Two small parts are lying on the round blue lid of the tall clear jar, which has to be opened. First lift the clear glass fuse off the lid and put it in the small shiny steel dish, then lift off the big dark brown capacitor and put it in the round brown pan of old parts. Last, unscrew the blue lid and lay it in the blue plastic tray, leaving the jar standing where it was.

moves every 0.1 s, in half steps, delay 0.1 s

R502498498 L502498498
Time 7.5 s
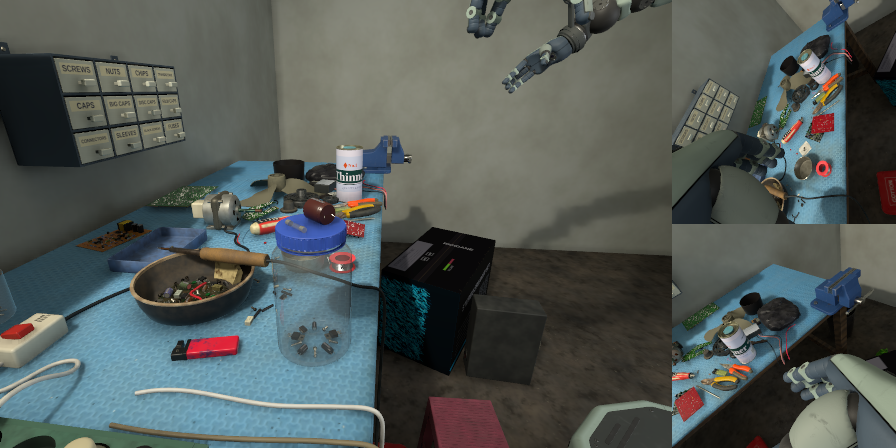C521 R614490473435550443460541582080t513490603i518589604m503590605r489590602e720434460 L552482351499600500561500421080t513510603i518411604m503411605r489410602e619411354

Lm500501500
Li498500500m500516499r500509501
Li496500500m500537488r500536496
Li496500500m501547468r502554473
Li497500500m502535463r502544457
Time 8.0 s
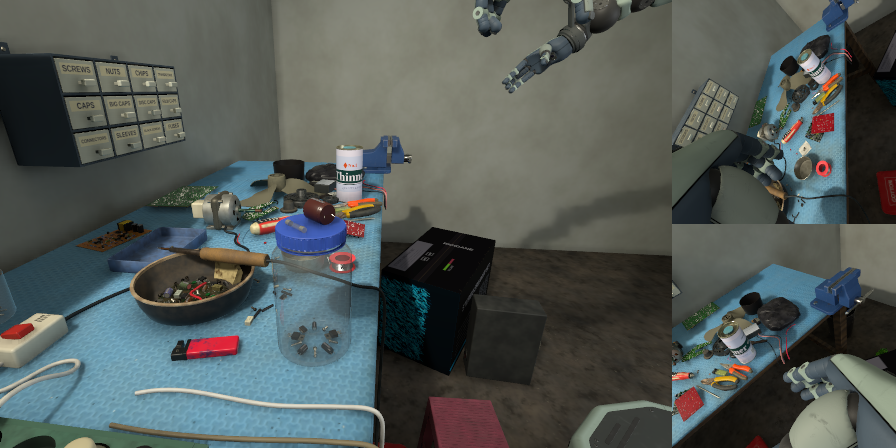C521 R614490473435550443460541582080t513490603i518589604m503590605r489590602e720434460 L552482351499600500561500421068t513510603i514411604m504448593r489447596e619411354

Lr502520462
hold
Lm500501494r500501494
Lm500500496r500499496
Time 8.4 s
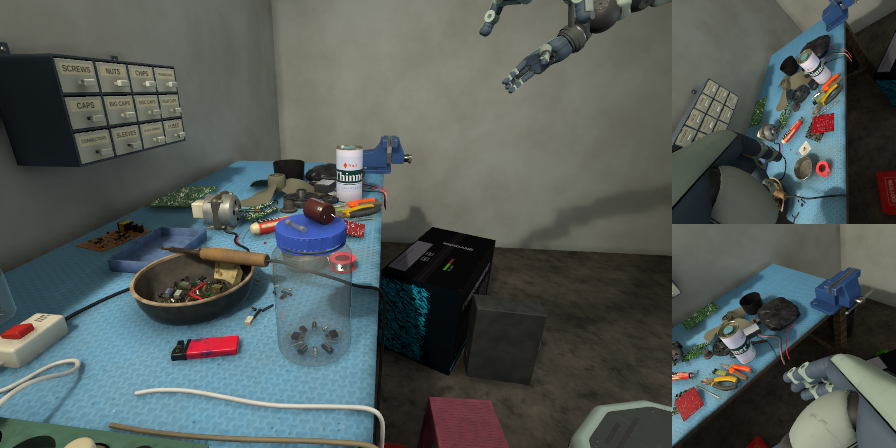C521 R614490473435550443460541582080t513490603i518589604m503590605r489590602e720434460 L552482351499600500561500421060t513511603i513411604m505464566r491467559e619411354

L494508497t500497501i500503501m500500497r500499497
L481520495t500493501i500507501
L465534492500498500500t500491499i500509498
L455546490t500490494i500510493
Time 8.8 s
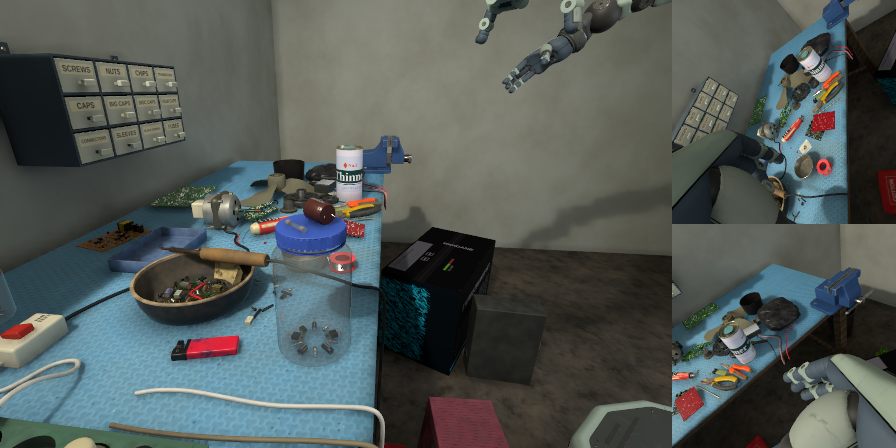C521 R614490473435550443460541582080t513490603i518589604m503590605r489590602e720434460 L548486351499600500561500421050t513504604i513419605m505464563r491466556e614413353

L447554489500498500500t500489489i500509489
L443556488t500489488i500509489
L443556488500498500500t500490491i500509493
L443558488t500497499i500503500m500500499r500500499
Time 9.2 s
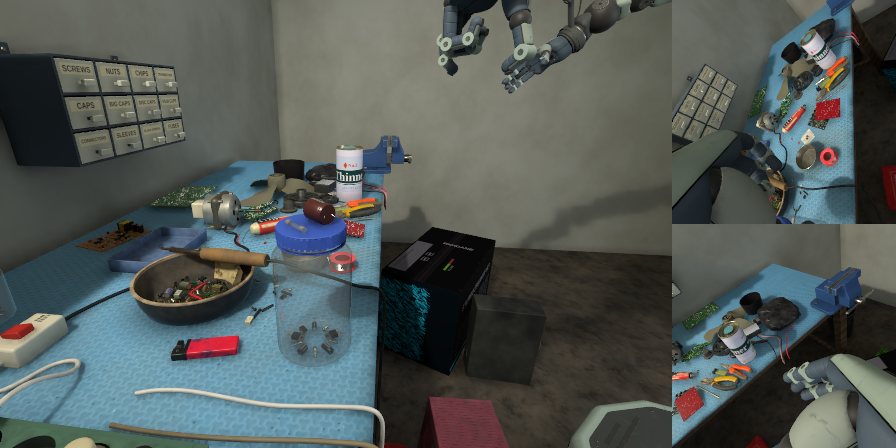C521 R614490473435550443460541582080t513490603i518589604m503590605r489590602e720434460 L538496349500600500562500421032t513491593i513430593m505464563r491466556e604417350

L443556488502496502500t500491498i501508498m500500498r500500497
L443556488t500500499i500500499m500499500r500501500
L443556488t500499498i500500498m500500501r500500501
L443556488500498500500i499498500m500500501
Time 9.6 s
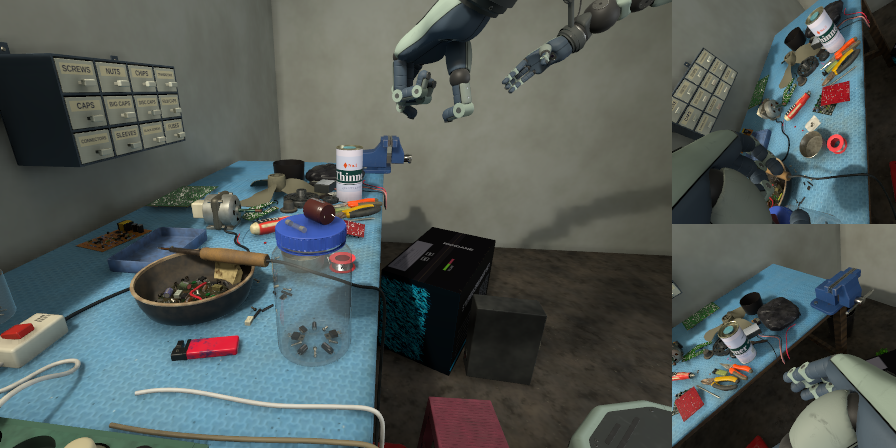C521 R614490473435550443460541582080t513490603i518589604m503590605r489590602e721434460 L524510346500600500563500423025t513486591i513435591m505463562r491467555e588428344

L441552488500496500500
L441546488i500501500
L441538488
L445530489
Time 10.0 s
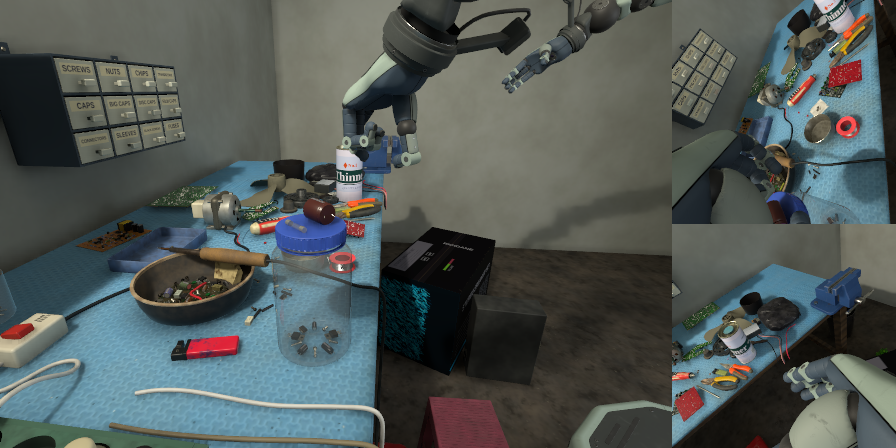C521 R614490473435550443460541582080t513490603i518589604m503590605r489590602e721434460 L511520344500600500564500423025t513487590i513435591m505463563r491466556e579439338

L445522489500498502500
L443516490
L443514490
L443512490
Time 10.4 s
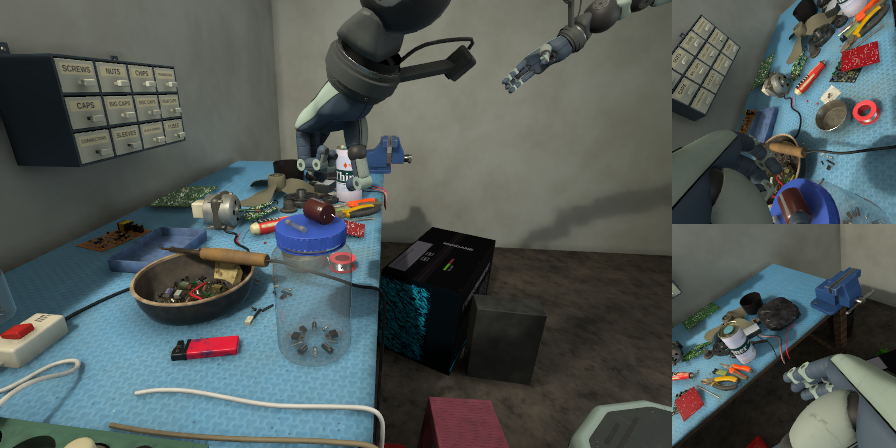C521 R614490473435550443460541582080t513490603i518589604m503590605r489590602e721434460 L500524343500600500565500424025t513487590i513435591m505463563r491466556e574447332

L451510490
L461506491
L477500494
L492496497
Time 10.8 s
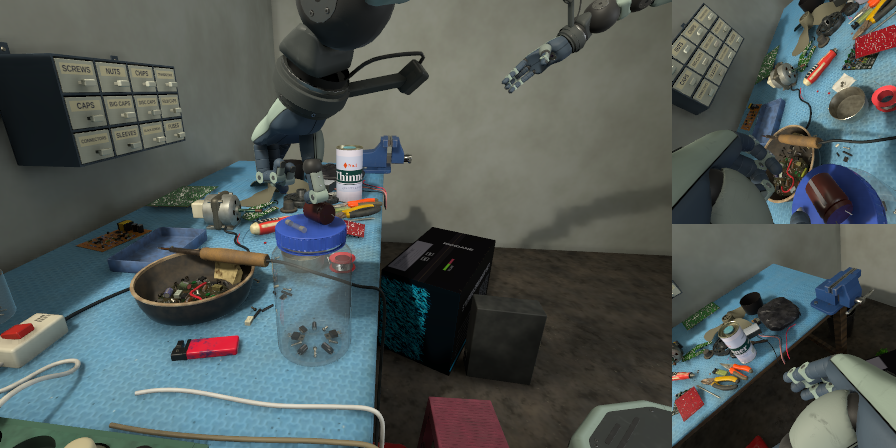C521 R613490473435550443460541582080t513490603i518589604m503590605r489590602e721434460 L490527341500600500565500424025t513487590i513435591m505463563r491466556e570461325

hold
hold
L504498501
hold
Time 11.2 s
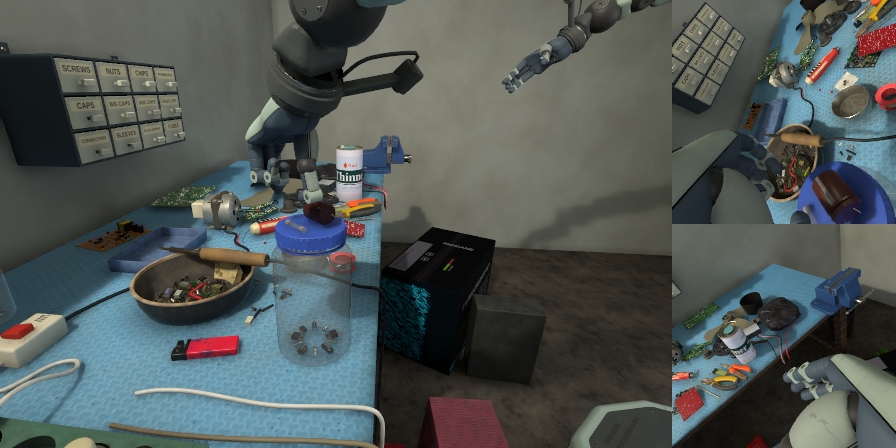C521 R614490473435550443460541582080t513490603i518589604m503590605r489590602e721434460 L489526341500600500565500424025t513487590i513435591m505463563r491466556e569464323

L505500497500498500500
L506508487500494500500
L506516477500492500500
L506518477500492500500
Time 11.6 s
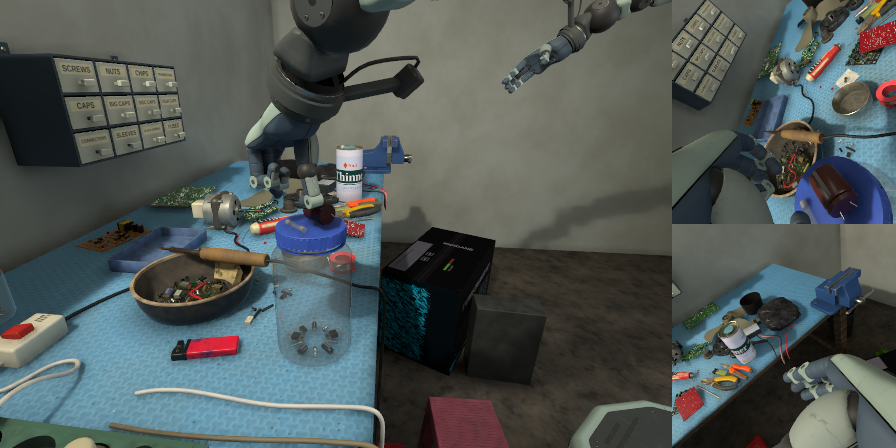C521 R614490473435550443460541582080t513490603i518589604m503590605r489590602e721434460 L489528339500600500567500426025t513487590i513435591m505463563r491466556e569463323

L505516483500494500500
L505514493
L505514497
L504514499
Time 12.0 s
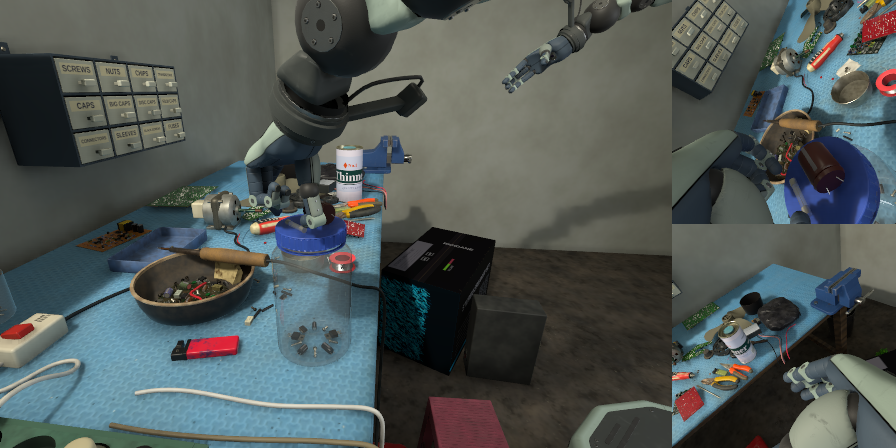C521 R614490473435550443460541582080t513490603i518589604m503590605r489590602e721434460 L490532336500600500569500428025t513487590i513435591m505463563r491466556e569464323

L504512499
hold
Li500499501
hold
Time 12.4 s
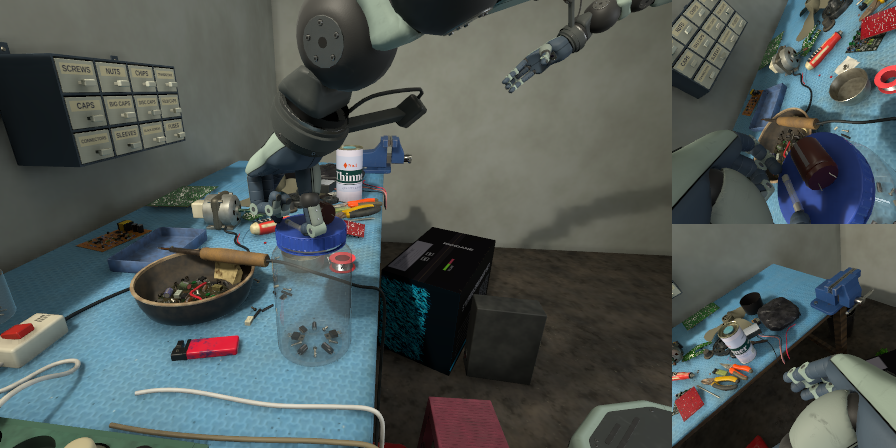C521 R614490473435550443460541582080t513490603i518589604m503590605r489590602e721434460 L490534336500600500569500428024t513487590i513435591m505463563r491466556e569466323

R502500500
hold
hold
hold
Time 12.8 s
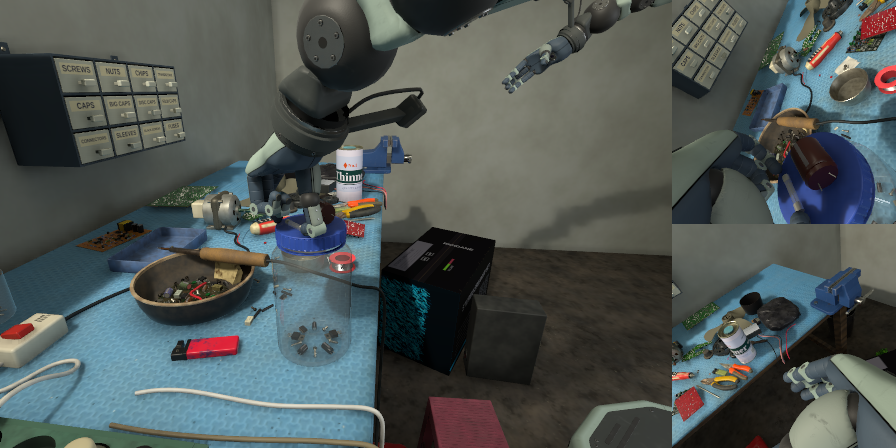C521 R614490473435550443460541582080t513490603i518589604m503590605r489590602e721434460 L490534336500600500569500428024t513487590i513435591m505463563r491466556e569466323

hold
hold
hold
Li499498501
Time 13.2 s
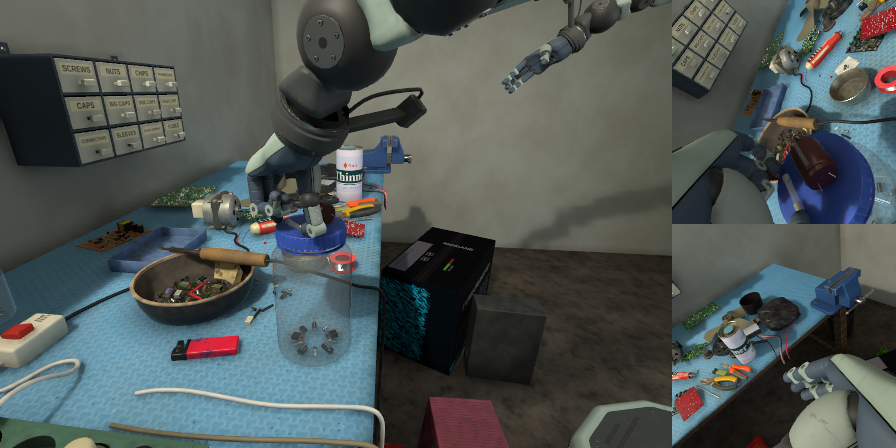C521 R614490473435550443460541582080t513490603i518589604m503590605r489590602e721434460 L490534336500600500569500428024t513487590i513435591m505463563r491466556e569466323

Li500500501
Lt501496500i501504501
hold
L504502499i501505500
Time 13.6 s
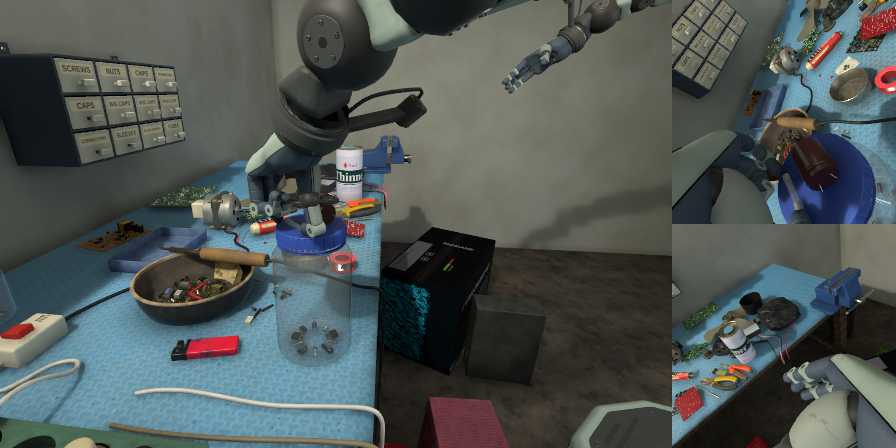C521 R614490473435550443460541582080t513490603i518589604m503590605r489590602e721434460 L489533336500600500569501428021t514484590i514437591m505463563r491466556e569466323

Lt500497500i500505500
Li500505500
Lt500498500i500504501
Lt500497500i500504501
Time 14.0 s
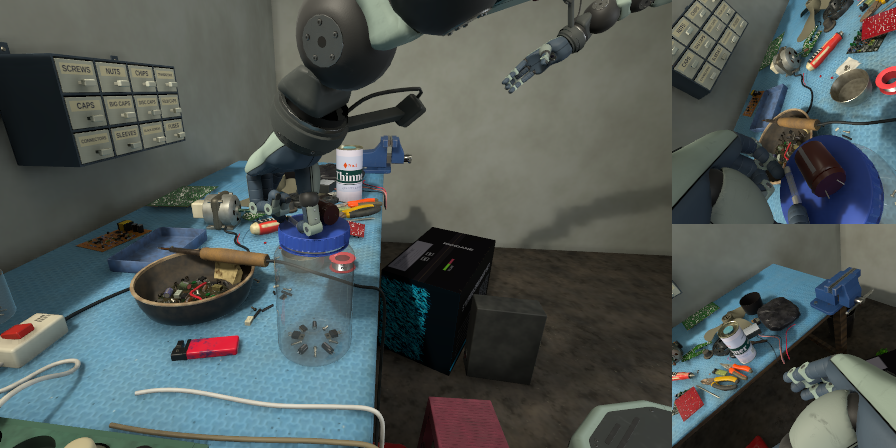C521 R614490473435550443460541582080t513490603i518589604m503590605r489590602e721434460 L489533336499600500569501428015t514481590i514442590m505463562r491466556e569466323

Li500504501
Lt501497500i501504501
Lt501497500i501504501
Lt500497500i500504501
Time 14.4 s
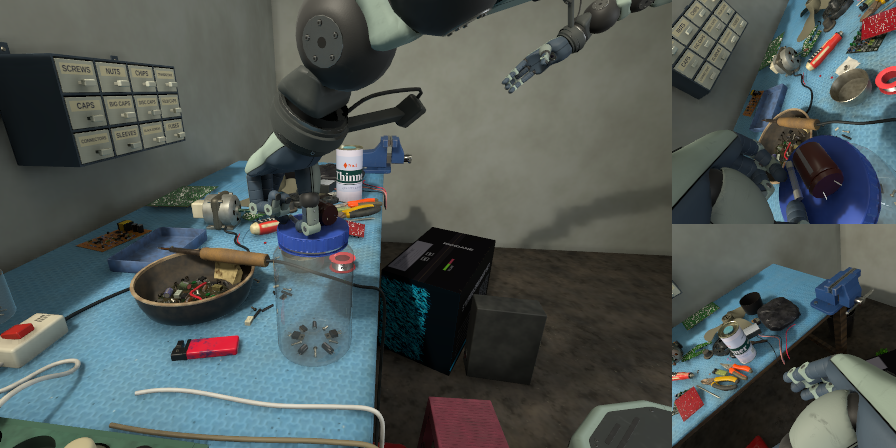C521 R614490473435550443460541582080t513490603i518589604m503590605r489590602e721434460 L489534336500600500569501428011t514478590i515446591m505463562r491466556e569466323

Lt500497500i500504501
Lt500497500i500504501
Lt500496500i500504501
Li500504501
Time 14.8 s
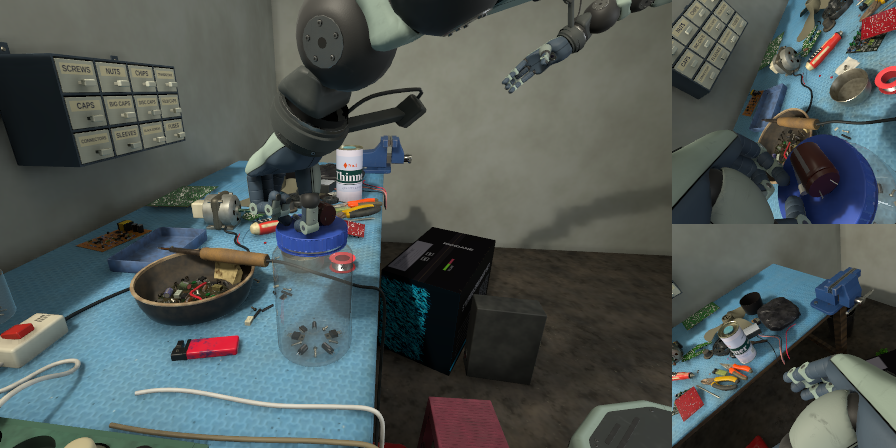C521 R614490473435550443460541582080t513490603i518589604m503590605r489590602e721434460 L489534336500600500569500428005t514475591i515451591m505464562r491466556e569466323

Lt500497500i500504501
Lt500497500i500504500
Lt500496500i500504500
Lt500496500i500503500
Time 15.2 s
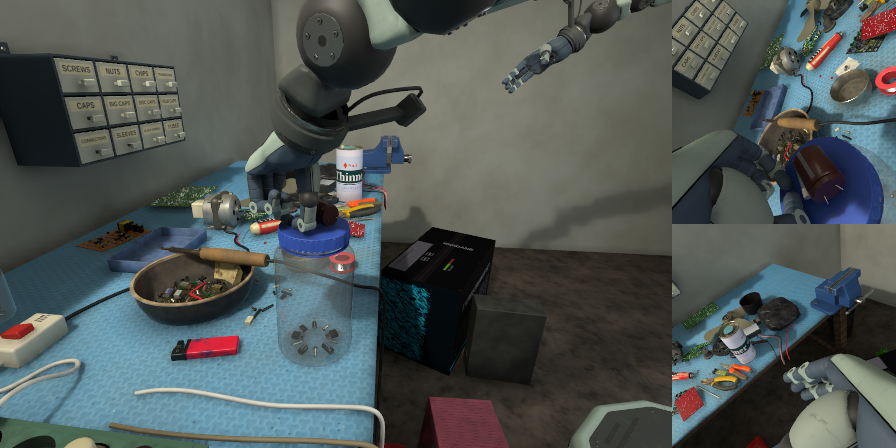C521 R614490473435550443460541582080t513490603i518589604m503590605r489590602e721434460 L489533336500600500569501428000t514470591i516455591m505464562r491466556e569466323

Lt500496500
Lt500496500
Lt500496500
Lt500500499
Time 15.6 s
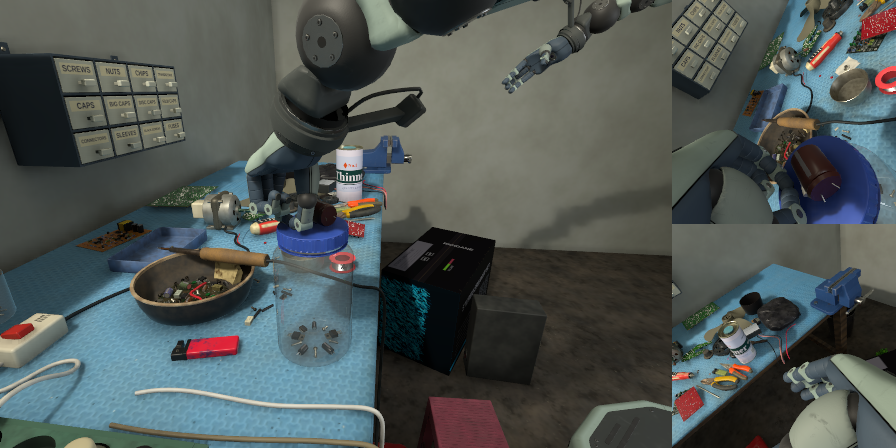C521 R614490473435550443460541582080t513490603i518589604m503590605r489590602e721434460 L489534336500600500569500428000t514466591i516456591m505464562r491466556e569466323

Lt501498498i501503498m500500498r500500498
Lm500500497
Lr500500497
Li500503500m500500497
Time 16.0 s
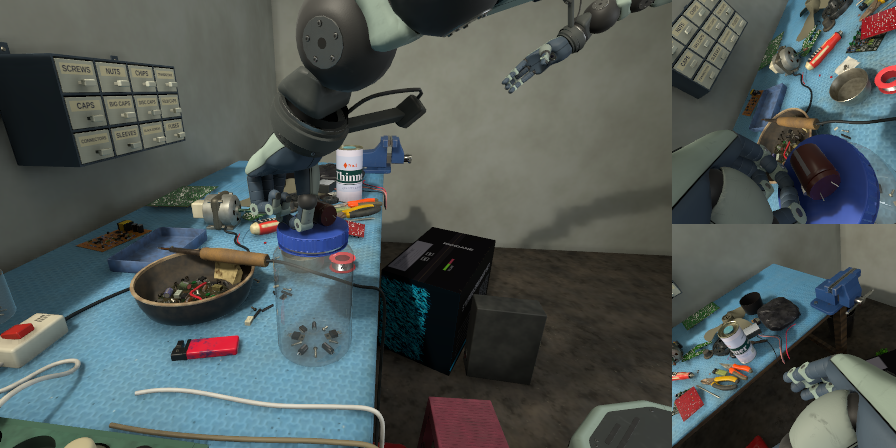C521 R614490473435550443460541582080t513490603i518589604m503590605r489590602e721434460 L489534336500600500569500428000t515466590i517457590m505463560r491466554e569466323

Lr500500498
Lm500500497r500500498
Li500502499r500500498
Lr500499498
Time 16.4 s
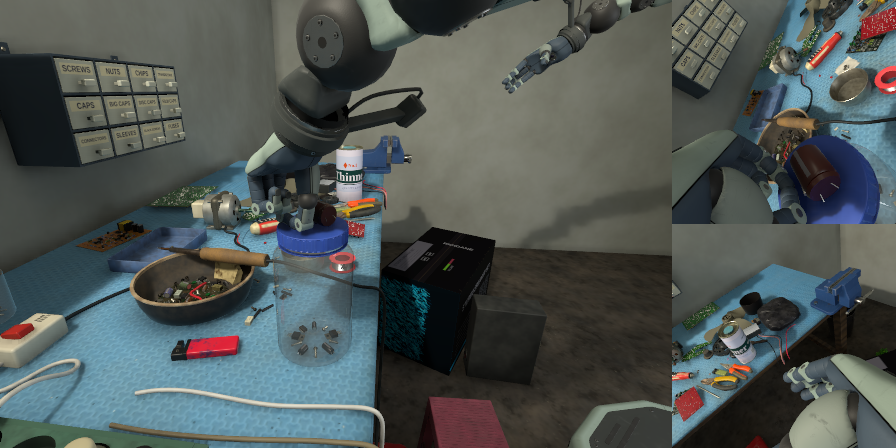C521 R614490473435550443460541582080t513490603i518589604m503590605r489590602e721434460 L489534336500600500569500428000t514467590i516458591m505463557r491466551e569466323

hold
Lr500499499
hold
L504500499
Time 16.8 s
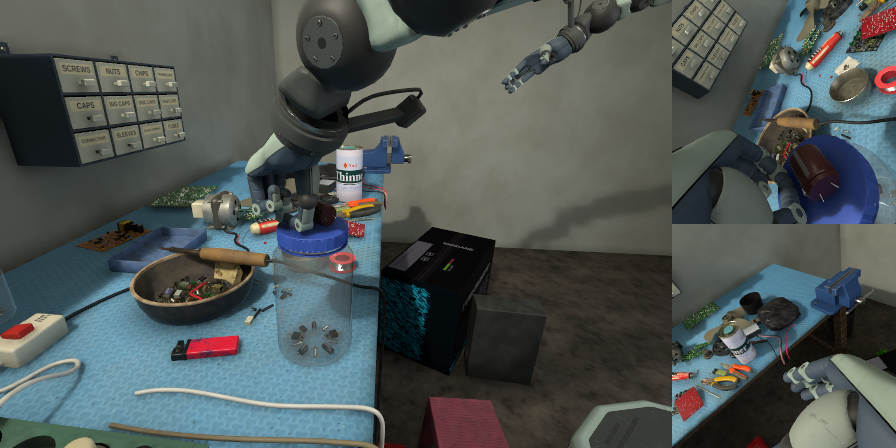C521 R614490473435550443460541582080t513490603i518589604m503590605r489590602e721434460 L489534336500600500569500428000t514467590i516458590m505463556r491465550e569466323

hold
L504498499
L504496499
hold
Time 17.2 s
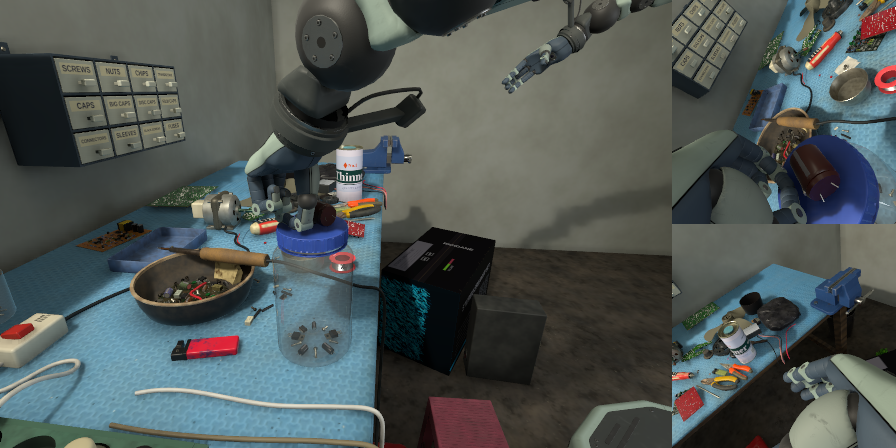C521 R614490473435550443460541582080t513490603i518589604m503590605r489590602e721434460 L489534336500600500569500428000t514467590i516458591m505463556r491465550e569466323

L504492501
L504486501
L504478501
L504474501i500501500
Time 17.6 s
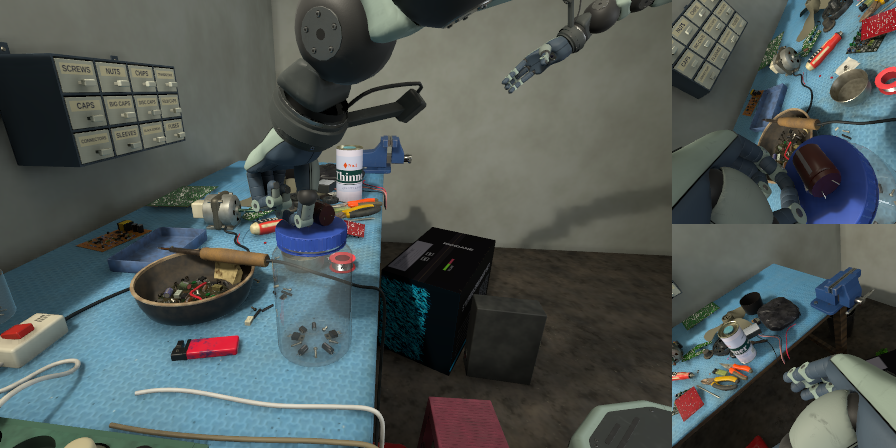C521 R614490473435550443460541582080t513490603i518589604m503590605r489590602e721434460 L489532336500600500569500428000t514467590i516458591m505463556r491465550e569465323

L504480499r500500501
Lt500498499
L504496501i500502499m500500501
hold
Lr500501500
hold
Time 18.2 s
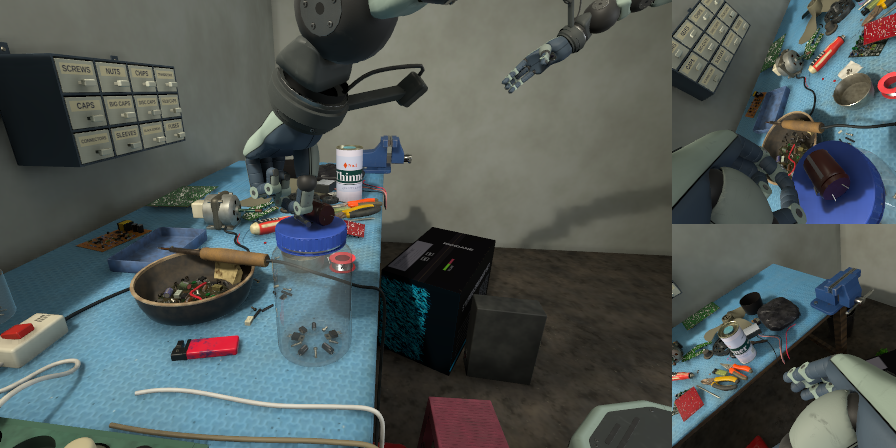C521 R614490473435550443460541582080t513490603i518589604m503590605r489590602e721434460 L489529336500600500569500428000t514467590i516457591m505464557r491465551e570463323

L506496499
L508494499
hold
hold
hold
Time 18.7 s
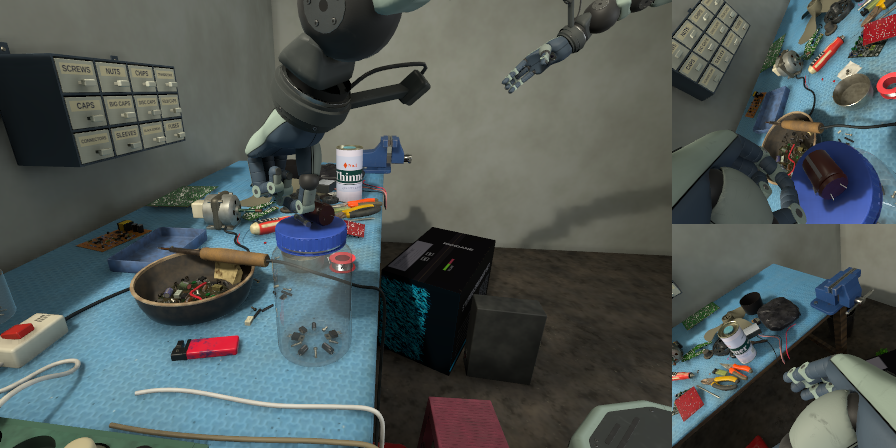C521 R614490473435550443460541582080t513490603i518589604m503590605r489590602e721434460 L490529336500600500569500428000t514467590i516457591m505464557r491466550e570462323

L504494503500492500500
L506490503500482500500t500503501i499496500m500500501r500500501
L510484504500472500500t499511502i498486501m500500504r500500503
L510480504500468500500t499517501i498483501m500500504r500501505
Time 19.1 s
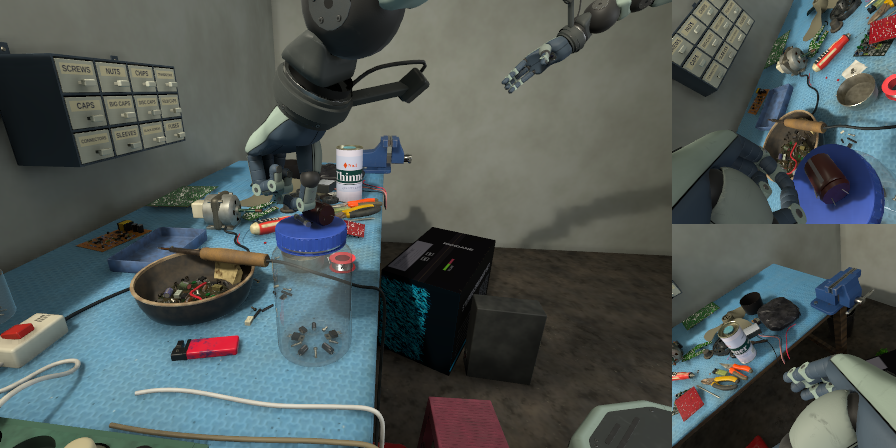C521 R613490473435550443460541582080t513490603i518589604m503590605r489590602e721434460 L490528336500600500575500434000t514468590i516455591m505464558r491466551e571456327

L512482504500466500500t500514500i498484500m500500504
L512486504500464500500t500509499
L515490507500464500500
L519492509498464500500
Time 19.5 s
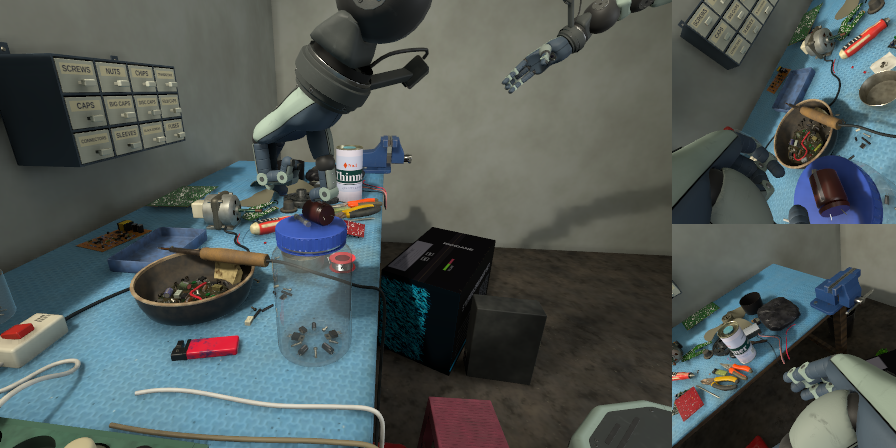C521 R614490473435550443460541582080t513490603i518589604m503590605r489590602e721434460 L492525337500600501588500452019t514483591i514438592m505464562r491467555e573448334

L521494510498466500500t500501500
L521496510498470500500
L517498507500476500500e512488538
L513498504500478500500
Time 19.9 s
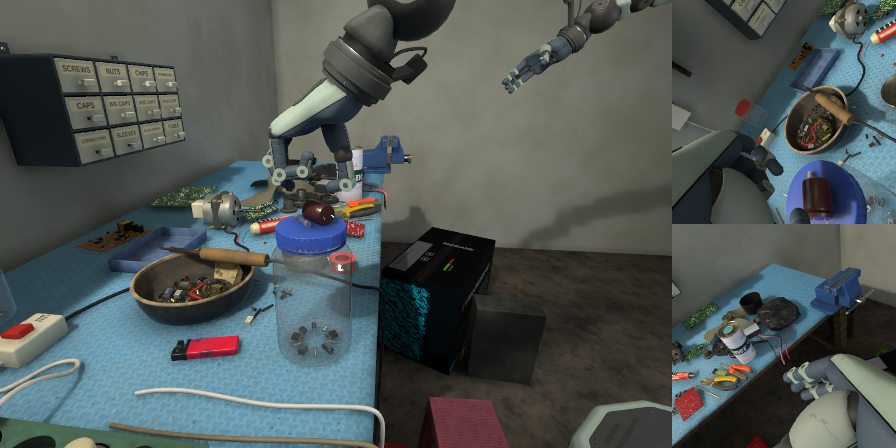C521 R614490473435550443460541582080t513490603i518589604m503590605r489590602e721434460 L495524339500600500597500475022t514485591i513437592m505464562r491467555e577441343

L508500501500460500500
L504498501500438500500
L504498501498420500500
L504498501498412500500
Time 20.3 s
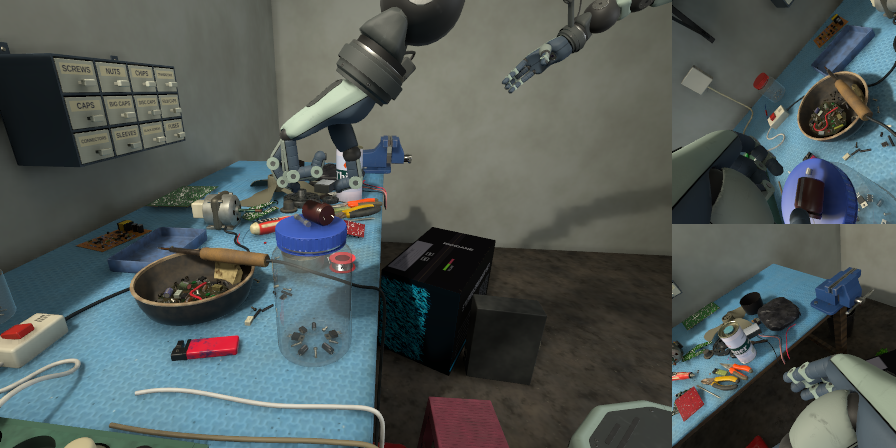C521 R614490473435550443460541582080t513490603i518589604m503590605r489590602e721434460 L497524339500600501599500511022t514485591i513437592m505464562r491467555e581439355

L502498500498420500500
L500498498498438500500
L502498498500458500500
L502498498500474500500
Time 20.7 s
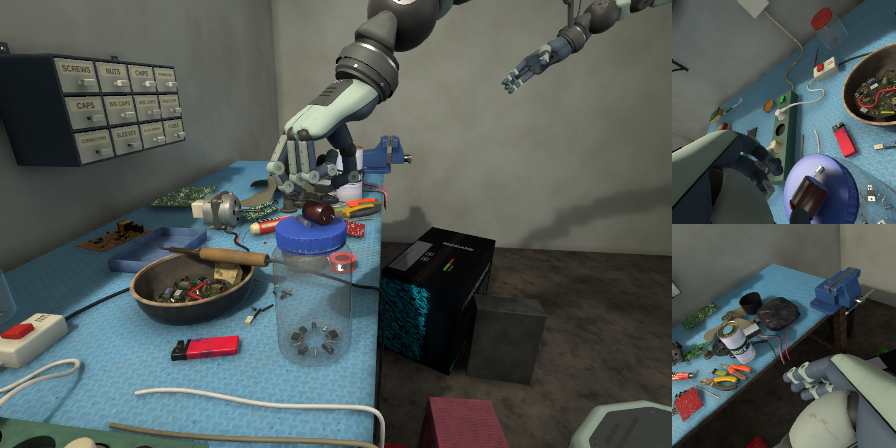C521 R614490473435550443460541582080t513490603i518589604m503590605r489590602e721434460 L497524340501600500581500558022t514485591i513437592m505464562r491467555e581443362

hold
L504498499500496500500
hold
hold
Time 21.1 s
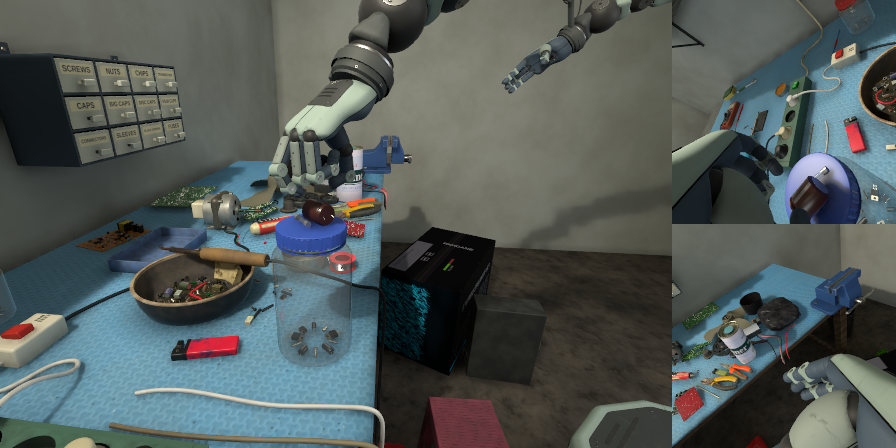C521 R614490473435550443460541582080t513490603i518589604m503590605r489590602e721434460 L497524340501600500576499565022t514485591i513437592m505464562r491467555e581444363

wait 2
L500498500
hold
L502498498
hold
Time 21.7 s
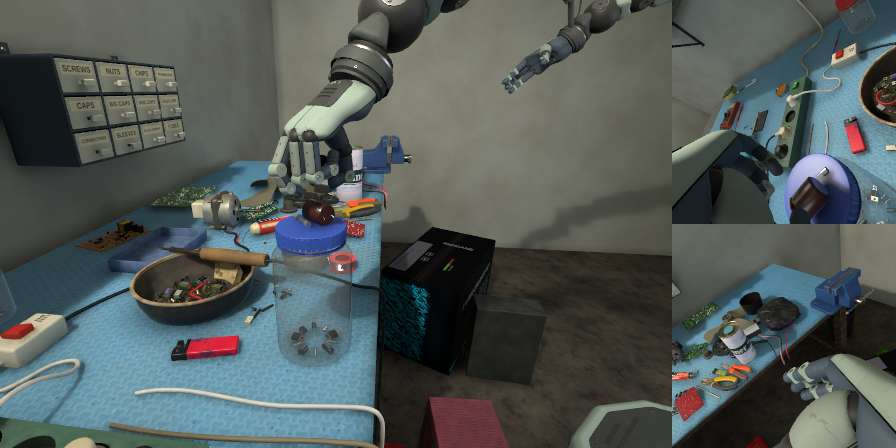C521 R614490473435550443460541582080t513490603i518589604m503590605r489590602e721434460 L496524340501600500576499565022t514485591i513437592m505464562r491467555e581444363

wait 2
L503508496498498502500t500499500i500501500
L501518492t500496499i500504499m500500499r500500499
L503522492t500499500i500501500m500499500r500499500
L503518496t500498500i500502500m500499500
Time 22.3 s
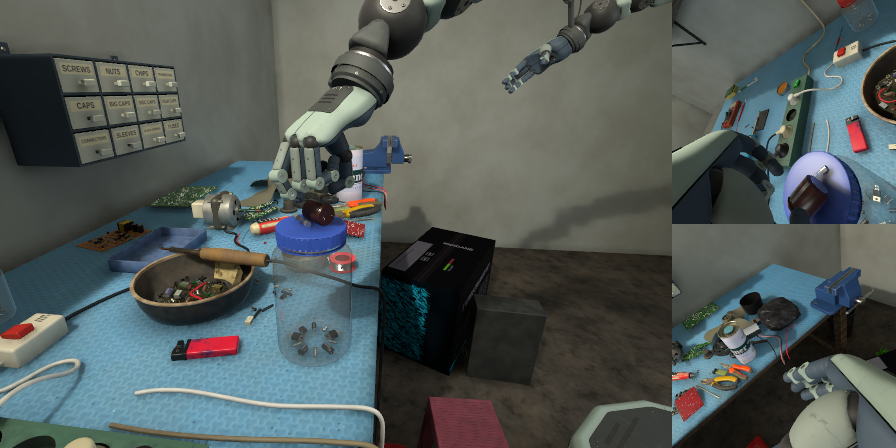C521 R614490473435550443460541582080t513490603i518589604m503590605r489590602e721434460 L496527339500600499575501566019t514483590i514439591m505464562r491467555e580446363

L504514499t501495499i501505499m500500498r500499498
L502512500t501500500i500500501m500501500r501500500
Lt500501500i500499500r500501501
L502502498
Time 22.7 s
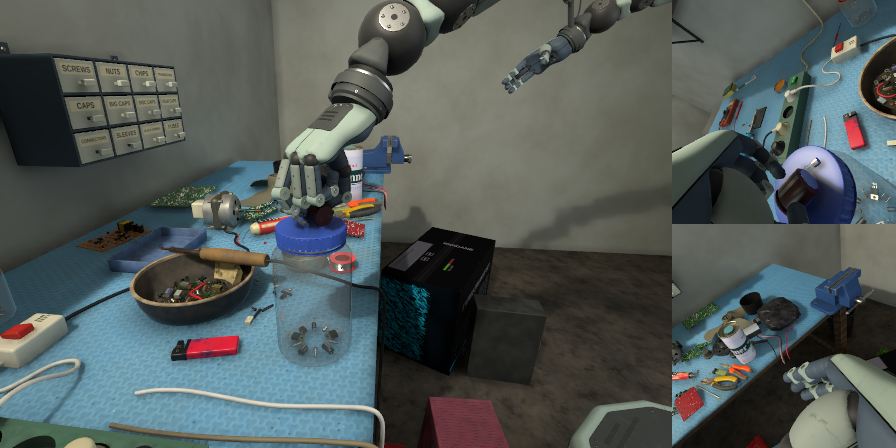C521 R614490473435550443460541582080t513490603i518589604m503590605r489590602e721434460 L496530338500600499576500565015t514480590i514442591m505463561r492466554e579447363

Li500499500
hold
Lt500499500i500502500
Lt500495500i500505500
hold
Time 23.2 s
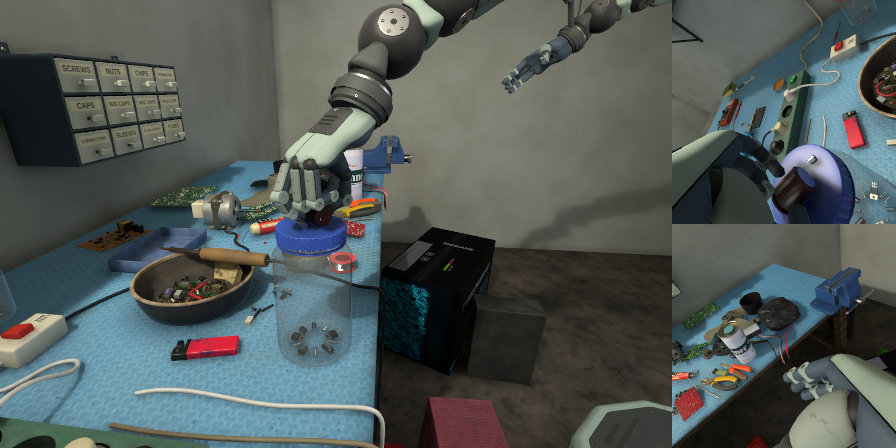C521 R614490473435550443460541582080t513490603i518589604m503590605r489590602e721434460 L496530338500600499576500566017t514482590i514440591m505464562r491467556e579447363

Li501505500
Lt500501500i500501500
Lt500500499i500502499r500499499
Lt500498499i500503498m500500498r500500497
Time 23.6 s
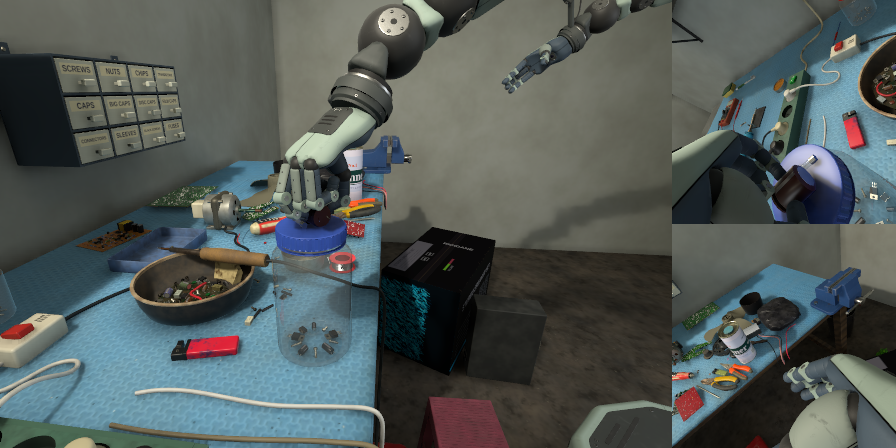C521 R614490473435550443460541582080t513490603i518589604m503590605r489590602e721434460 L496530338500600499576500566012t514479590i514444592m505464562r491467556e579447363

Lm500500497
Lt501496499i501504499r500500498
Lm500500497r500500498
Li501505499m500500497r500500498
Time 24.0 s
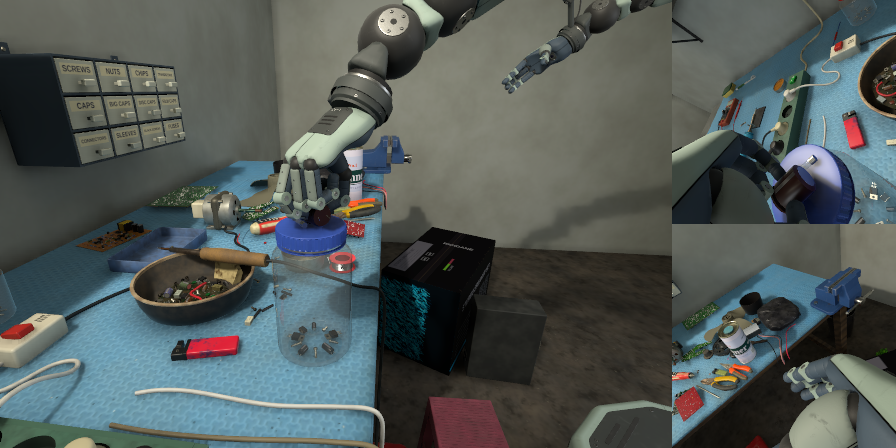C521 R614490473435550443460541582080t513490603i518589604m503590605r489590602e721434460 L496530338500600499576500566011t514478590i515444591m505464559r491466553e579447363

Lr500500498
L504496501m500500498r500500498
L506494501
L510492500
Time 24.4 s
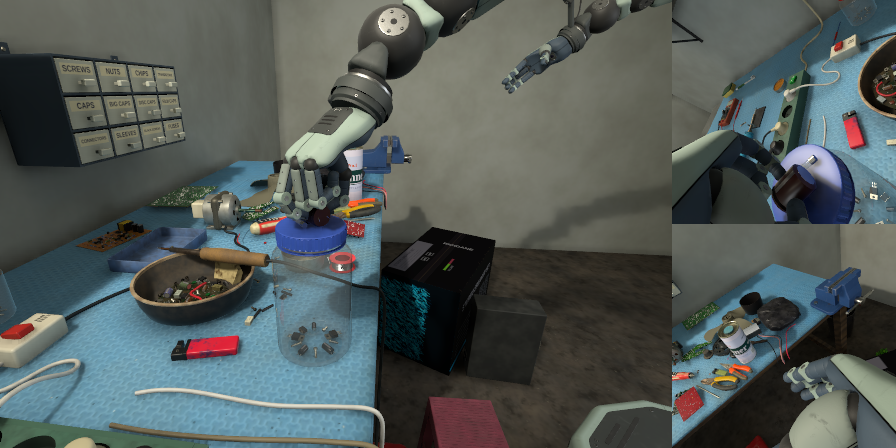C521 R614490473435550443460541582080t513490603i518589604m503590605r489590602e721434460 L496530338500600499576500566011t515478590i515444592m505464556r491466551e579447363

L515492496m500499499r500499499
L518494491
L518496487
L516498487
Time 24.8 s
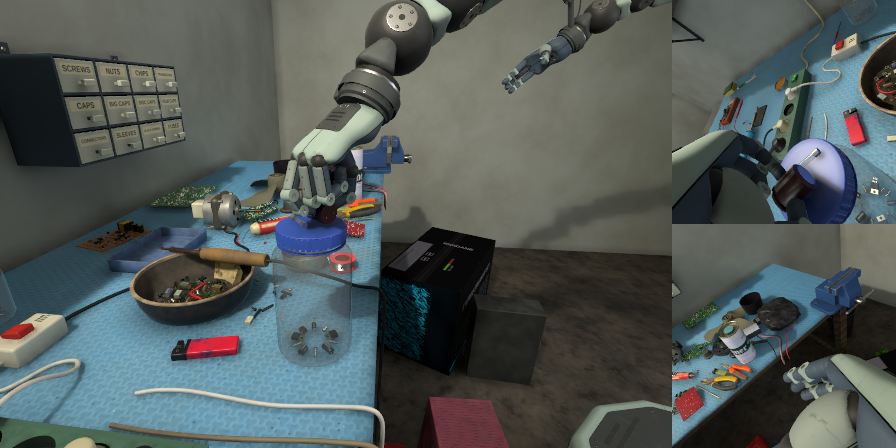C521 R614490473435550443460541582080t513490603i518589604m503590605r489590602e721434460 L499529337500600499575501566011t515478590i515444592m505463555r491465549e580445363

L514500490m500500499r500499499
L511500494
L506500499
L502502498
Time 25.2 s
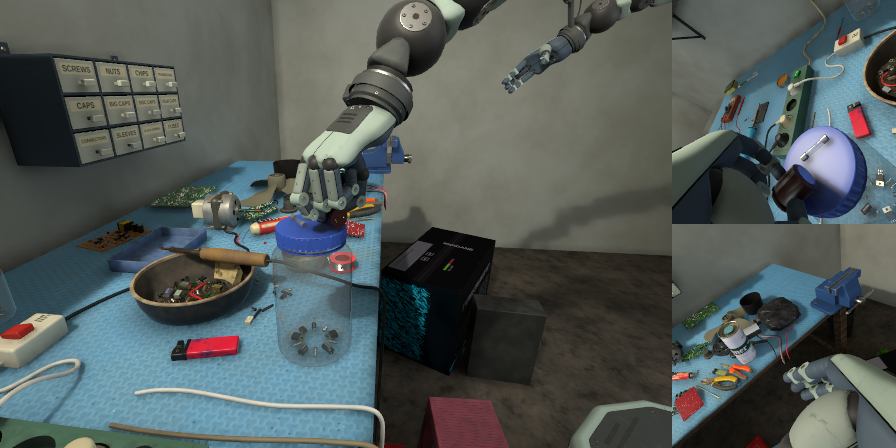C521 R614490473435550443460541582080t513490603i518589604m503590605r489590602e721434460 L501530335500600500576500566011t515478590i515444592m505463554r491465548e581444363

L502502500
hold
hold
hold
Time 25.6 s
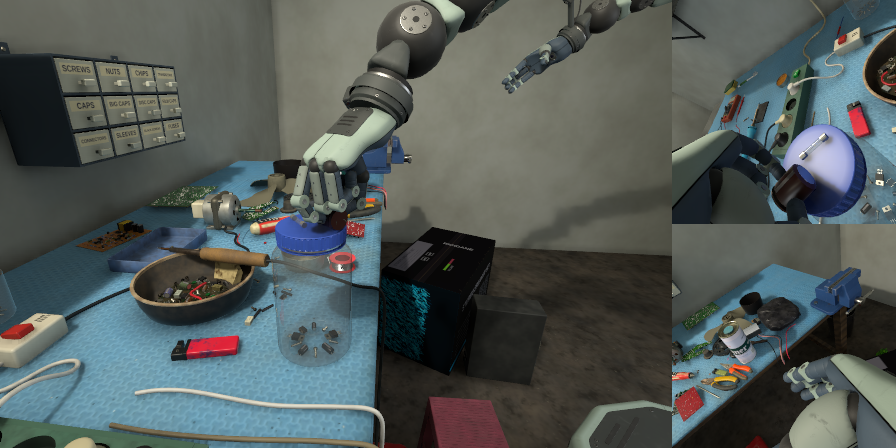C521 R614490473435550443460541582080t513490603i518589604m503590605r489590602e721434460 L501530335500600499576500566011t515478590i515444592m505463554r491464548e581444363

hold
L502500498t499499500i500503499
Lt500501500i500501500
Li500499500
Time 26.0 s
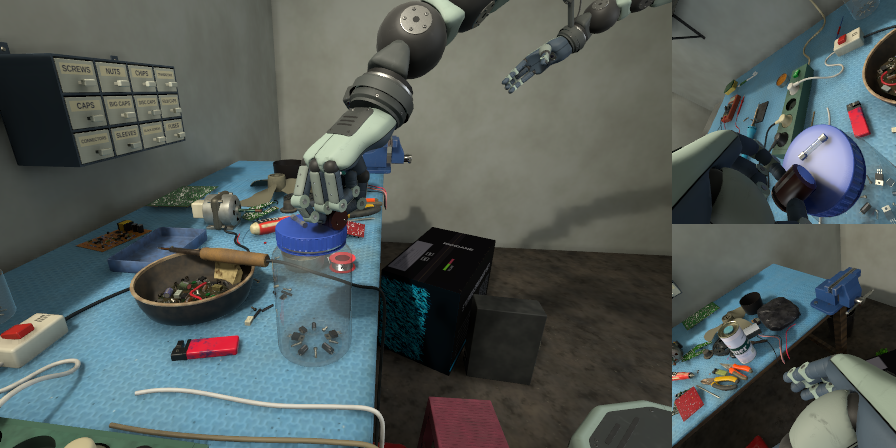C521 R614490473435550443460541582080t513490603i518589604m503590605r489590602e721434460 L501530335500600499576501566011t515478590i514444592m505463554r491464548e580444363

hold
Lt500501500i500499500
Lt500502500i500498500
Lt500504501i500496500
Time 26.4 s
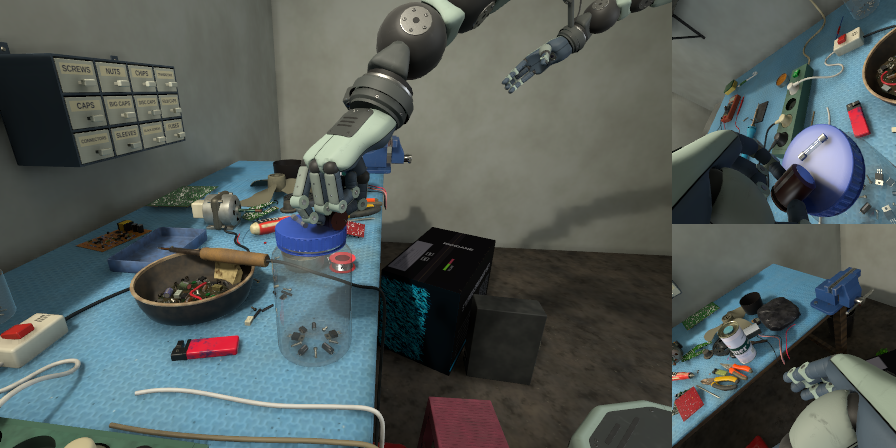C521 R614490473435550443460541582080t513490603i518589604m503590605r489590602e721434460 L501531335500600499576500566014t515479590i515443592m505463554r491464548e580444363

Lt500504500
Lt499501500m500500503r500501503
Li499499500m500500505r500501504
L504486501m500501506r500501505
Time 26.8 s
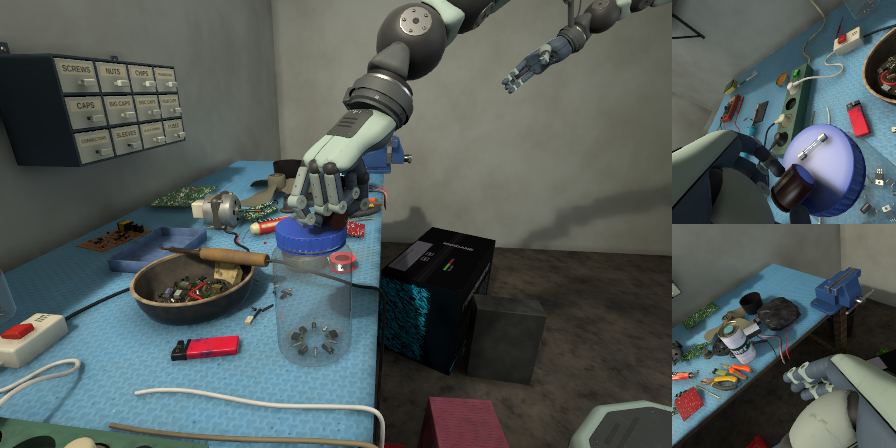C521 R614490473435550443460541582080t513490603i518589604m503590605r489590602e721434460 L501531335500600499576500566019t514483591i515439592m505463555r491465549e580444363

L502474500m500500505r500501504
L496472501500504500500
L489478504500508500500m500500502r500500502
L476488508502516500500
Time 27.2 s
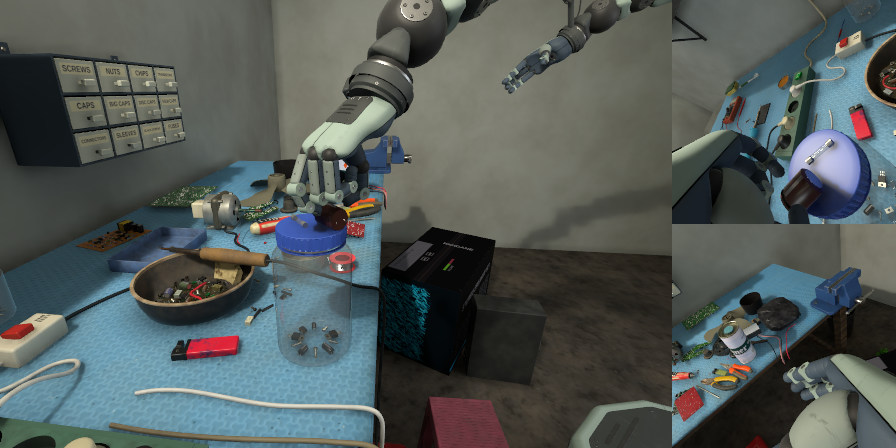C521 R614490473435550443460541582080t513490603i518589604m503590605r489590602e721434460 L500527336500600499577500564018t514482591i514439592m505463561r491466554e581442362

L466496510502522500500
L464502510500524500500
L468502511500522502500
L478508509502516502500
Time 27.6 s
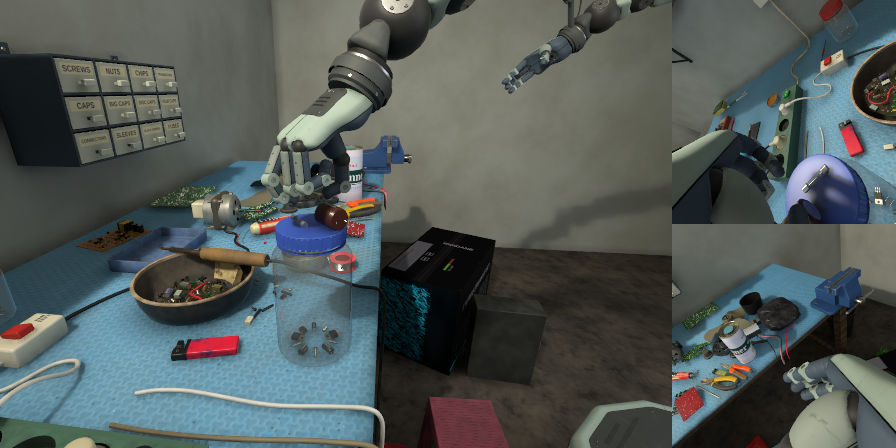C521 R614490473435550443460541582080t513490603i518589604m503590605r489590602e721434460 L493526338500600500585500552018t514482591i514439592m505464562r491466555e578446359

L489514504502508500500
L498512500500504500500
hold
hold
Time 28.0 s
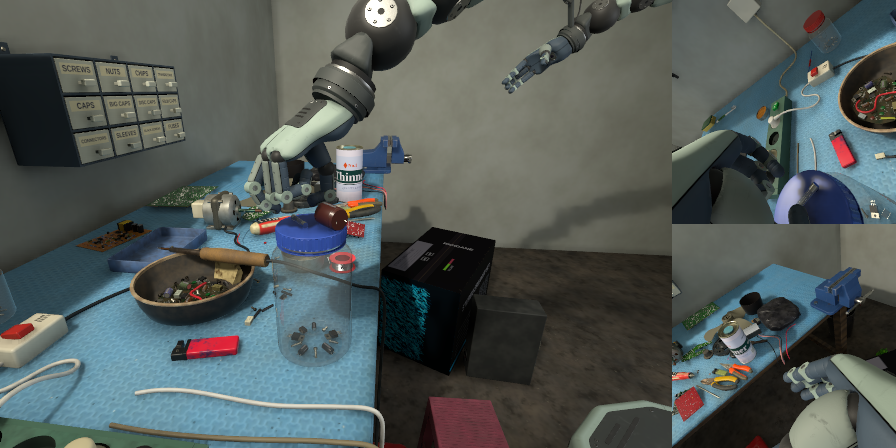C521 R614490473435550443460541582080t513490603i518589604m503590605r489590602e721434460 L490529339500600500588500547018t514482591i514439592m505464562r491466555e577448358

hold
hold
L502500500t500498500i500502500
L502504500t501495500i501505500
L502508498i501505500
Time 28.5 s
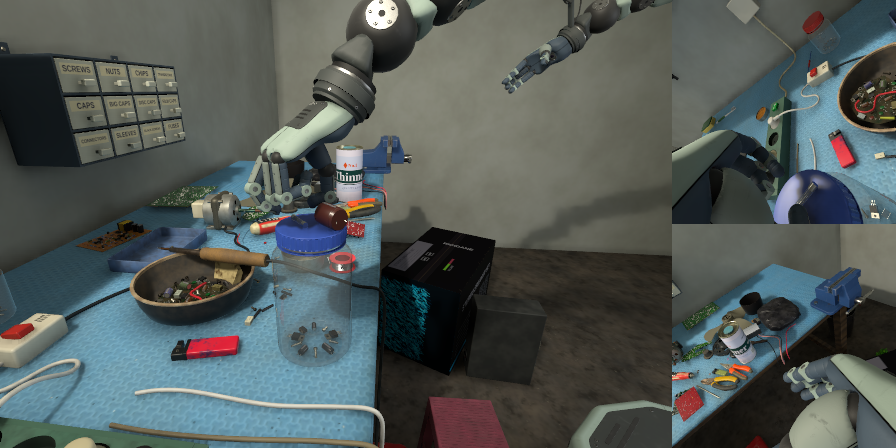C521 R614490473435550443460541582080t513490603i518589604m503590605r489590602e721434460 L490529339500600500588500547017t514482591i514439592m505464562r491466555e577448358

L502508498i501505500
L504508501
L504508501t500499500
L504508499t500498500
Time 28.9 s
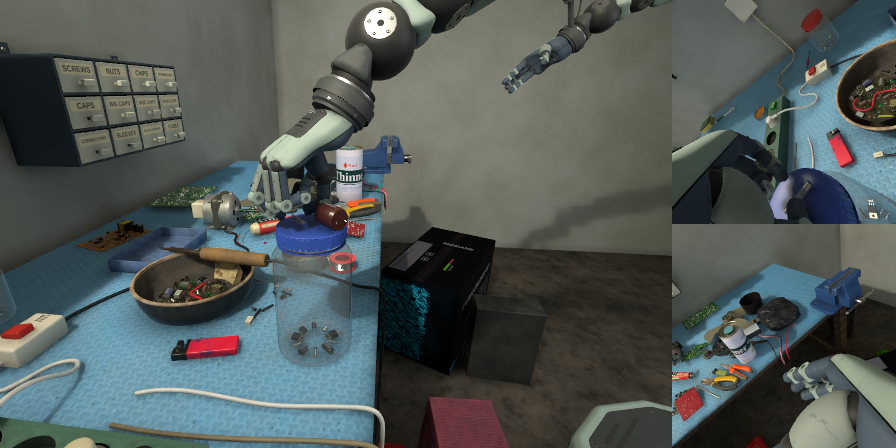C521 R614490473435550443460541582080t513490603i518589604m503590605r489590602e721434460 L490531339500600500588500547010t515477591i515445592m505464562r491466555e576449358

L502506498t500501499i500502499
Lt500498498i501505497m500500499r500500499
Lt500499500i499500500m500499500r500501500
Lt500498500i500502500
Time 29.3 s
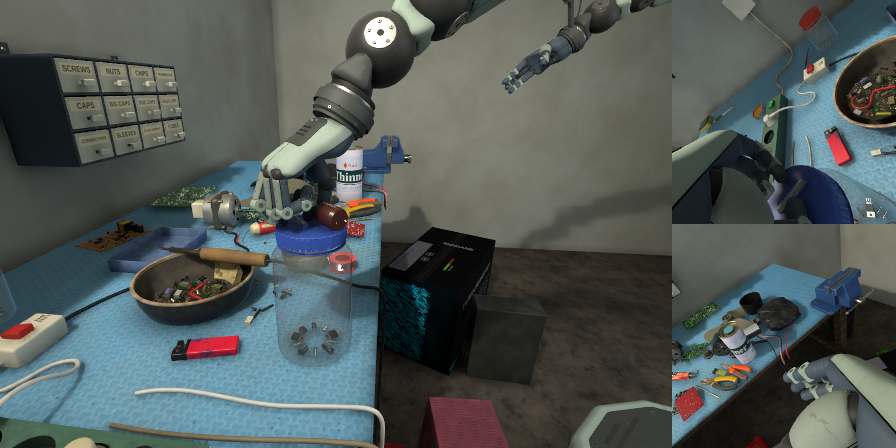C521 R614490473435550443460541582080t513490603i518589604m503590605r489590602e721434460 L490533339500600500588500547007t515475589i515449590m505464562r491466555e576450358

Lt500500501i499498501m500500501r500500501
Li500501501
Lt500497501i500504501
Lt500495500
L504500501i501506500
Lt500497500i501506500
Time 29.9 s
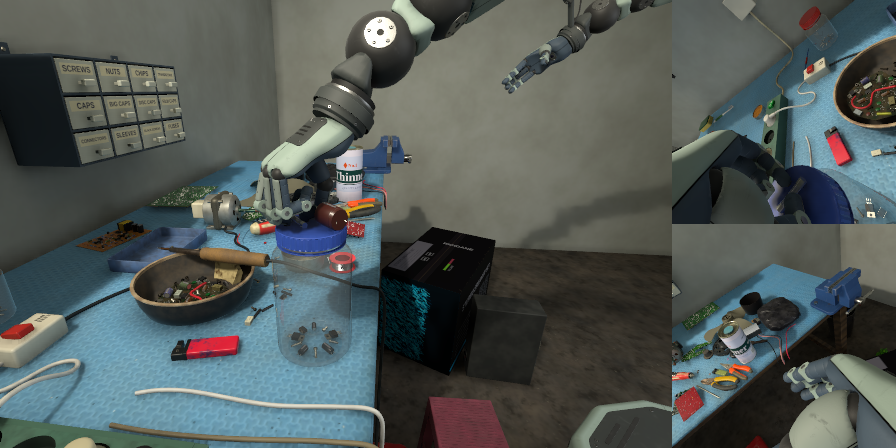C521 R614490473435550443460541582080t513490603i518589604m503590605r489590602e721434460 L490533339500600500588500547001t515471590i515452592m505464563r491466556e576450358

Lt500498500i501506499
Lt500502500i500502500
L502500498t500499498i500502498m500500499r500500499
Lt500497498i500502498m500500497r500500497
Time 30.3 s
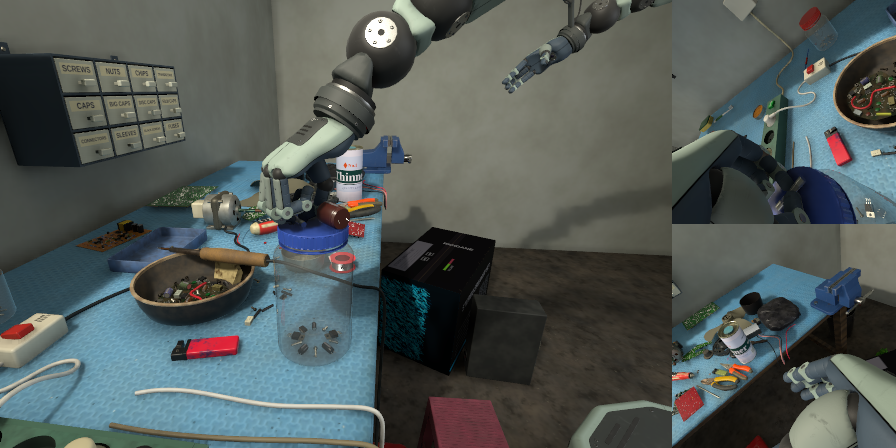C521 R614490473435550443460541582080t513490603i518589604m503590605r489590602e721434460 L490533339500600500588500547000t515471590i516456592m505464562r491466556e576450358

hold
Lt501496499i501503499m500500497
Lm500500497r500500498
Lr500500498
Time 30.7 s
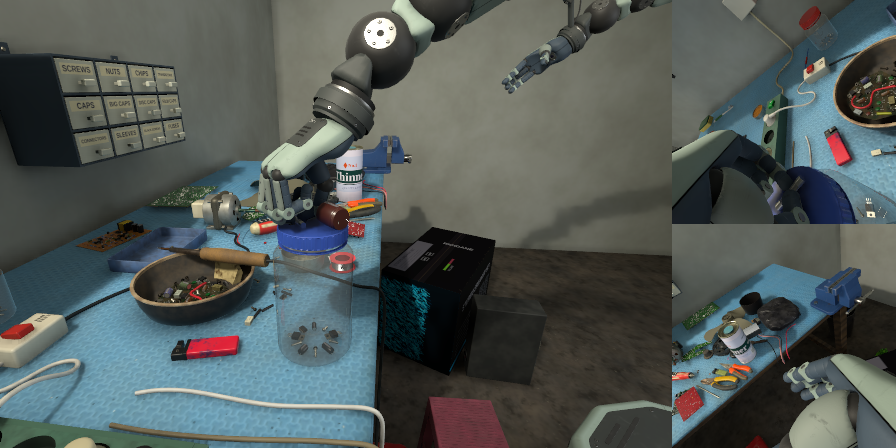C521 R614490473435550443460541582080t513490603i518589604m503590605r489590602e721434460 L490533339500600500588500547000t515470590i516456591m506463559r491466553e576450358

Lm500500497r500500498
Li500504498r500500498
hold
Lm500499498r500499498
hold
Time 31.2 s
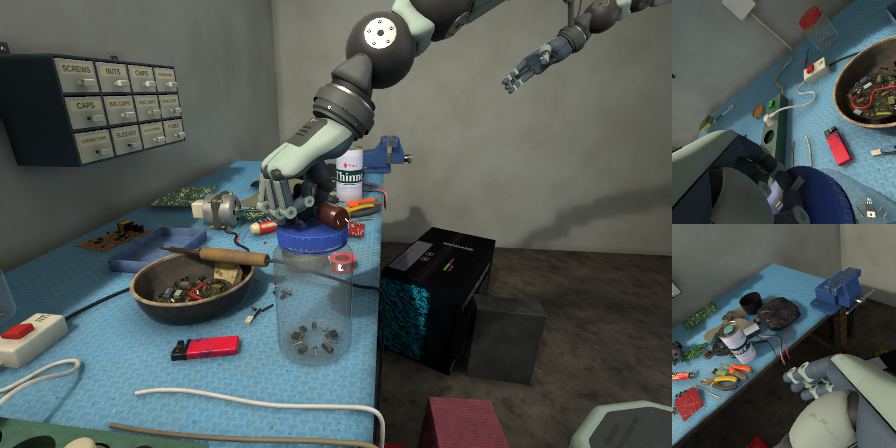C521 R614490473435550443460541582080t513490603i518589604m503590605r489590602e721434460 L490533339500600500588500547000t515470590i516456591m506463556r491466550e576450358

hold
L504496501
L504494501
L502492500
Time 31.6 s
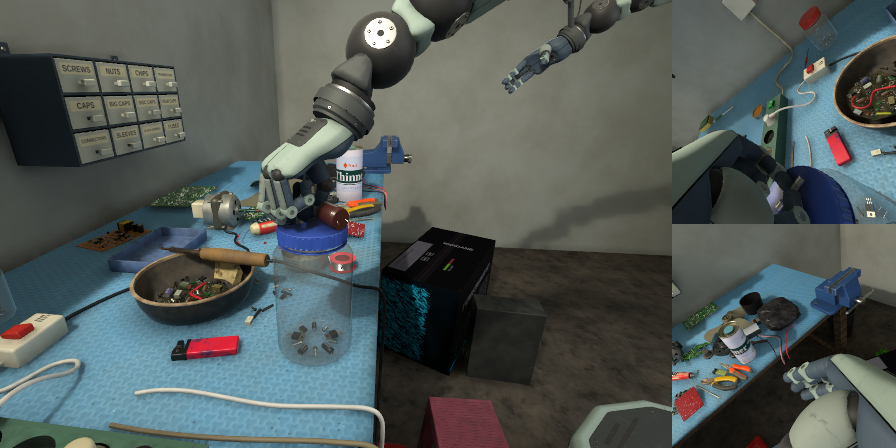C521 R614490473435550443460541582080t513490603i518589604m503590605r489590602e721434460 L490533339500600500588500547000t515470590i516456591m506462554r491465549e576450358

L502488498
L502484498t500496498r500499499
L502482500t500497499i501503499
L502478500
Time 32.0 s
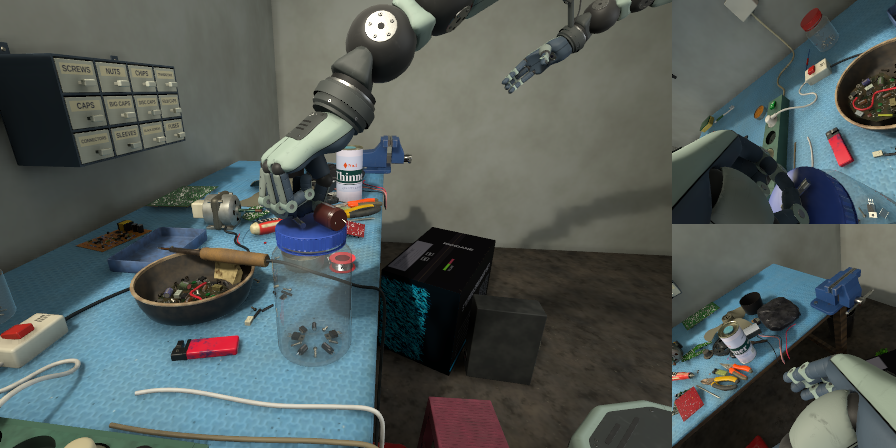C521 R614490473435550443460541582080t513490603i518589604m503590605r489590602e721434460 L490531339500600500588500547000t515468589i516458590m506462554r491465549e576449358

L502474500i500503499
L504472501t500497499
L504472499
L504480499t500496499
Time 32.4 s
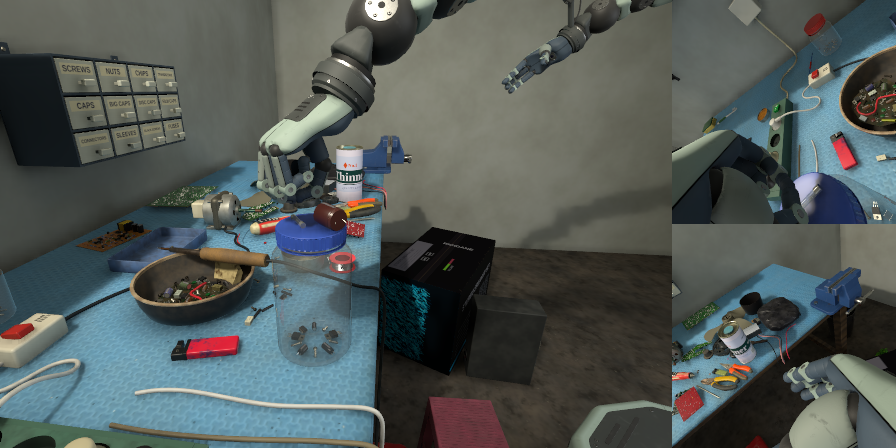C521 R614490473435550443460541582080t513490603i518589604m503590605r489590602e721434460 L490526339500600500588500547000t515468590i516459591m506462554r491464548e578446358

Lt500497499
Lt500498499i500502499m500500501r500500501
Lm500500502r500501502
L502502498500502502500t500499500i500500499
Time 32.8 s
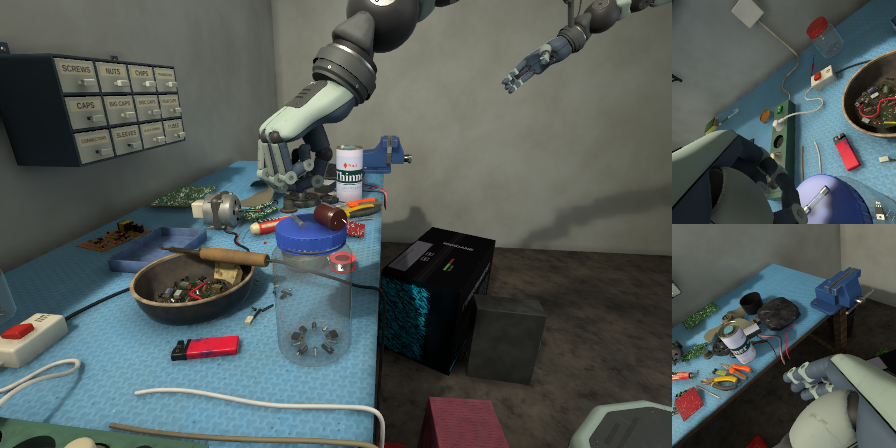C521 R614490473435550443460541582080t513490603i518589604m503590605r489590602e721434460 L491524339500600500588500547000t515468590i516459591m506463554r491464548e578445358

L503508496499506504500t500503500i500494500m500500502r500501504
L503516494497508504500t500506501i499490501m500502504r500501505
L503520496497510504500t500506501i499490501m500501504
L502520498499508504500t500504500m500500505r500501503
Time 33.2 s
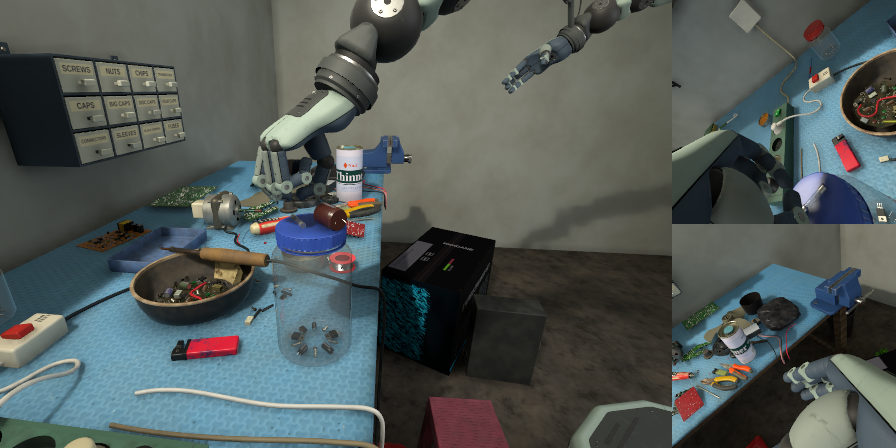C521 R614490473435550443460541582080t513490603i518589604m503590605r489590602e721434460 L490528338498600499591503542003t515472591i515450592m506464559r491466554e577446358

L502518500499506504500
L504516501r500500501
L504514501
L502510498
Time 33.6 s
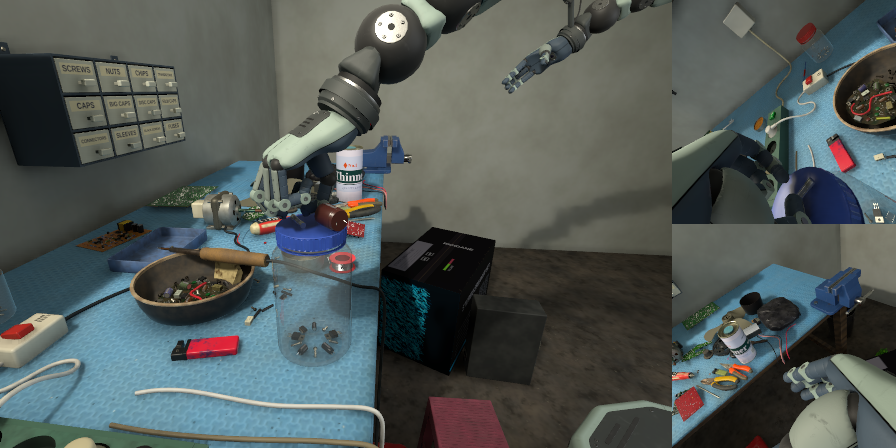C521 R614490473435550443460541582080t513490603i518589604m503590605r489590602e721434460 L490531338496600498592504539006t515474590i515447592m506463562r491466555e577448358

L502508498
L502506498
hold
L502500500
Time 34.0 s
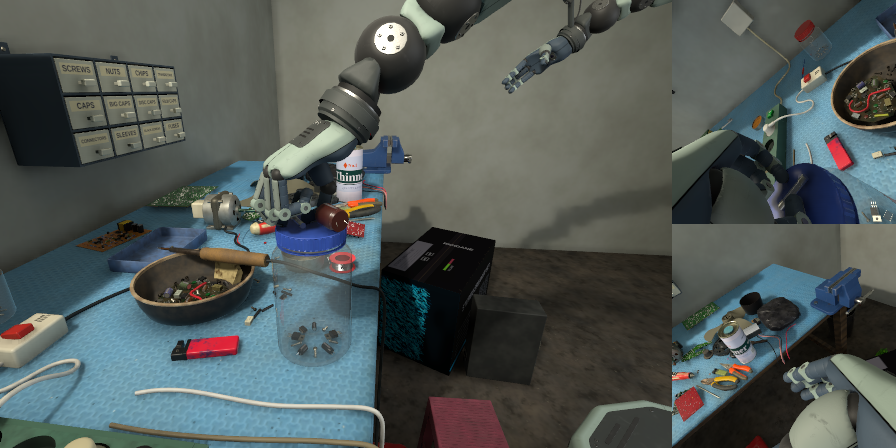C521 R614490473435550443460541582080t513490603i518589604m503590605r489590602e721434460 L490533338496600498592504539006t515474590i515447592m506463562r491466556e576449358

hold
hold
Li499500500
hold
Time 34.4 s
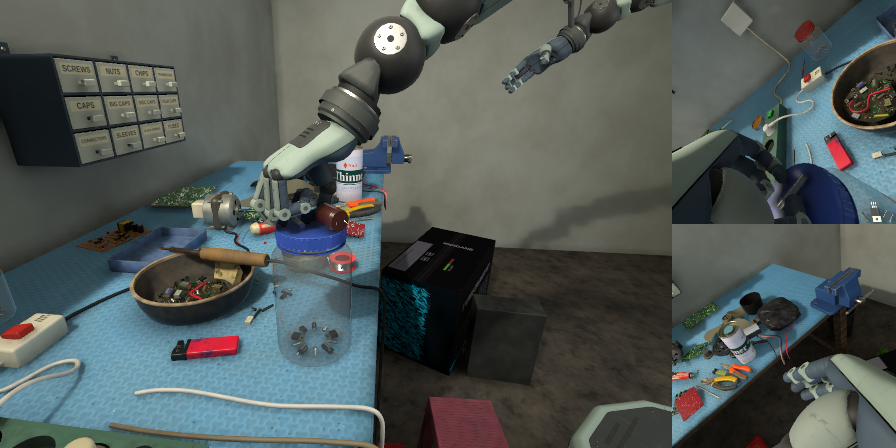C521 R614490473435550443460541582080t513490603i518589604m503590605r489590602e721434460 L490533338496600498592504539006t515474590i515447591m506463562r491466556e576449358

hold
L504500499t500500501
hold
hold
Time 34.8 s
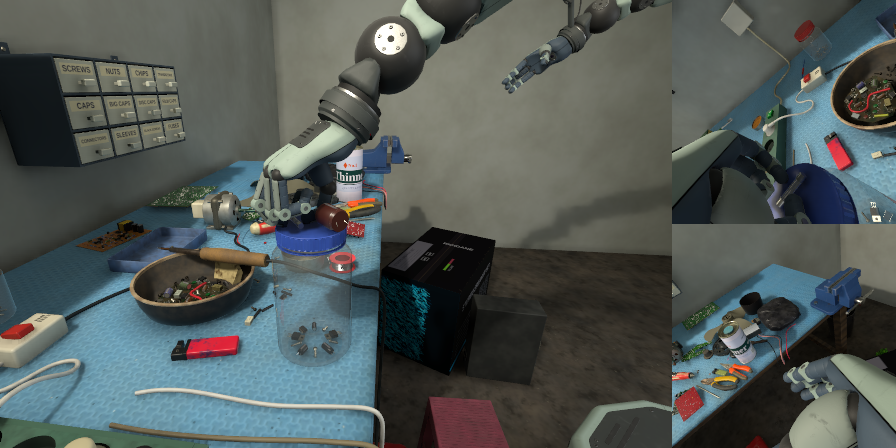C521 R614490473435550443460541582080t513490603i518589604m503590605r489590602e721434460 L490533338496600498592504539006t515474590i515447591m506463562r491466556e576449358

hold
hold
hold
Lt499501501
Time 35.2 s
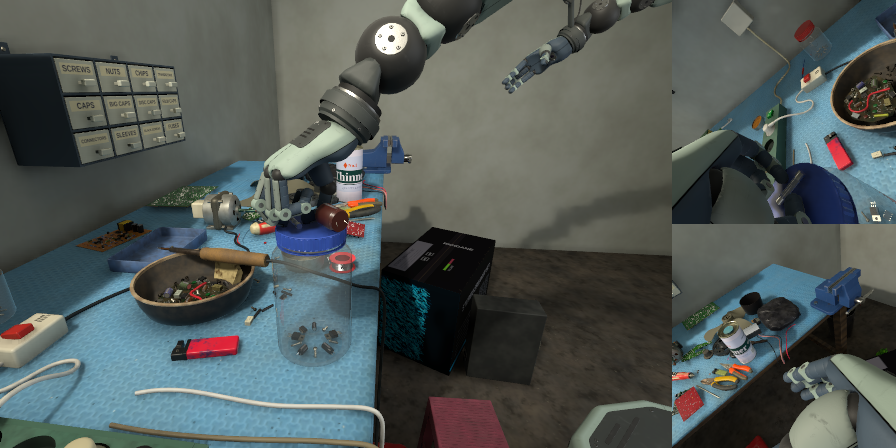C521 R614490473435550443460541582080t513490603i518589604m503590605r489590602e721434460 L490533338496600498592504539006t515473590i515447591m506463562r491466556e576449358

Li499501501
hold
hold
hold
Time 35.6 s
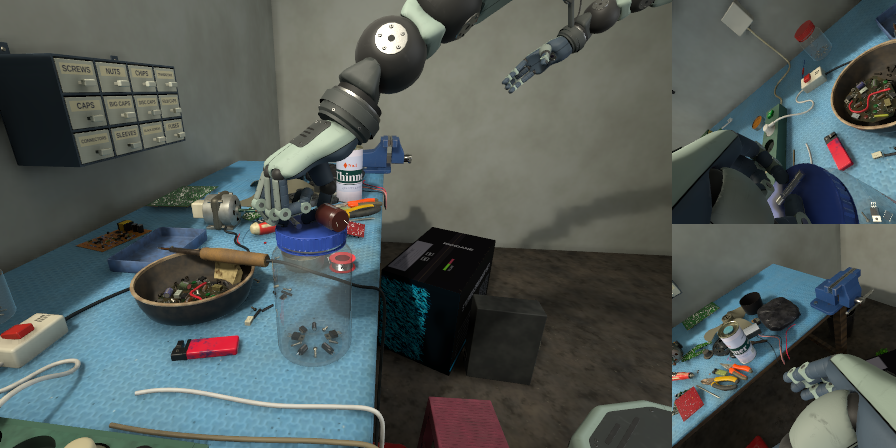C521 R614490473435550443460541582080t513490603i518589604m503590605r489590602e721434460 L490533338496600498592505539006t514474591i515448592m506463562r491466556e576449358

hold
L502504498t500498500i500504500
Lt500496500i501506500
hold
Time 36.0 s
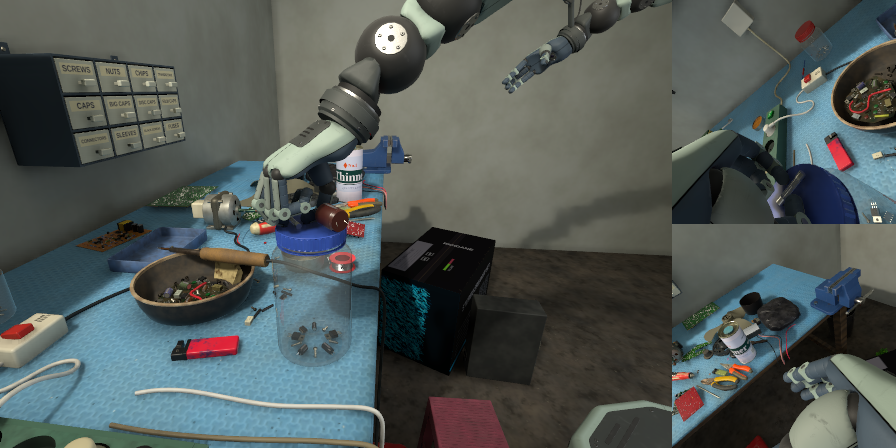C521 R614490473435550443460541582080t513490603i518589604m503590605r489590602e721434460 L490533338496600498592505539003t514473591i515450592m506463562r491466556e576449358

Lt500496500i501505500
L504504501i500505500
Lt500497500
Lt500500499i500501499
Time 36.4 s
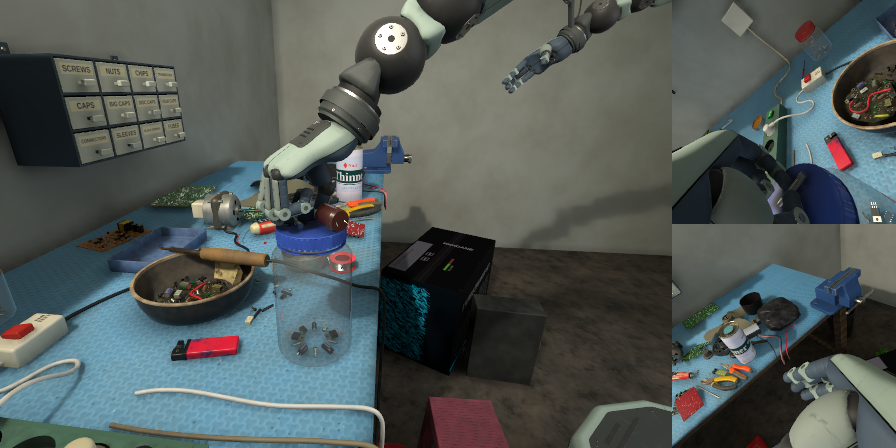C521 R614490473435550443460541582080t513490603i518589604m503590605r489590602e721434460 L490533338496600498592505539000t514470591i516455592m506463562r491466556e576449358

Lt501498498i501503498m500500498r500500498
Lm500500497
L502496498t501497499i501504499r500500497
L502488498m500500497
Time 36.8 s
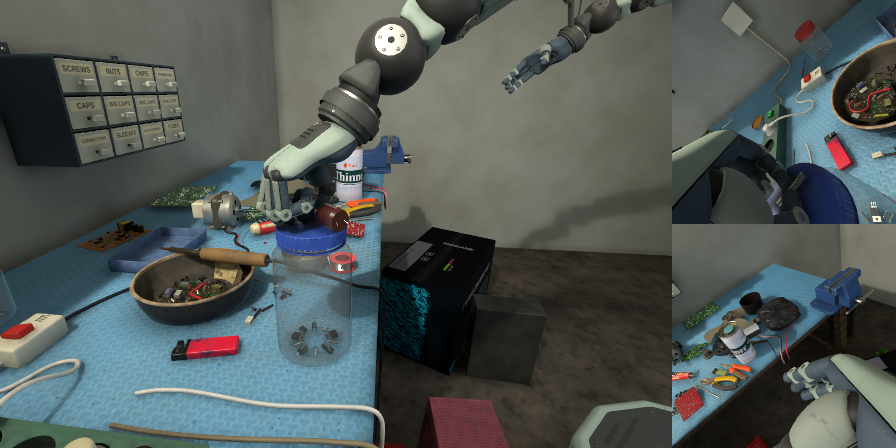C521 R614490473435550443460541582080t513490603i518589604m503590605r489590602e721434460 L490533338496600498592504539000t515470590i516455591m506463559r491466553e576449358

L502480500
L504476501t500496498m500500497r500500498
L504476501
L502476500
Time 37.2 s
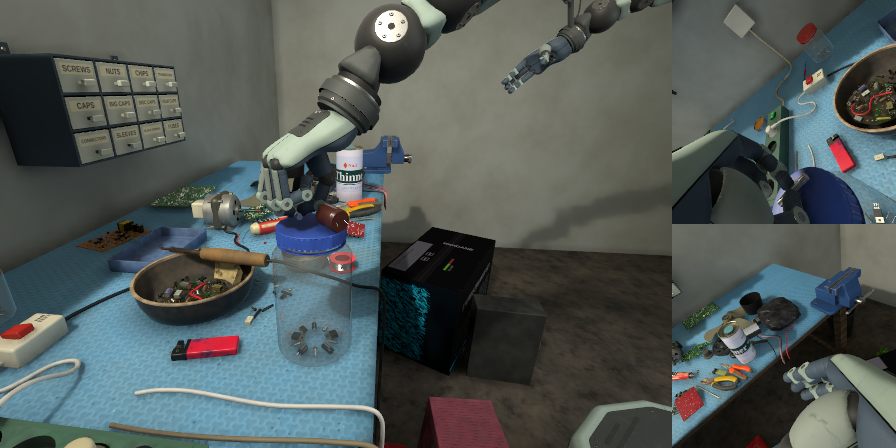C521 R614490473435550443460541582080t513490603i518589604m503590605r489590602e721434460 L490529338496600498592504540000t514470590i517456592m506463556r491466551e577447358

L502478500t501496499i500504498m500500498r500499498
L502476498
L502476498
L504478499
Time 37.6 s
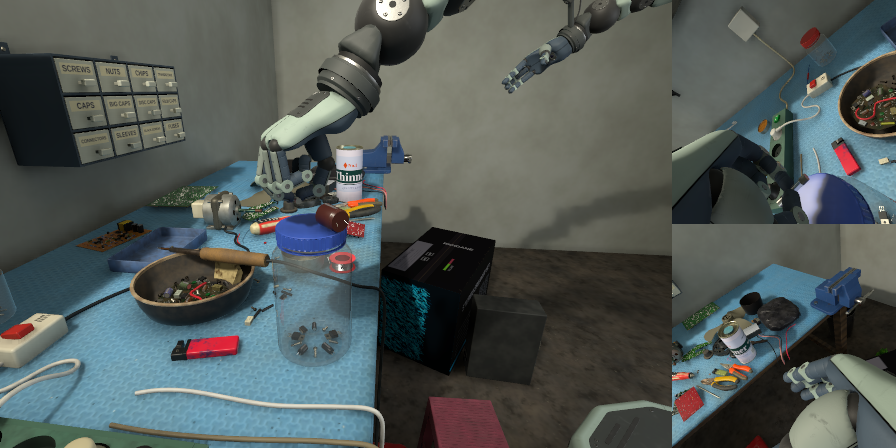C521 R614490473435550443460541582080t513490603i518589604m503590605r489590602e721434460 L490525338496600498592504539000t515469590i516456592m506463555r491465549e578444357

L504484501r500499499
hold
hold
hold
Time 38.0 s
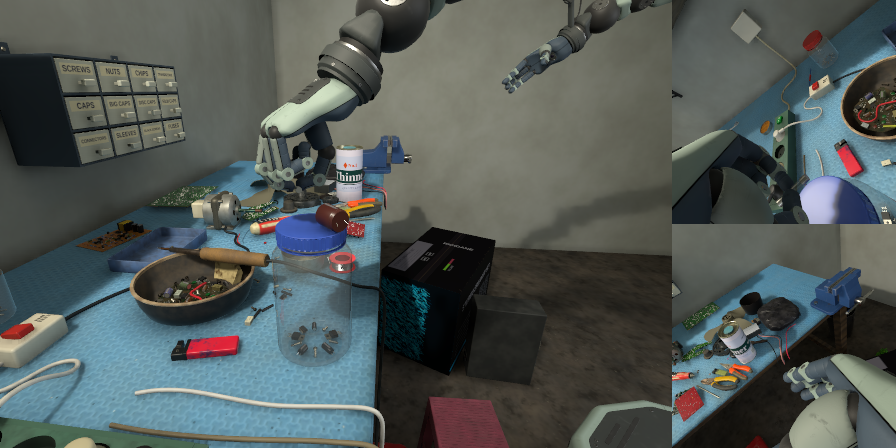C521 R614490473435550443460541582080t513490603i518589604m503590605r489590602e721434460 L490523338496600498592504539000t515469590i516456592m506463554r491464548e579444357

L499500520500508502500
L496500546500518502500
L494500570497528504500
L493502580497532504500
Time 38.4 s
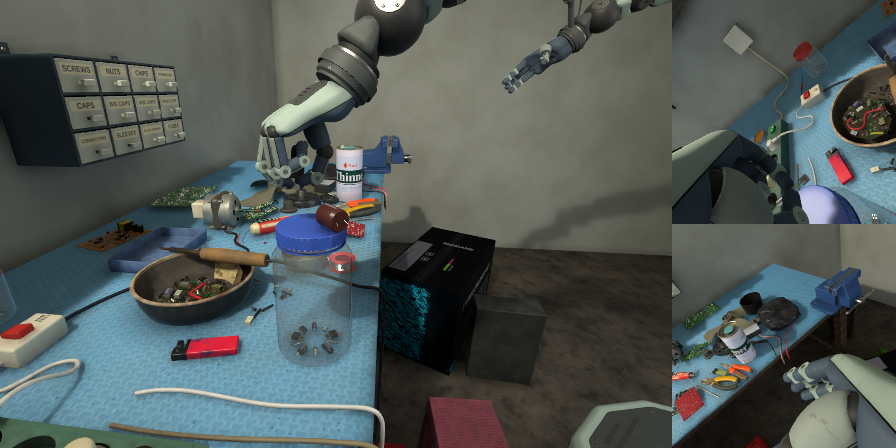C521 R614490473435550443460541582080t513490603i518589604m503590605r489590602e721434460 L489524346494600498596506529000t515469590i516456592m506463554r491464548e579444360

L492508584497534506500
L490516584499536506500
L491528578499534506500
L492536572499530504500
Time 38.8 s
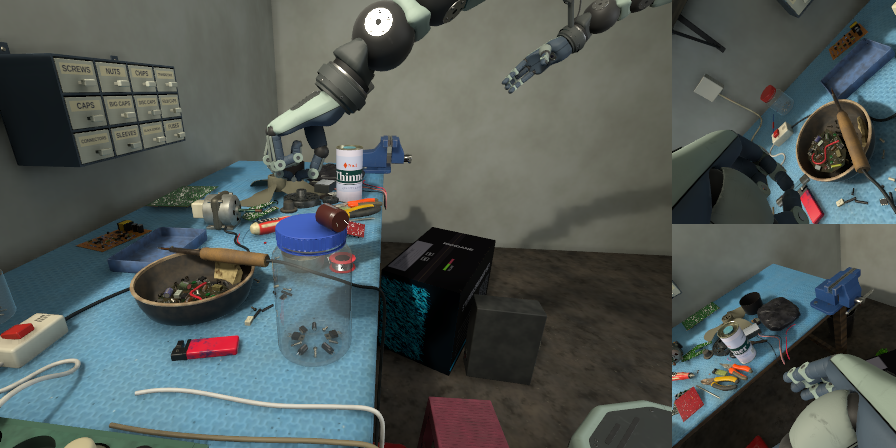C521 R614490473435550443460541582080t513490603i518589604m503590605r489590602e721434460 L487527364490600498599510504000t515469590i516456592m506463554r491464548e579448364

L495548566497526504500
L495558564497526504500
L494564560499526504500
L495566556499526504500
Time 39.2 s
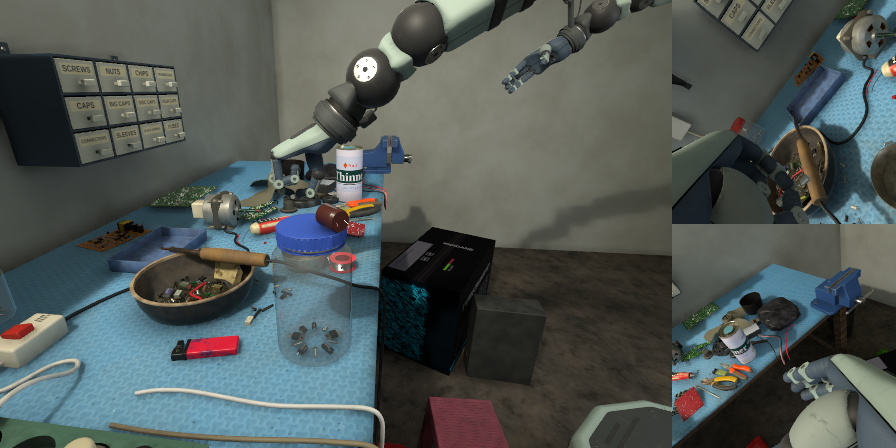C521 R614490473435550443460541582080t513490603i518589604m503590605r489590602e721434460 L485539378488599498598512485000t515469590i516456592m506463554r491464548e576459368

L495564552499524504500
L495564552499522504500
L497556542500516502500
L499550530500510502500
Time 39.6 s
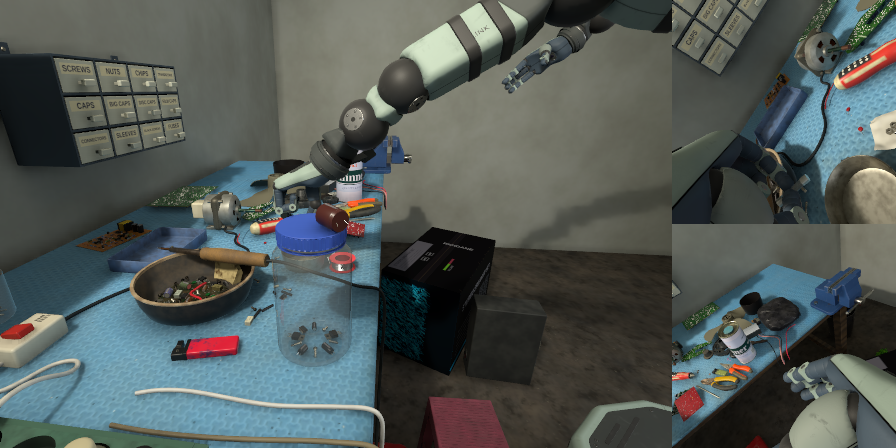C521 R614490473435550443460541582080t513490603i518589604m503590605r489590602e721434460 L483553388486599499594513470000t515470590i516456592m506463554r491464548e573473369

L501544520500506502500
L502538514
L501522506
hold
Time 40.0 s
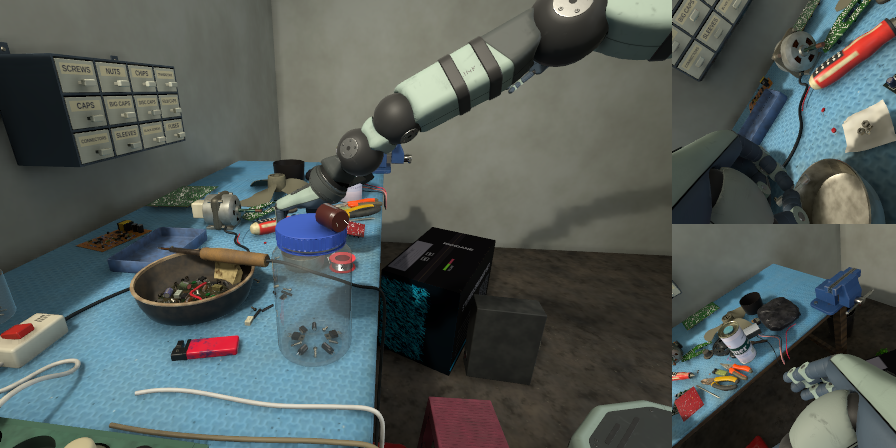C521 R614490473435550443460541582080t513490603i518589604m503590605r489590602e721434460 L483561392485599499593514467000t515470590i516456592m506463554r491464548e573481369

hold
hold
hold
L502514498
L500530498
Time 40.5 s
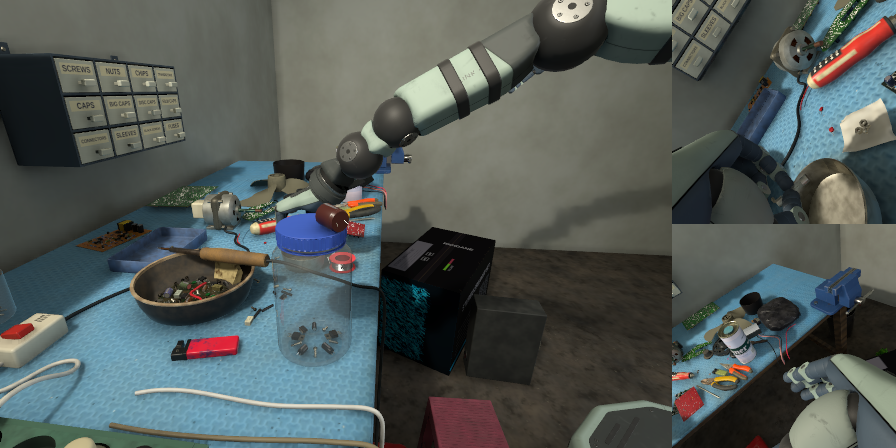C521 R614490473435550443460541582080t513490603i518589604m503590605r489590602e721434460 L483561392485599500593514467000t515470590i516456592m506463554r491464548e573482369

L501534496
L502526498
L504524499
L504522499
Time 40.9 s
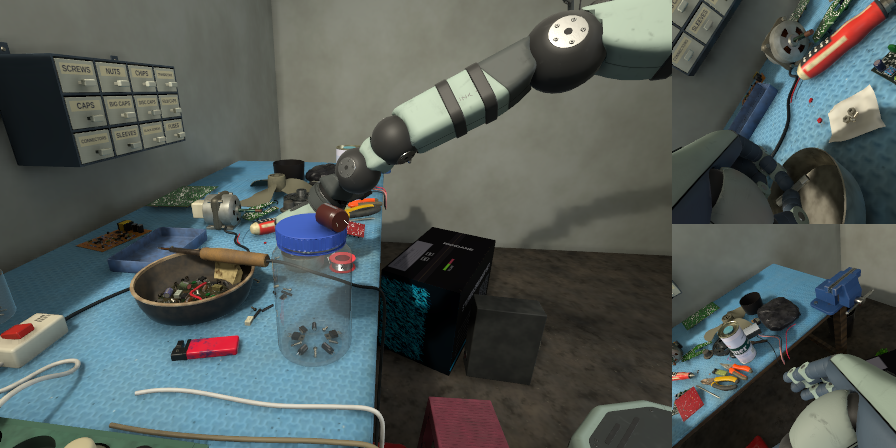C521 R613490473435550443460541582080t513490603i518589604m503590605r489590602e721434460 L482568392485599500593514467000t515470590i516456592m506463554r491464548e572489367

L502514498
L504508499
hold
hold
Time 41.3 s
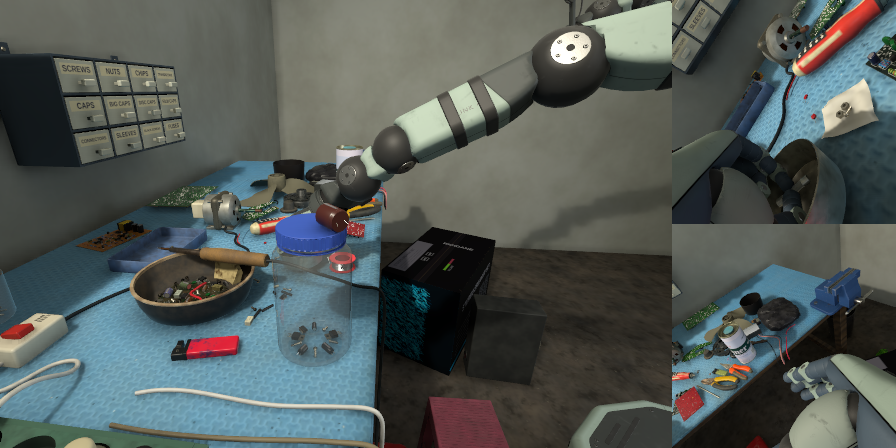C521 R614490473435550443460541582080t513490603i518589604m503590605r489590602e721434460 L482570392484599500593515467000t515470590i516457592m506463554r491464548e572493366

Lt500497499i501503498
Lt500499499i500501499
Lt500501500i500499500
hold
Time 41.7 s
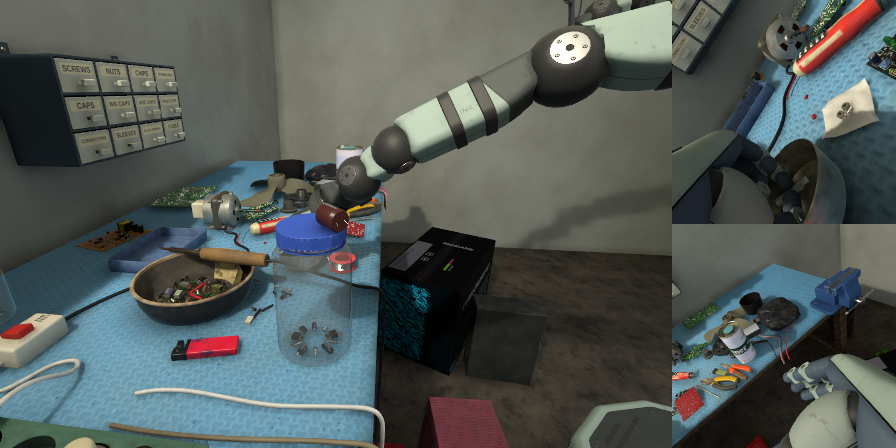C521 R614490473435550443460541582080t513490603i518589604m503590605r489590602e720435460 L482570392484599500593515467000t514470591i516457592m506463554r491464548e572493366

Li500498500
Lt501502500
Lt500504500i499495501
Lt500506500i498490501m500500502r500501502
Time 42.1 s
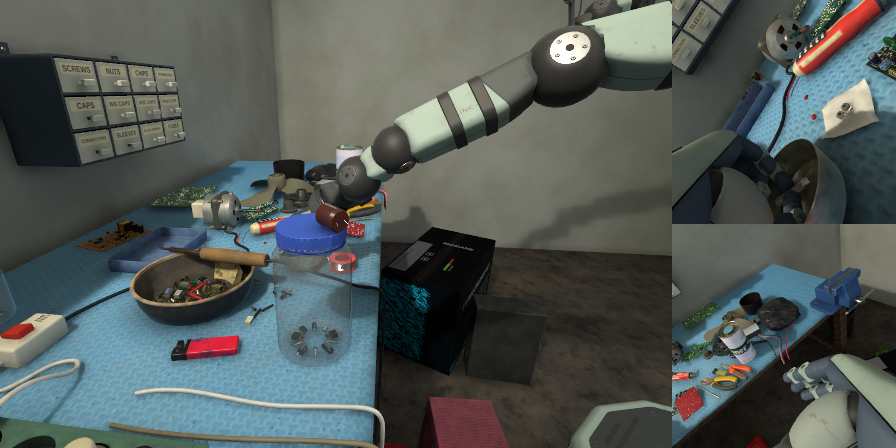C521 R614490473435550443460541582080t513490603i518589604m503590605r489590602e720434460 L482570392484599500593515467000t515471591i516457591m506463554r491464548e572493366

Lt500507500i498488501m500500503r500501504
Lt500507500i498487501m500500503r500501505
Li498486503r500501504
Lt500507501i498486504m500500502r500501503
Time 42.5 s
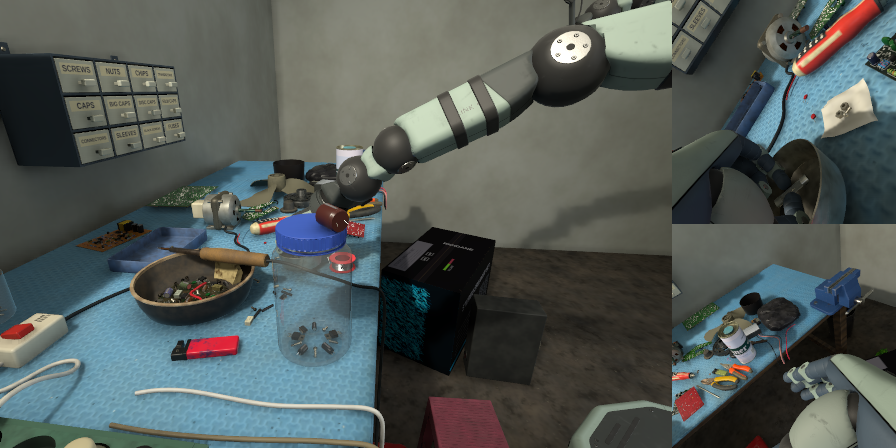C521 R614490473435550443460541582080t513490603i518589604m503590605r489590602e720434460 L482570392484599500593515467001t515473589i516454588m506463557r491466553e572493366

Lt500503502i499492504m499500505
Lt500502502i499495504
Lt499501501i499496503r500500501
Lt499503500i499498502
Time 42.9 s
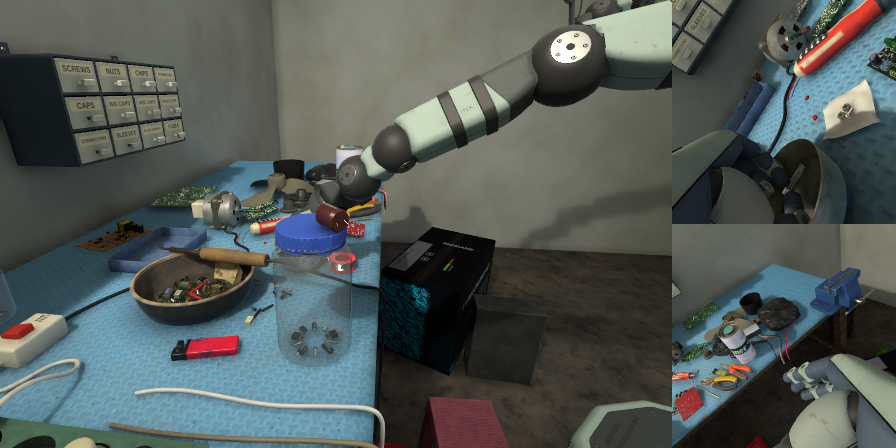C521 R614490473435550443460541582080t513490603i518589604m503590605r489590602e720435460 L482570392484599500593515467001t515471590i516452589m505463561r491466555e572493366

L504506499t500498499i500501500m500500498r500499498
L505502497t500498499r500500497
L504496499t500499500i500499501m500500497
L504490499t500501500i500497501m500500497r500500498
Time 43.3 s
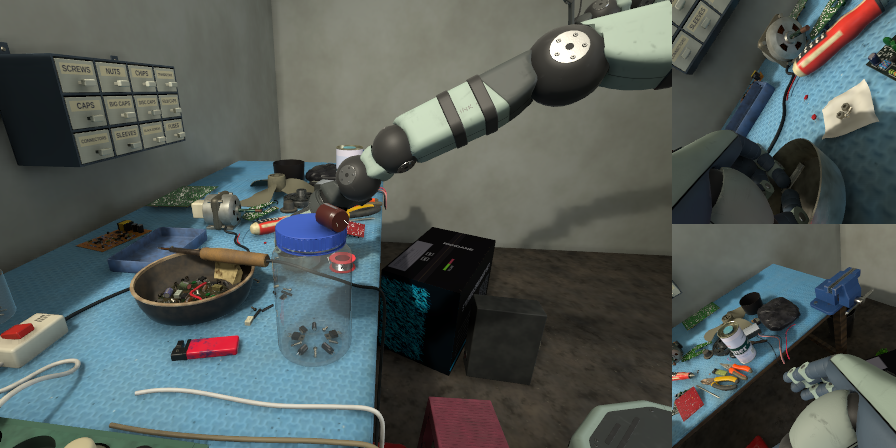C521 R614490473435550443460541582080t513490603i518589604m503590605r489590602e720435460 L482570392485599500593515467000t515469589i516454589m505463560r491466553e572493366

L504486499t500502501i499497501r500500498
L504480499t500503502i499496502m500501503r500500503
L506466499t500503501m500501503
L506448501
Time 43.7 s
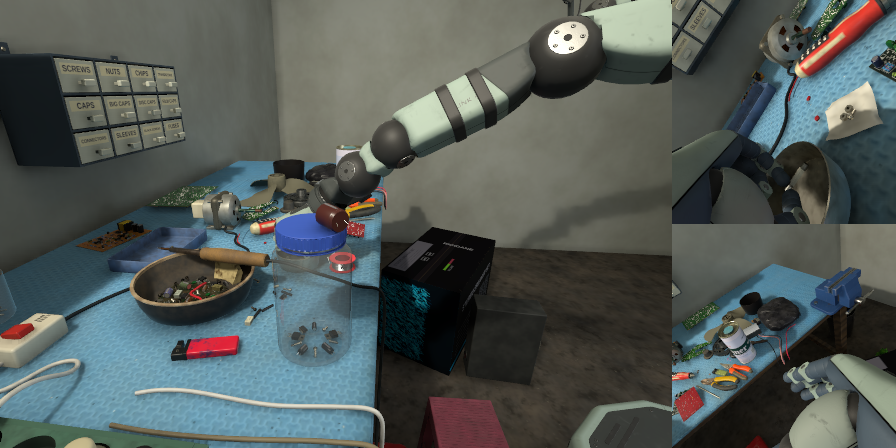C521 R614490473435550443460541582080t513490603i518589604m503590605r489590602e721434460 L482567392485599500593514467001t515471590i515450591m505464560r491466553e572487367

L504436499502498500500i500499500m500499502
L505432493502494500500
L509424481504484501500e517430521
L513412472506474501500e523418522
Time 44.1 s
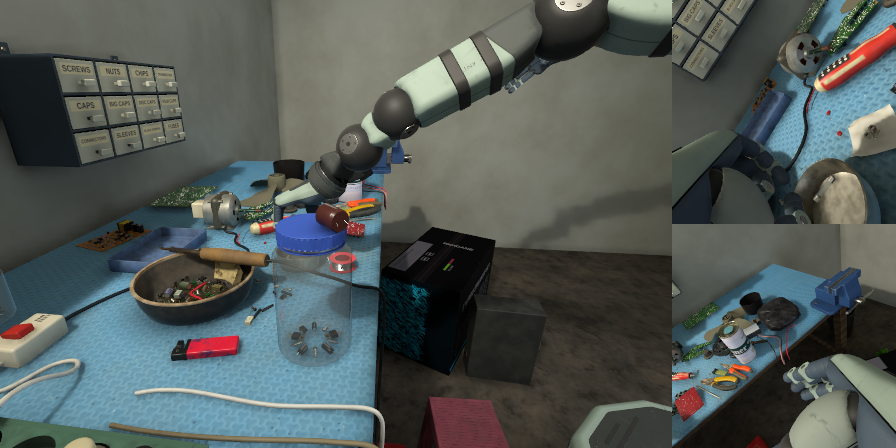C521 R614490473435550443460541582080t513490603i518589604m503590605r489590602e721434460 L483555391485599500594515470004t515473590i515448592m505464562r491466555e574473370

L516404466506468503500e524412514
L516400462506466503500e524414504
L517400460508466503500e530420503
L515402458508466501500
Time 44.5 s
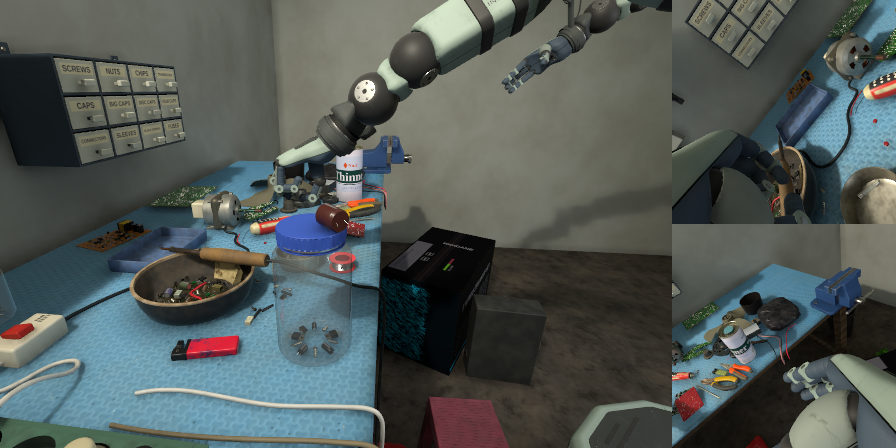C521 R614490473435550443460541582080t513490603i518589604m503590605r489590602e721434460 L485535383483598502598517493004t515473590i515448592m505463562r491466555e580454372

L516412454508466501500
L519424446508466501500
L525444435506466503500
L527462425506468503500
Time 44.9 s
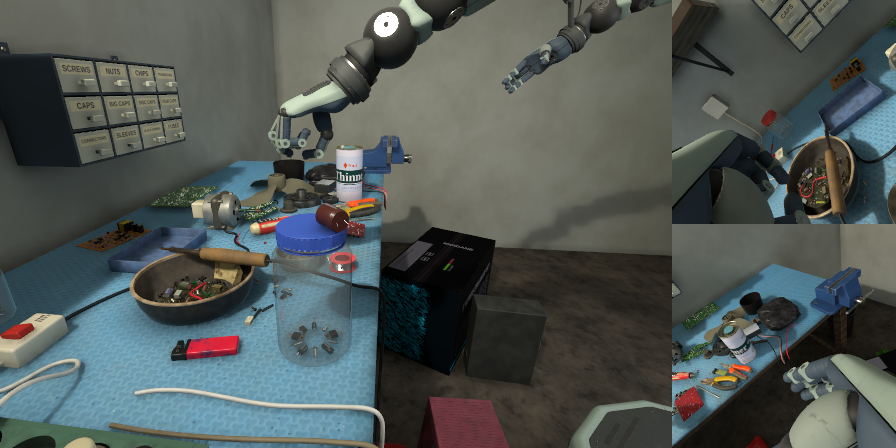C521 R614490473435550443460541582080t513490603i518589604m503590605r489590602e721434460 L488518373481598504597518518004t515473590i515448592m505463562r491466555e586441370

L528484418506470503500
L528498418506472501500
L528506416506472501500
L530508416506474501500
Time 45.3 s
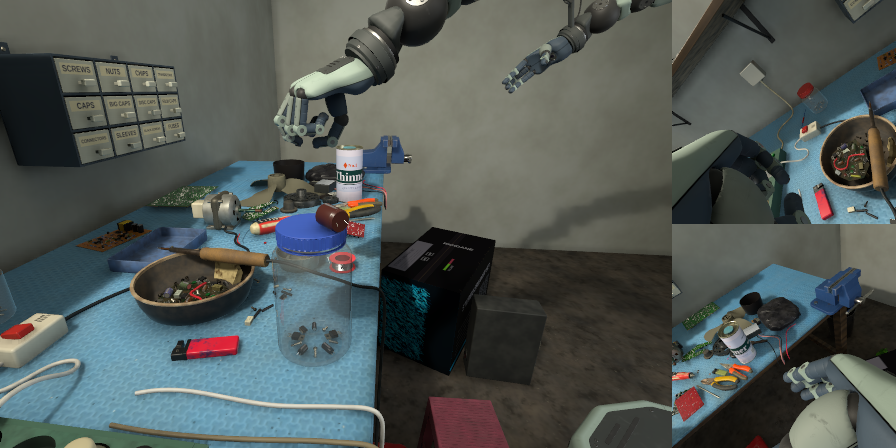C521 R614490473435550443460541582080t513490603i518589604m503590605r489590602e721434460 L494515356478598504590518540004t515473590i515448592m505463562r491466555e588436365

L530508418506476503500
L527508423506476503500
L523506437504480501500
L518504450502486500500
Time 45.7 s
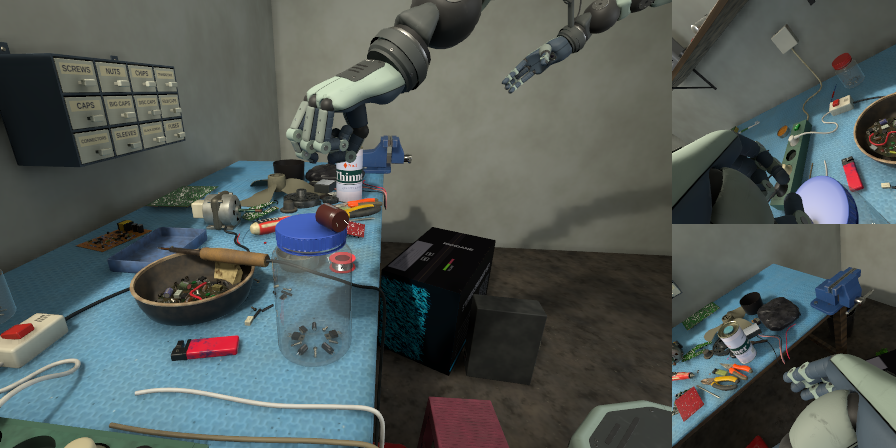C521 R614490473435550443460541582080t513490603i518589604m503590605r489590602e721434460 L498517341476597504582518554004t515473590i515448592m505463562r491466555e587434361

L511502473502492500500
hold
hold
hold
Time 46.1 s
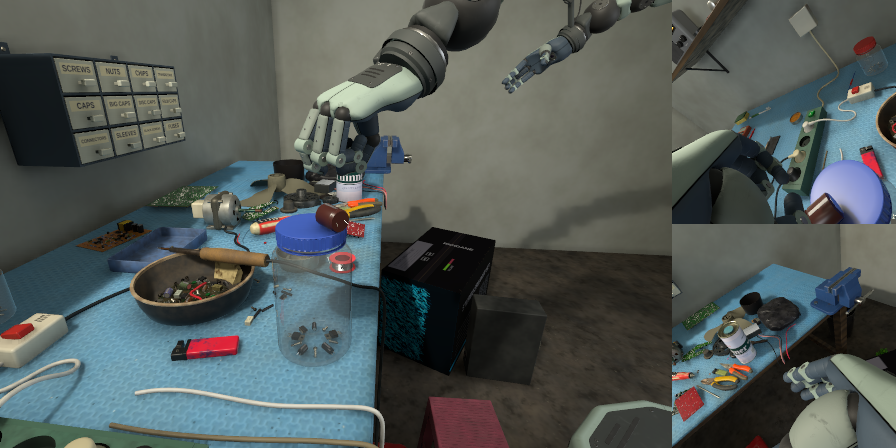C521 R614490473435550443460541582080t513490603i518589604m503590605r489590602e721434460 L500518335476597504578517560004t515473590i515448592m505463562r491466555e587433358

hold
Lt500503504i499496505
Lt500513511i498485512
Lt499526514i497472512
Lt500529510i499472507
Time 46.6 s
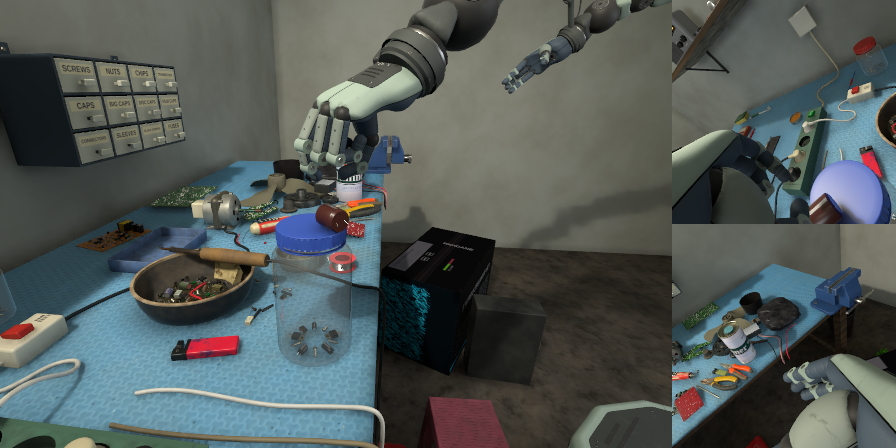C521 R614490473435550443460541582080t513490603i518589604m503590605r489590602e721434460 L500518335476597504578517560017t515480598i513438601m505463562r491466555e587433358

Lt499524503i500479500
Lt499513499
Lt498507498
Lt499503499i500497499
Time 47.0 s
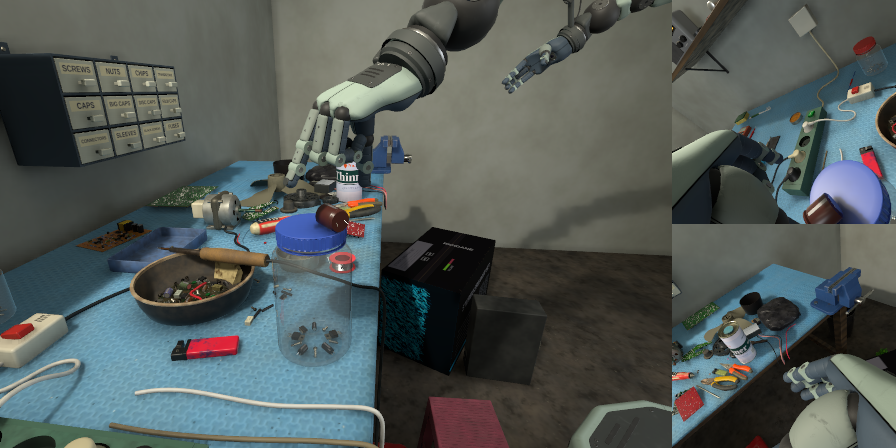C521 R614490473435550443460541582080t513490603i518589604m503590605r489590602e721434460 L500518335476597504578517560057t513509604i513415605m505463562r491466555e587433358

hold
hold
hold
L504500499i500501500
L503512496t500497501i500504501
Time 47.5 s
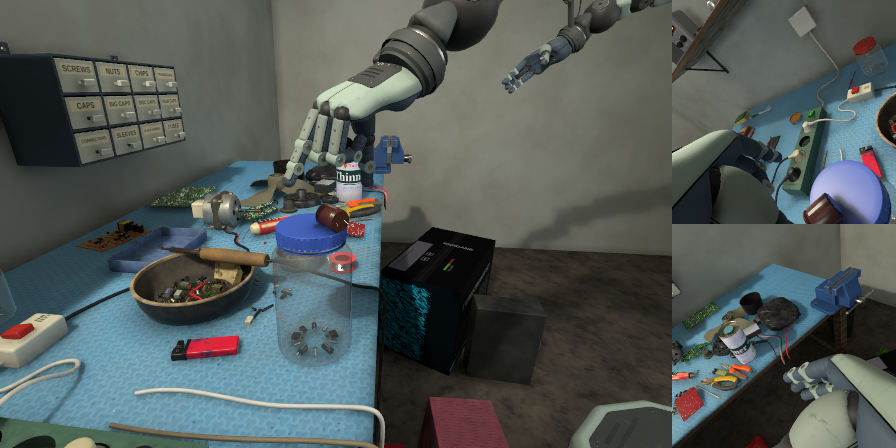C521 R614490473435550443460541582080t513490603i518589604m503590605r489590602e721434460 L500518335476597504578517560059t513510603i513413604m505463562r491466555e587433358

L503524494500500502500t500493501i500507501
L501528496t500490501i500507500
L502524498t500489500i500507499
L502518498t500490500
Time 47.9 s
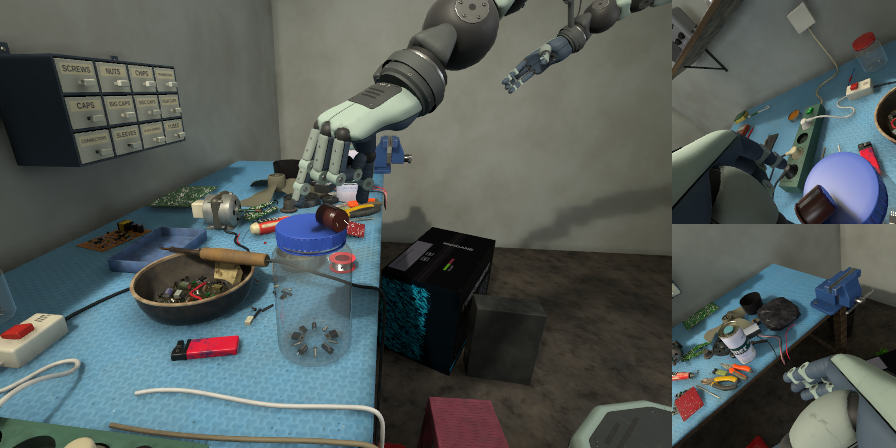C521 R614490473435550443460541582080t513490603i518589604m503590605r489590602e721434460 L500524334475597504578518560044t513500605i513424606m505463562r491466555e584436358

L504516499t500489500i500506499
L504516499t500494500e492516511
L502514500t500496500i500505500
L502508500t500497500i500505500
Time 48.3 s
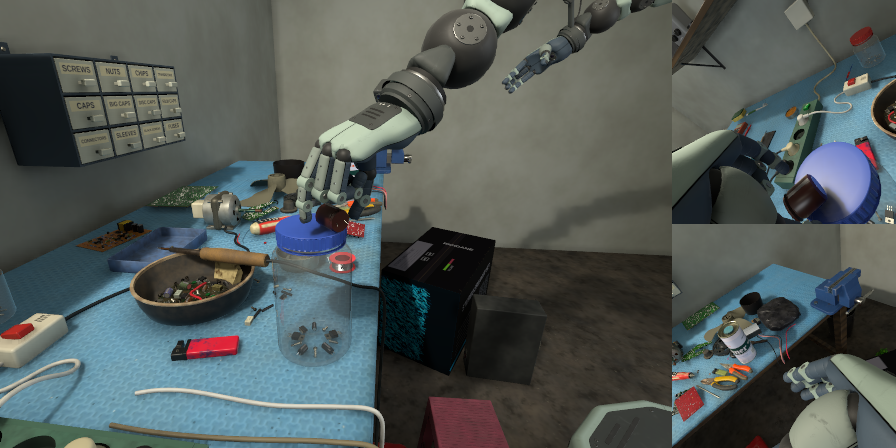C521 R614490473435550443460541582080t513490603i518589604m503590605r489590602e721434460 L501527334476597504578518560032t513491605i513430605m505463562r491466555e583438359

hold
Lt500501500i500501500
L502496498t500493499i500508499m500500499r500500499
Lt500499500i500502500m501500500r500500501
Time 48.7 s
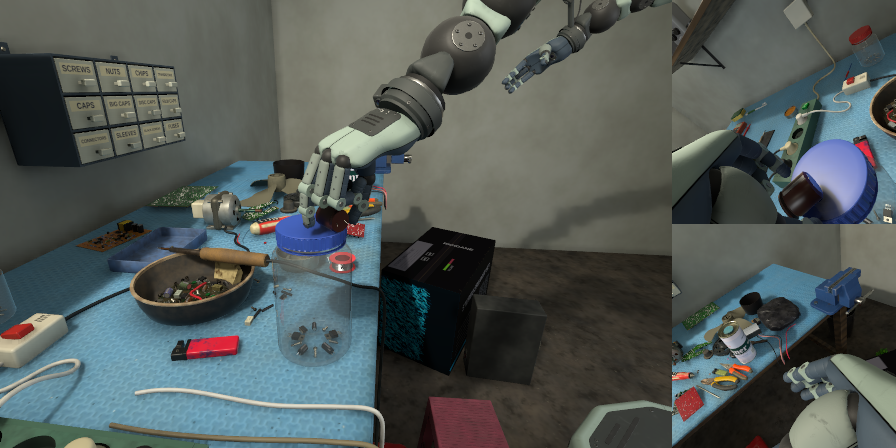C521 R614490473435550443460541582080t513490603i518589604m503590605r489590602e721434460 L500528334475597504578518560027t513489604i513435605m505463562r491466555e583439360

Lt500496500i500504500m500500501
Lt500495500i500505500m500500501r500500501
Lt500491500i500509500
Lt499489500i500510500
Lt500490500i500504500
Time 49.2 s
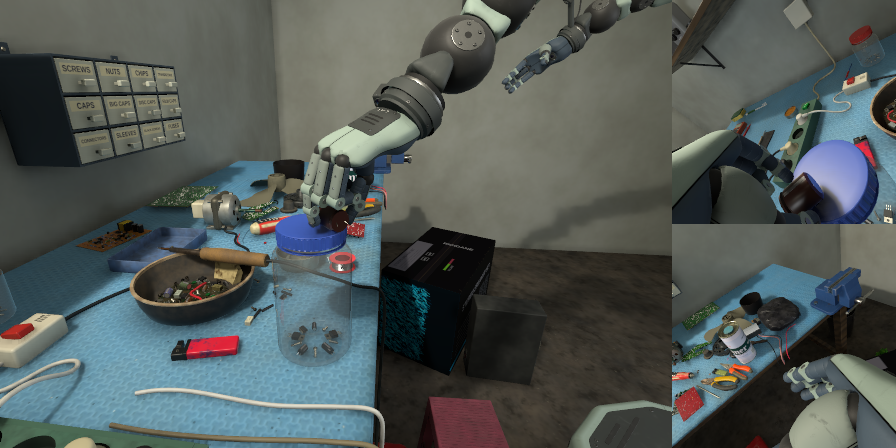C521 R614490473435550443460541582080t513490603i518589604m503590605r489590602e721434460 L500528334475597504578518560015t513481604i513443605m505463563r491466556e583439360

Lt500500499
Lt501497498i501506498m500500499r500500499
Lt501493498i502511497m500500497r500500497
Lt501490498i502511497
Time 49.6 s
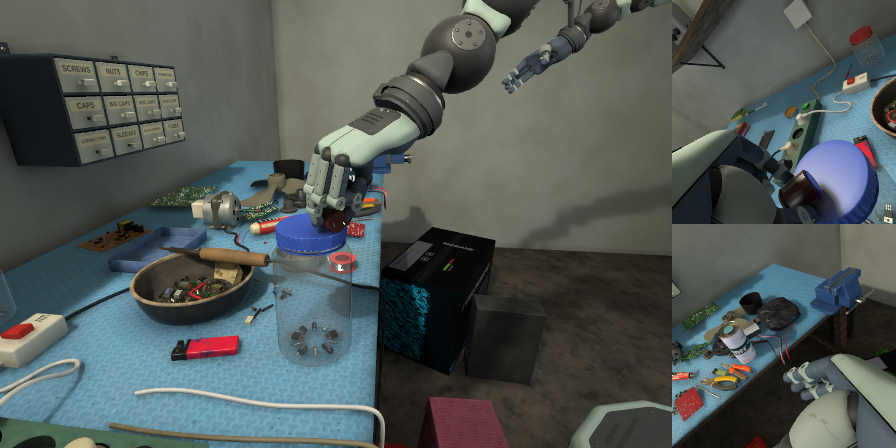C521 R614490473435550443460541582080t513490603i518589604m503590605r489590602e721434460 L500528334475597504578518560013t513480604i513445605m505463562r491466555e583439360

Lt501488497m500500497
Li501510497m500500497r500500498
Lr500500498
Lm500500497r500500498
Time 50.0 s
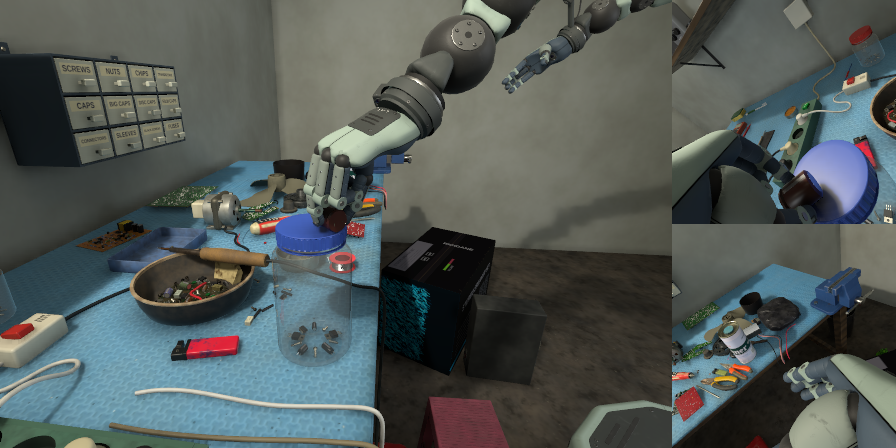C521 R614490473435550443460541582080t513490603i518589604m503590605r489590602e721434460 L500528334475597504578518560012t513479604i513446605m505463558r491466552e583439360

hold
L502494500m500500497r500500498
L502480500
L502464500
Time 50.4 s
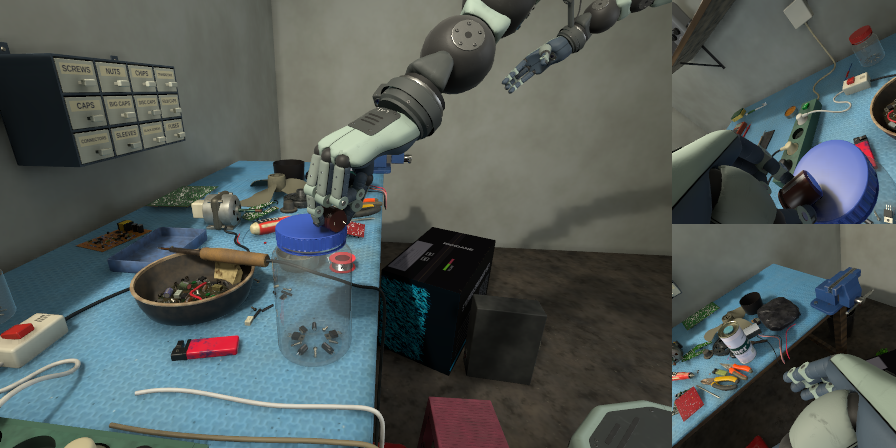C521 R614490473435550443460541582080t513490603i518589604m503590605r489590602e721434460 L500528334476597504578518560012t513479604i513446605m505463555r491466550e583438360

L504456501m500499498r500499498
L504458501
L502474498
L502488498
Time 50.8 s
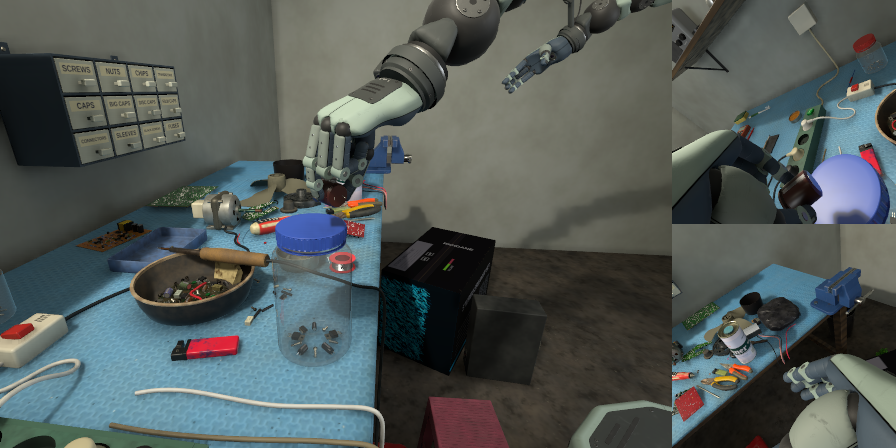C521 R614490473435550443460541582080t513490603i518589604m503590605r489590602e721434460 L500520334475597504578518560012t513479604i513446605m505462553r491465548e586434359

Lr500499499
L502498500
L500496502
L488478508497504504500
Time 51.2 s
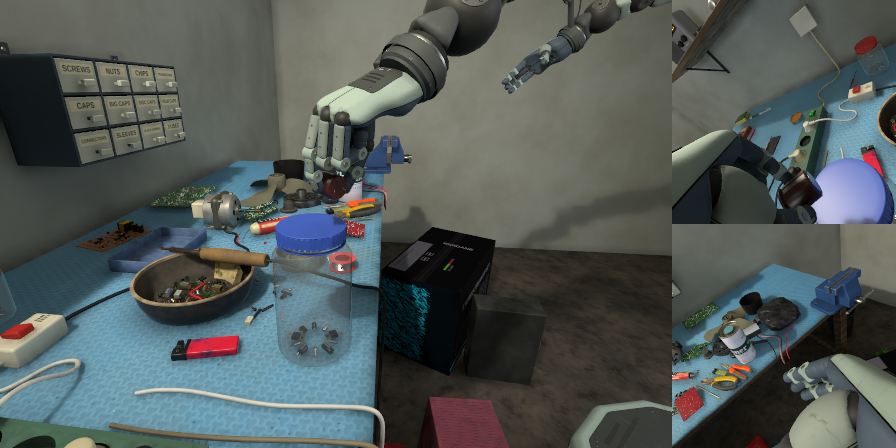C521 R614490473435550443460541582080t513490603i518589604m503590605r489590602e721435460 L500519334475597504578518560012t513479604i513446605m505462553r491464547e587434359

L473460518495508505500
L459440528494510509500
L448432532494512511500
L441430535494514511500
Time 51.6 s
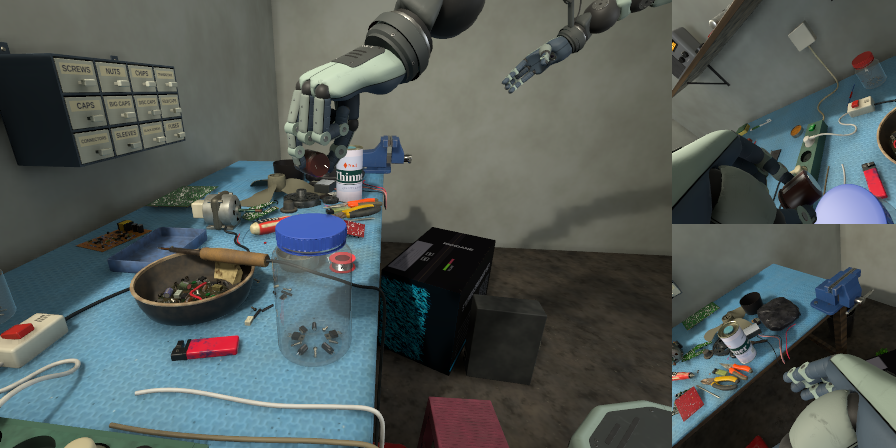C521 R614490473435550443460541582080t513490603i518589604m503590605r489590602e721434460 L495512337472596502580522555012t513479604i513446605m505462553r491464547e587433360

L437434538494514511500
L433444539494512511500
L430456541494512511500
L428464541496512512500
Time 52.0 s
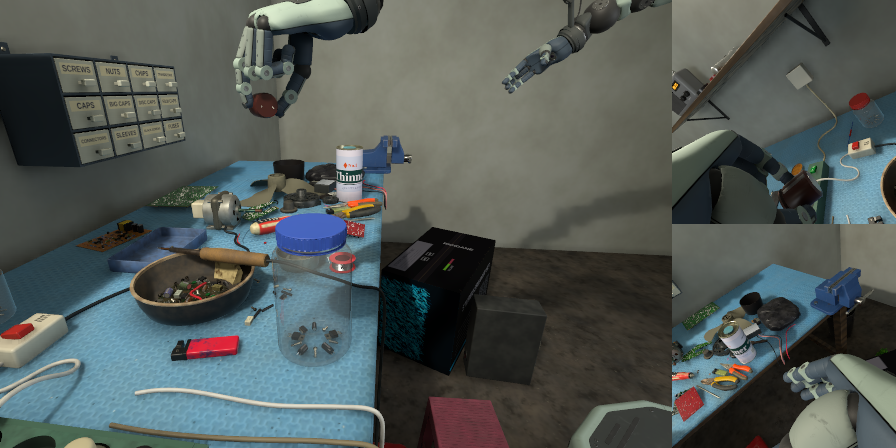C521 R614490473435550443460541582080t513490603i518589604m503590605r489590602e721434460 L479498346464593501583532546012t513479604i513446605m505462553r491464547e584438361

L426468542496512512500
L428470541494510511500
L433472537494510509500
L446474532496508510500
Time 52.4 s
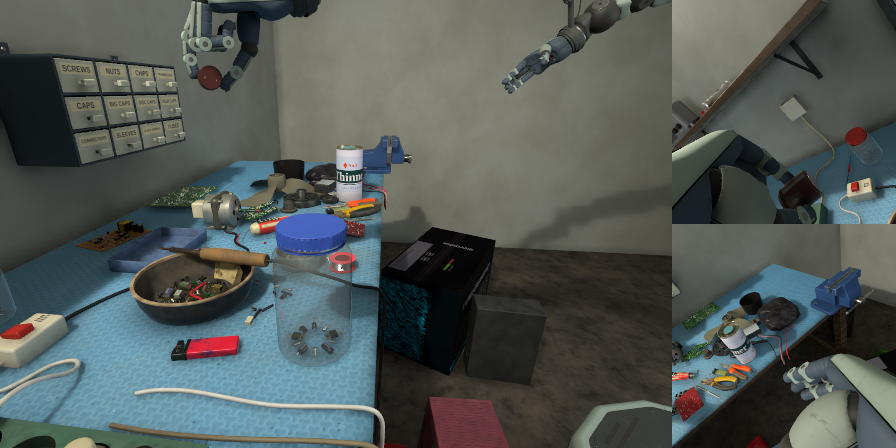C521 R614490473435550443460541582080t513490603i518589604m503590605r489590602e721434460 L463492355458591500584539537012t513479604i513446605m505462553r491464547e575451359

L462478522499506508500
L482484513
L498492502500502502500
hold
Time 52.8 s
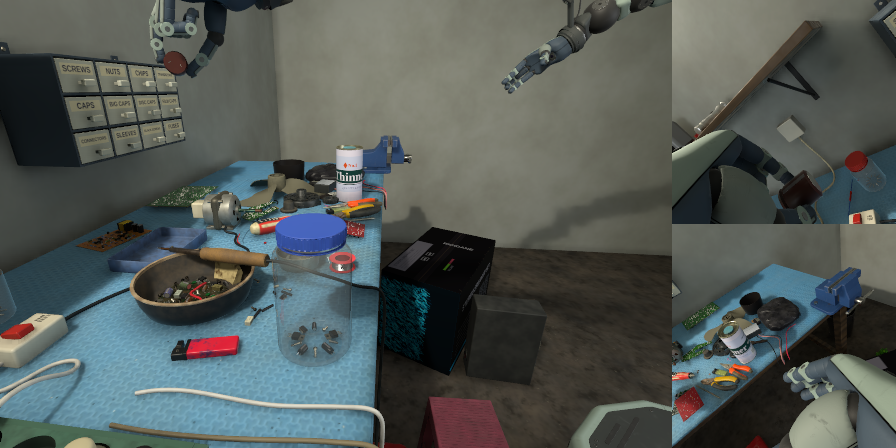C521 R613490473435550443460541582080t513490603i518589604m503590605r489590602e721434460 L456489360455589500584542534012t513479604i513446605m505462553r491464547e571461356

hold
hold
hold
L506498501
L508498499
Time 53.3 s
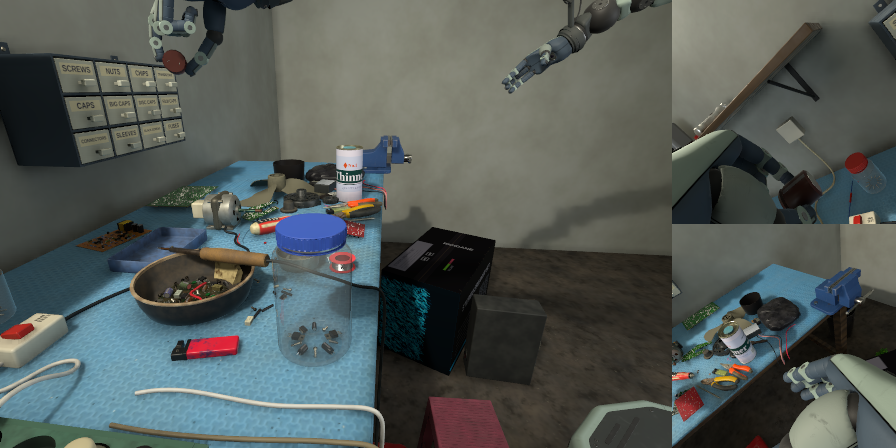C521 R614490473435550443460541582080t513490603i518589604m503590605r489590602e721434460 L456489360455589501584543533012t513479604i513446605m505462553r491464547e571460357

hold
hold
hold
hold
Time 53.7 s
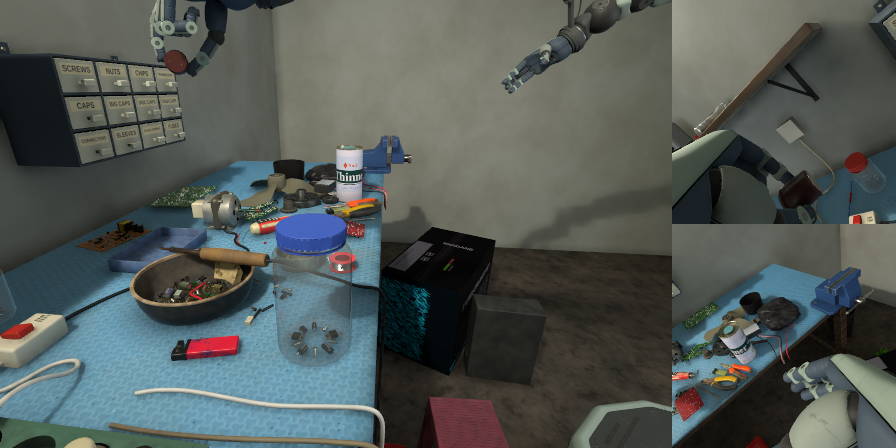C521 R614490473435550443460541582080t513490603i518589604m503590605r489590602e721434460 L456489360455589501584543533012t513479604i513446605m505462553r491464547e572459357

R502500498 L504500499
R504508499e496510501 L506506499e498516502
R504518499e496522501 L506516499e498524502
R504526501e496532501 L506524501e498536500
R502534500e496540501 L504532501e498544500
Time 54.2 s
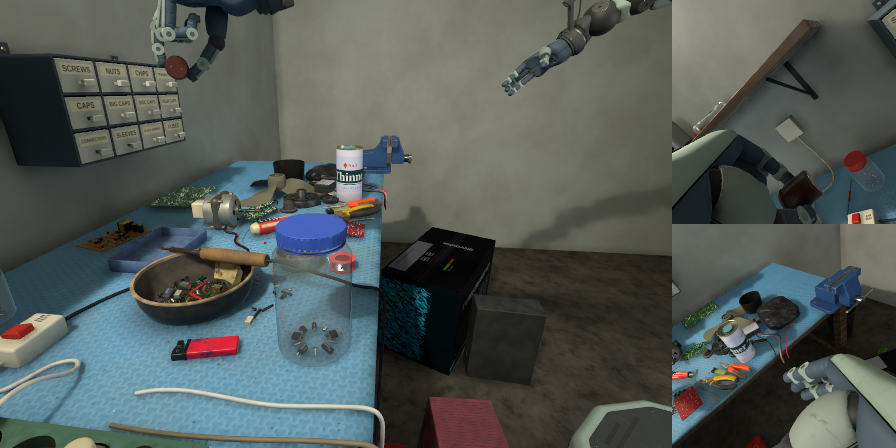C521 R614493473435550443460541582080t513490603i518589604m503590605r489590602e721438460 L456492360455589501584543533012t513479604i513446605m505462553r491464547e572463357

R502544500e495546503 L504542499e498550500
R502552498e493550505 L504552499e498552502
R504550499e495548503 L504548499e498550502
R504548499e495546503 L506546499e498550502
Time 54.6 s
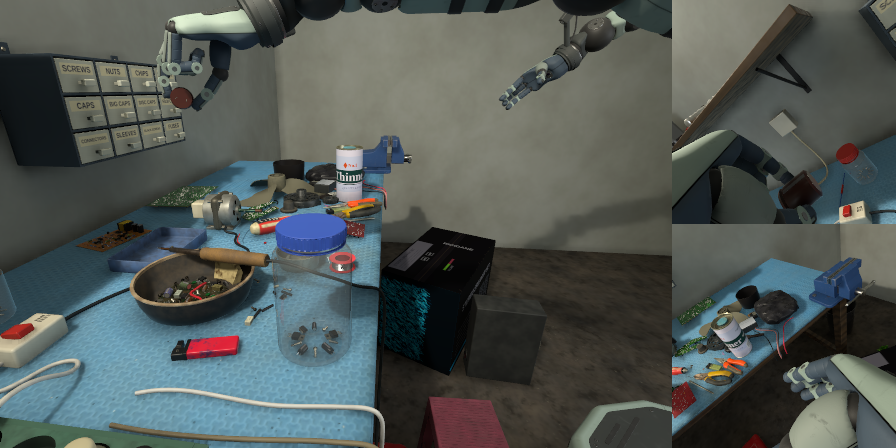C521 R614503473435550443460541582080t513490603i518589604m503590605r489590602e720447460 L456502360455589501584543533012t513479604i513446605m505462553r491464547e572472357

R504542501e496546501 L506540499e500548502
R502542500e496546501 L506540499e498550500
R502542500e496546501 L504542499e498550500
R502542498e496544501 L504540499e498550500
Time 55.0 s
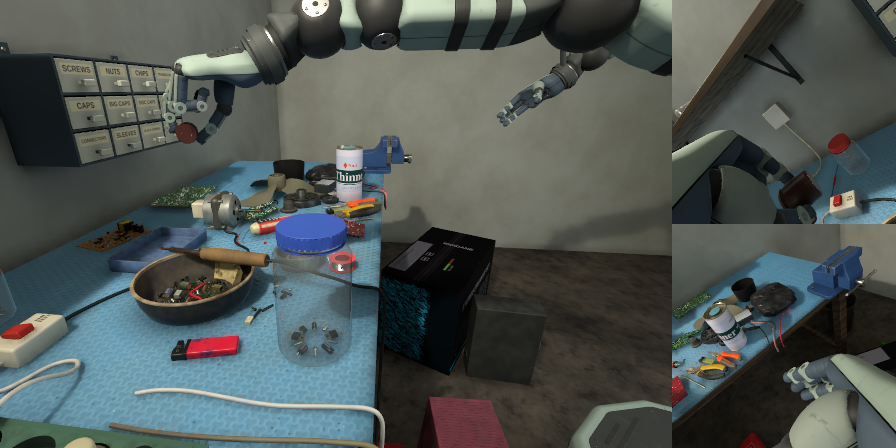C521 R614511473435550443460541582080t513490603i518589604m503590605r489590602e720454460 L456510360454589501584543533012t513479604i513446605m505462553r491464547e572479357

R504538499e496544499 L504538499e498548500
R504540499e496544499 L506538501e498548500
R504544501e496546501 L506540499t502489498e498550500
R502546500e495548503 L504544499e498552500
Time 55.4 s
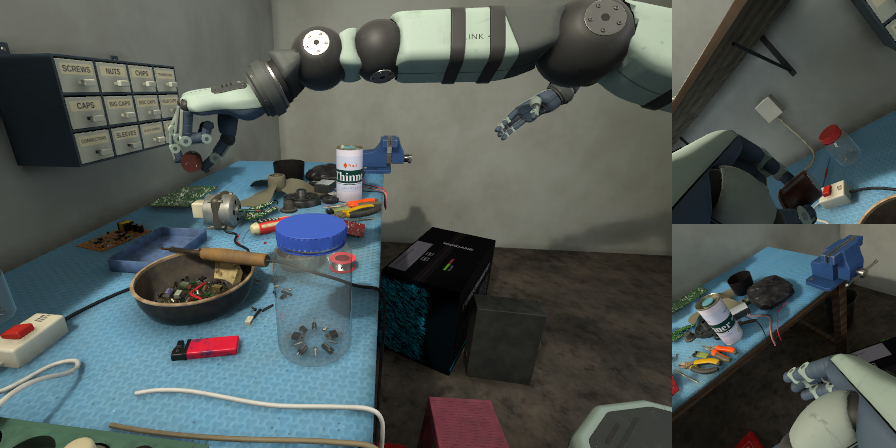C521 R614521473435550443460541582080t513490603i518589604m503590605r489590602e720466460 L456520360454589501584543533012t513479604i513446605m505462553r491464547e572490357

R502542500e496546501 L504542499e498550500
R502540498e496546501 L504540499e498550500
R502542498e496546501 L504540499e498550500
R502538498e496544501 L504538501e498548502
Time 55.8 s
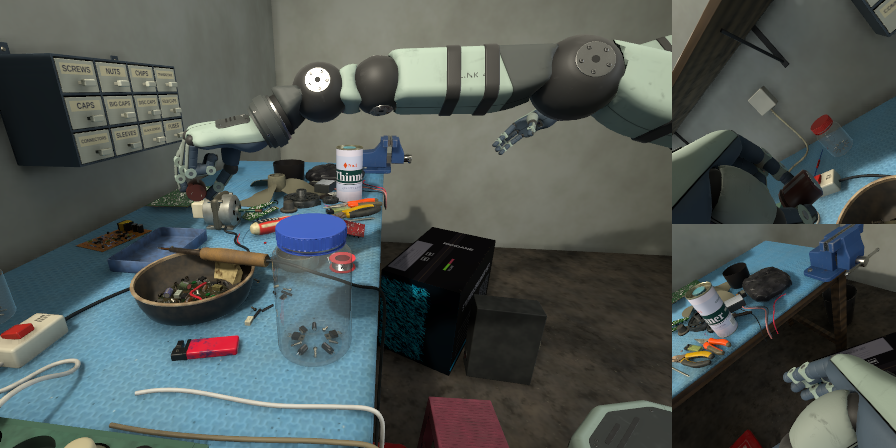C521 R614530473435550443460541582080t513490603i518589604m503590605r489590602e720475460 L456529360455589501584543533012t514479604i513446605m505462553r491464547e572500357

R502540500e496542501 L504538501e498546502
R504538501e496542501 L504536499e500544500
R504540501e498544502 L504536499e498546500
R502538498e498544502 L504536499e498546500
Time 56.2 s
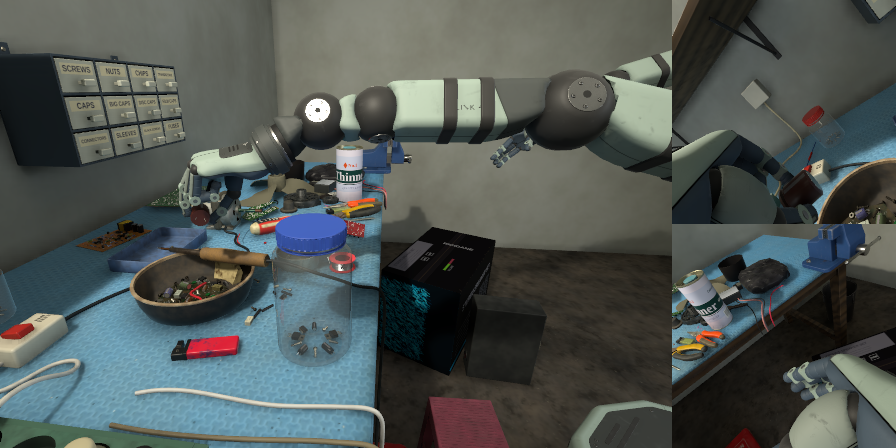C521 R614539473435550443460541582080t513490603i518589604m503590605r489590602e720483461 L456538360455589501584543533012t514479604i513446605m505462553r491464547e572508357

R502538498e496542499 L504536499e498546500
R502540498e496544499 L504538499e498546500
R502540500e496544499 L504538499e498546500
R502536500e498542500 L504534501e498546500
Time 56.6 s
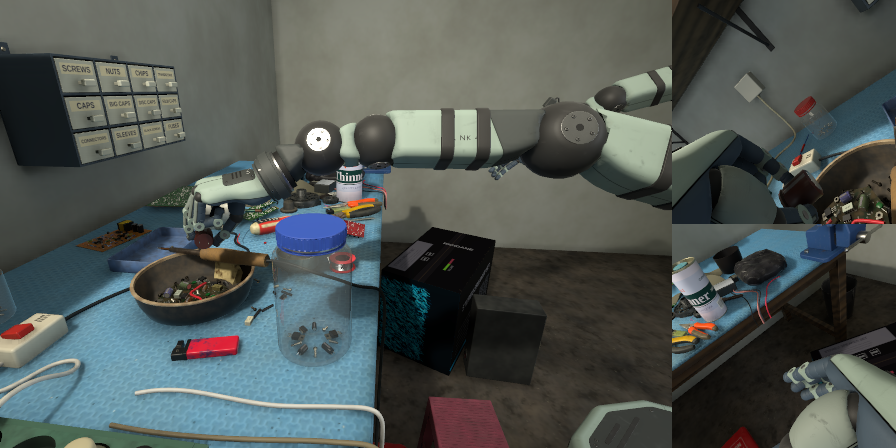C521 R614546473435550443460541582080t513490603i518589604m503590605r489590602e720490460 L456545360455589501584543533012t514479604i513446605m505462553r491464547e572515357

R502528500e498538498 L504526499e498544498
R502514498e498526498 L504514499e498530498
R504506499 L504506499
Lt500488497
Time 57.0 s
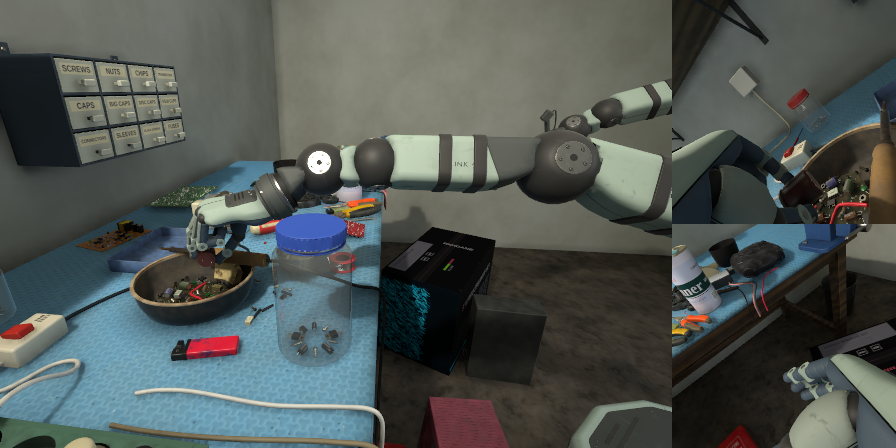C521 R614553473435550443460541582080t513490603i518589604m503590605r489590602e721497460 L456551360454589501584543533012t514479604i513446605m505462553r491464547e572522357

hold
hold
hold
L501516496
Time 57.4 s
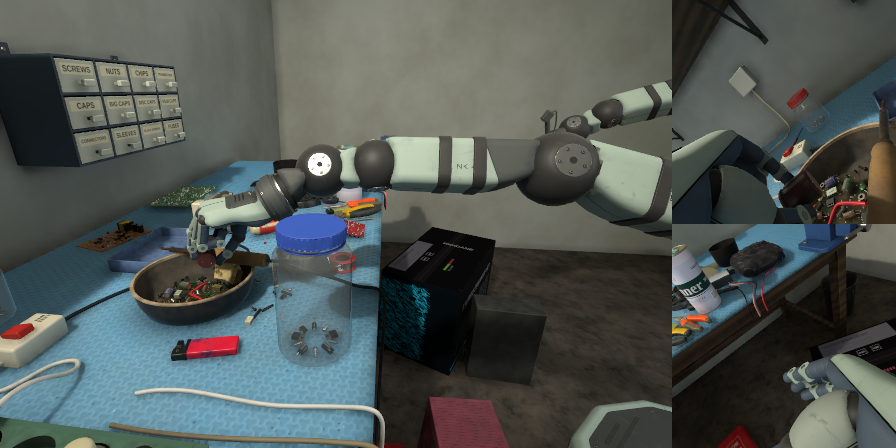C521 R614553473435550443460541582080t513490603i518589604m503590605r489590602e721497460 L456552360455589501584543533012t513479604i513446605m505462553r491464547e572522357

L499534496
L499538496
L500532498
L502524498
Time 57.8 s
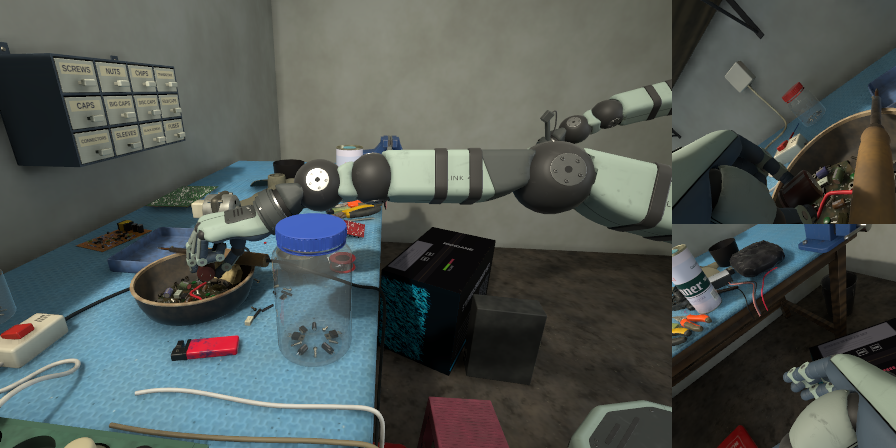C521 R614553473435550443460541582080t513490603i518589604m503590605r489590602e721497460 L455558359455589501584543534012t513479604i513446605m505462553r491464547e570526357

L504520499
L504512499500500498500
L504502501
hold
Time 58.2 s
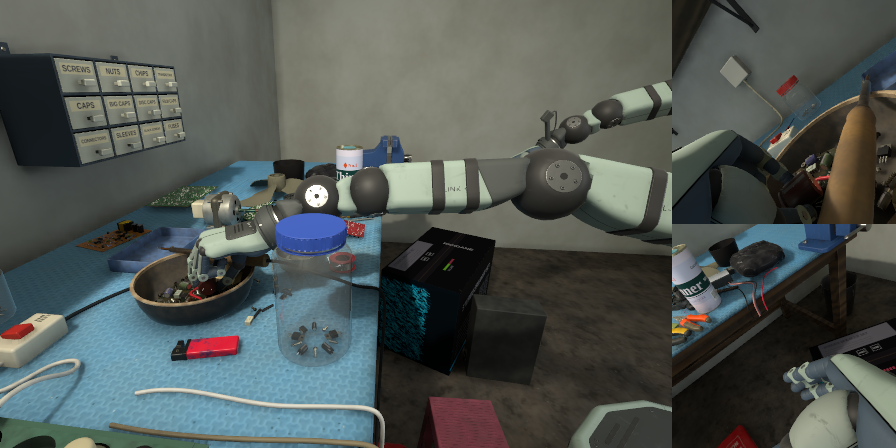C521 R614553473435550443460541582080t513490603i518589604m503590605r489590602e721497460 L455562359455589501584542533012t513479604i513446605m505462553r491464547e570528357

hold
Lt500494499i501505499
Lt499500500i500501500
Lt500501500i500499500
hold
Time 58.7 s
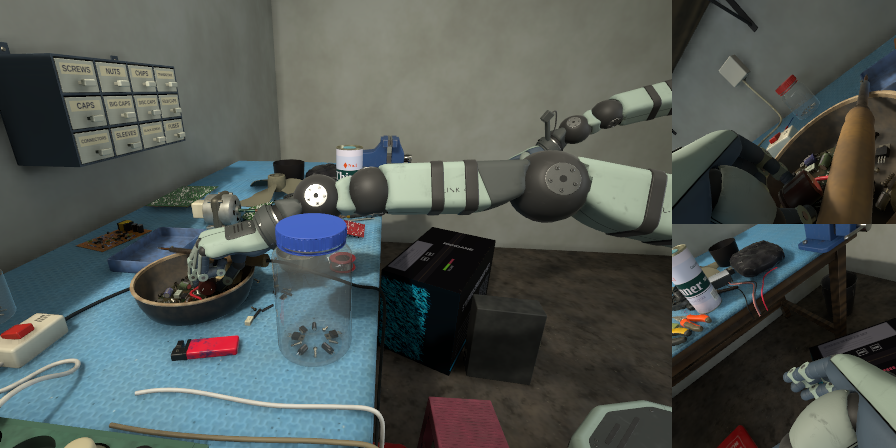C521 R614553473435550443460541582080t513490603i518589604m503590605r489590602e721497460 L455562359455590501584542533014t513480605i513445605m505462553r491464547e570528357

Lt501500500i500499500
Lt500501500i500499500
Lt500505500i500495500
Li500494500m500501504r500501504
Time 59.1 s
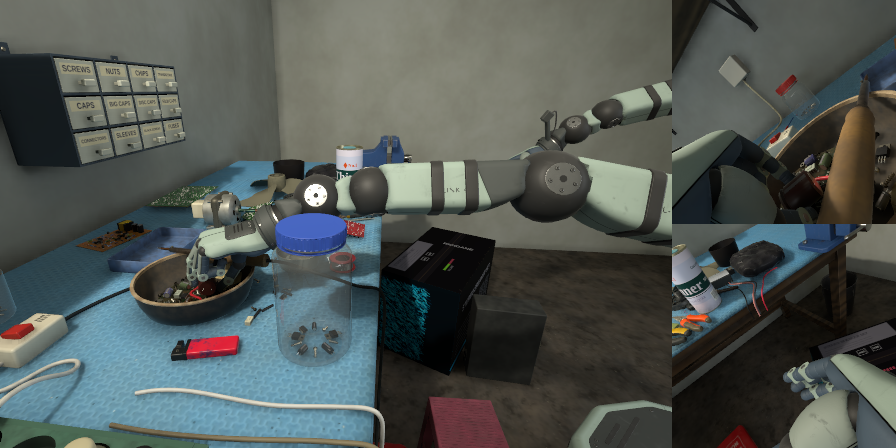C521 R614553473435550443460541582080t513490603i518589604m503590605r489590602e721497460 L455562359455589501584542533016t513481605i513444605m505462553r491464547e570528357

Lm500502506r500502505
Lt500501500m500501506r500502506
Lm500500505r500501505
Lt500499500m500499504
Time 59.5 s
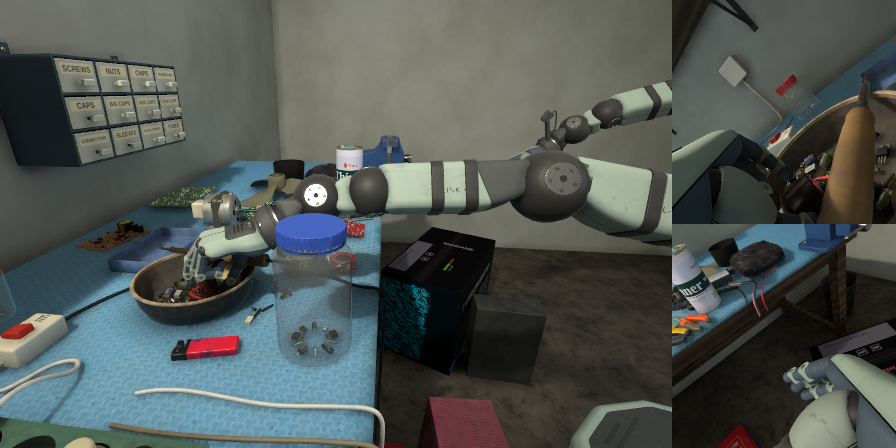C521 R614553473435550443460541582080t513490603i518589604m503590605r489590602e721497460 L455562359455590501584542533021t513485605i513438605m505464558r491466552e570528357

hold
hold
L512480500
L518460499
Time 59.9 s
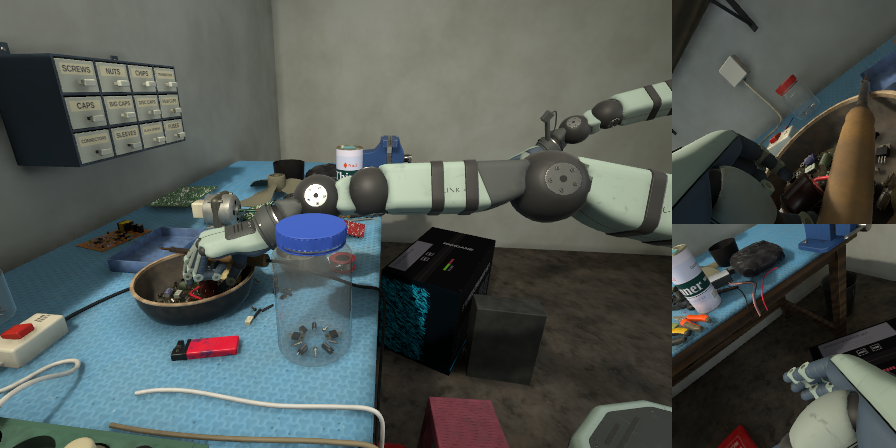C521 R614553473435550443460541582080t513490603i518589604m503590605r489590602e721497460 L455562359455590501584542533021t513484605i513438605m505463562r491466555e571526357

L518436501
L512426498
L515414496499504496500
L524404492499508492500
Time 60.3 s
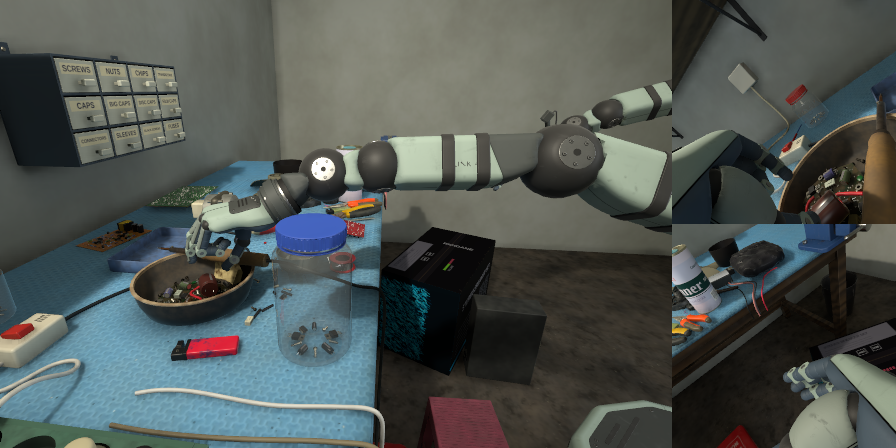C521 R614553473435550443460541582080t513490603i518589604m503590605r489590602e721497460 L458551359455589501584542534021t513484605i513438605m505463562r491466555e573519357

L539396486498510488500
L550396480497514481500
L561410474496516477500
L569432465494518475500
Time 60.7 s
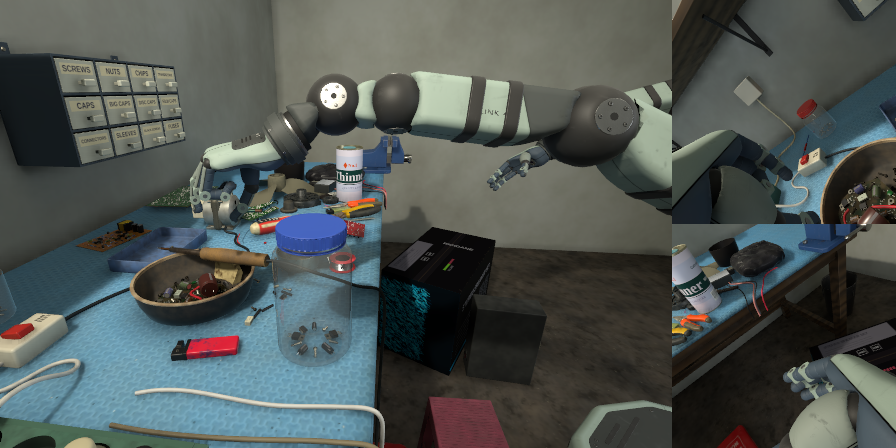C521 R614553473435550443460541582080t513490603i518589604m503590605r489590602e721497460 L466529356466594502591533525021t513484605i513438605m505463562r491466555e578505350

L578458460494520473500
L581480455495520471500
L581494453495520471500
L577500454494520473500
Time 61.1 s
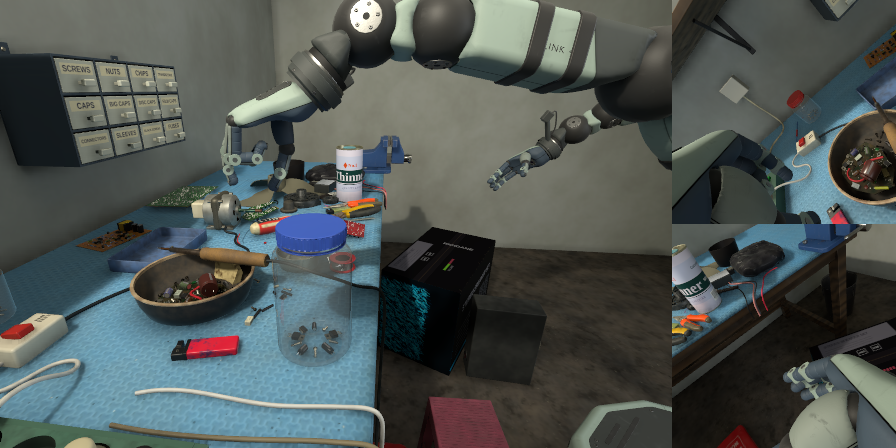C521 R614553473435550443460541582080t513490603i518589604m503590605r489590602e721497460 L482522347485599502598515511021t513484605i513438605m505463562r491466555e587492343

L565500464495516479500
L549500474497512483500
L527500486
L509500493501502496500
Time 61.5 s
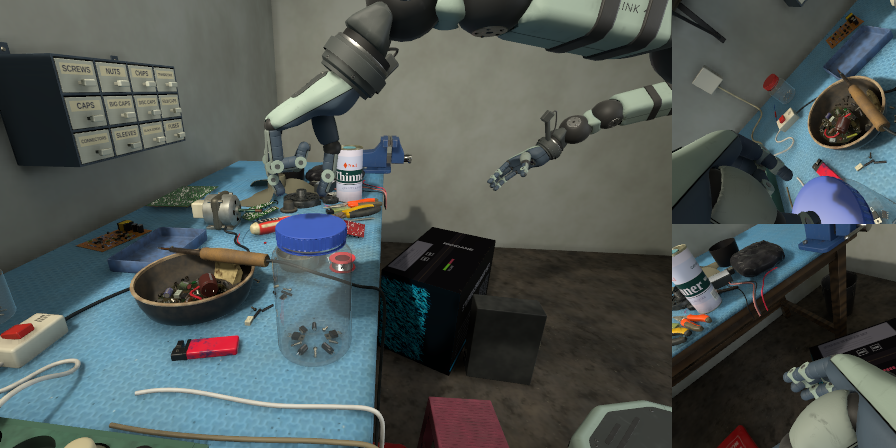C521 R614553473435550443460541582080t513490603i518589604m503590605r489590602e721497460 L494522339499600500600501500021t513484605i513438605m505463562r491466555e592487339

hold
hold
hold
hold
hold
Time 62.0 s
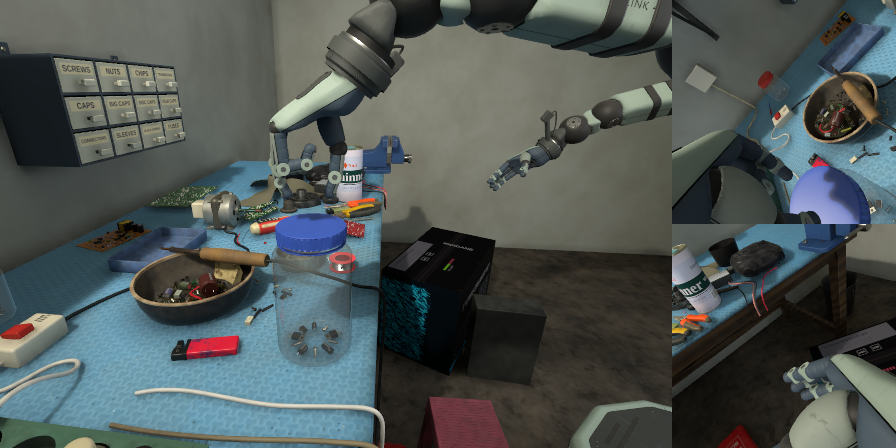C521 R614553473435550443460541582080t513490603i518589604m503590605r489590602e721497460 L494522339500600500600500500021t513484605i513438605m505463562r491466555e592487339

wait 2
Lt500501500i500497500m500500501
Lt499512501i500484499m499497511r500500505
Lt498528497i502471495m498479529r499493525
Lt500539489i504464489m498445532r498460541
Lt499533487i505469487m499433517r498435531
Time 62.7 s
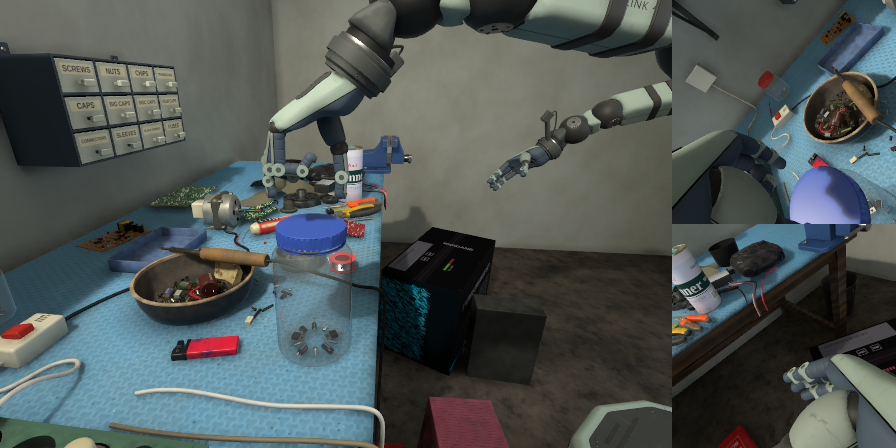C521 R614553473435550443460541582080t513490603i518589604m503590605r489590602e721497460 L494523339500600500600500500055t512503605i514416603m504453584r491465571e592487339

Lt499521487i503480489m500450501r499435509
Lt501510491m500477494
Lm500490495
Lr500491494
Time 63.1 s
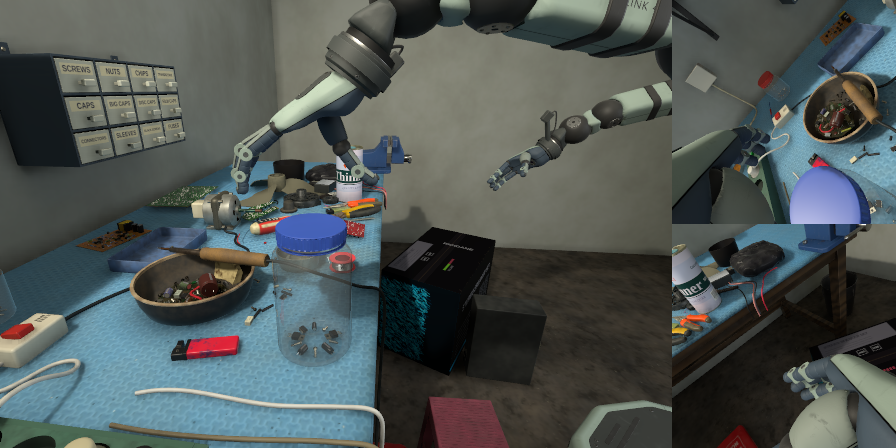C521 R614553473435550443460541582080t513490603i518589604m503590605r489590602e721497460 L494523339500600500600500500080t512531590i517391590m503393593r489395592e592487339

L502506500t500497503i500504503m500503503r500502503
L502520500t500493506i500508506m500509507r500508506
L502532498t500490508i500511508m500512509r500511509e496504513
L504532499t500490507i500511508m500512508r500511507
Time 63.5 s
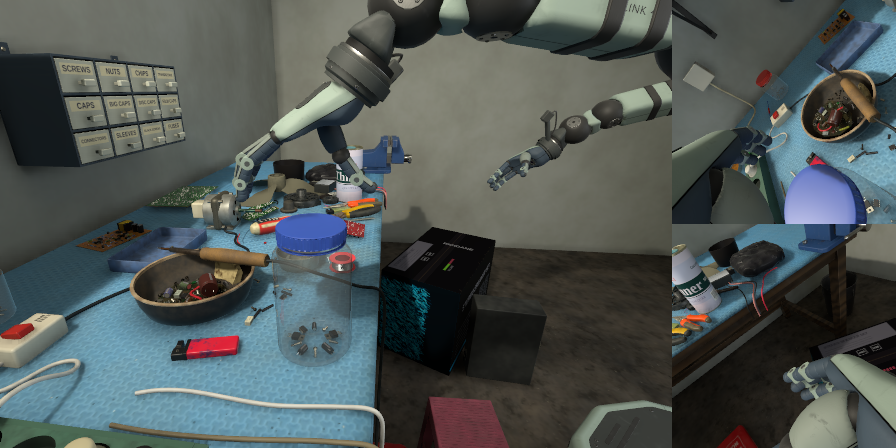C521 R614553473435550443460541582080t513490603i518589604m503590605r489590602e721497460 L494525339500600500600500500080t513527593i517396594m503396596r489398595e592487339

L504528501i500511507m500510506r500505503
L504520501t500495503i500505503m500505503r500505503
L502518498t500495503i500505503m500503502
L502518498i500501500m500500501
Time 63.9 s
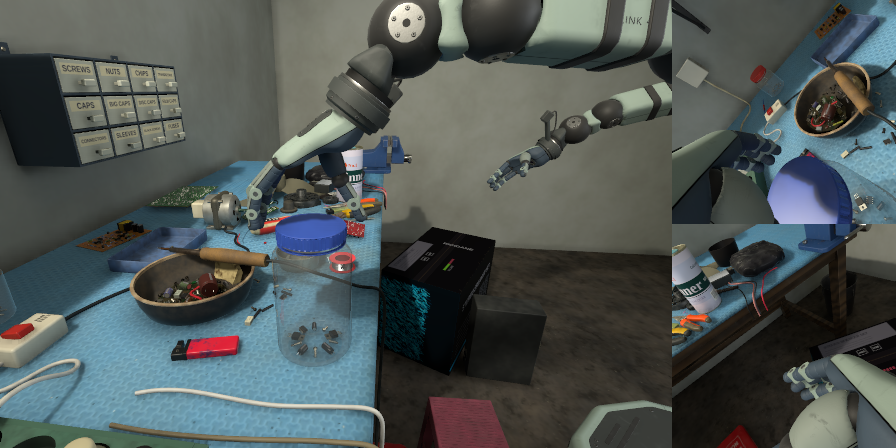C521 R614553473435550443460541582080t513490603i518589604m503590605r489590602e721497460 L494531339500600500600500500080t513517600i517407602m503407603r489406600e592487341

L502514498t500497500i500507503m500504501
L504506501t500502499i500501501m500501500
Lt500495501i500501500m500502500
Lt500486504i500505501m500503501
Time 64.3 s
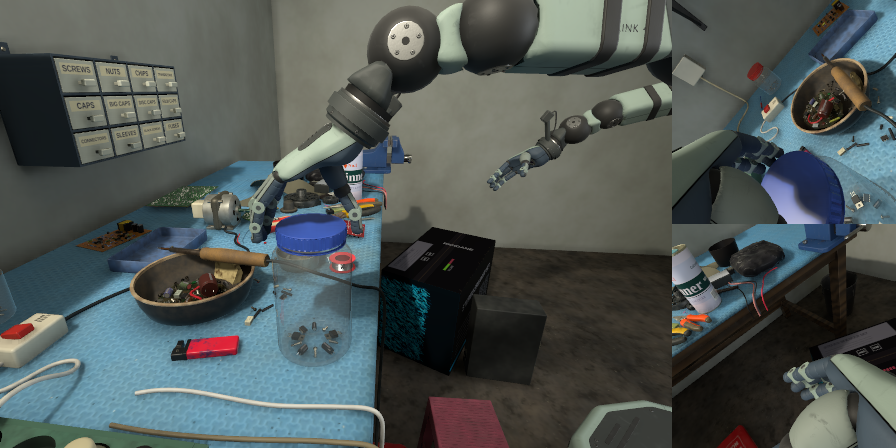C521 R614553473435550443460541582080t513490603i518589604m503590605r489590602e721497460 L494534339500600500600500500080t513515601i517410604m503409604r489407601e591487342

L502498498t500478505i500510502m500506501
Lt500485503i500507502m500504501
Lt500510498i500494498m500496499
Lt500514497i500492498
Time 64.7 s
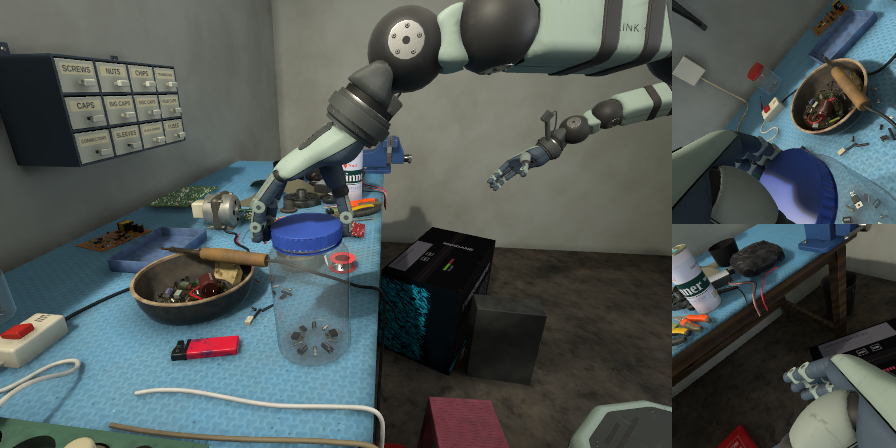C521 R614553473435550443460541582080t513490603i518589604m503590605r489590602e721497460 L494534339500600500600500500077t513503605i517414605m503413605r489407601e591487342

Lt500515496i500492498
L502498498t500505498i500498499
L502498498t500499500
hold
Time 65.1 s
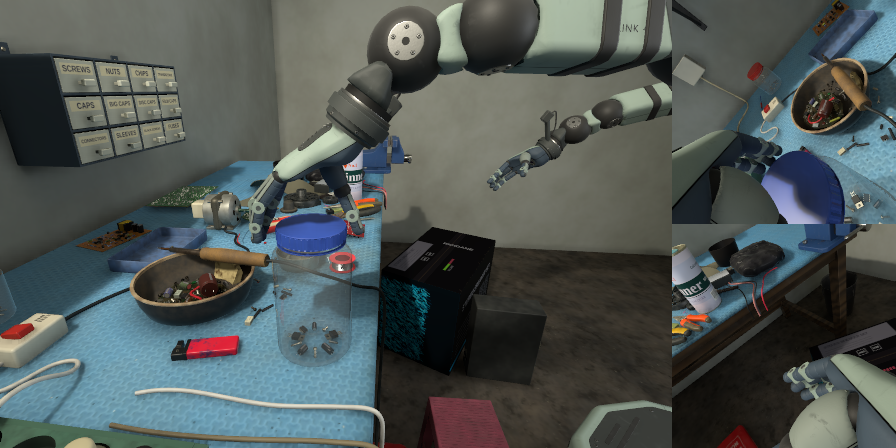C521 R614553473435550443460541582080t513490603i518589604m503590605r489590602e721497460 L494534339500600500600500500080t513514602i517410604m503408604r489407601e591488342

Lt500496502i500502501m500501501r500503501
Lt500494502i500505501m500505501r500506501
Lt500491502i500507501m500508501r500509501
Lt500489501i500509500m500510500r500511500
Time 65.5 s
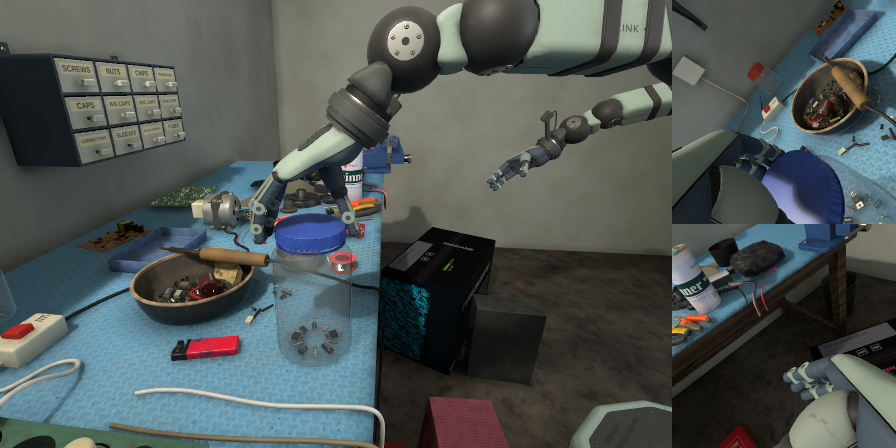C521 R614553473435550443460541582080t513490603i518589604m503590605r489590602e721497460 L494534339500600500600500500080t513510603i517415605m503411605r489412602e591488342

Lt500501500i500501500m500506500r500505500
Lt500487504i500506502m500501501r500503500
Lt501473505i500514503m500504501
Lt501462502i500521502m500508501
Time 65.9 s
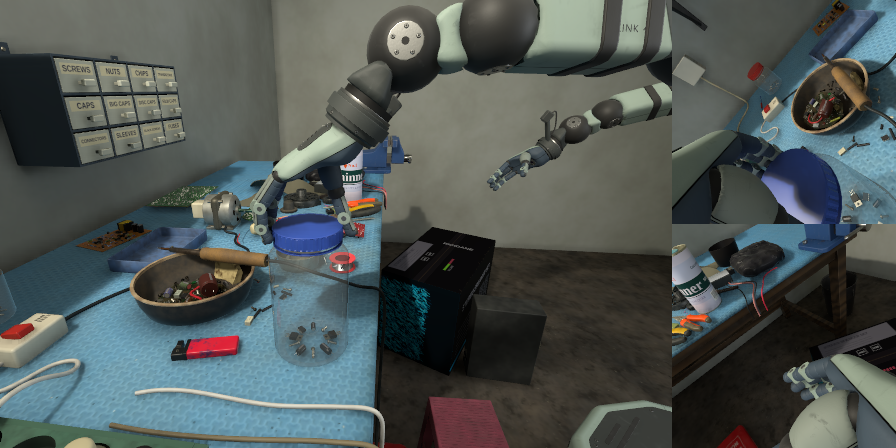C521 R614553473435550443460541582080t513490603i518589604m503590605r489590602e721497460 L494534339500600500600500500075t513505605i517417606m503416606r489419602e591488342

Lt501466501i499522501m500510500r500501500
Lt500467500i499524501m500512500r500506500
hold
Lr501507501
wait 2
L502482500
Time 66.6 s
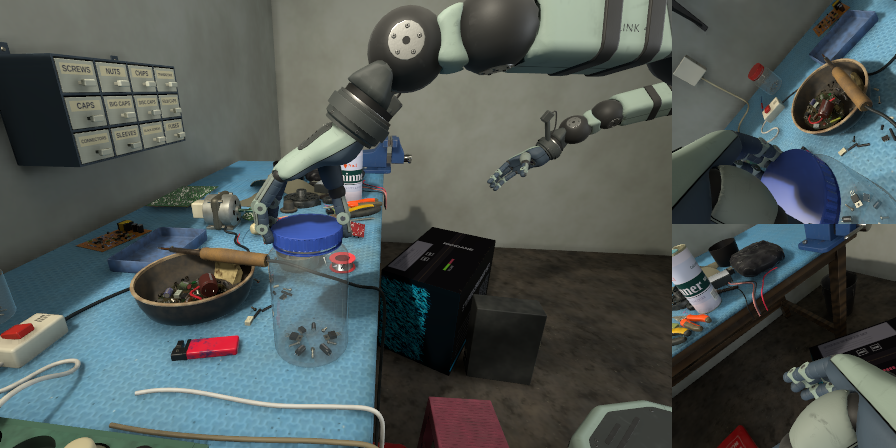C521 R614553473435550443460541582080t513490603i518589604m503590605r489590602e721497460 L494534339500600500600500500072t513502606i518418606m503417606r489421603e591487342

L502466502
L502454502500500502500
L501452504499502504500
L500444512499502506500
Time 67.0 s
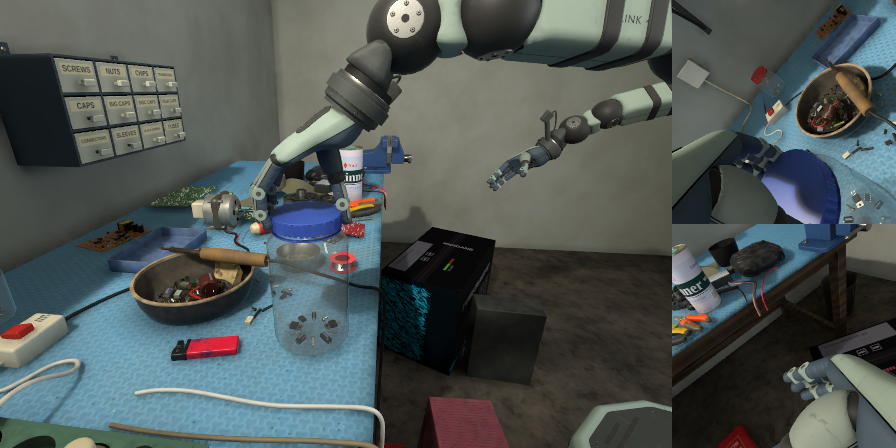C521 R614553473435550443460541582080t513490603i518589604m503590605r489590602e721497460 L494528339499600500600501500071t513502605i518419606m503418606r489421603e592487340

L500440524500504510500
L501438545501508518500
L500440563502512527500
L496452572501514529500
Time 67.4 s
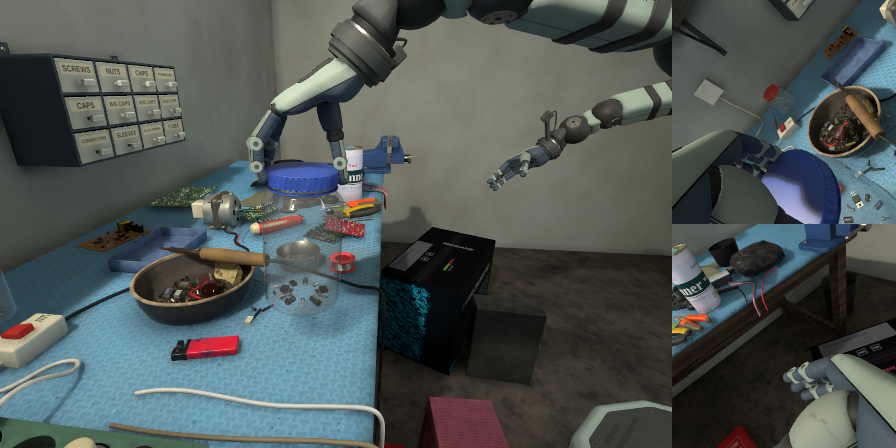C521 R614553473435550443460541582080t513490603i518589604m503590605r489590602e721497460 L493516346490599500599510496071t513502605i518419606m503418606r489421603e595485343

L491466578503516531500
L484480581505516531500
L480486584505516531500
L475494579505514529500
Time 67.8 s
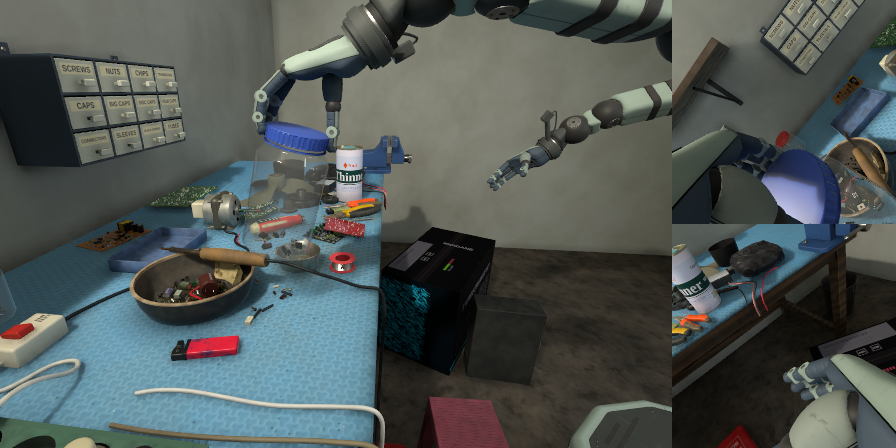C521 R614553473435550443460541582080t513490603i518589604m503590605r489590602e721497460 L490510360471596504595529486071t513502605i518419606m503418606r489421603e598483349

L471500576507512532500
L464510571509510532500
L458516570509510534500
L451522563509510532500
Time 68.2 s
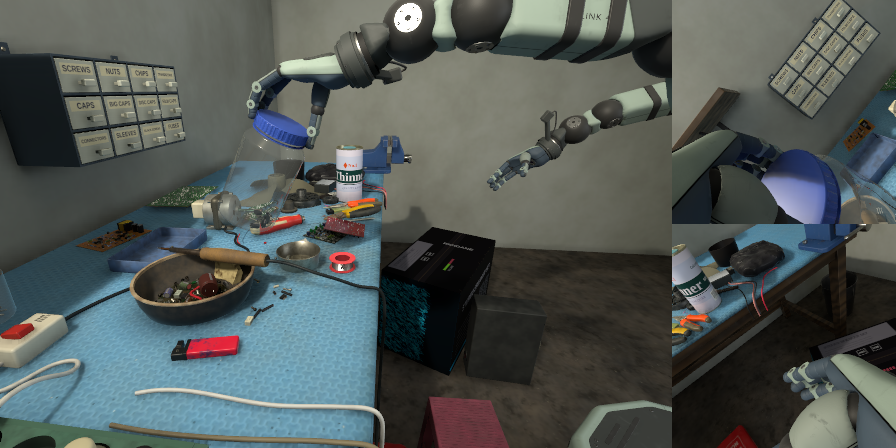C521 R614553473435550443460541582080t513490603i518589604m503590605r489590602e721497460 L483510377451587512584550480071t513502605i518419606m503418606r489421603e597486356

L447528560509508532500t499468500i499523500m501510500r501504500
L443532551511506532500
L438538544510504534500
L433546535510502534500
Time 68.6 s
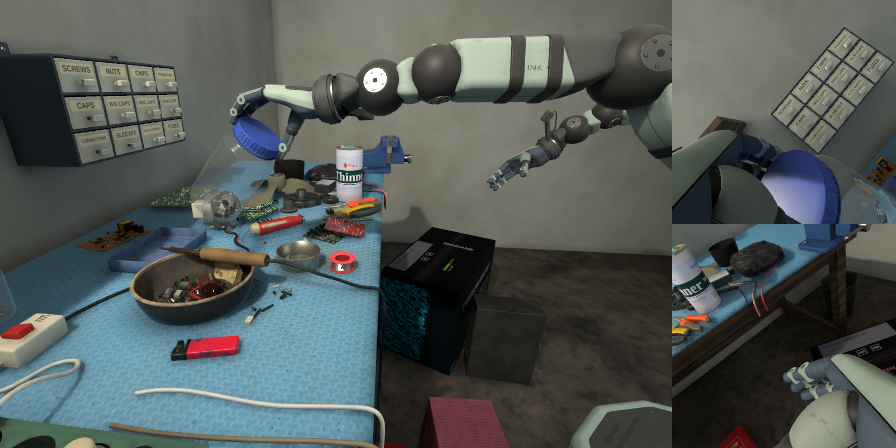C521 R614553473435550443460541582080t513490603i518589604m503590605r489590602e721497460 L469516392432570521567571479071t512503605i518420606m503418606r489421603e586499362

L434554531511502532500
L441558523509500530500
L457554513508500528500
L475548506507500521500t502468500i498521500r501505500
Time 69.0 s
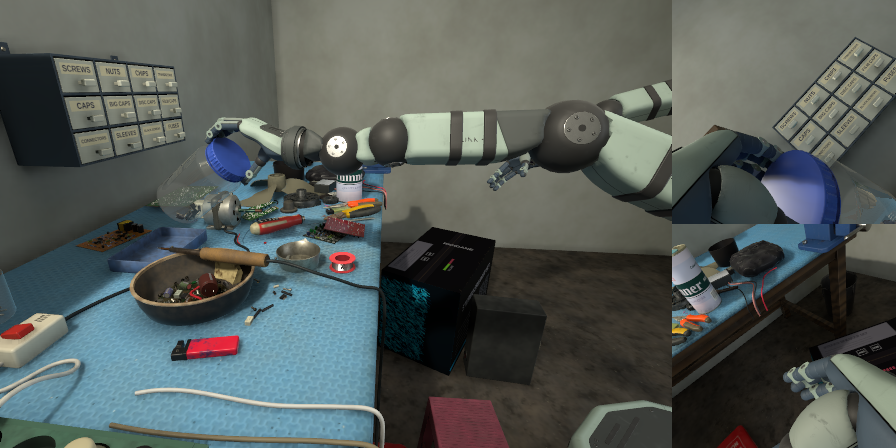C521 R614553473435550443460541582080t513490603i518589604m503590605r489590602e721497460 L457526398420555525552584483071t512503605i518420606m504418606r489421603e576516364

L490538500506500515500
L500520500
L504504501
hold
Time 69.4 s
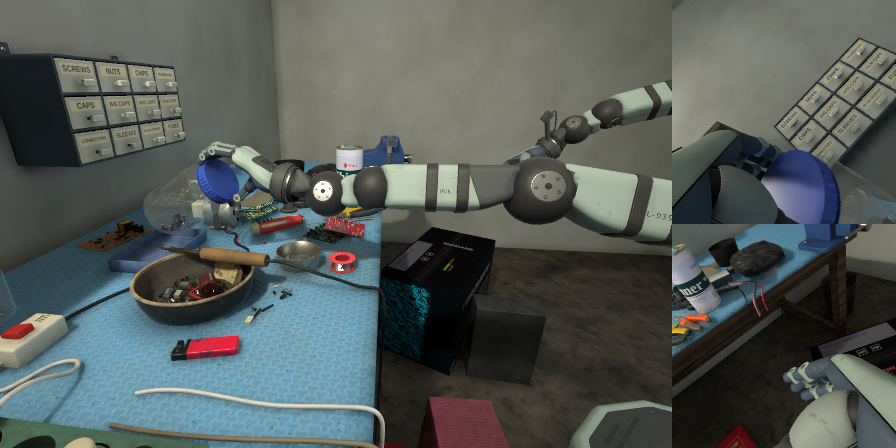C521 R614553473435550443460541582080t513490603i518589604m503590605r489590602e721497460 L452534399415544527542590487071t512503605i517420606m503418606r489421602e571532363

hold
hold
hold
L506496499
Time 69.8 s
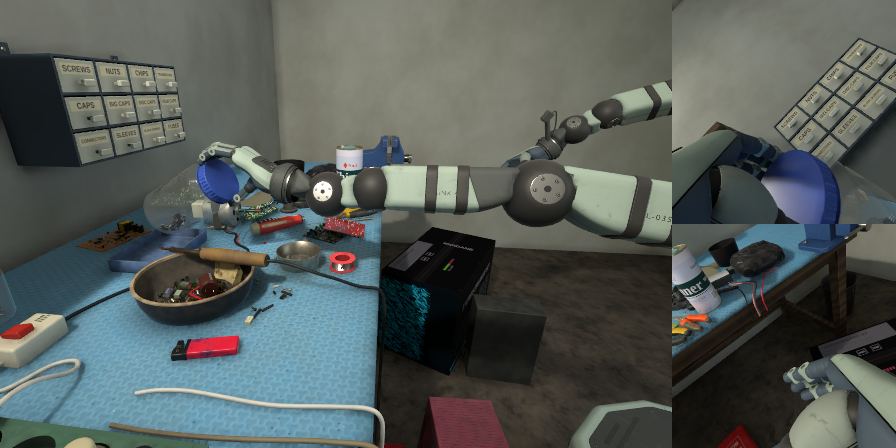C521 R614553473435550443460541582080t513490603i518589604m503590605r489590602e721497460 L452534399415544527542590486071t513503605i517420606m503418606r489421602e571532363

L508496499
hold
hold
hold
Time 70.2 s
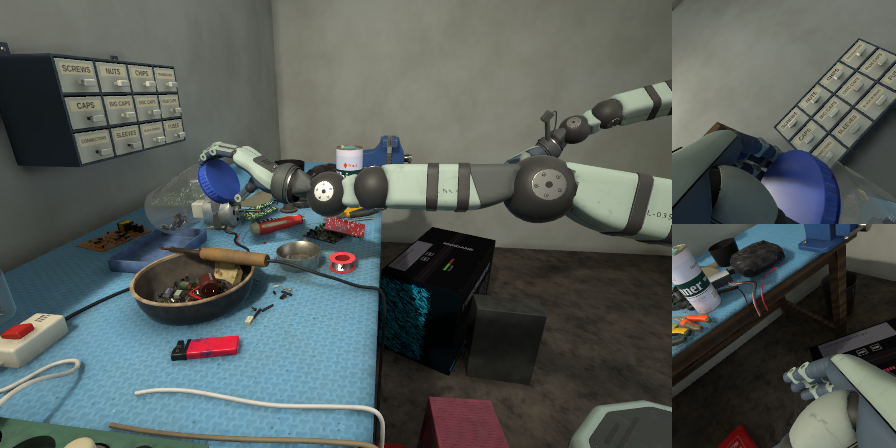C521 R614553473435550443460541582080t513490603i518589604m503590605r489590602e721497460 L453534399415544527542590486071t513503605i517420606m503418606r489421602e572531363

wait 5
Lt501469501r501505500
hold
L506500499
L506508499
L504514499
L504518499
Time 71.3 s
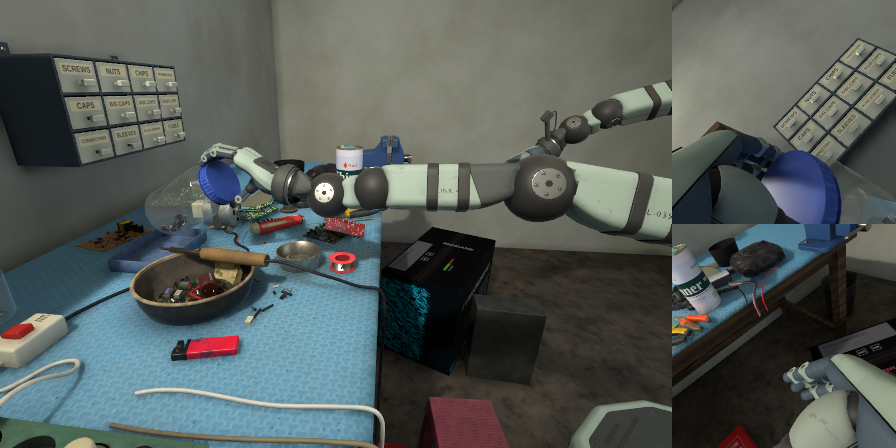C521 R614553473435550443460541582080t513490603i518589604m503590605r489590602e721497460 L453535399415544527542590486071t513504605i517420606m503419606r489422602e572530364

L504516499
L506512501
L504506499
L504502499
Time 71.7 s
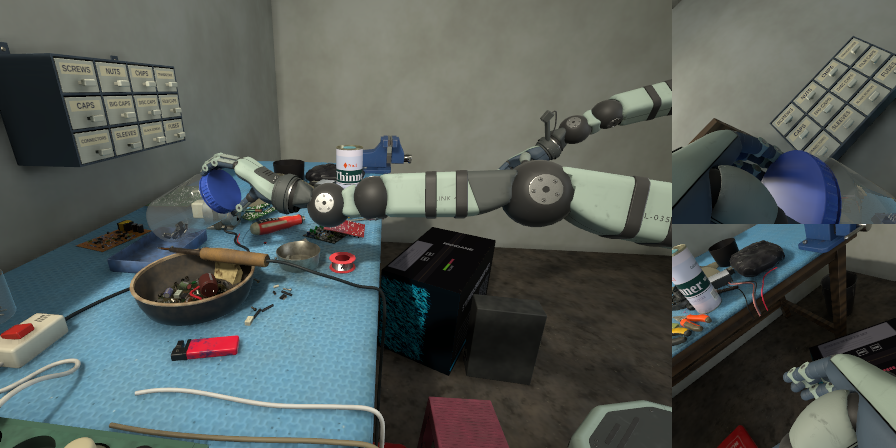C521 R614553473435550443460541582080t513490603i518589604m503590605r489590602e721497460 L453539399415545527542590486071t513504605i517420606m503419606r489422602e571532364

hold
hold
hold
Lt502469501
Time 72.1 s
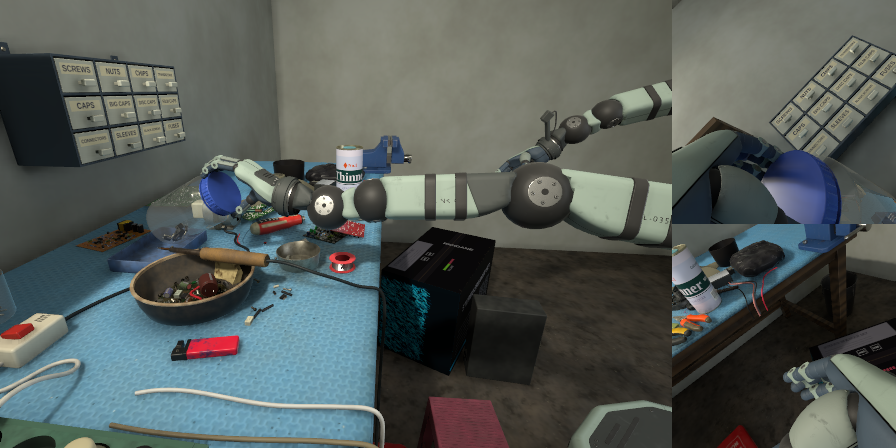C521 R614553473435550443460541582080t513490603i518589604m503590605r489590602e721497460 L453539399415544527542590486071t513504605i517420606m503419606r489422602e571533364

hold
hold
hold
hold
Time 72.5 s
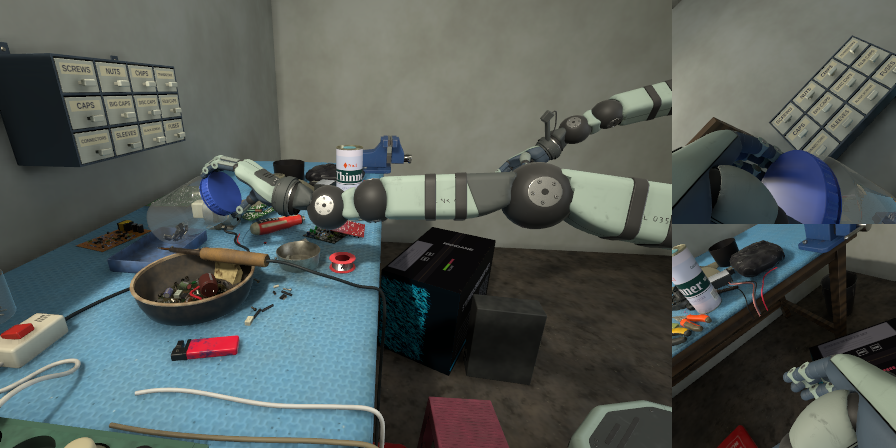C521 R614553473435550443460541582080t513490603i518589604m503590605r489590602e721497460 L453539399415544527542590486071t514504605i517420606m503419606r490422602e571533364

hold
hold
Lt500470501r501505500
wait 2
L506492499498500498500
L508488499499500496500
L512484502497500491500
L512486502496502489500
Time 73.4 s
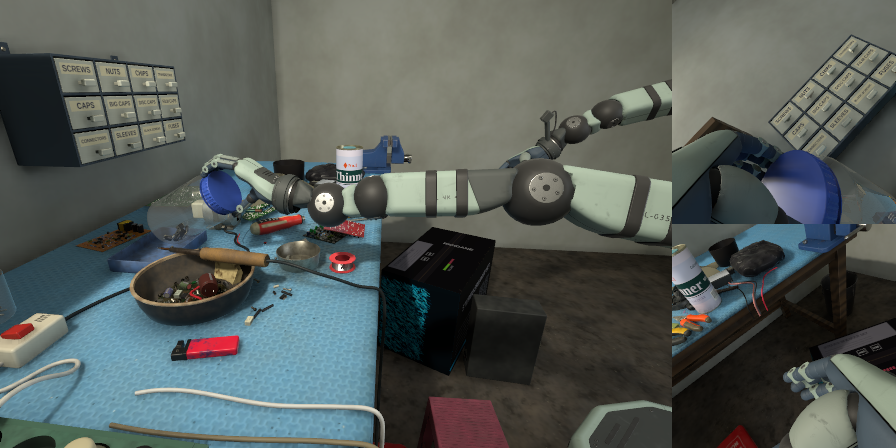C521 R614553473435550443460541582080t513490603i518589604m503590605r489590602e721497460 L453538399416547527544588486071t514504605i517420606m503419606r490422602e572529364

L510484502496502489500t499470501i499521501
L510484502496500487500
L512484504496500487500
L512484504496502487500
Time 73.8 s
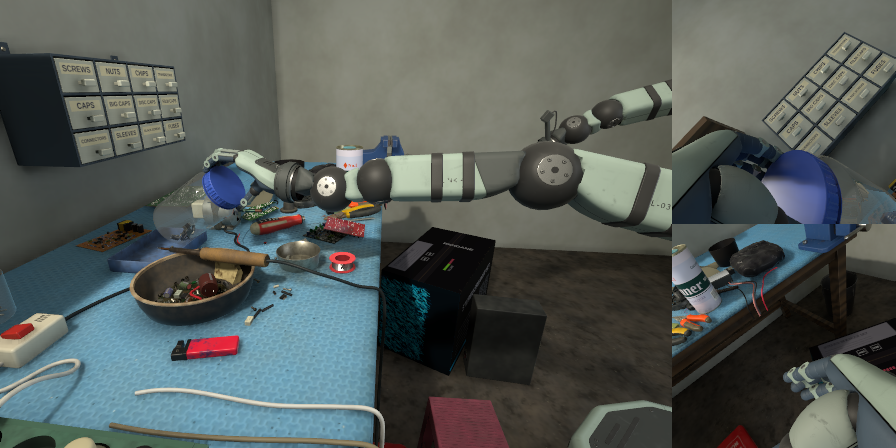C521 R614553473435550443460541582080t513490603i518589604m503590605r489590602e721497460 L454536400420554526551584483072t513504605i517420606m503419606r490422602e573525364

L512484502496502487500
L512484502496500487500
L514486502496500487500
L516486503496502487500
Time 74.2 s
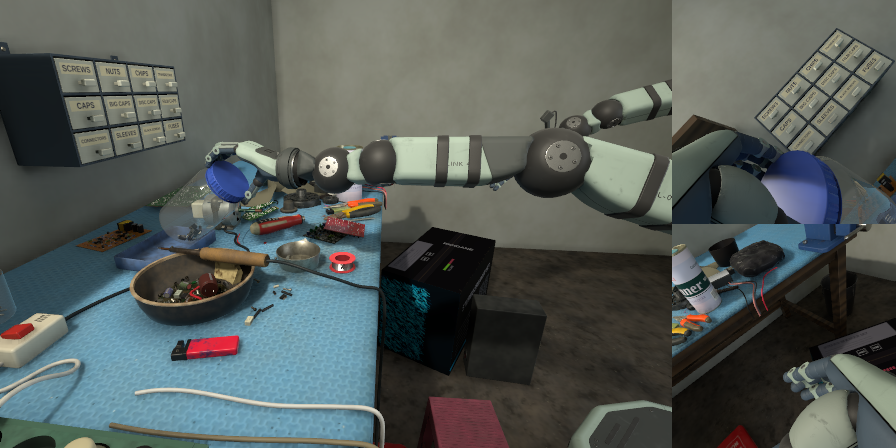C521 R614553473435550443460541582080t513490603i518589604m503590605r489590602e721497460 L456534400426562525559578480072t513504605i517420606m503419606r490422602e574520364

L516488503496502487500
L514488502496500487500
L514490502496500489500
L516490501497502491500
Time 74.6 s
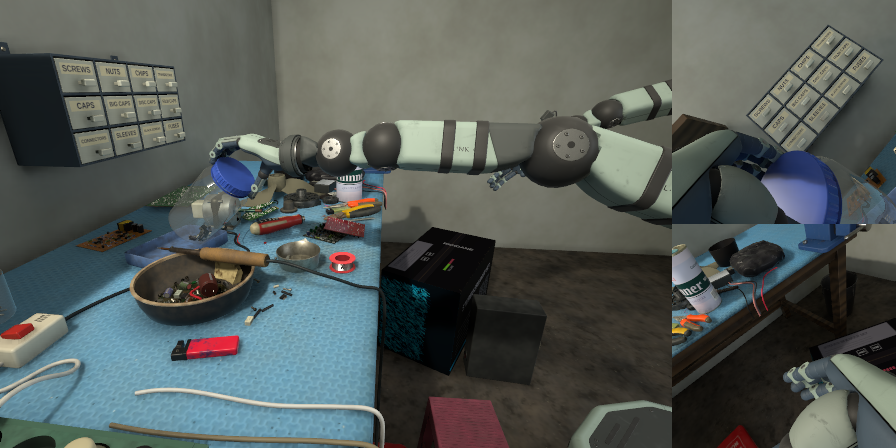C521 R614553473435550443460541582080t513490603i518589604m503590605r489590602e721497460 L458532401432569523566572478071t513504605i517420606m503419606r490422602e575517363

L512488500
L508484499
L506476499500500502500
L509470497
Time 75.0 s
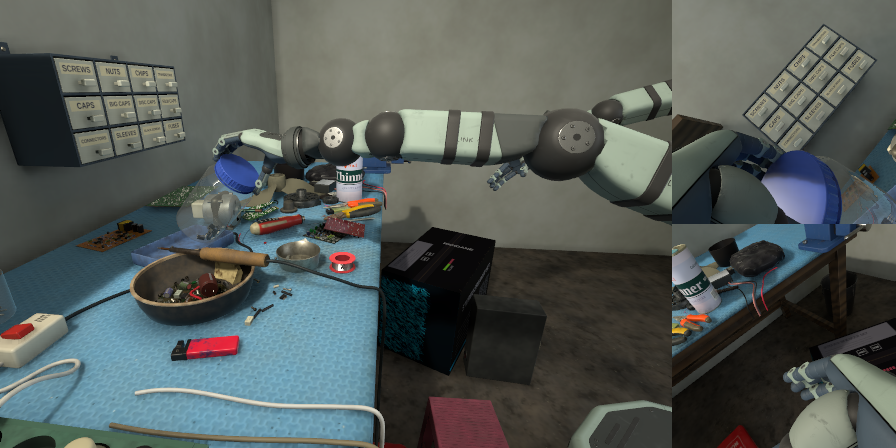C521 R614553473435550443460541582080t513490603i518589604m503590605r489590602e721497460 L460530401434571523567570477071t513504605i517420606m503419606r490422602e576515363

L511466498501500504500
L509466497501500504500
L506474499
hold
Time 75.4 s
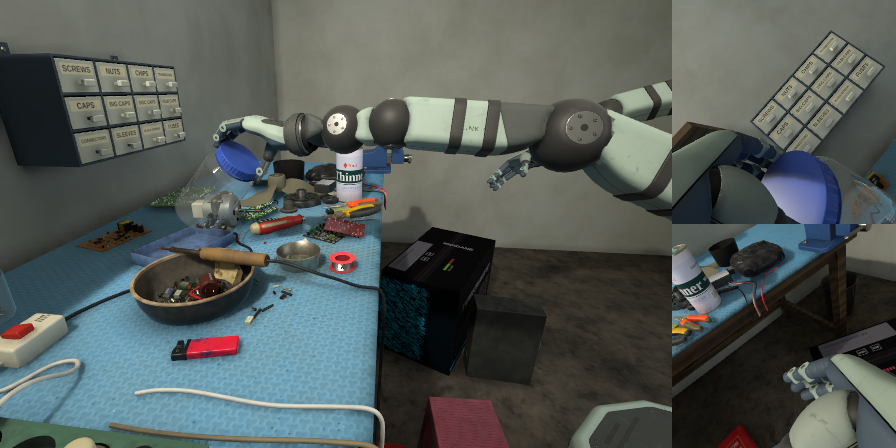C521 R614553473435550443460541582080t513490603i518589604m503590605r489590602e721497460 L461523401432570523566572477071t513504605i517420606m503419606r490422602e577513363

L504496499
hold
hold
hold
L497504495501498504500
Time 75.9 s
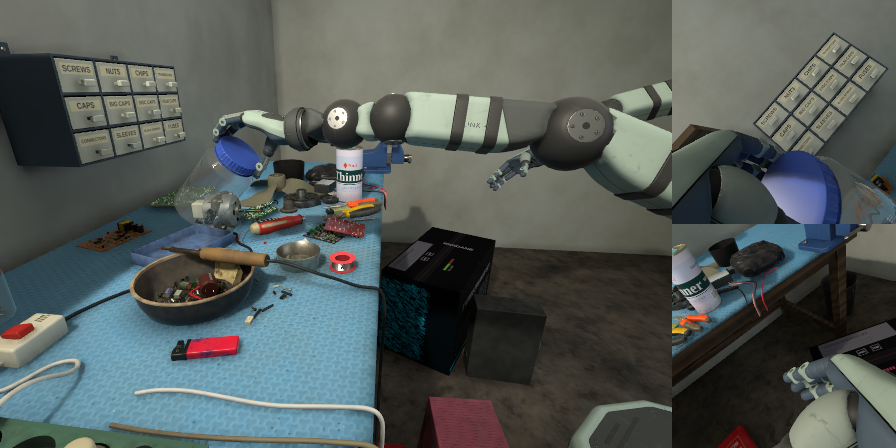C521 R614553473435550443460541582080t513490603i518589604m503590605r489590602e721497460 L461523401432570523566572477071t513504605i517420606m503419606r490422602e577512363

L489512490503496507500i498522500m501509500r501506501
L484520489503496507500
L483520491503498507500
L489522492
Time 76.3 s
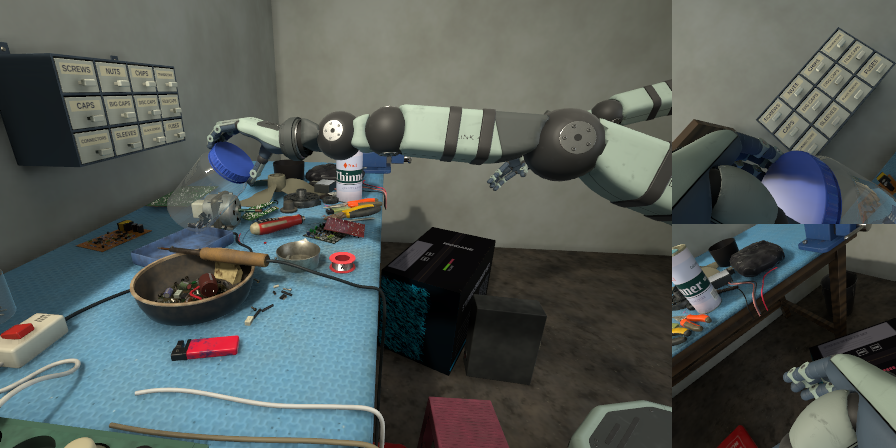C521 R614553473435550443460541582080t513490603i518589604m503590605r489590602e721497460 L457527399429566523563575480071t513504605i517420606m503419606r489422603e575518362

L495522493501498504500t499470501r501504500
L501520496
L504520499
L504514499
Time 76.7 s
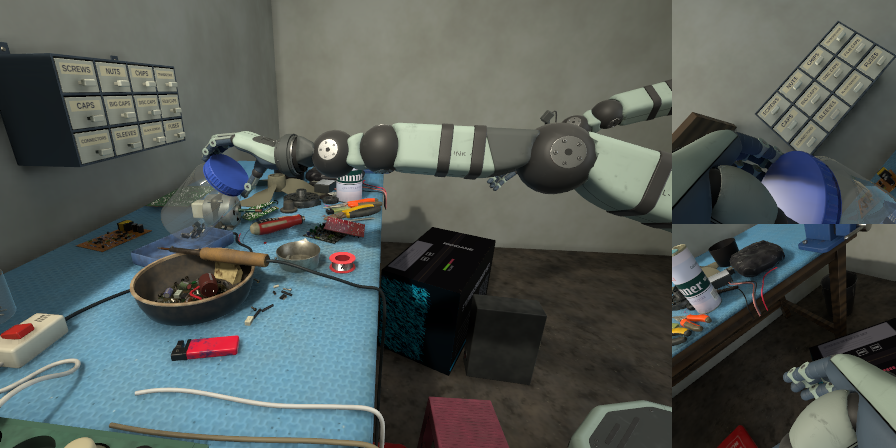C521 R614553473435550443460541582080t513490603i518589604m503590605r489590602e721497460 L456532399428565523562576481071t512504605i517421606m503419606r489422603e574520362

L506508499500500498500
L510502500499500496500
L514494500497502495500
L514490500497502493500
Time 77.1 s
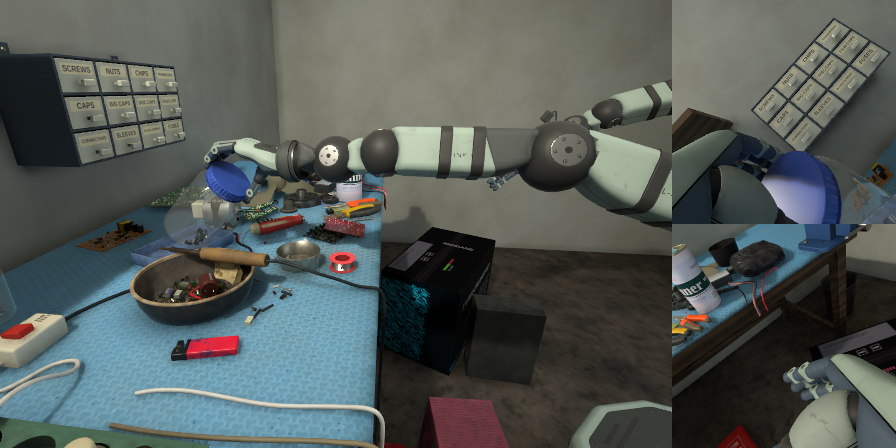C521 R614553473435550443460541582080t513490603i518589604m503590605r489590602e721497460 L457533399429567523564574480071t512504605i517421606m503419606r489422603e575518363

L514492500497500493500
L514492500499500494500
L512492500499500494500
L511494498
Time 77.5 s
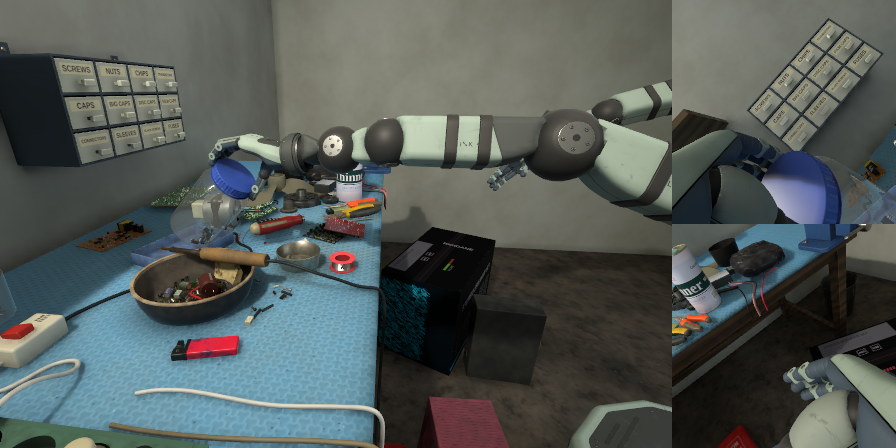C521 R614553473435550443460541582080t513490603i518589604m503590605r489590602e721497460 L459532399432570522567571479071t512504605i517420606m503419606r489422603e576515363

L510492500498500498500
L508484499
L506474499500500500500t501470501
L507462497501500504500
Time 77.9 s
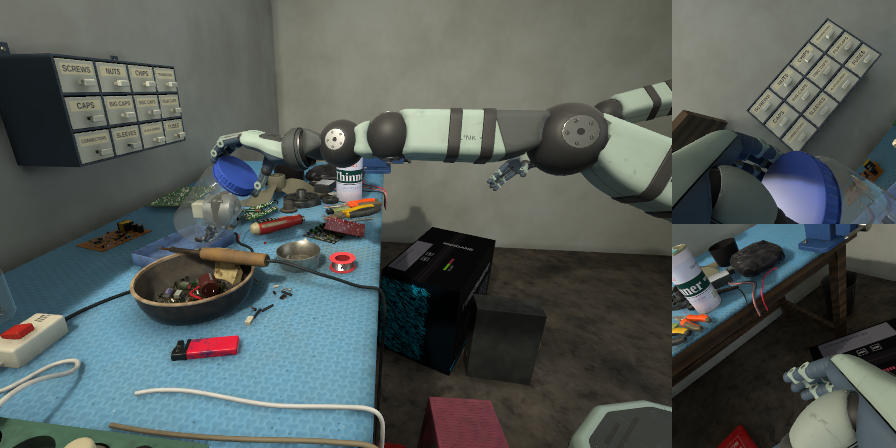C521 R614553473435550443460541582080t513490603i518589604m503590605r489590602e721497460 L460530399433571521568570478071t512504605i517421606m503419606r489422603e577514363

L509458497
L509470497501500504500
L506486499
hold
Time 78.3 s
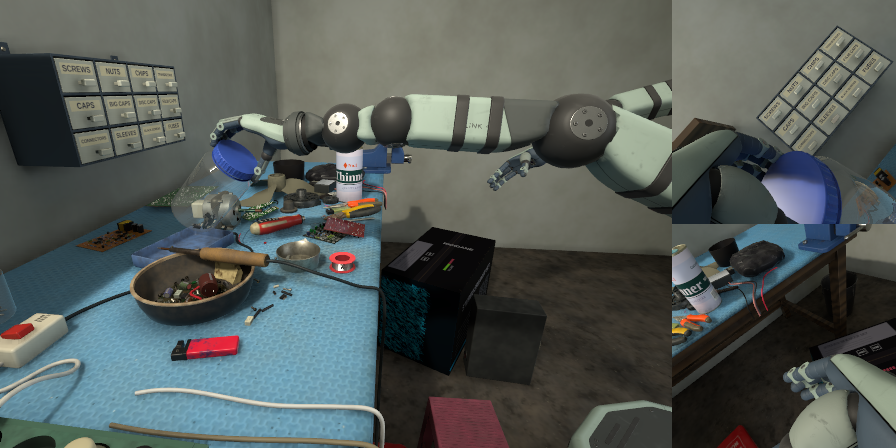C521 R614553473435550443460541582080t513490603i518589604m503590605r489590602e721497460 L461524398431569522566572479071t512504605i517421606m503419606r489422603e578511362

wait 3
Rt500499500i500501500
Rt500494498i500507497m500504498r500502499
Rt499487493i500512493m500511494r500508496
Rt500483488i500517489m500514491r500515491
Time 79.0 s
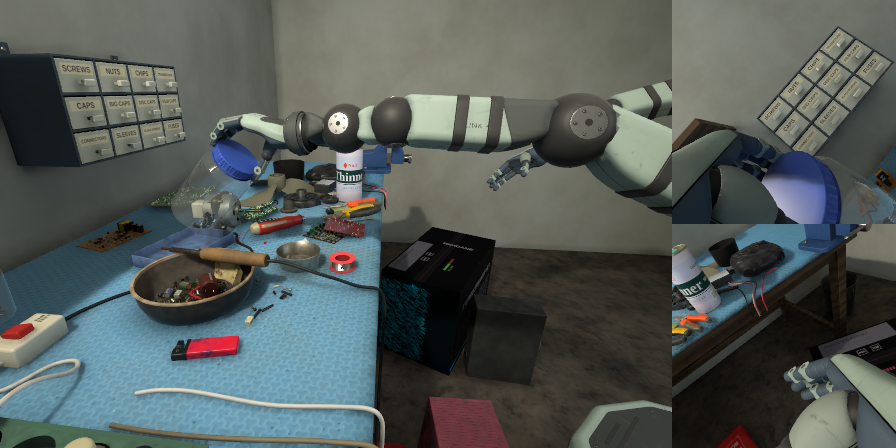C521 R614553473435550443460541582080t512487602i518592603m503592604r489591602e721497460 L461524398431569522566572479071t512504605i517421606m503419606r489422603e578511362

Rt499486489i500515489m500514490r500516489
Rt498491492i500511491m500510492r500510492
Rt500496496i500507494m500507494r500507494
Rt501498498i500505495r500504496
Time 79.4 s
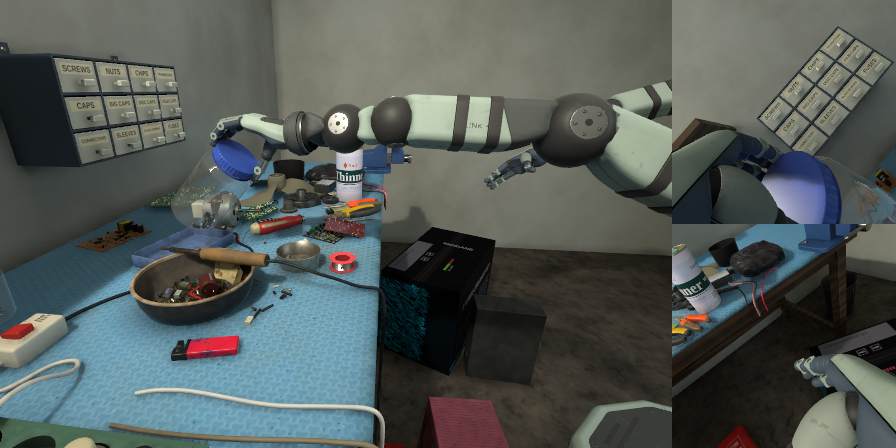C521 R614553473435550443460541582080t511470590i517606595m503608593r489607591e721497460 L461524398431569522566572479071t512504605i517421606m503419606r489422603e578511362

Rt502499499i500504495
Ri500504495
Ri500500498 Lt502470501i499522500
R500500498502500502500t500503503i500492504m500497503r500497503 L518496503498506502500e511490510
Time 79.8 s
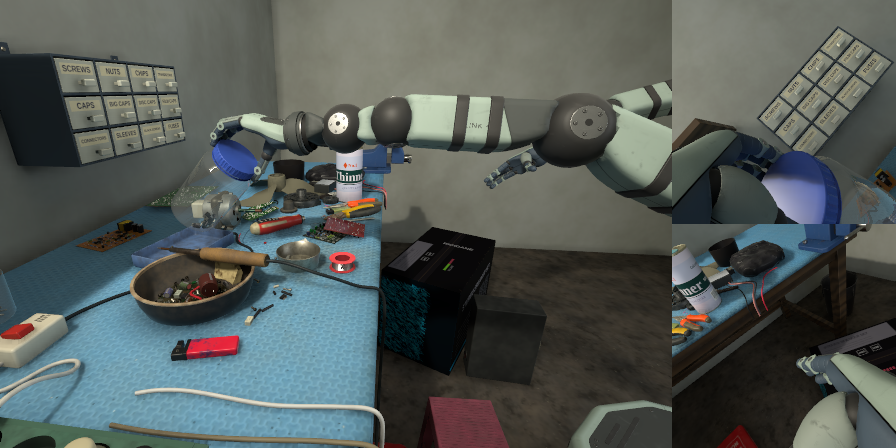C521 R614553473435550443460541582080t513469589i517609593m503610591r489611588e721497460 L461524398431569522566572479071t513504605i517421606m503419606r489422603e578511362

R499504494503500505500t500507506m500493506r500493506 L539494511494514501500
R497506491503500507500t500508507m500495504r500495504 L566490519489522502500
R495508491505498509500t500503502m500495504r500495504 L587488523486528502500
R494510489507498509500m500496503r500496503 L597490524486532502500
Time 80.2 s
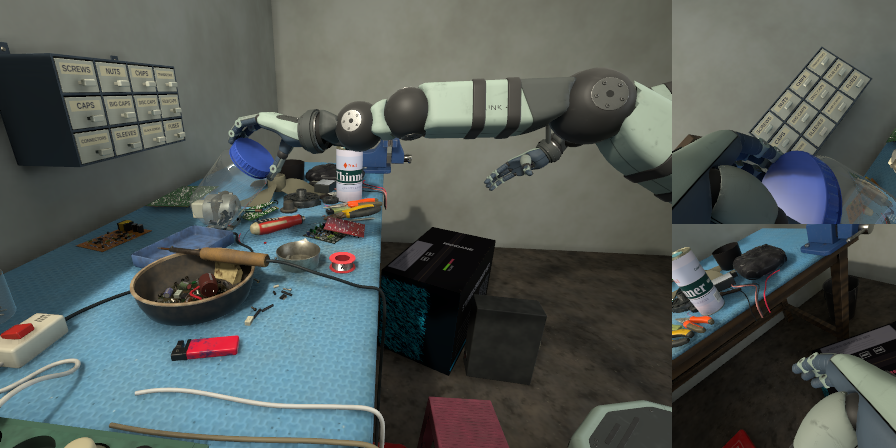C521 R613554472433549444458537583080t513476595i517601597m503604596r489605593e721498461 L472523402434570527561571465071t514504605i517421606m503419606r490422603e586500365

R492514487507498509500t500500499 L599490527484534501500
R490516484506498511500t500502501 L599492527484536501500
R490516484508498513500 L601490527483536503500
R490516484508500513500 L599490527484536501500
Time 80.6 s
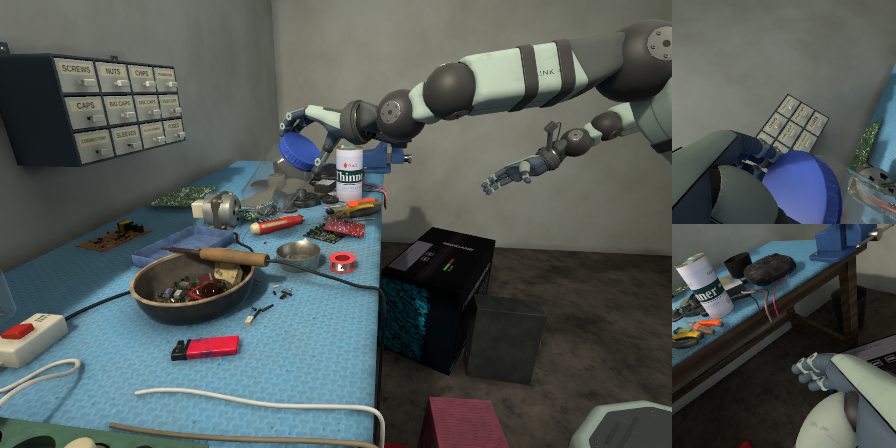C521 R610558469430546446454530584080t513476595i517601597m503601598r489601595e719501462 L492522407440572534548567443071t514504605i517421606m504419606r490422603e597489365

R490516484508500513500t500502501 L599490529482536501500
R489518484508498513500t500499500i500497501m500499500 L599492529482536501500e537478508
R489518484508498513500t500505503i500494503m500497501 L599492529484536501500
R489518484508498513500t500499500i501500500m500500501 L599492529484536501500
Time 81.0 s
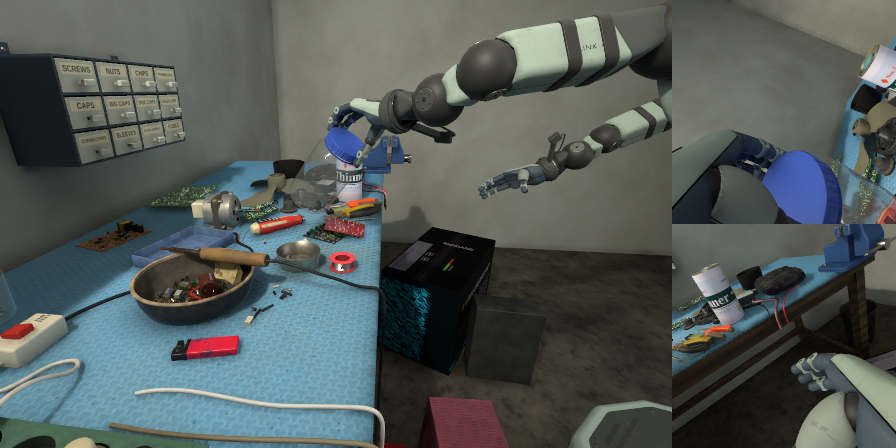C521 R608561466427543447452521585080t513477596i517599598m503601598r489601595e718503464 L510521413447576538533560427071t514504605i517421606m504419606r490422603e604485366

R489516482508498513500t499500500i501500500m500499501 L597490526484534501500t499470501r501505500
R489516482508498513500t500499500i500503499m500501500 L599490527484534501500
R489518482508498513500i500502499 L599490527484536501500
R489518484510498514500 L597496526482536501500
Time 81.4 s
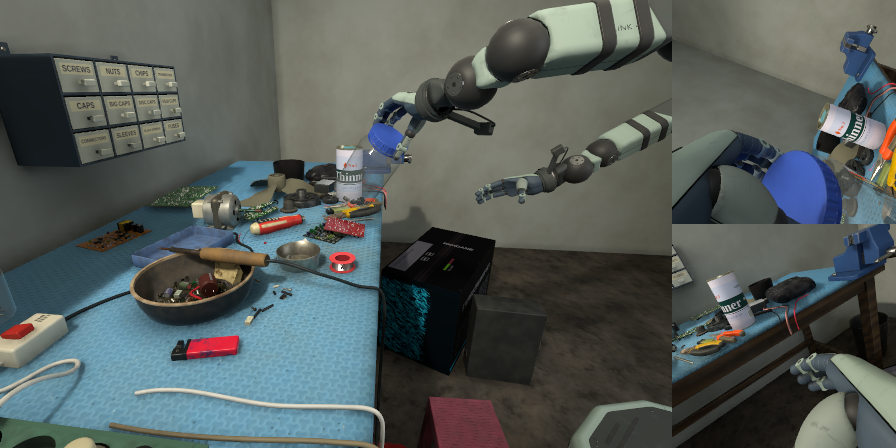C521 R605565462423539449449510585080t513478597i518600598m503600599r489601595e714509467 L533519419457580541510549413071t513504605i517421606m504419606r490422603e614480366

R489516484510498514500 L591504525484536501500
R489516484508498513500 L583518524486532502500
R489518484508500513500 L578532521486530502500e516494501
R489518484508500513500 L570550520486528502500e510494491
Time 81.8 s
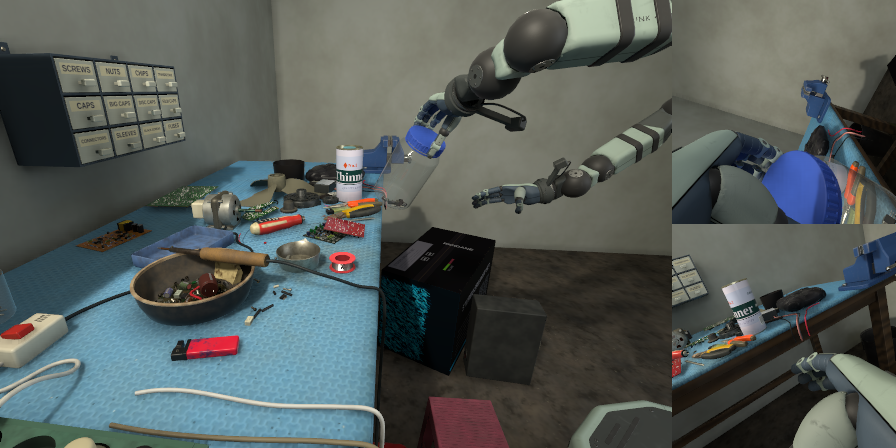C521 R602569459420535451447500585080t513479597i518600597m503600599r489601595e710515469 L551523425465585540488538408071t513504605i517421606m504419606r490422603e620478368

R489516482508498513500 L560562516488524502500e501498496
R489516484508498513500 L552572515490522500500e493504503
R489516484508498513500 L548576514490522500500e490508512
R489518482508498513500 L549580512490522500500
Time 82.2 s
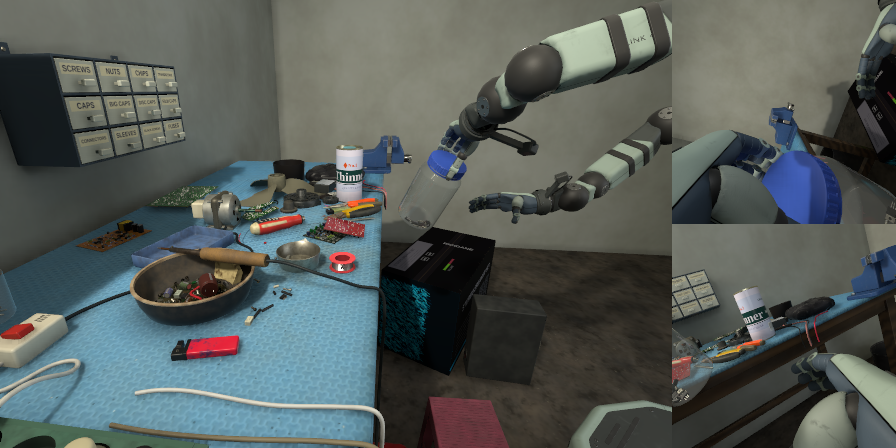C521 R599572456418530452447490584080t513479597i518600597m503600599r489601595e706523471 L563538428471588538472530409071t513504605i517421606m504419606r490422603e620479367

R489518484508498513500 L547578512489520502500
R489518484508498513500 L547576512489520502500e485516518
R489516484508500513500 L547576512490522500500e479516517
R487516484508500513500 L545576510492520501500
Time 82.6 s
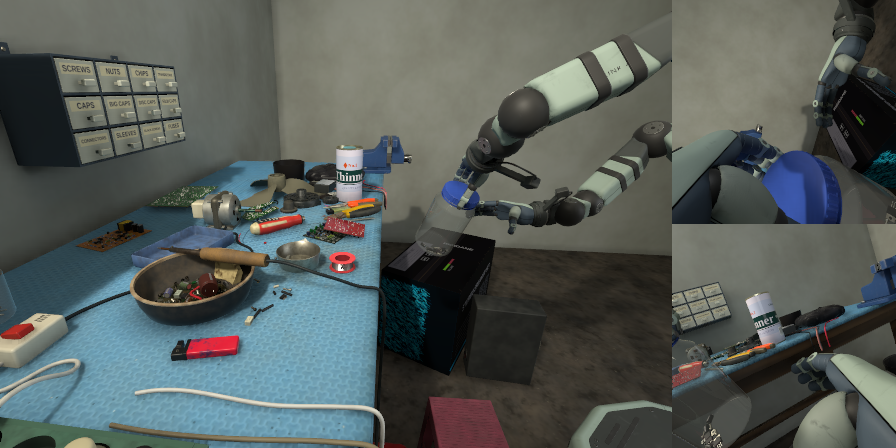C521 R597576454416526452447481583080t513479597i518600597m503600599r489601595e702529471 L571553431475590536460524411071t513504605i517421606m504419606r490422603e618481371

R487516482508498513500 L547578512490520500500
R489516484508498512500 L540564513492518501500
R490514484508498512500 L531548507494514501500
R492512487506500511500 L518530503495518505500
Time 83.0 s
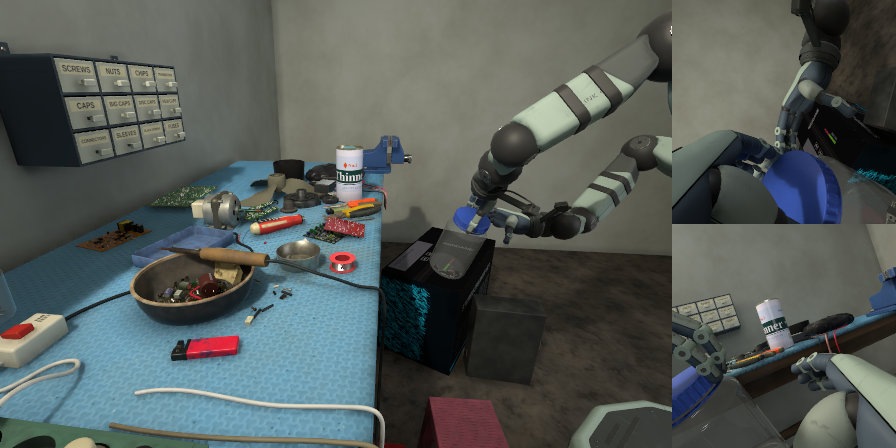C521 R593579450414521453449470580080t513479597i518600597m503600599r489601595e695539470 L580569433480592533447518417071t513504605i517421606m504419606r490422603e615487379

R494510489505500509500 L508512499492526509500e478510496
R493510491505500509500 L500500498491542515500e469508491
R494508489505498507500 L496494497488558520500e463512490
R495506493503498505500 L496498497486566522500
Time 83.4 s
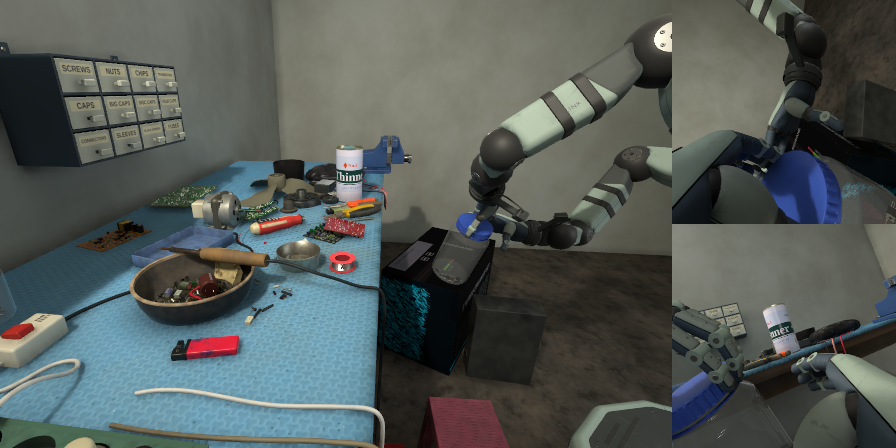C521 R592582448413518453450465579080t513479597i518600597m503600599r489601595e693544469 L581571433479592532429509430071t513504605i517421606m504419606r490422603e612488378

R497506495501500504500 L496498499486568522500e464520498
L498498500486566522500t498470501e469520501
L498496500486564524500e473520502
R502498498 L498496500486566524500
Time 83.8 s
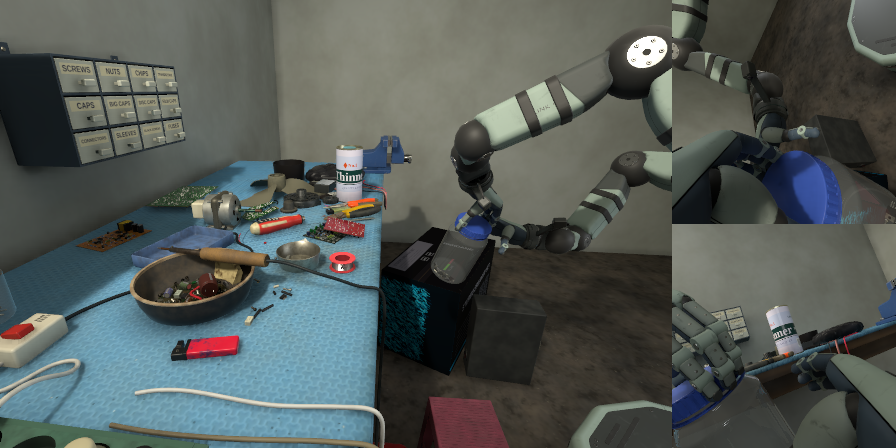C521 R591583447413516453451463579080t513479597i518600597m503600599r489601595e691547468 L580571433480593532404487477071t512504605i517421606m504419606r489422603e605492378

L498496500486568524500e480522511
L498498500488562520500
L498498500491548517500
L500498500494530511500
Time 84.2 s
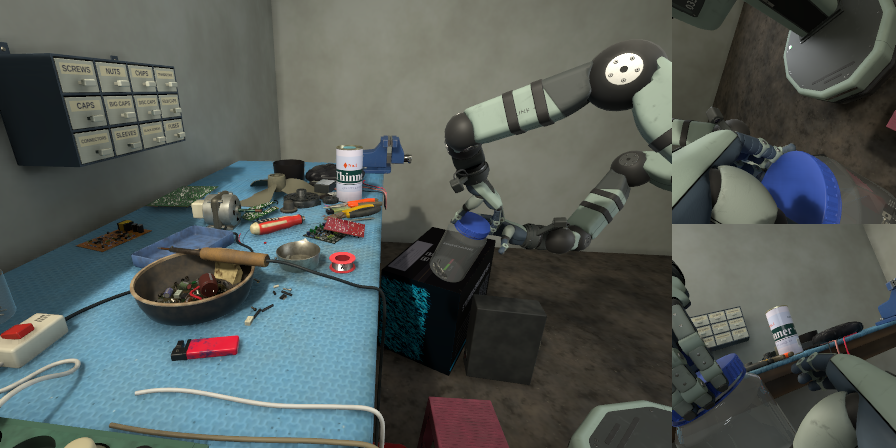C521 R591582447413516453451463579080t513479597i518600597m503600599r489601595e691547468 L579570434480592533405474518071t512504605i517421606m504419606r489422603e603495380

L502498498497512506500
hold
hold
hold
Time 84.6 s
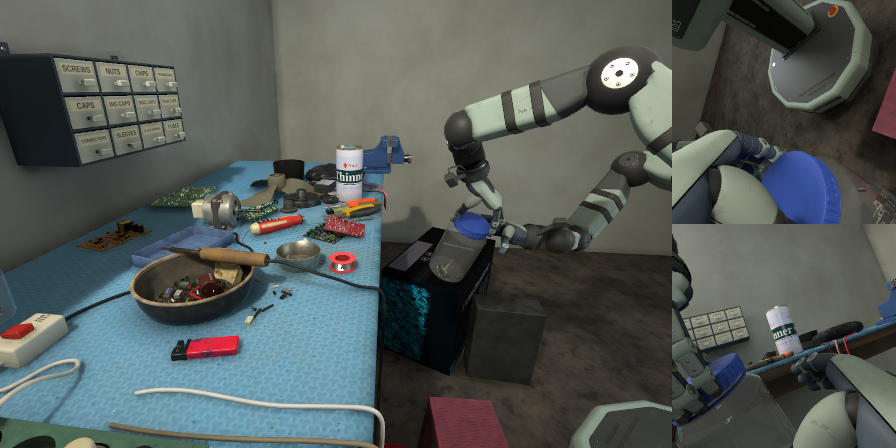C521 R591583447413516453451463579080t513479597i518600597m503600599r489601595e691547468 L579570434480592532408470527071t512504605i517421606m504419606r489422603e603496382

Lt501470501i499522500
hold
R502498498 L500500498
hold
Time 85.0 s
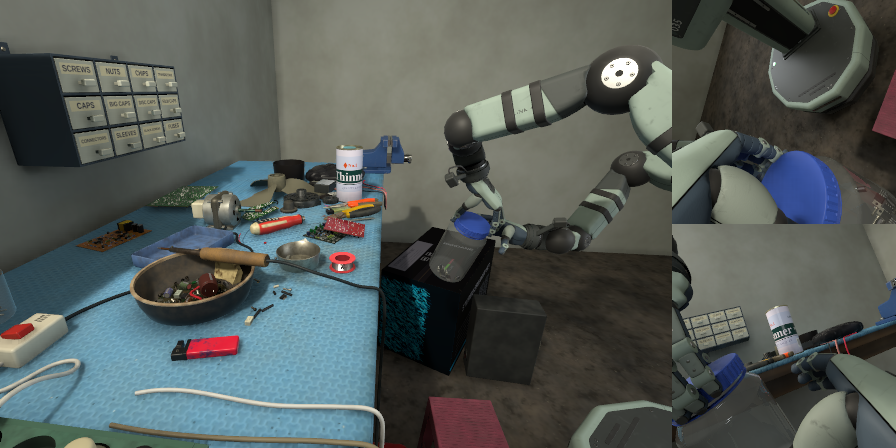C521 R591583447413516453451463579080t513479597i518600597m503600599r489601595e691547468 L579570434480592532408470527071t512504605i517421606m504419606r489422603e603496382

hold
hold
hold
hold
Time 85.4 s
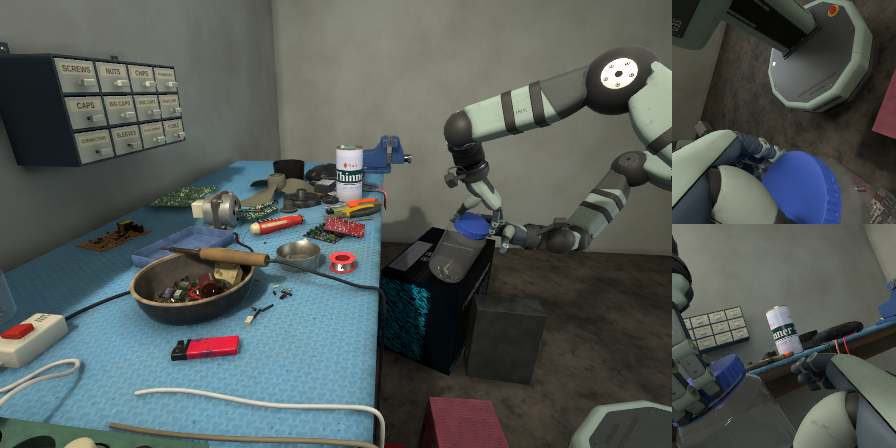C521 R591582447413516453451463579080t513479597i518600597m503600599r489601595e691547468 L579570434480592532408470527071t512504605i517421606m504419606r489422603e603496382

R502498498
hold
hold
hold
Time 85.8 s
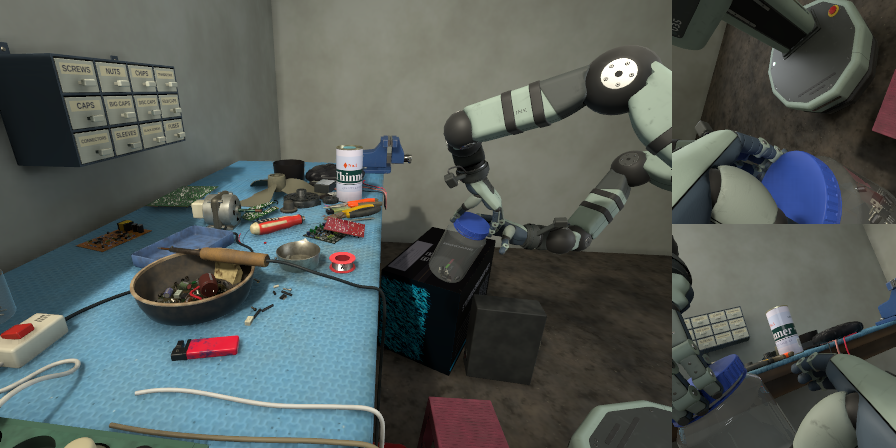C521 R591582447413516453451463579080t513479597i518600597m503600599r489601595e691547468 L579570434480592532408471527071t512504605i517421606m504419606r489422603e603496382

hold
Lt502470501m500508499
hold
hold
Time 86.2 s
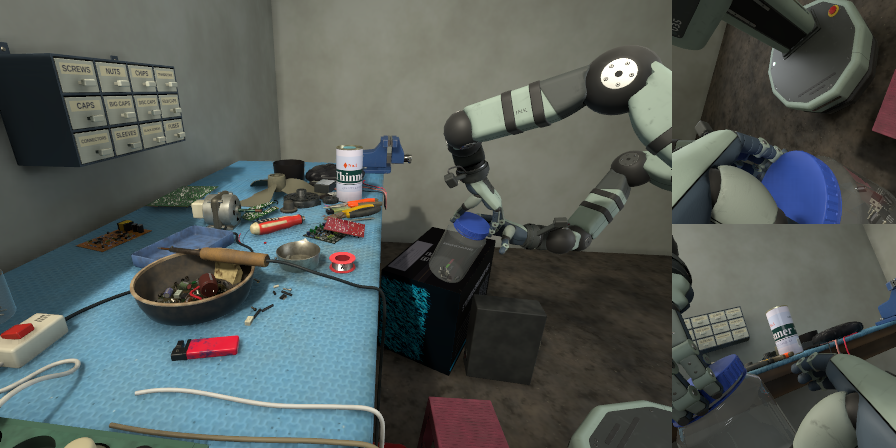C521 R591582447413516453451463579080t513479597i518600597m503600599r489601595e691547468 L579570434480592532408471527071t513504605i517421606m503419606r490422603e603496382

hold
hold
hold
hold
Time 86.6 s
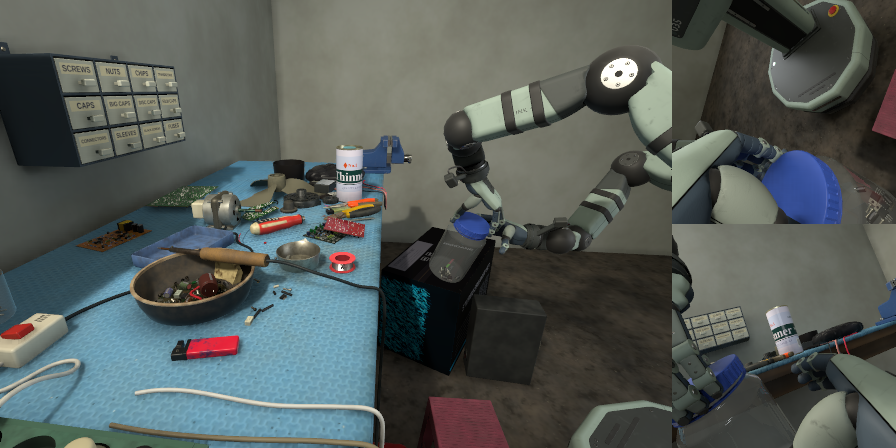C521 R591582447413516453451463579080t513479597i518600597m503600599r489601595e691547468 L579570434480592532408470527071t514504605i517421606m503419606r490422603e603496382

hold
hold
hold
hold
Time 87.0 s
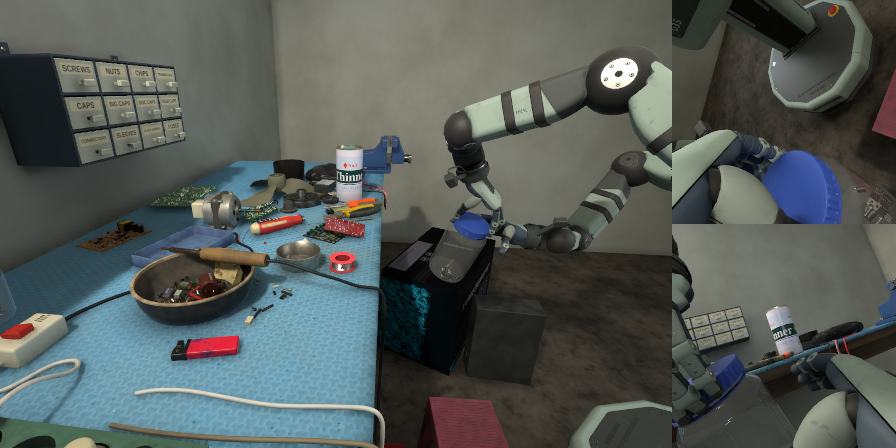C521 R591582447413516453451463579080t513479597i518600597m503600599r489601595e691547468 L579570434480592532408470527071t514504605i517421606m503419606r490422603e603496382

hold
hold
hold
Lt499470501m501508500r501505501
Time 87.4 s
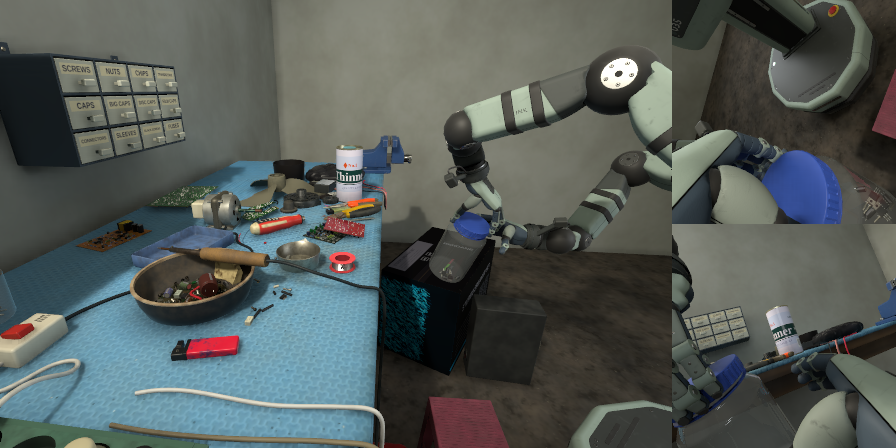C521 R591582447413516453451463579080t513479597i518600597m503600599r489601595e691547468 L579570434480592532408470527071t514504605i517421606m503419606r490422603e603496382

hold
hold
Lr501503500
hold
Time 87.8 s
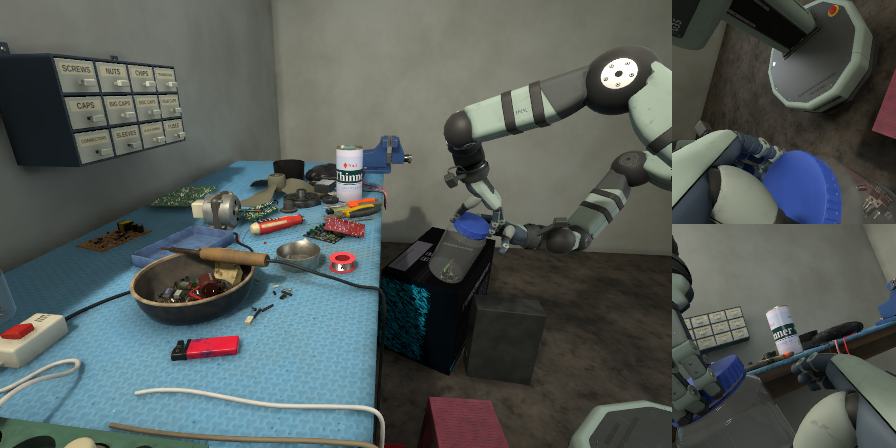C521 R591582447413516453451463579080t513479597i518600597m503600599r489601595e691547468 L579570434480592532408470527071t513504605i517421606m504419606r490422603e603496382

hold
hold
hold
hold
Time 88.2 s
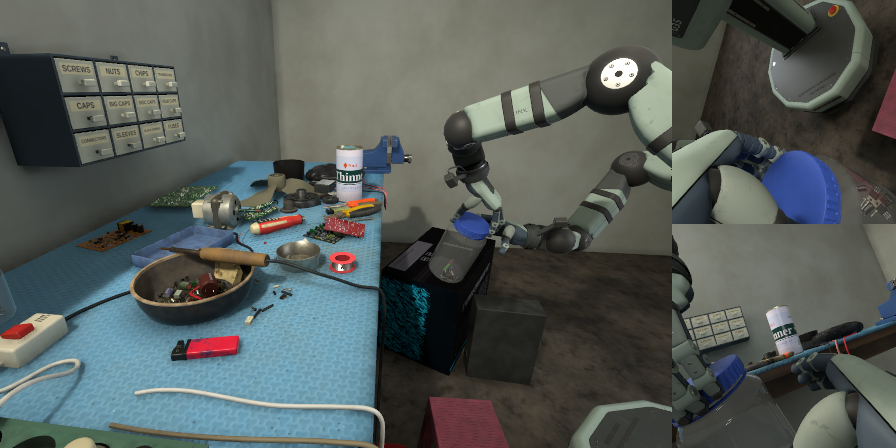C521 R591582447413516453451463579080t513479597i518600597m503600599r489601595e691547468 L579570434480592532408470527071t513504605i517421606m504419606r490422603e603496382

hold
hold
hold
hold
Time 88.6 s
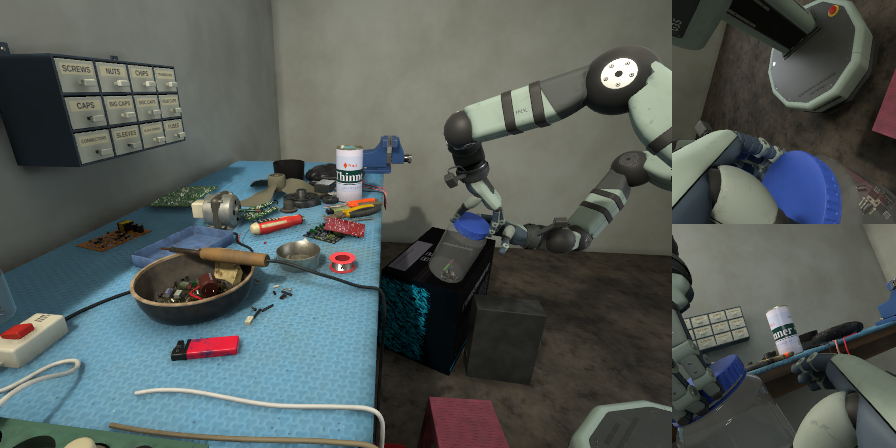C521 R591582447413516453451463579080t513479597i518600597m503600599r489601595e691547468 L579570434480592532408470527071t513504605i517421606m504419606r490422603e603496382

hold
hold
hold
hold
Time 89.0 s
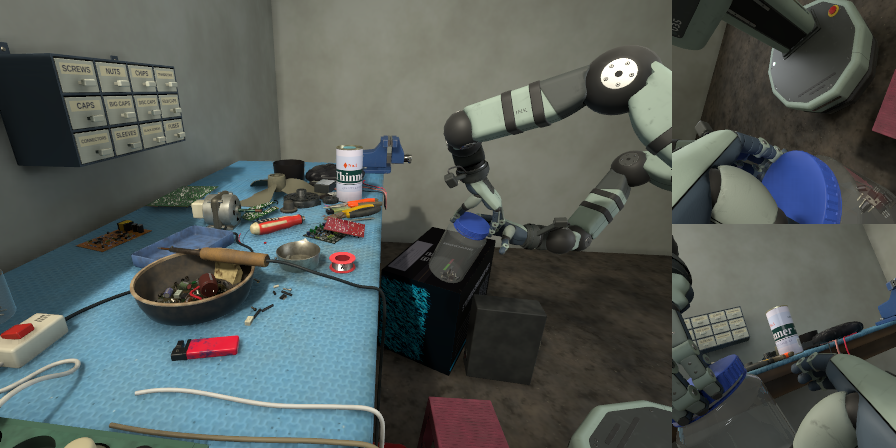C521 R591582447413516453451463579080t513479597i518600597m503600599r489601595e691547468 L579570434480592532408470527071t513504605i517421606m504419606r490422603e603496382

hold
hold
hold
hold
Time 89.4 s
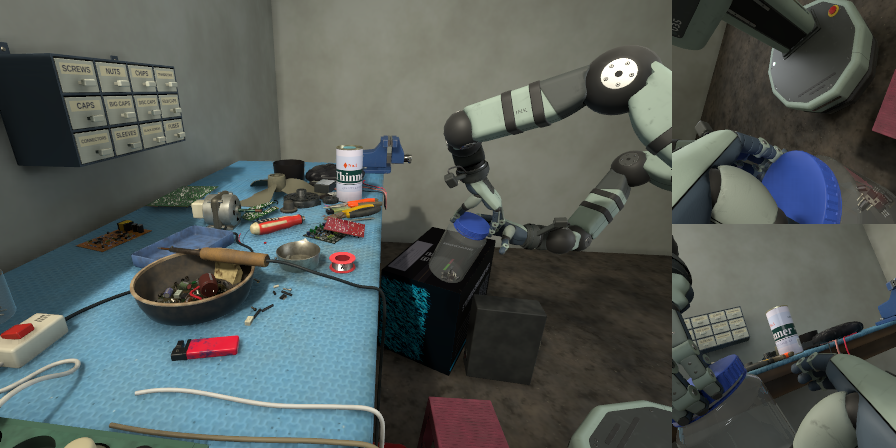C521 R591582447413516453451463579080t513479597i518600597m503600599r489601595e691547468 L579570434480592532408470527071t513504605i517421606m504419606r490422603e603496382

hold
hold
hold
hold
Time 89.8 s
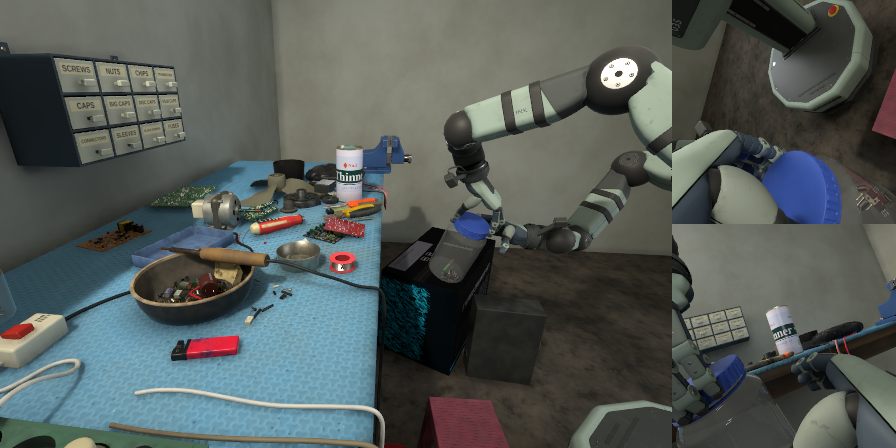C521 R591582447413516453451463579080t513479597i518600597m503600599r489601595e691547468 L579570434480592532408470527071t513504605i517421606m504419606r490422603e603496382

hold
hold
hold
hold
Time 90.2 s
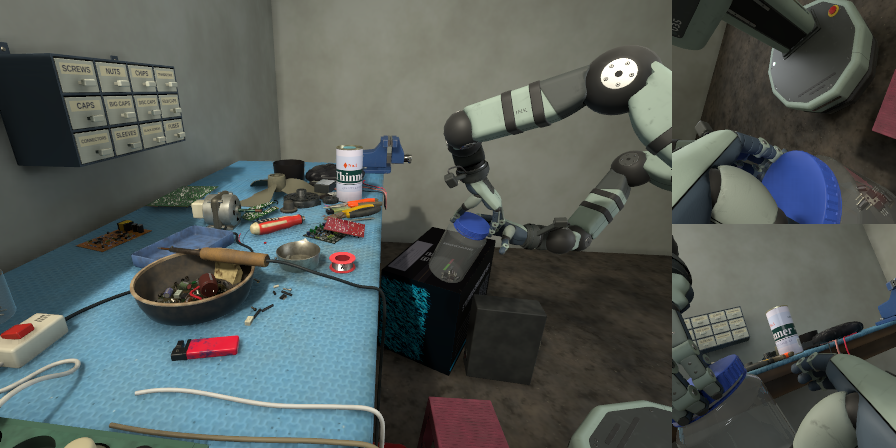C521 R591582447413516453451463579080t513479597i518600597m503600599r489601595e691547468 L579570434480592532408470527071t513504605i517421606m504419606r490422603e603496382

hold
hold
hold
hold
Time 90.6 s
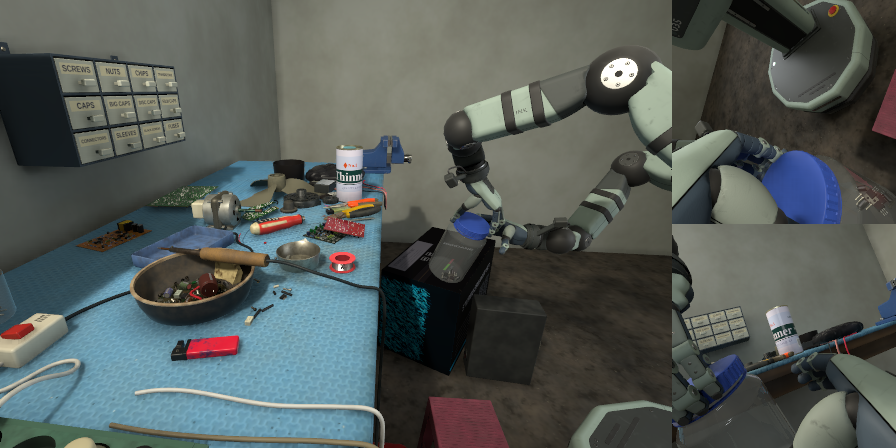C521 R591582447413516453451463579080t513479597i518600597m503600599r489601595e691547468 L579570434480592532408470527071t513504605i517421606m504419606r490422603e603496382

hold
hold
hold
hold
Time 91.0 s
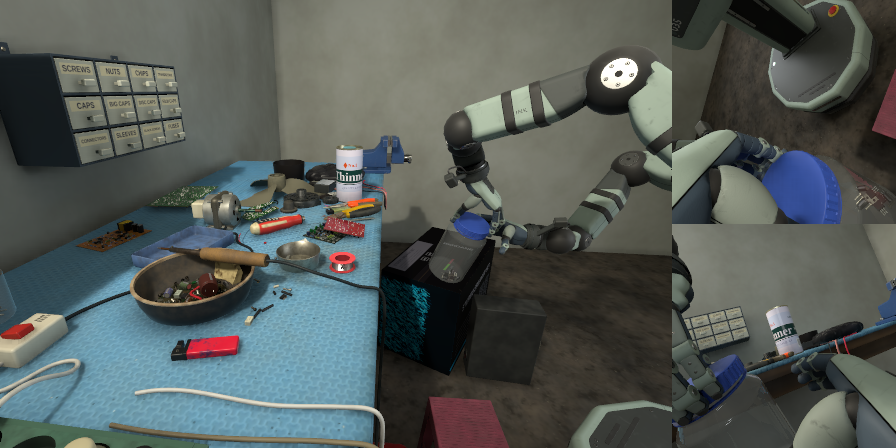C521 R591582447413516453451463579080t513479597i518600597m503600599r489601595e691547468 L579570434480592532408470527071t513504605i517421606m504419606r490422603e603496382

hold
hold
hold
hold
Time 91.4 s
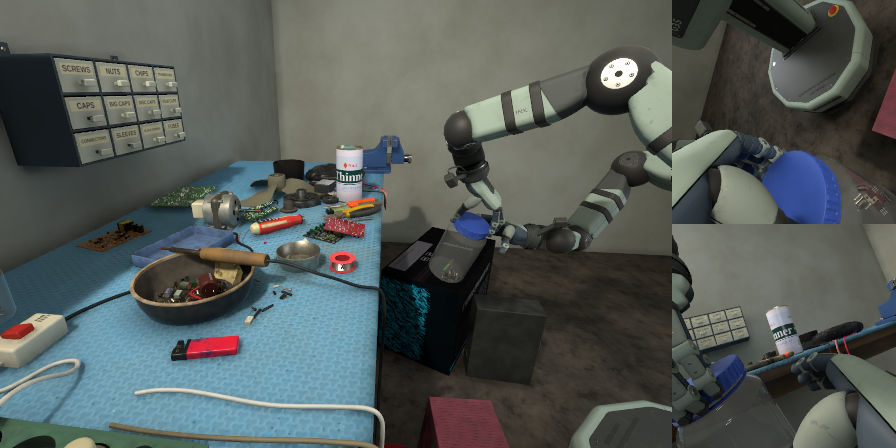C521 R591582447413516453451463579080t513479597i518600597m503600599r489601595e691547468 L579570434480592532408470527071t513504605i517421606m504419606r490422603e603496382

hold
hold
hold
hold
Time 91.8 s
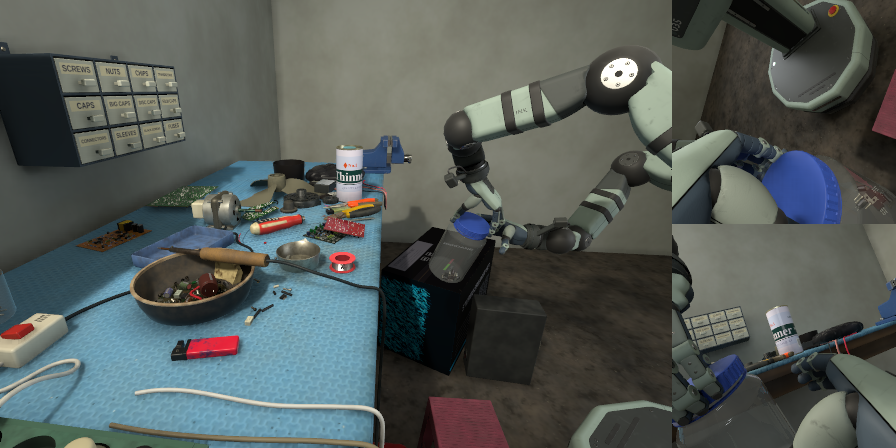C521 R591582447413516453451463579080t513479597i518600597m503600599r489601595e691547468 L579570434480592532408470527071t513504605i517421606m504419606r490422603e603496382

hold
hold
hold
R483502495502500500500t500503501i500497502m500497501r500497502
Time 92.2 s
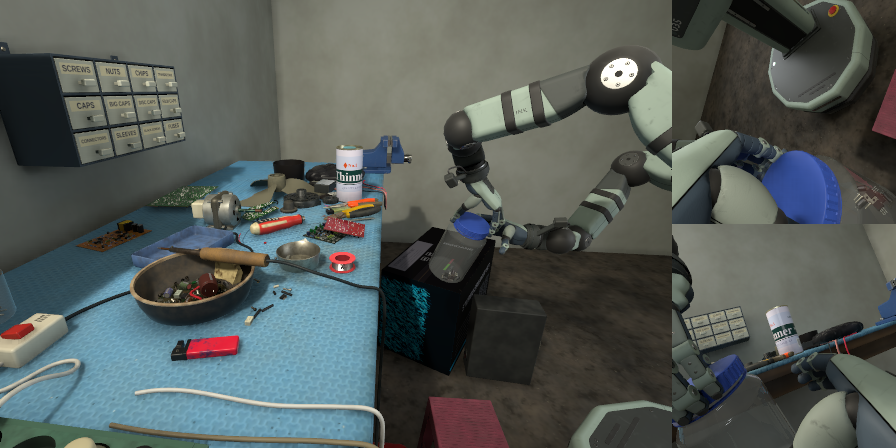C521 R591582447413516453451463579080t513479597i518600597m503600599r489601595e691547468 L579570434480592532408470527071t513504605i517421606m504419606r490422603e603496382

R463506490502498502500t500505502i500498501m500498500 Lt501470501
R458506485502498502500t500501501i500499501m500499501r500499501
R464504486t500502501i500499500r500499501
R472504485t500508503i500495502m500498501
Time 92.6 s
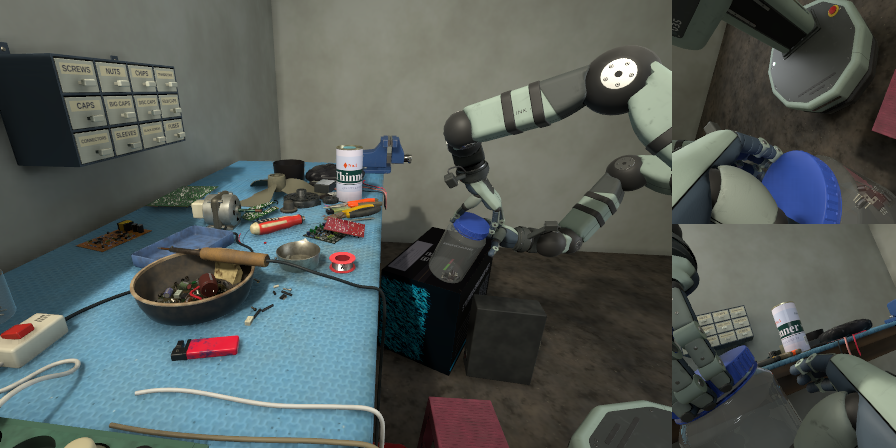C521 R584584445413516453450462578080t513481599i518598599m503599600r489599597e685549465 L579570434480592532408471527071t513504605i517421606m504419606r490422603e603496382

R474504486t500499500i500499501m500499501
R476504486t500501500m500499500
R478502484t500506502i500497501m500497501
R488500490t500498499i500501500m501500500
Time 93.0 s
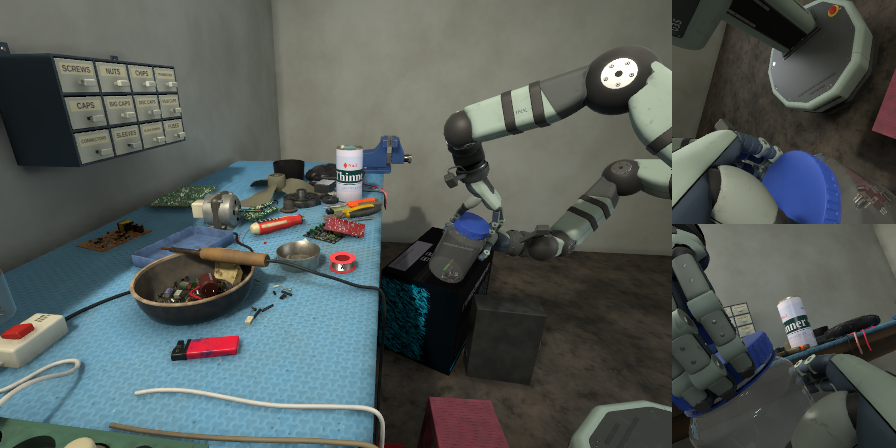C521 R578585442413516453450462578080t513485600i518596600m503597601r490598598e681551462 L579570434480592532408471527071t513504605i517421606m504419606r490422603e603496382

Ri500501500m500501500
hold
hold
hold
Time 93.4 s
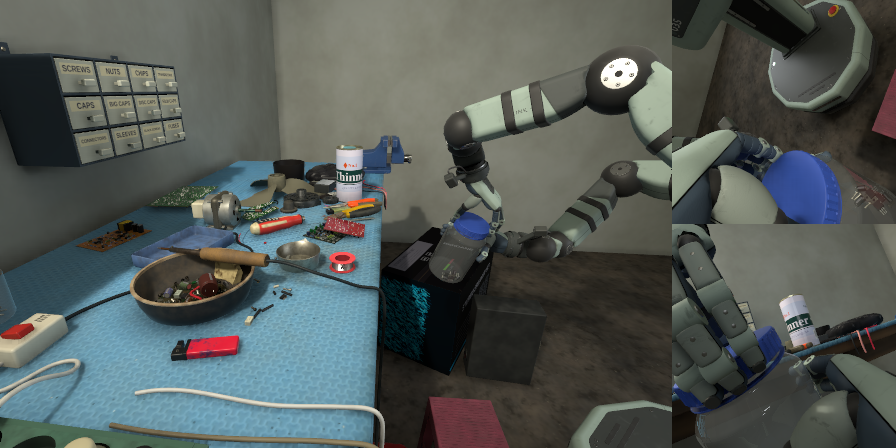C521 R577585442413516453450462578080t513482599i518597600m503598601r490598598e681552461 L579570434480592532408470527071t513504605i517421606m504419606r490422603e603496382

Rt500501500i500497501m500499500r500499501
Rt500504503i500493504m500496503r500495503
Rt500508504i500491504m500492504r500492504
Rt500510504i500489504m500490504r500490503
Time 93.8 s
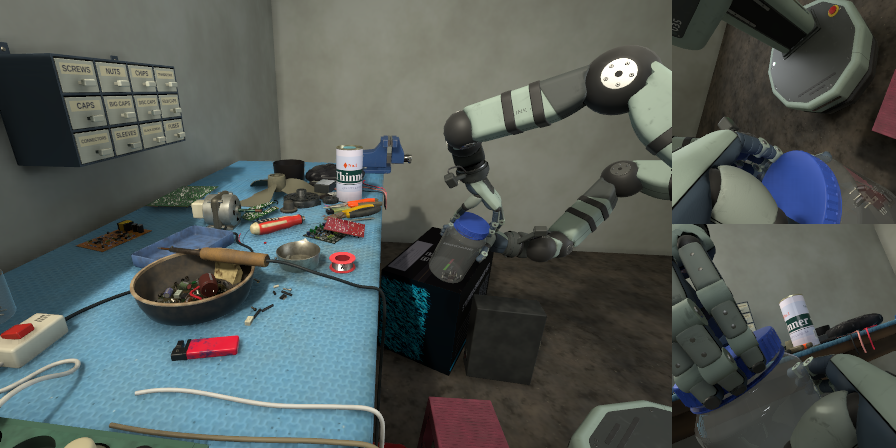C521 R577585442413516453450462578080t513485601i518592603m503594603r490594600e681552461 L579570434480592532408471527071t513504605i517421606m504419606r490422603e603496382

Rt500503501i500497501m500489502r500489502
Ri500502500m500489501r500490501
Rm500494500
Rt500512503i500495501m500499500r500499500
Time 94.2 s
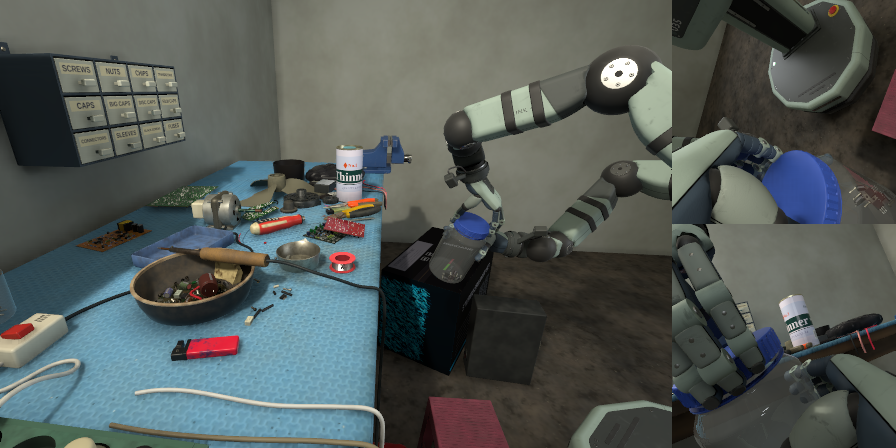C521 R577585442413516453450461578080t513485601i518591603m503585605r489584602e681552461 L579570433480592532408471527071t513504605i517421606m504419606r490422603e603496382

Rt500527505i500488503m500496501r500499500
Rt500538503i499482504m500491501r500496501
Ri499483503m500488501r500492502
Rt501539502i499479504m500483499
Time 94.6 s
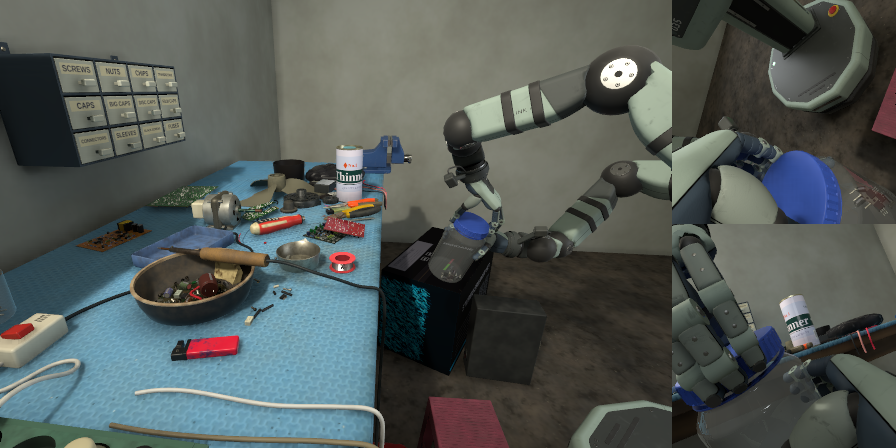C521 R578585442413516453450461578080t512492603i517588604m503586605r489586602e681552461 L578570434480592532408470526071t513504605i517421606m504419606r490422603e603496382

Rt501537502
Ri500480504
Rt501539502r501494501
hold
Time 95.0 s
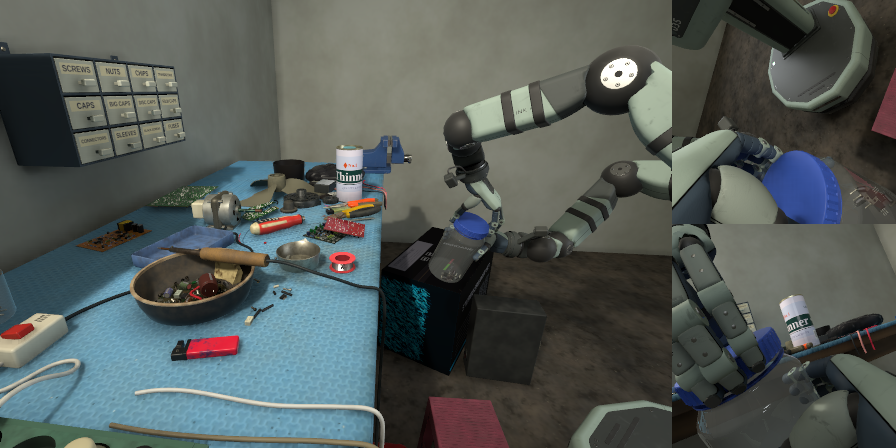C521 R578585442413516453450461578080t512490603i517587605m503584605r489585602e681552461 L578570434480592532408470526071t513504605i517421606m504419606r490422603e603496382

hold
L504498499503488496500
L504498499506474491500
L505498497508464487500
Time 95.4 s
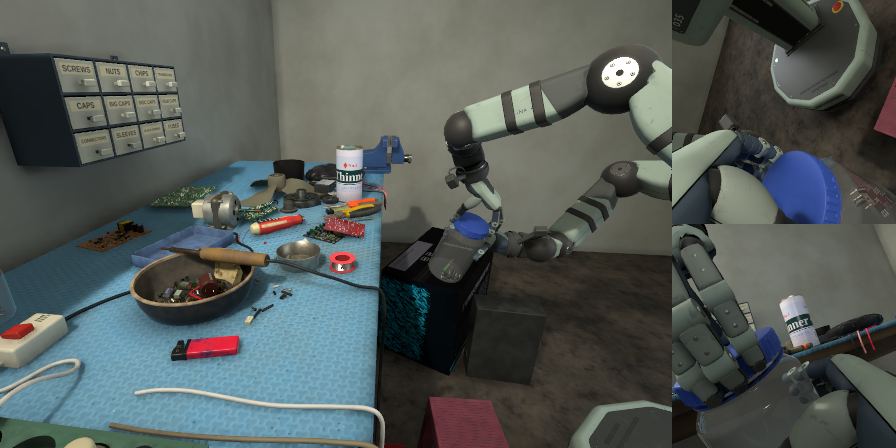C521 R578585442414516452450461578080t512491603i518587605m503584605r490585602e681552461 L579570433479592532406473519071t510504605i518421606m504419606r490422603e603496381

R500500498500502500500 L505500497509456483500
L506498499511446482500
L506498501514436478500t512470502i496519500m498509500r499506501
Rt503539502i499480504m500486500r500495501 L506496501516430476500t516470503m497509500
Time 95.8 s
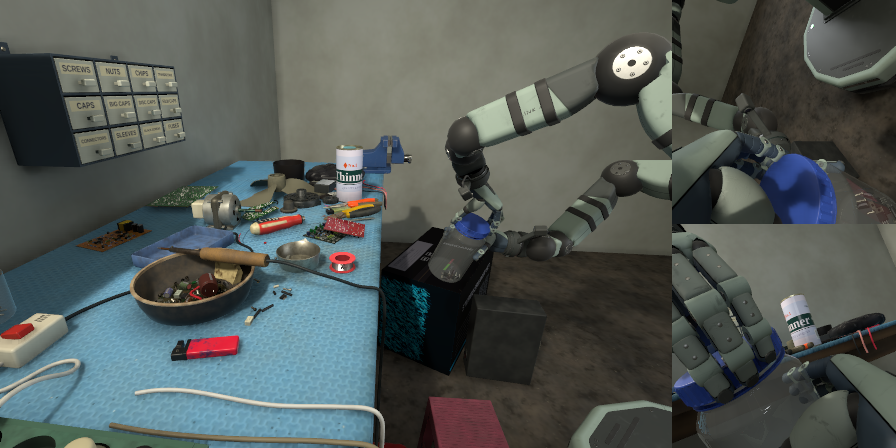C521 R578585442414516451449461577080t511491603i518587605m503584605r490585602e681551462 L579571433480593531402482490070t501503603i520423606m506419606r491420603e603493378

L506496501518426475500t517469503i495519500
L506496501516426474500t516469502r499504500
L508498499516426474500
L508498499514428476500
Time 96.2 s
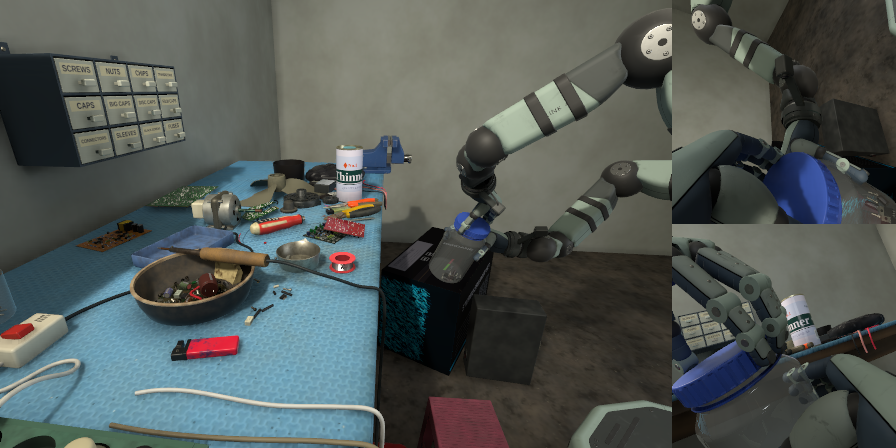C521 R578585442414516452450461577080t512490603i518588605m503584606r490584603e681552461 L580571433480592532422505437071t516504605i516421606m502420606r488423603e605486369

L510498500514428476500t505469501i499521500r502503500
L510498500514428474500
Rt504540503i499480504r499496500 L510498500516430474500t503469501
L508498501516430474500
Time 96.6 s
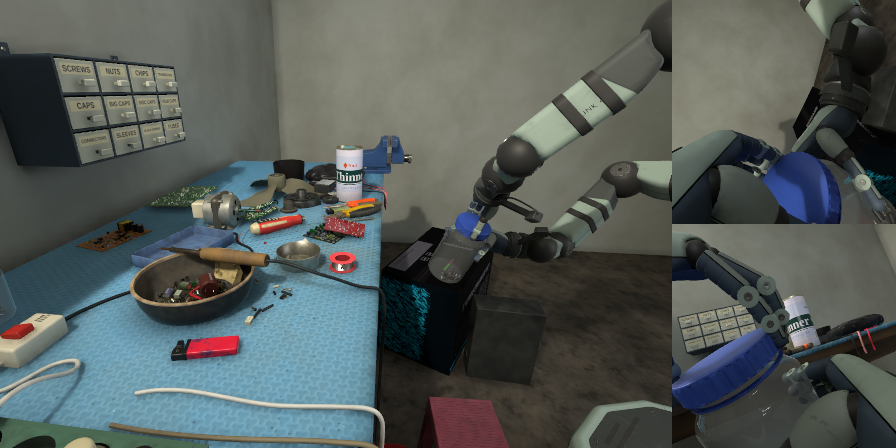C521 R578585441413516453450461577080t511489603i518587605m504583606r490584603e681552461 L580570434479592532464523410071t517504605i516421606m502420606r488423603e609482366

L508498501514430474500t501470501
Rt505541503i499481503 L510498502514430476500
L510500502514430476500
L508500501514428474500t502470501r502504500
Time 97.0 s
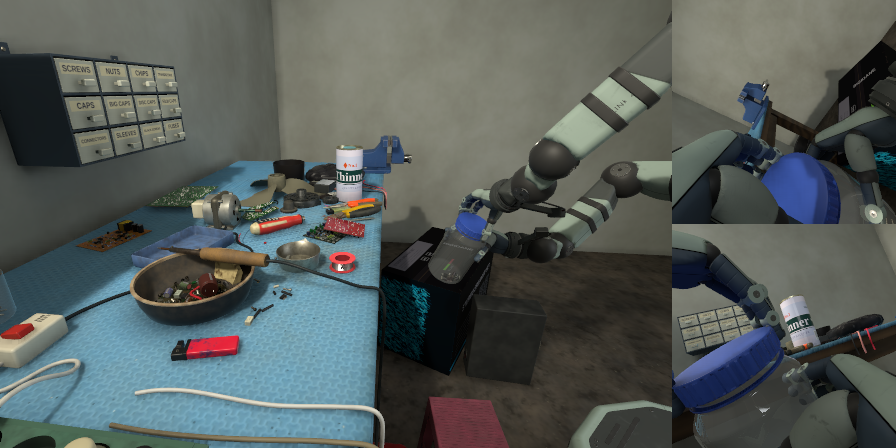C521 R578585441413516453450461577080t512488603i518588605m504582606r489583602e681552461 L581570434479592532509535407071t514504605i516421606m502419606r488423603e616479367

L508500501513430474500e584496532
L506500501512430476500e569500522
Rt504541503i499482503m499490499r501496500 L504500501514430476500e552504517
L504500503514428474500t503470501e535508518
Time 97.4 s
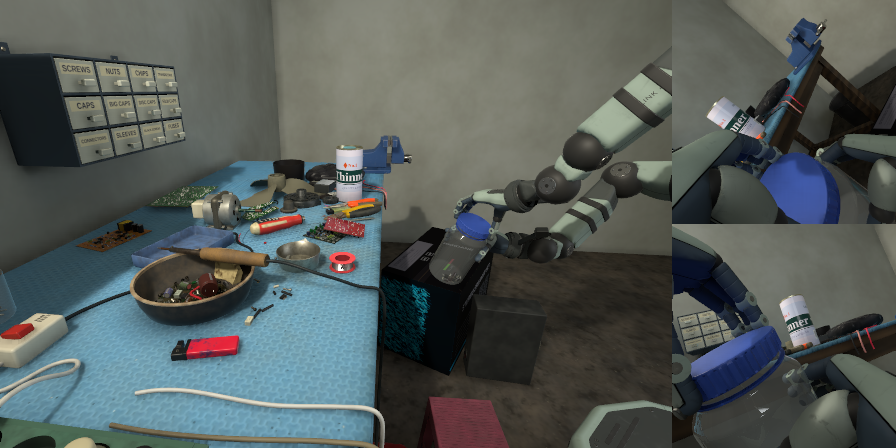C521 R578586441413516452450461578080t513487603i517587605m503582606r489582602e681552461 L581570435479592532563538432071t513503605i516420606m502418606r488421603e634478373

L504498503514428474500e513508518
L504498503514428474500e489510516
L504500503514428474500e469512515
R496496499t501542503 L504500503514428474500e453516516
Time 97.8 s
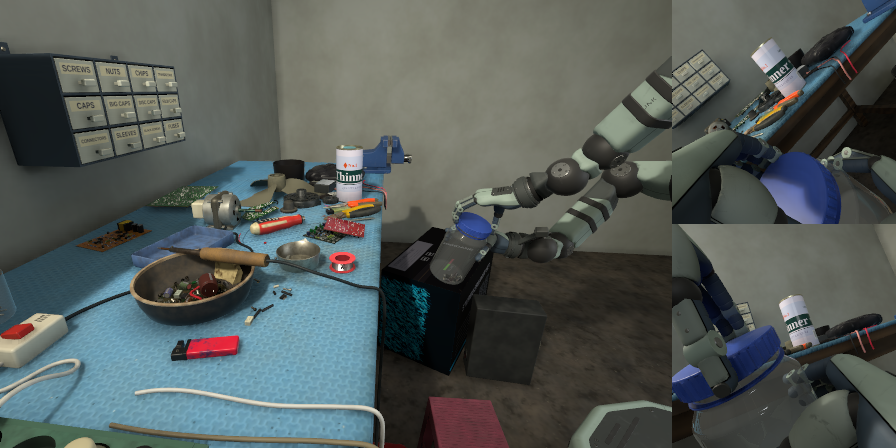C521 R578586442413516453450461578080t514487603i517587605m503582606r489582602e681552461 L580569436479592532592530476071t512502605i516419606m502418606r488421602e634480376

L504498503514430474500e448520520
L504500501515430472500
L504500501515428472500
L504498503517428472500t501471500i499525500m501511500r502506501
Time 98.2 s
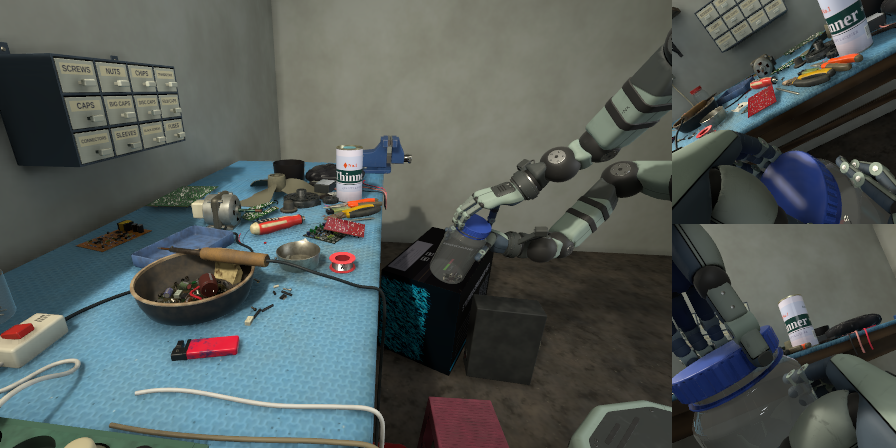C521 R578585442413516453451461578080t513488603i517587605m503582606r489582602e681552462 L580569436478592532595513527071t514502606i516419606m502417606r488421603e628484380

L504498503517430472500
Rt500542503i500482504m501490500r500496501 L502500500517430472500
L502500500517430472500
L502498500517430472500
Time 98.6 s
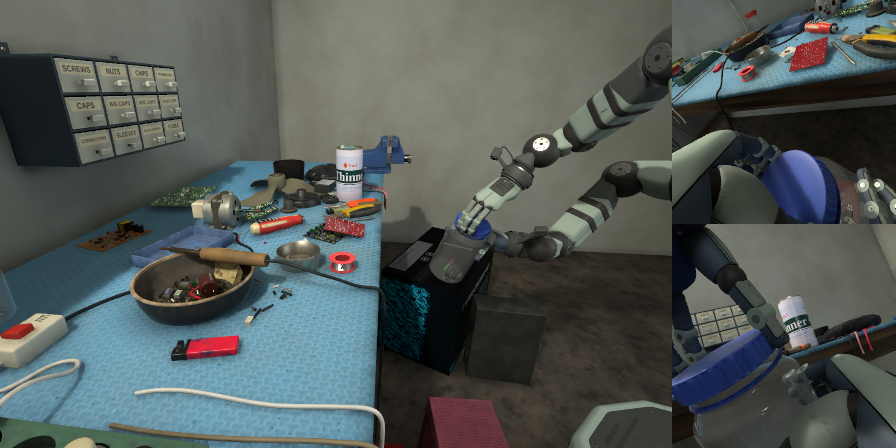C521 R578585442413516453451461578080t511488603i517587605m503583606r489583602e681552462 L579569436478592532571493570071t514501606i517419606m503417606r489421603e625489385

L500498500517430472500t499472500m501511500r502505500
L500498498517430472500
Rt504541503m500488499r501495501 L500498498517430472500
L500498498518430475500e472524511
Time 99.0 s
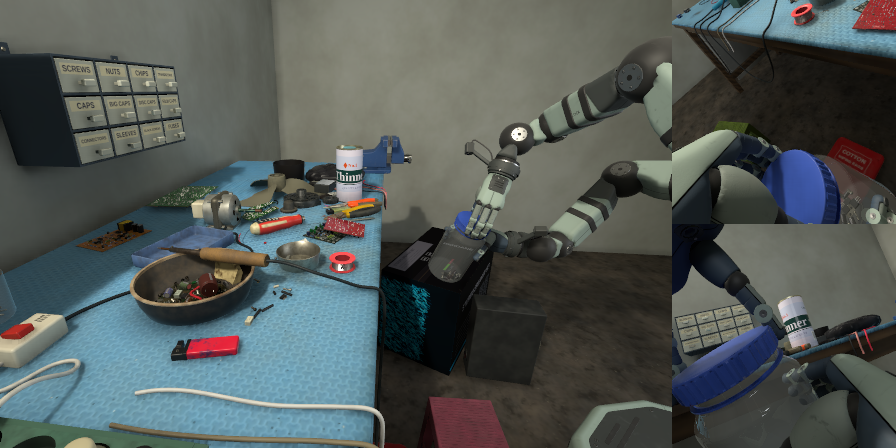C521 R578585442413516453451461578080t511489603i517587605m504583606r489584602e681552461 L579569435479593531526475593071t513502606i517419606m503418606r489421603e619495390

L500500498518430475500
L501500496516428474500e465518500
L501500496516430474500
L503500494514434476500
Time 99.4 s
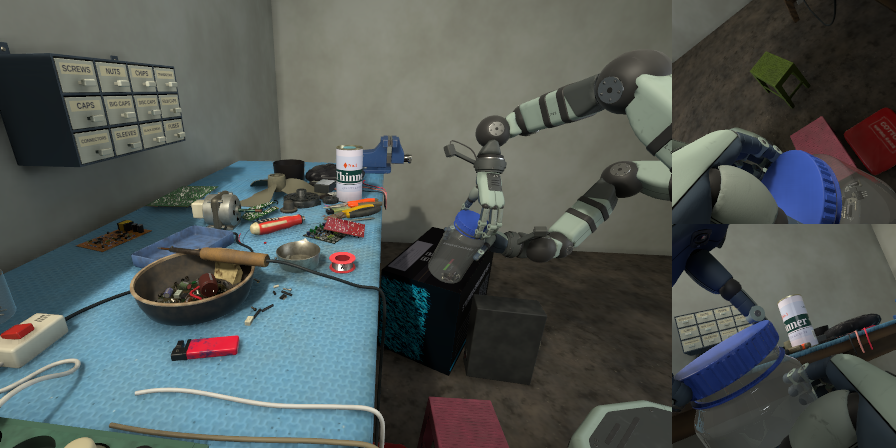C521 R578585442413516453451461578080t513489603i517588605m503583606r489583603e681552461 L578569435479593532480464591071t513502605i517420606m503418606r489421603e614497390

L503500494514440478500e447510477
Rt500540502 L503500496511452484500
L503498496508466487500
L502498498505482493500t498471500i499523500r502505500
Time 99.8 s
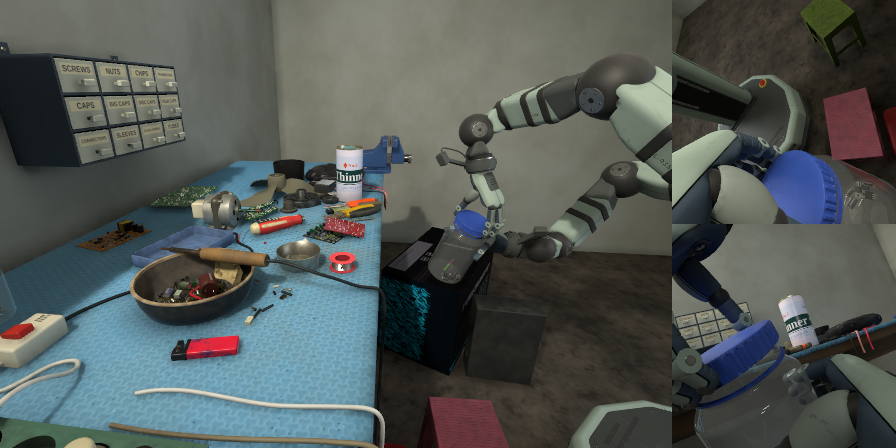C521 R577585442413516453451461578080t514490603i517588605m503583606r489583603e681552461 L578569434480593532440462571071t513503605i517420606m503418606r489421603e603499384

hold
hold
L502500498500500500500
Rt499539502m500487500
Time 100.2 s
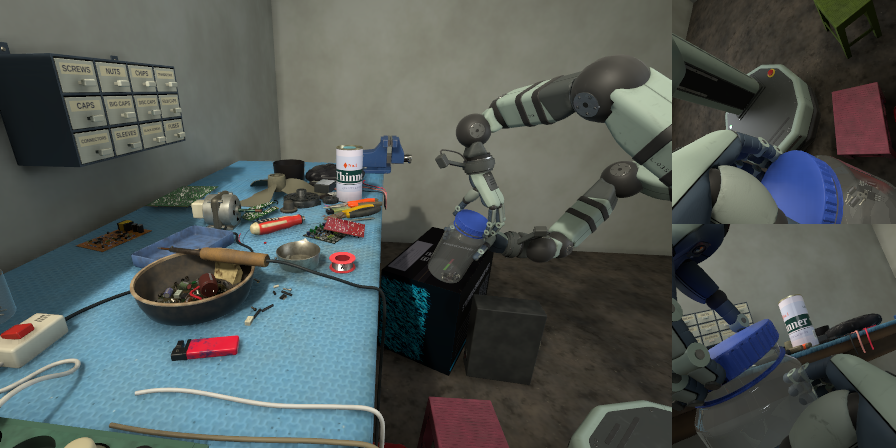C521 R577585442413516453451461578080t514490603i517588605m503583606r489584603e681552461 L578569434480593532438463569071t513503605i517420606m503418606r489422603e601499383

L502496498
L505492497
L505488497
L505490495
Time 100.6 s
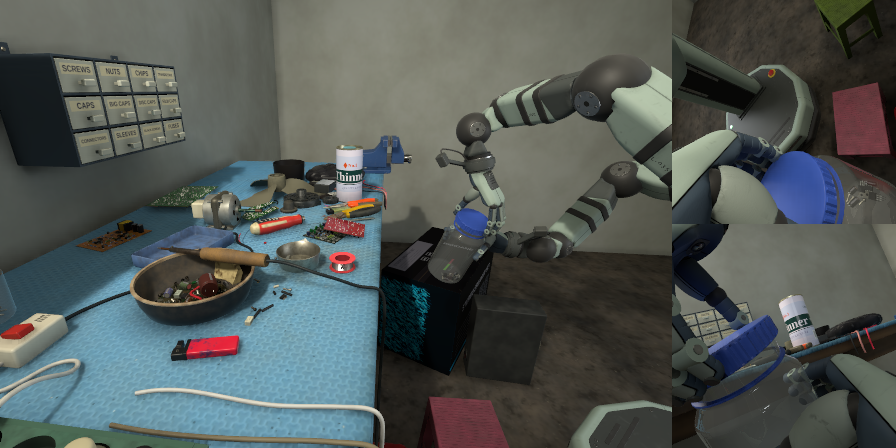C521 R577585442413516453451461578080t513490603i517588605m503583606r489584603e681552461 L579568434480593532438463569071t512503605i517421606m503419606r489422603e602499383

L505492497
Rt498539502i501482504
L502498498
hold
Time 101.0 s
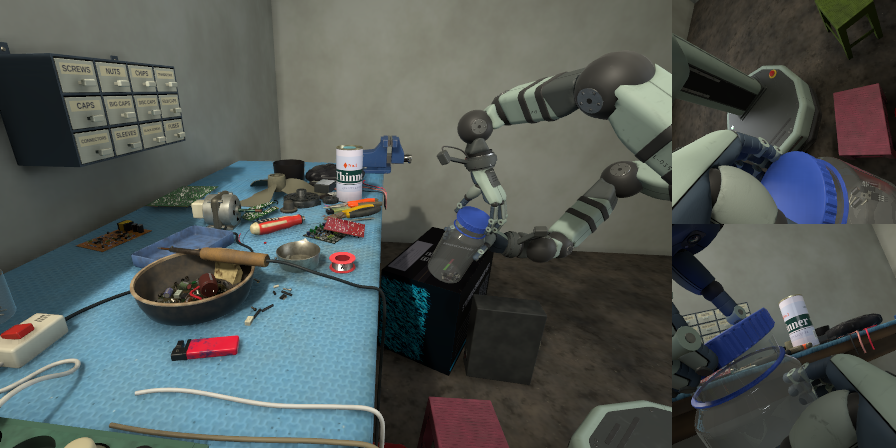C521 R577585442413516453451461578080t513490603i517588605m503583606r489584603e681552461 L579567433480593532438463569071t512503605i517421606m503419606r489422603e602498383

hold
hold
hold
L505478493e509498506
L509460485500500502500e520484499
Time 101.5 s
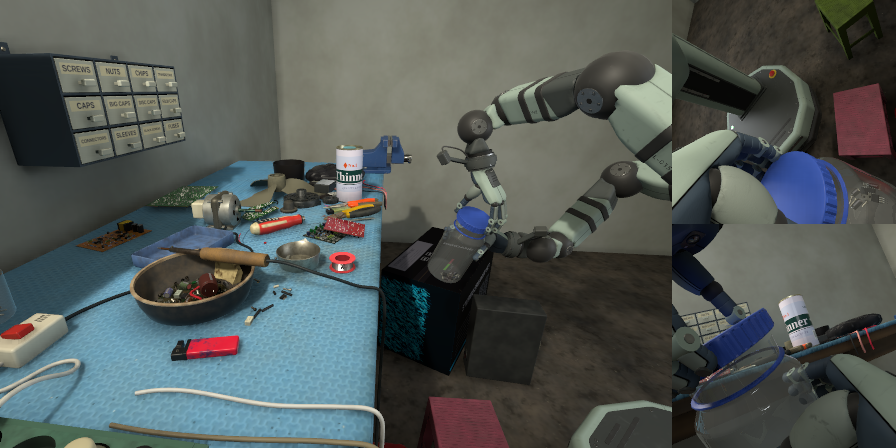C521 R577585442413516453451461578080t512490603i518588605m504584606r489584603e681552461 L579567433480593532438463569071t512503605i517421606m503419606r489422603e602498383

L503454484497506506500e536480506
L490464484494512509500
L475468490491520515500
L467468490488524520500
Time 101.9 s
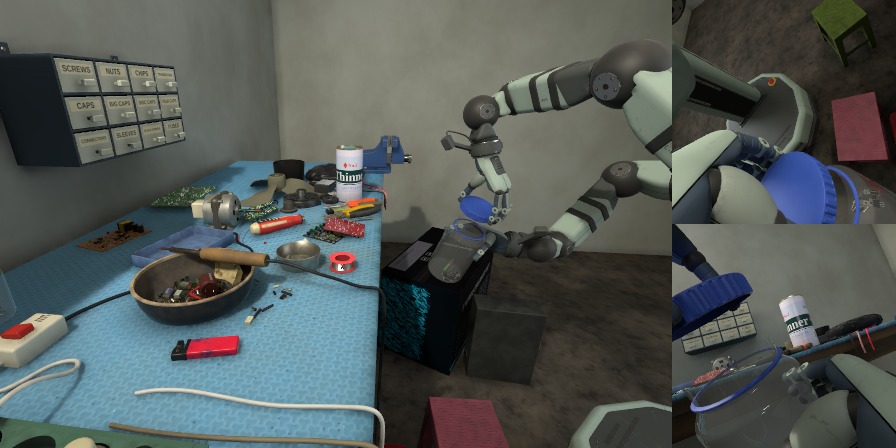C521 R577585442413516453451461578080t511490603i518588605m503584606r489584602e681552461 L578558430477592531443462573071t512503605i517421606m503419606r489422603e611493384

Rt501539502m500486499 L463468490488526524500t501470501
L462468487488526524500
L462468487488528522500
L461468489488528522500
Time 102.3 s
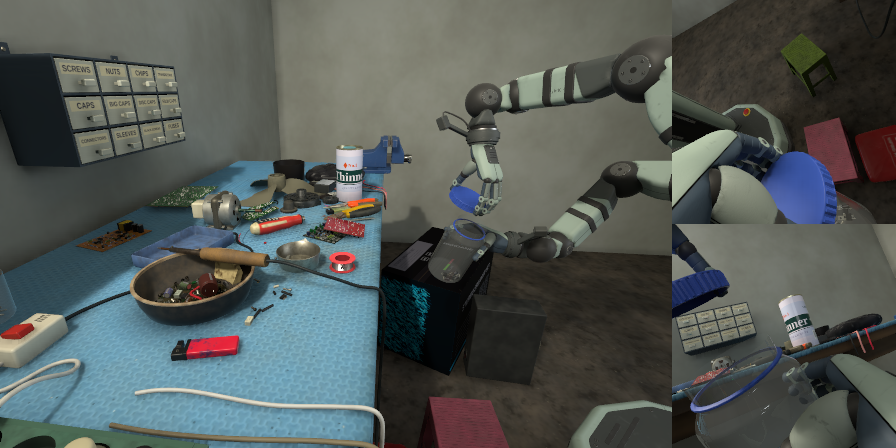C521 R577585442413516453451461578080t511490603i518588605m503584606r489584602e681552461 L570552429469591528462461584071t512503605i517421606m503419606r489422603e619493388

L461468489488528522500
L461470489488528524500
Rt502539502i499482503 L462472487488526524500
L462474487488526522500
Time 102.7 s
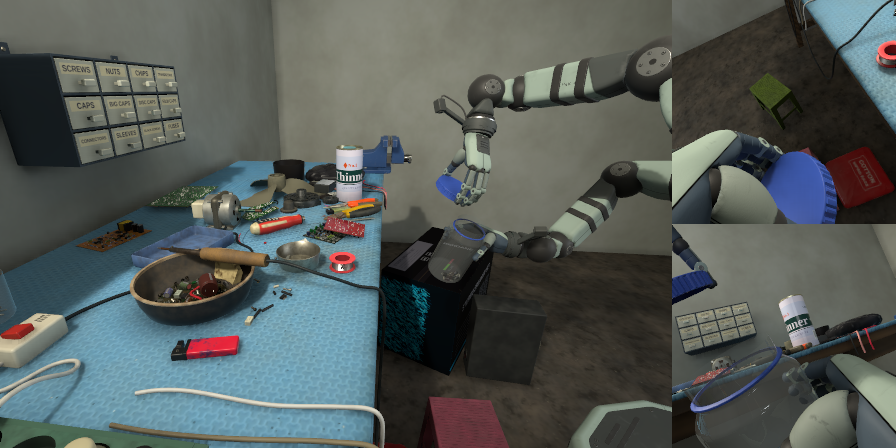C521 R577585442413516453451461578080t511490603i518588605m503584606r489584602e681552461 L561545426459587528489465593071t512503605i517421606m503419606r489422603e626492389

L460478487488528522500t502470501m500509500
L454482484488528522500
L439482480488528524500
L423484473488528524500
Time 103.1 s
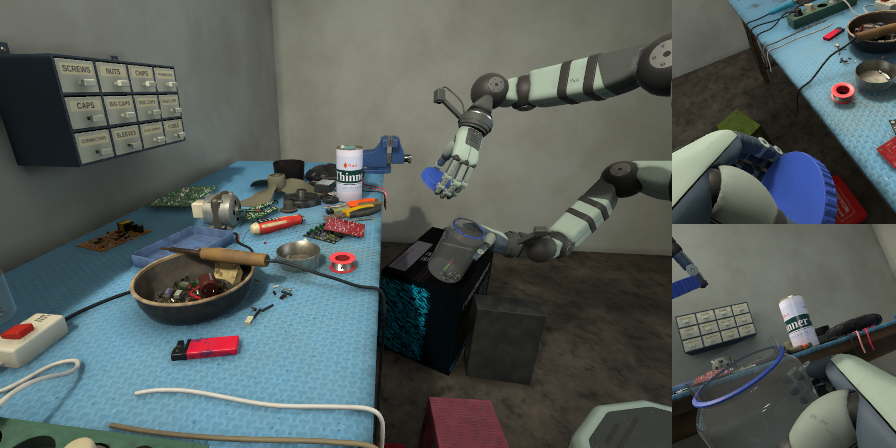C521 R577585442413516453451461578080t513491604i517587605m503584606r489585602e681552461 L551540424451582529513474596071t512504605i517421606m503419606r489422603e627490387

L414490469488528522500
L410498469488526522500
L408502466488526522500
L410502467488528522500
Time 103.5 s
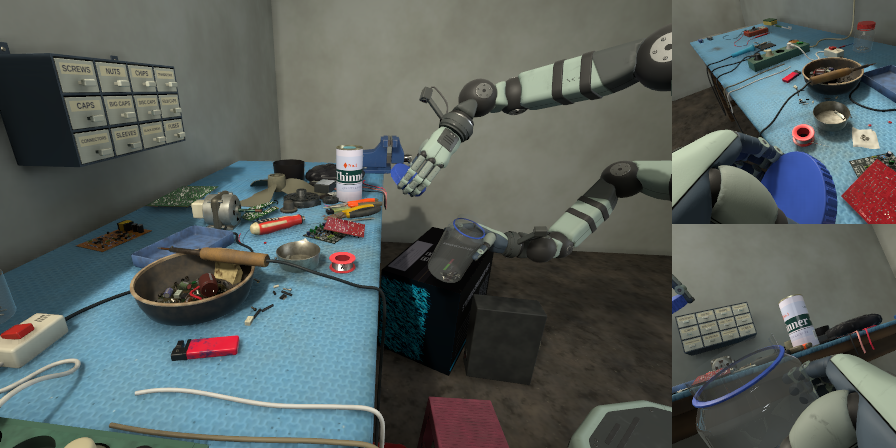C521 R577585442413516453451461578080t513491604i517587605m503584606r489585602e681552461 L532539418444576532535487593071t513504605i517421606m503419606r489422603e620489384

L410502467488528524500
L410502467490528525500e461510489
Rt499537502m500484500r501493501 L410502467490528523500
L408502466488526522500
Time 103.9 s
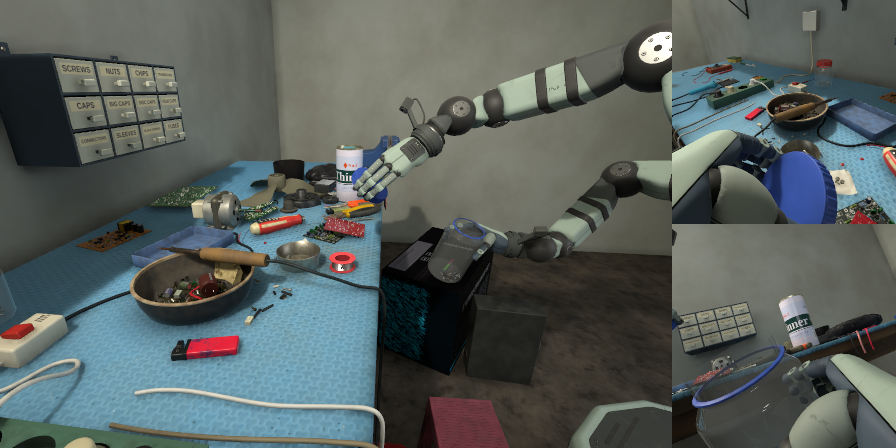C521 R577585442413516453451461578080t513491604i517587605m503584606r489585602e681552461 L513539411439570537554502584071t513504605i517421606m503419606r489422603e612490380

L408502466488526524500
L408502466488528524500
L409500464490528525500
L408500466490528525500
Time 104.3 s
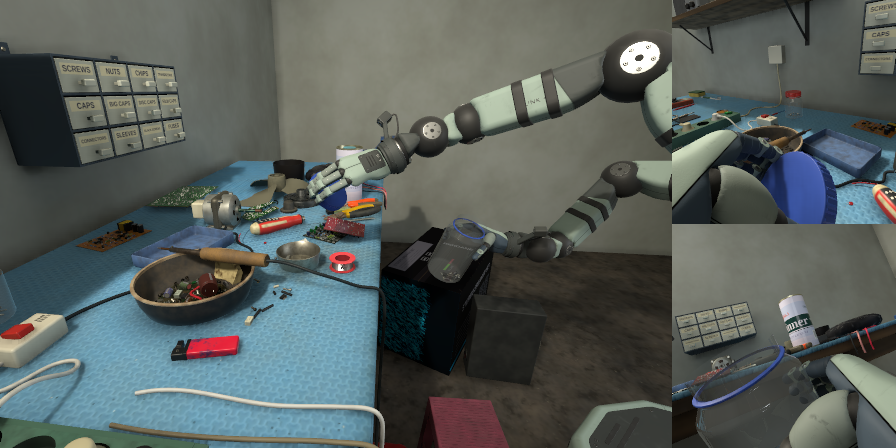C521 R577585442413516453451461578080t513491604i517587605m503584606r489585602e681552461 L493540405436563543567519571071t513504605i517421606m503419606r489422603e600494376

L412504471490528523500
L417510476488526520500
L428516482491520517500
L439522490496512513500
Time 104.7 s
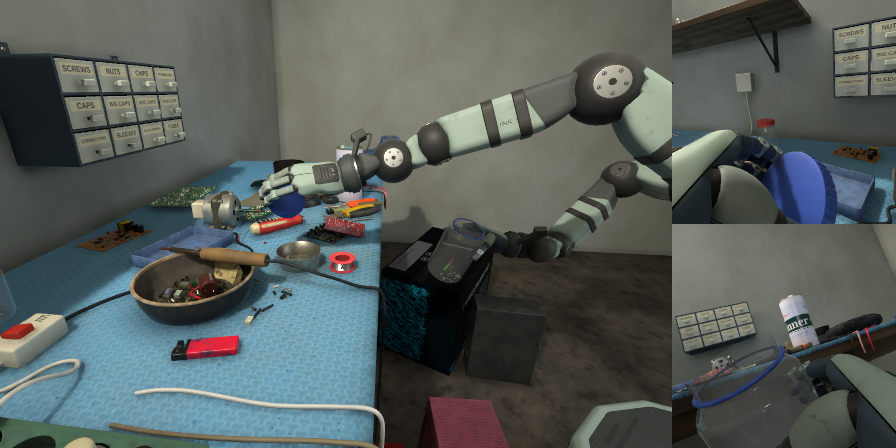C521 R577585442413516453451461578080t513491604i517587605m503584606r489585602e681552461 L474542399436558550575536556071t513504605i517421606m503419606r489422603e587503370

L446526497496508510500
L449532500497506508500
L453536502497506506500
L455536505499506506500
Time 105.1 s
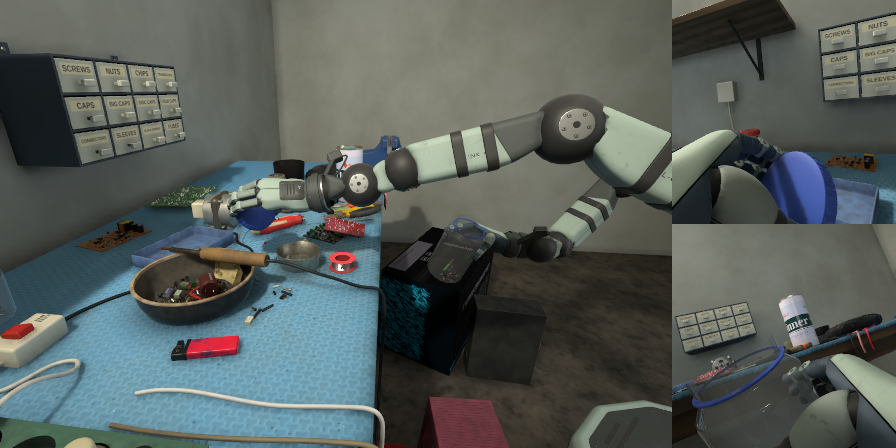C521 R577585442413516453451461578080t513491604i517587605m503584606r489585602e681552461 L462548399435555552576542550071t513504605i517421606m503419606r489422603e578518369

Rt498537502i500484503 L459532505499506504500
L465528502499504504500
L482514501499502504500
hold
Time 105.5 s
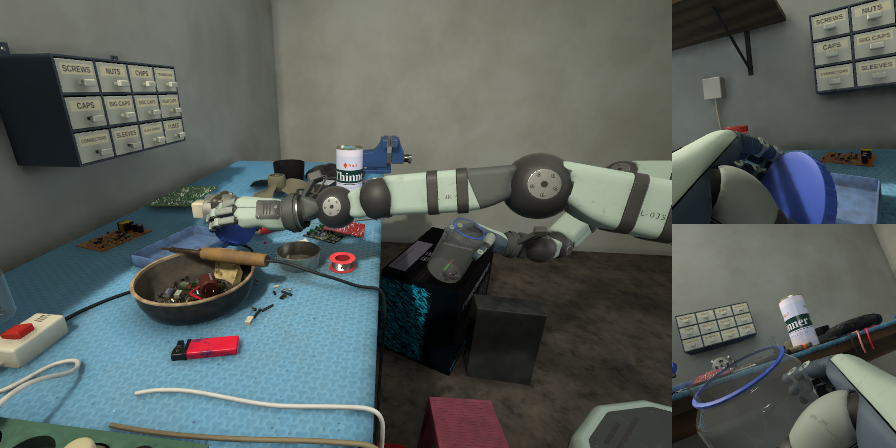C521 R577585442413516453451461578080t512491604i517587605m503584606r489585602e681552461 L454555400436554554577544547071t513504605i517421606m503419606r489422603e572533366

hold
hold
hold
hold
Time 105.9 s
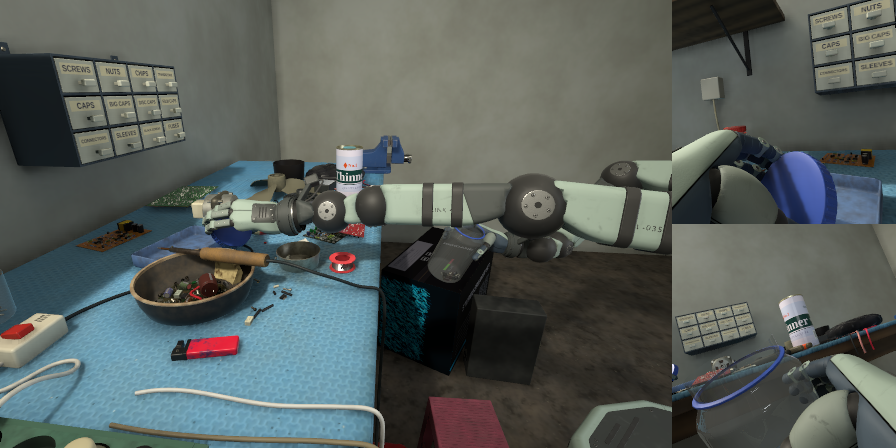C521 R577585442413516453451461578080t512491604i517587605m503584606r489585602e681552461 L453555401436554554576545546071t513504605i517421606m503419606r489422603e571537365

L508496499
hold
L508494499
hold
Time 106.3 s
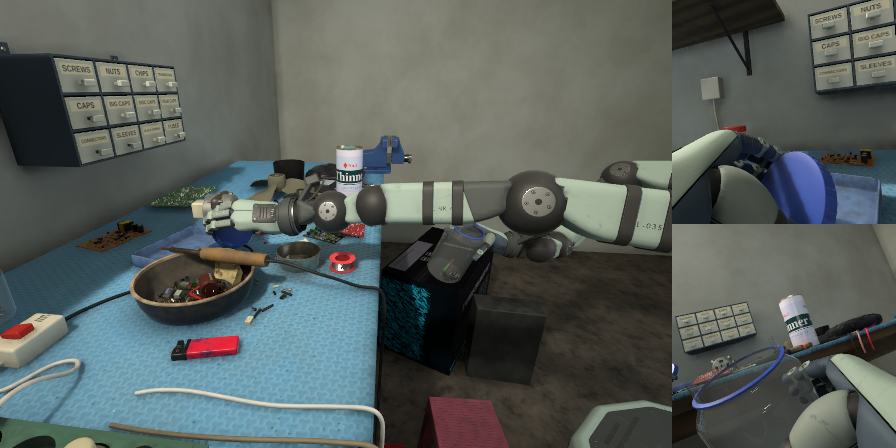C521 R577585442413516453451461578080t512491604i517587605m503584606r489585602e681552461 L454555401436554554576545546071t513504605i517421606m503419606r489422603e572536366

hold
hold
L504506499
L504514499
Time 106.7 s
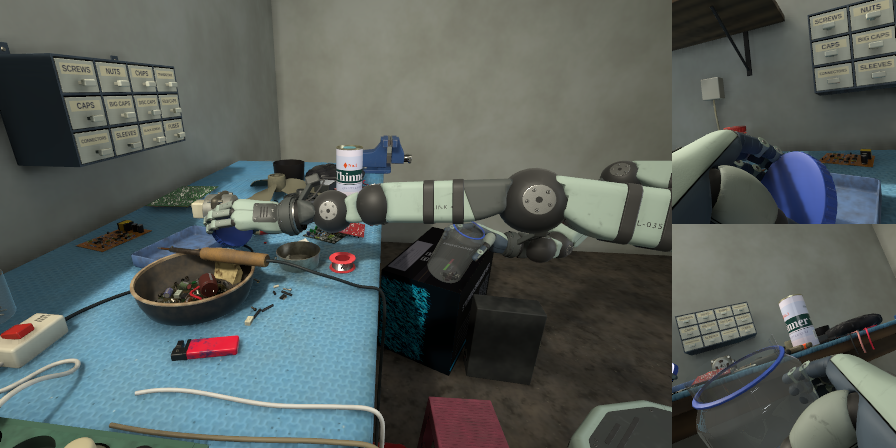C521 R577585442413516453451461578080t512491604i517587605m503584606r489585602e681552461 L454555401436554554576545546071t513504605i517421606m503419606r489422603e572536366

L503518496
L502516498
L502518498
L504516499
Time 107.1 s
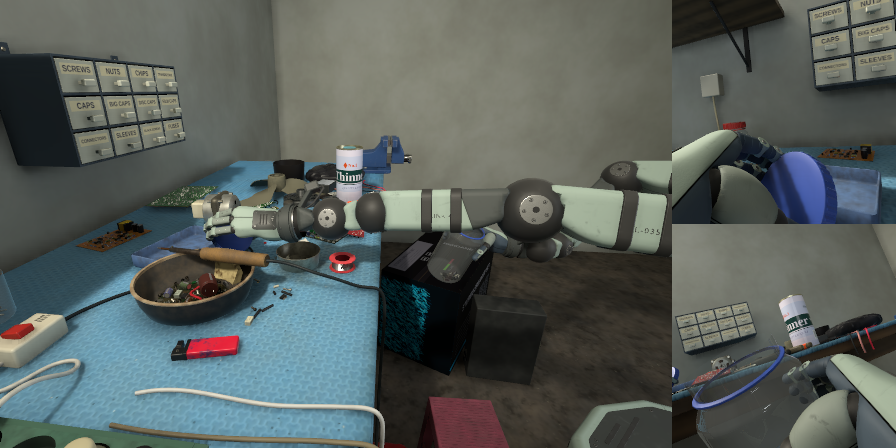C521 R577585442413516453451461578080t512491604i517587605m503584606r489585602e681552461 L453560401436554554576545546071t513504605i517421606m503419606r489422603e571542365

Rt499536502i500485503r501492501 L504508499
L506500499
hold
hold
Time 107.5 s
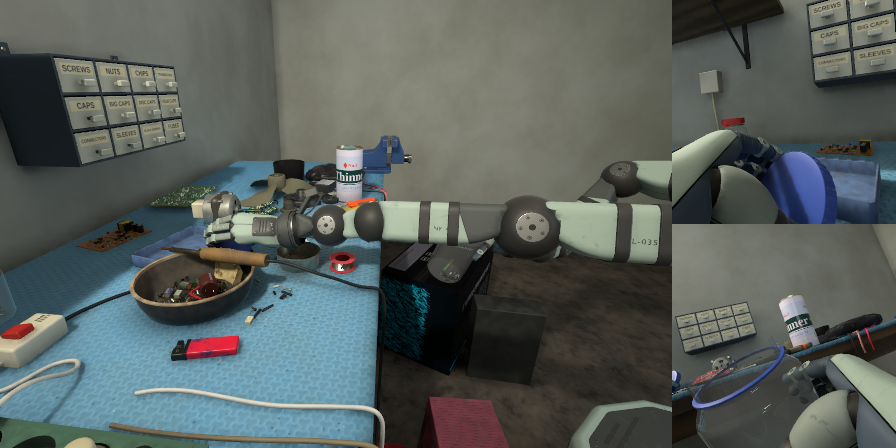C521 R577585442413516453451461578080t512491604i517587605m503584606r489585602e681552461 L453562401436554554577545546071t513504605i517421606m503419606r489422603e571545364

Lt501477502i498516501m501506500r501504500
Lt500493501i499505501m500502500r500501500
Lt500501500i500499500m500499500r500499500
hold
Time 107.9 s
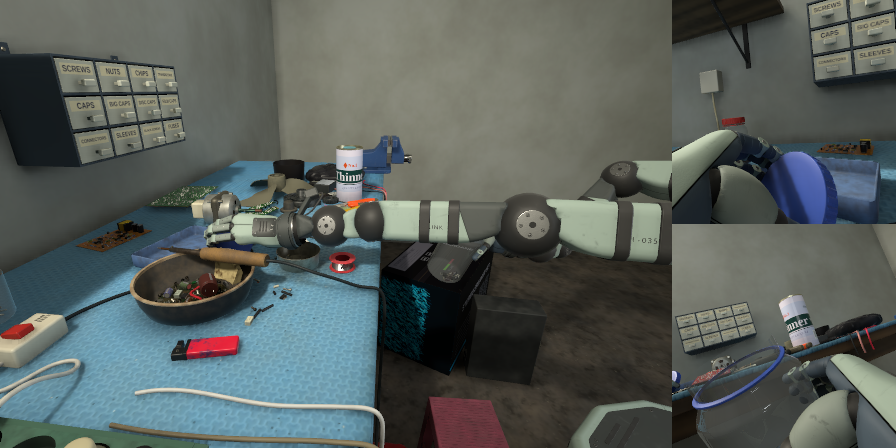C521 R577585442413516453451461578080t512491604i517587605m503584606r489585602e681552461 L453562401436554554577545546073t513505605i517420606m503418606r489422603e571544364

Lm500499500r500499500
Lt500499500i500500501m500499500r500498500
Lt500501500i500498500m500497500r501496500
Lt500503499i500497499m500496500r501495500
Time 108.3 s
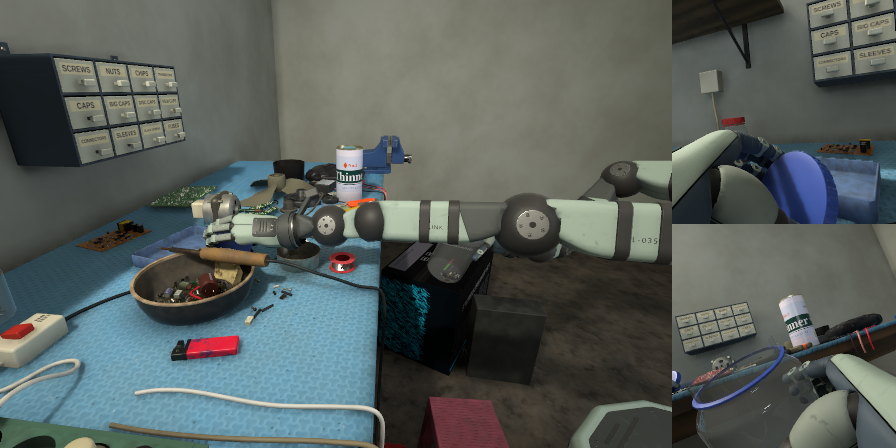C521 R577585442413516453451461578080t512491604i517587605m503584606r489585602e681552461 L453562401436554554577545546077t513507604i518417606m503417606r489420603e571544364

Lr500497500
hold
Li500497499
Rt500535503 Lt500499500
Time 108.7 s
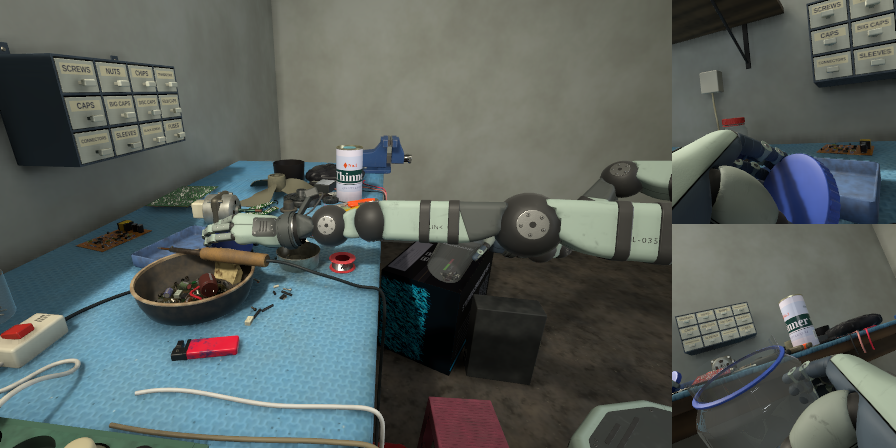C521 R577585442413516453451461578080t512491604i517587605m503584606r489585602e681552461 L453562401436554554576545546080t513510603i518417606m503413606r489416603e571544364

Li499496499
hold
hold
Li500498499m500499500r500497500
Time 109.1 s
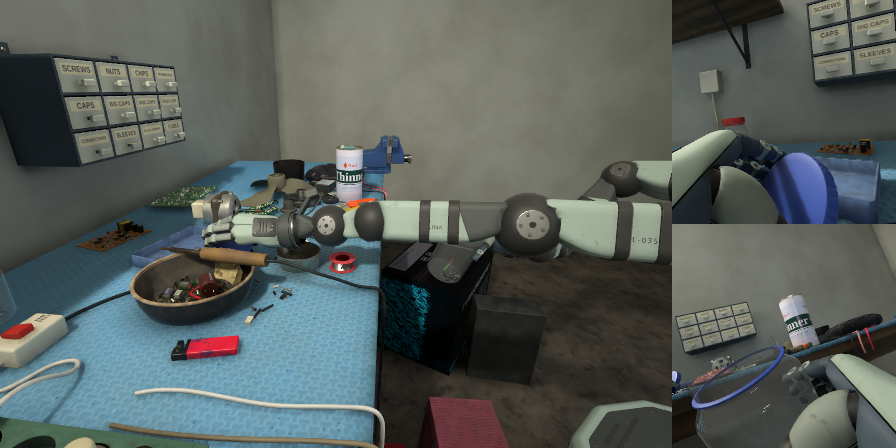C521 R577585442413516453451461578080t512490603i517587605m503584606r489585602e681552461 L453562401436554554577545546080t513508604i517414605m503413606r489416603e571544364

Lt500501500m500498500r500495500
Li501498499
Lt500501500m500499499r500497499
L507492495
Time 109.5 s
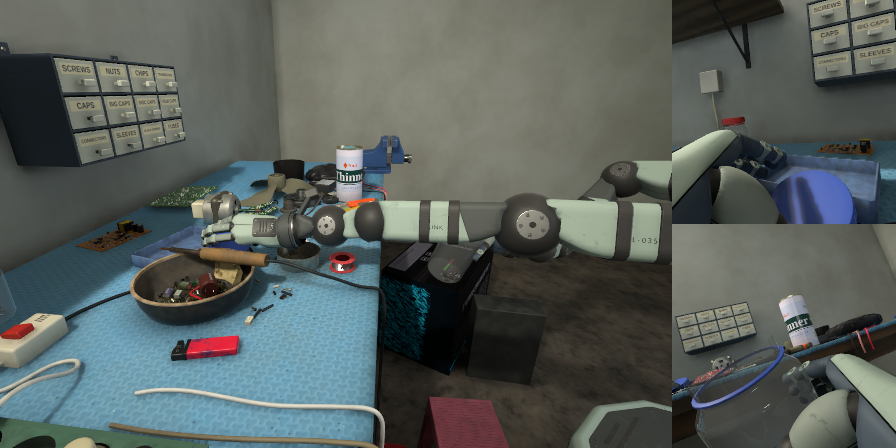C521 R577585442413516453451461578080t512490603i517587605m503584606r489585602e681552461 L453562401436554554577545546080t513509603i517415606m503412606r489412603e571544364

L513478496
L522460502498502500500e507424505
L526452504488508496500e507424495
L522458502481514491500e505444485
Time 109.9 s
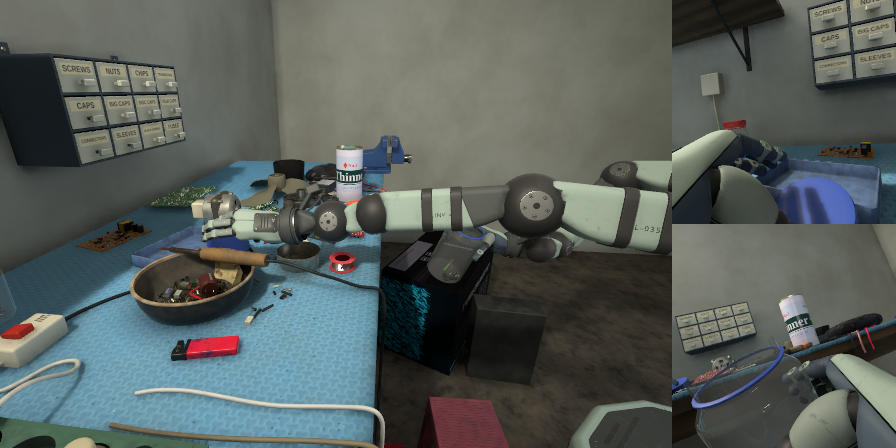C521 R577585442413516453451461578080t512490603i517587605m503584606r489585602e681552461 L454558401436554554577545546080t513510603i517415606m503411605r489410602e572534366

L519464497476516488500
L523466496472518487500
L531474495469520489500
L540484492469518489500
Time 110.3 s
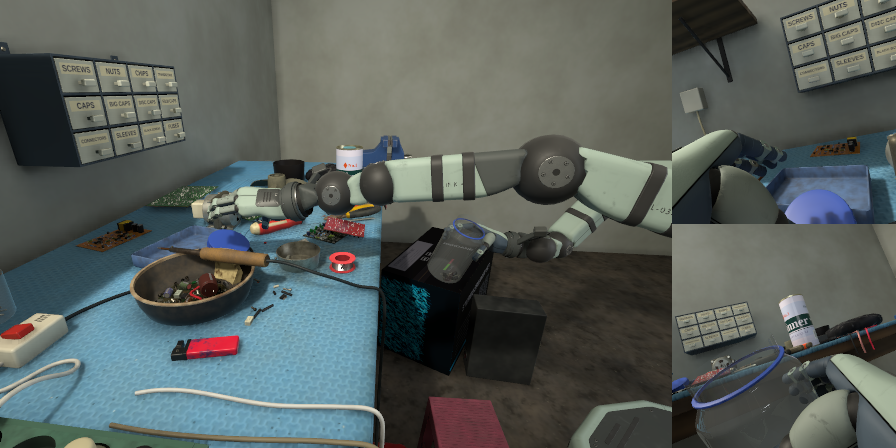C521 R577585442413516453451461578080t513490603i517587605m503584606r489585602e681552461 L459551400447569549585545527080t513510603i517415606m503411605r489410602e574519362

L544494491472518487500
L546498492472518487500
L546500492472520487500
L548502492470520487500
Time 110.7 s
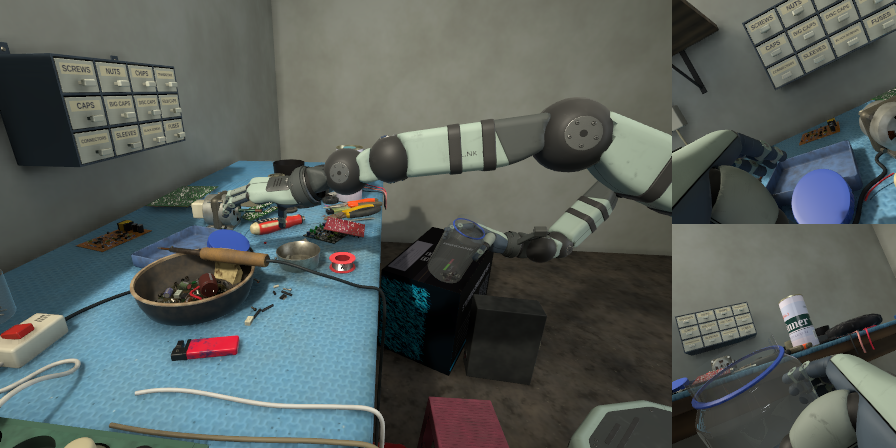C521 R577585442413516453451461578080t513490603i517587605m503584606r489585602e681552461 L468551398460583539591541506080t513510603i517415606m503411605r489410602e578509361

Rt499535503i500486503 L548502490470518487500
L546502492471518489500
L544500491473518489500
L540502492476516488500
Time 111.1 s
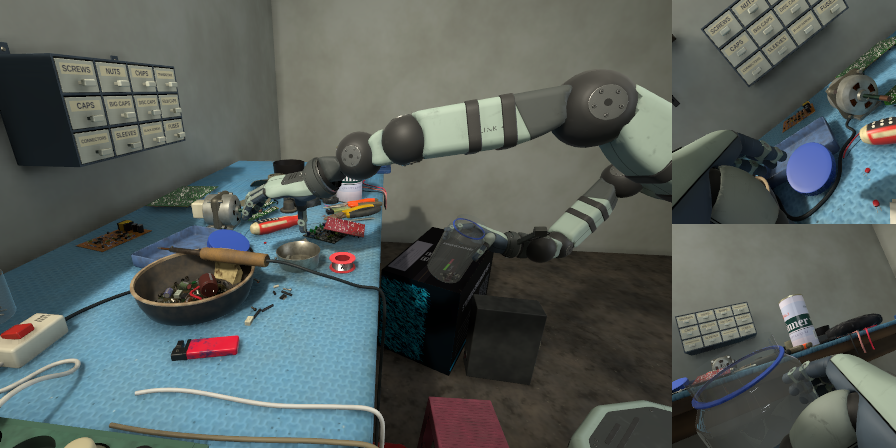C521 R577585442413516453451461578080t512490603i517587605m503584606r489585602e681552461 L476552396470592527593534488080t513510603i517415606m503411605r489410602e582504361

L533500495479512490500
L523500496485510493500
L514498498
hold
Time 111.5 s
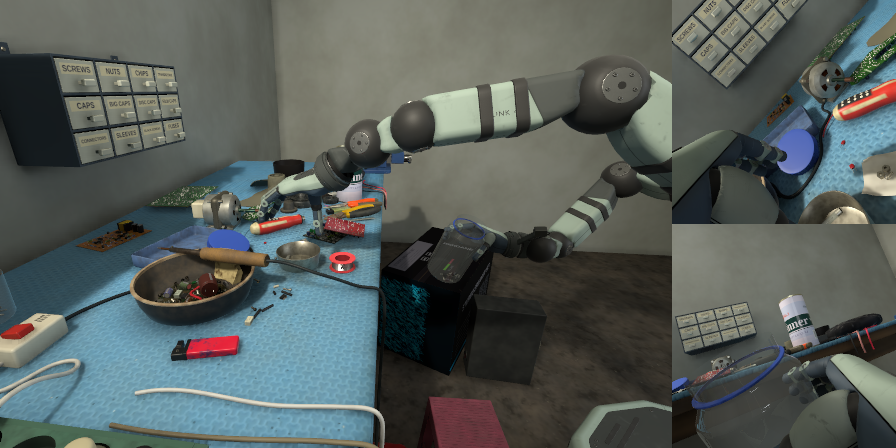C521 R577585442413516453451461578080t512490603i517587605m503584606r489585602e681552461 L483553394479597515594524474080t513510603i517415606m503411605r489410602e585501362

L502498498
hold
hold
hold
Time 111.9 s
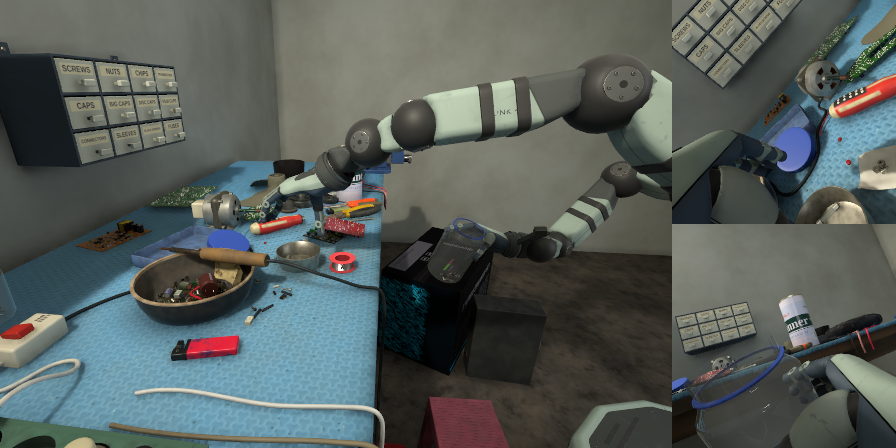C521 R577585442413516453451461578080t512490603i517587605m503584606r489585602e681552461 L483553394479597515594524474080t513510603i517415606m503411605r489410602e585501362

L502498500
hold
L502498500
hold
hold
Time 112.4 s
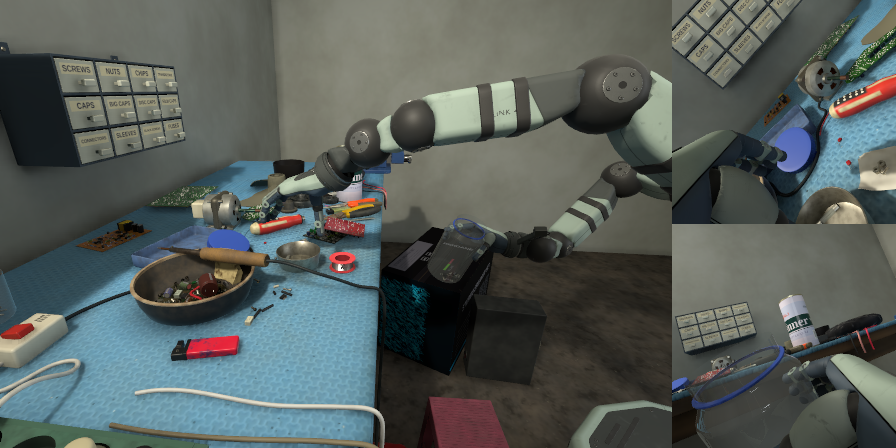C521 R577585442413516453451461578080t512490603i517587605m503584606r489585602e681552461 L483553394479597515594524474080t513510603i517415606m503411605r489410602e584501362

Lt504498501i500495498m500499500
Lt528480501i501489496m500493499r500498500
Rt499534503m500483500r501491502 Lt548455491i503475487m500479495r499489496
L502496500t545433474i504472482m500468486r498480490
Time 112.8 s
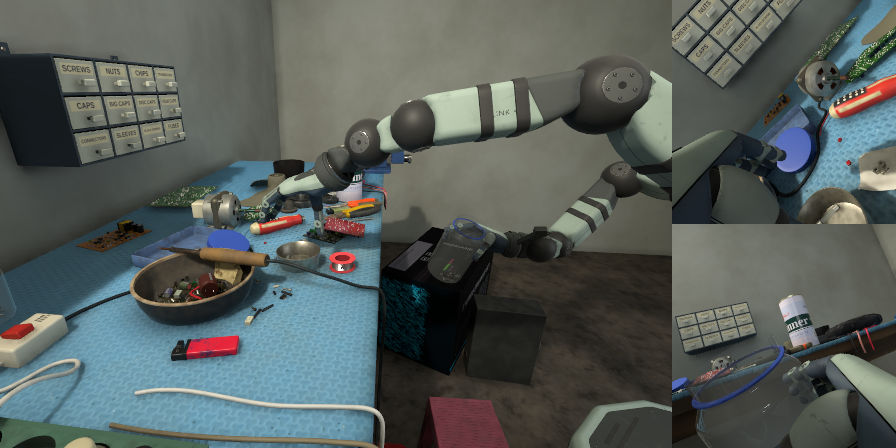C521 R577585442413516453451461578080t512490603i517587605m503584606r489585602e681552461 L483553394479597515594524474079t530500605i518409604m503407605r489409602e584501362

Lt514426461i504476481m501470483r497477486
Rr501493501 Lt489444467i502487488m501485490
Lm500493494r498488489
Lt487487492m500496496r499492493
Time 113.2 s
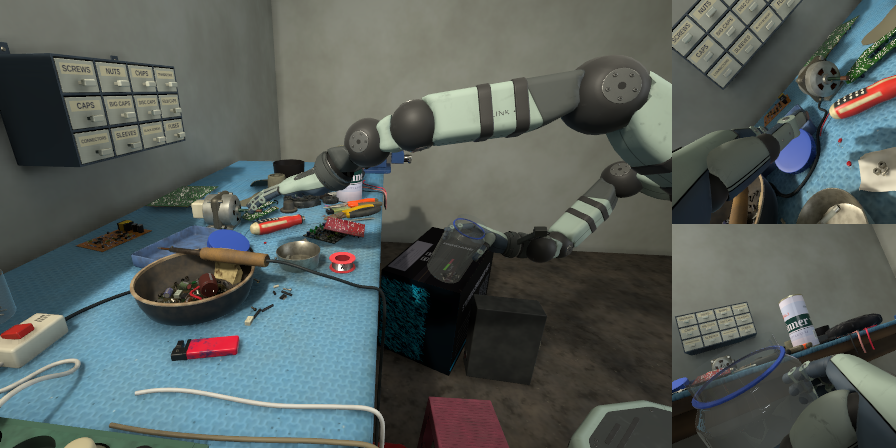C521 R577585442413516453451461578080t512490603i517587605m503584606r490584603e681552461 L483553394479597515594524474029t557421567i522383586m504375589r486385588e584501362

Li501497497r499495495
L502510498t496497499
L502532500498500498500i500498497
L502548500i500498497r500501500
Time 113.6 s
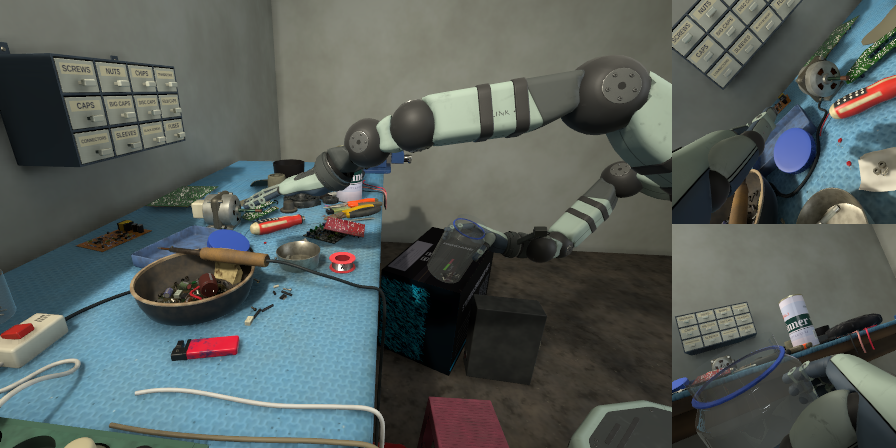C521 R577585442413516453451461578080t512490603i517587605m503584606r490585603e681552461 L483553394479597515594524474025t548413562i522380583m504371586r485379584e584501362

L500552500i500499499r500501500
L502554498500500498500r500497496
L502554498
L500548500499500494500i500500499
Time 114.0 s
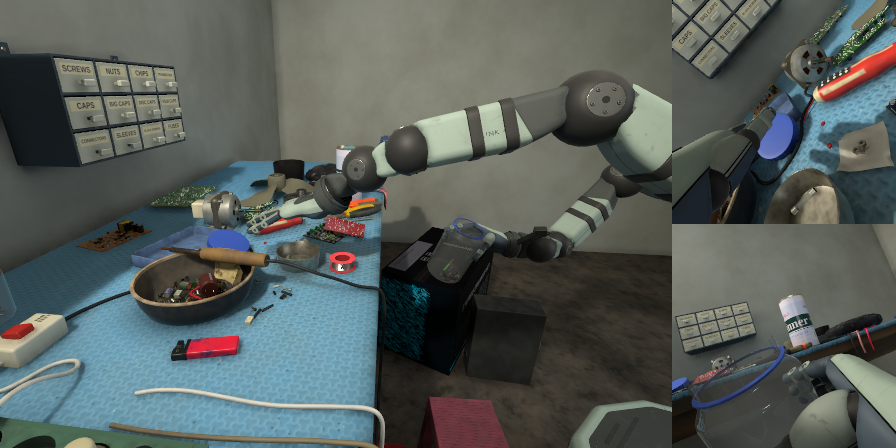C521 R577585442413516453451461578080t512490603i517587605m503584606r490585603e681552461 L483566394481597514594522474025t547413562i522379581m504371586r486382586e581506364

L498540502496500487500
L493526505495498483500
L487514506495498481500i500499499
L485504508496500485500i500498498r500501500
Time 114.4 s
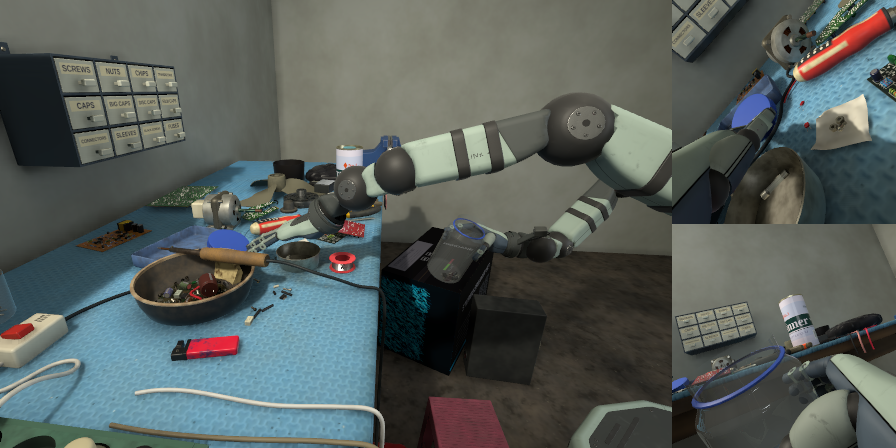C521 R577585442413516453451461578080t512490603i517587605m503584606r490585603e681552461 L482574395491599511596512474024t547413562i522380583m504371586r486381585e576515363

L483500505i500499498r500498497
L485500506i500498498
L485502506501500504500i500500499
L485500506503500509500i500501500m500501501
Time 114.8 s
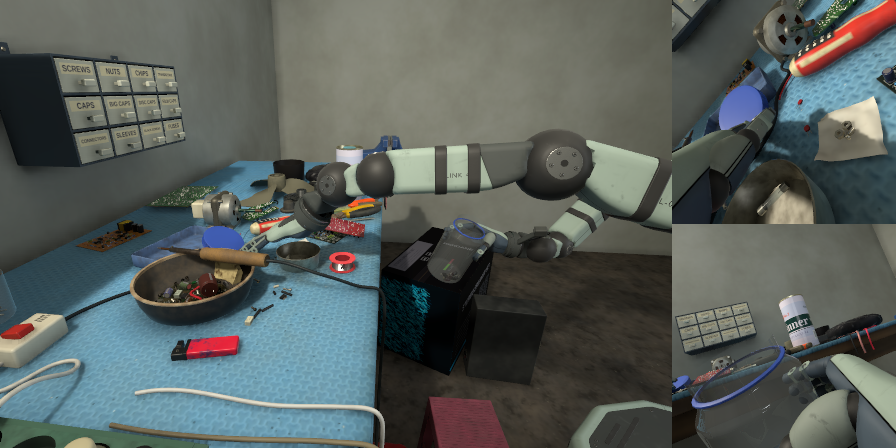C521 R577585442413516453451461578080t512490603i517587605m503584606r490585603e681552461 L478574397495599510596507474025t547413562i522379581m504370585r486382586e573523361

L485498506504500513500i500501501
L485498506504500515500
L487498506504502515500
L487498506504502515500
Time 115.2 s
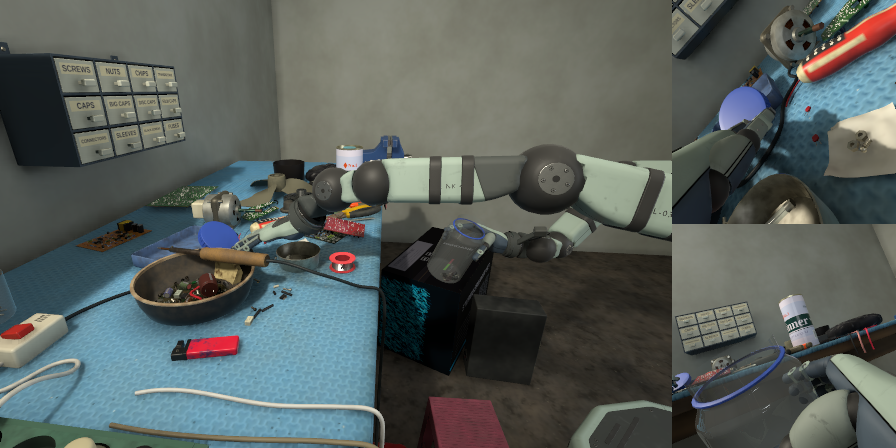C521 R577585442413516453451461578080t512490603i517587605m503584606r490585603e681552461 L473575398487598513595516474024t547413562i522380581m504372586r486381585e571527361

L485496506505500517500
L485498506505500517500
Rt498533503i501487503r500493501 L485498506505500517500
L485498506503500517500
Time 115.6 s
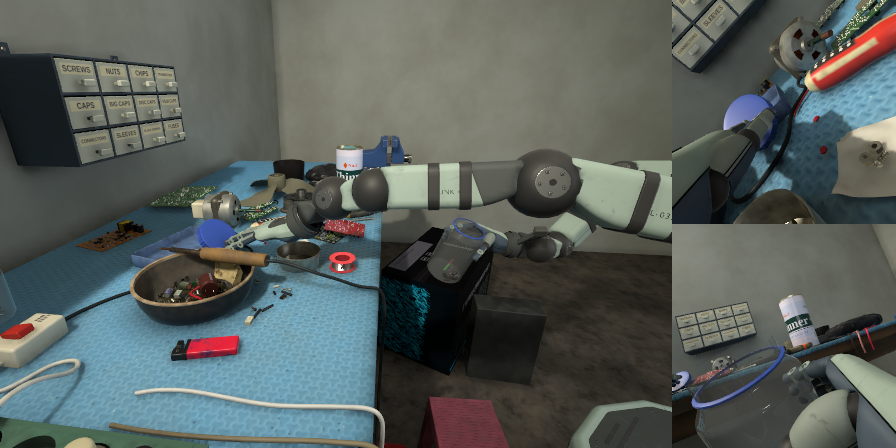C521 R577585442413516453451461578080t512490603i517587605m503584606r490585603e681552461 L469575400476596516592528474024t547413562i522380581m504372586r486381585e571529362

L485500506504500515500
L485502508504502513500
L483504505504500511500
L493496503503500509500
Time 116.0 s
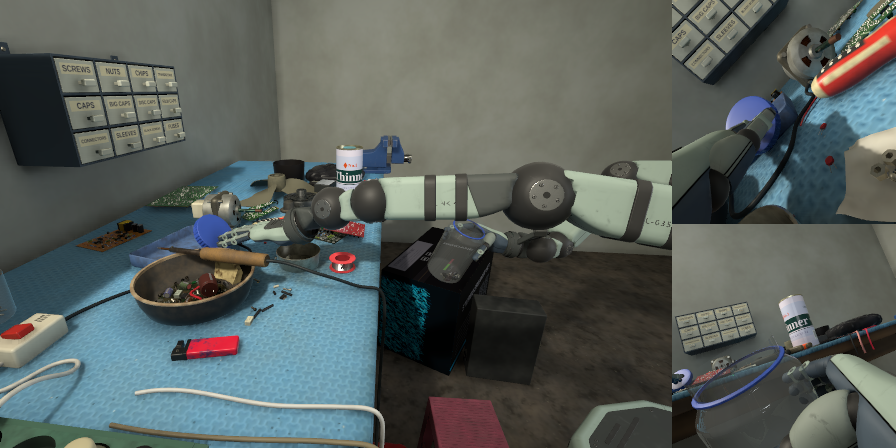C521 R577585442413516453451461578080t512490603i518587605m503584606r489585603e681552461 L465575402466592519589538474024t547413562i522380581m504372586r486381585e570538361

L511482496
L527462494500500500500
L532456489499500496500
L530452489497500493500
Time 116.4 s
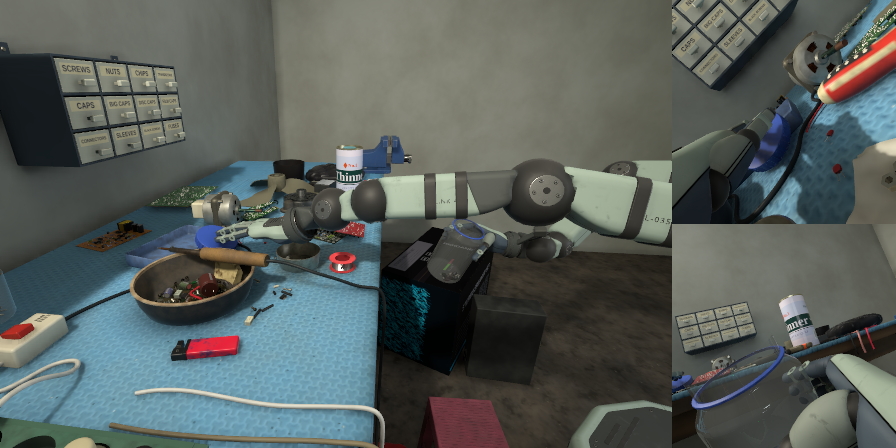C521 R577585442413516453451461578080t512490603i518587605m503584606r489585603e681552461 L466571401464591519588540475024t547413562i522380581m504371586r486381585e573525363

L532442489497500493500
L537430488499500494500
L537426488499500494500
L532434489497500493500
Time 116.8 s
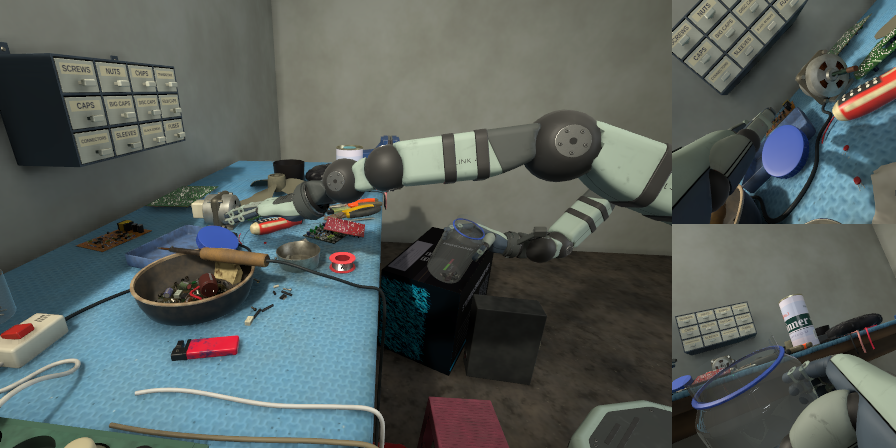C521 R577585442413516453451461578080t512490603i518587605m503584606r489585603e681552461 L472559398469593518590535475024t547413562i522380581m504371586r486381585e578511363

L526448490
L519464495498500498500
hold
L504496499
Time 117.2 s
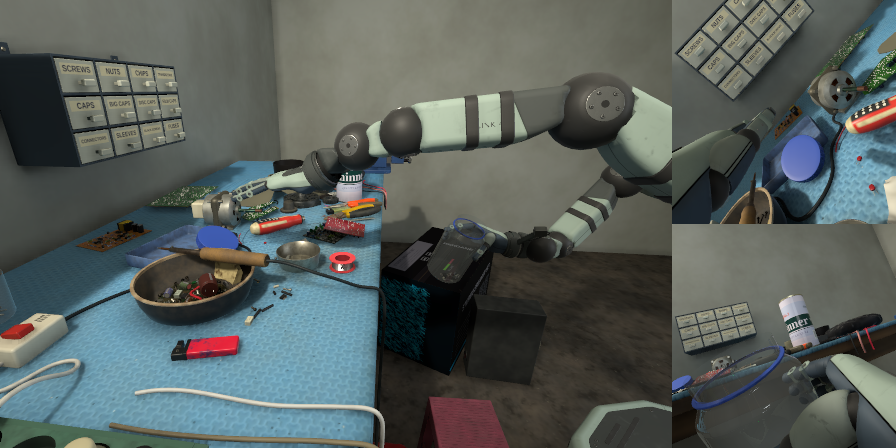C521 R577585442413516453451461578080t512490603i518587605m503584606r489585603e681552461 L477550397471594517591533474024t547413562i522380581m504371586r486381585e582505362

hold
hold
L502522498497500495500
L498546498491502490500
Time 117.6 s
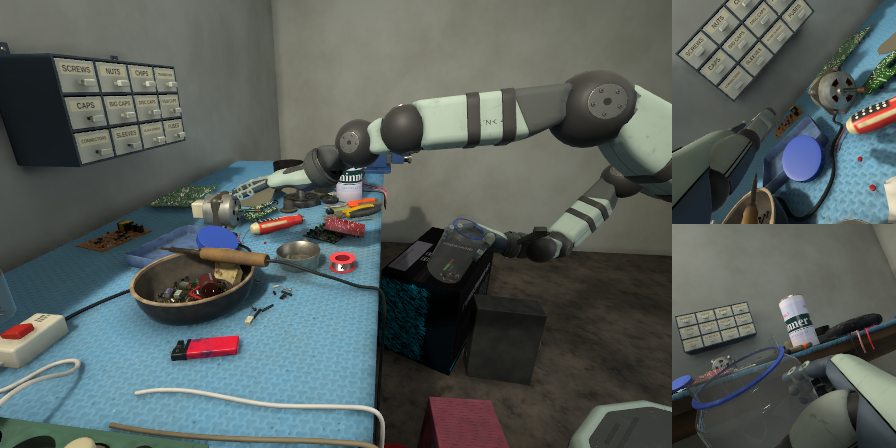C521 R577585442413516453451461578080t512490603i518587605m503584606r489585603e681552461 L477550397471594517591532474024t547413562i522380581m504371586r486381585e582505362

L496564497488502488500
L494564497488502488500
L496560497488502490500
L496556497489502490500
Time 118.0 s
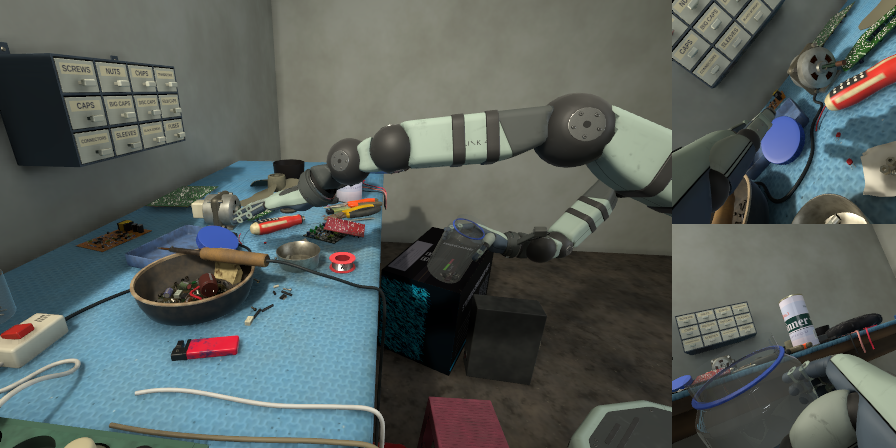C521 R577585442413516453451461578080t512490603i518587605m503584606r489585603e681552461 L476563396480598509593522471024t547413562i522380581m504371586r486381585e576515363

L498548502491502490500
Rt499532503i499486503r501492501 L496542501495500491500
L498530500497500493500
L498522498
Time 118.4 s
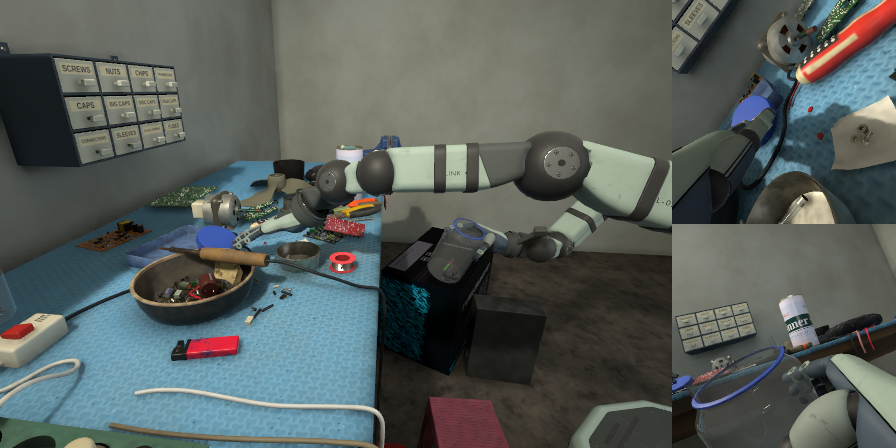C521 R577585442413516453451461578080t512490603i517587605m503584606r489585603e681552461 L474574396487599504594514469024t547413562i522380581m504371586r486381585e572526362

L502516498498500498500
L502516498
L504510499
hold
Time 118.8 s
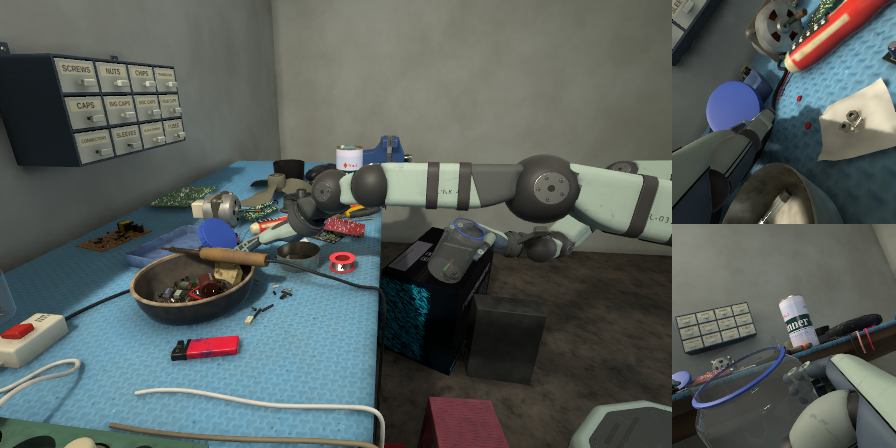C521 R577585442413516453451461578080t512490603i517587605m503584606r489584603e681552461 L474578396488599503594512469025t547413562i522380581m504371585r486381585e571531361

Lr499498496
hold
Lr499497496
Lr499497495
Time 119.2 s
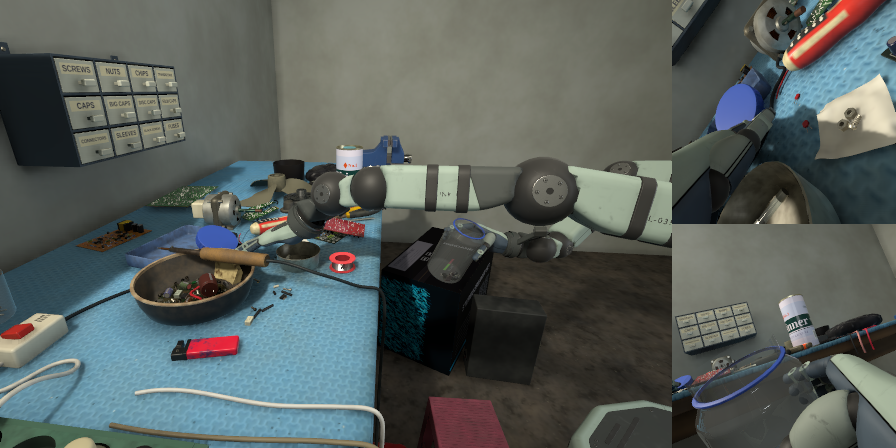C521 R577585442413516453451461578080t512490603i517587605m503584606r489584603e681552461 L474578396488599503594512469025t547413562i522380581m504371585r485380585e571531361

L504500499
L502504500502500502500r500500499
L500506502
L497504504501500504500r500498497
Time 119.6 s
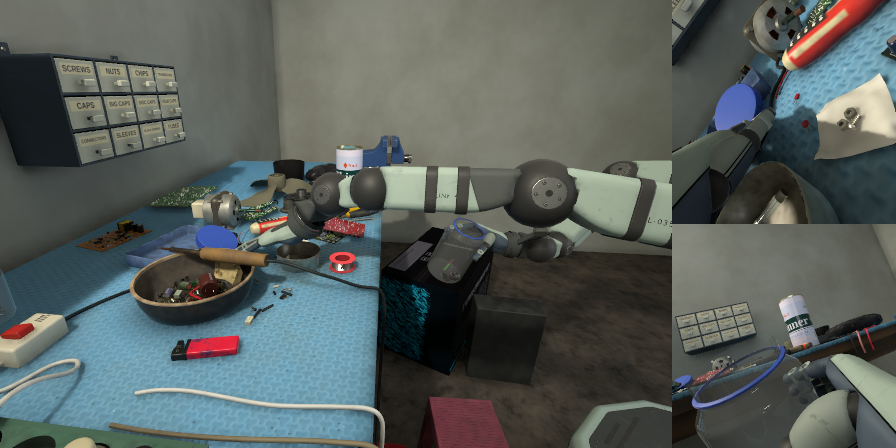C521 R577585442413516453451461578080t512490603i517587605m503584606r489584603e681552461 L473578397487599503594514469025t547413562i522380581m504371585r485380584e571532361

L493506503501500504500m500501501
L493504503501500506500
L494502501503500507500m500501501r501497496
L493500503505500509500r500498496
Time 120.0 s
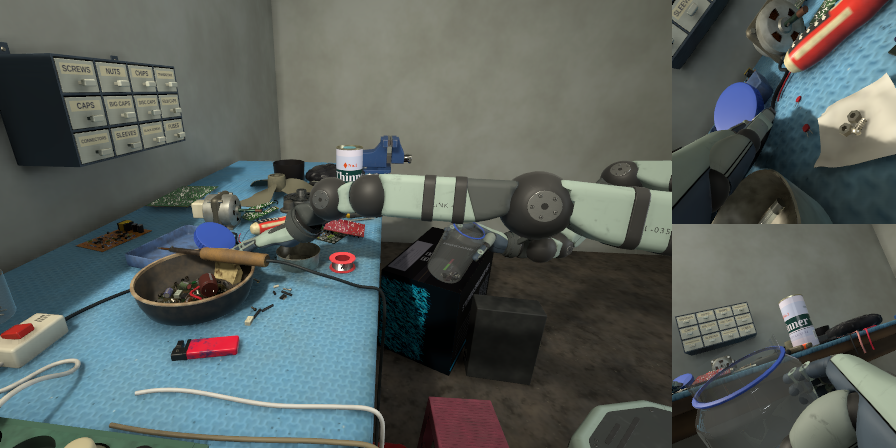C521 R577585442413516453451461578080t512490603i517587605m503584606r489584603e681552461 L471579398483598504593518469024t547413562i522380581m504371585r485380584e570536361

L493498503506500511500m500501501
L493494505506500511500m500501501r500499499
L493490507508500512500m500499500
L491492505510500512500r500499498
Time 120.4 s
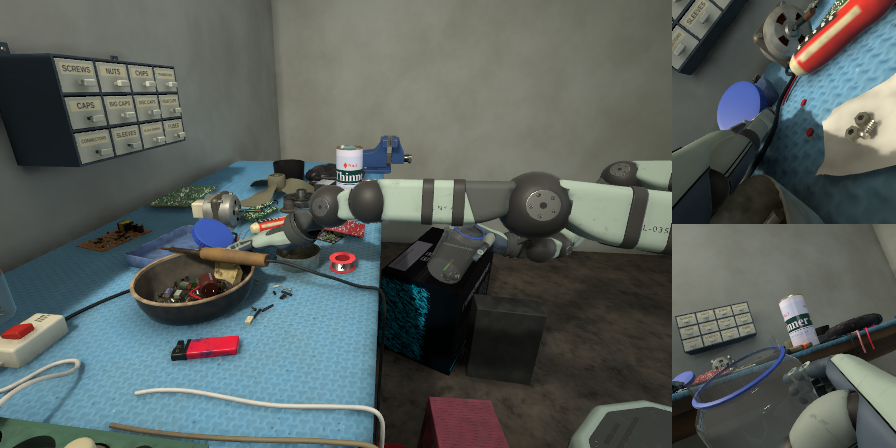C521 R577585442413516453451461578080t512490603i517587605m503584606r489584603e681552461 L468579399476597508592525470024t547413562i522380581m503372586r486380584e570536361

L489492506510500514500
L489492506510498516500m500500499
L491494507510498516500m500499498r500500499
L493492507510500516500
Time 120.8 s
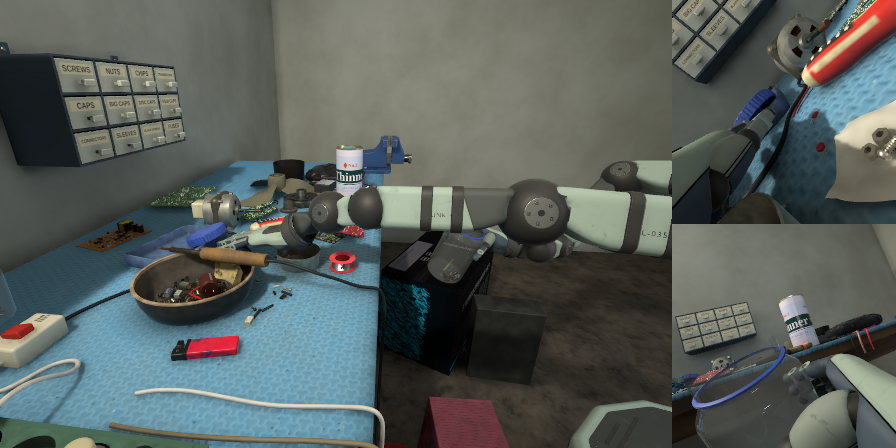C521 R577585442413516453451461578080t512490603i517587605m503584606r489584603e681552461 L464578401466593515589537473024t547413562i522380581m503372587r486381585e570537362

L495492503506500511500m500499498r500499499
Lr500499499
L502496498r499497496
hold
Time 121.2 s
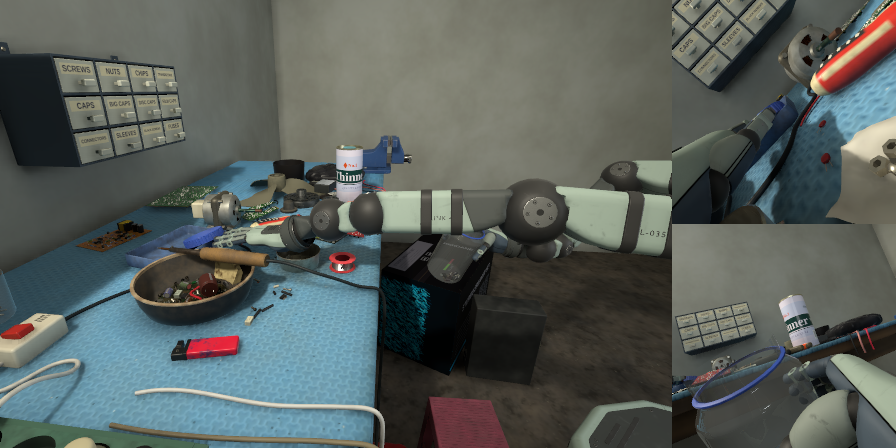C521 R577585442413516453451461578080t512490603i517587605m503584606r489584603e681552461 L462577402460590518587543475023t547413562i522380581m503373588r486381586e570539362

hold
hold
Lr500497496
Rt498532503i501487503
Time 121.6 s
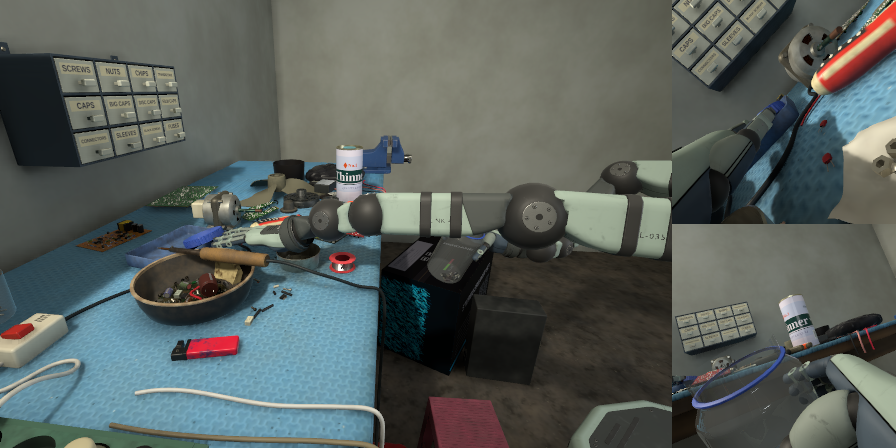C521 R577585442413516453451461578080t512490603i517587605m503584606r489584603e681552461 L462577402460590518587543475023t547413562i522380581m503373589r485381586e570539361

L509496497
hold
L508496499
hold
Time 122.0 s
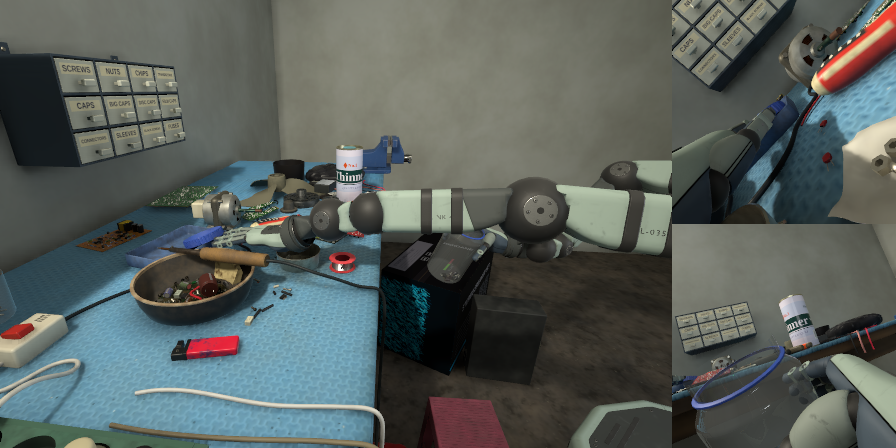C521 R577585442413516453451461578080t512490603i518587605m503584606r489584603e681552461 L463577402460590518586543475023t547413562i522380581m503373589r485381585e570537362

hold
L521486495
L536472490
L542440489
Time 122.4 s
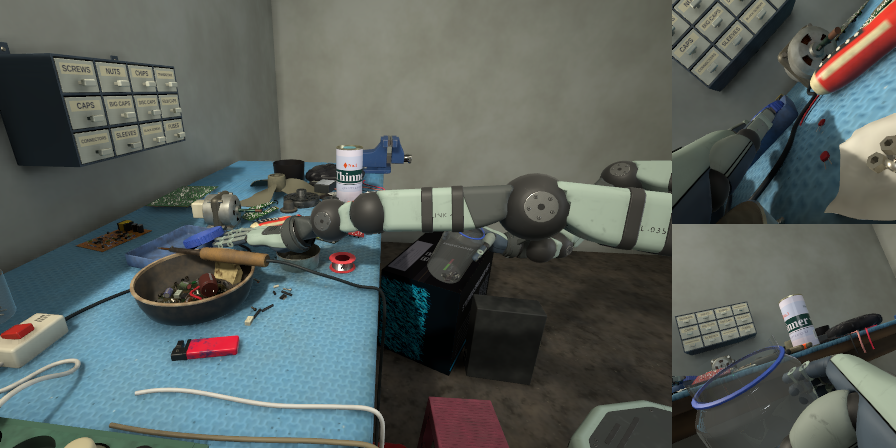C521 R577585442413516453451461578080t512490603i518587605m503584606r489584603e681552461 L463577401461590518587543475023t547413562i522380581m503373589r485381585e571533363

L540422489500502500500
L552412494500504500500
L569416501498508500500e553406509
L589436515498514500500
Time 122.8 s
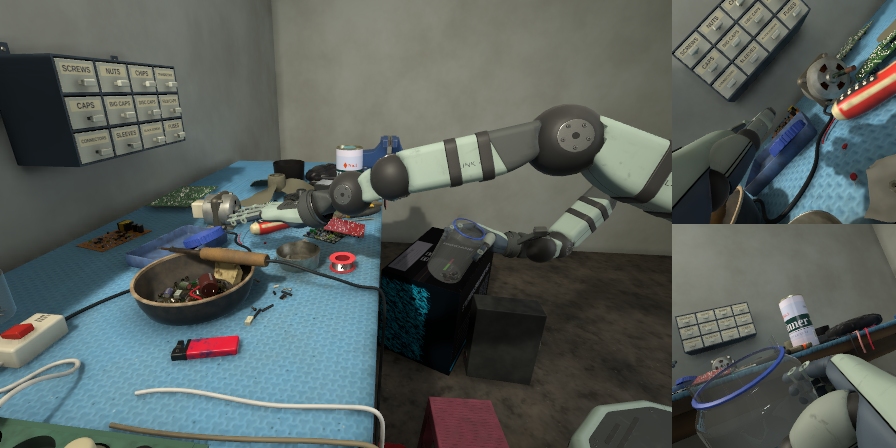C521 R577585442413516453451461578080t512490603i518587605m503584606r489584603e681552461 L474560399460590519586544473023t547413562i522380581m503373589r485381585e582506365

L601458527498520500500
L608476532496524497500
L610482535496524497500
L610482533496524497500
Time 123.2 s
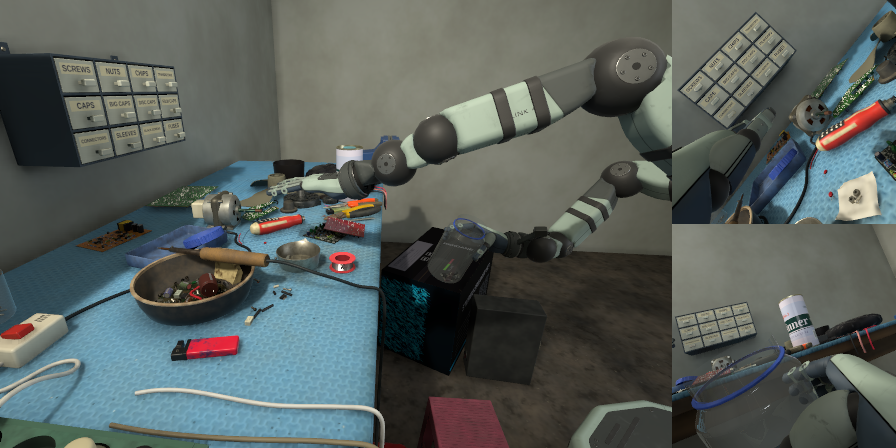C521 R577585442413516453451461578080t512490603i518587605m503584606r489584603e681552461 L495552405464590523581543460023t547413562i522380581m503373589r485381585e596491366

L610482535496524499500
L610482535496524499500
L610482535496524497500
L608482534496524497500
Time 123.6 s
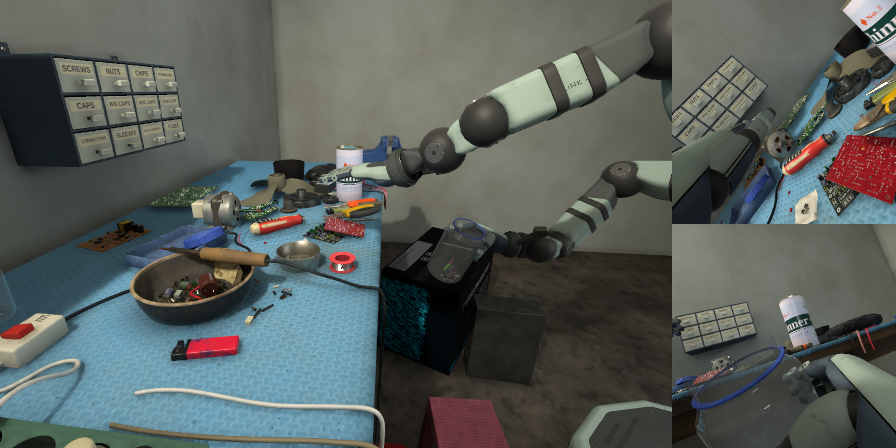C521 R577585442413516453451461578080t512490603i518587605m503584606r489584603e681552461 L517549412468591527573542446023t547413562i522380581m503373589r485381585e610482367

L610482535496524497500
L610480535496524499500e566478505
L612482535498524500500e568482503
L610488535498524500500e563486500
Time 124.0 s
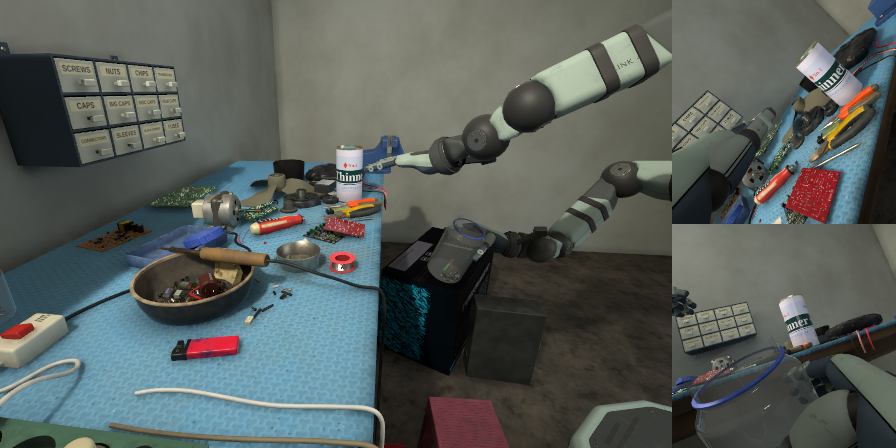C521 R577585442413516453451461578080t512490603i518587605m503584606r489584603e681552461 L537546418473592529565540435023t547413562i522380581m503373589r485381585e621478366

L604498532496524497500e557492501
L595510526496518497500
L585522522498510498500
L578532519500506500500e534498504
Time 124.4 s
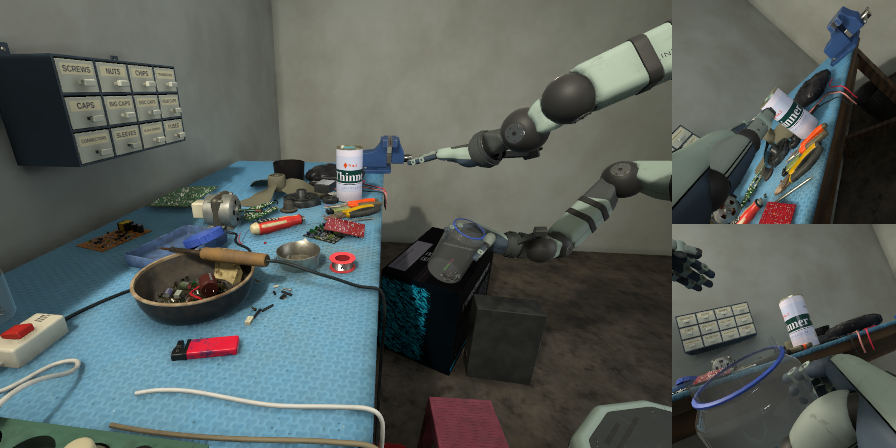C521 R577585442413516453451461578080t512490603i518587605m503584606r489584603e681552461 L561546425479593531553538424023t547413562i522380581m503373589r485381585e637476368

L574540517500506500500e518494491
L572542516500506500500e507494485
L570542516500506500500e502496488
L560536514500504500500e499498494
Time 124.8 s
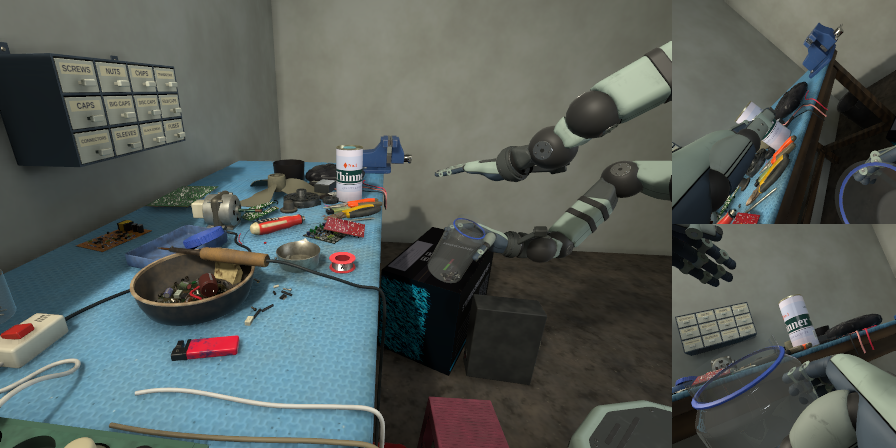C521 R577585442413516453451461578080t512490603i518587605m503584606r489584603e681552461 L576555429480593532550538422023t547413562i522380581m503373589r485381585e640475365

L549528510498504500500e496498497
L528514505
hold
L502500498
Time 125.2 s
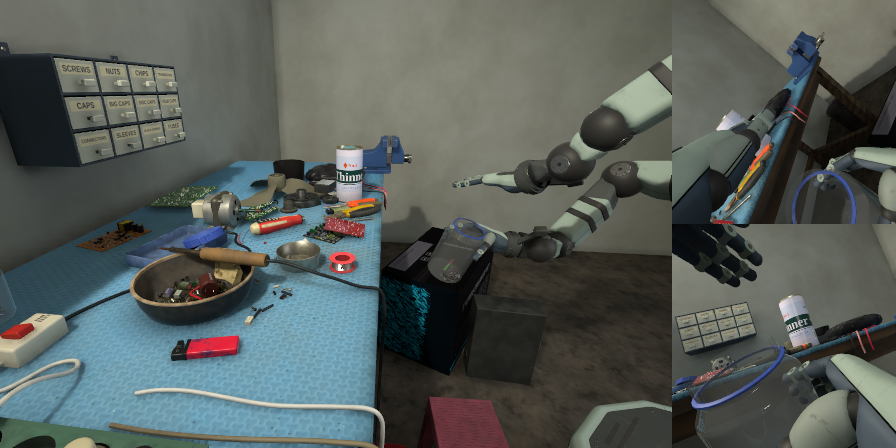C521 R577585442413516453451461578080t512490603i518587605m503584606r489584603e681552461 L584560431480593531548537421023t547413562i522380581m503373589r485381585e640474365

hold
Lm500499498r500497496
Lt509507504i499504505m500502502
Lt519528517i498513512m500507506r501502502
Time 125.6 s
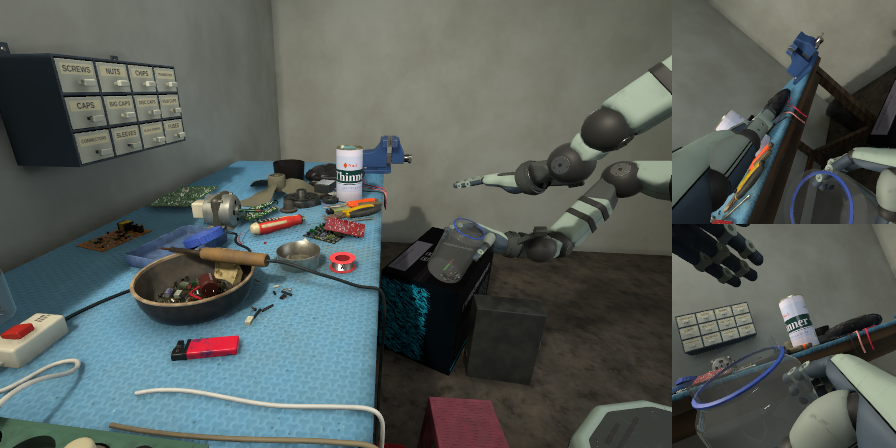C521 R577585442413516453451461578080t512490603i518587605m503584606r489584603e681552461 L584560431481593531548537421023t547413563i522380582m503374590r486381585e640474365

Lt512553532i497520517m500519512r502509508
Lt483572538i496525517m500529512r503522514
Lt451573526m500527508r503524512
Lt457549511i498512506m500516502r502518507
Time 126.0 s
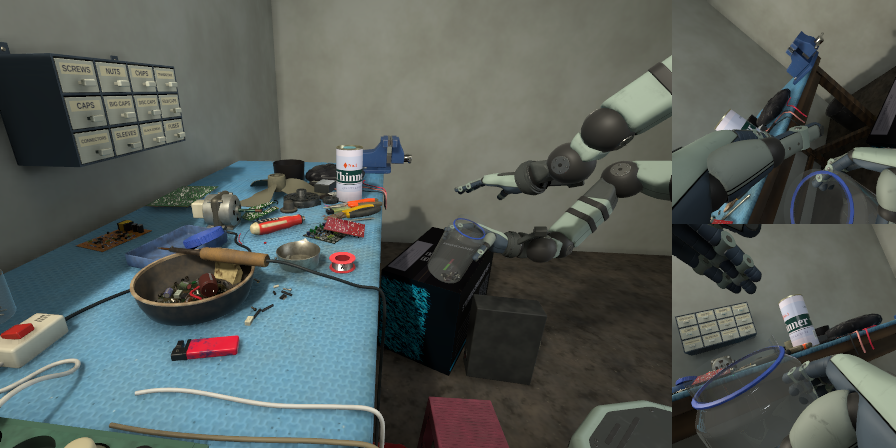C521 R577585442413516453451461578080t512490603i518587605m503584606r489584603e681552461 L584560431481593531548537421058t554472600i518403601m504400605r488397598e640474365

Lt471527499i500505502
Lt488511497r500503501
L500498500t493502499i500503501m500503500r500504501
L495502503500500502500e489502504
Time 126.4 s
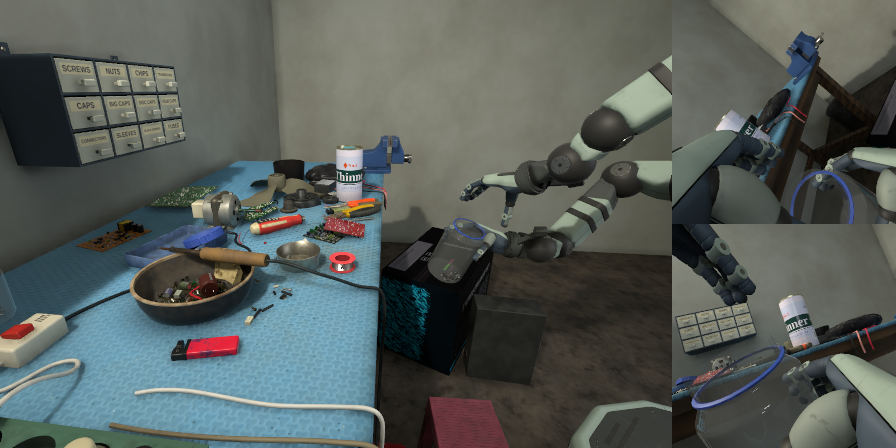C521 R577585442413516453451461578080t512490603i518587605m503584606r489584603e681552461 L584560431481593531548537421080t516509604i518411604m504410605r489409602e640474365

L491506507497500504500r500502500e483504507
L488510508495498505500e482504509
L490510511493498505500e482504511
L490516509e470506511
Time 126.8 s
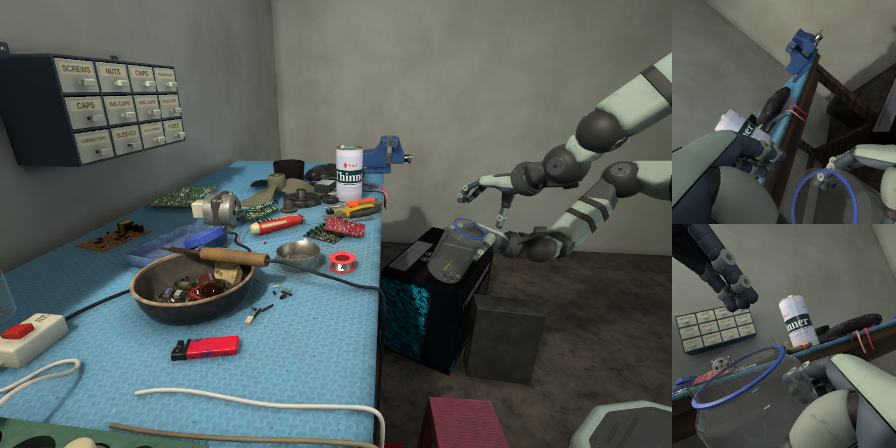C521 R577585442413516453451461578080t512490603i518587605m503584606r489584603e681552461 L582562433478593529548536420080t513508604i517415605m504413605r490412602e637475366

L490524509e458508509
L493528507e461512516
L495526507e472512520
L497522508
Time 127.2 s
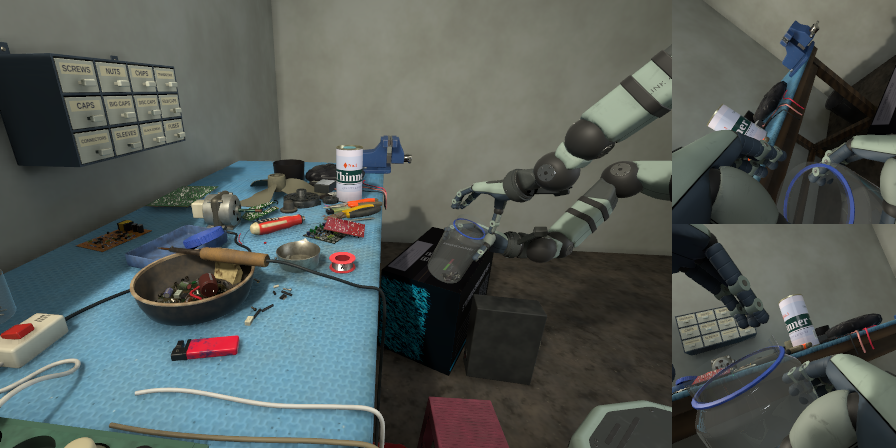C521 R577585442413516453451461578080t512490603i518587605m503584606r489584603e681552461 L580567435477593528548535420080t512508604i517415605m504413605r489412602e630477368

L497520506
L498512502
hold
hold
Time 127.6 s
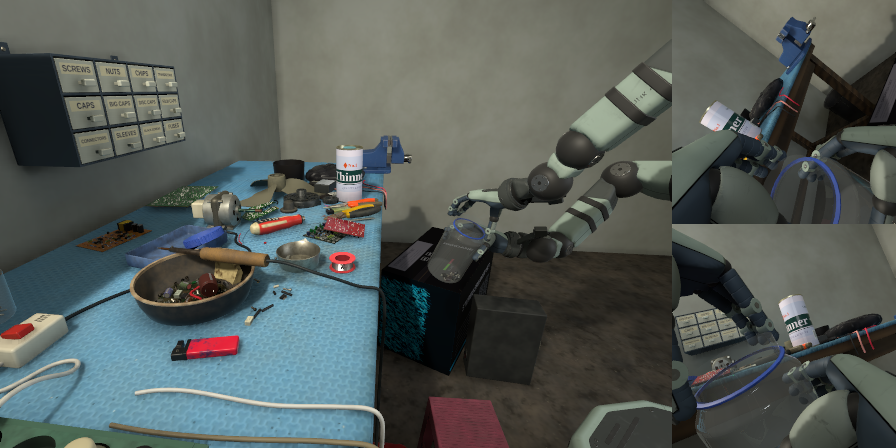C521 R577585442413516453451461578080t512490603i518587605m503584606r489584603e681552461 L579570436477593528548535420080t512508604i517415605m504413605r489412602e628478371

hold
L502498500
Lt500495501i500499500m500502500r500502500
Lt500492501i500503500m500505500r500505500
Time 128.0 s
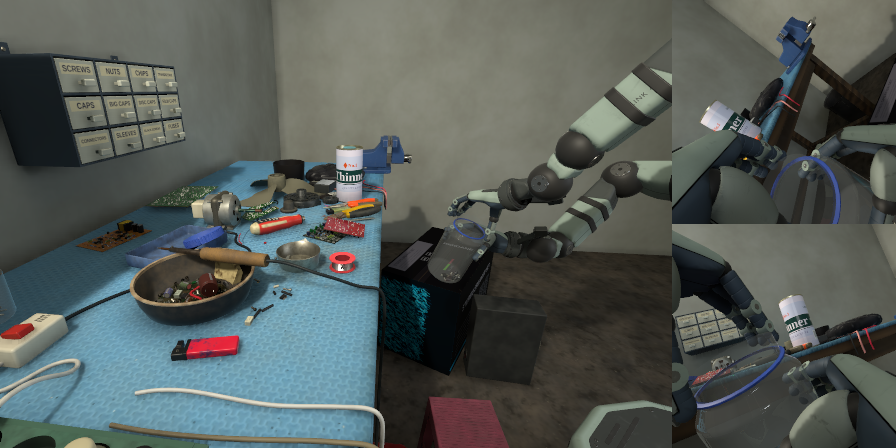C521 R577585442413516453451461578080t512490603i518587605m503584606r489584603e681552461 L579570436477593528548535420080t512508604i517415605m504413605r490412602e628478371

Lt500489501i500507500m500508500r500508500
Lt500489500i500509500m500510500r500510500
Lt500502500i500510500m500511500r500511500
Lt500498500i500499500m500499500r500504500
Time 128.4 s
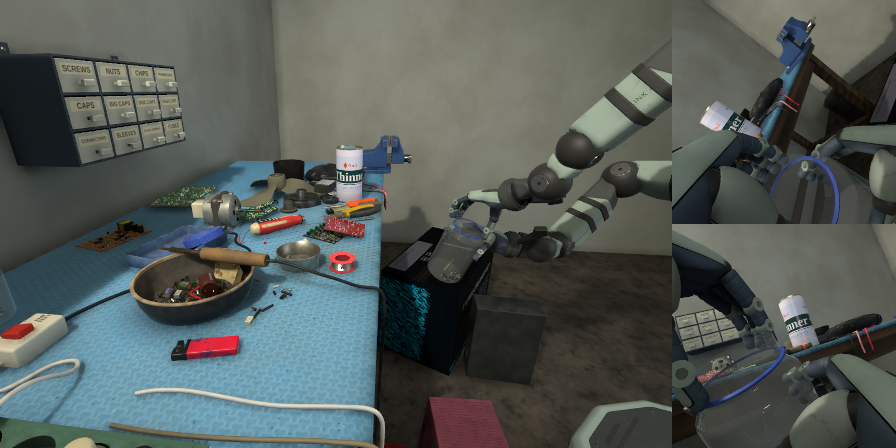C521 R577585442413516453451461578080t512490603i517587605m503584606r489584603e681552461 L579570436477593527548535420065t513499605i517421606m504421605r490421602e628478371

Lt501483501i500504501m499500500
Lt501467498i500511501m500503500
Lt502464495i500518500m500509499
Lt502467495i499519500
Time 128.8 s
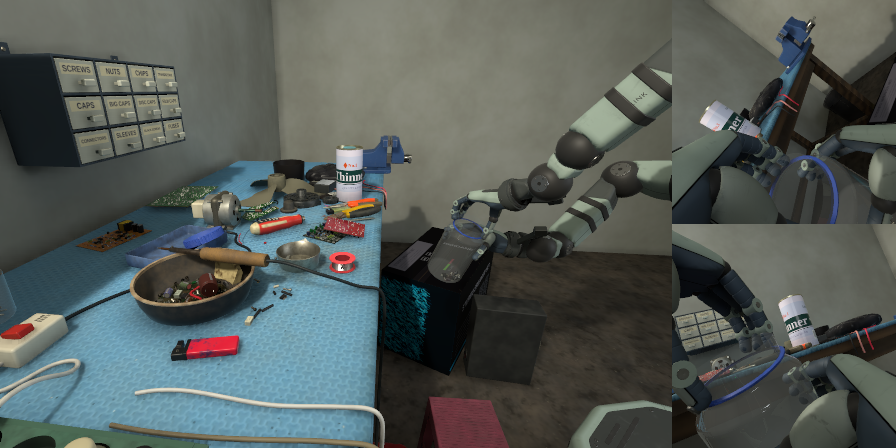C521 R577585442413516453451462578080t512491604i517587605m503584606r489584603e681552461 L579570436477594527548535420061t513496605i518422606m503422605r490425602e628478371

Li499521499m500512499r500501500
hold
hold
Rt499515503i500494502m500491501r501496501 Lm501510499
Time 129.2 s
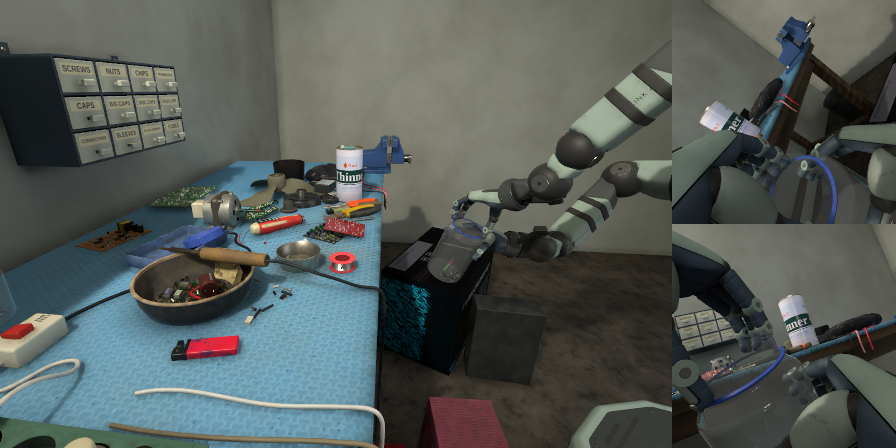C521 R577585442413516453451462578080t512491604i517587605m503584606r489584603e681552461 L579570436477594527548535420060t513496605i518423606m503423605r490425602e628478371

Rt500499500i500500501m500500501r500500501
Ri500499500m500501500r500501500
Ri500499500
Rt500502501m500501500r500501500
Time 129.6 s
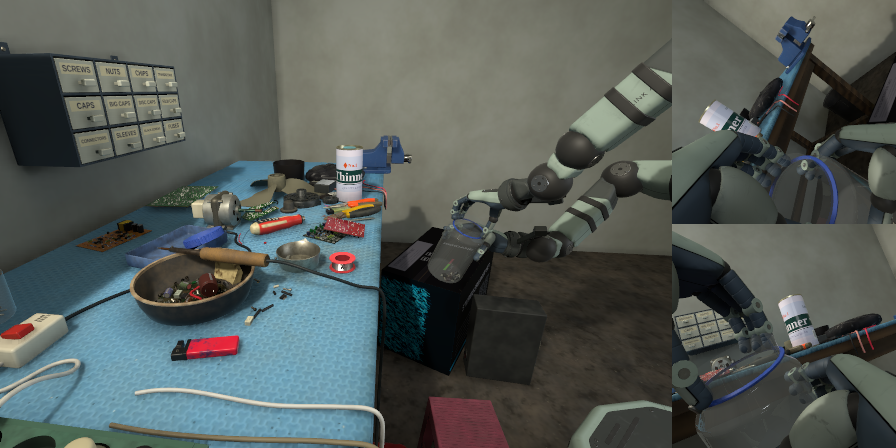C521 R577585442413516453451462578080t513487602i517590604m503586606r489585603e681552461 L579570436477594527548535420060t513496605i518424606m503423605r490425602e628478371

Rt500502501i500499501m500501500r500502500
Rt500499500i501503499m500505499r500505499
Rt499495497i501509495m500509496r500509496
Rt500493496i501507495m500510495r500509496 Lt502466494i498519499r500501500
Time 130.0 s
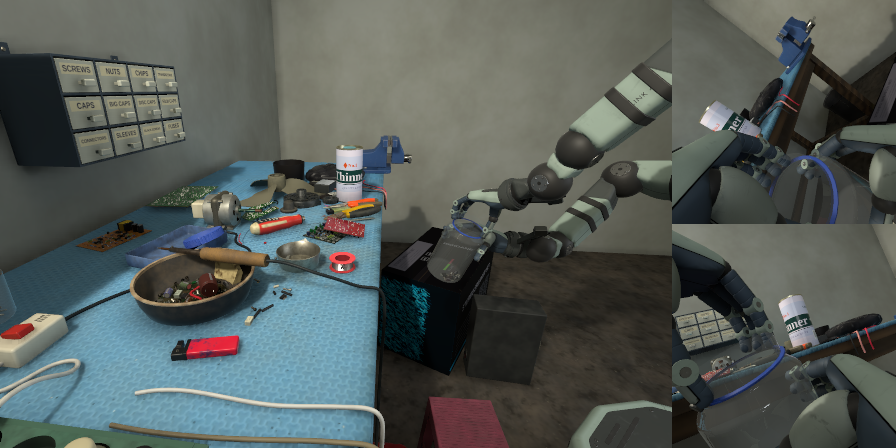C521 R577585442413516453451461578080t513486602i517593603m503589606r489589602e681552461 L579570436477593527548535420061t513496605i518423606m503423605r489425602e628478371

Rt500496497i501505495m500506496
Rt500500499i501504495r500503498 Lr500505500
Ri500501498
Rt500501500i500499501m501500500
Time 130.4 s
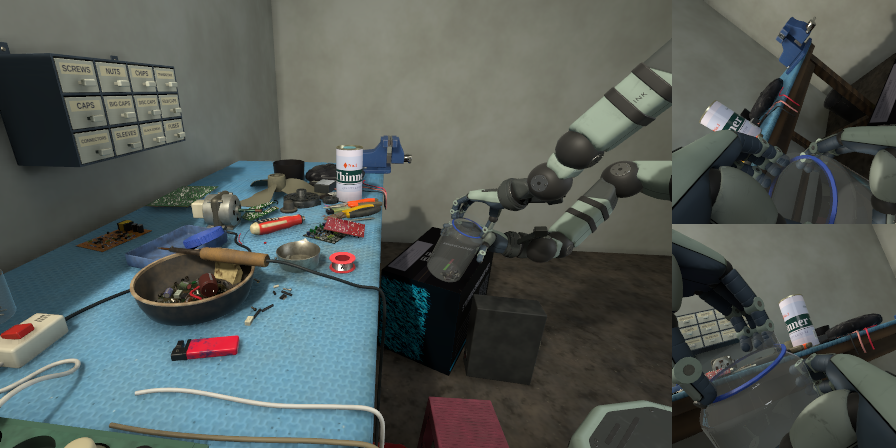C521 R577585442413516453451461578080t513483600i518599598m503597601r489597598e681552461 L579570436477593528548535420061t513496605i518423606m503422605r489426602e628478371

hold
Ri500497502
hold
hold
Le483500491
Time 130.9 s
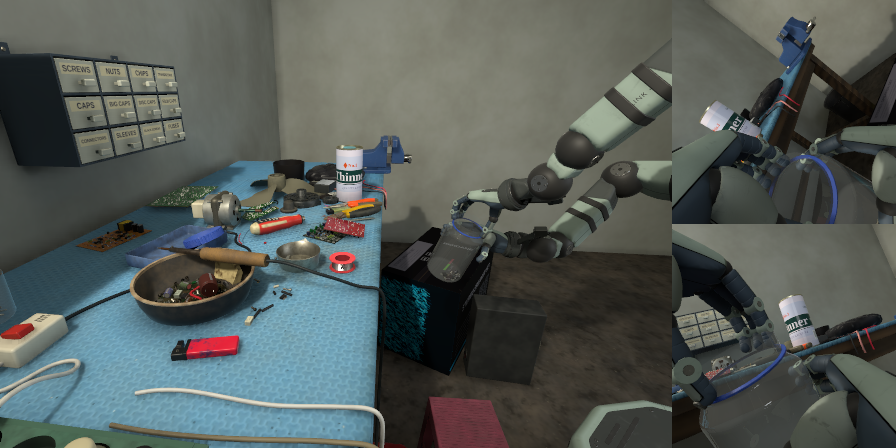C521 R577585442413516453451461578080t513482599i518596600m504597601r489597598e681552461 L579570436477593528548535420061t513496605i518423606m503422605r489426602e628478371

Le454498472
Le428500458
Le419506454
Le420514456
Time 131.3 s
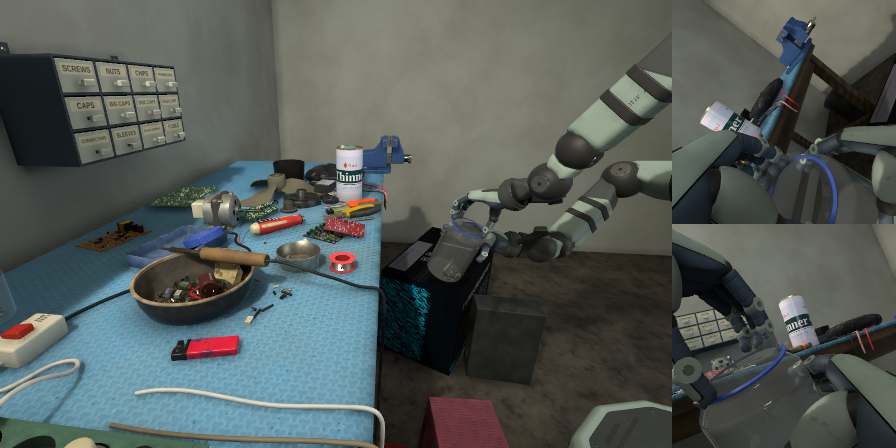C521 R577585442413516453451461578080t513482599i518596600m504597601r489597598e681552461 L579570436478593527548535420061t513496605i518423606m503422605r489426602e616478363

L502496500e422520458
Lt500467494i499521499m501512499r501504500e423528461
L502496500502500502500e425534465
Le428540468
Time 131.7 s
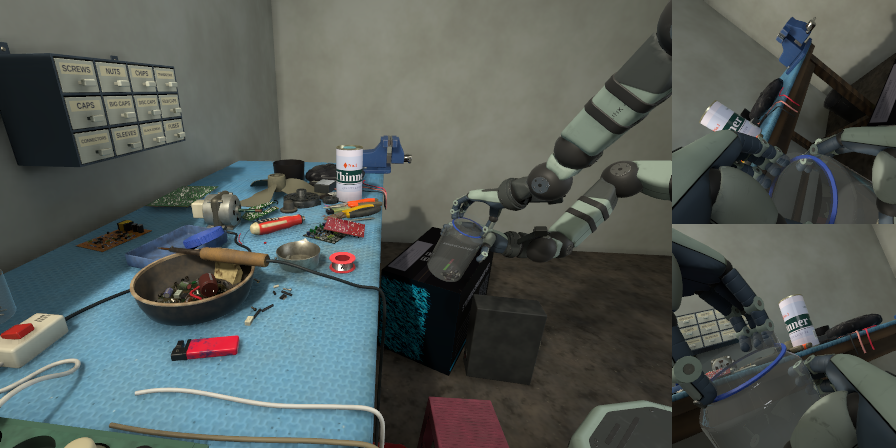C521 R577585442413516453451461578080t513482599i518596600m504597601r489597598e681552461 L579570436478594527548535420061t513496605i518423606m503422605r489426602e604481356

Le432544472
L500498498e435550475
Le439552478
L502496500e444556483
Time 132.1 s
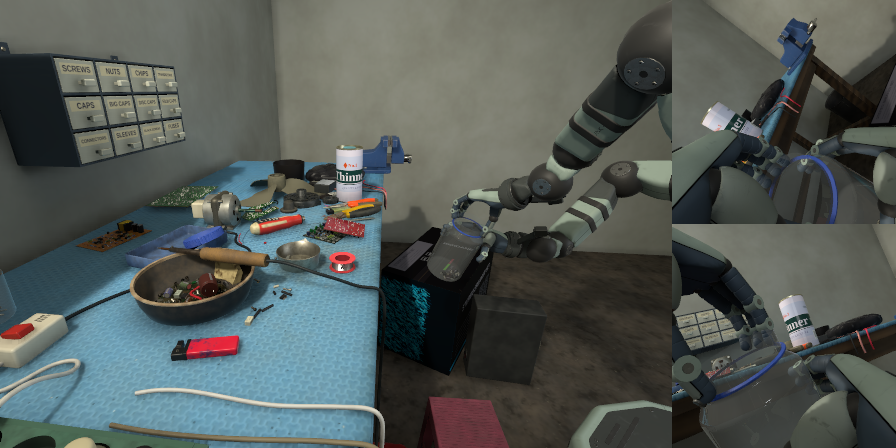C521 R577585442413516453451461578080t513482599i518596600m504597601r489597598e681552461 L579570436477593528548536420061t513496605i518423606m503422605r489426602e587493349

L502496500e449558487
Le455560490
R510496504t500497498i500503498m500503498r501503498 L502492498e465548492
R532492515t500494496i500507496m500507496r501506496 L507474493e486518487
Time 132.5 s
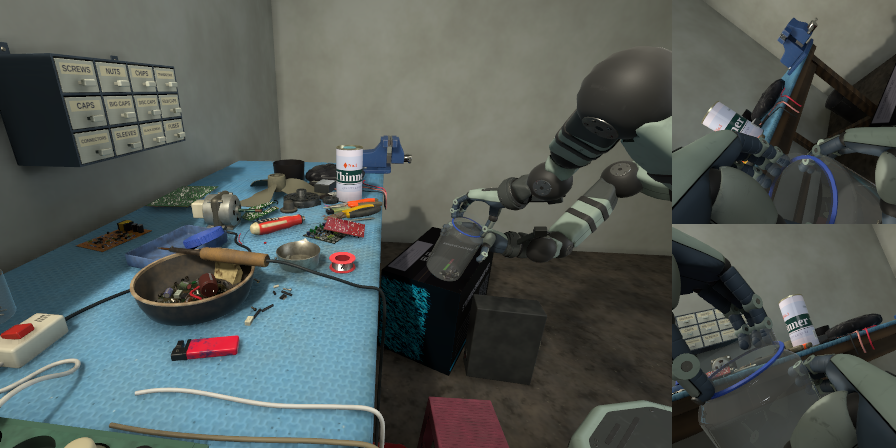C521 R577585442413516453451461578080t513482599i518596600m504597601r489597598e681552462 L579570436477593528548535420061t513496605i518423606m503422605r489426602e578504346

R554488527t499494496r500506496 L511454486
R570488530t500496497 L507440481502498502500
R573486524 L498432477503494505500
R573488512 L487418471505490505500
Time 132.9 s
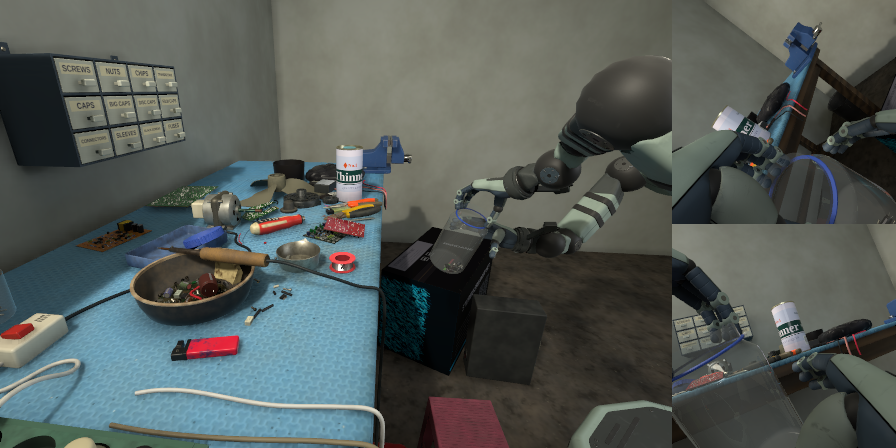C521 R589583447413516453451461578080t512476595i518603596m504603597r489603594e690547468 L579561433476593528548537421061t513496605i518423606m503422605r489426602e580501340

R571488502e547492524 L479408468505488507500
R570490494 L475400465505486507500
R568492491 L475402465505486507500
R562492492 L469402464507486507500e516488462
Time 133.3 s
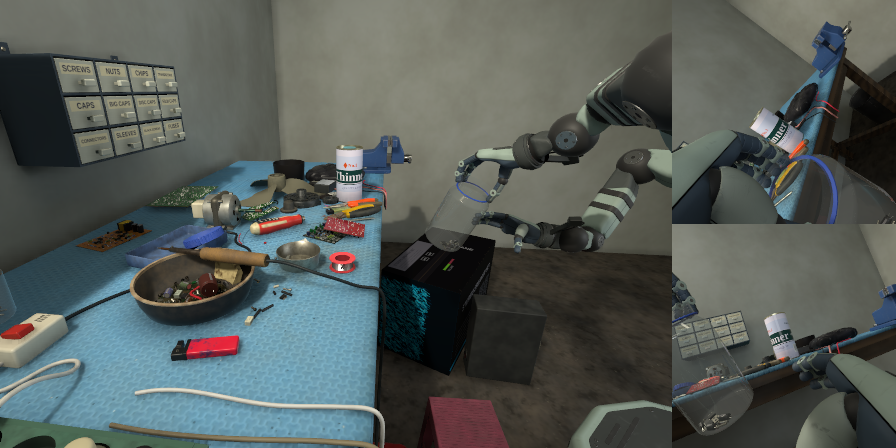C521 R601581447413516453451462578080t513476595i518603596m504603597r489604594e697546471 L575545427471591529553541426061t513496605i518423606m503422605r489426602e583496333

R548494494 L460406463507484507500e510496465
R525496496 L445418462507484507500
L431430464507482509500
L416448468508480512500e491516482
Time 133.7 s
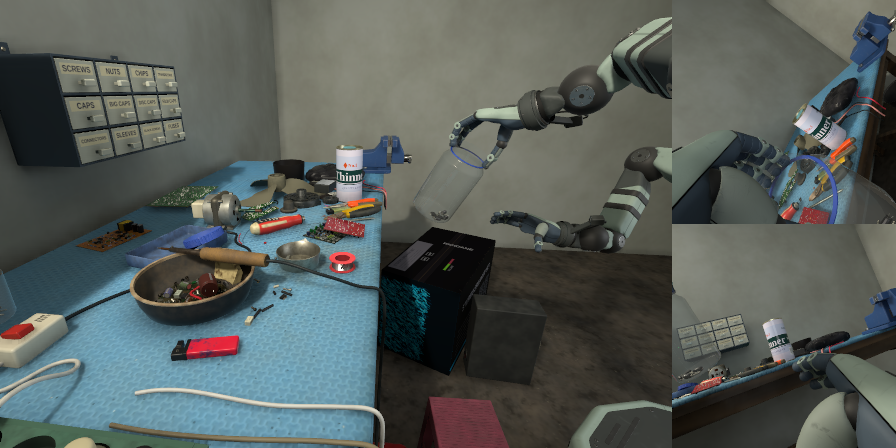C521 R611580446413516453451462578080t513476595i518603596m504603597r489604594e704545473 L567526420463588530558547434061t513496605i518423606m503422605r489426602e586495325

L409464473508480512500e482524489
L401484475509480510500
R502498498 L398494477509480510500
L396498479509480510500
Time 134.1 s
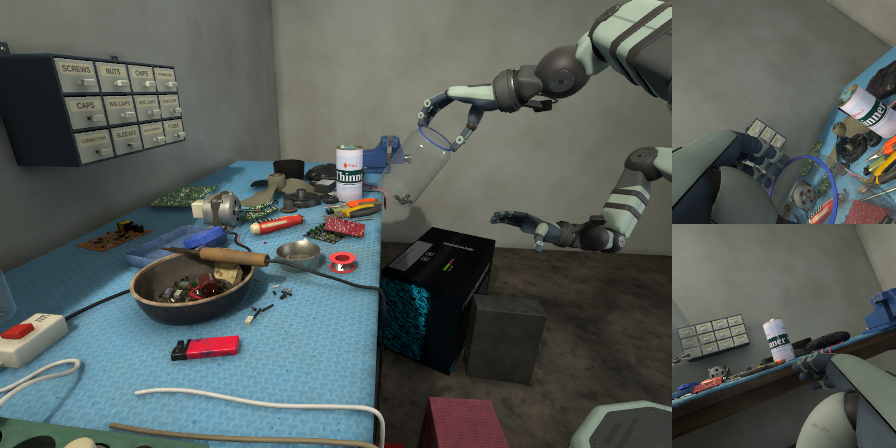C521 R611580446413516453451462578080t513476595i518603596m504603597r489604594e703545473 L548518414454584529564554445061t513496605i518423606m503422605r489426602e583499322

L400498479509482510500
L398498479509482510500
L398498479509482510500
L398498479509482510500
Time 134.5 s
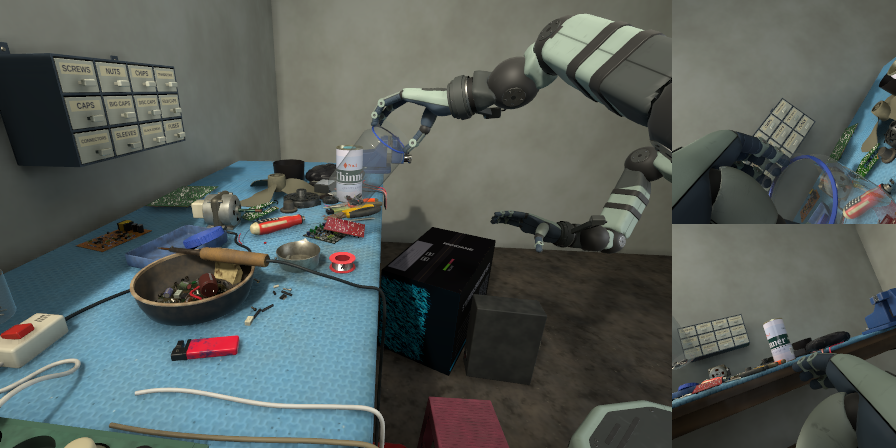C521 R611580446413516453451462578080t513476595i518603596m504603597r489604594e704545473 L522517409444578526567562459061t513496605i518423606m503422605r489426602e579506321

L398500481508482512500
L400500481508482512500
L402502481509482510500t499467494i499520499m501511499r501504500
L409506485507484507500
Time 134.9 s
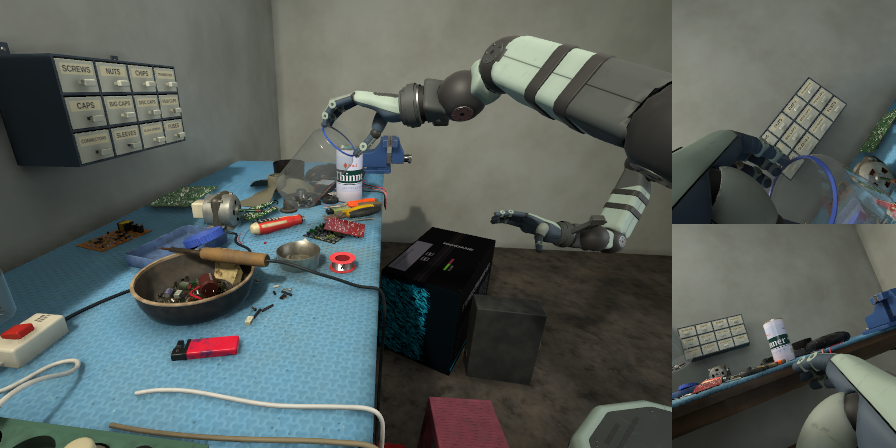C521 R611580446413516453451462578080t513476595i518603596m504603597r489604594e704545473 L500518405435573523567568471061t513496605i518423606m503422605r489426602e576508324

L419512488507488507500
L432516493505492505500
L438522494503496505500
L444524497501498504500t502466495
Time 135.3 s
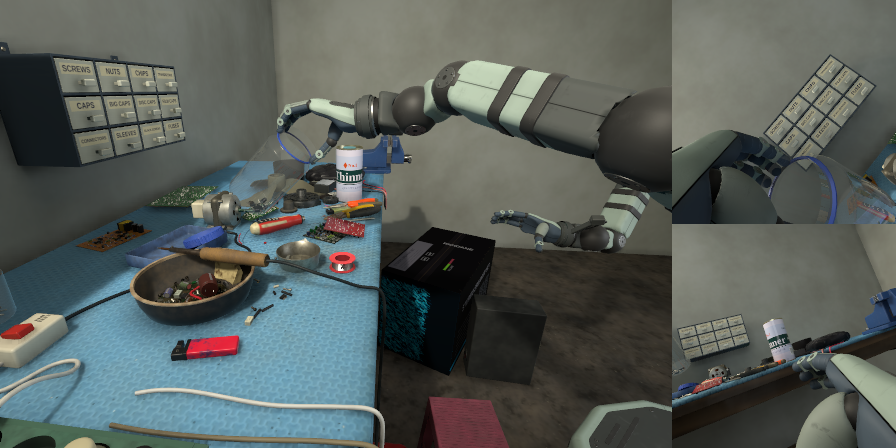C521 R611580446413516453451462578080t513476595i518603596m504603597r489604594e704545473 L485520402432570520567571479061t511497605i518423606m504422605r490426602e574510329

L446528495502496502500
L452526498
L464520498502498502500
L482508499
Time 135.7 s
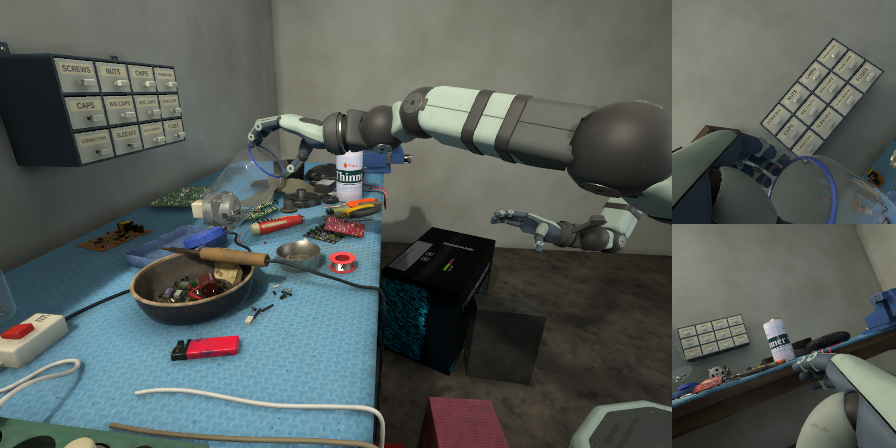C521 R611580446413516453451462578080t513476595i518603596m504603597r489604594e704545473 L473526402430569519566572481061t511497605i518423606m504422605r490426602e572513336

Lt503466495
hold
hold
hold
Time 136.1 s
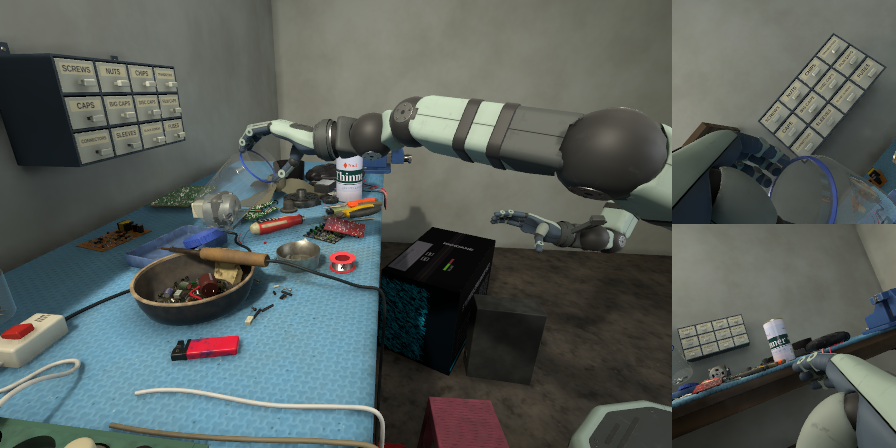C521 R611580446413516453451462578080t513476595i518603596m504603597r489604594e704545473 L470527402430568519566573482061t512497605i518423606m504423605r490426602e572515338

hold
L500498498
hold
hold
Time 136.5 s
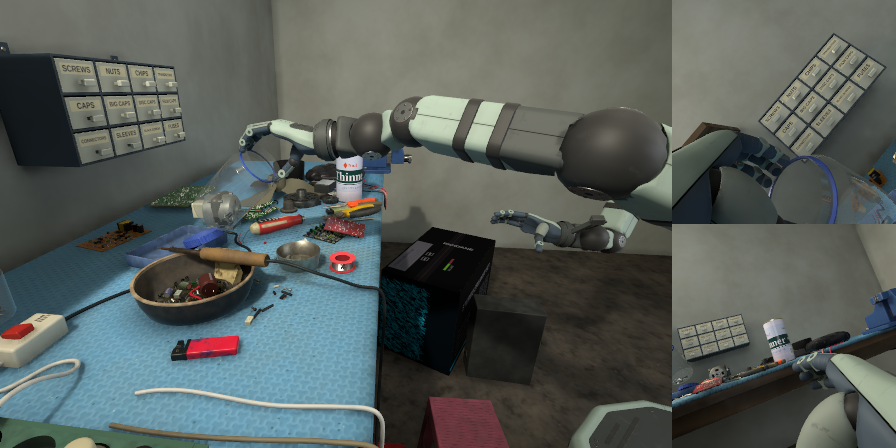C521 R611580446413516453451462578080t513476595i518603596m504603597r489604594e704545473 L470528402430568519566573482061t512497605i518423606m504423605r490426602e572515338

hold
L497508504t503466495
L489518506502500502500
L484520510501500504500
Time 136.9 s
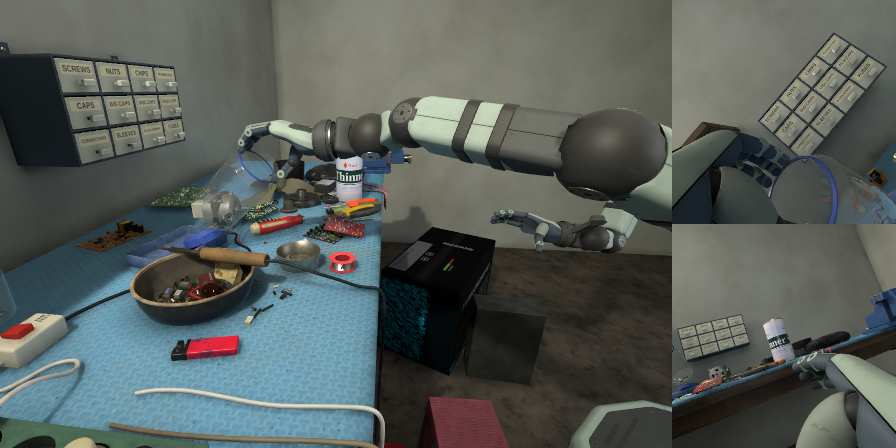C521 R611580446413516453451462578080t513476595i518603596m504603597r489604594e704545473 L469528402429568520566573482061t512497605i518423606m504423605r490426602e571515339

L487512508
L487506506499500504500
L487502506
L485500506501500504500
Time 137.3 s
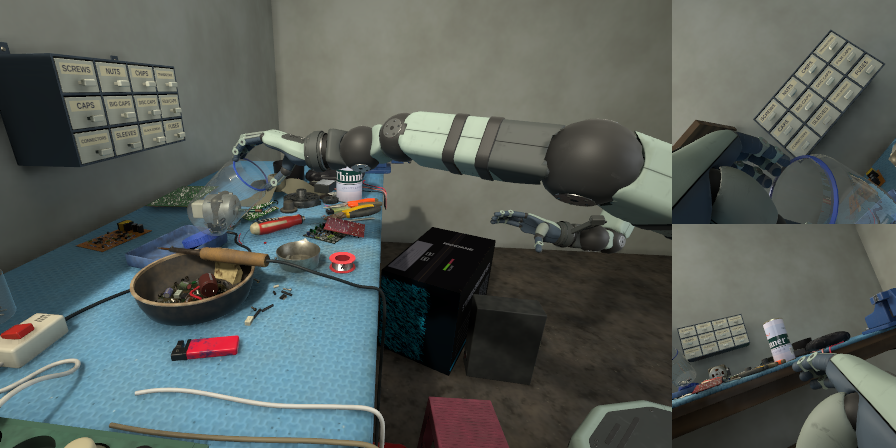C521 R611580446413516453451462578080t513476595i518603596m504603597r489604594e704545473 L465532404428566520564575482061t514497605i518423606m504423605r490427602e570518344

L487500506
L487504504502500502500
L489502506502500502500
L489504504501500504500
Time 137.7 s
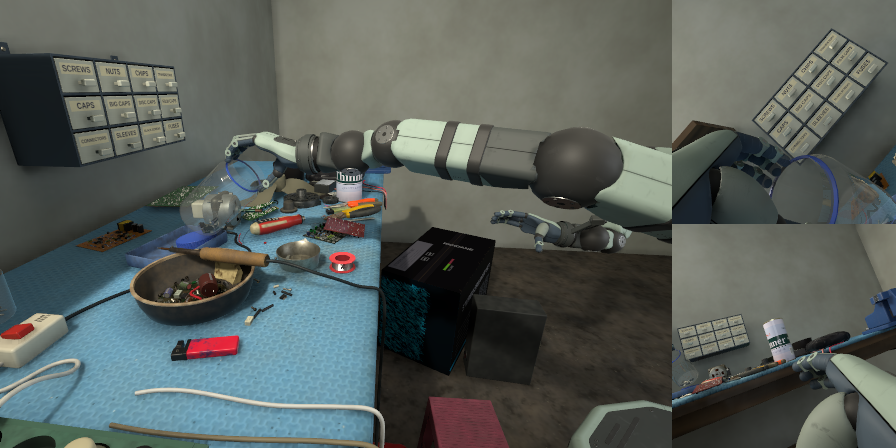C521 R611580446413516453451462578080t513476595i518603596m504603597r489604594e704545473 L462533405427565520563576483061t514497605i518423606m504423605r490427602e570521349

L491502505
L498488500
L509472497500500500500
L515464494498500498500
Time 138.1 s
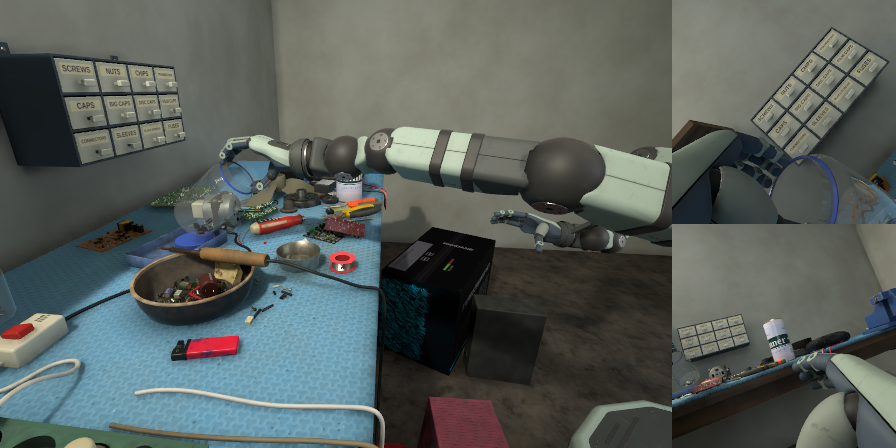C521 R611580446413516453451462578080t513476595i518603596m504603597r489604594e704545473 L460532406426564521562577483061t514497605i518423606m504423605r490427602e570522352

L517464493499500496500
L524458492497500491500
L532452489498500489500
L535452488496500489500
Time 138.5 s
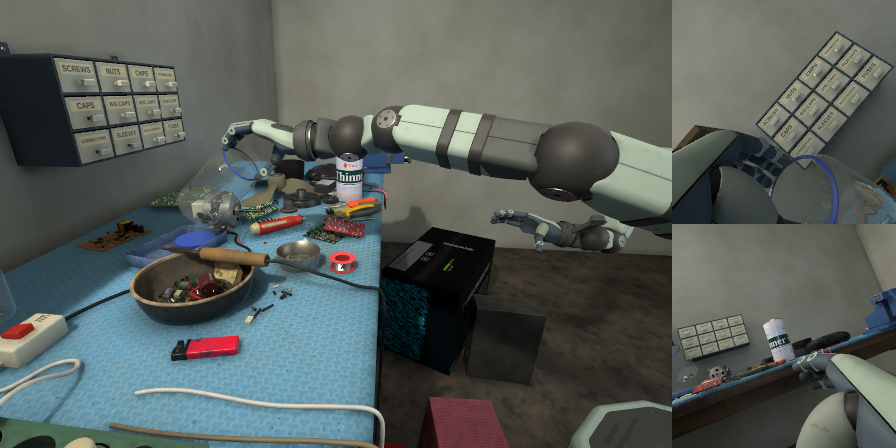C521 R611580446413516453451462578080t513476595i518603596m504603597r489604594e704545473 L463525404429568520565574482061t514497605i518423606m504423605r490427602e572516349

L528458489498500489500
L517474493
Lt500466494i498520499r501502500
hold
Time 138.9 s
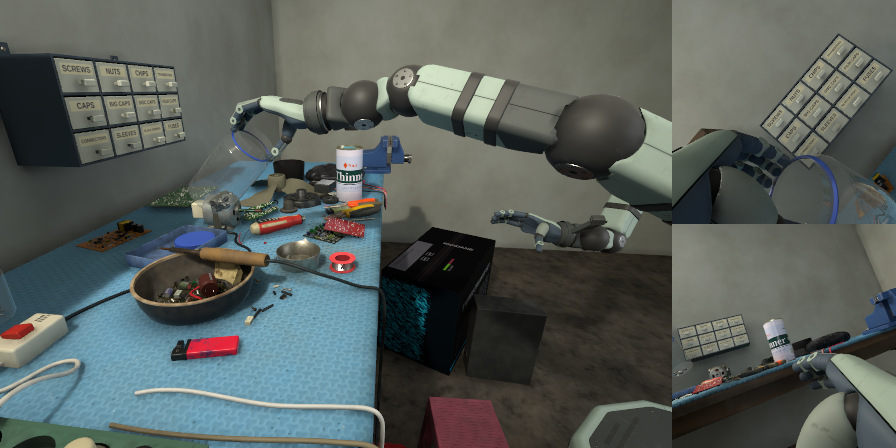C521 R611580446413516453451462578080t513476595i518603596m504603597r489604594e704545473 L468518403433572519569569481061t514497605i518423606m504423605r490427602e574511348

hold
L523488486497496491500r501504500
L543480471497494483500
L562468456496492475500
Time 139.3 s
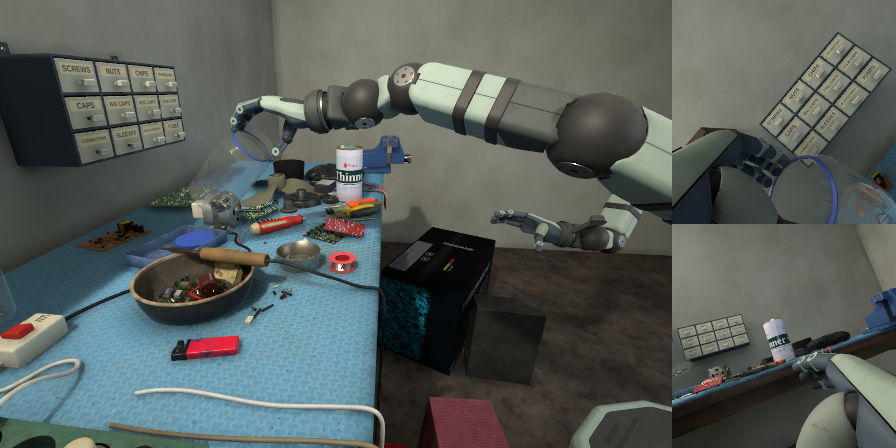C521 R611580446413516453451462578080t513476595i518603596m504603597r489604594e704545473 L470518401436575517573566481061t513497605i517423606m504423605r490426602e575508345

L570468447497490469500e520464477
L569470441495490467500e520464487
L560476433496490465500e522468500
L550482419496488465500
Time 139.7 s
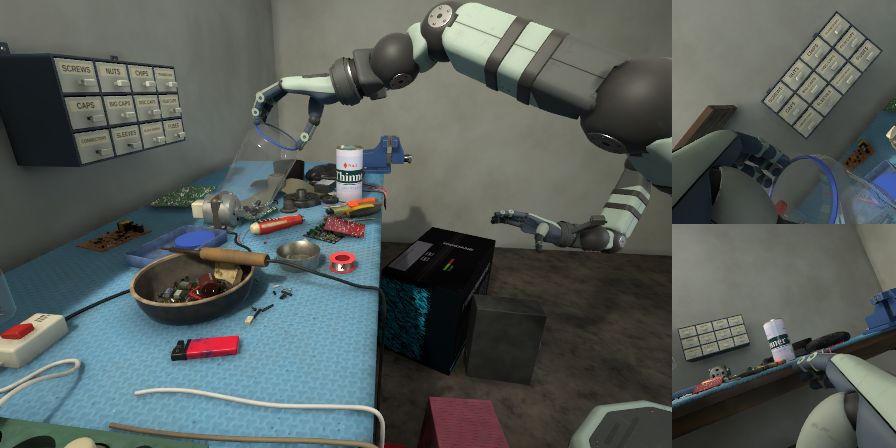C521 R611580446413516453451462578080t513476595i518603596m504603597r489604594e704545473 L483512389453587511586549485061t513497605i517423606m504423605r490426602e580500340

L541490414495488467500
L526498417495490471500
L515504425496492477500e507492546
L507510432495494479500e500508559
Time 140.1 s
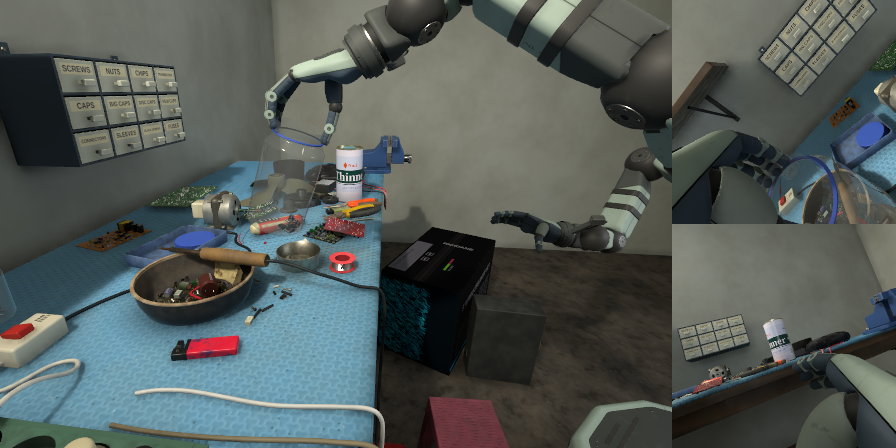C521 R611580446413516453451461578080t513476595i518603596m504603597r489604594e704545473 L491511372473596506596527491061t513497605i517423606m504423605r490426602e583497345

L507506436497494483500
L506498442498494486500
L508502440499494484500
L507510434497494479500
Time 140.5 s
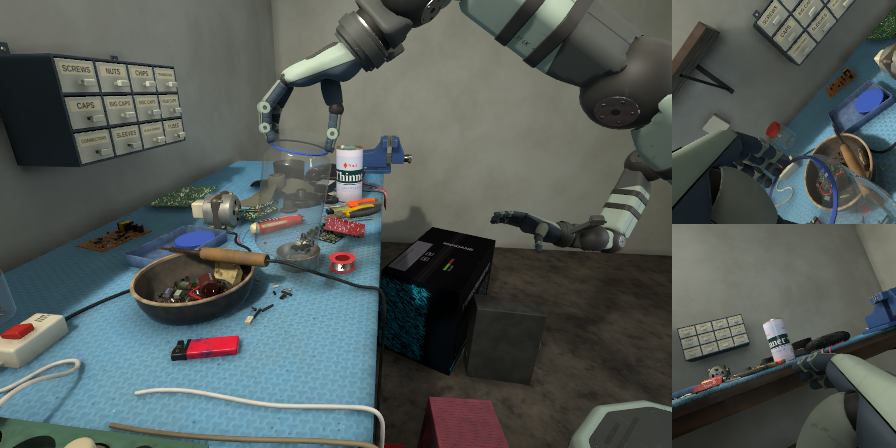C521 R611580446413516453451462578080t513476595i518603596m504603597r489604594e704545473 L491512361483598504598517494061t513497605i517423606m504423605r490426602e582498350

L507516424498492477500
L509526422496492477500
L508538439499494484500
L509548461
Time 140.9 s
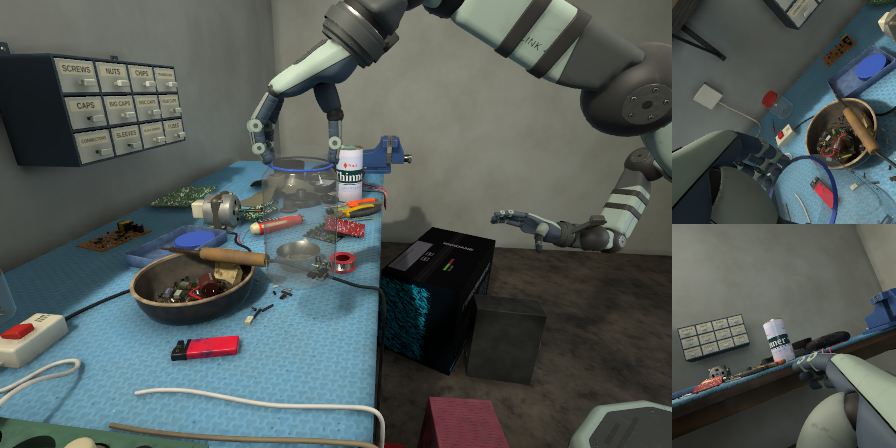C521 R611580446413516453451462578080t513476595i518603596m504603597r489604594e704545473 L493516347498600502600502499061t513496605i517423606m504423605r490426602e580500345

L508554477
L510552488e501500458
L510544491498500500500
L509532495
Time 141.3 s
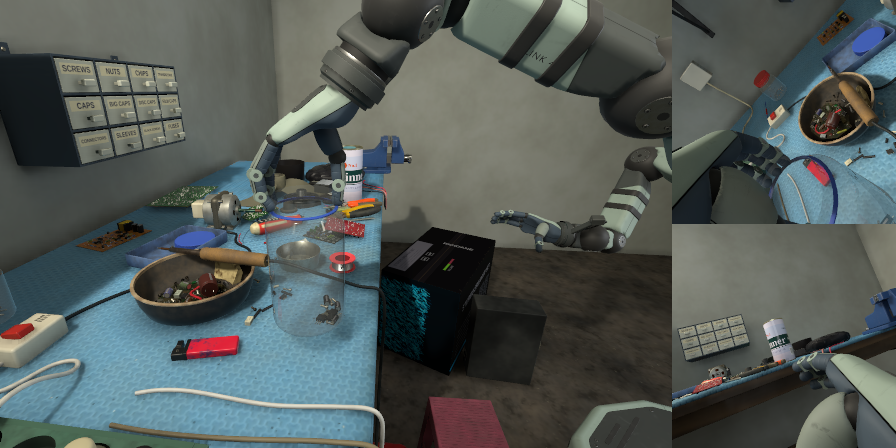C521 R611580446413516453451461578080t513476595i518603596m504603597r489604594e704545473 L494527340501600502600499500061t513496605i517423606m504423605r490426602e580499337

L506522499
L504516501
L502516498
L504512499
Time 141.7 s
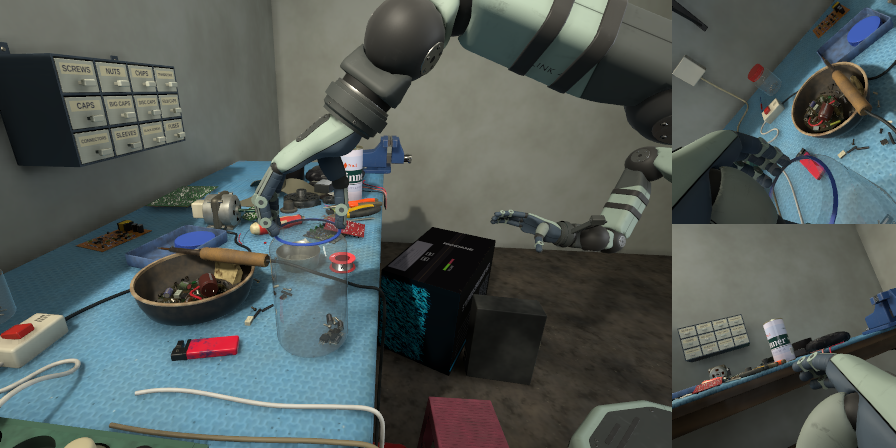C521 R611580446413516453451462578080t513476595i518603596m504603597r489604594e704545473 L494533340502600501600498500061t513496605i517423606m504423605r490426602e581500329

L504506499
hold
hold
L502498500t500479499i499512500m501506500r500502500
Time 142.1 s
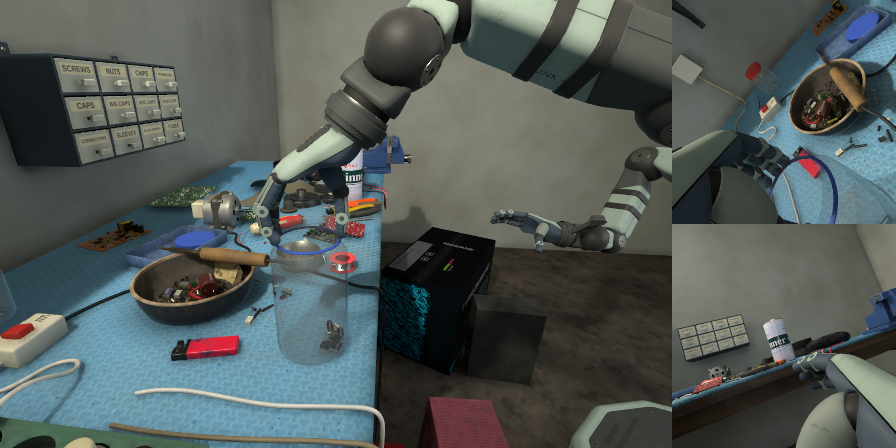C521 R611580446413516453451462578080t513476595i518603596m504603597r489604594e704545473 L494535340502600501600498500061t513496605i517423606m504423605r490426602e581500328

L504500501t500496500i500502500m500501500r500501500
Lt500501500i500499500m500499500r500499500
L504500499
Lt500499500i499500500m500499500r500499500
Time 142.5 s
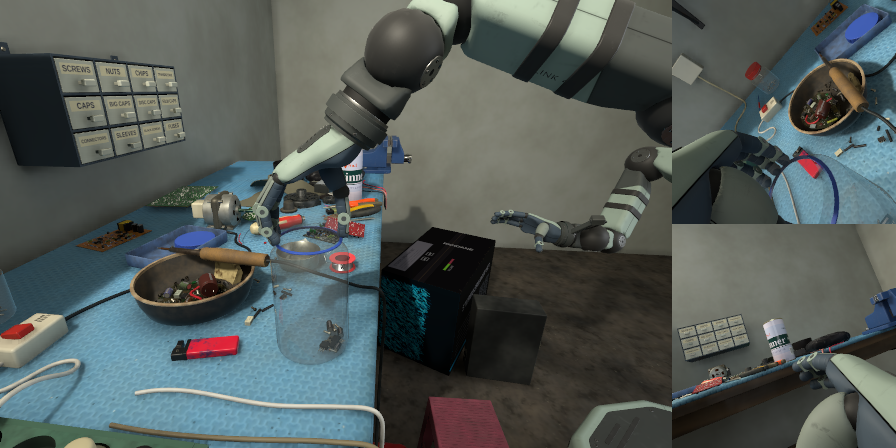C521 R611580446413516453451462578080t513476595i518603596m504603597r489604594e704545473 L494535340502600501600498500066t513500604i518421606m503421605r490425602e581500327

Lt500499500i500499500m500499500r500498500
L502498500500502500500t500502500i500496500m500496500r500495500
Lt500507500i500493500m500492500r500489500
Lt500511499i500493500m500491500
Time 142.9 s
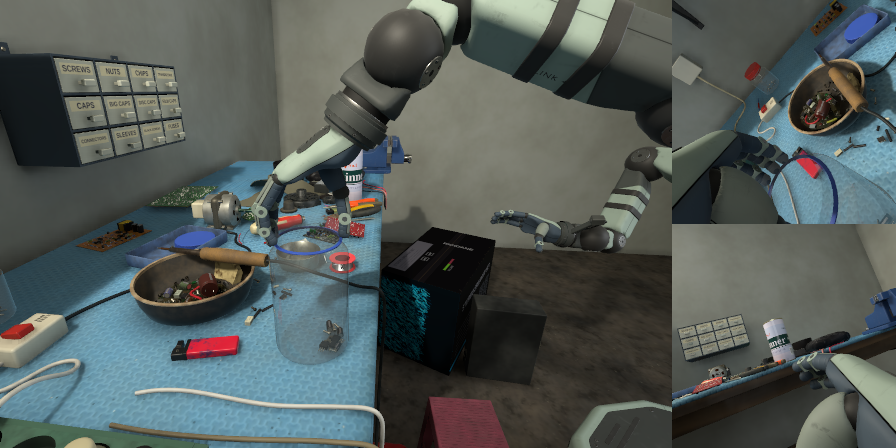C521 R611580446413516453451462578080t513476595i518603596m504603597r489604594e704545473 L494535340502600501600498500070t513501604i518418605m503418605r489422602e581500327

L504498499t500507499i500495499m500495500r500492500
Lt500502500m500499500
Li499500500
Li500501500
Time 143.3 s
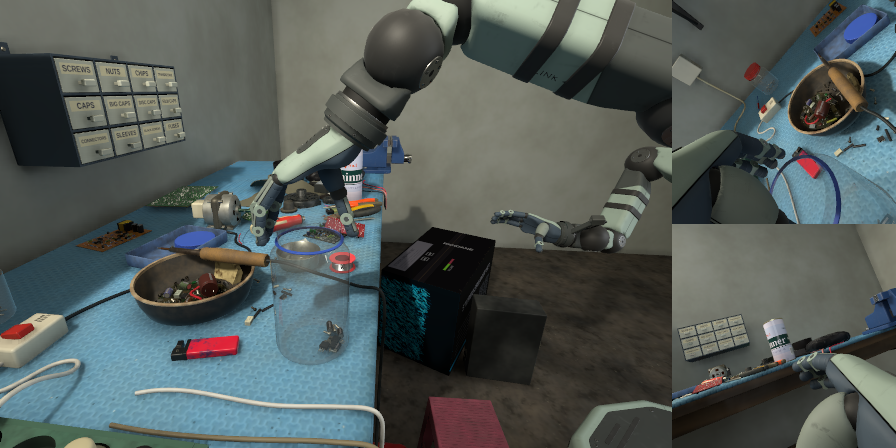C521 R611580446413516453451462578080t513476595i518603596m504603597r489604594e704545473 L494535340502600501600498499080t513509604i518412605m503412605r489412602e581500327

Li500501500e502496498
L502498500e511486498
Le516480499
L504498501e518478501
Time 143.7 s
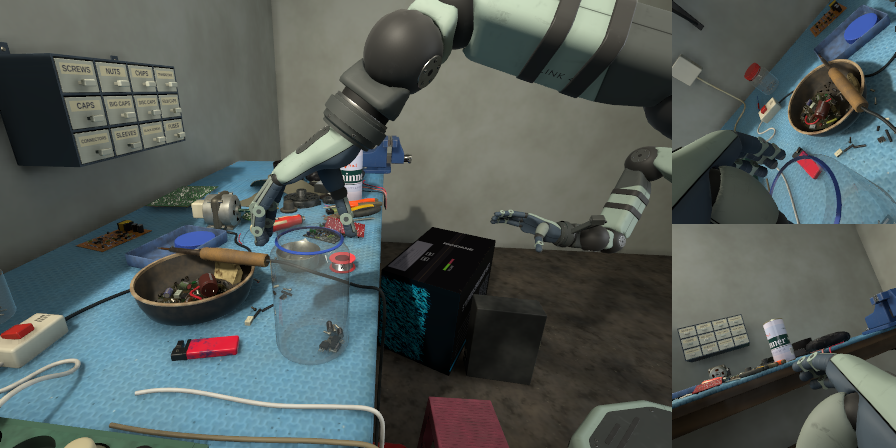C521 R611580446413516453451462578080t513476595i518603596m504603597r489604594e704545473 L494535340502600501600498499080t513509604i518413605m503412605r489411602e583498326

Le518480503
Le517480507
Le519480509
L504498501e518480511
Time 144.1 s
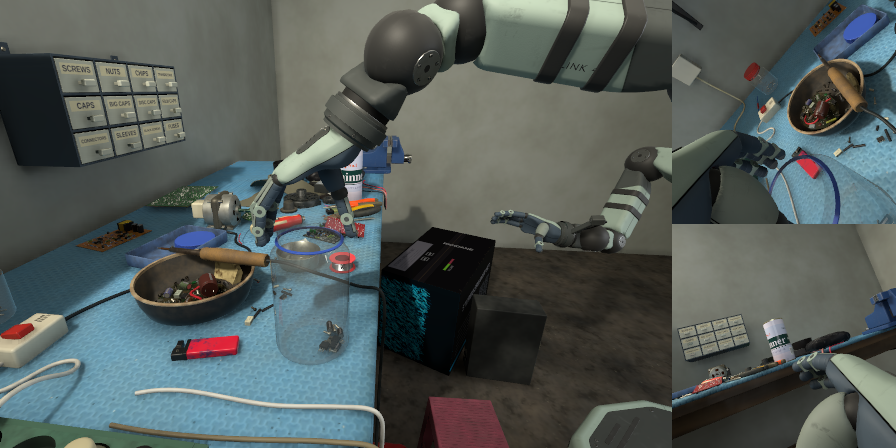C521 R611580446413516453451462578080t513476595i518603596m504603597r489604594e704545473 L494535340502600501600498500080t513509604i518413605m503412605r489411602e587493327

Le516482515
Le513484518
L502500498e511486520
Le510488522
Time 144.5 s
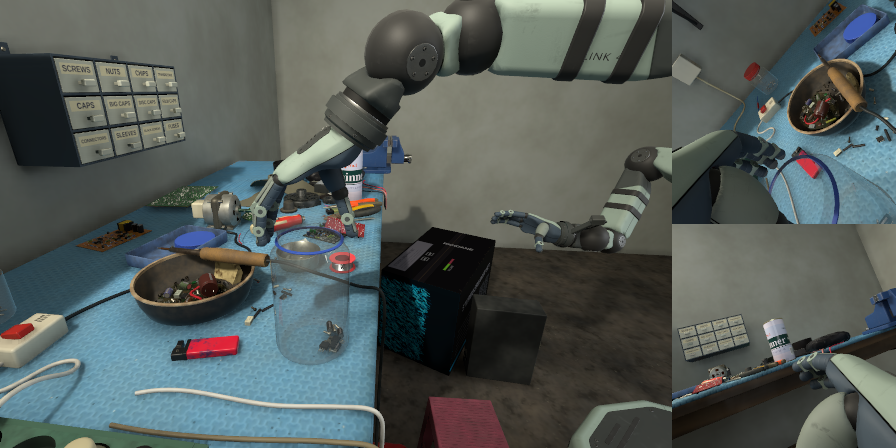C521 R611580446413516453451462578080t513476595i518603596m504603597r489604594e704545473 L494535340502600501600498500080t513509604i518413605m503412605r489411602e590489330

Le508490524
Le504492525
Le502496527
Le499500528
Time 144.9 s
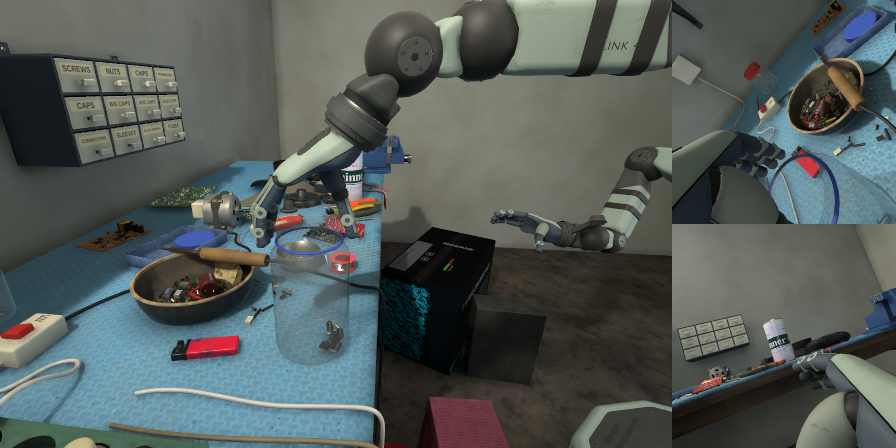C521 R611580446413516453451462578080t513476595i518603596m504603597r489604594e704545473 L494535340501600501600499500080t513509604i518413605m503412605r489412602e592487334

Le495504528
Le494506525
L502498500502500500500e490508525
Le488512524
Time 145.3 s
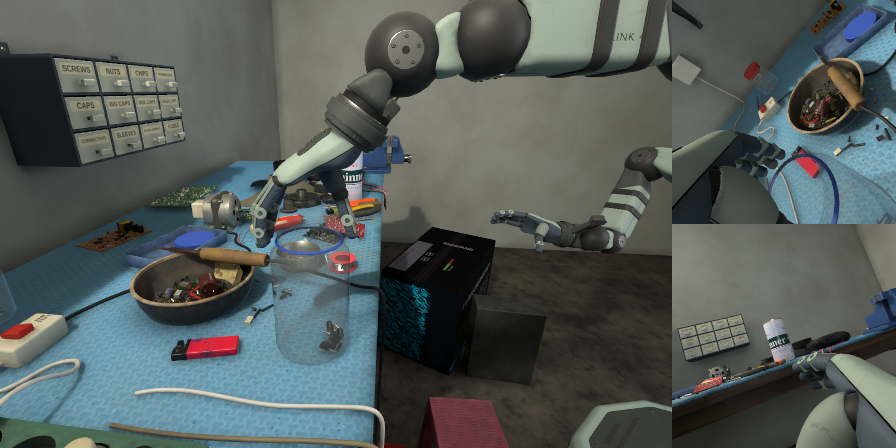C521 R611580446413516453451462578080t513476595i518603596m504603597r489604594e704545473 L494535340501600501600499500080t513509604i518413605m503412605r489412602e592487339

Le486514522
L502498500500500500500e485516520
L504486499e486514510
L504464499
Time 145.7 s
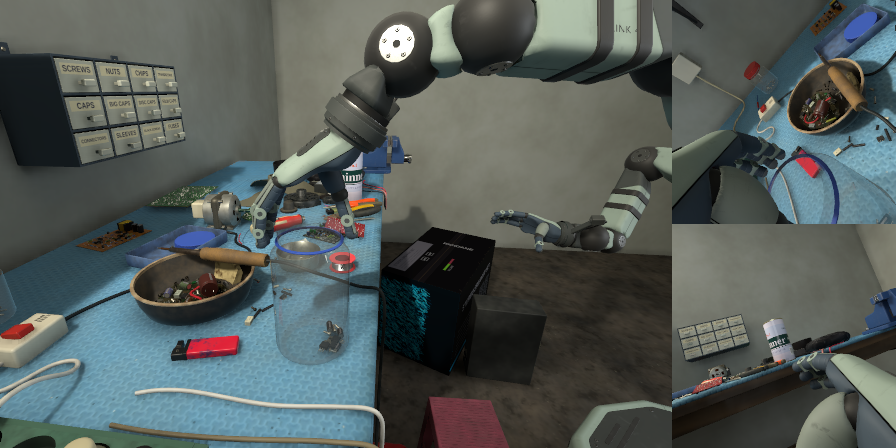C521 R611580446413516453451462578080t513476595i518603596m504603597r489604594e704545473 L494535340501600501600499500080t513509604i518413605m503412605r489412602e589490344

L506446499
L510440500
L528446503499500506500
L554456503499500516500
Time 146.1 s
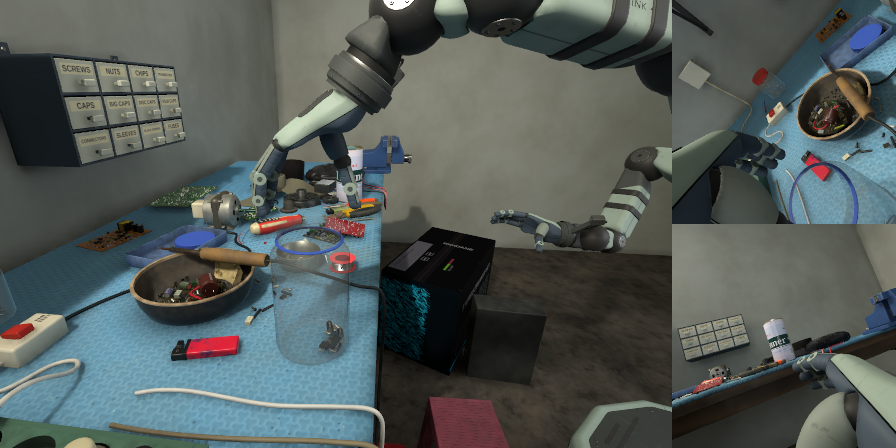C521 R611580446413516453451462578080t513476595i518603596m504603597r489604594e704545473 L496524340500600501600500500080t513509604i518413605m503412605r489412602e591488342

L583460504500500526500
L599462500499500530500
L600468498499500530500
L594474497499500528500e602480568
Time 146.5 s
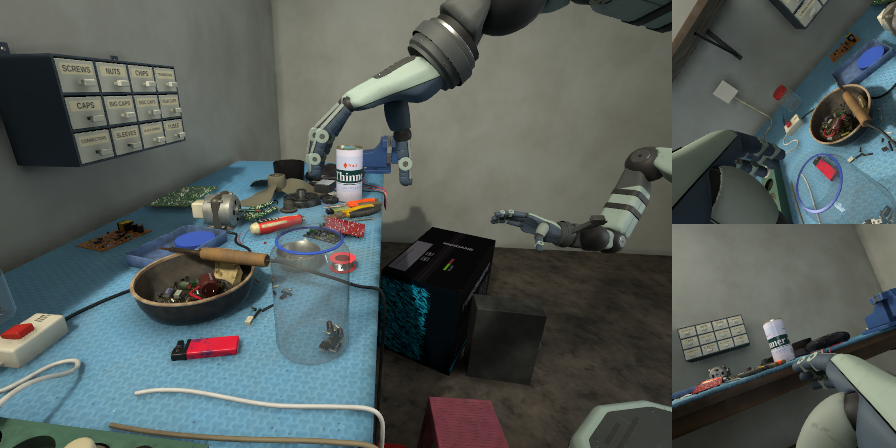C521 R611580446413516453451462578080t513476595i518603596m504603597r489604594e704545473 L514516340480598501598520500080t513509604i518413605m503412605r489412602e614477357

L582480497498500524500
L563484500499500518500
L541490499500500510500
hold
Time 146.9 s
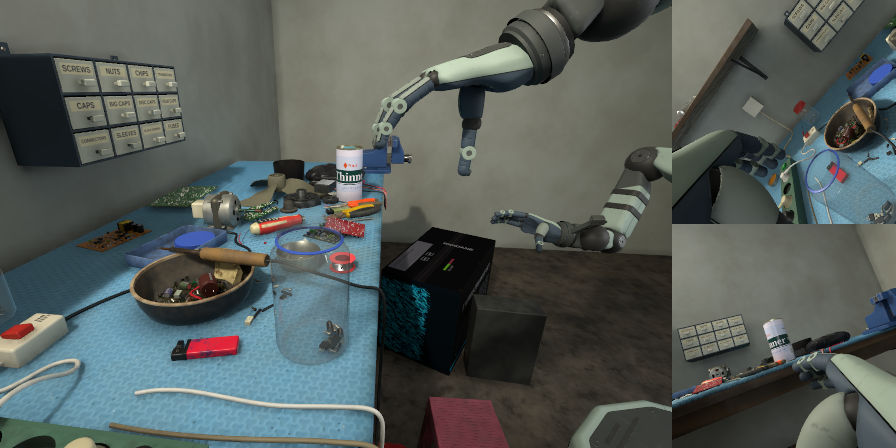C521 R611580446413516453451462578080t513476595i518603596m504603597r489604594e704545473 L527513340466594500594534499080t513509604i518413605m503412605r489412602e629475365

hold
L500500498
hold
hold
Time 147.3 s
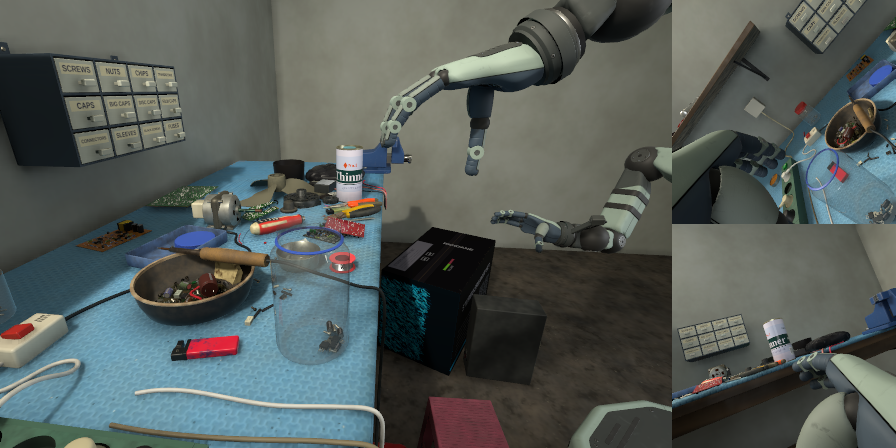C521 R611580446413516453451462578080t513476595i518603596m504603597r489604594e704545473 L527513340466594500594534499080t513509604i518413605m503412605r489412602e629475365

hold
hold
hold
hold
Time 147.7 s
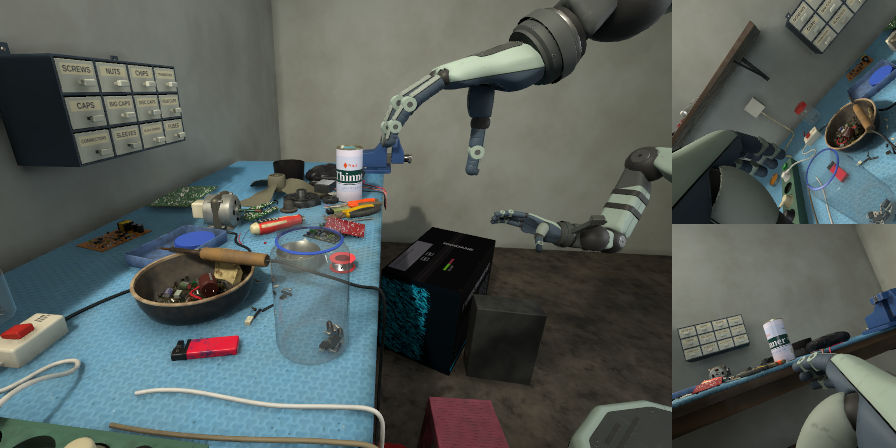C521 R611580446413516453451462578080t513476595i518603596m504603597r489604594e704545473 L527513340466594500594534499080t513509604i518413605m503412605r489412602e629475365

hold
hold
hold
hold
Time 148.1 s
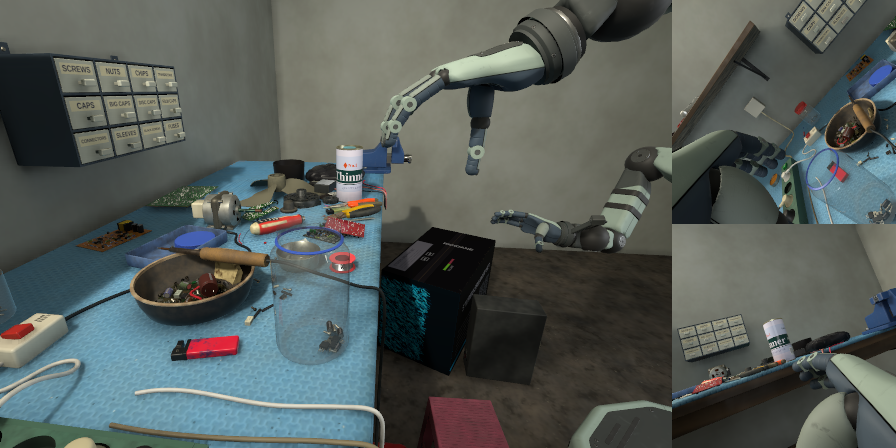C521 R611580446413516453451462578080t513476595i518603596m504603597r489604594e704545473 L527513340466594500594534499080t513509604i518413605m503412605r489412602e629475365

done
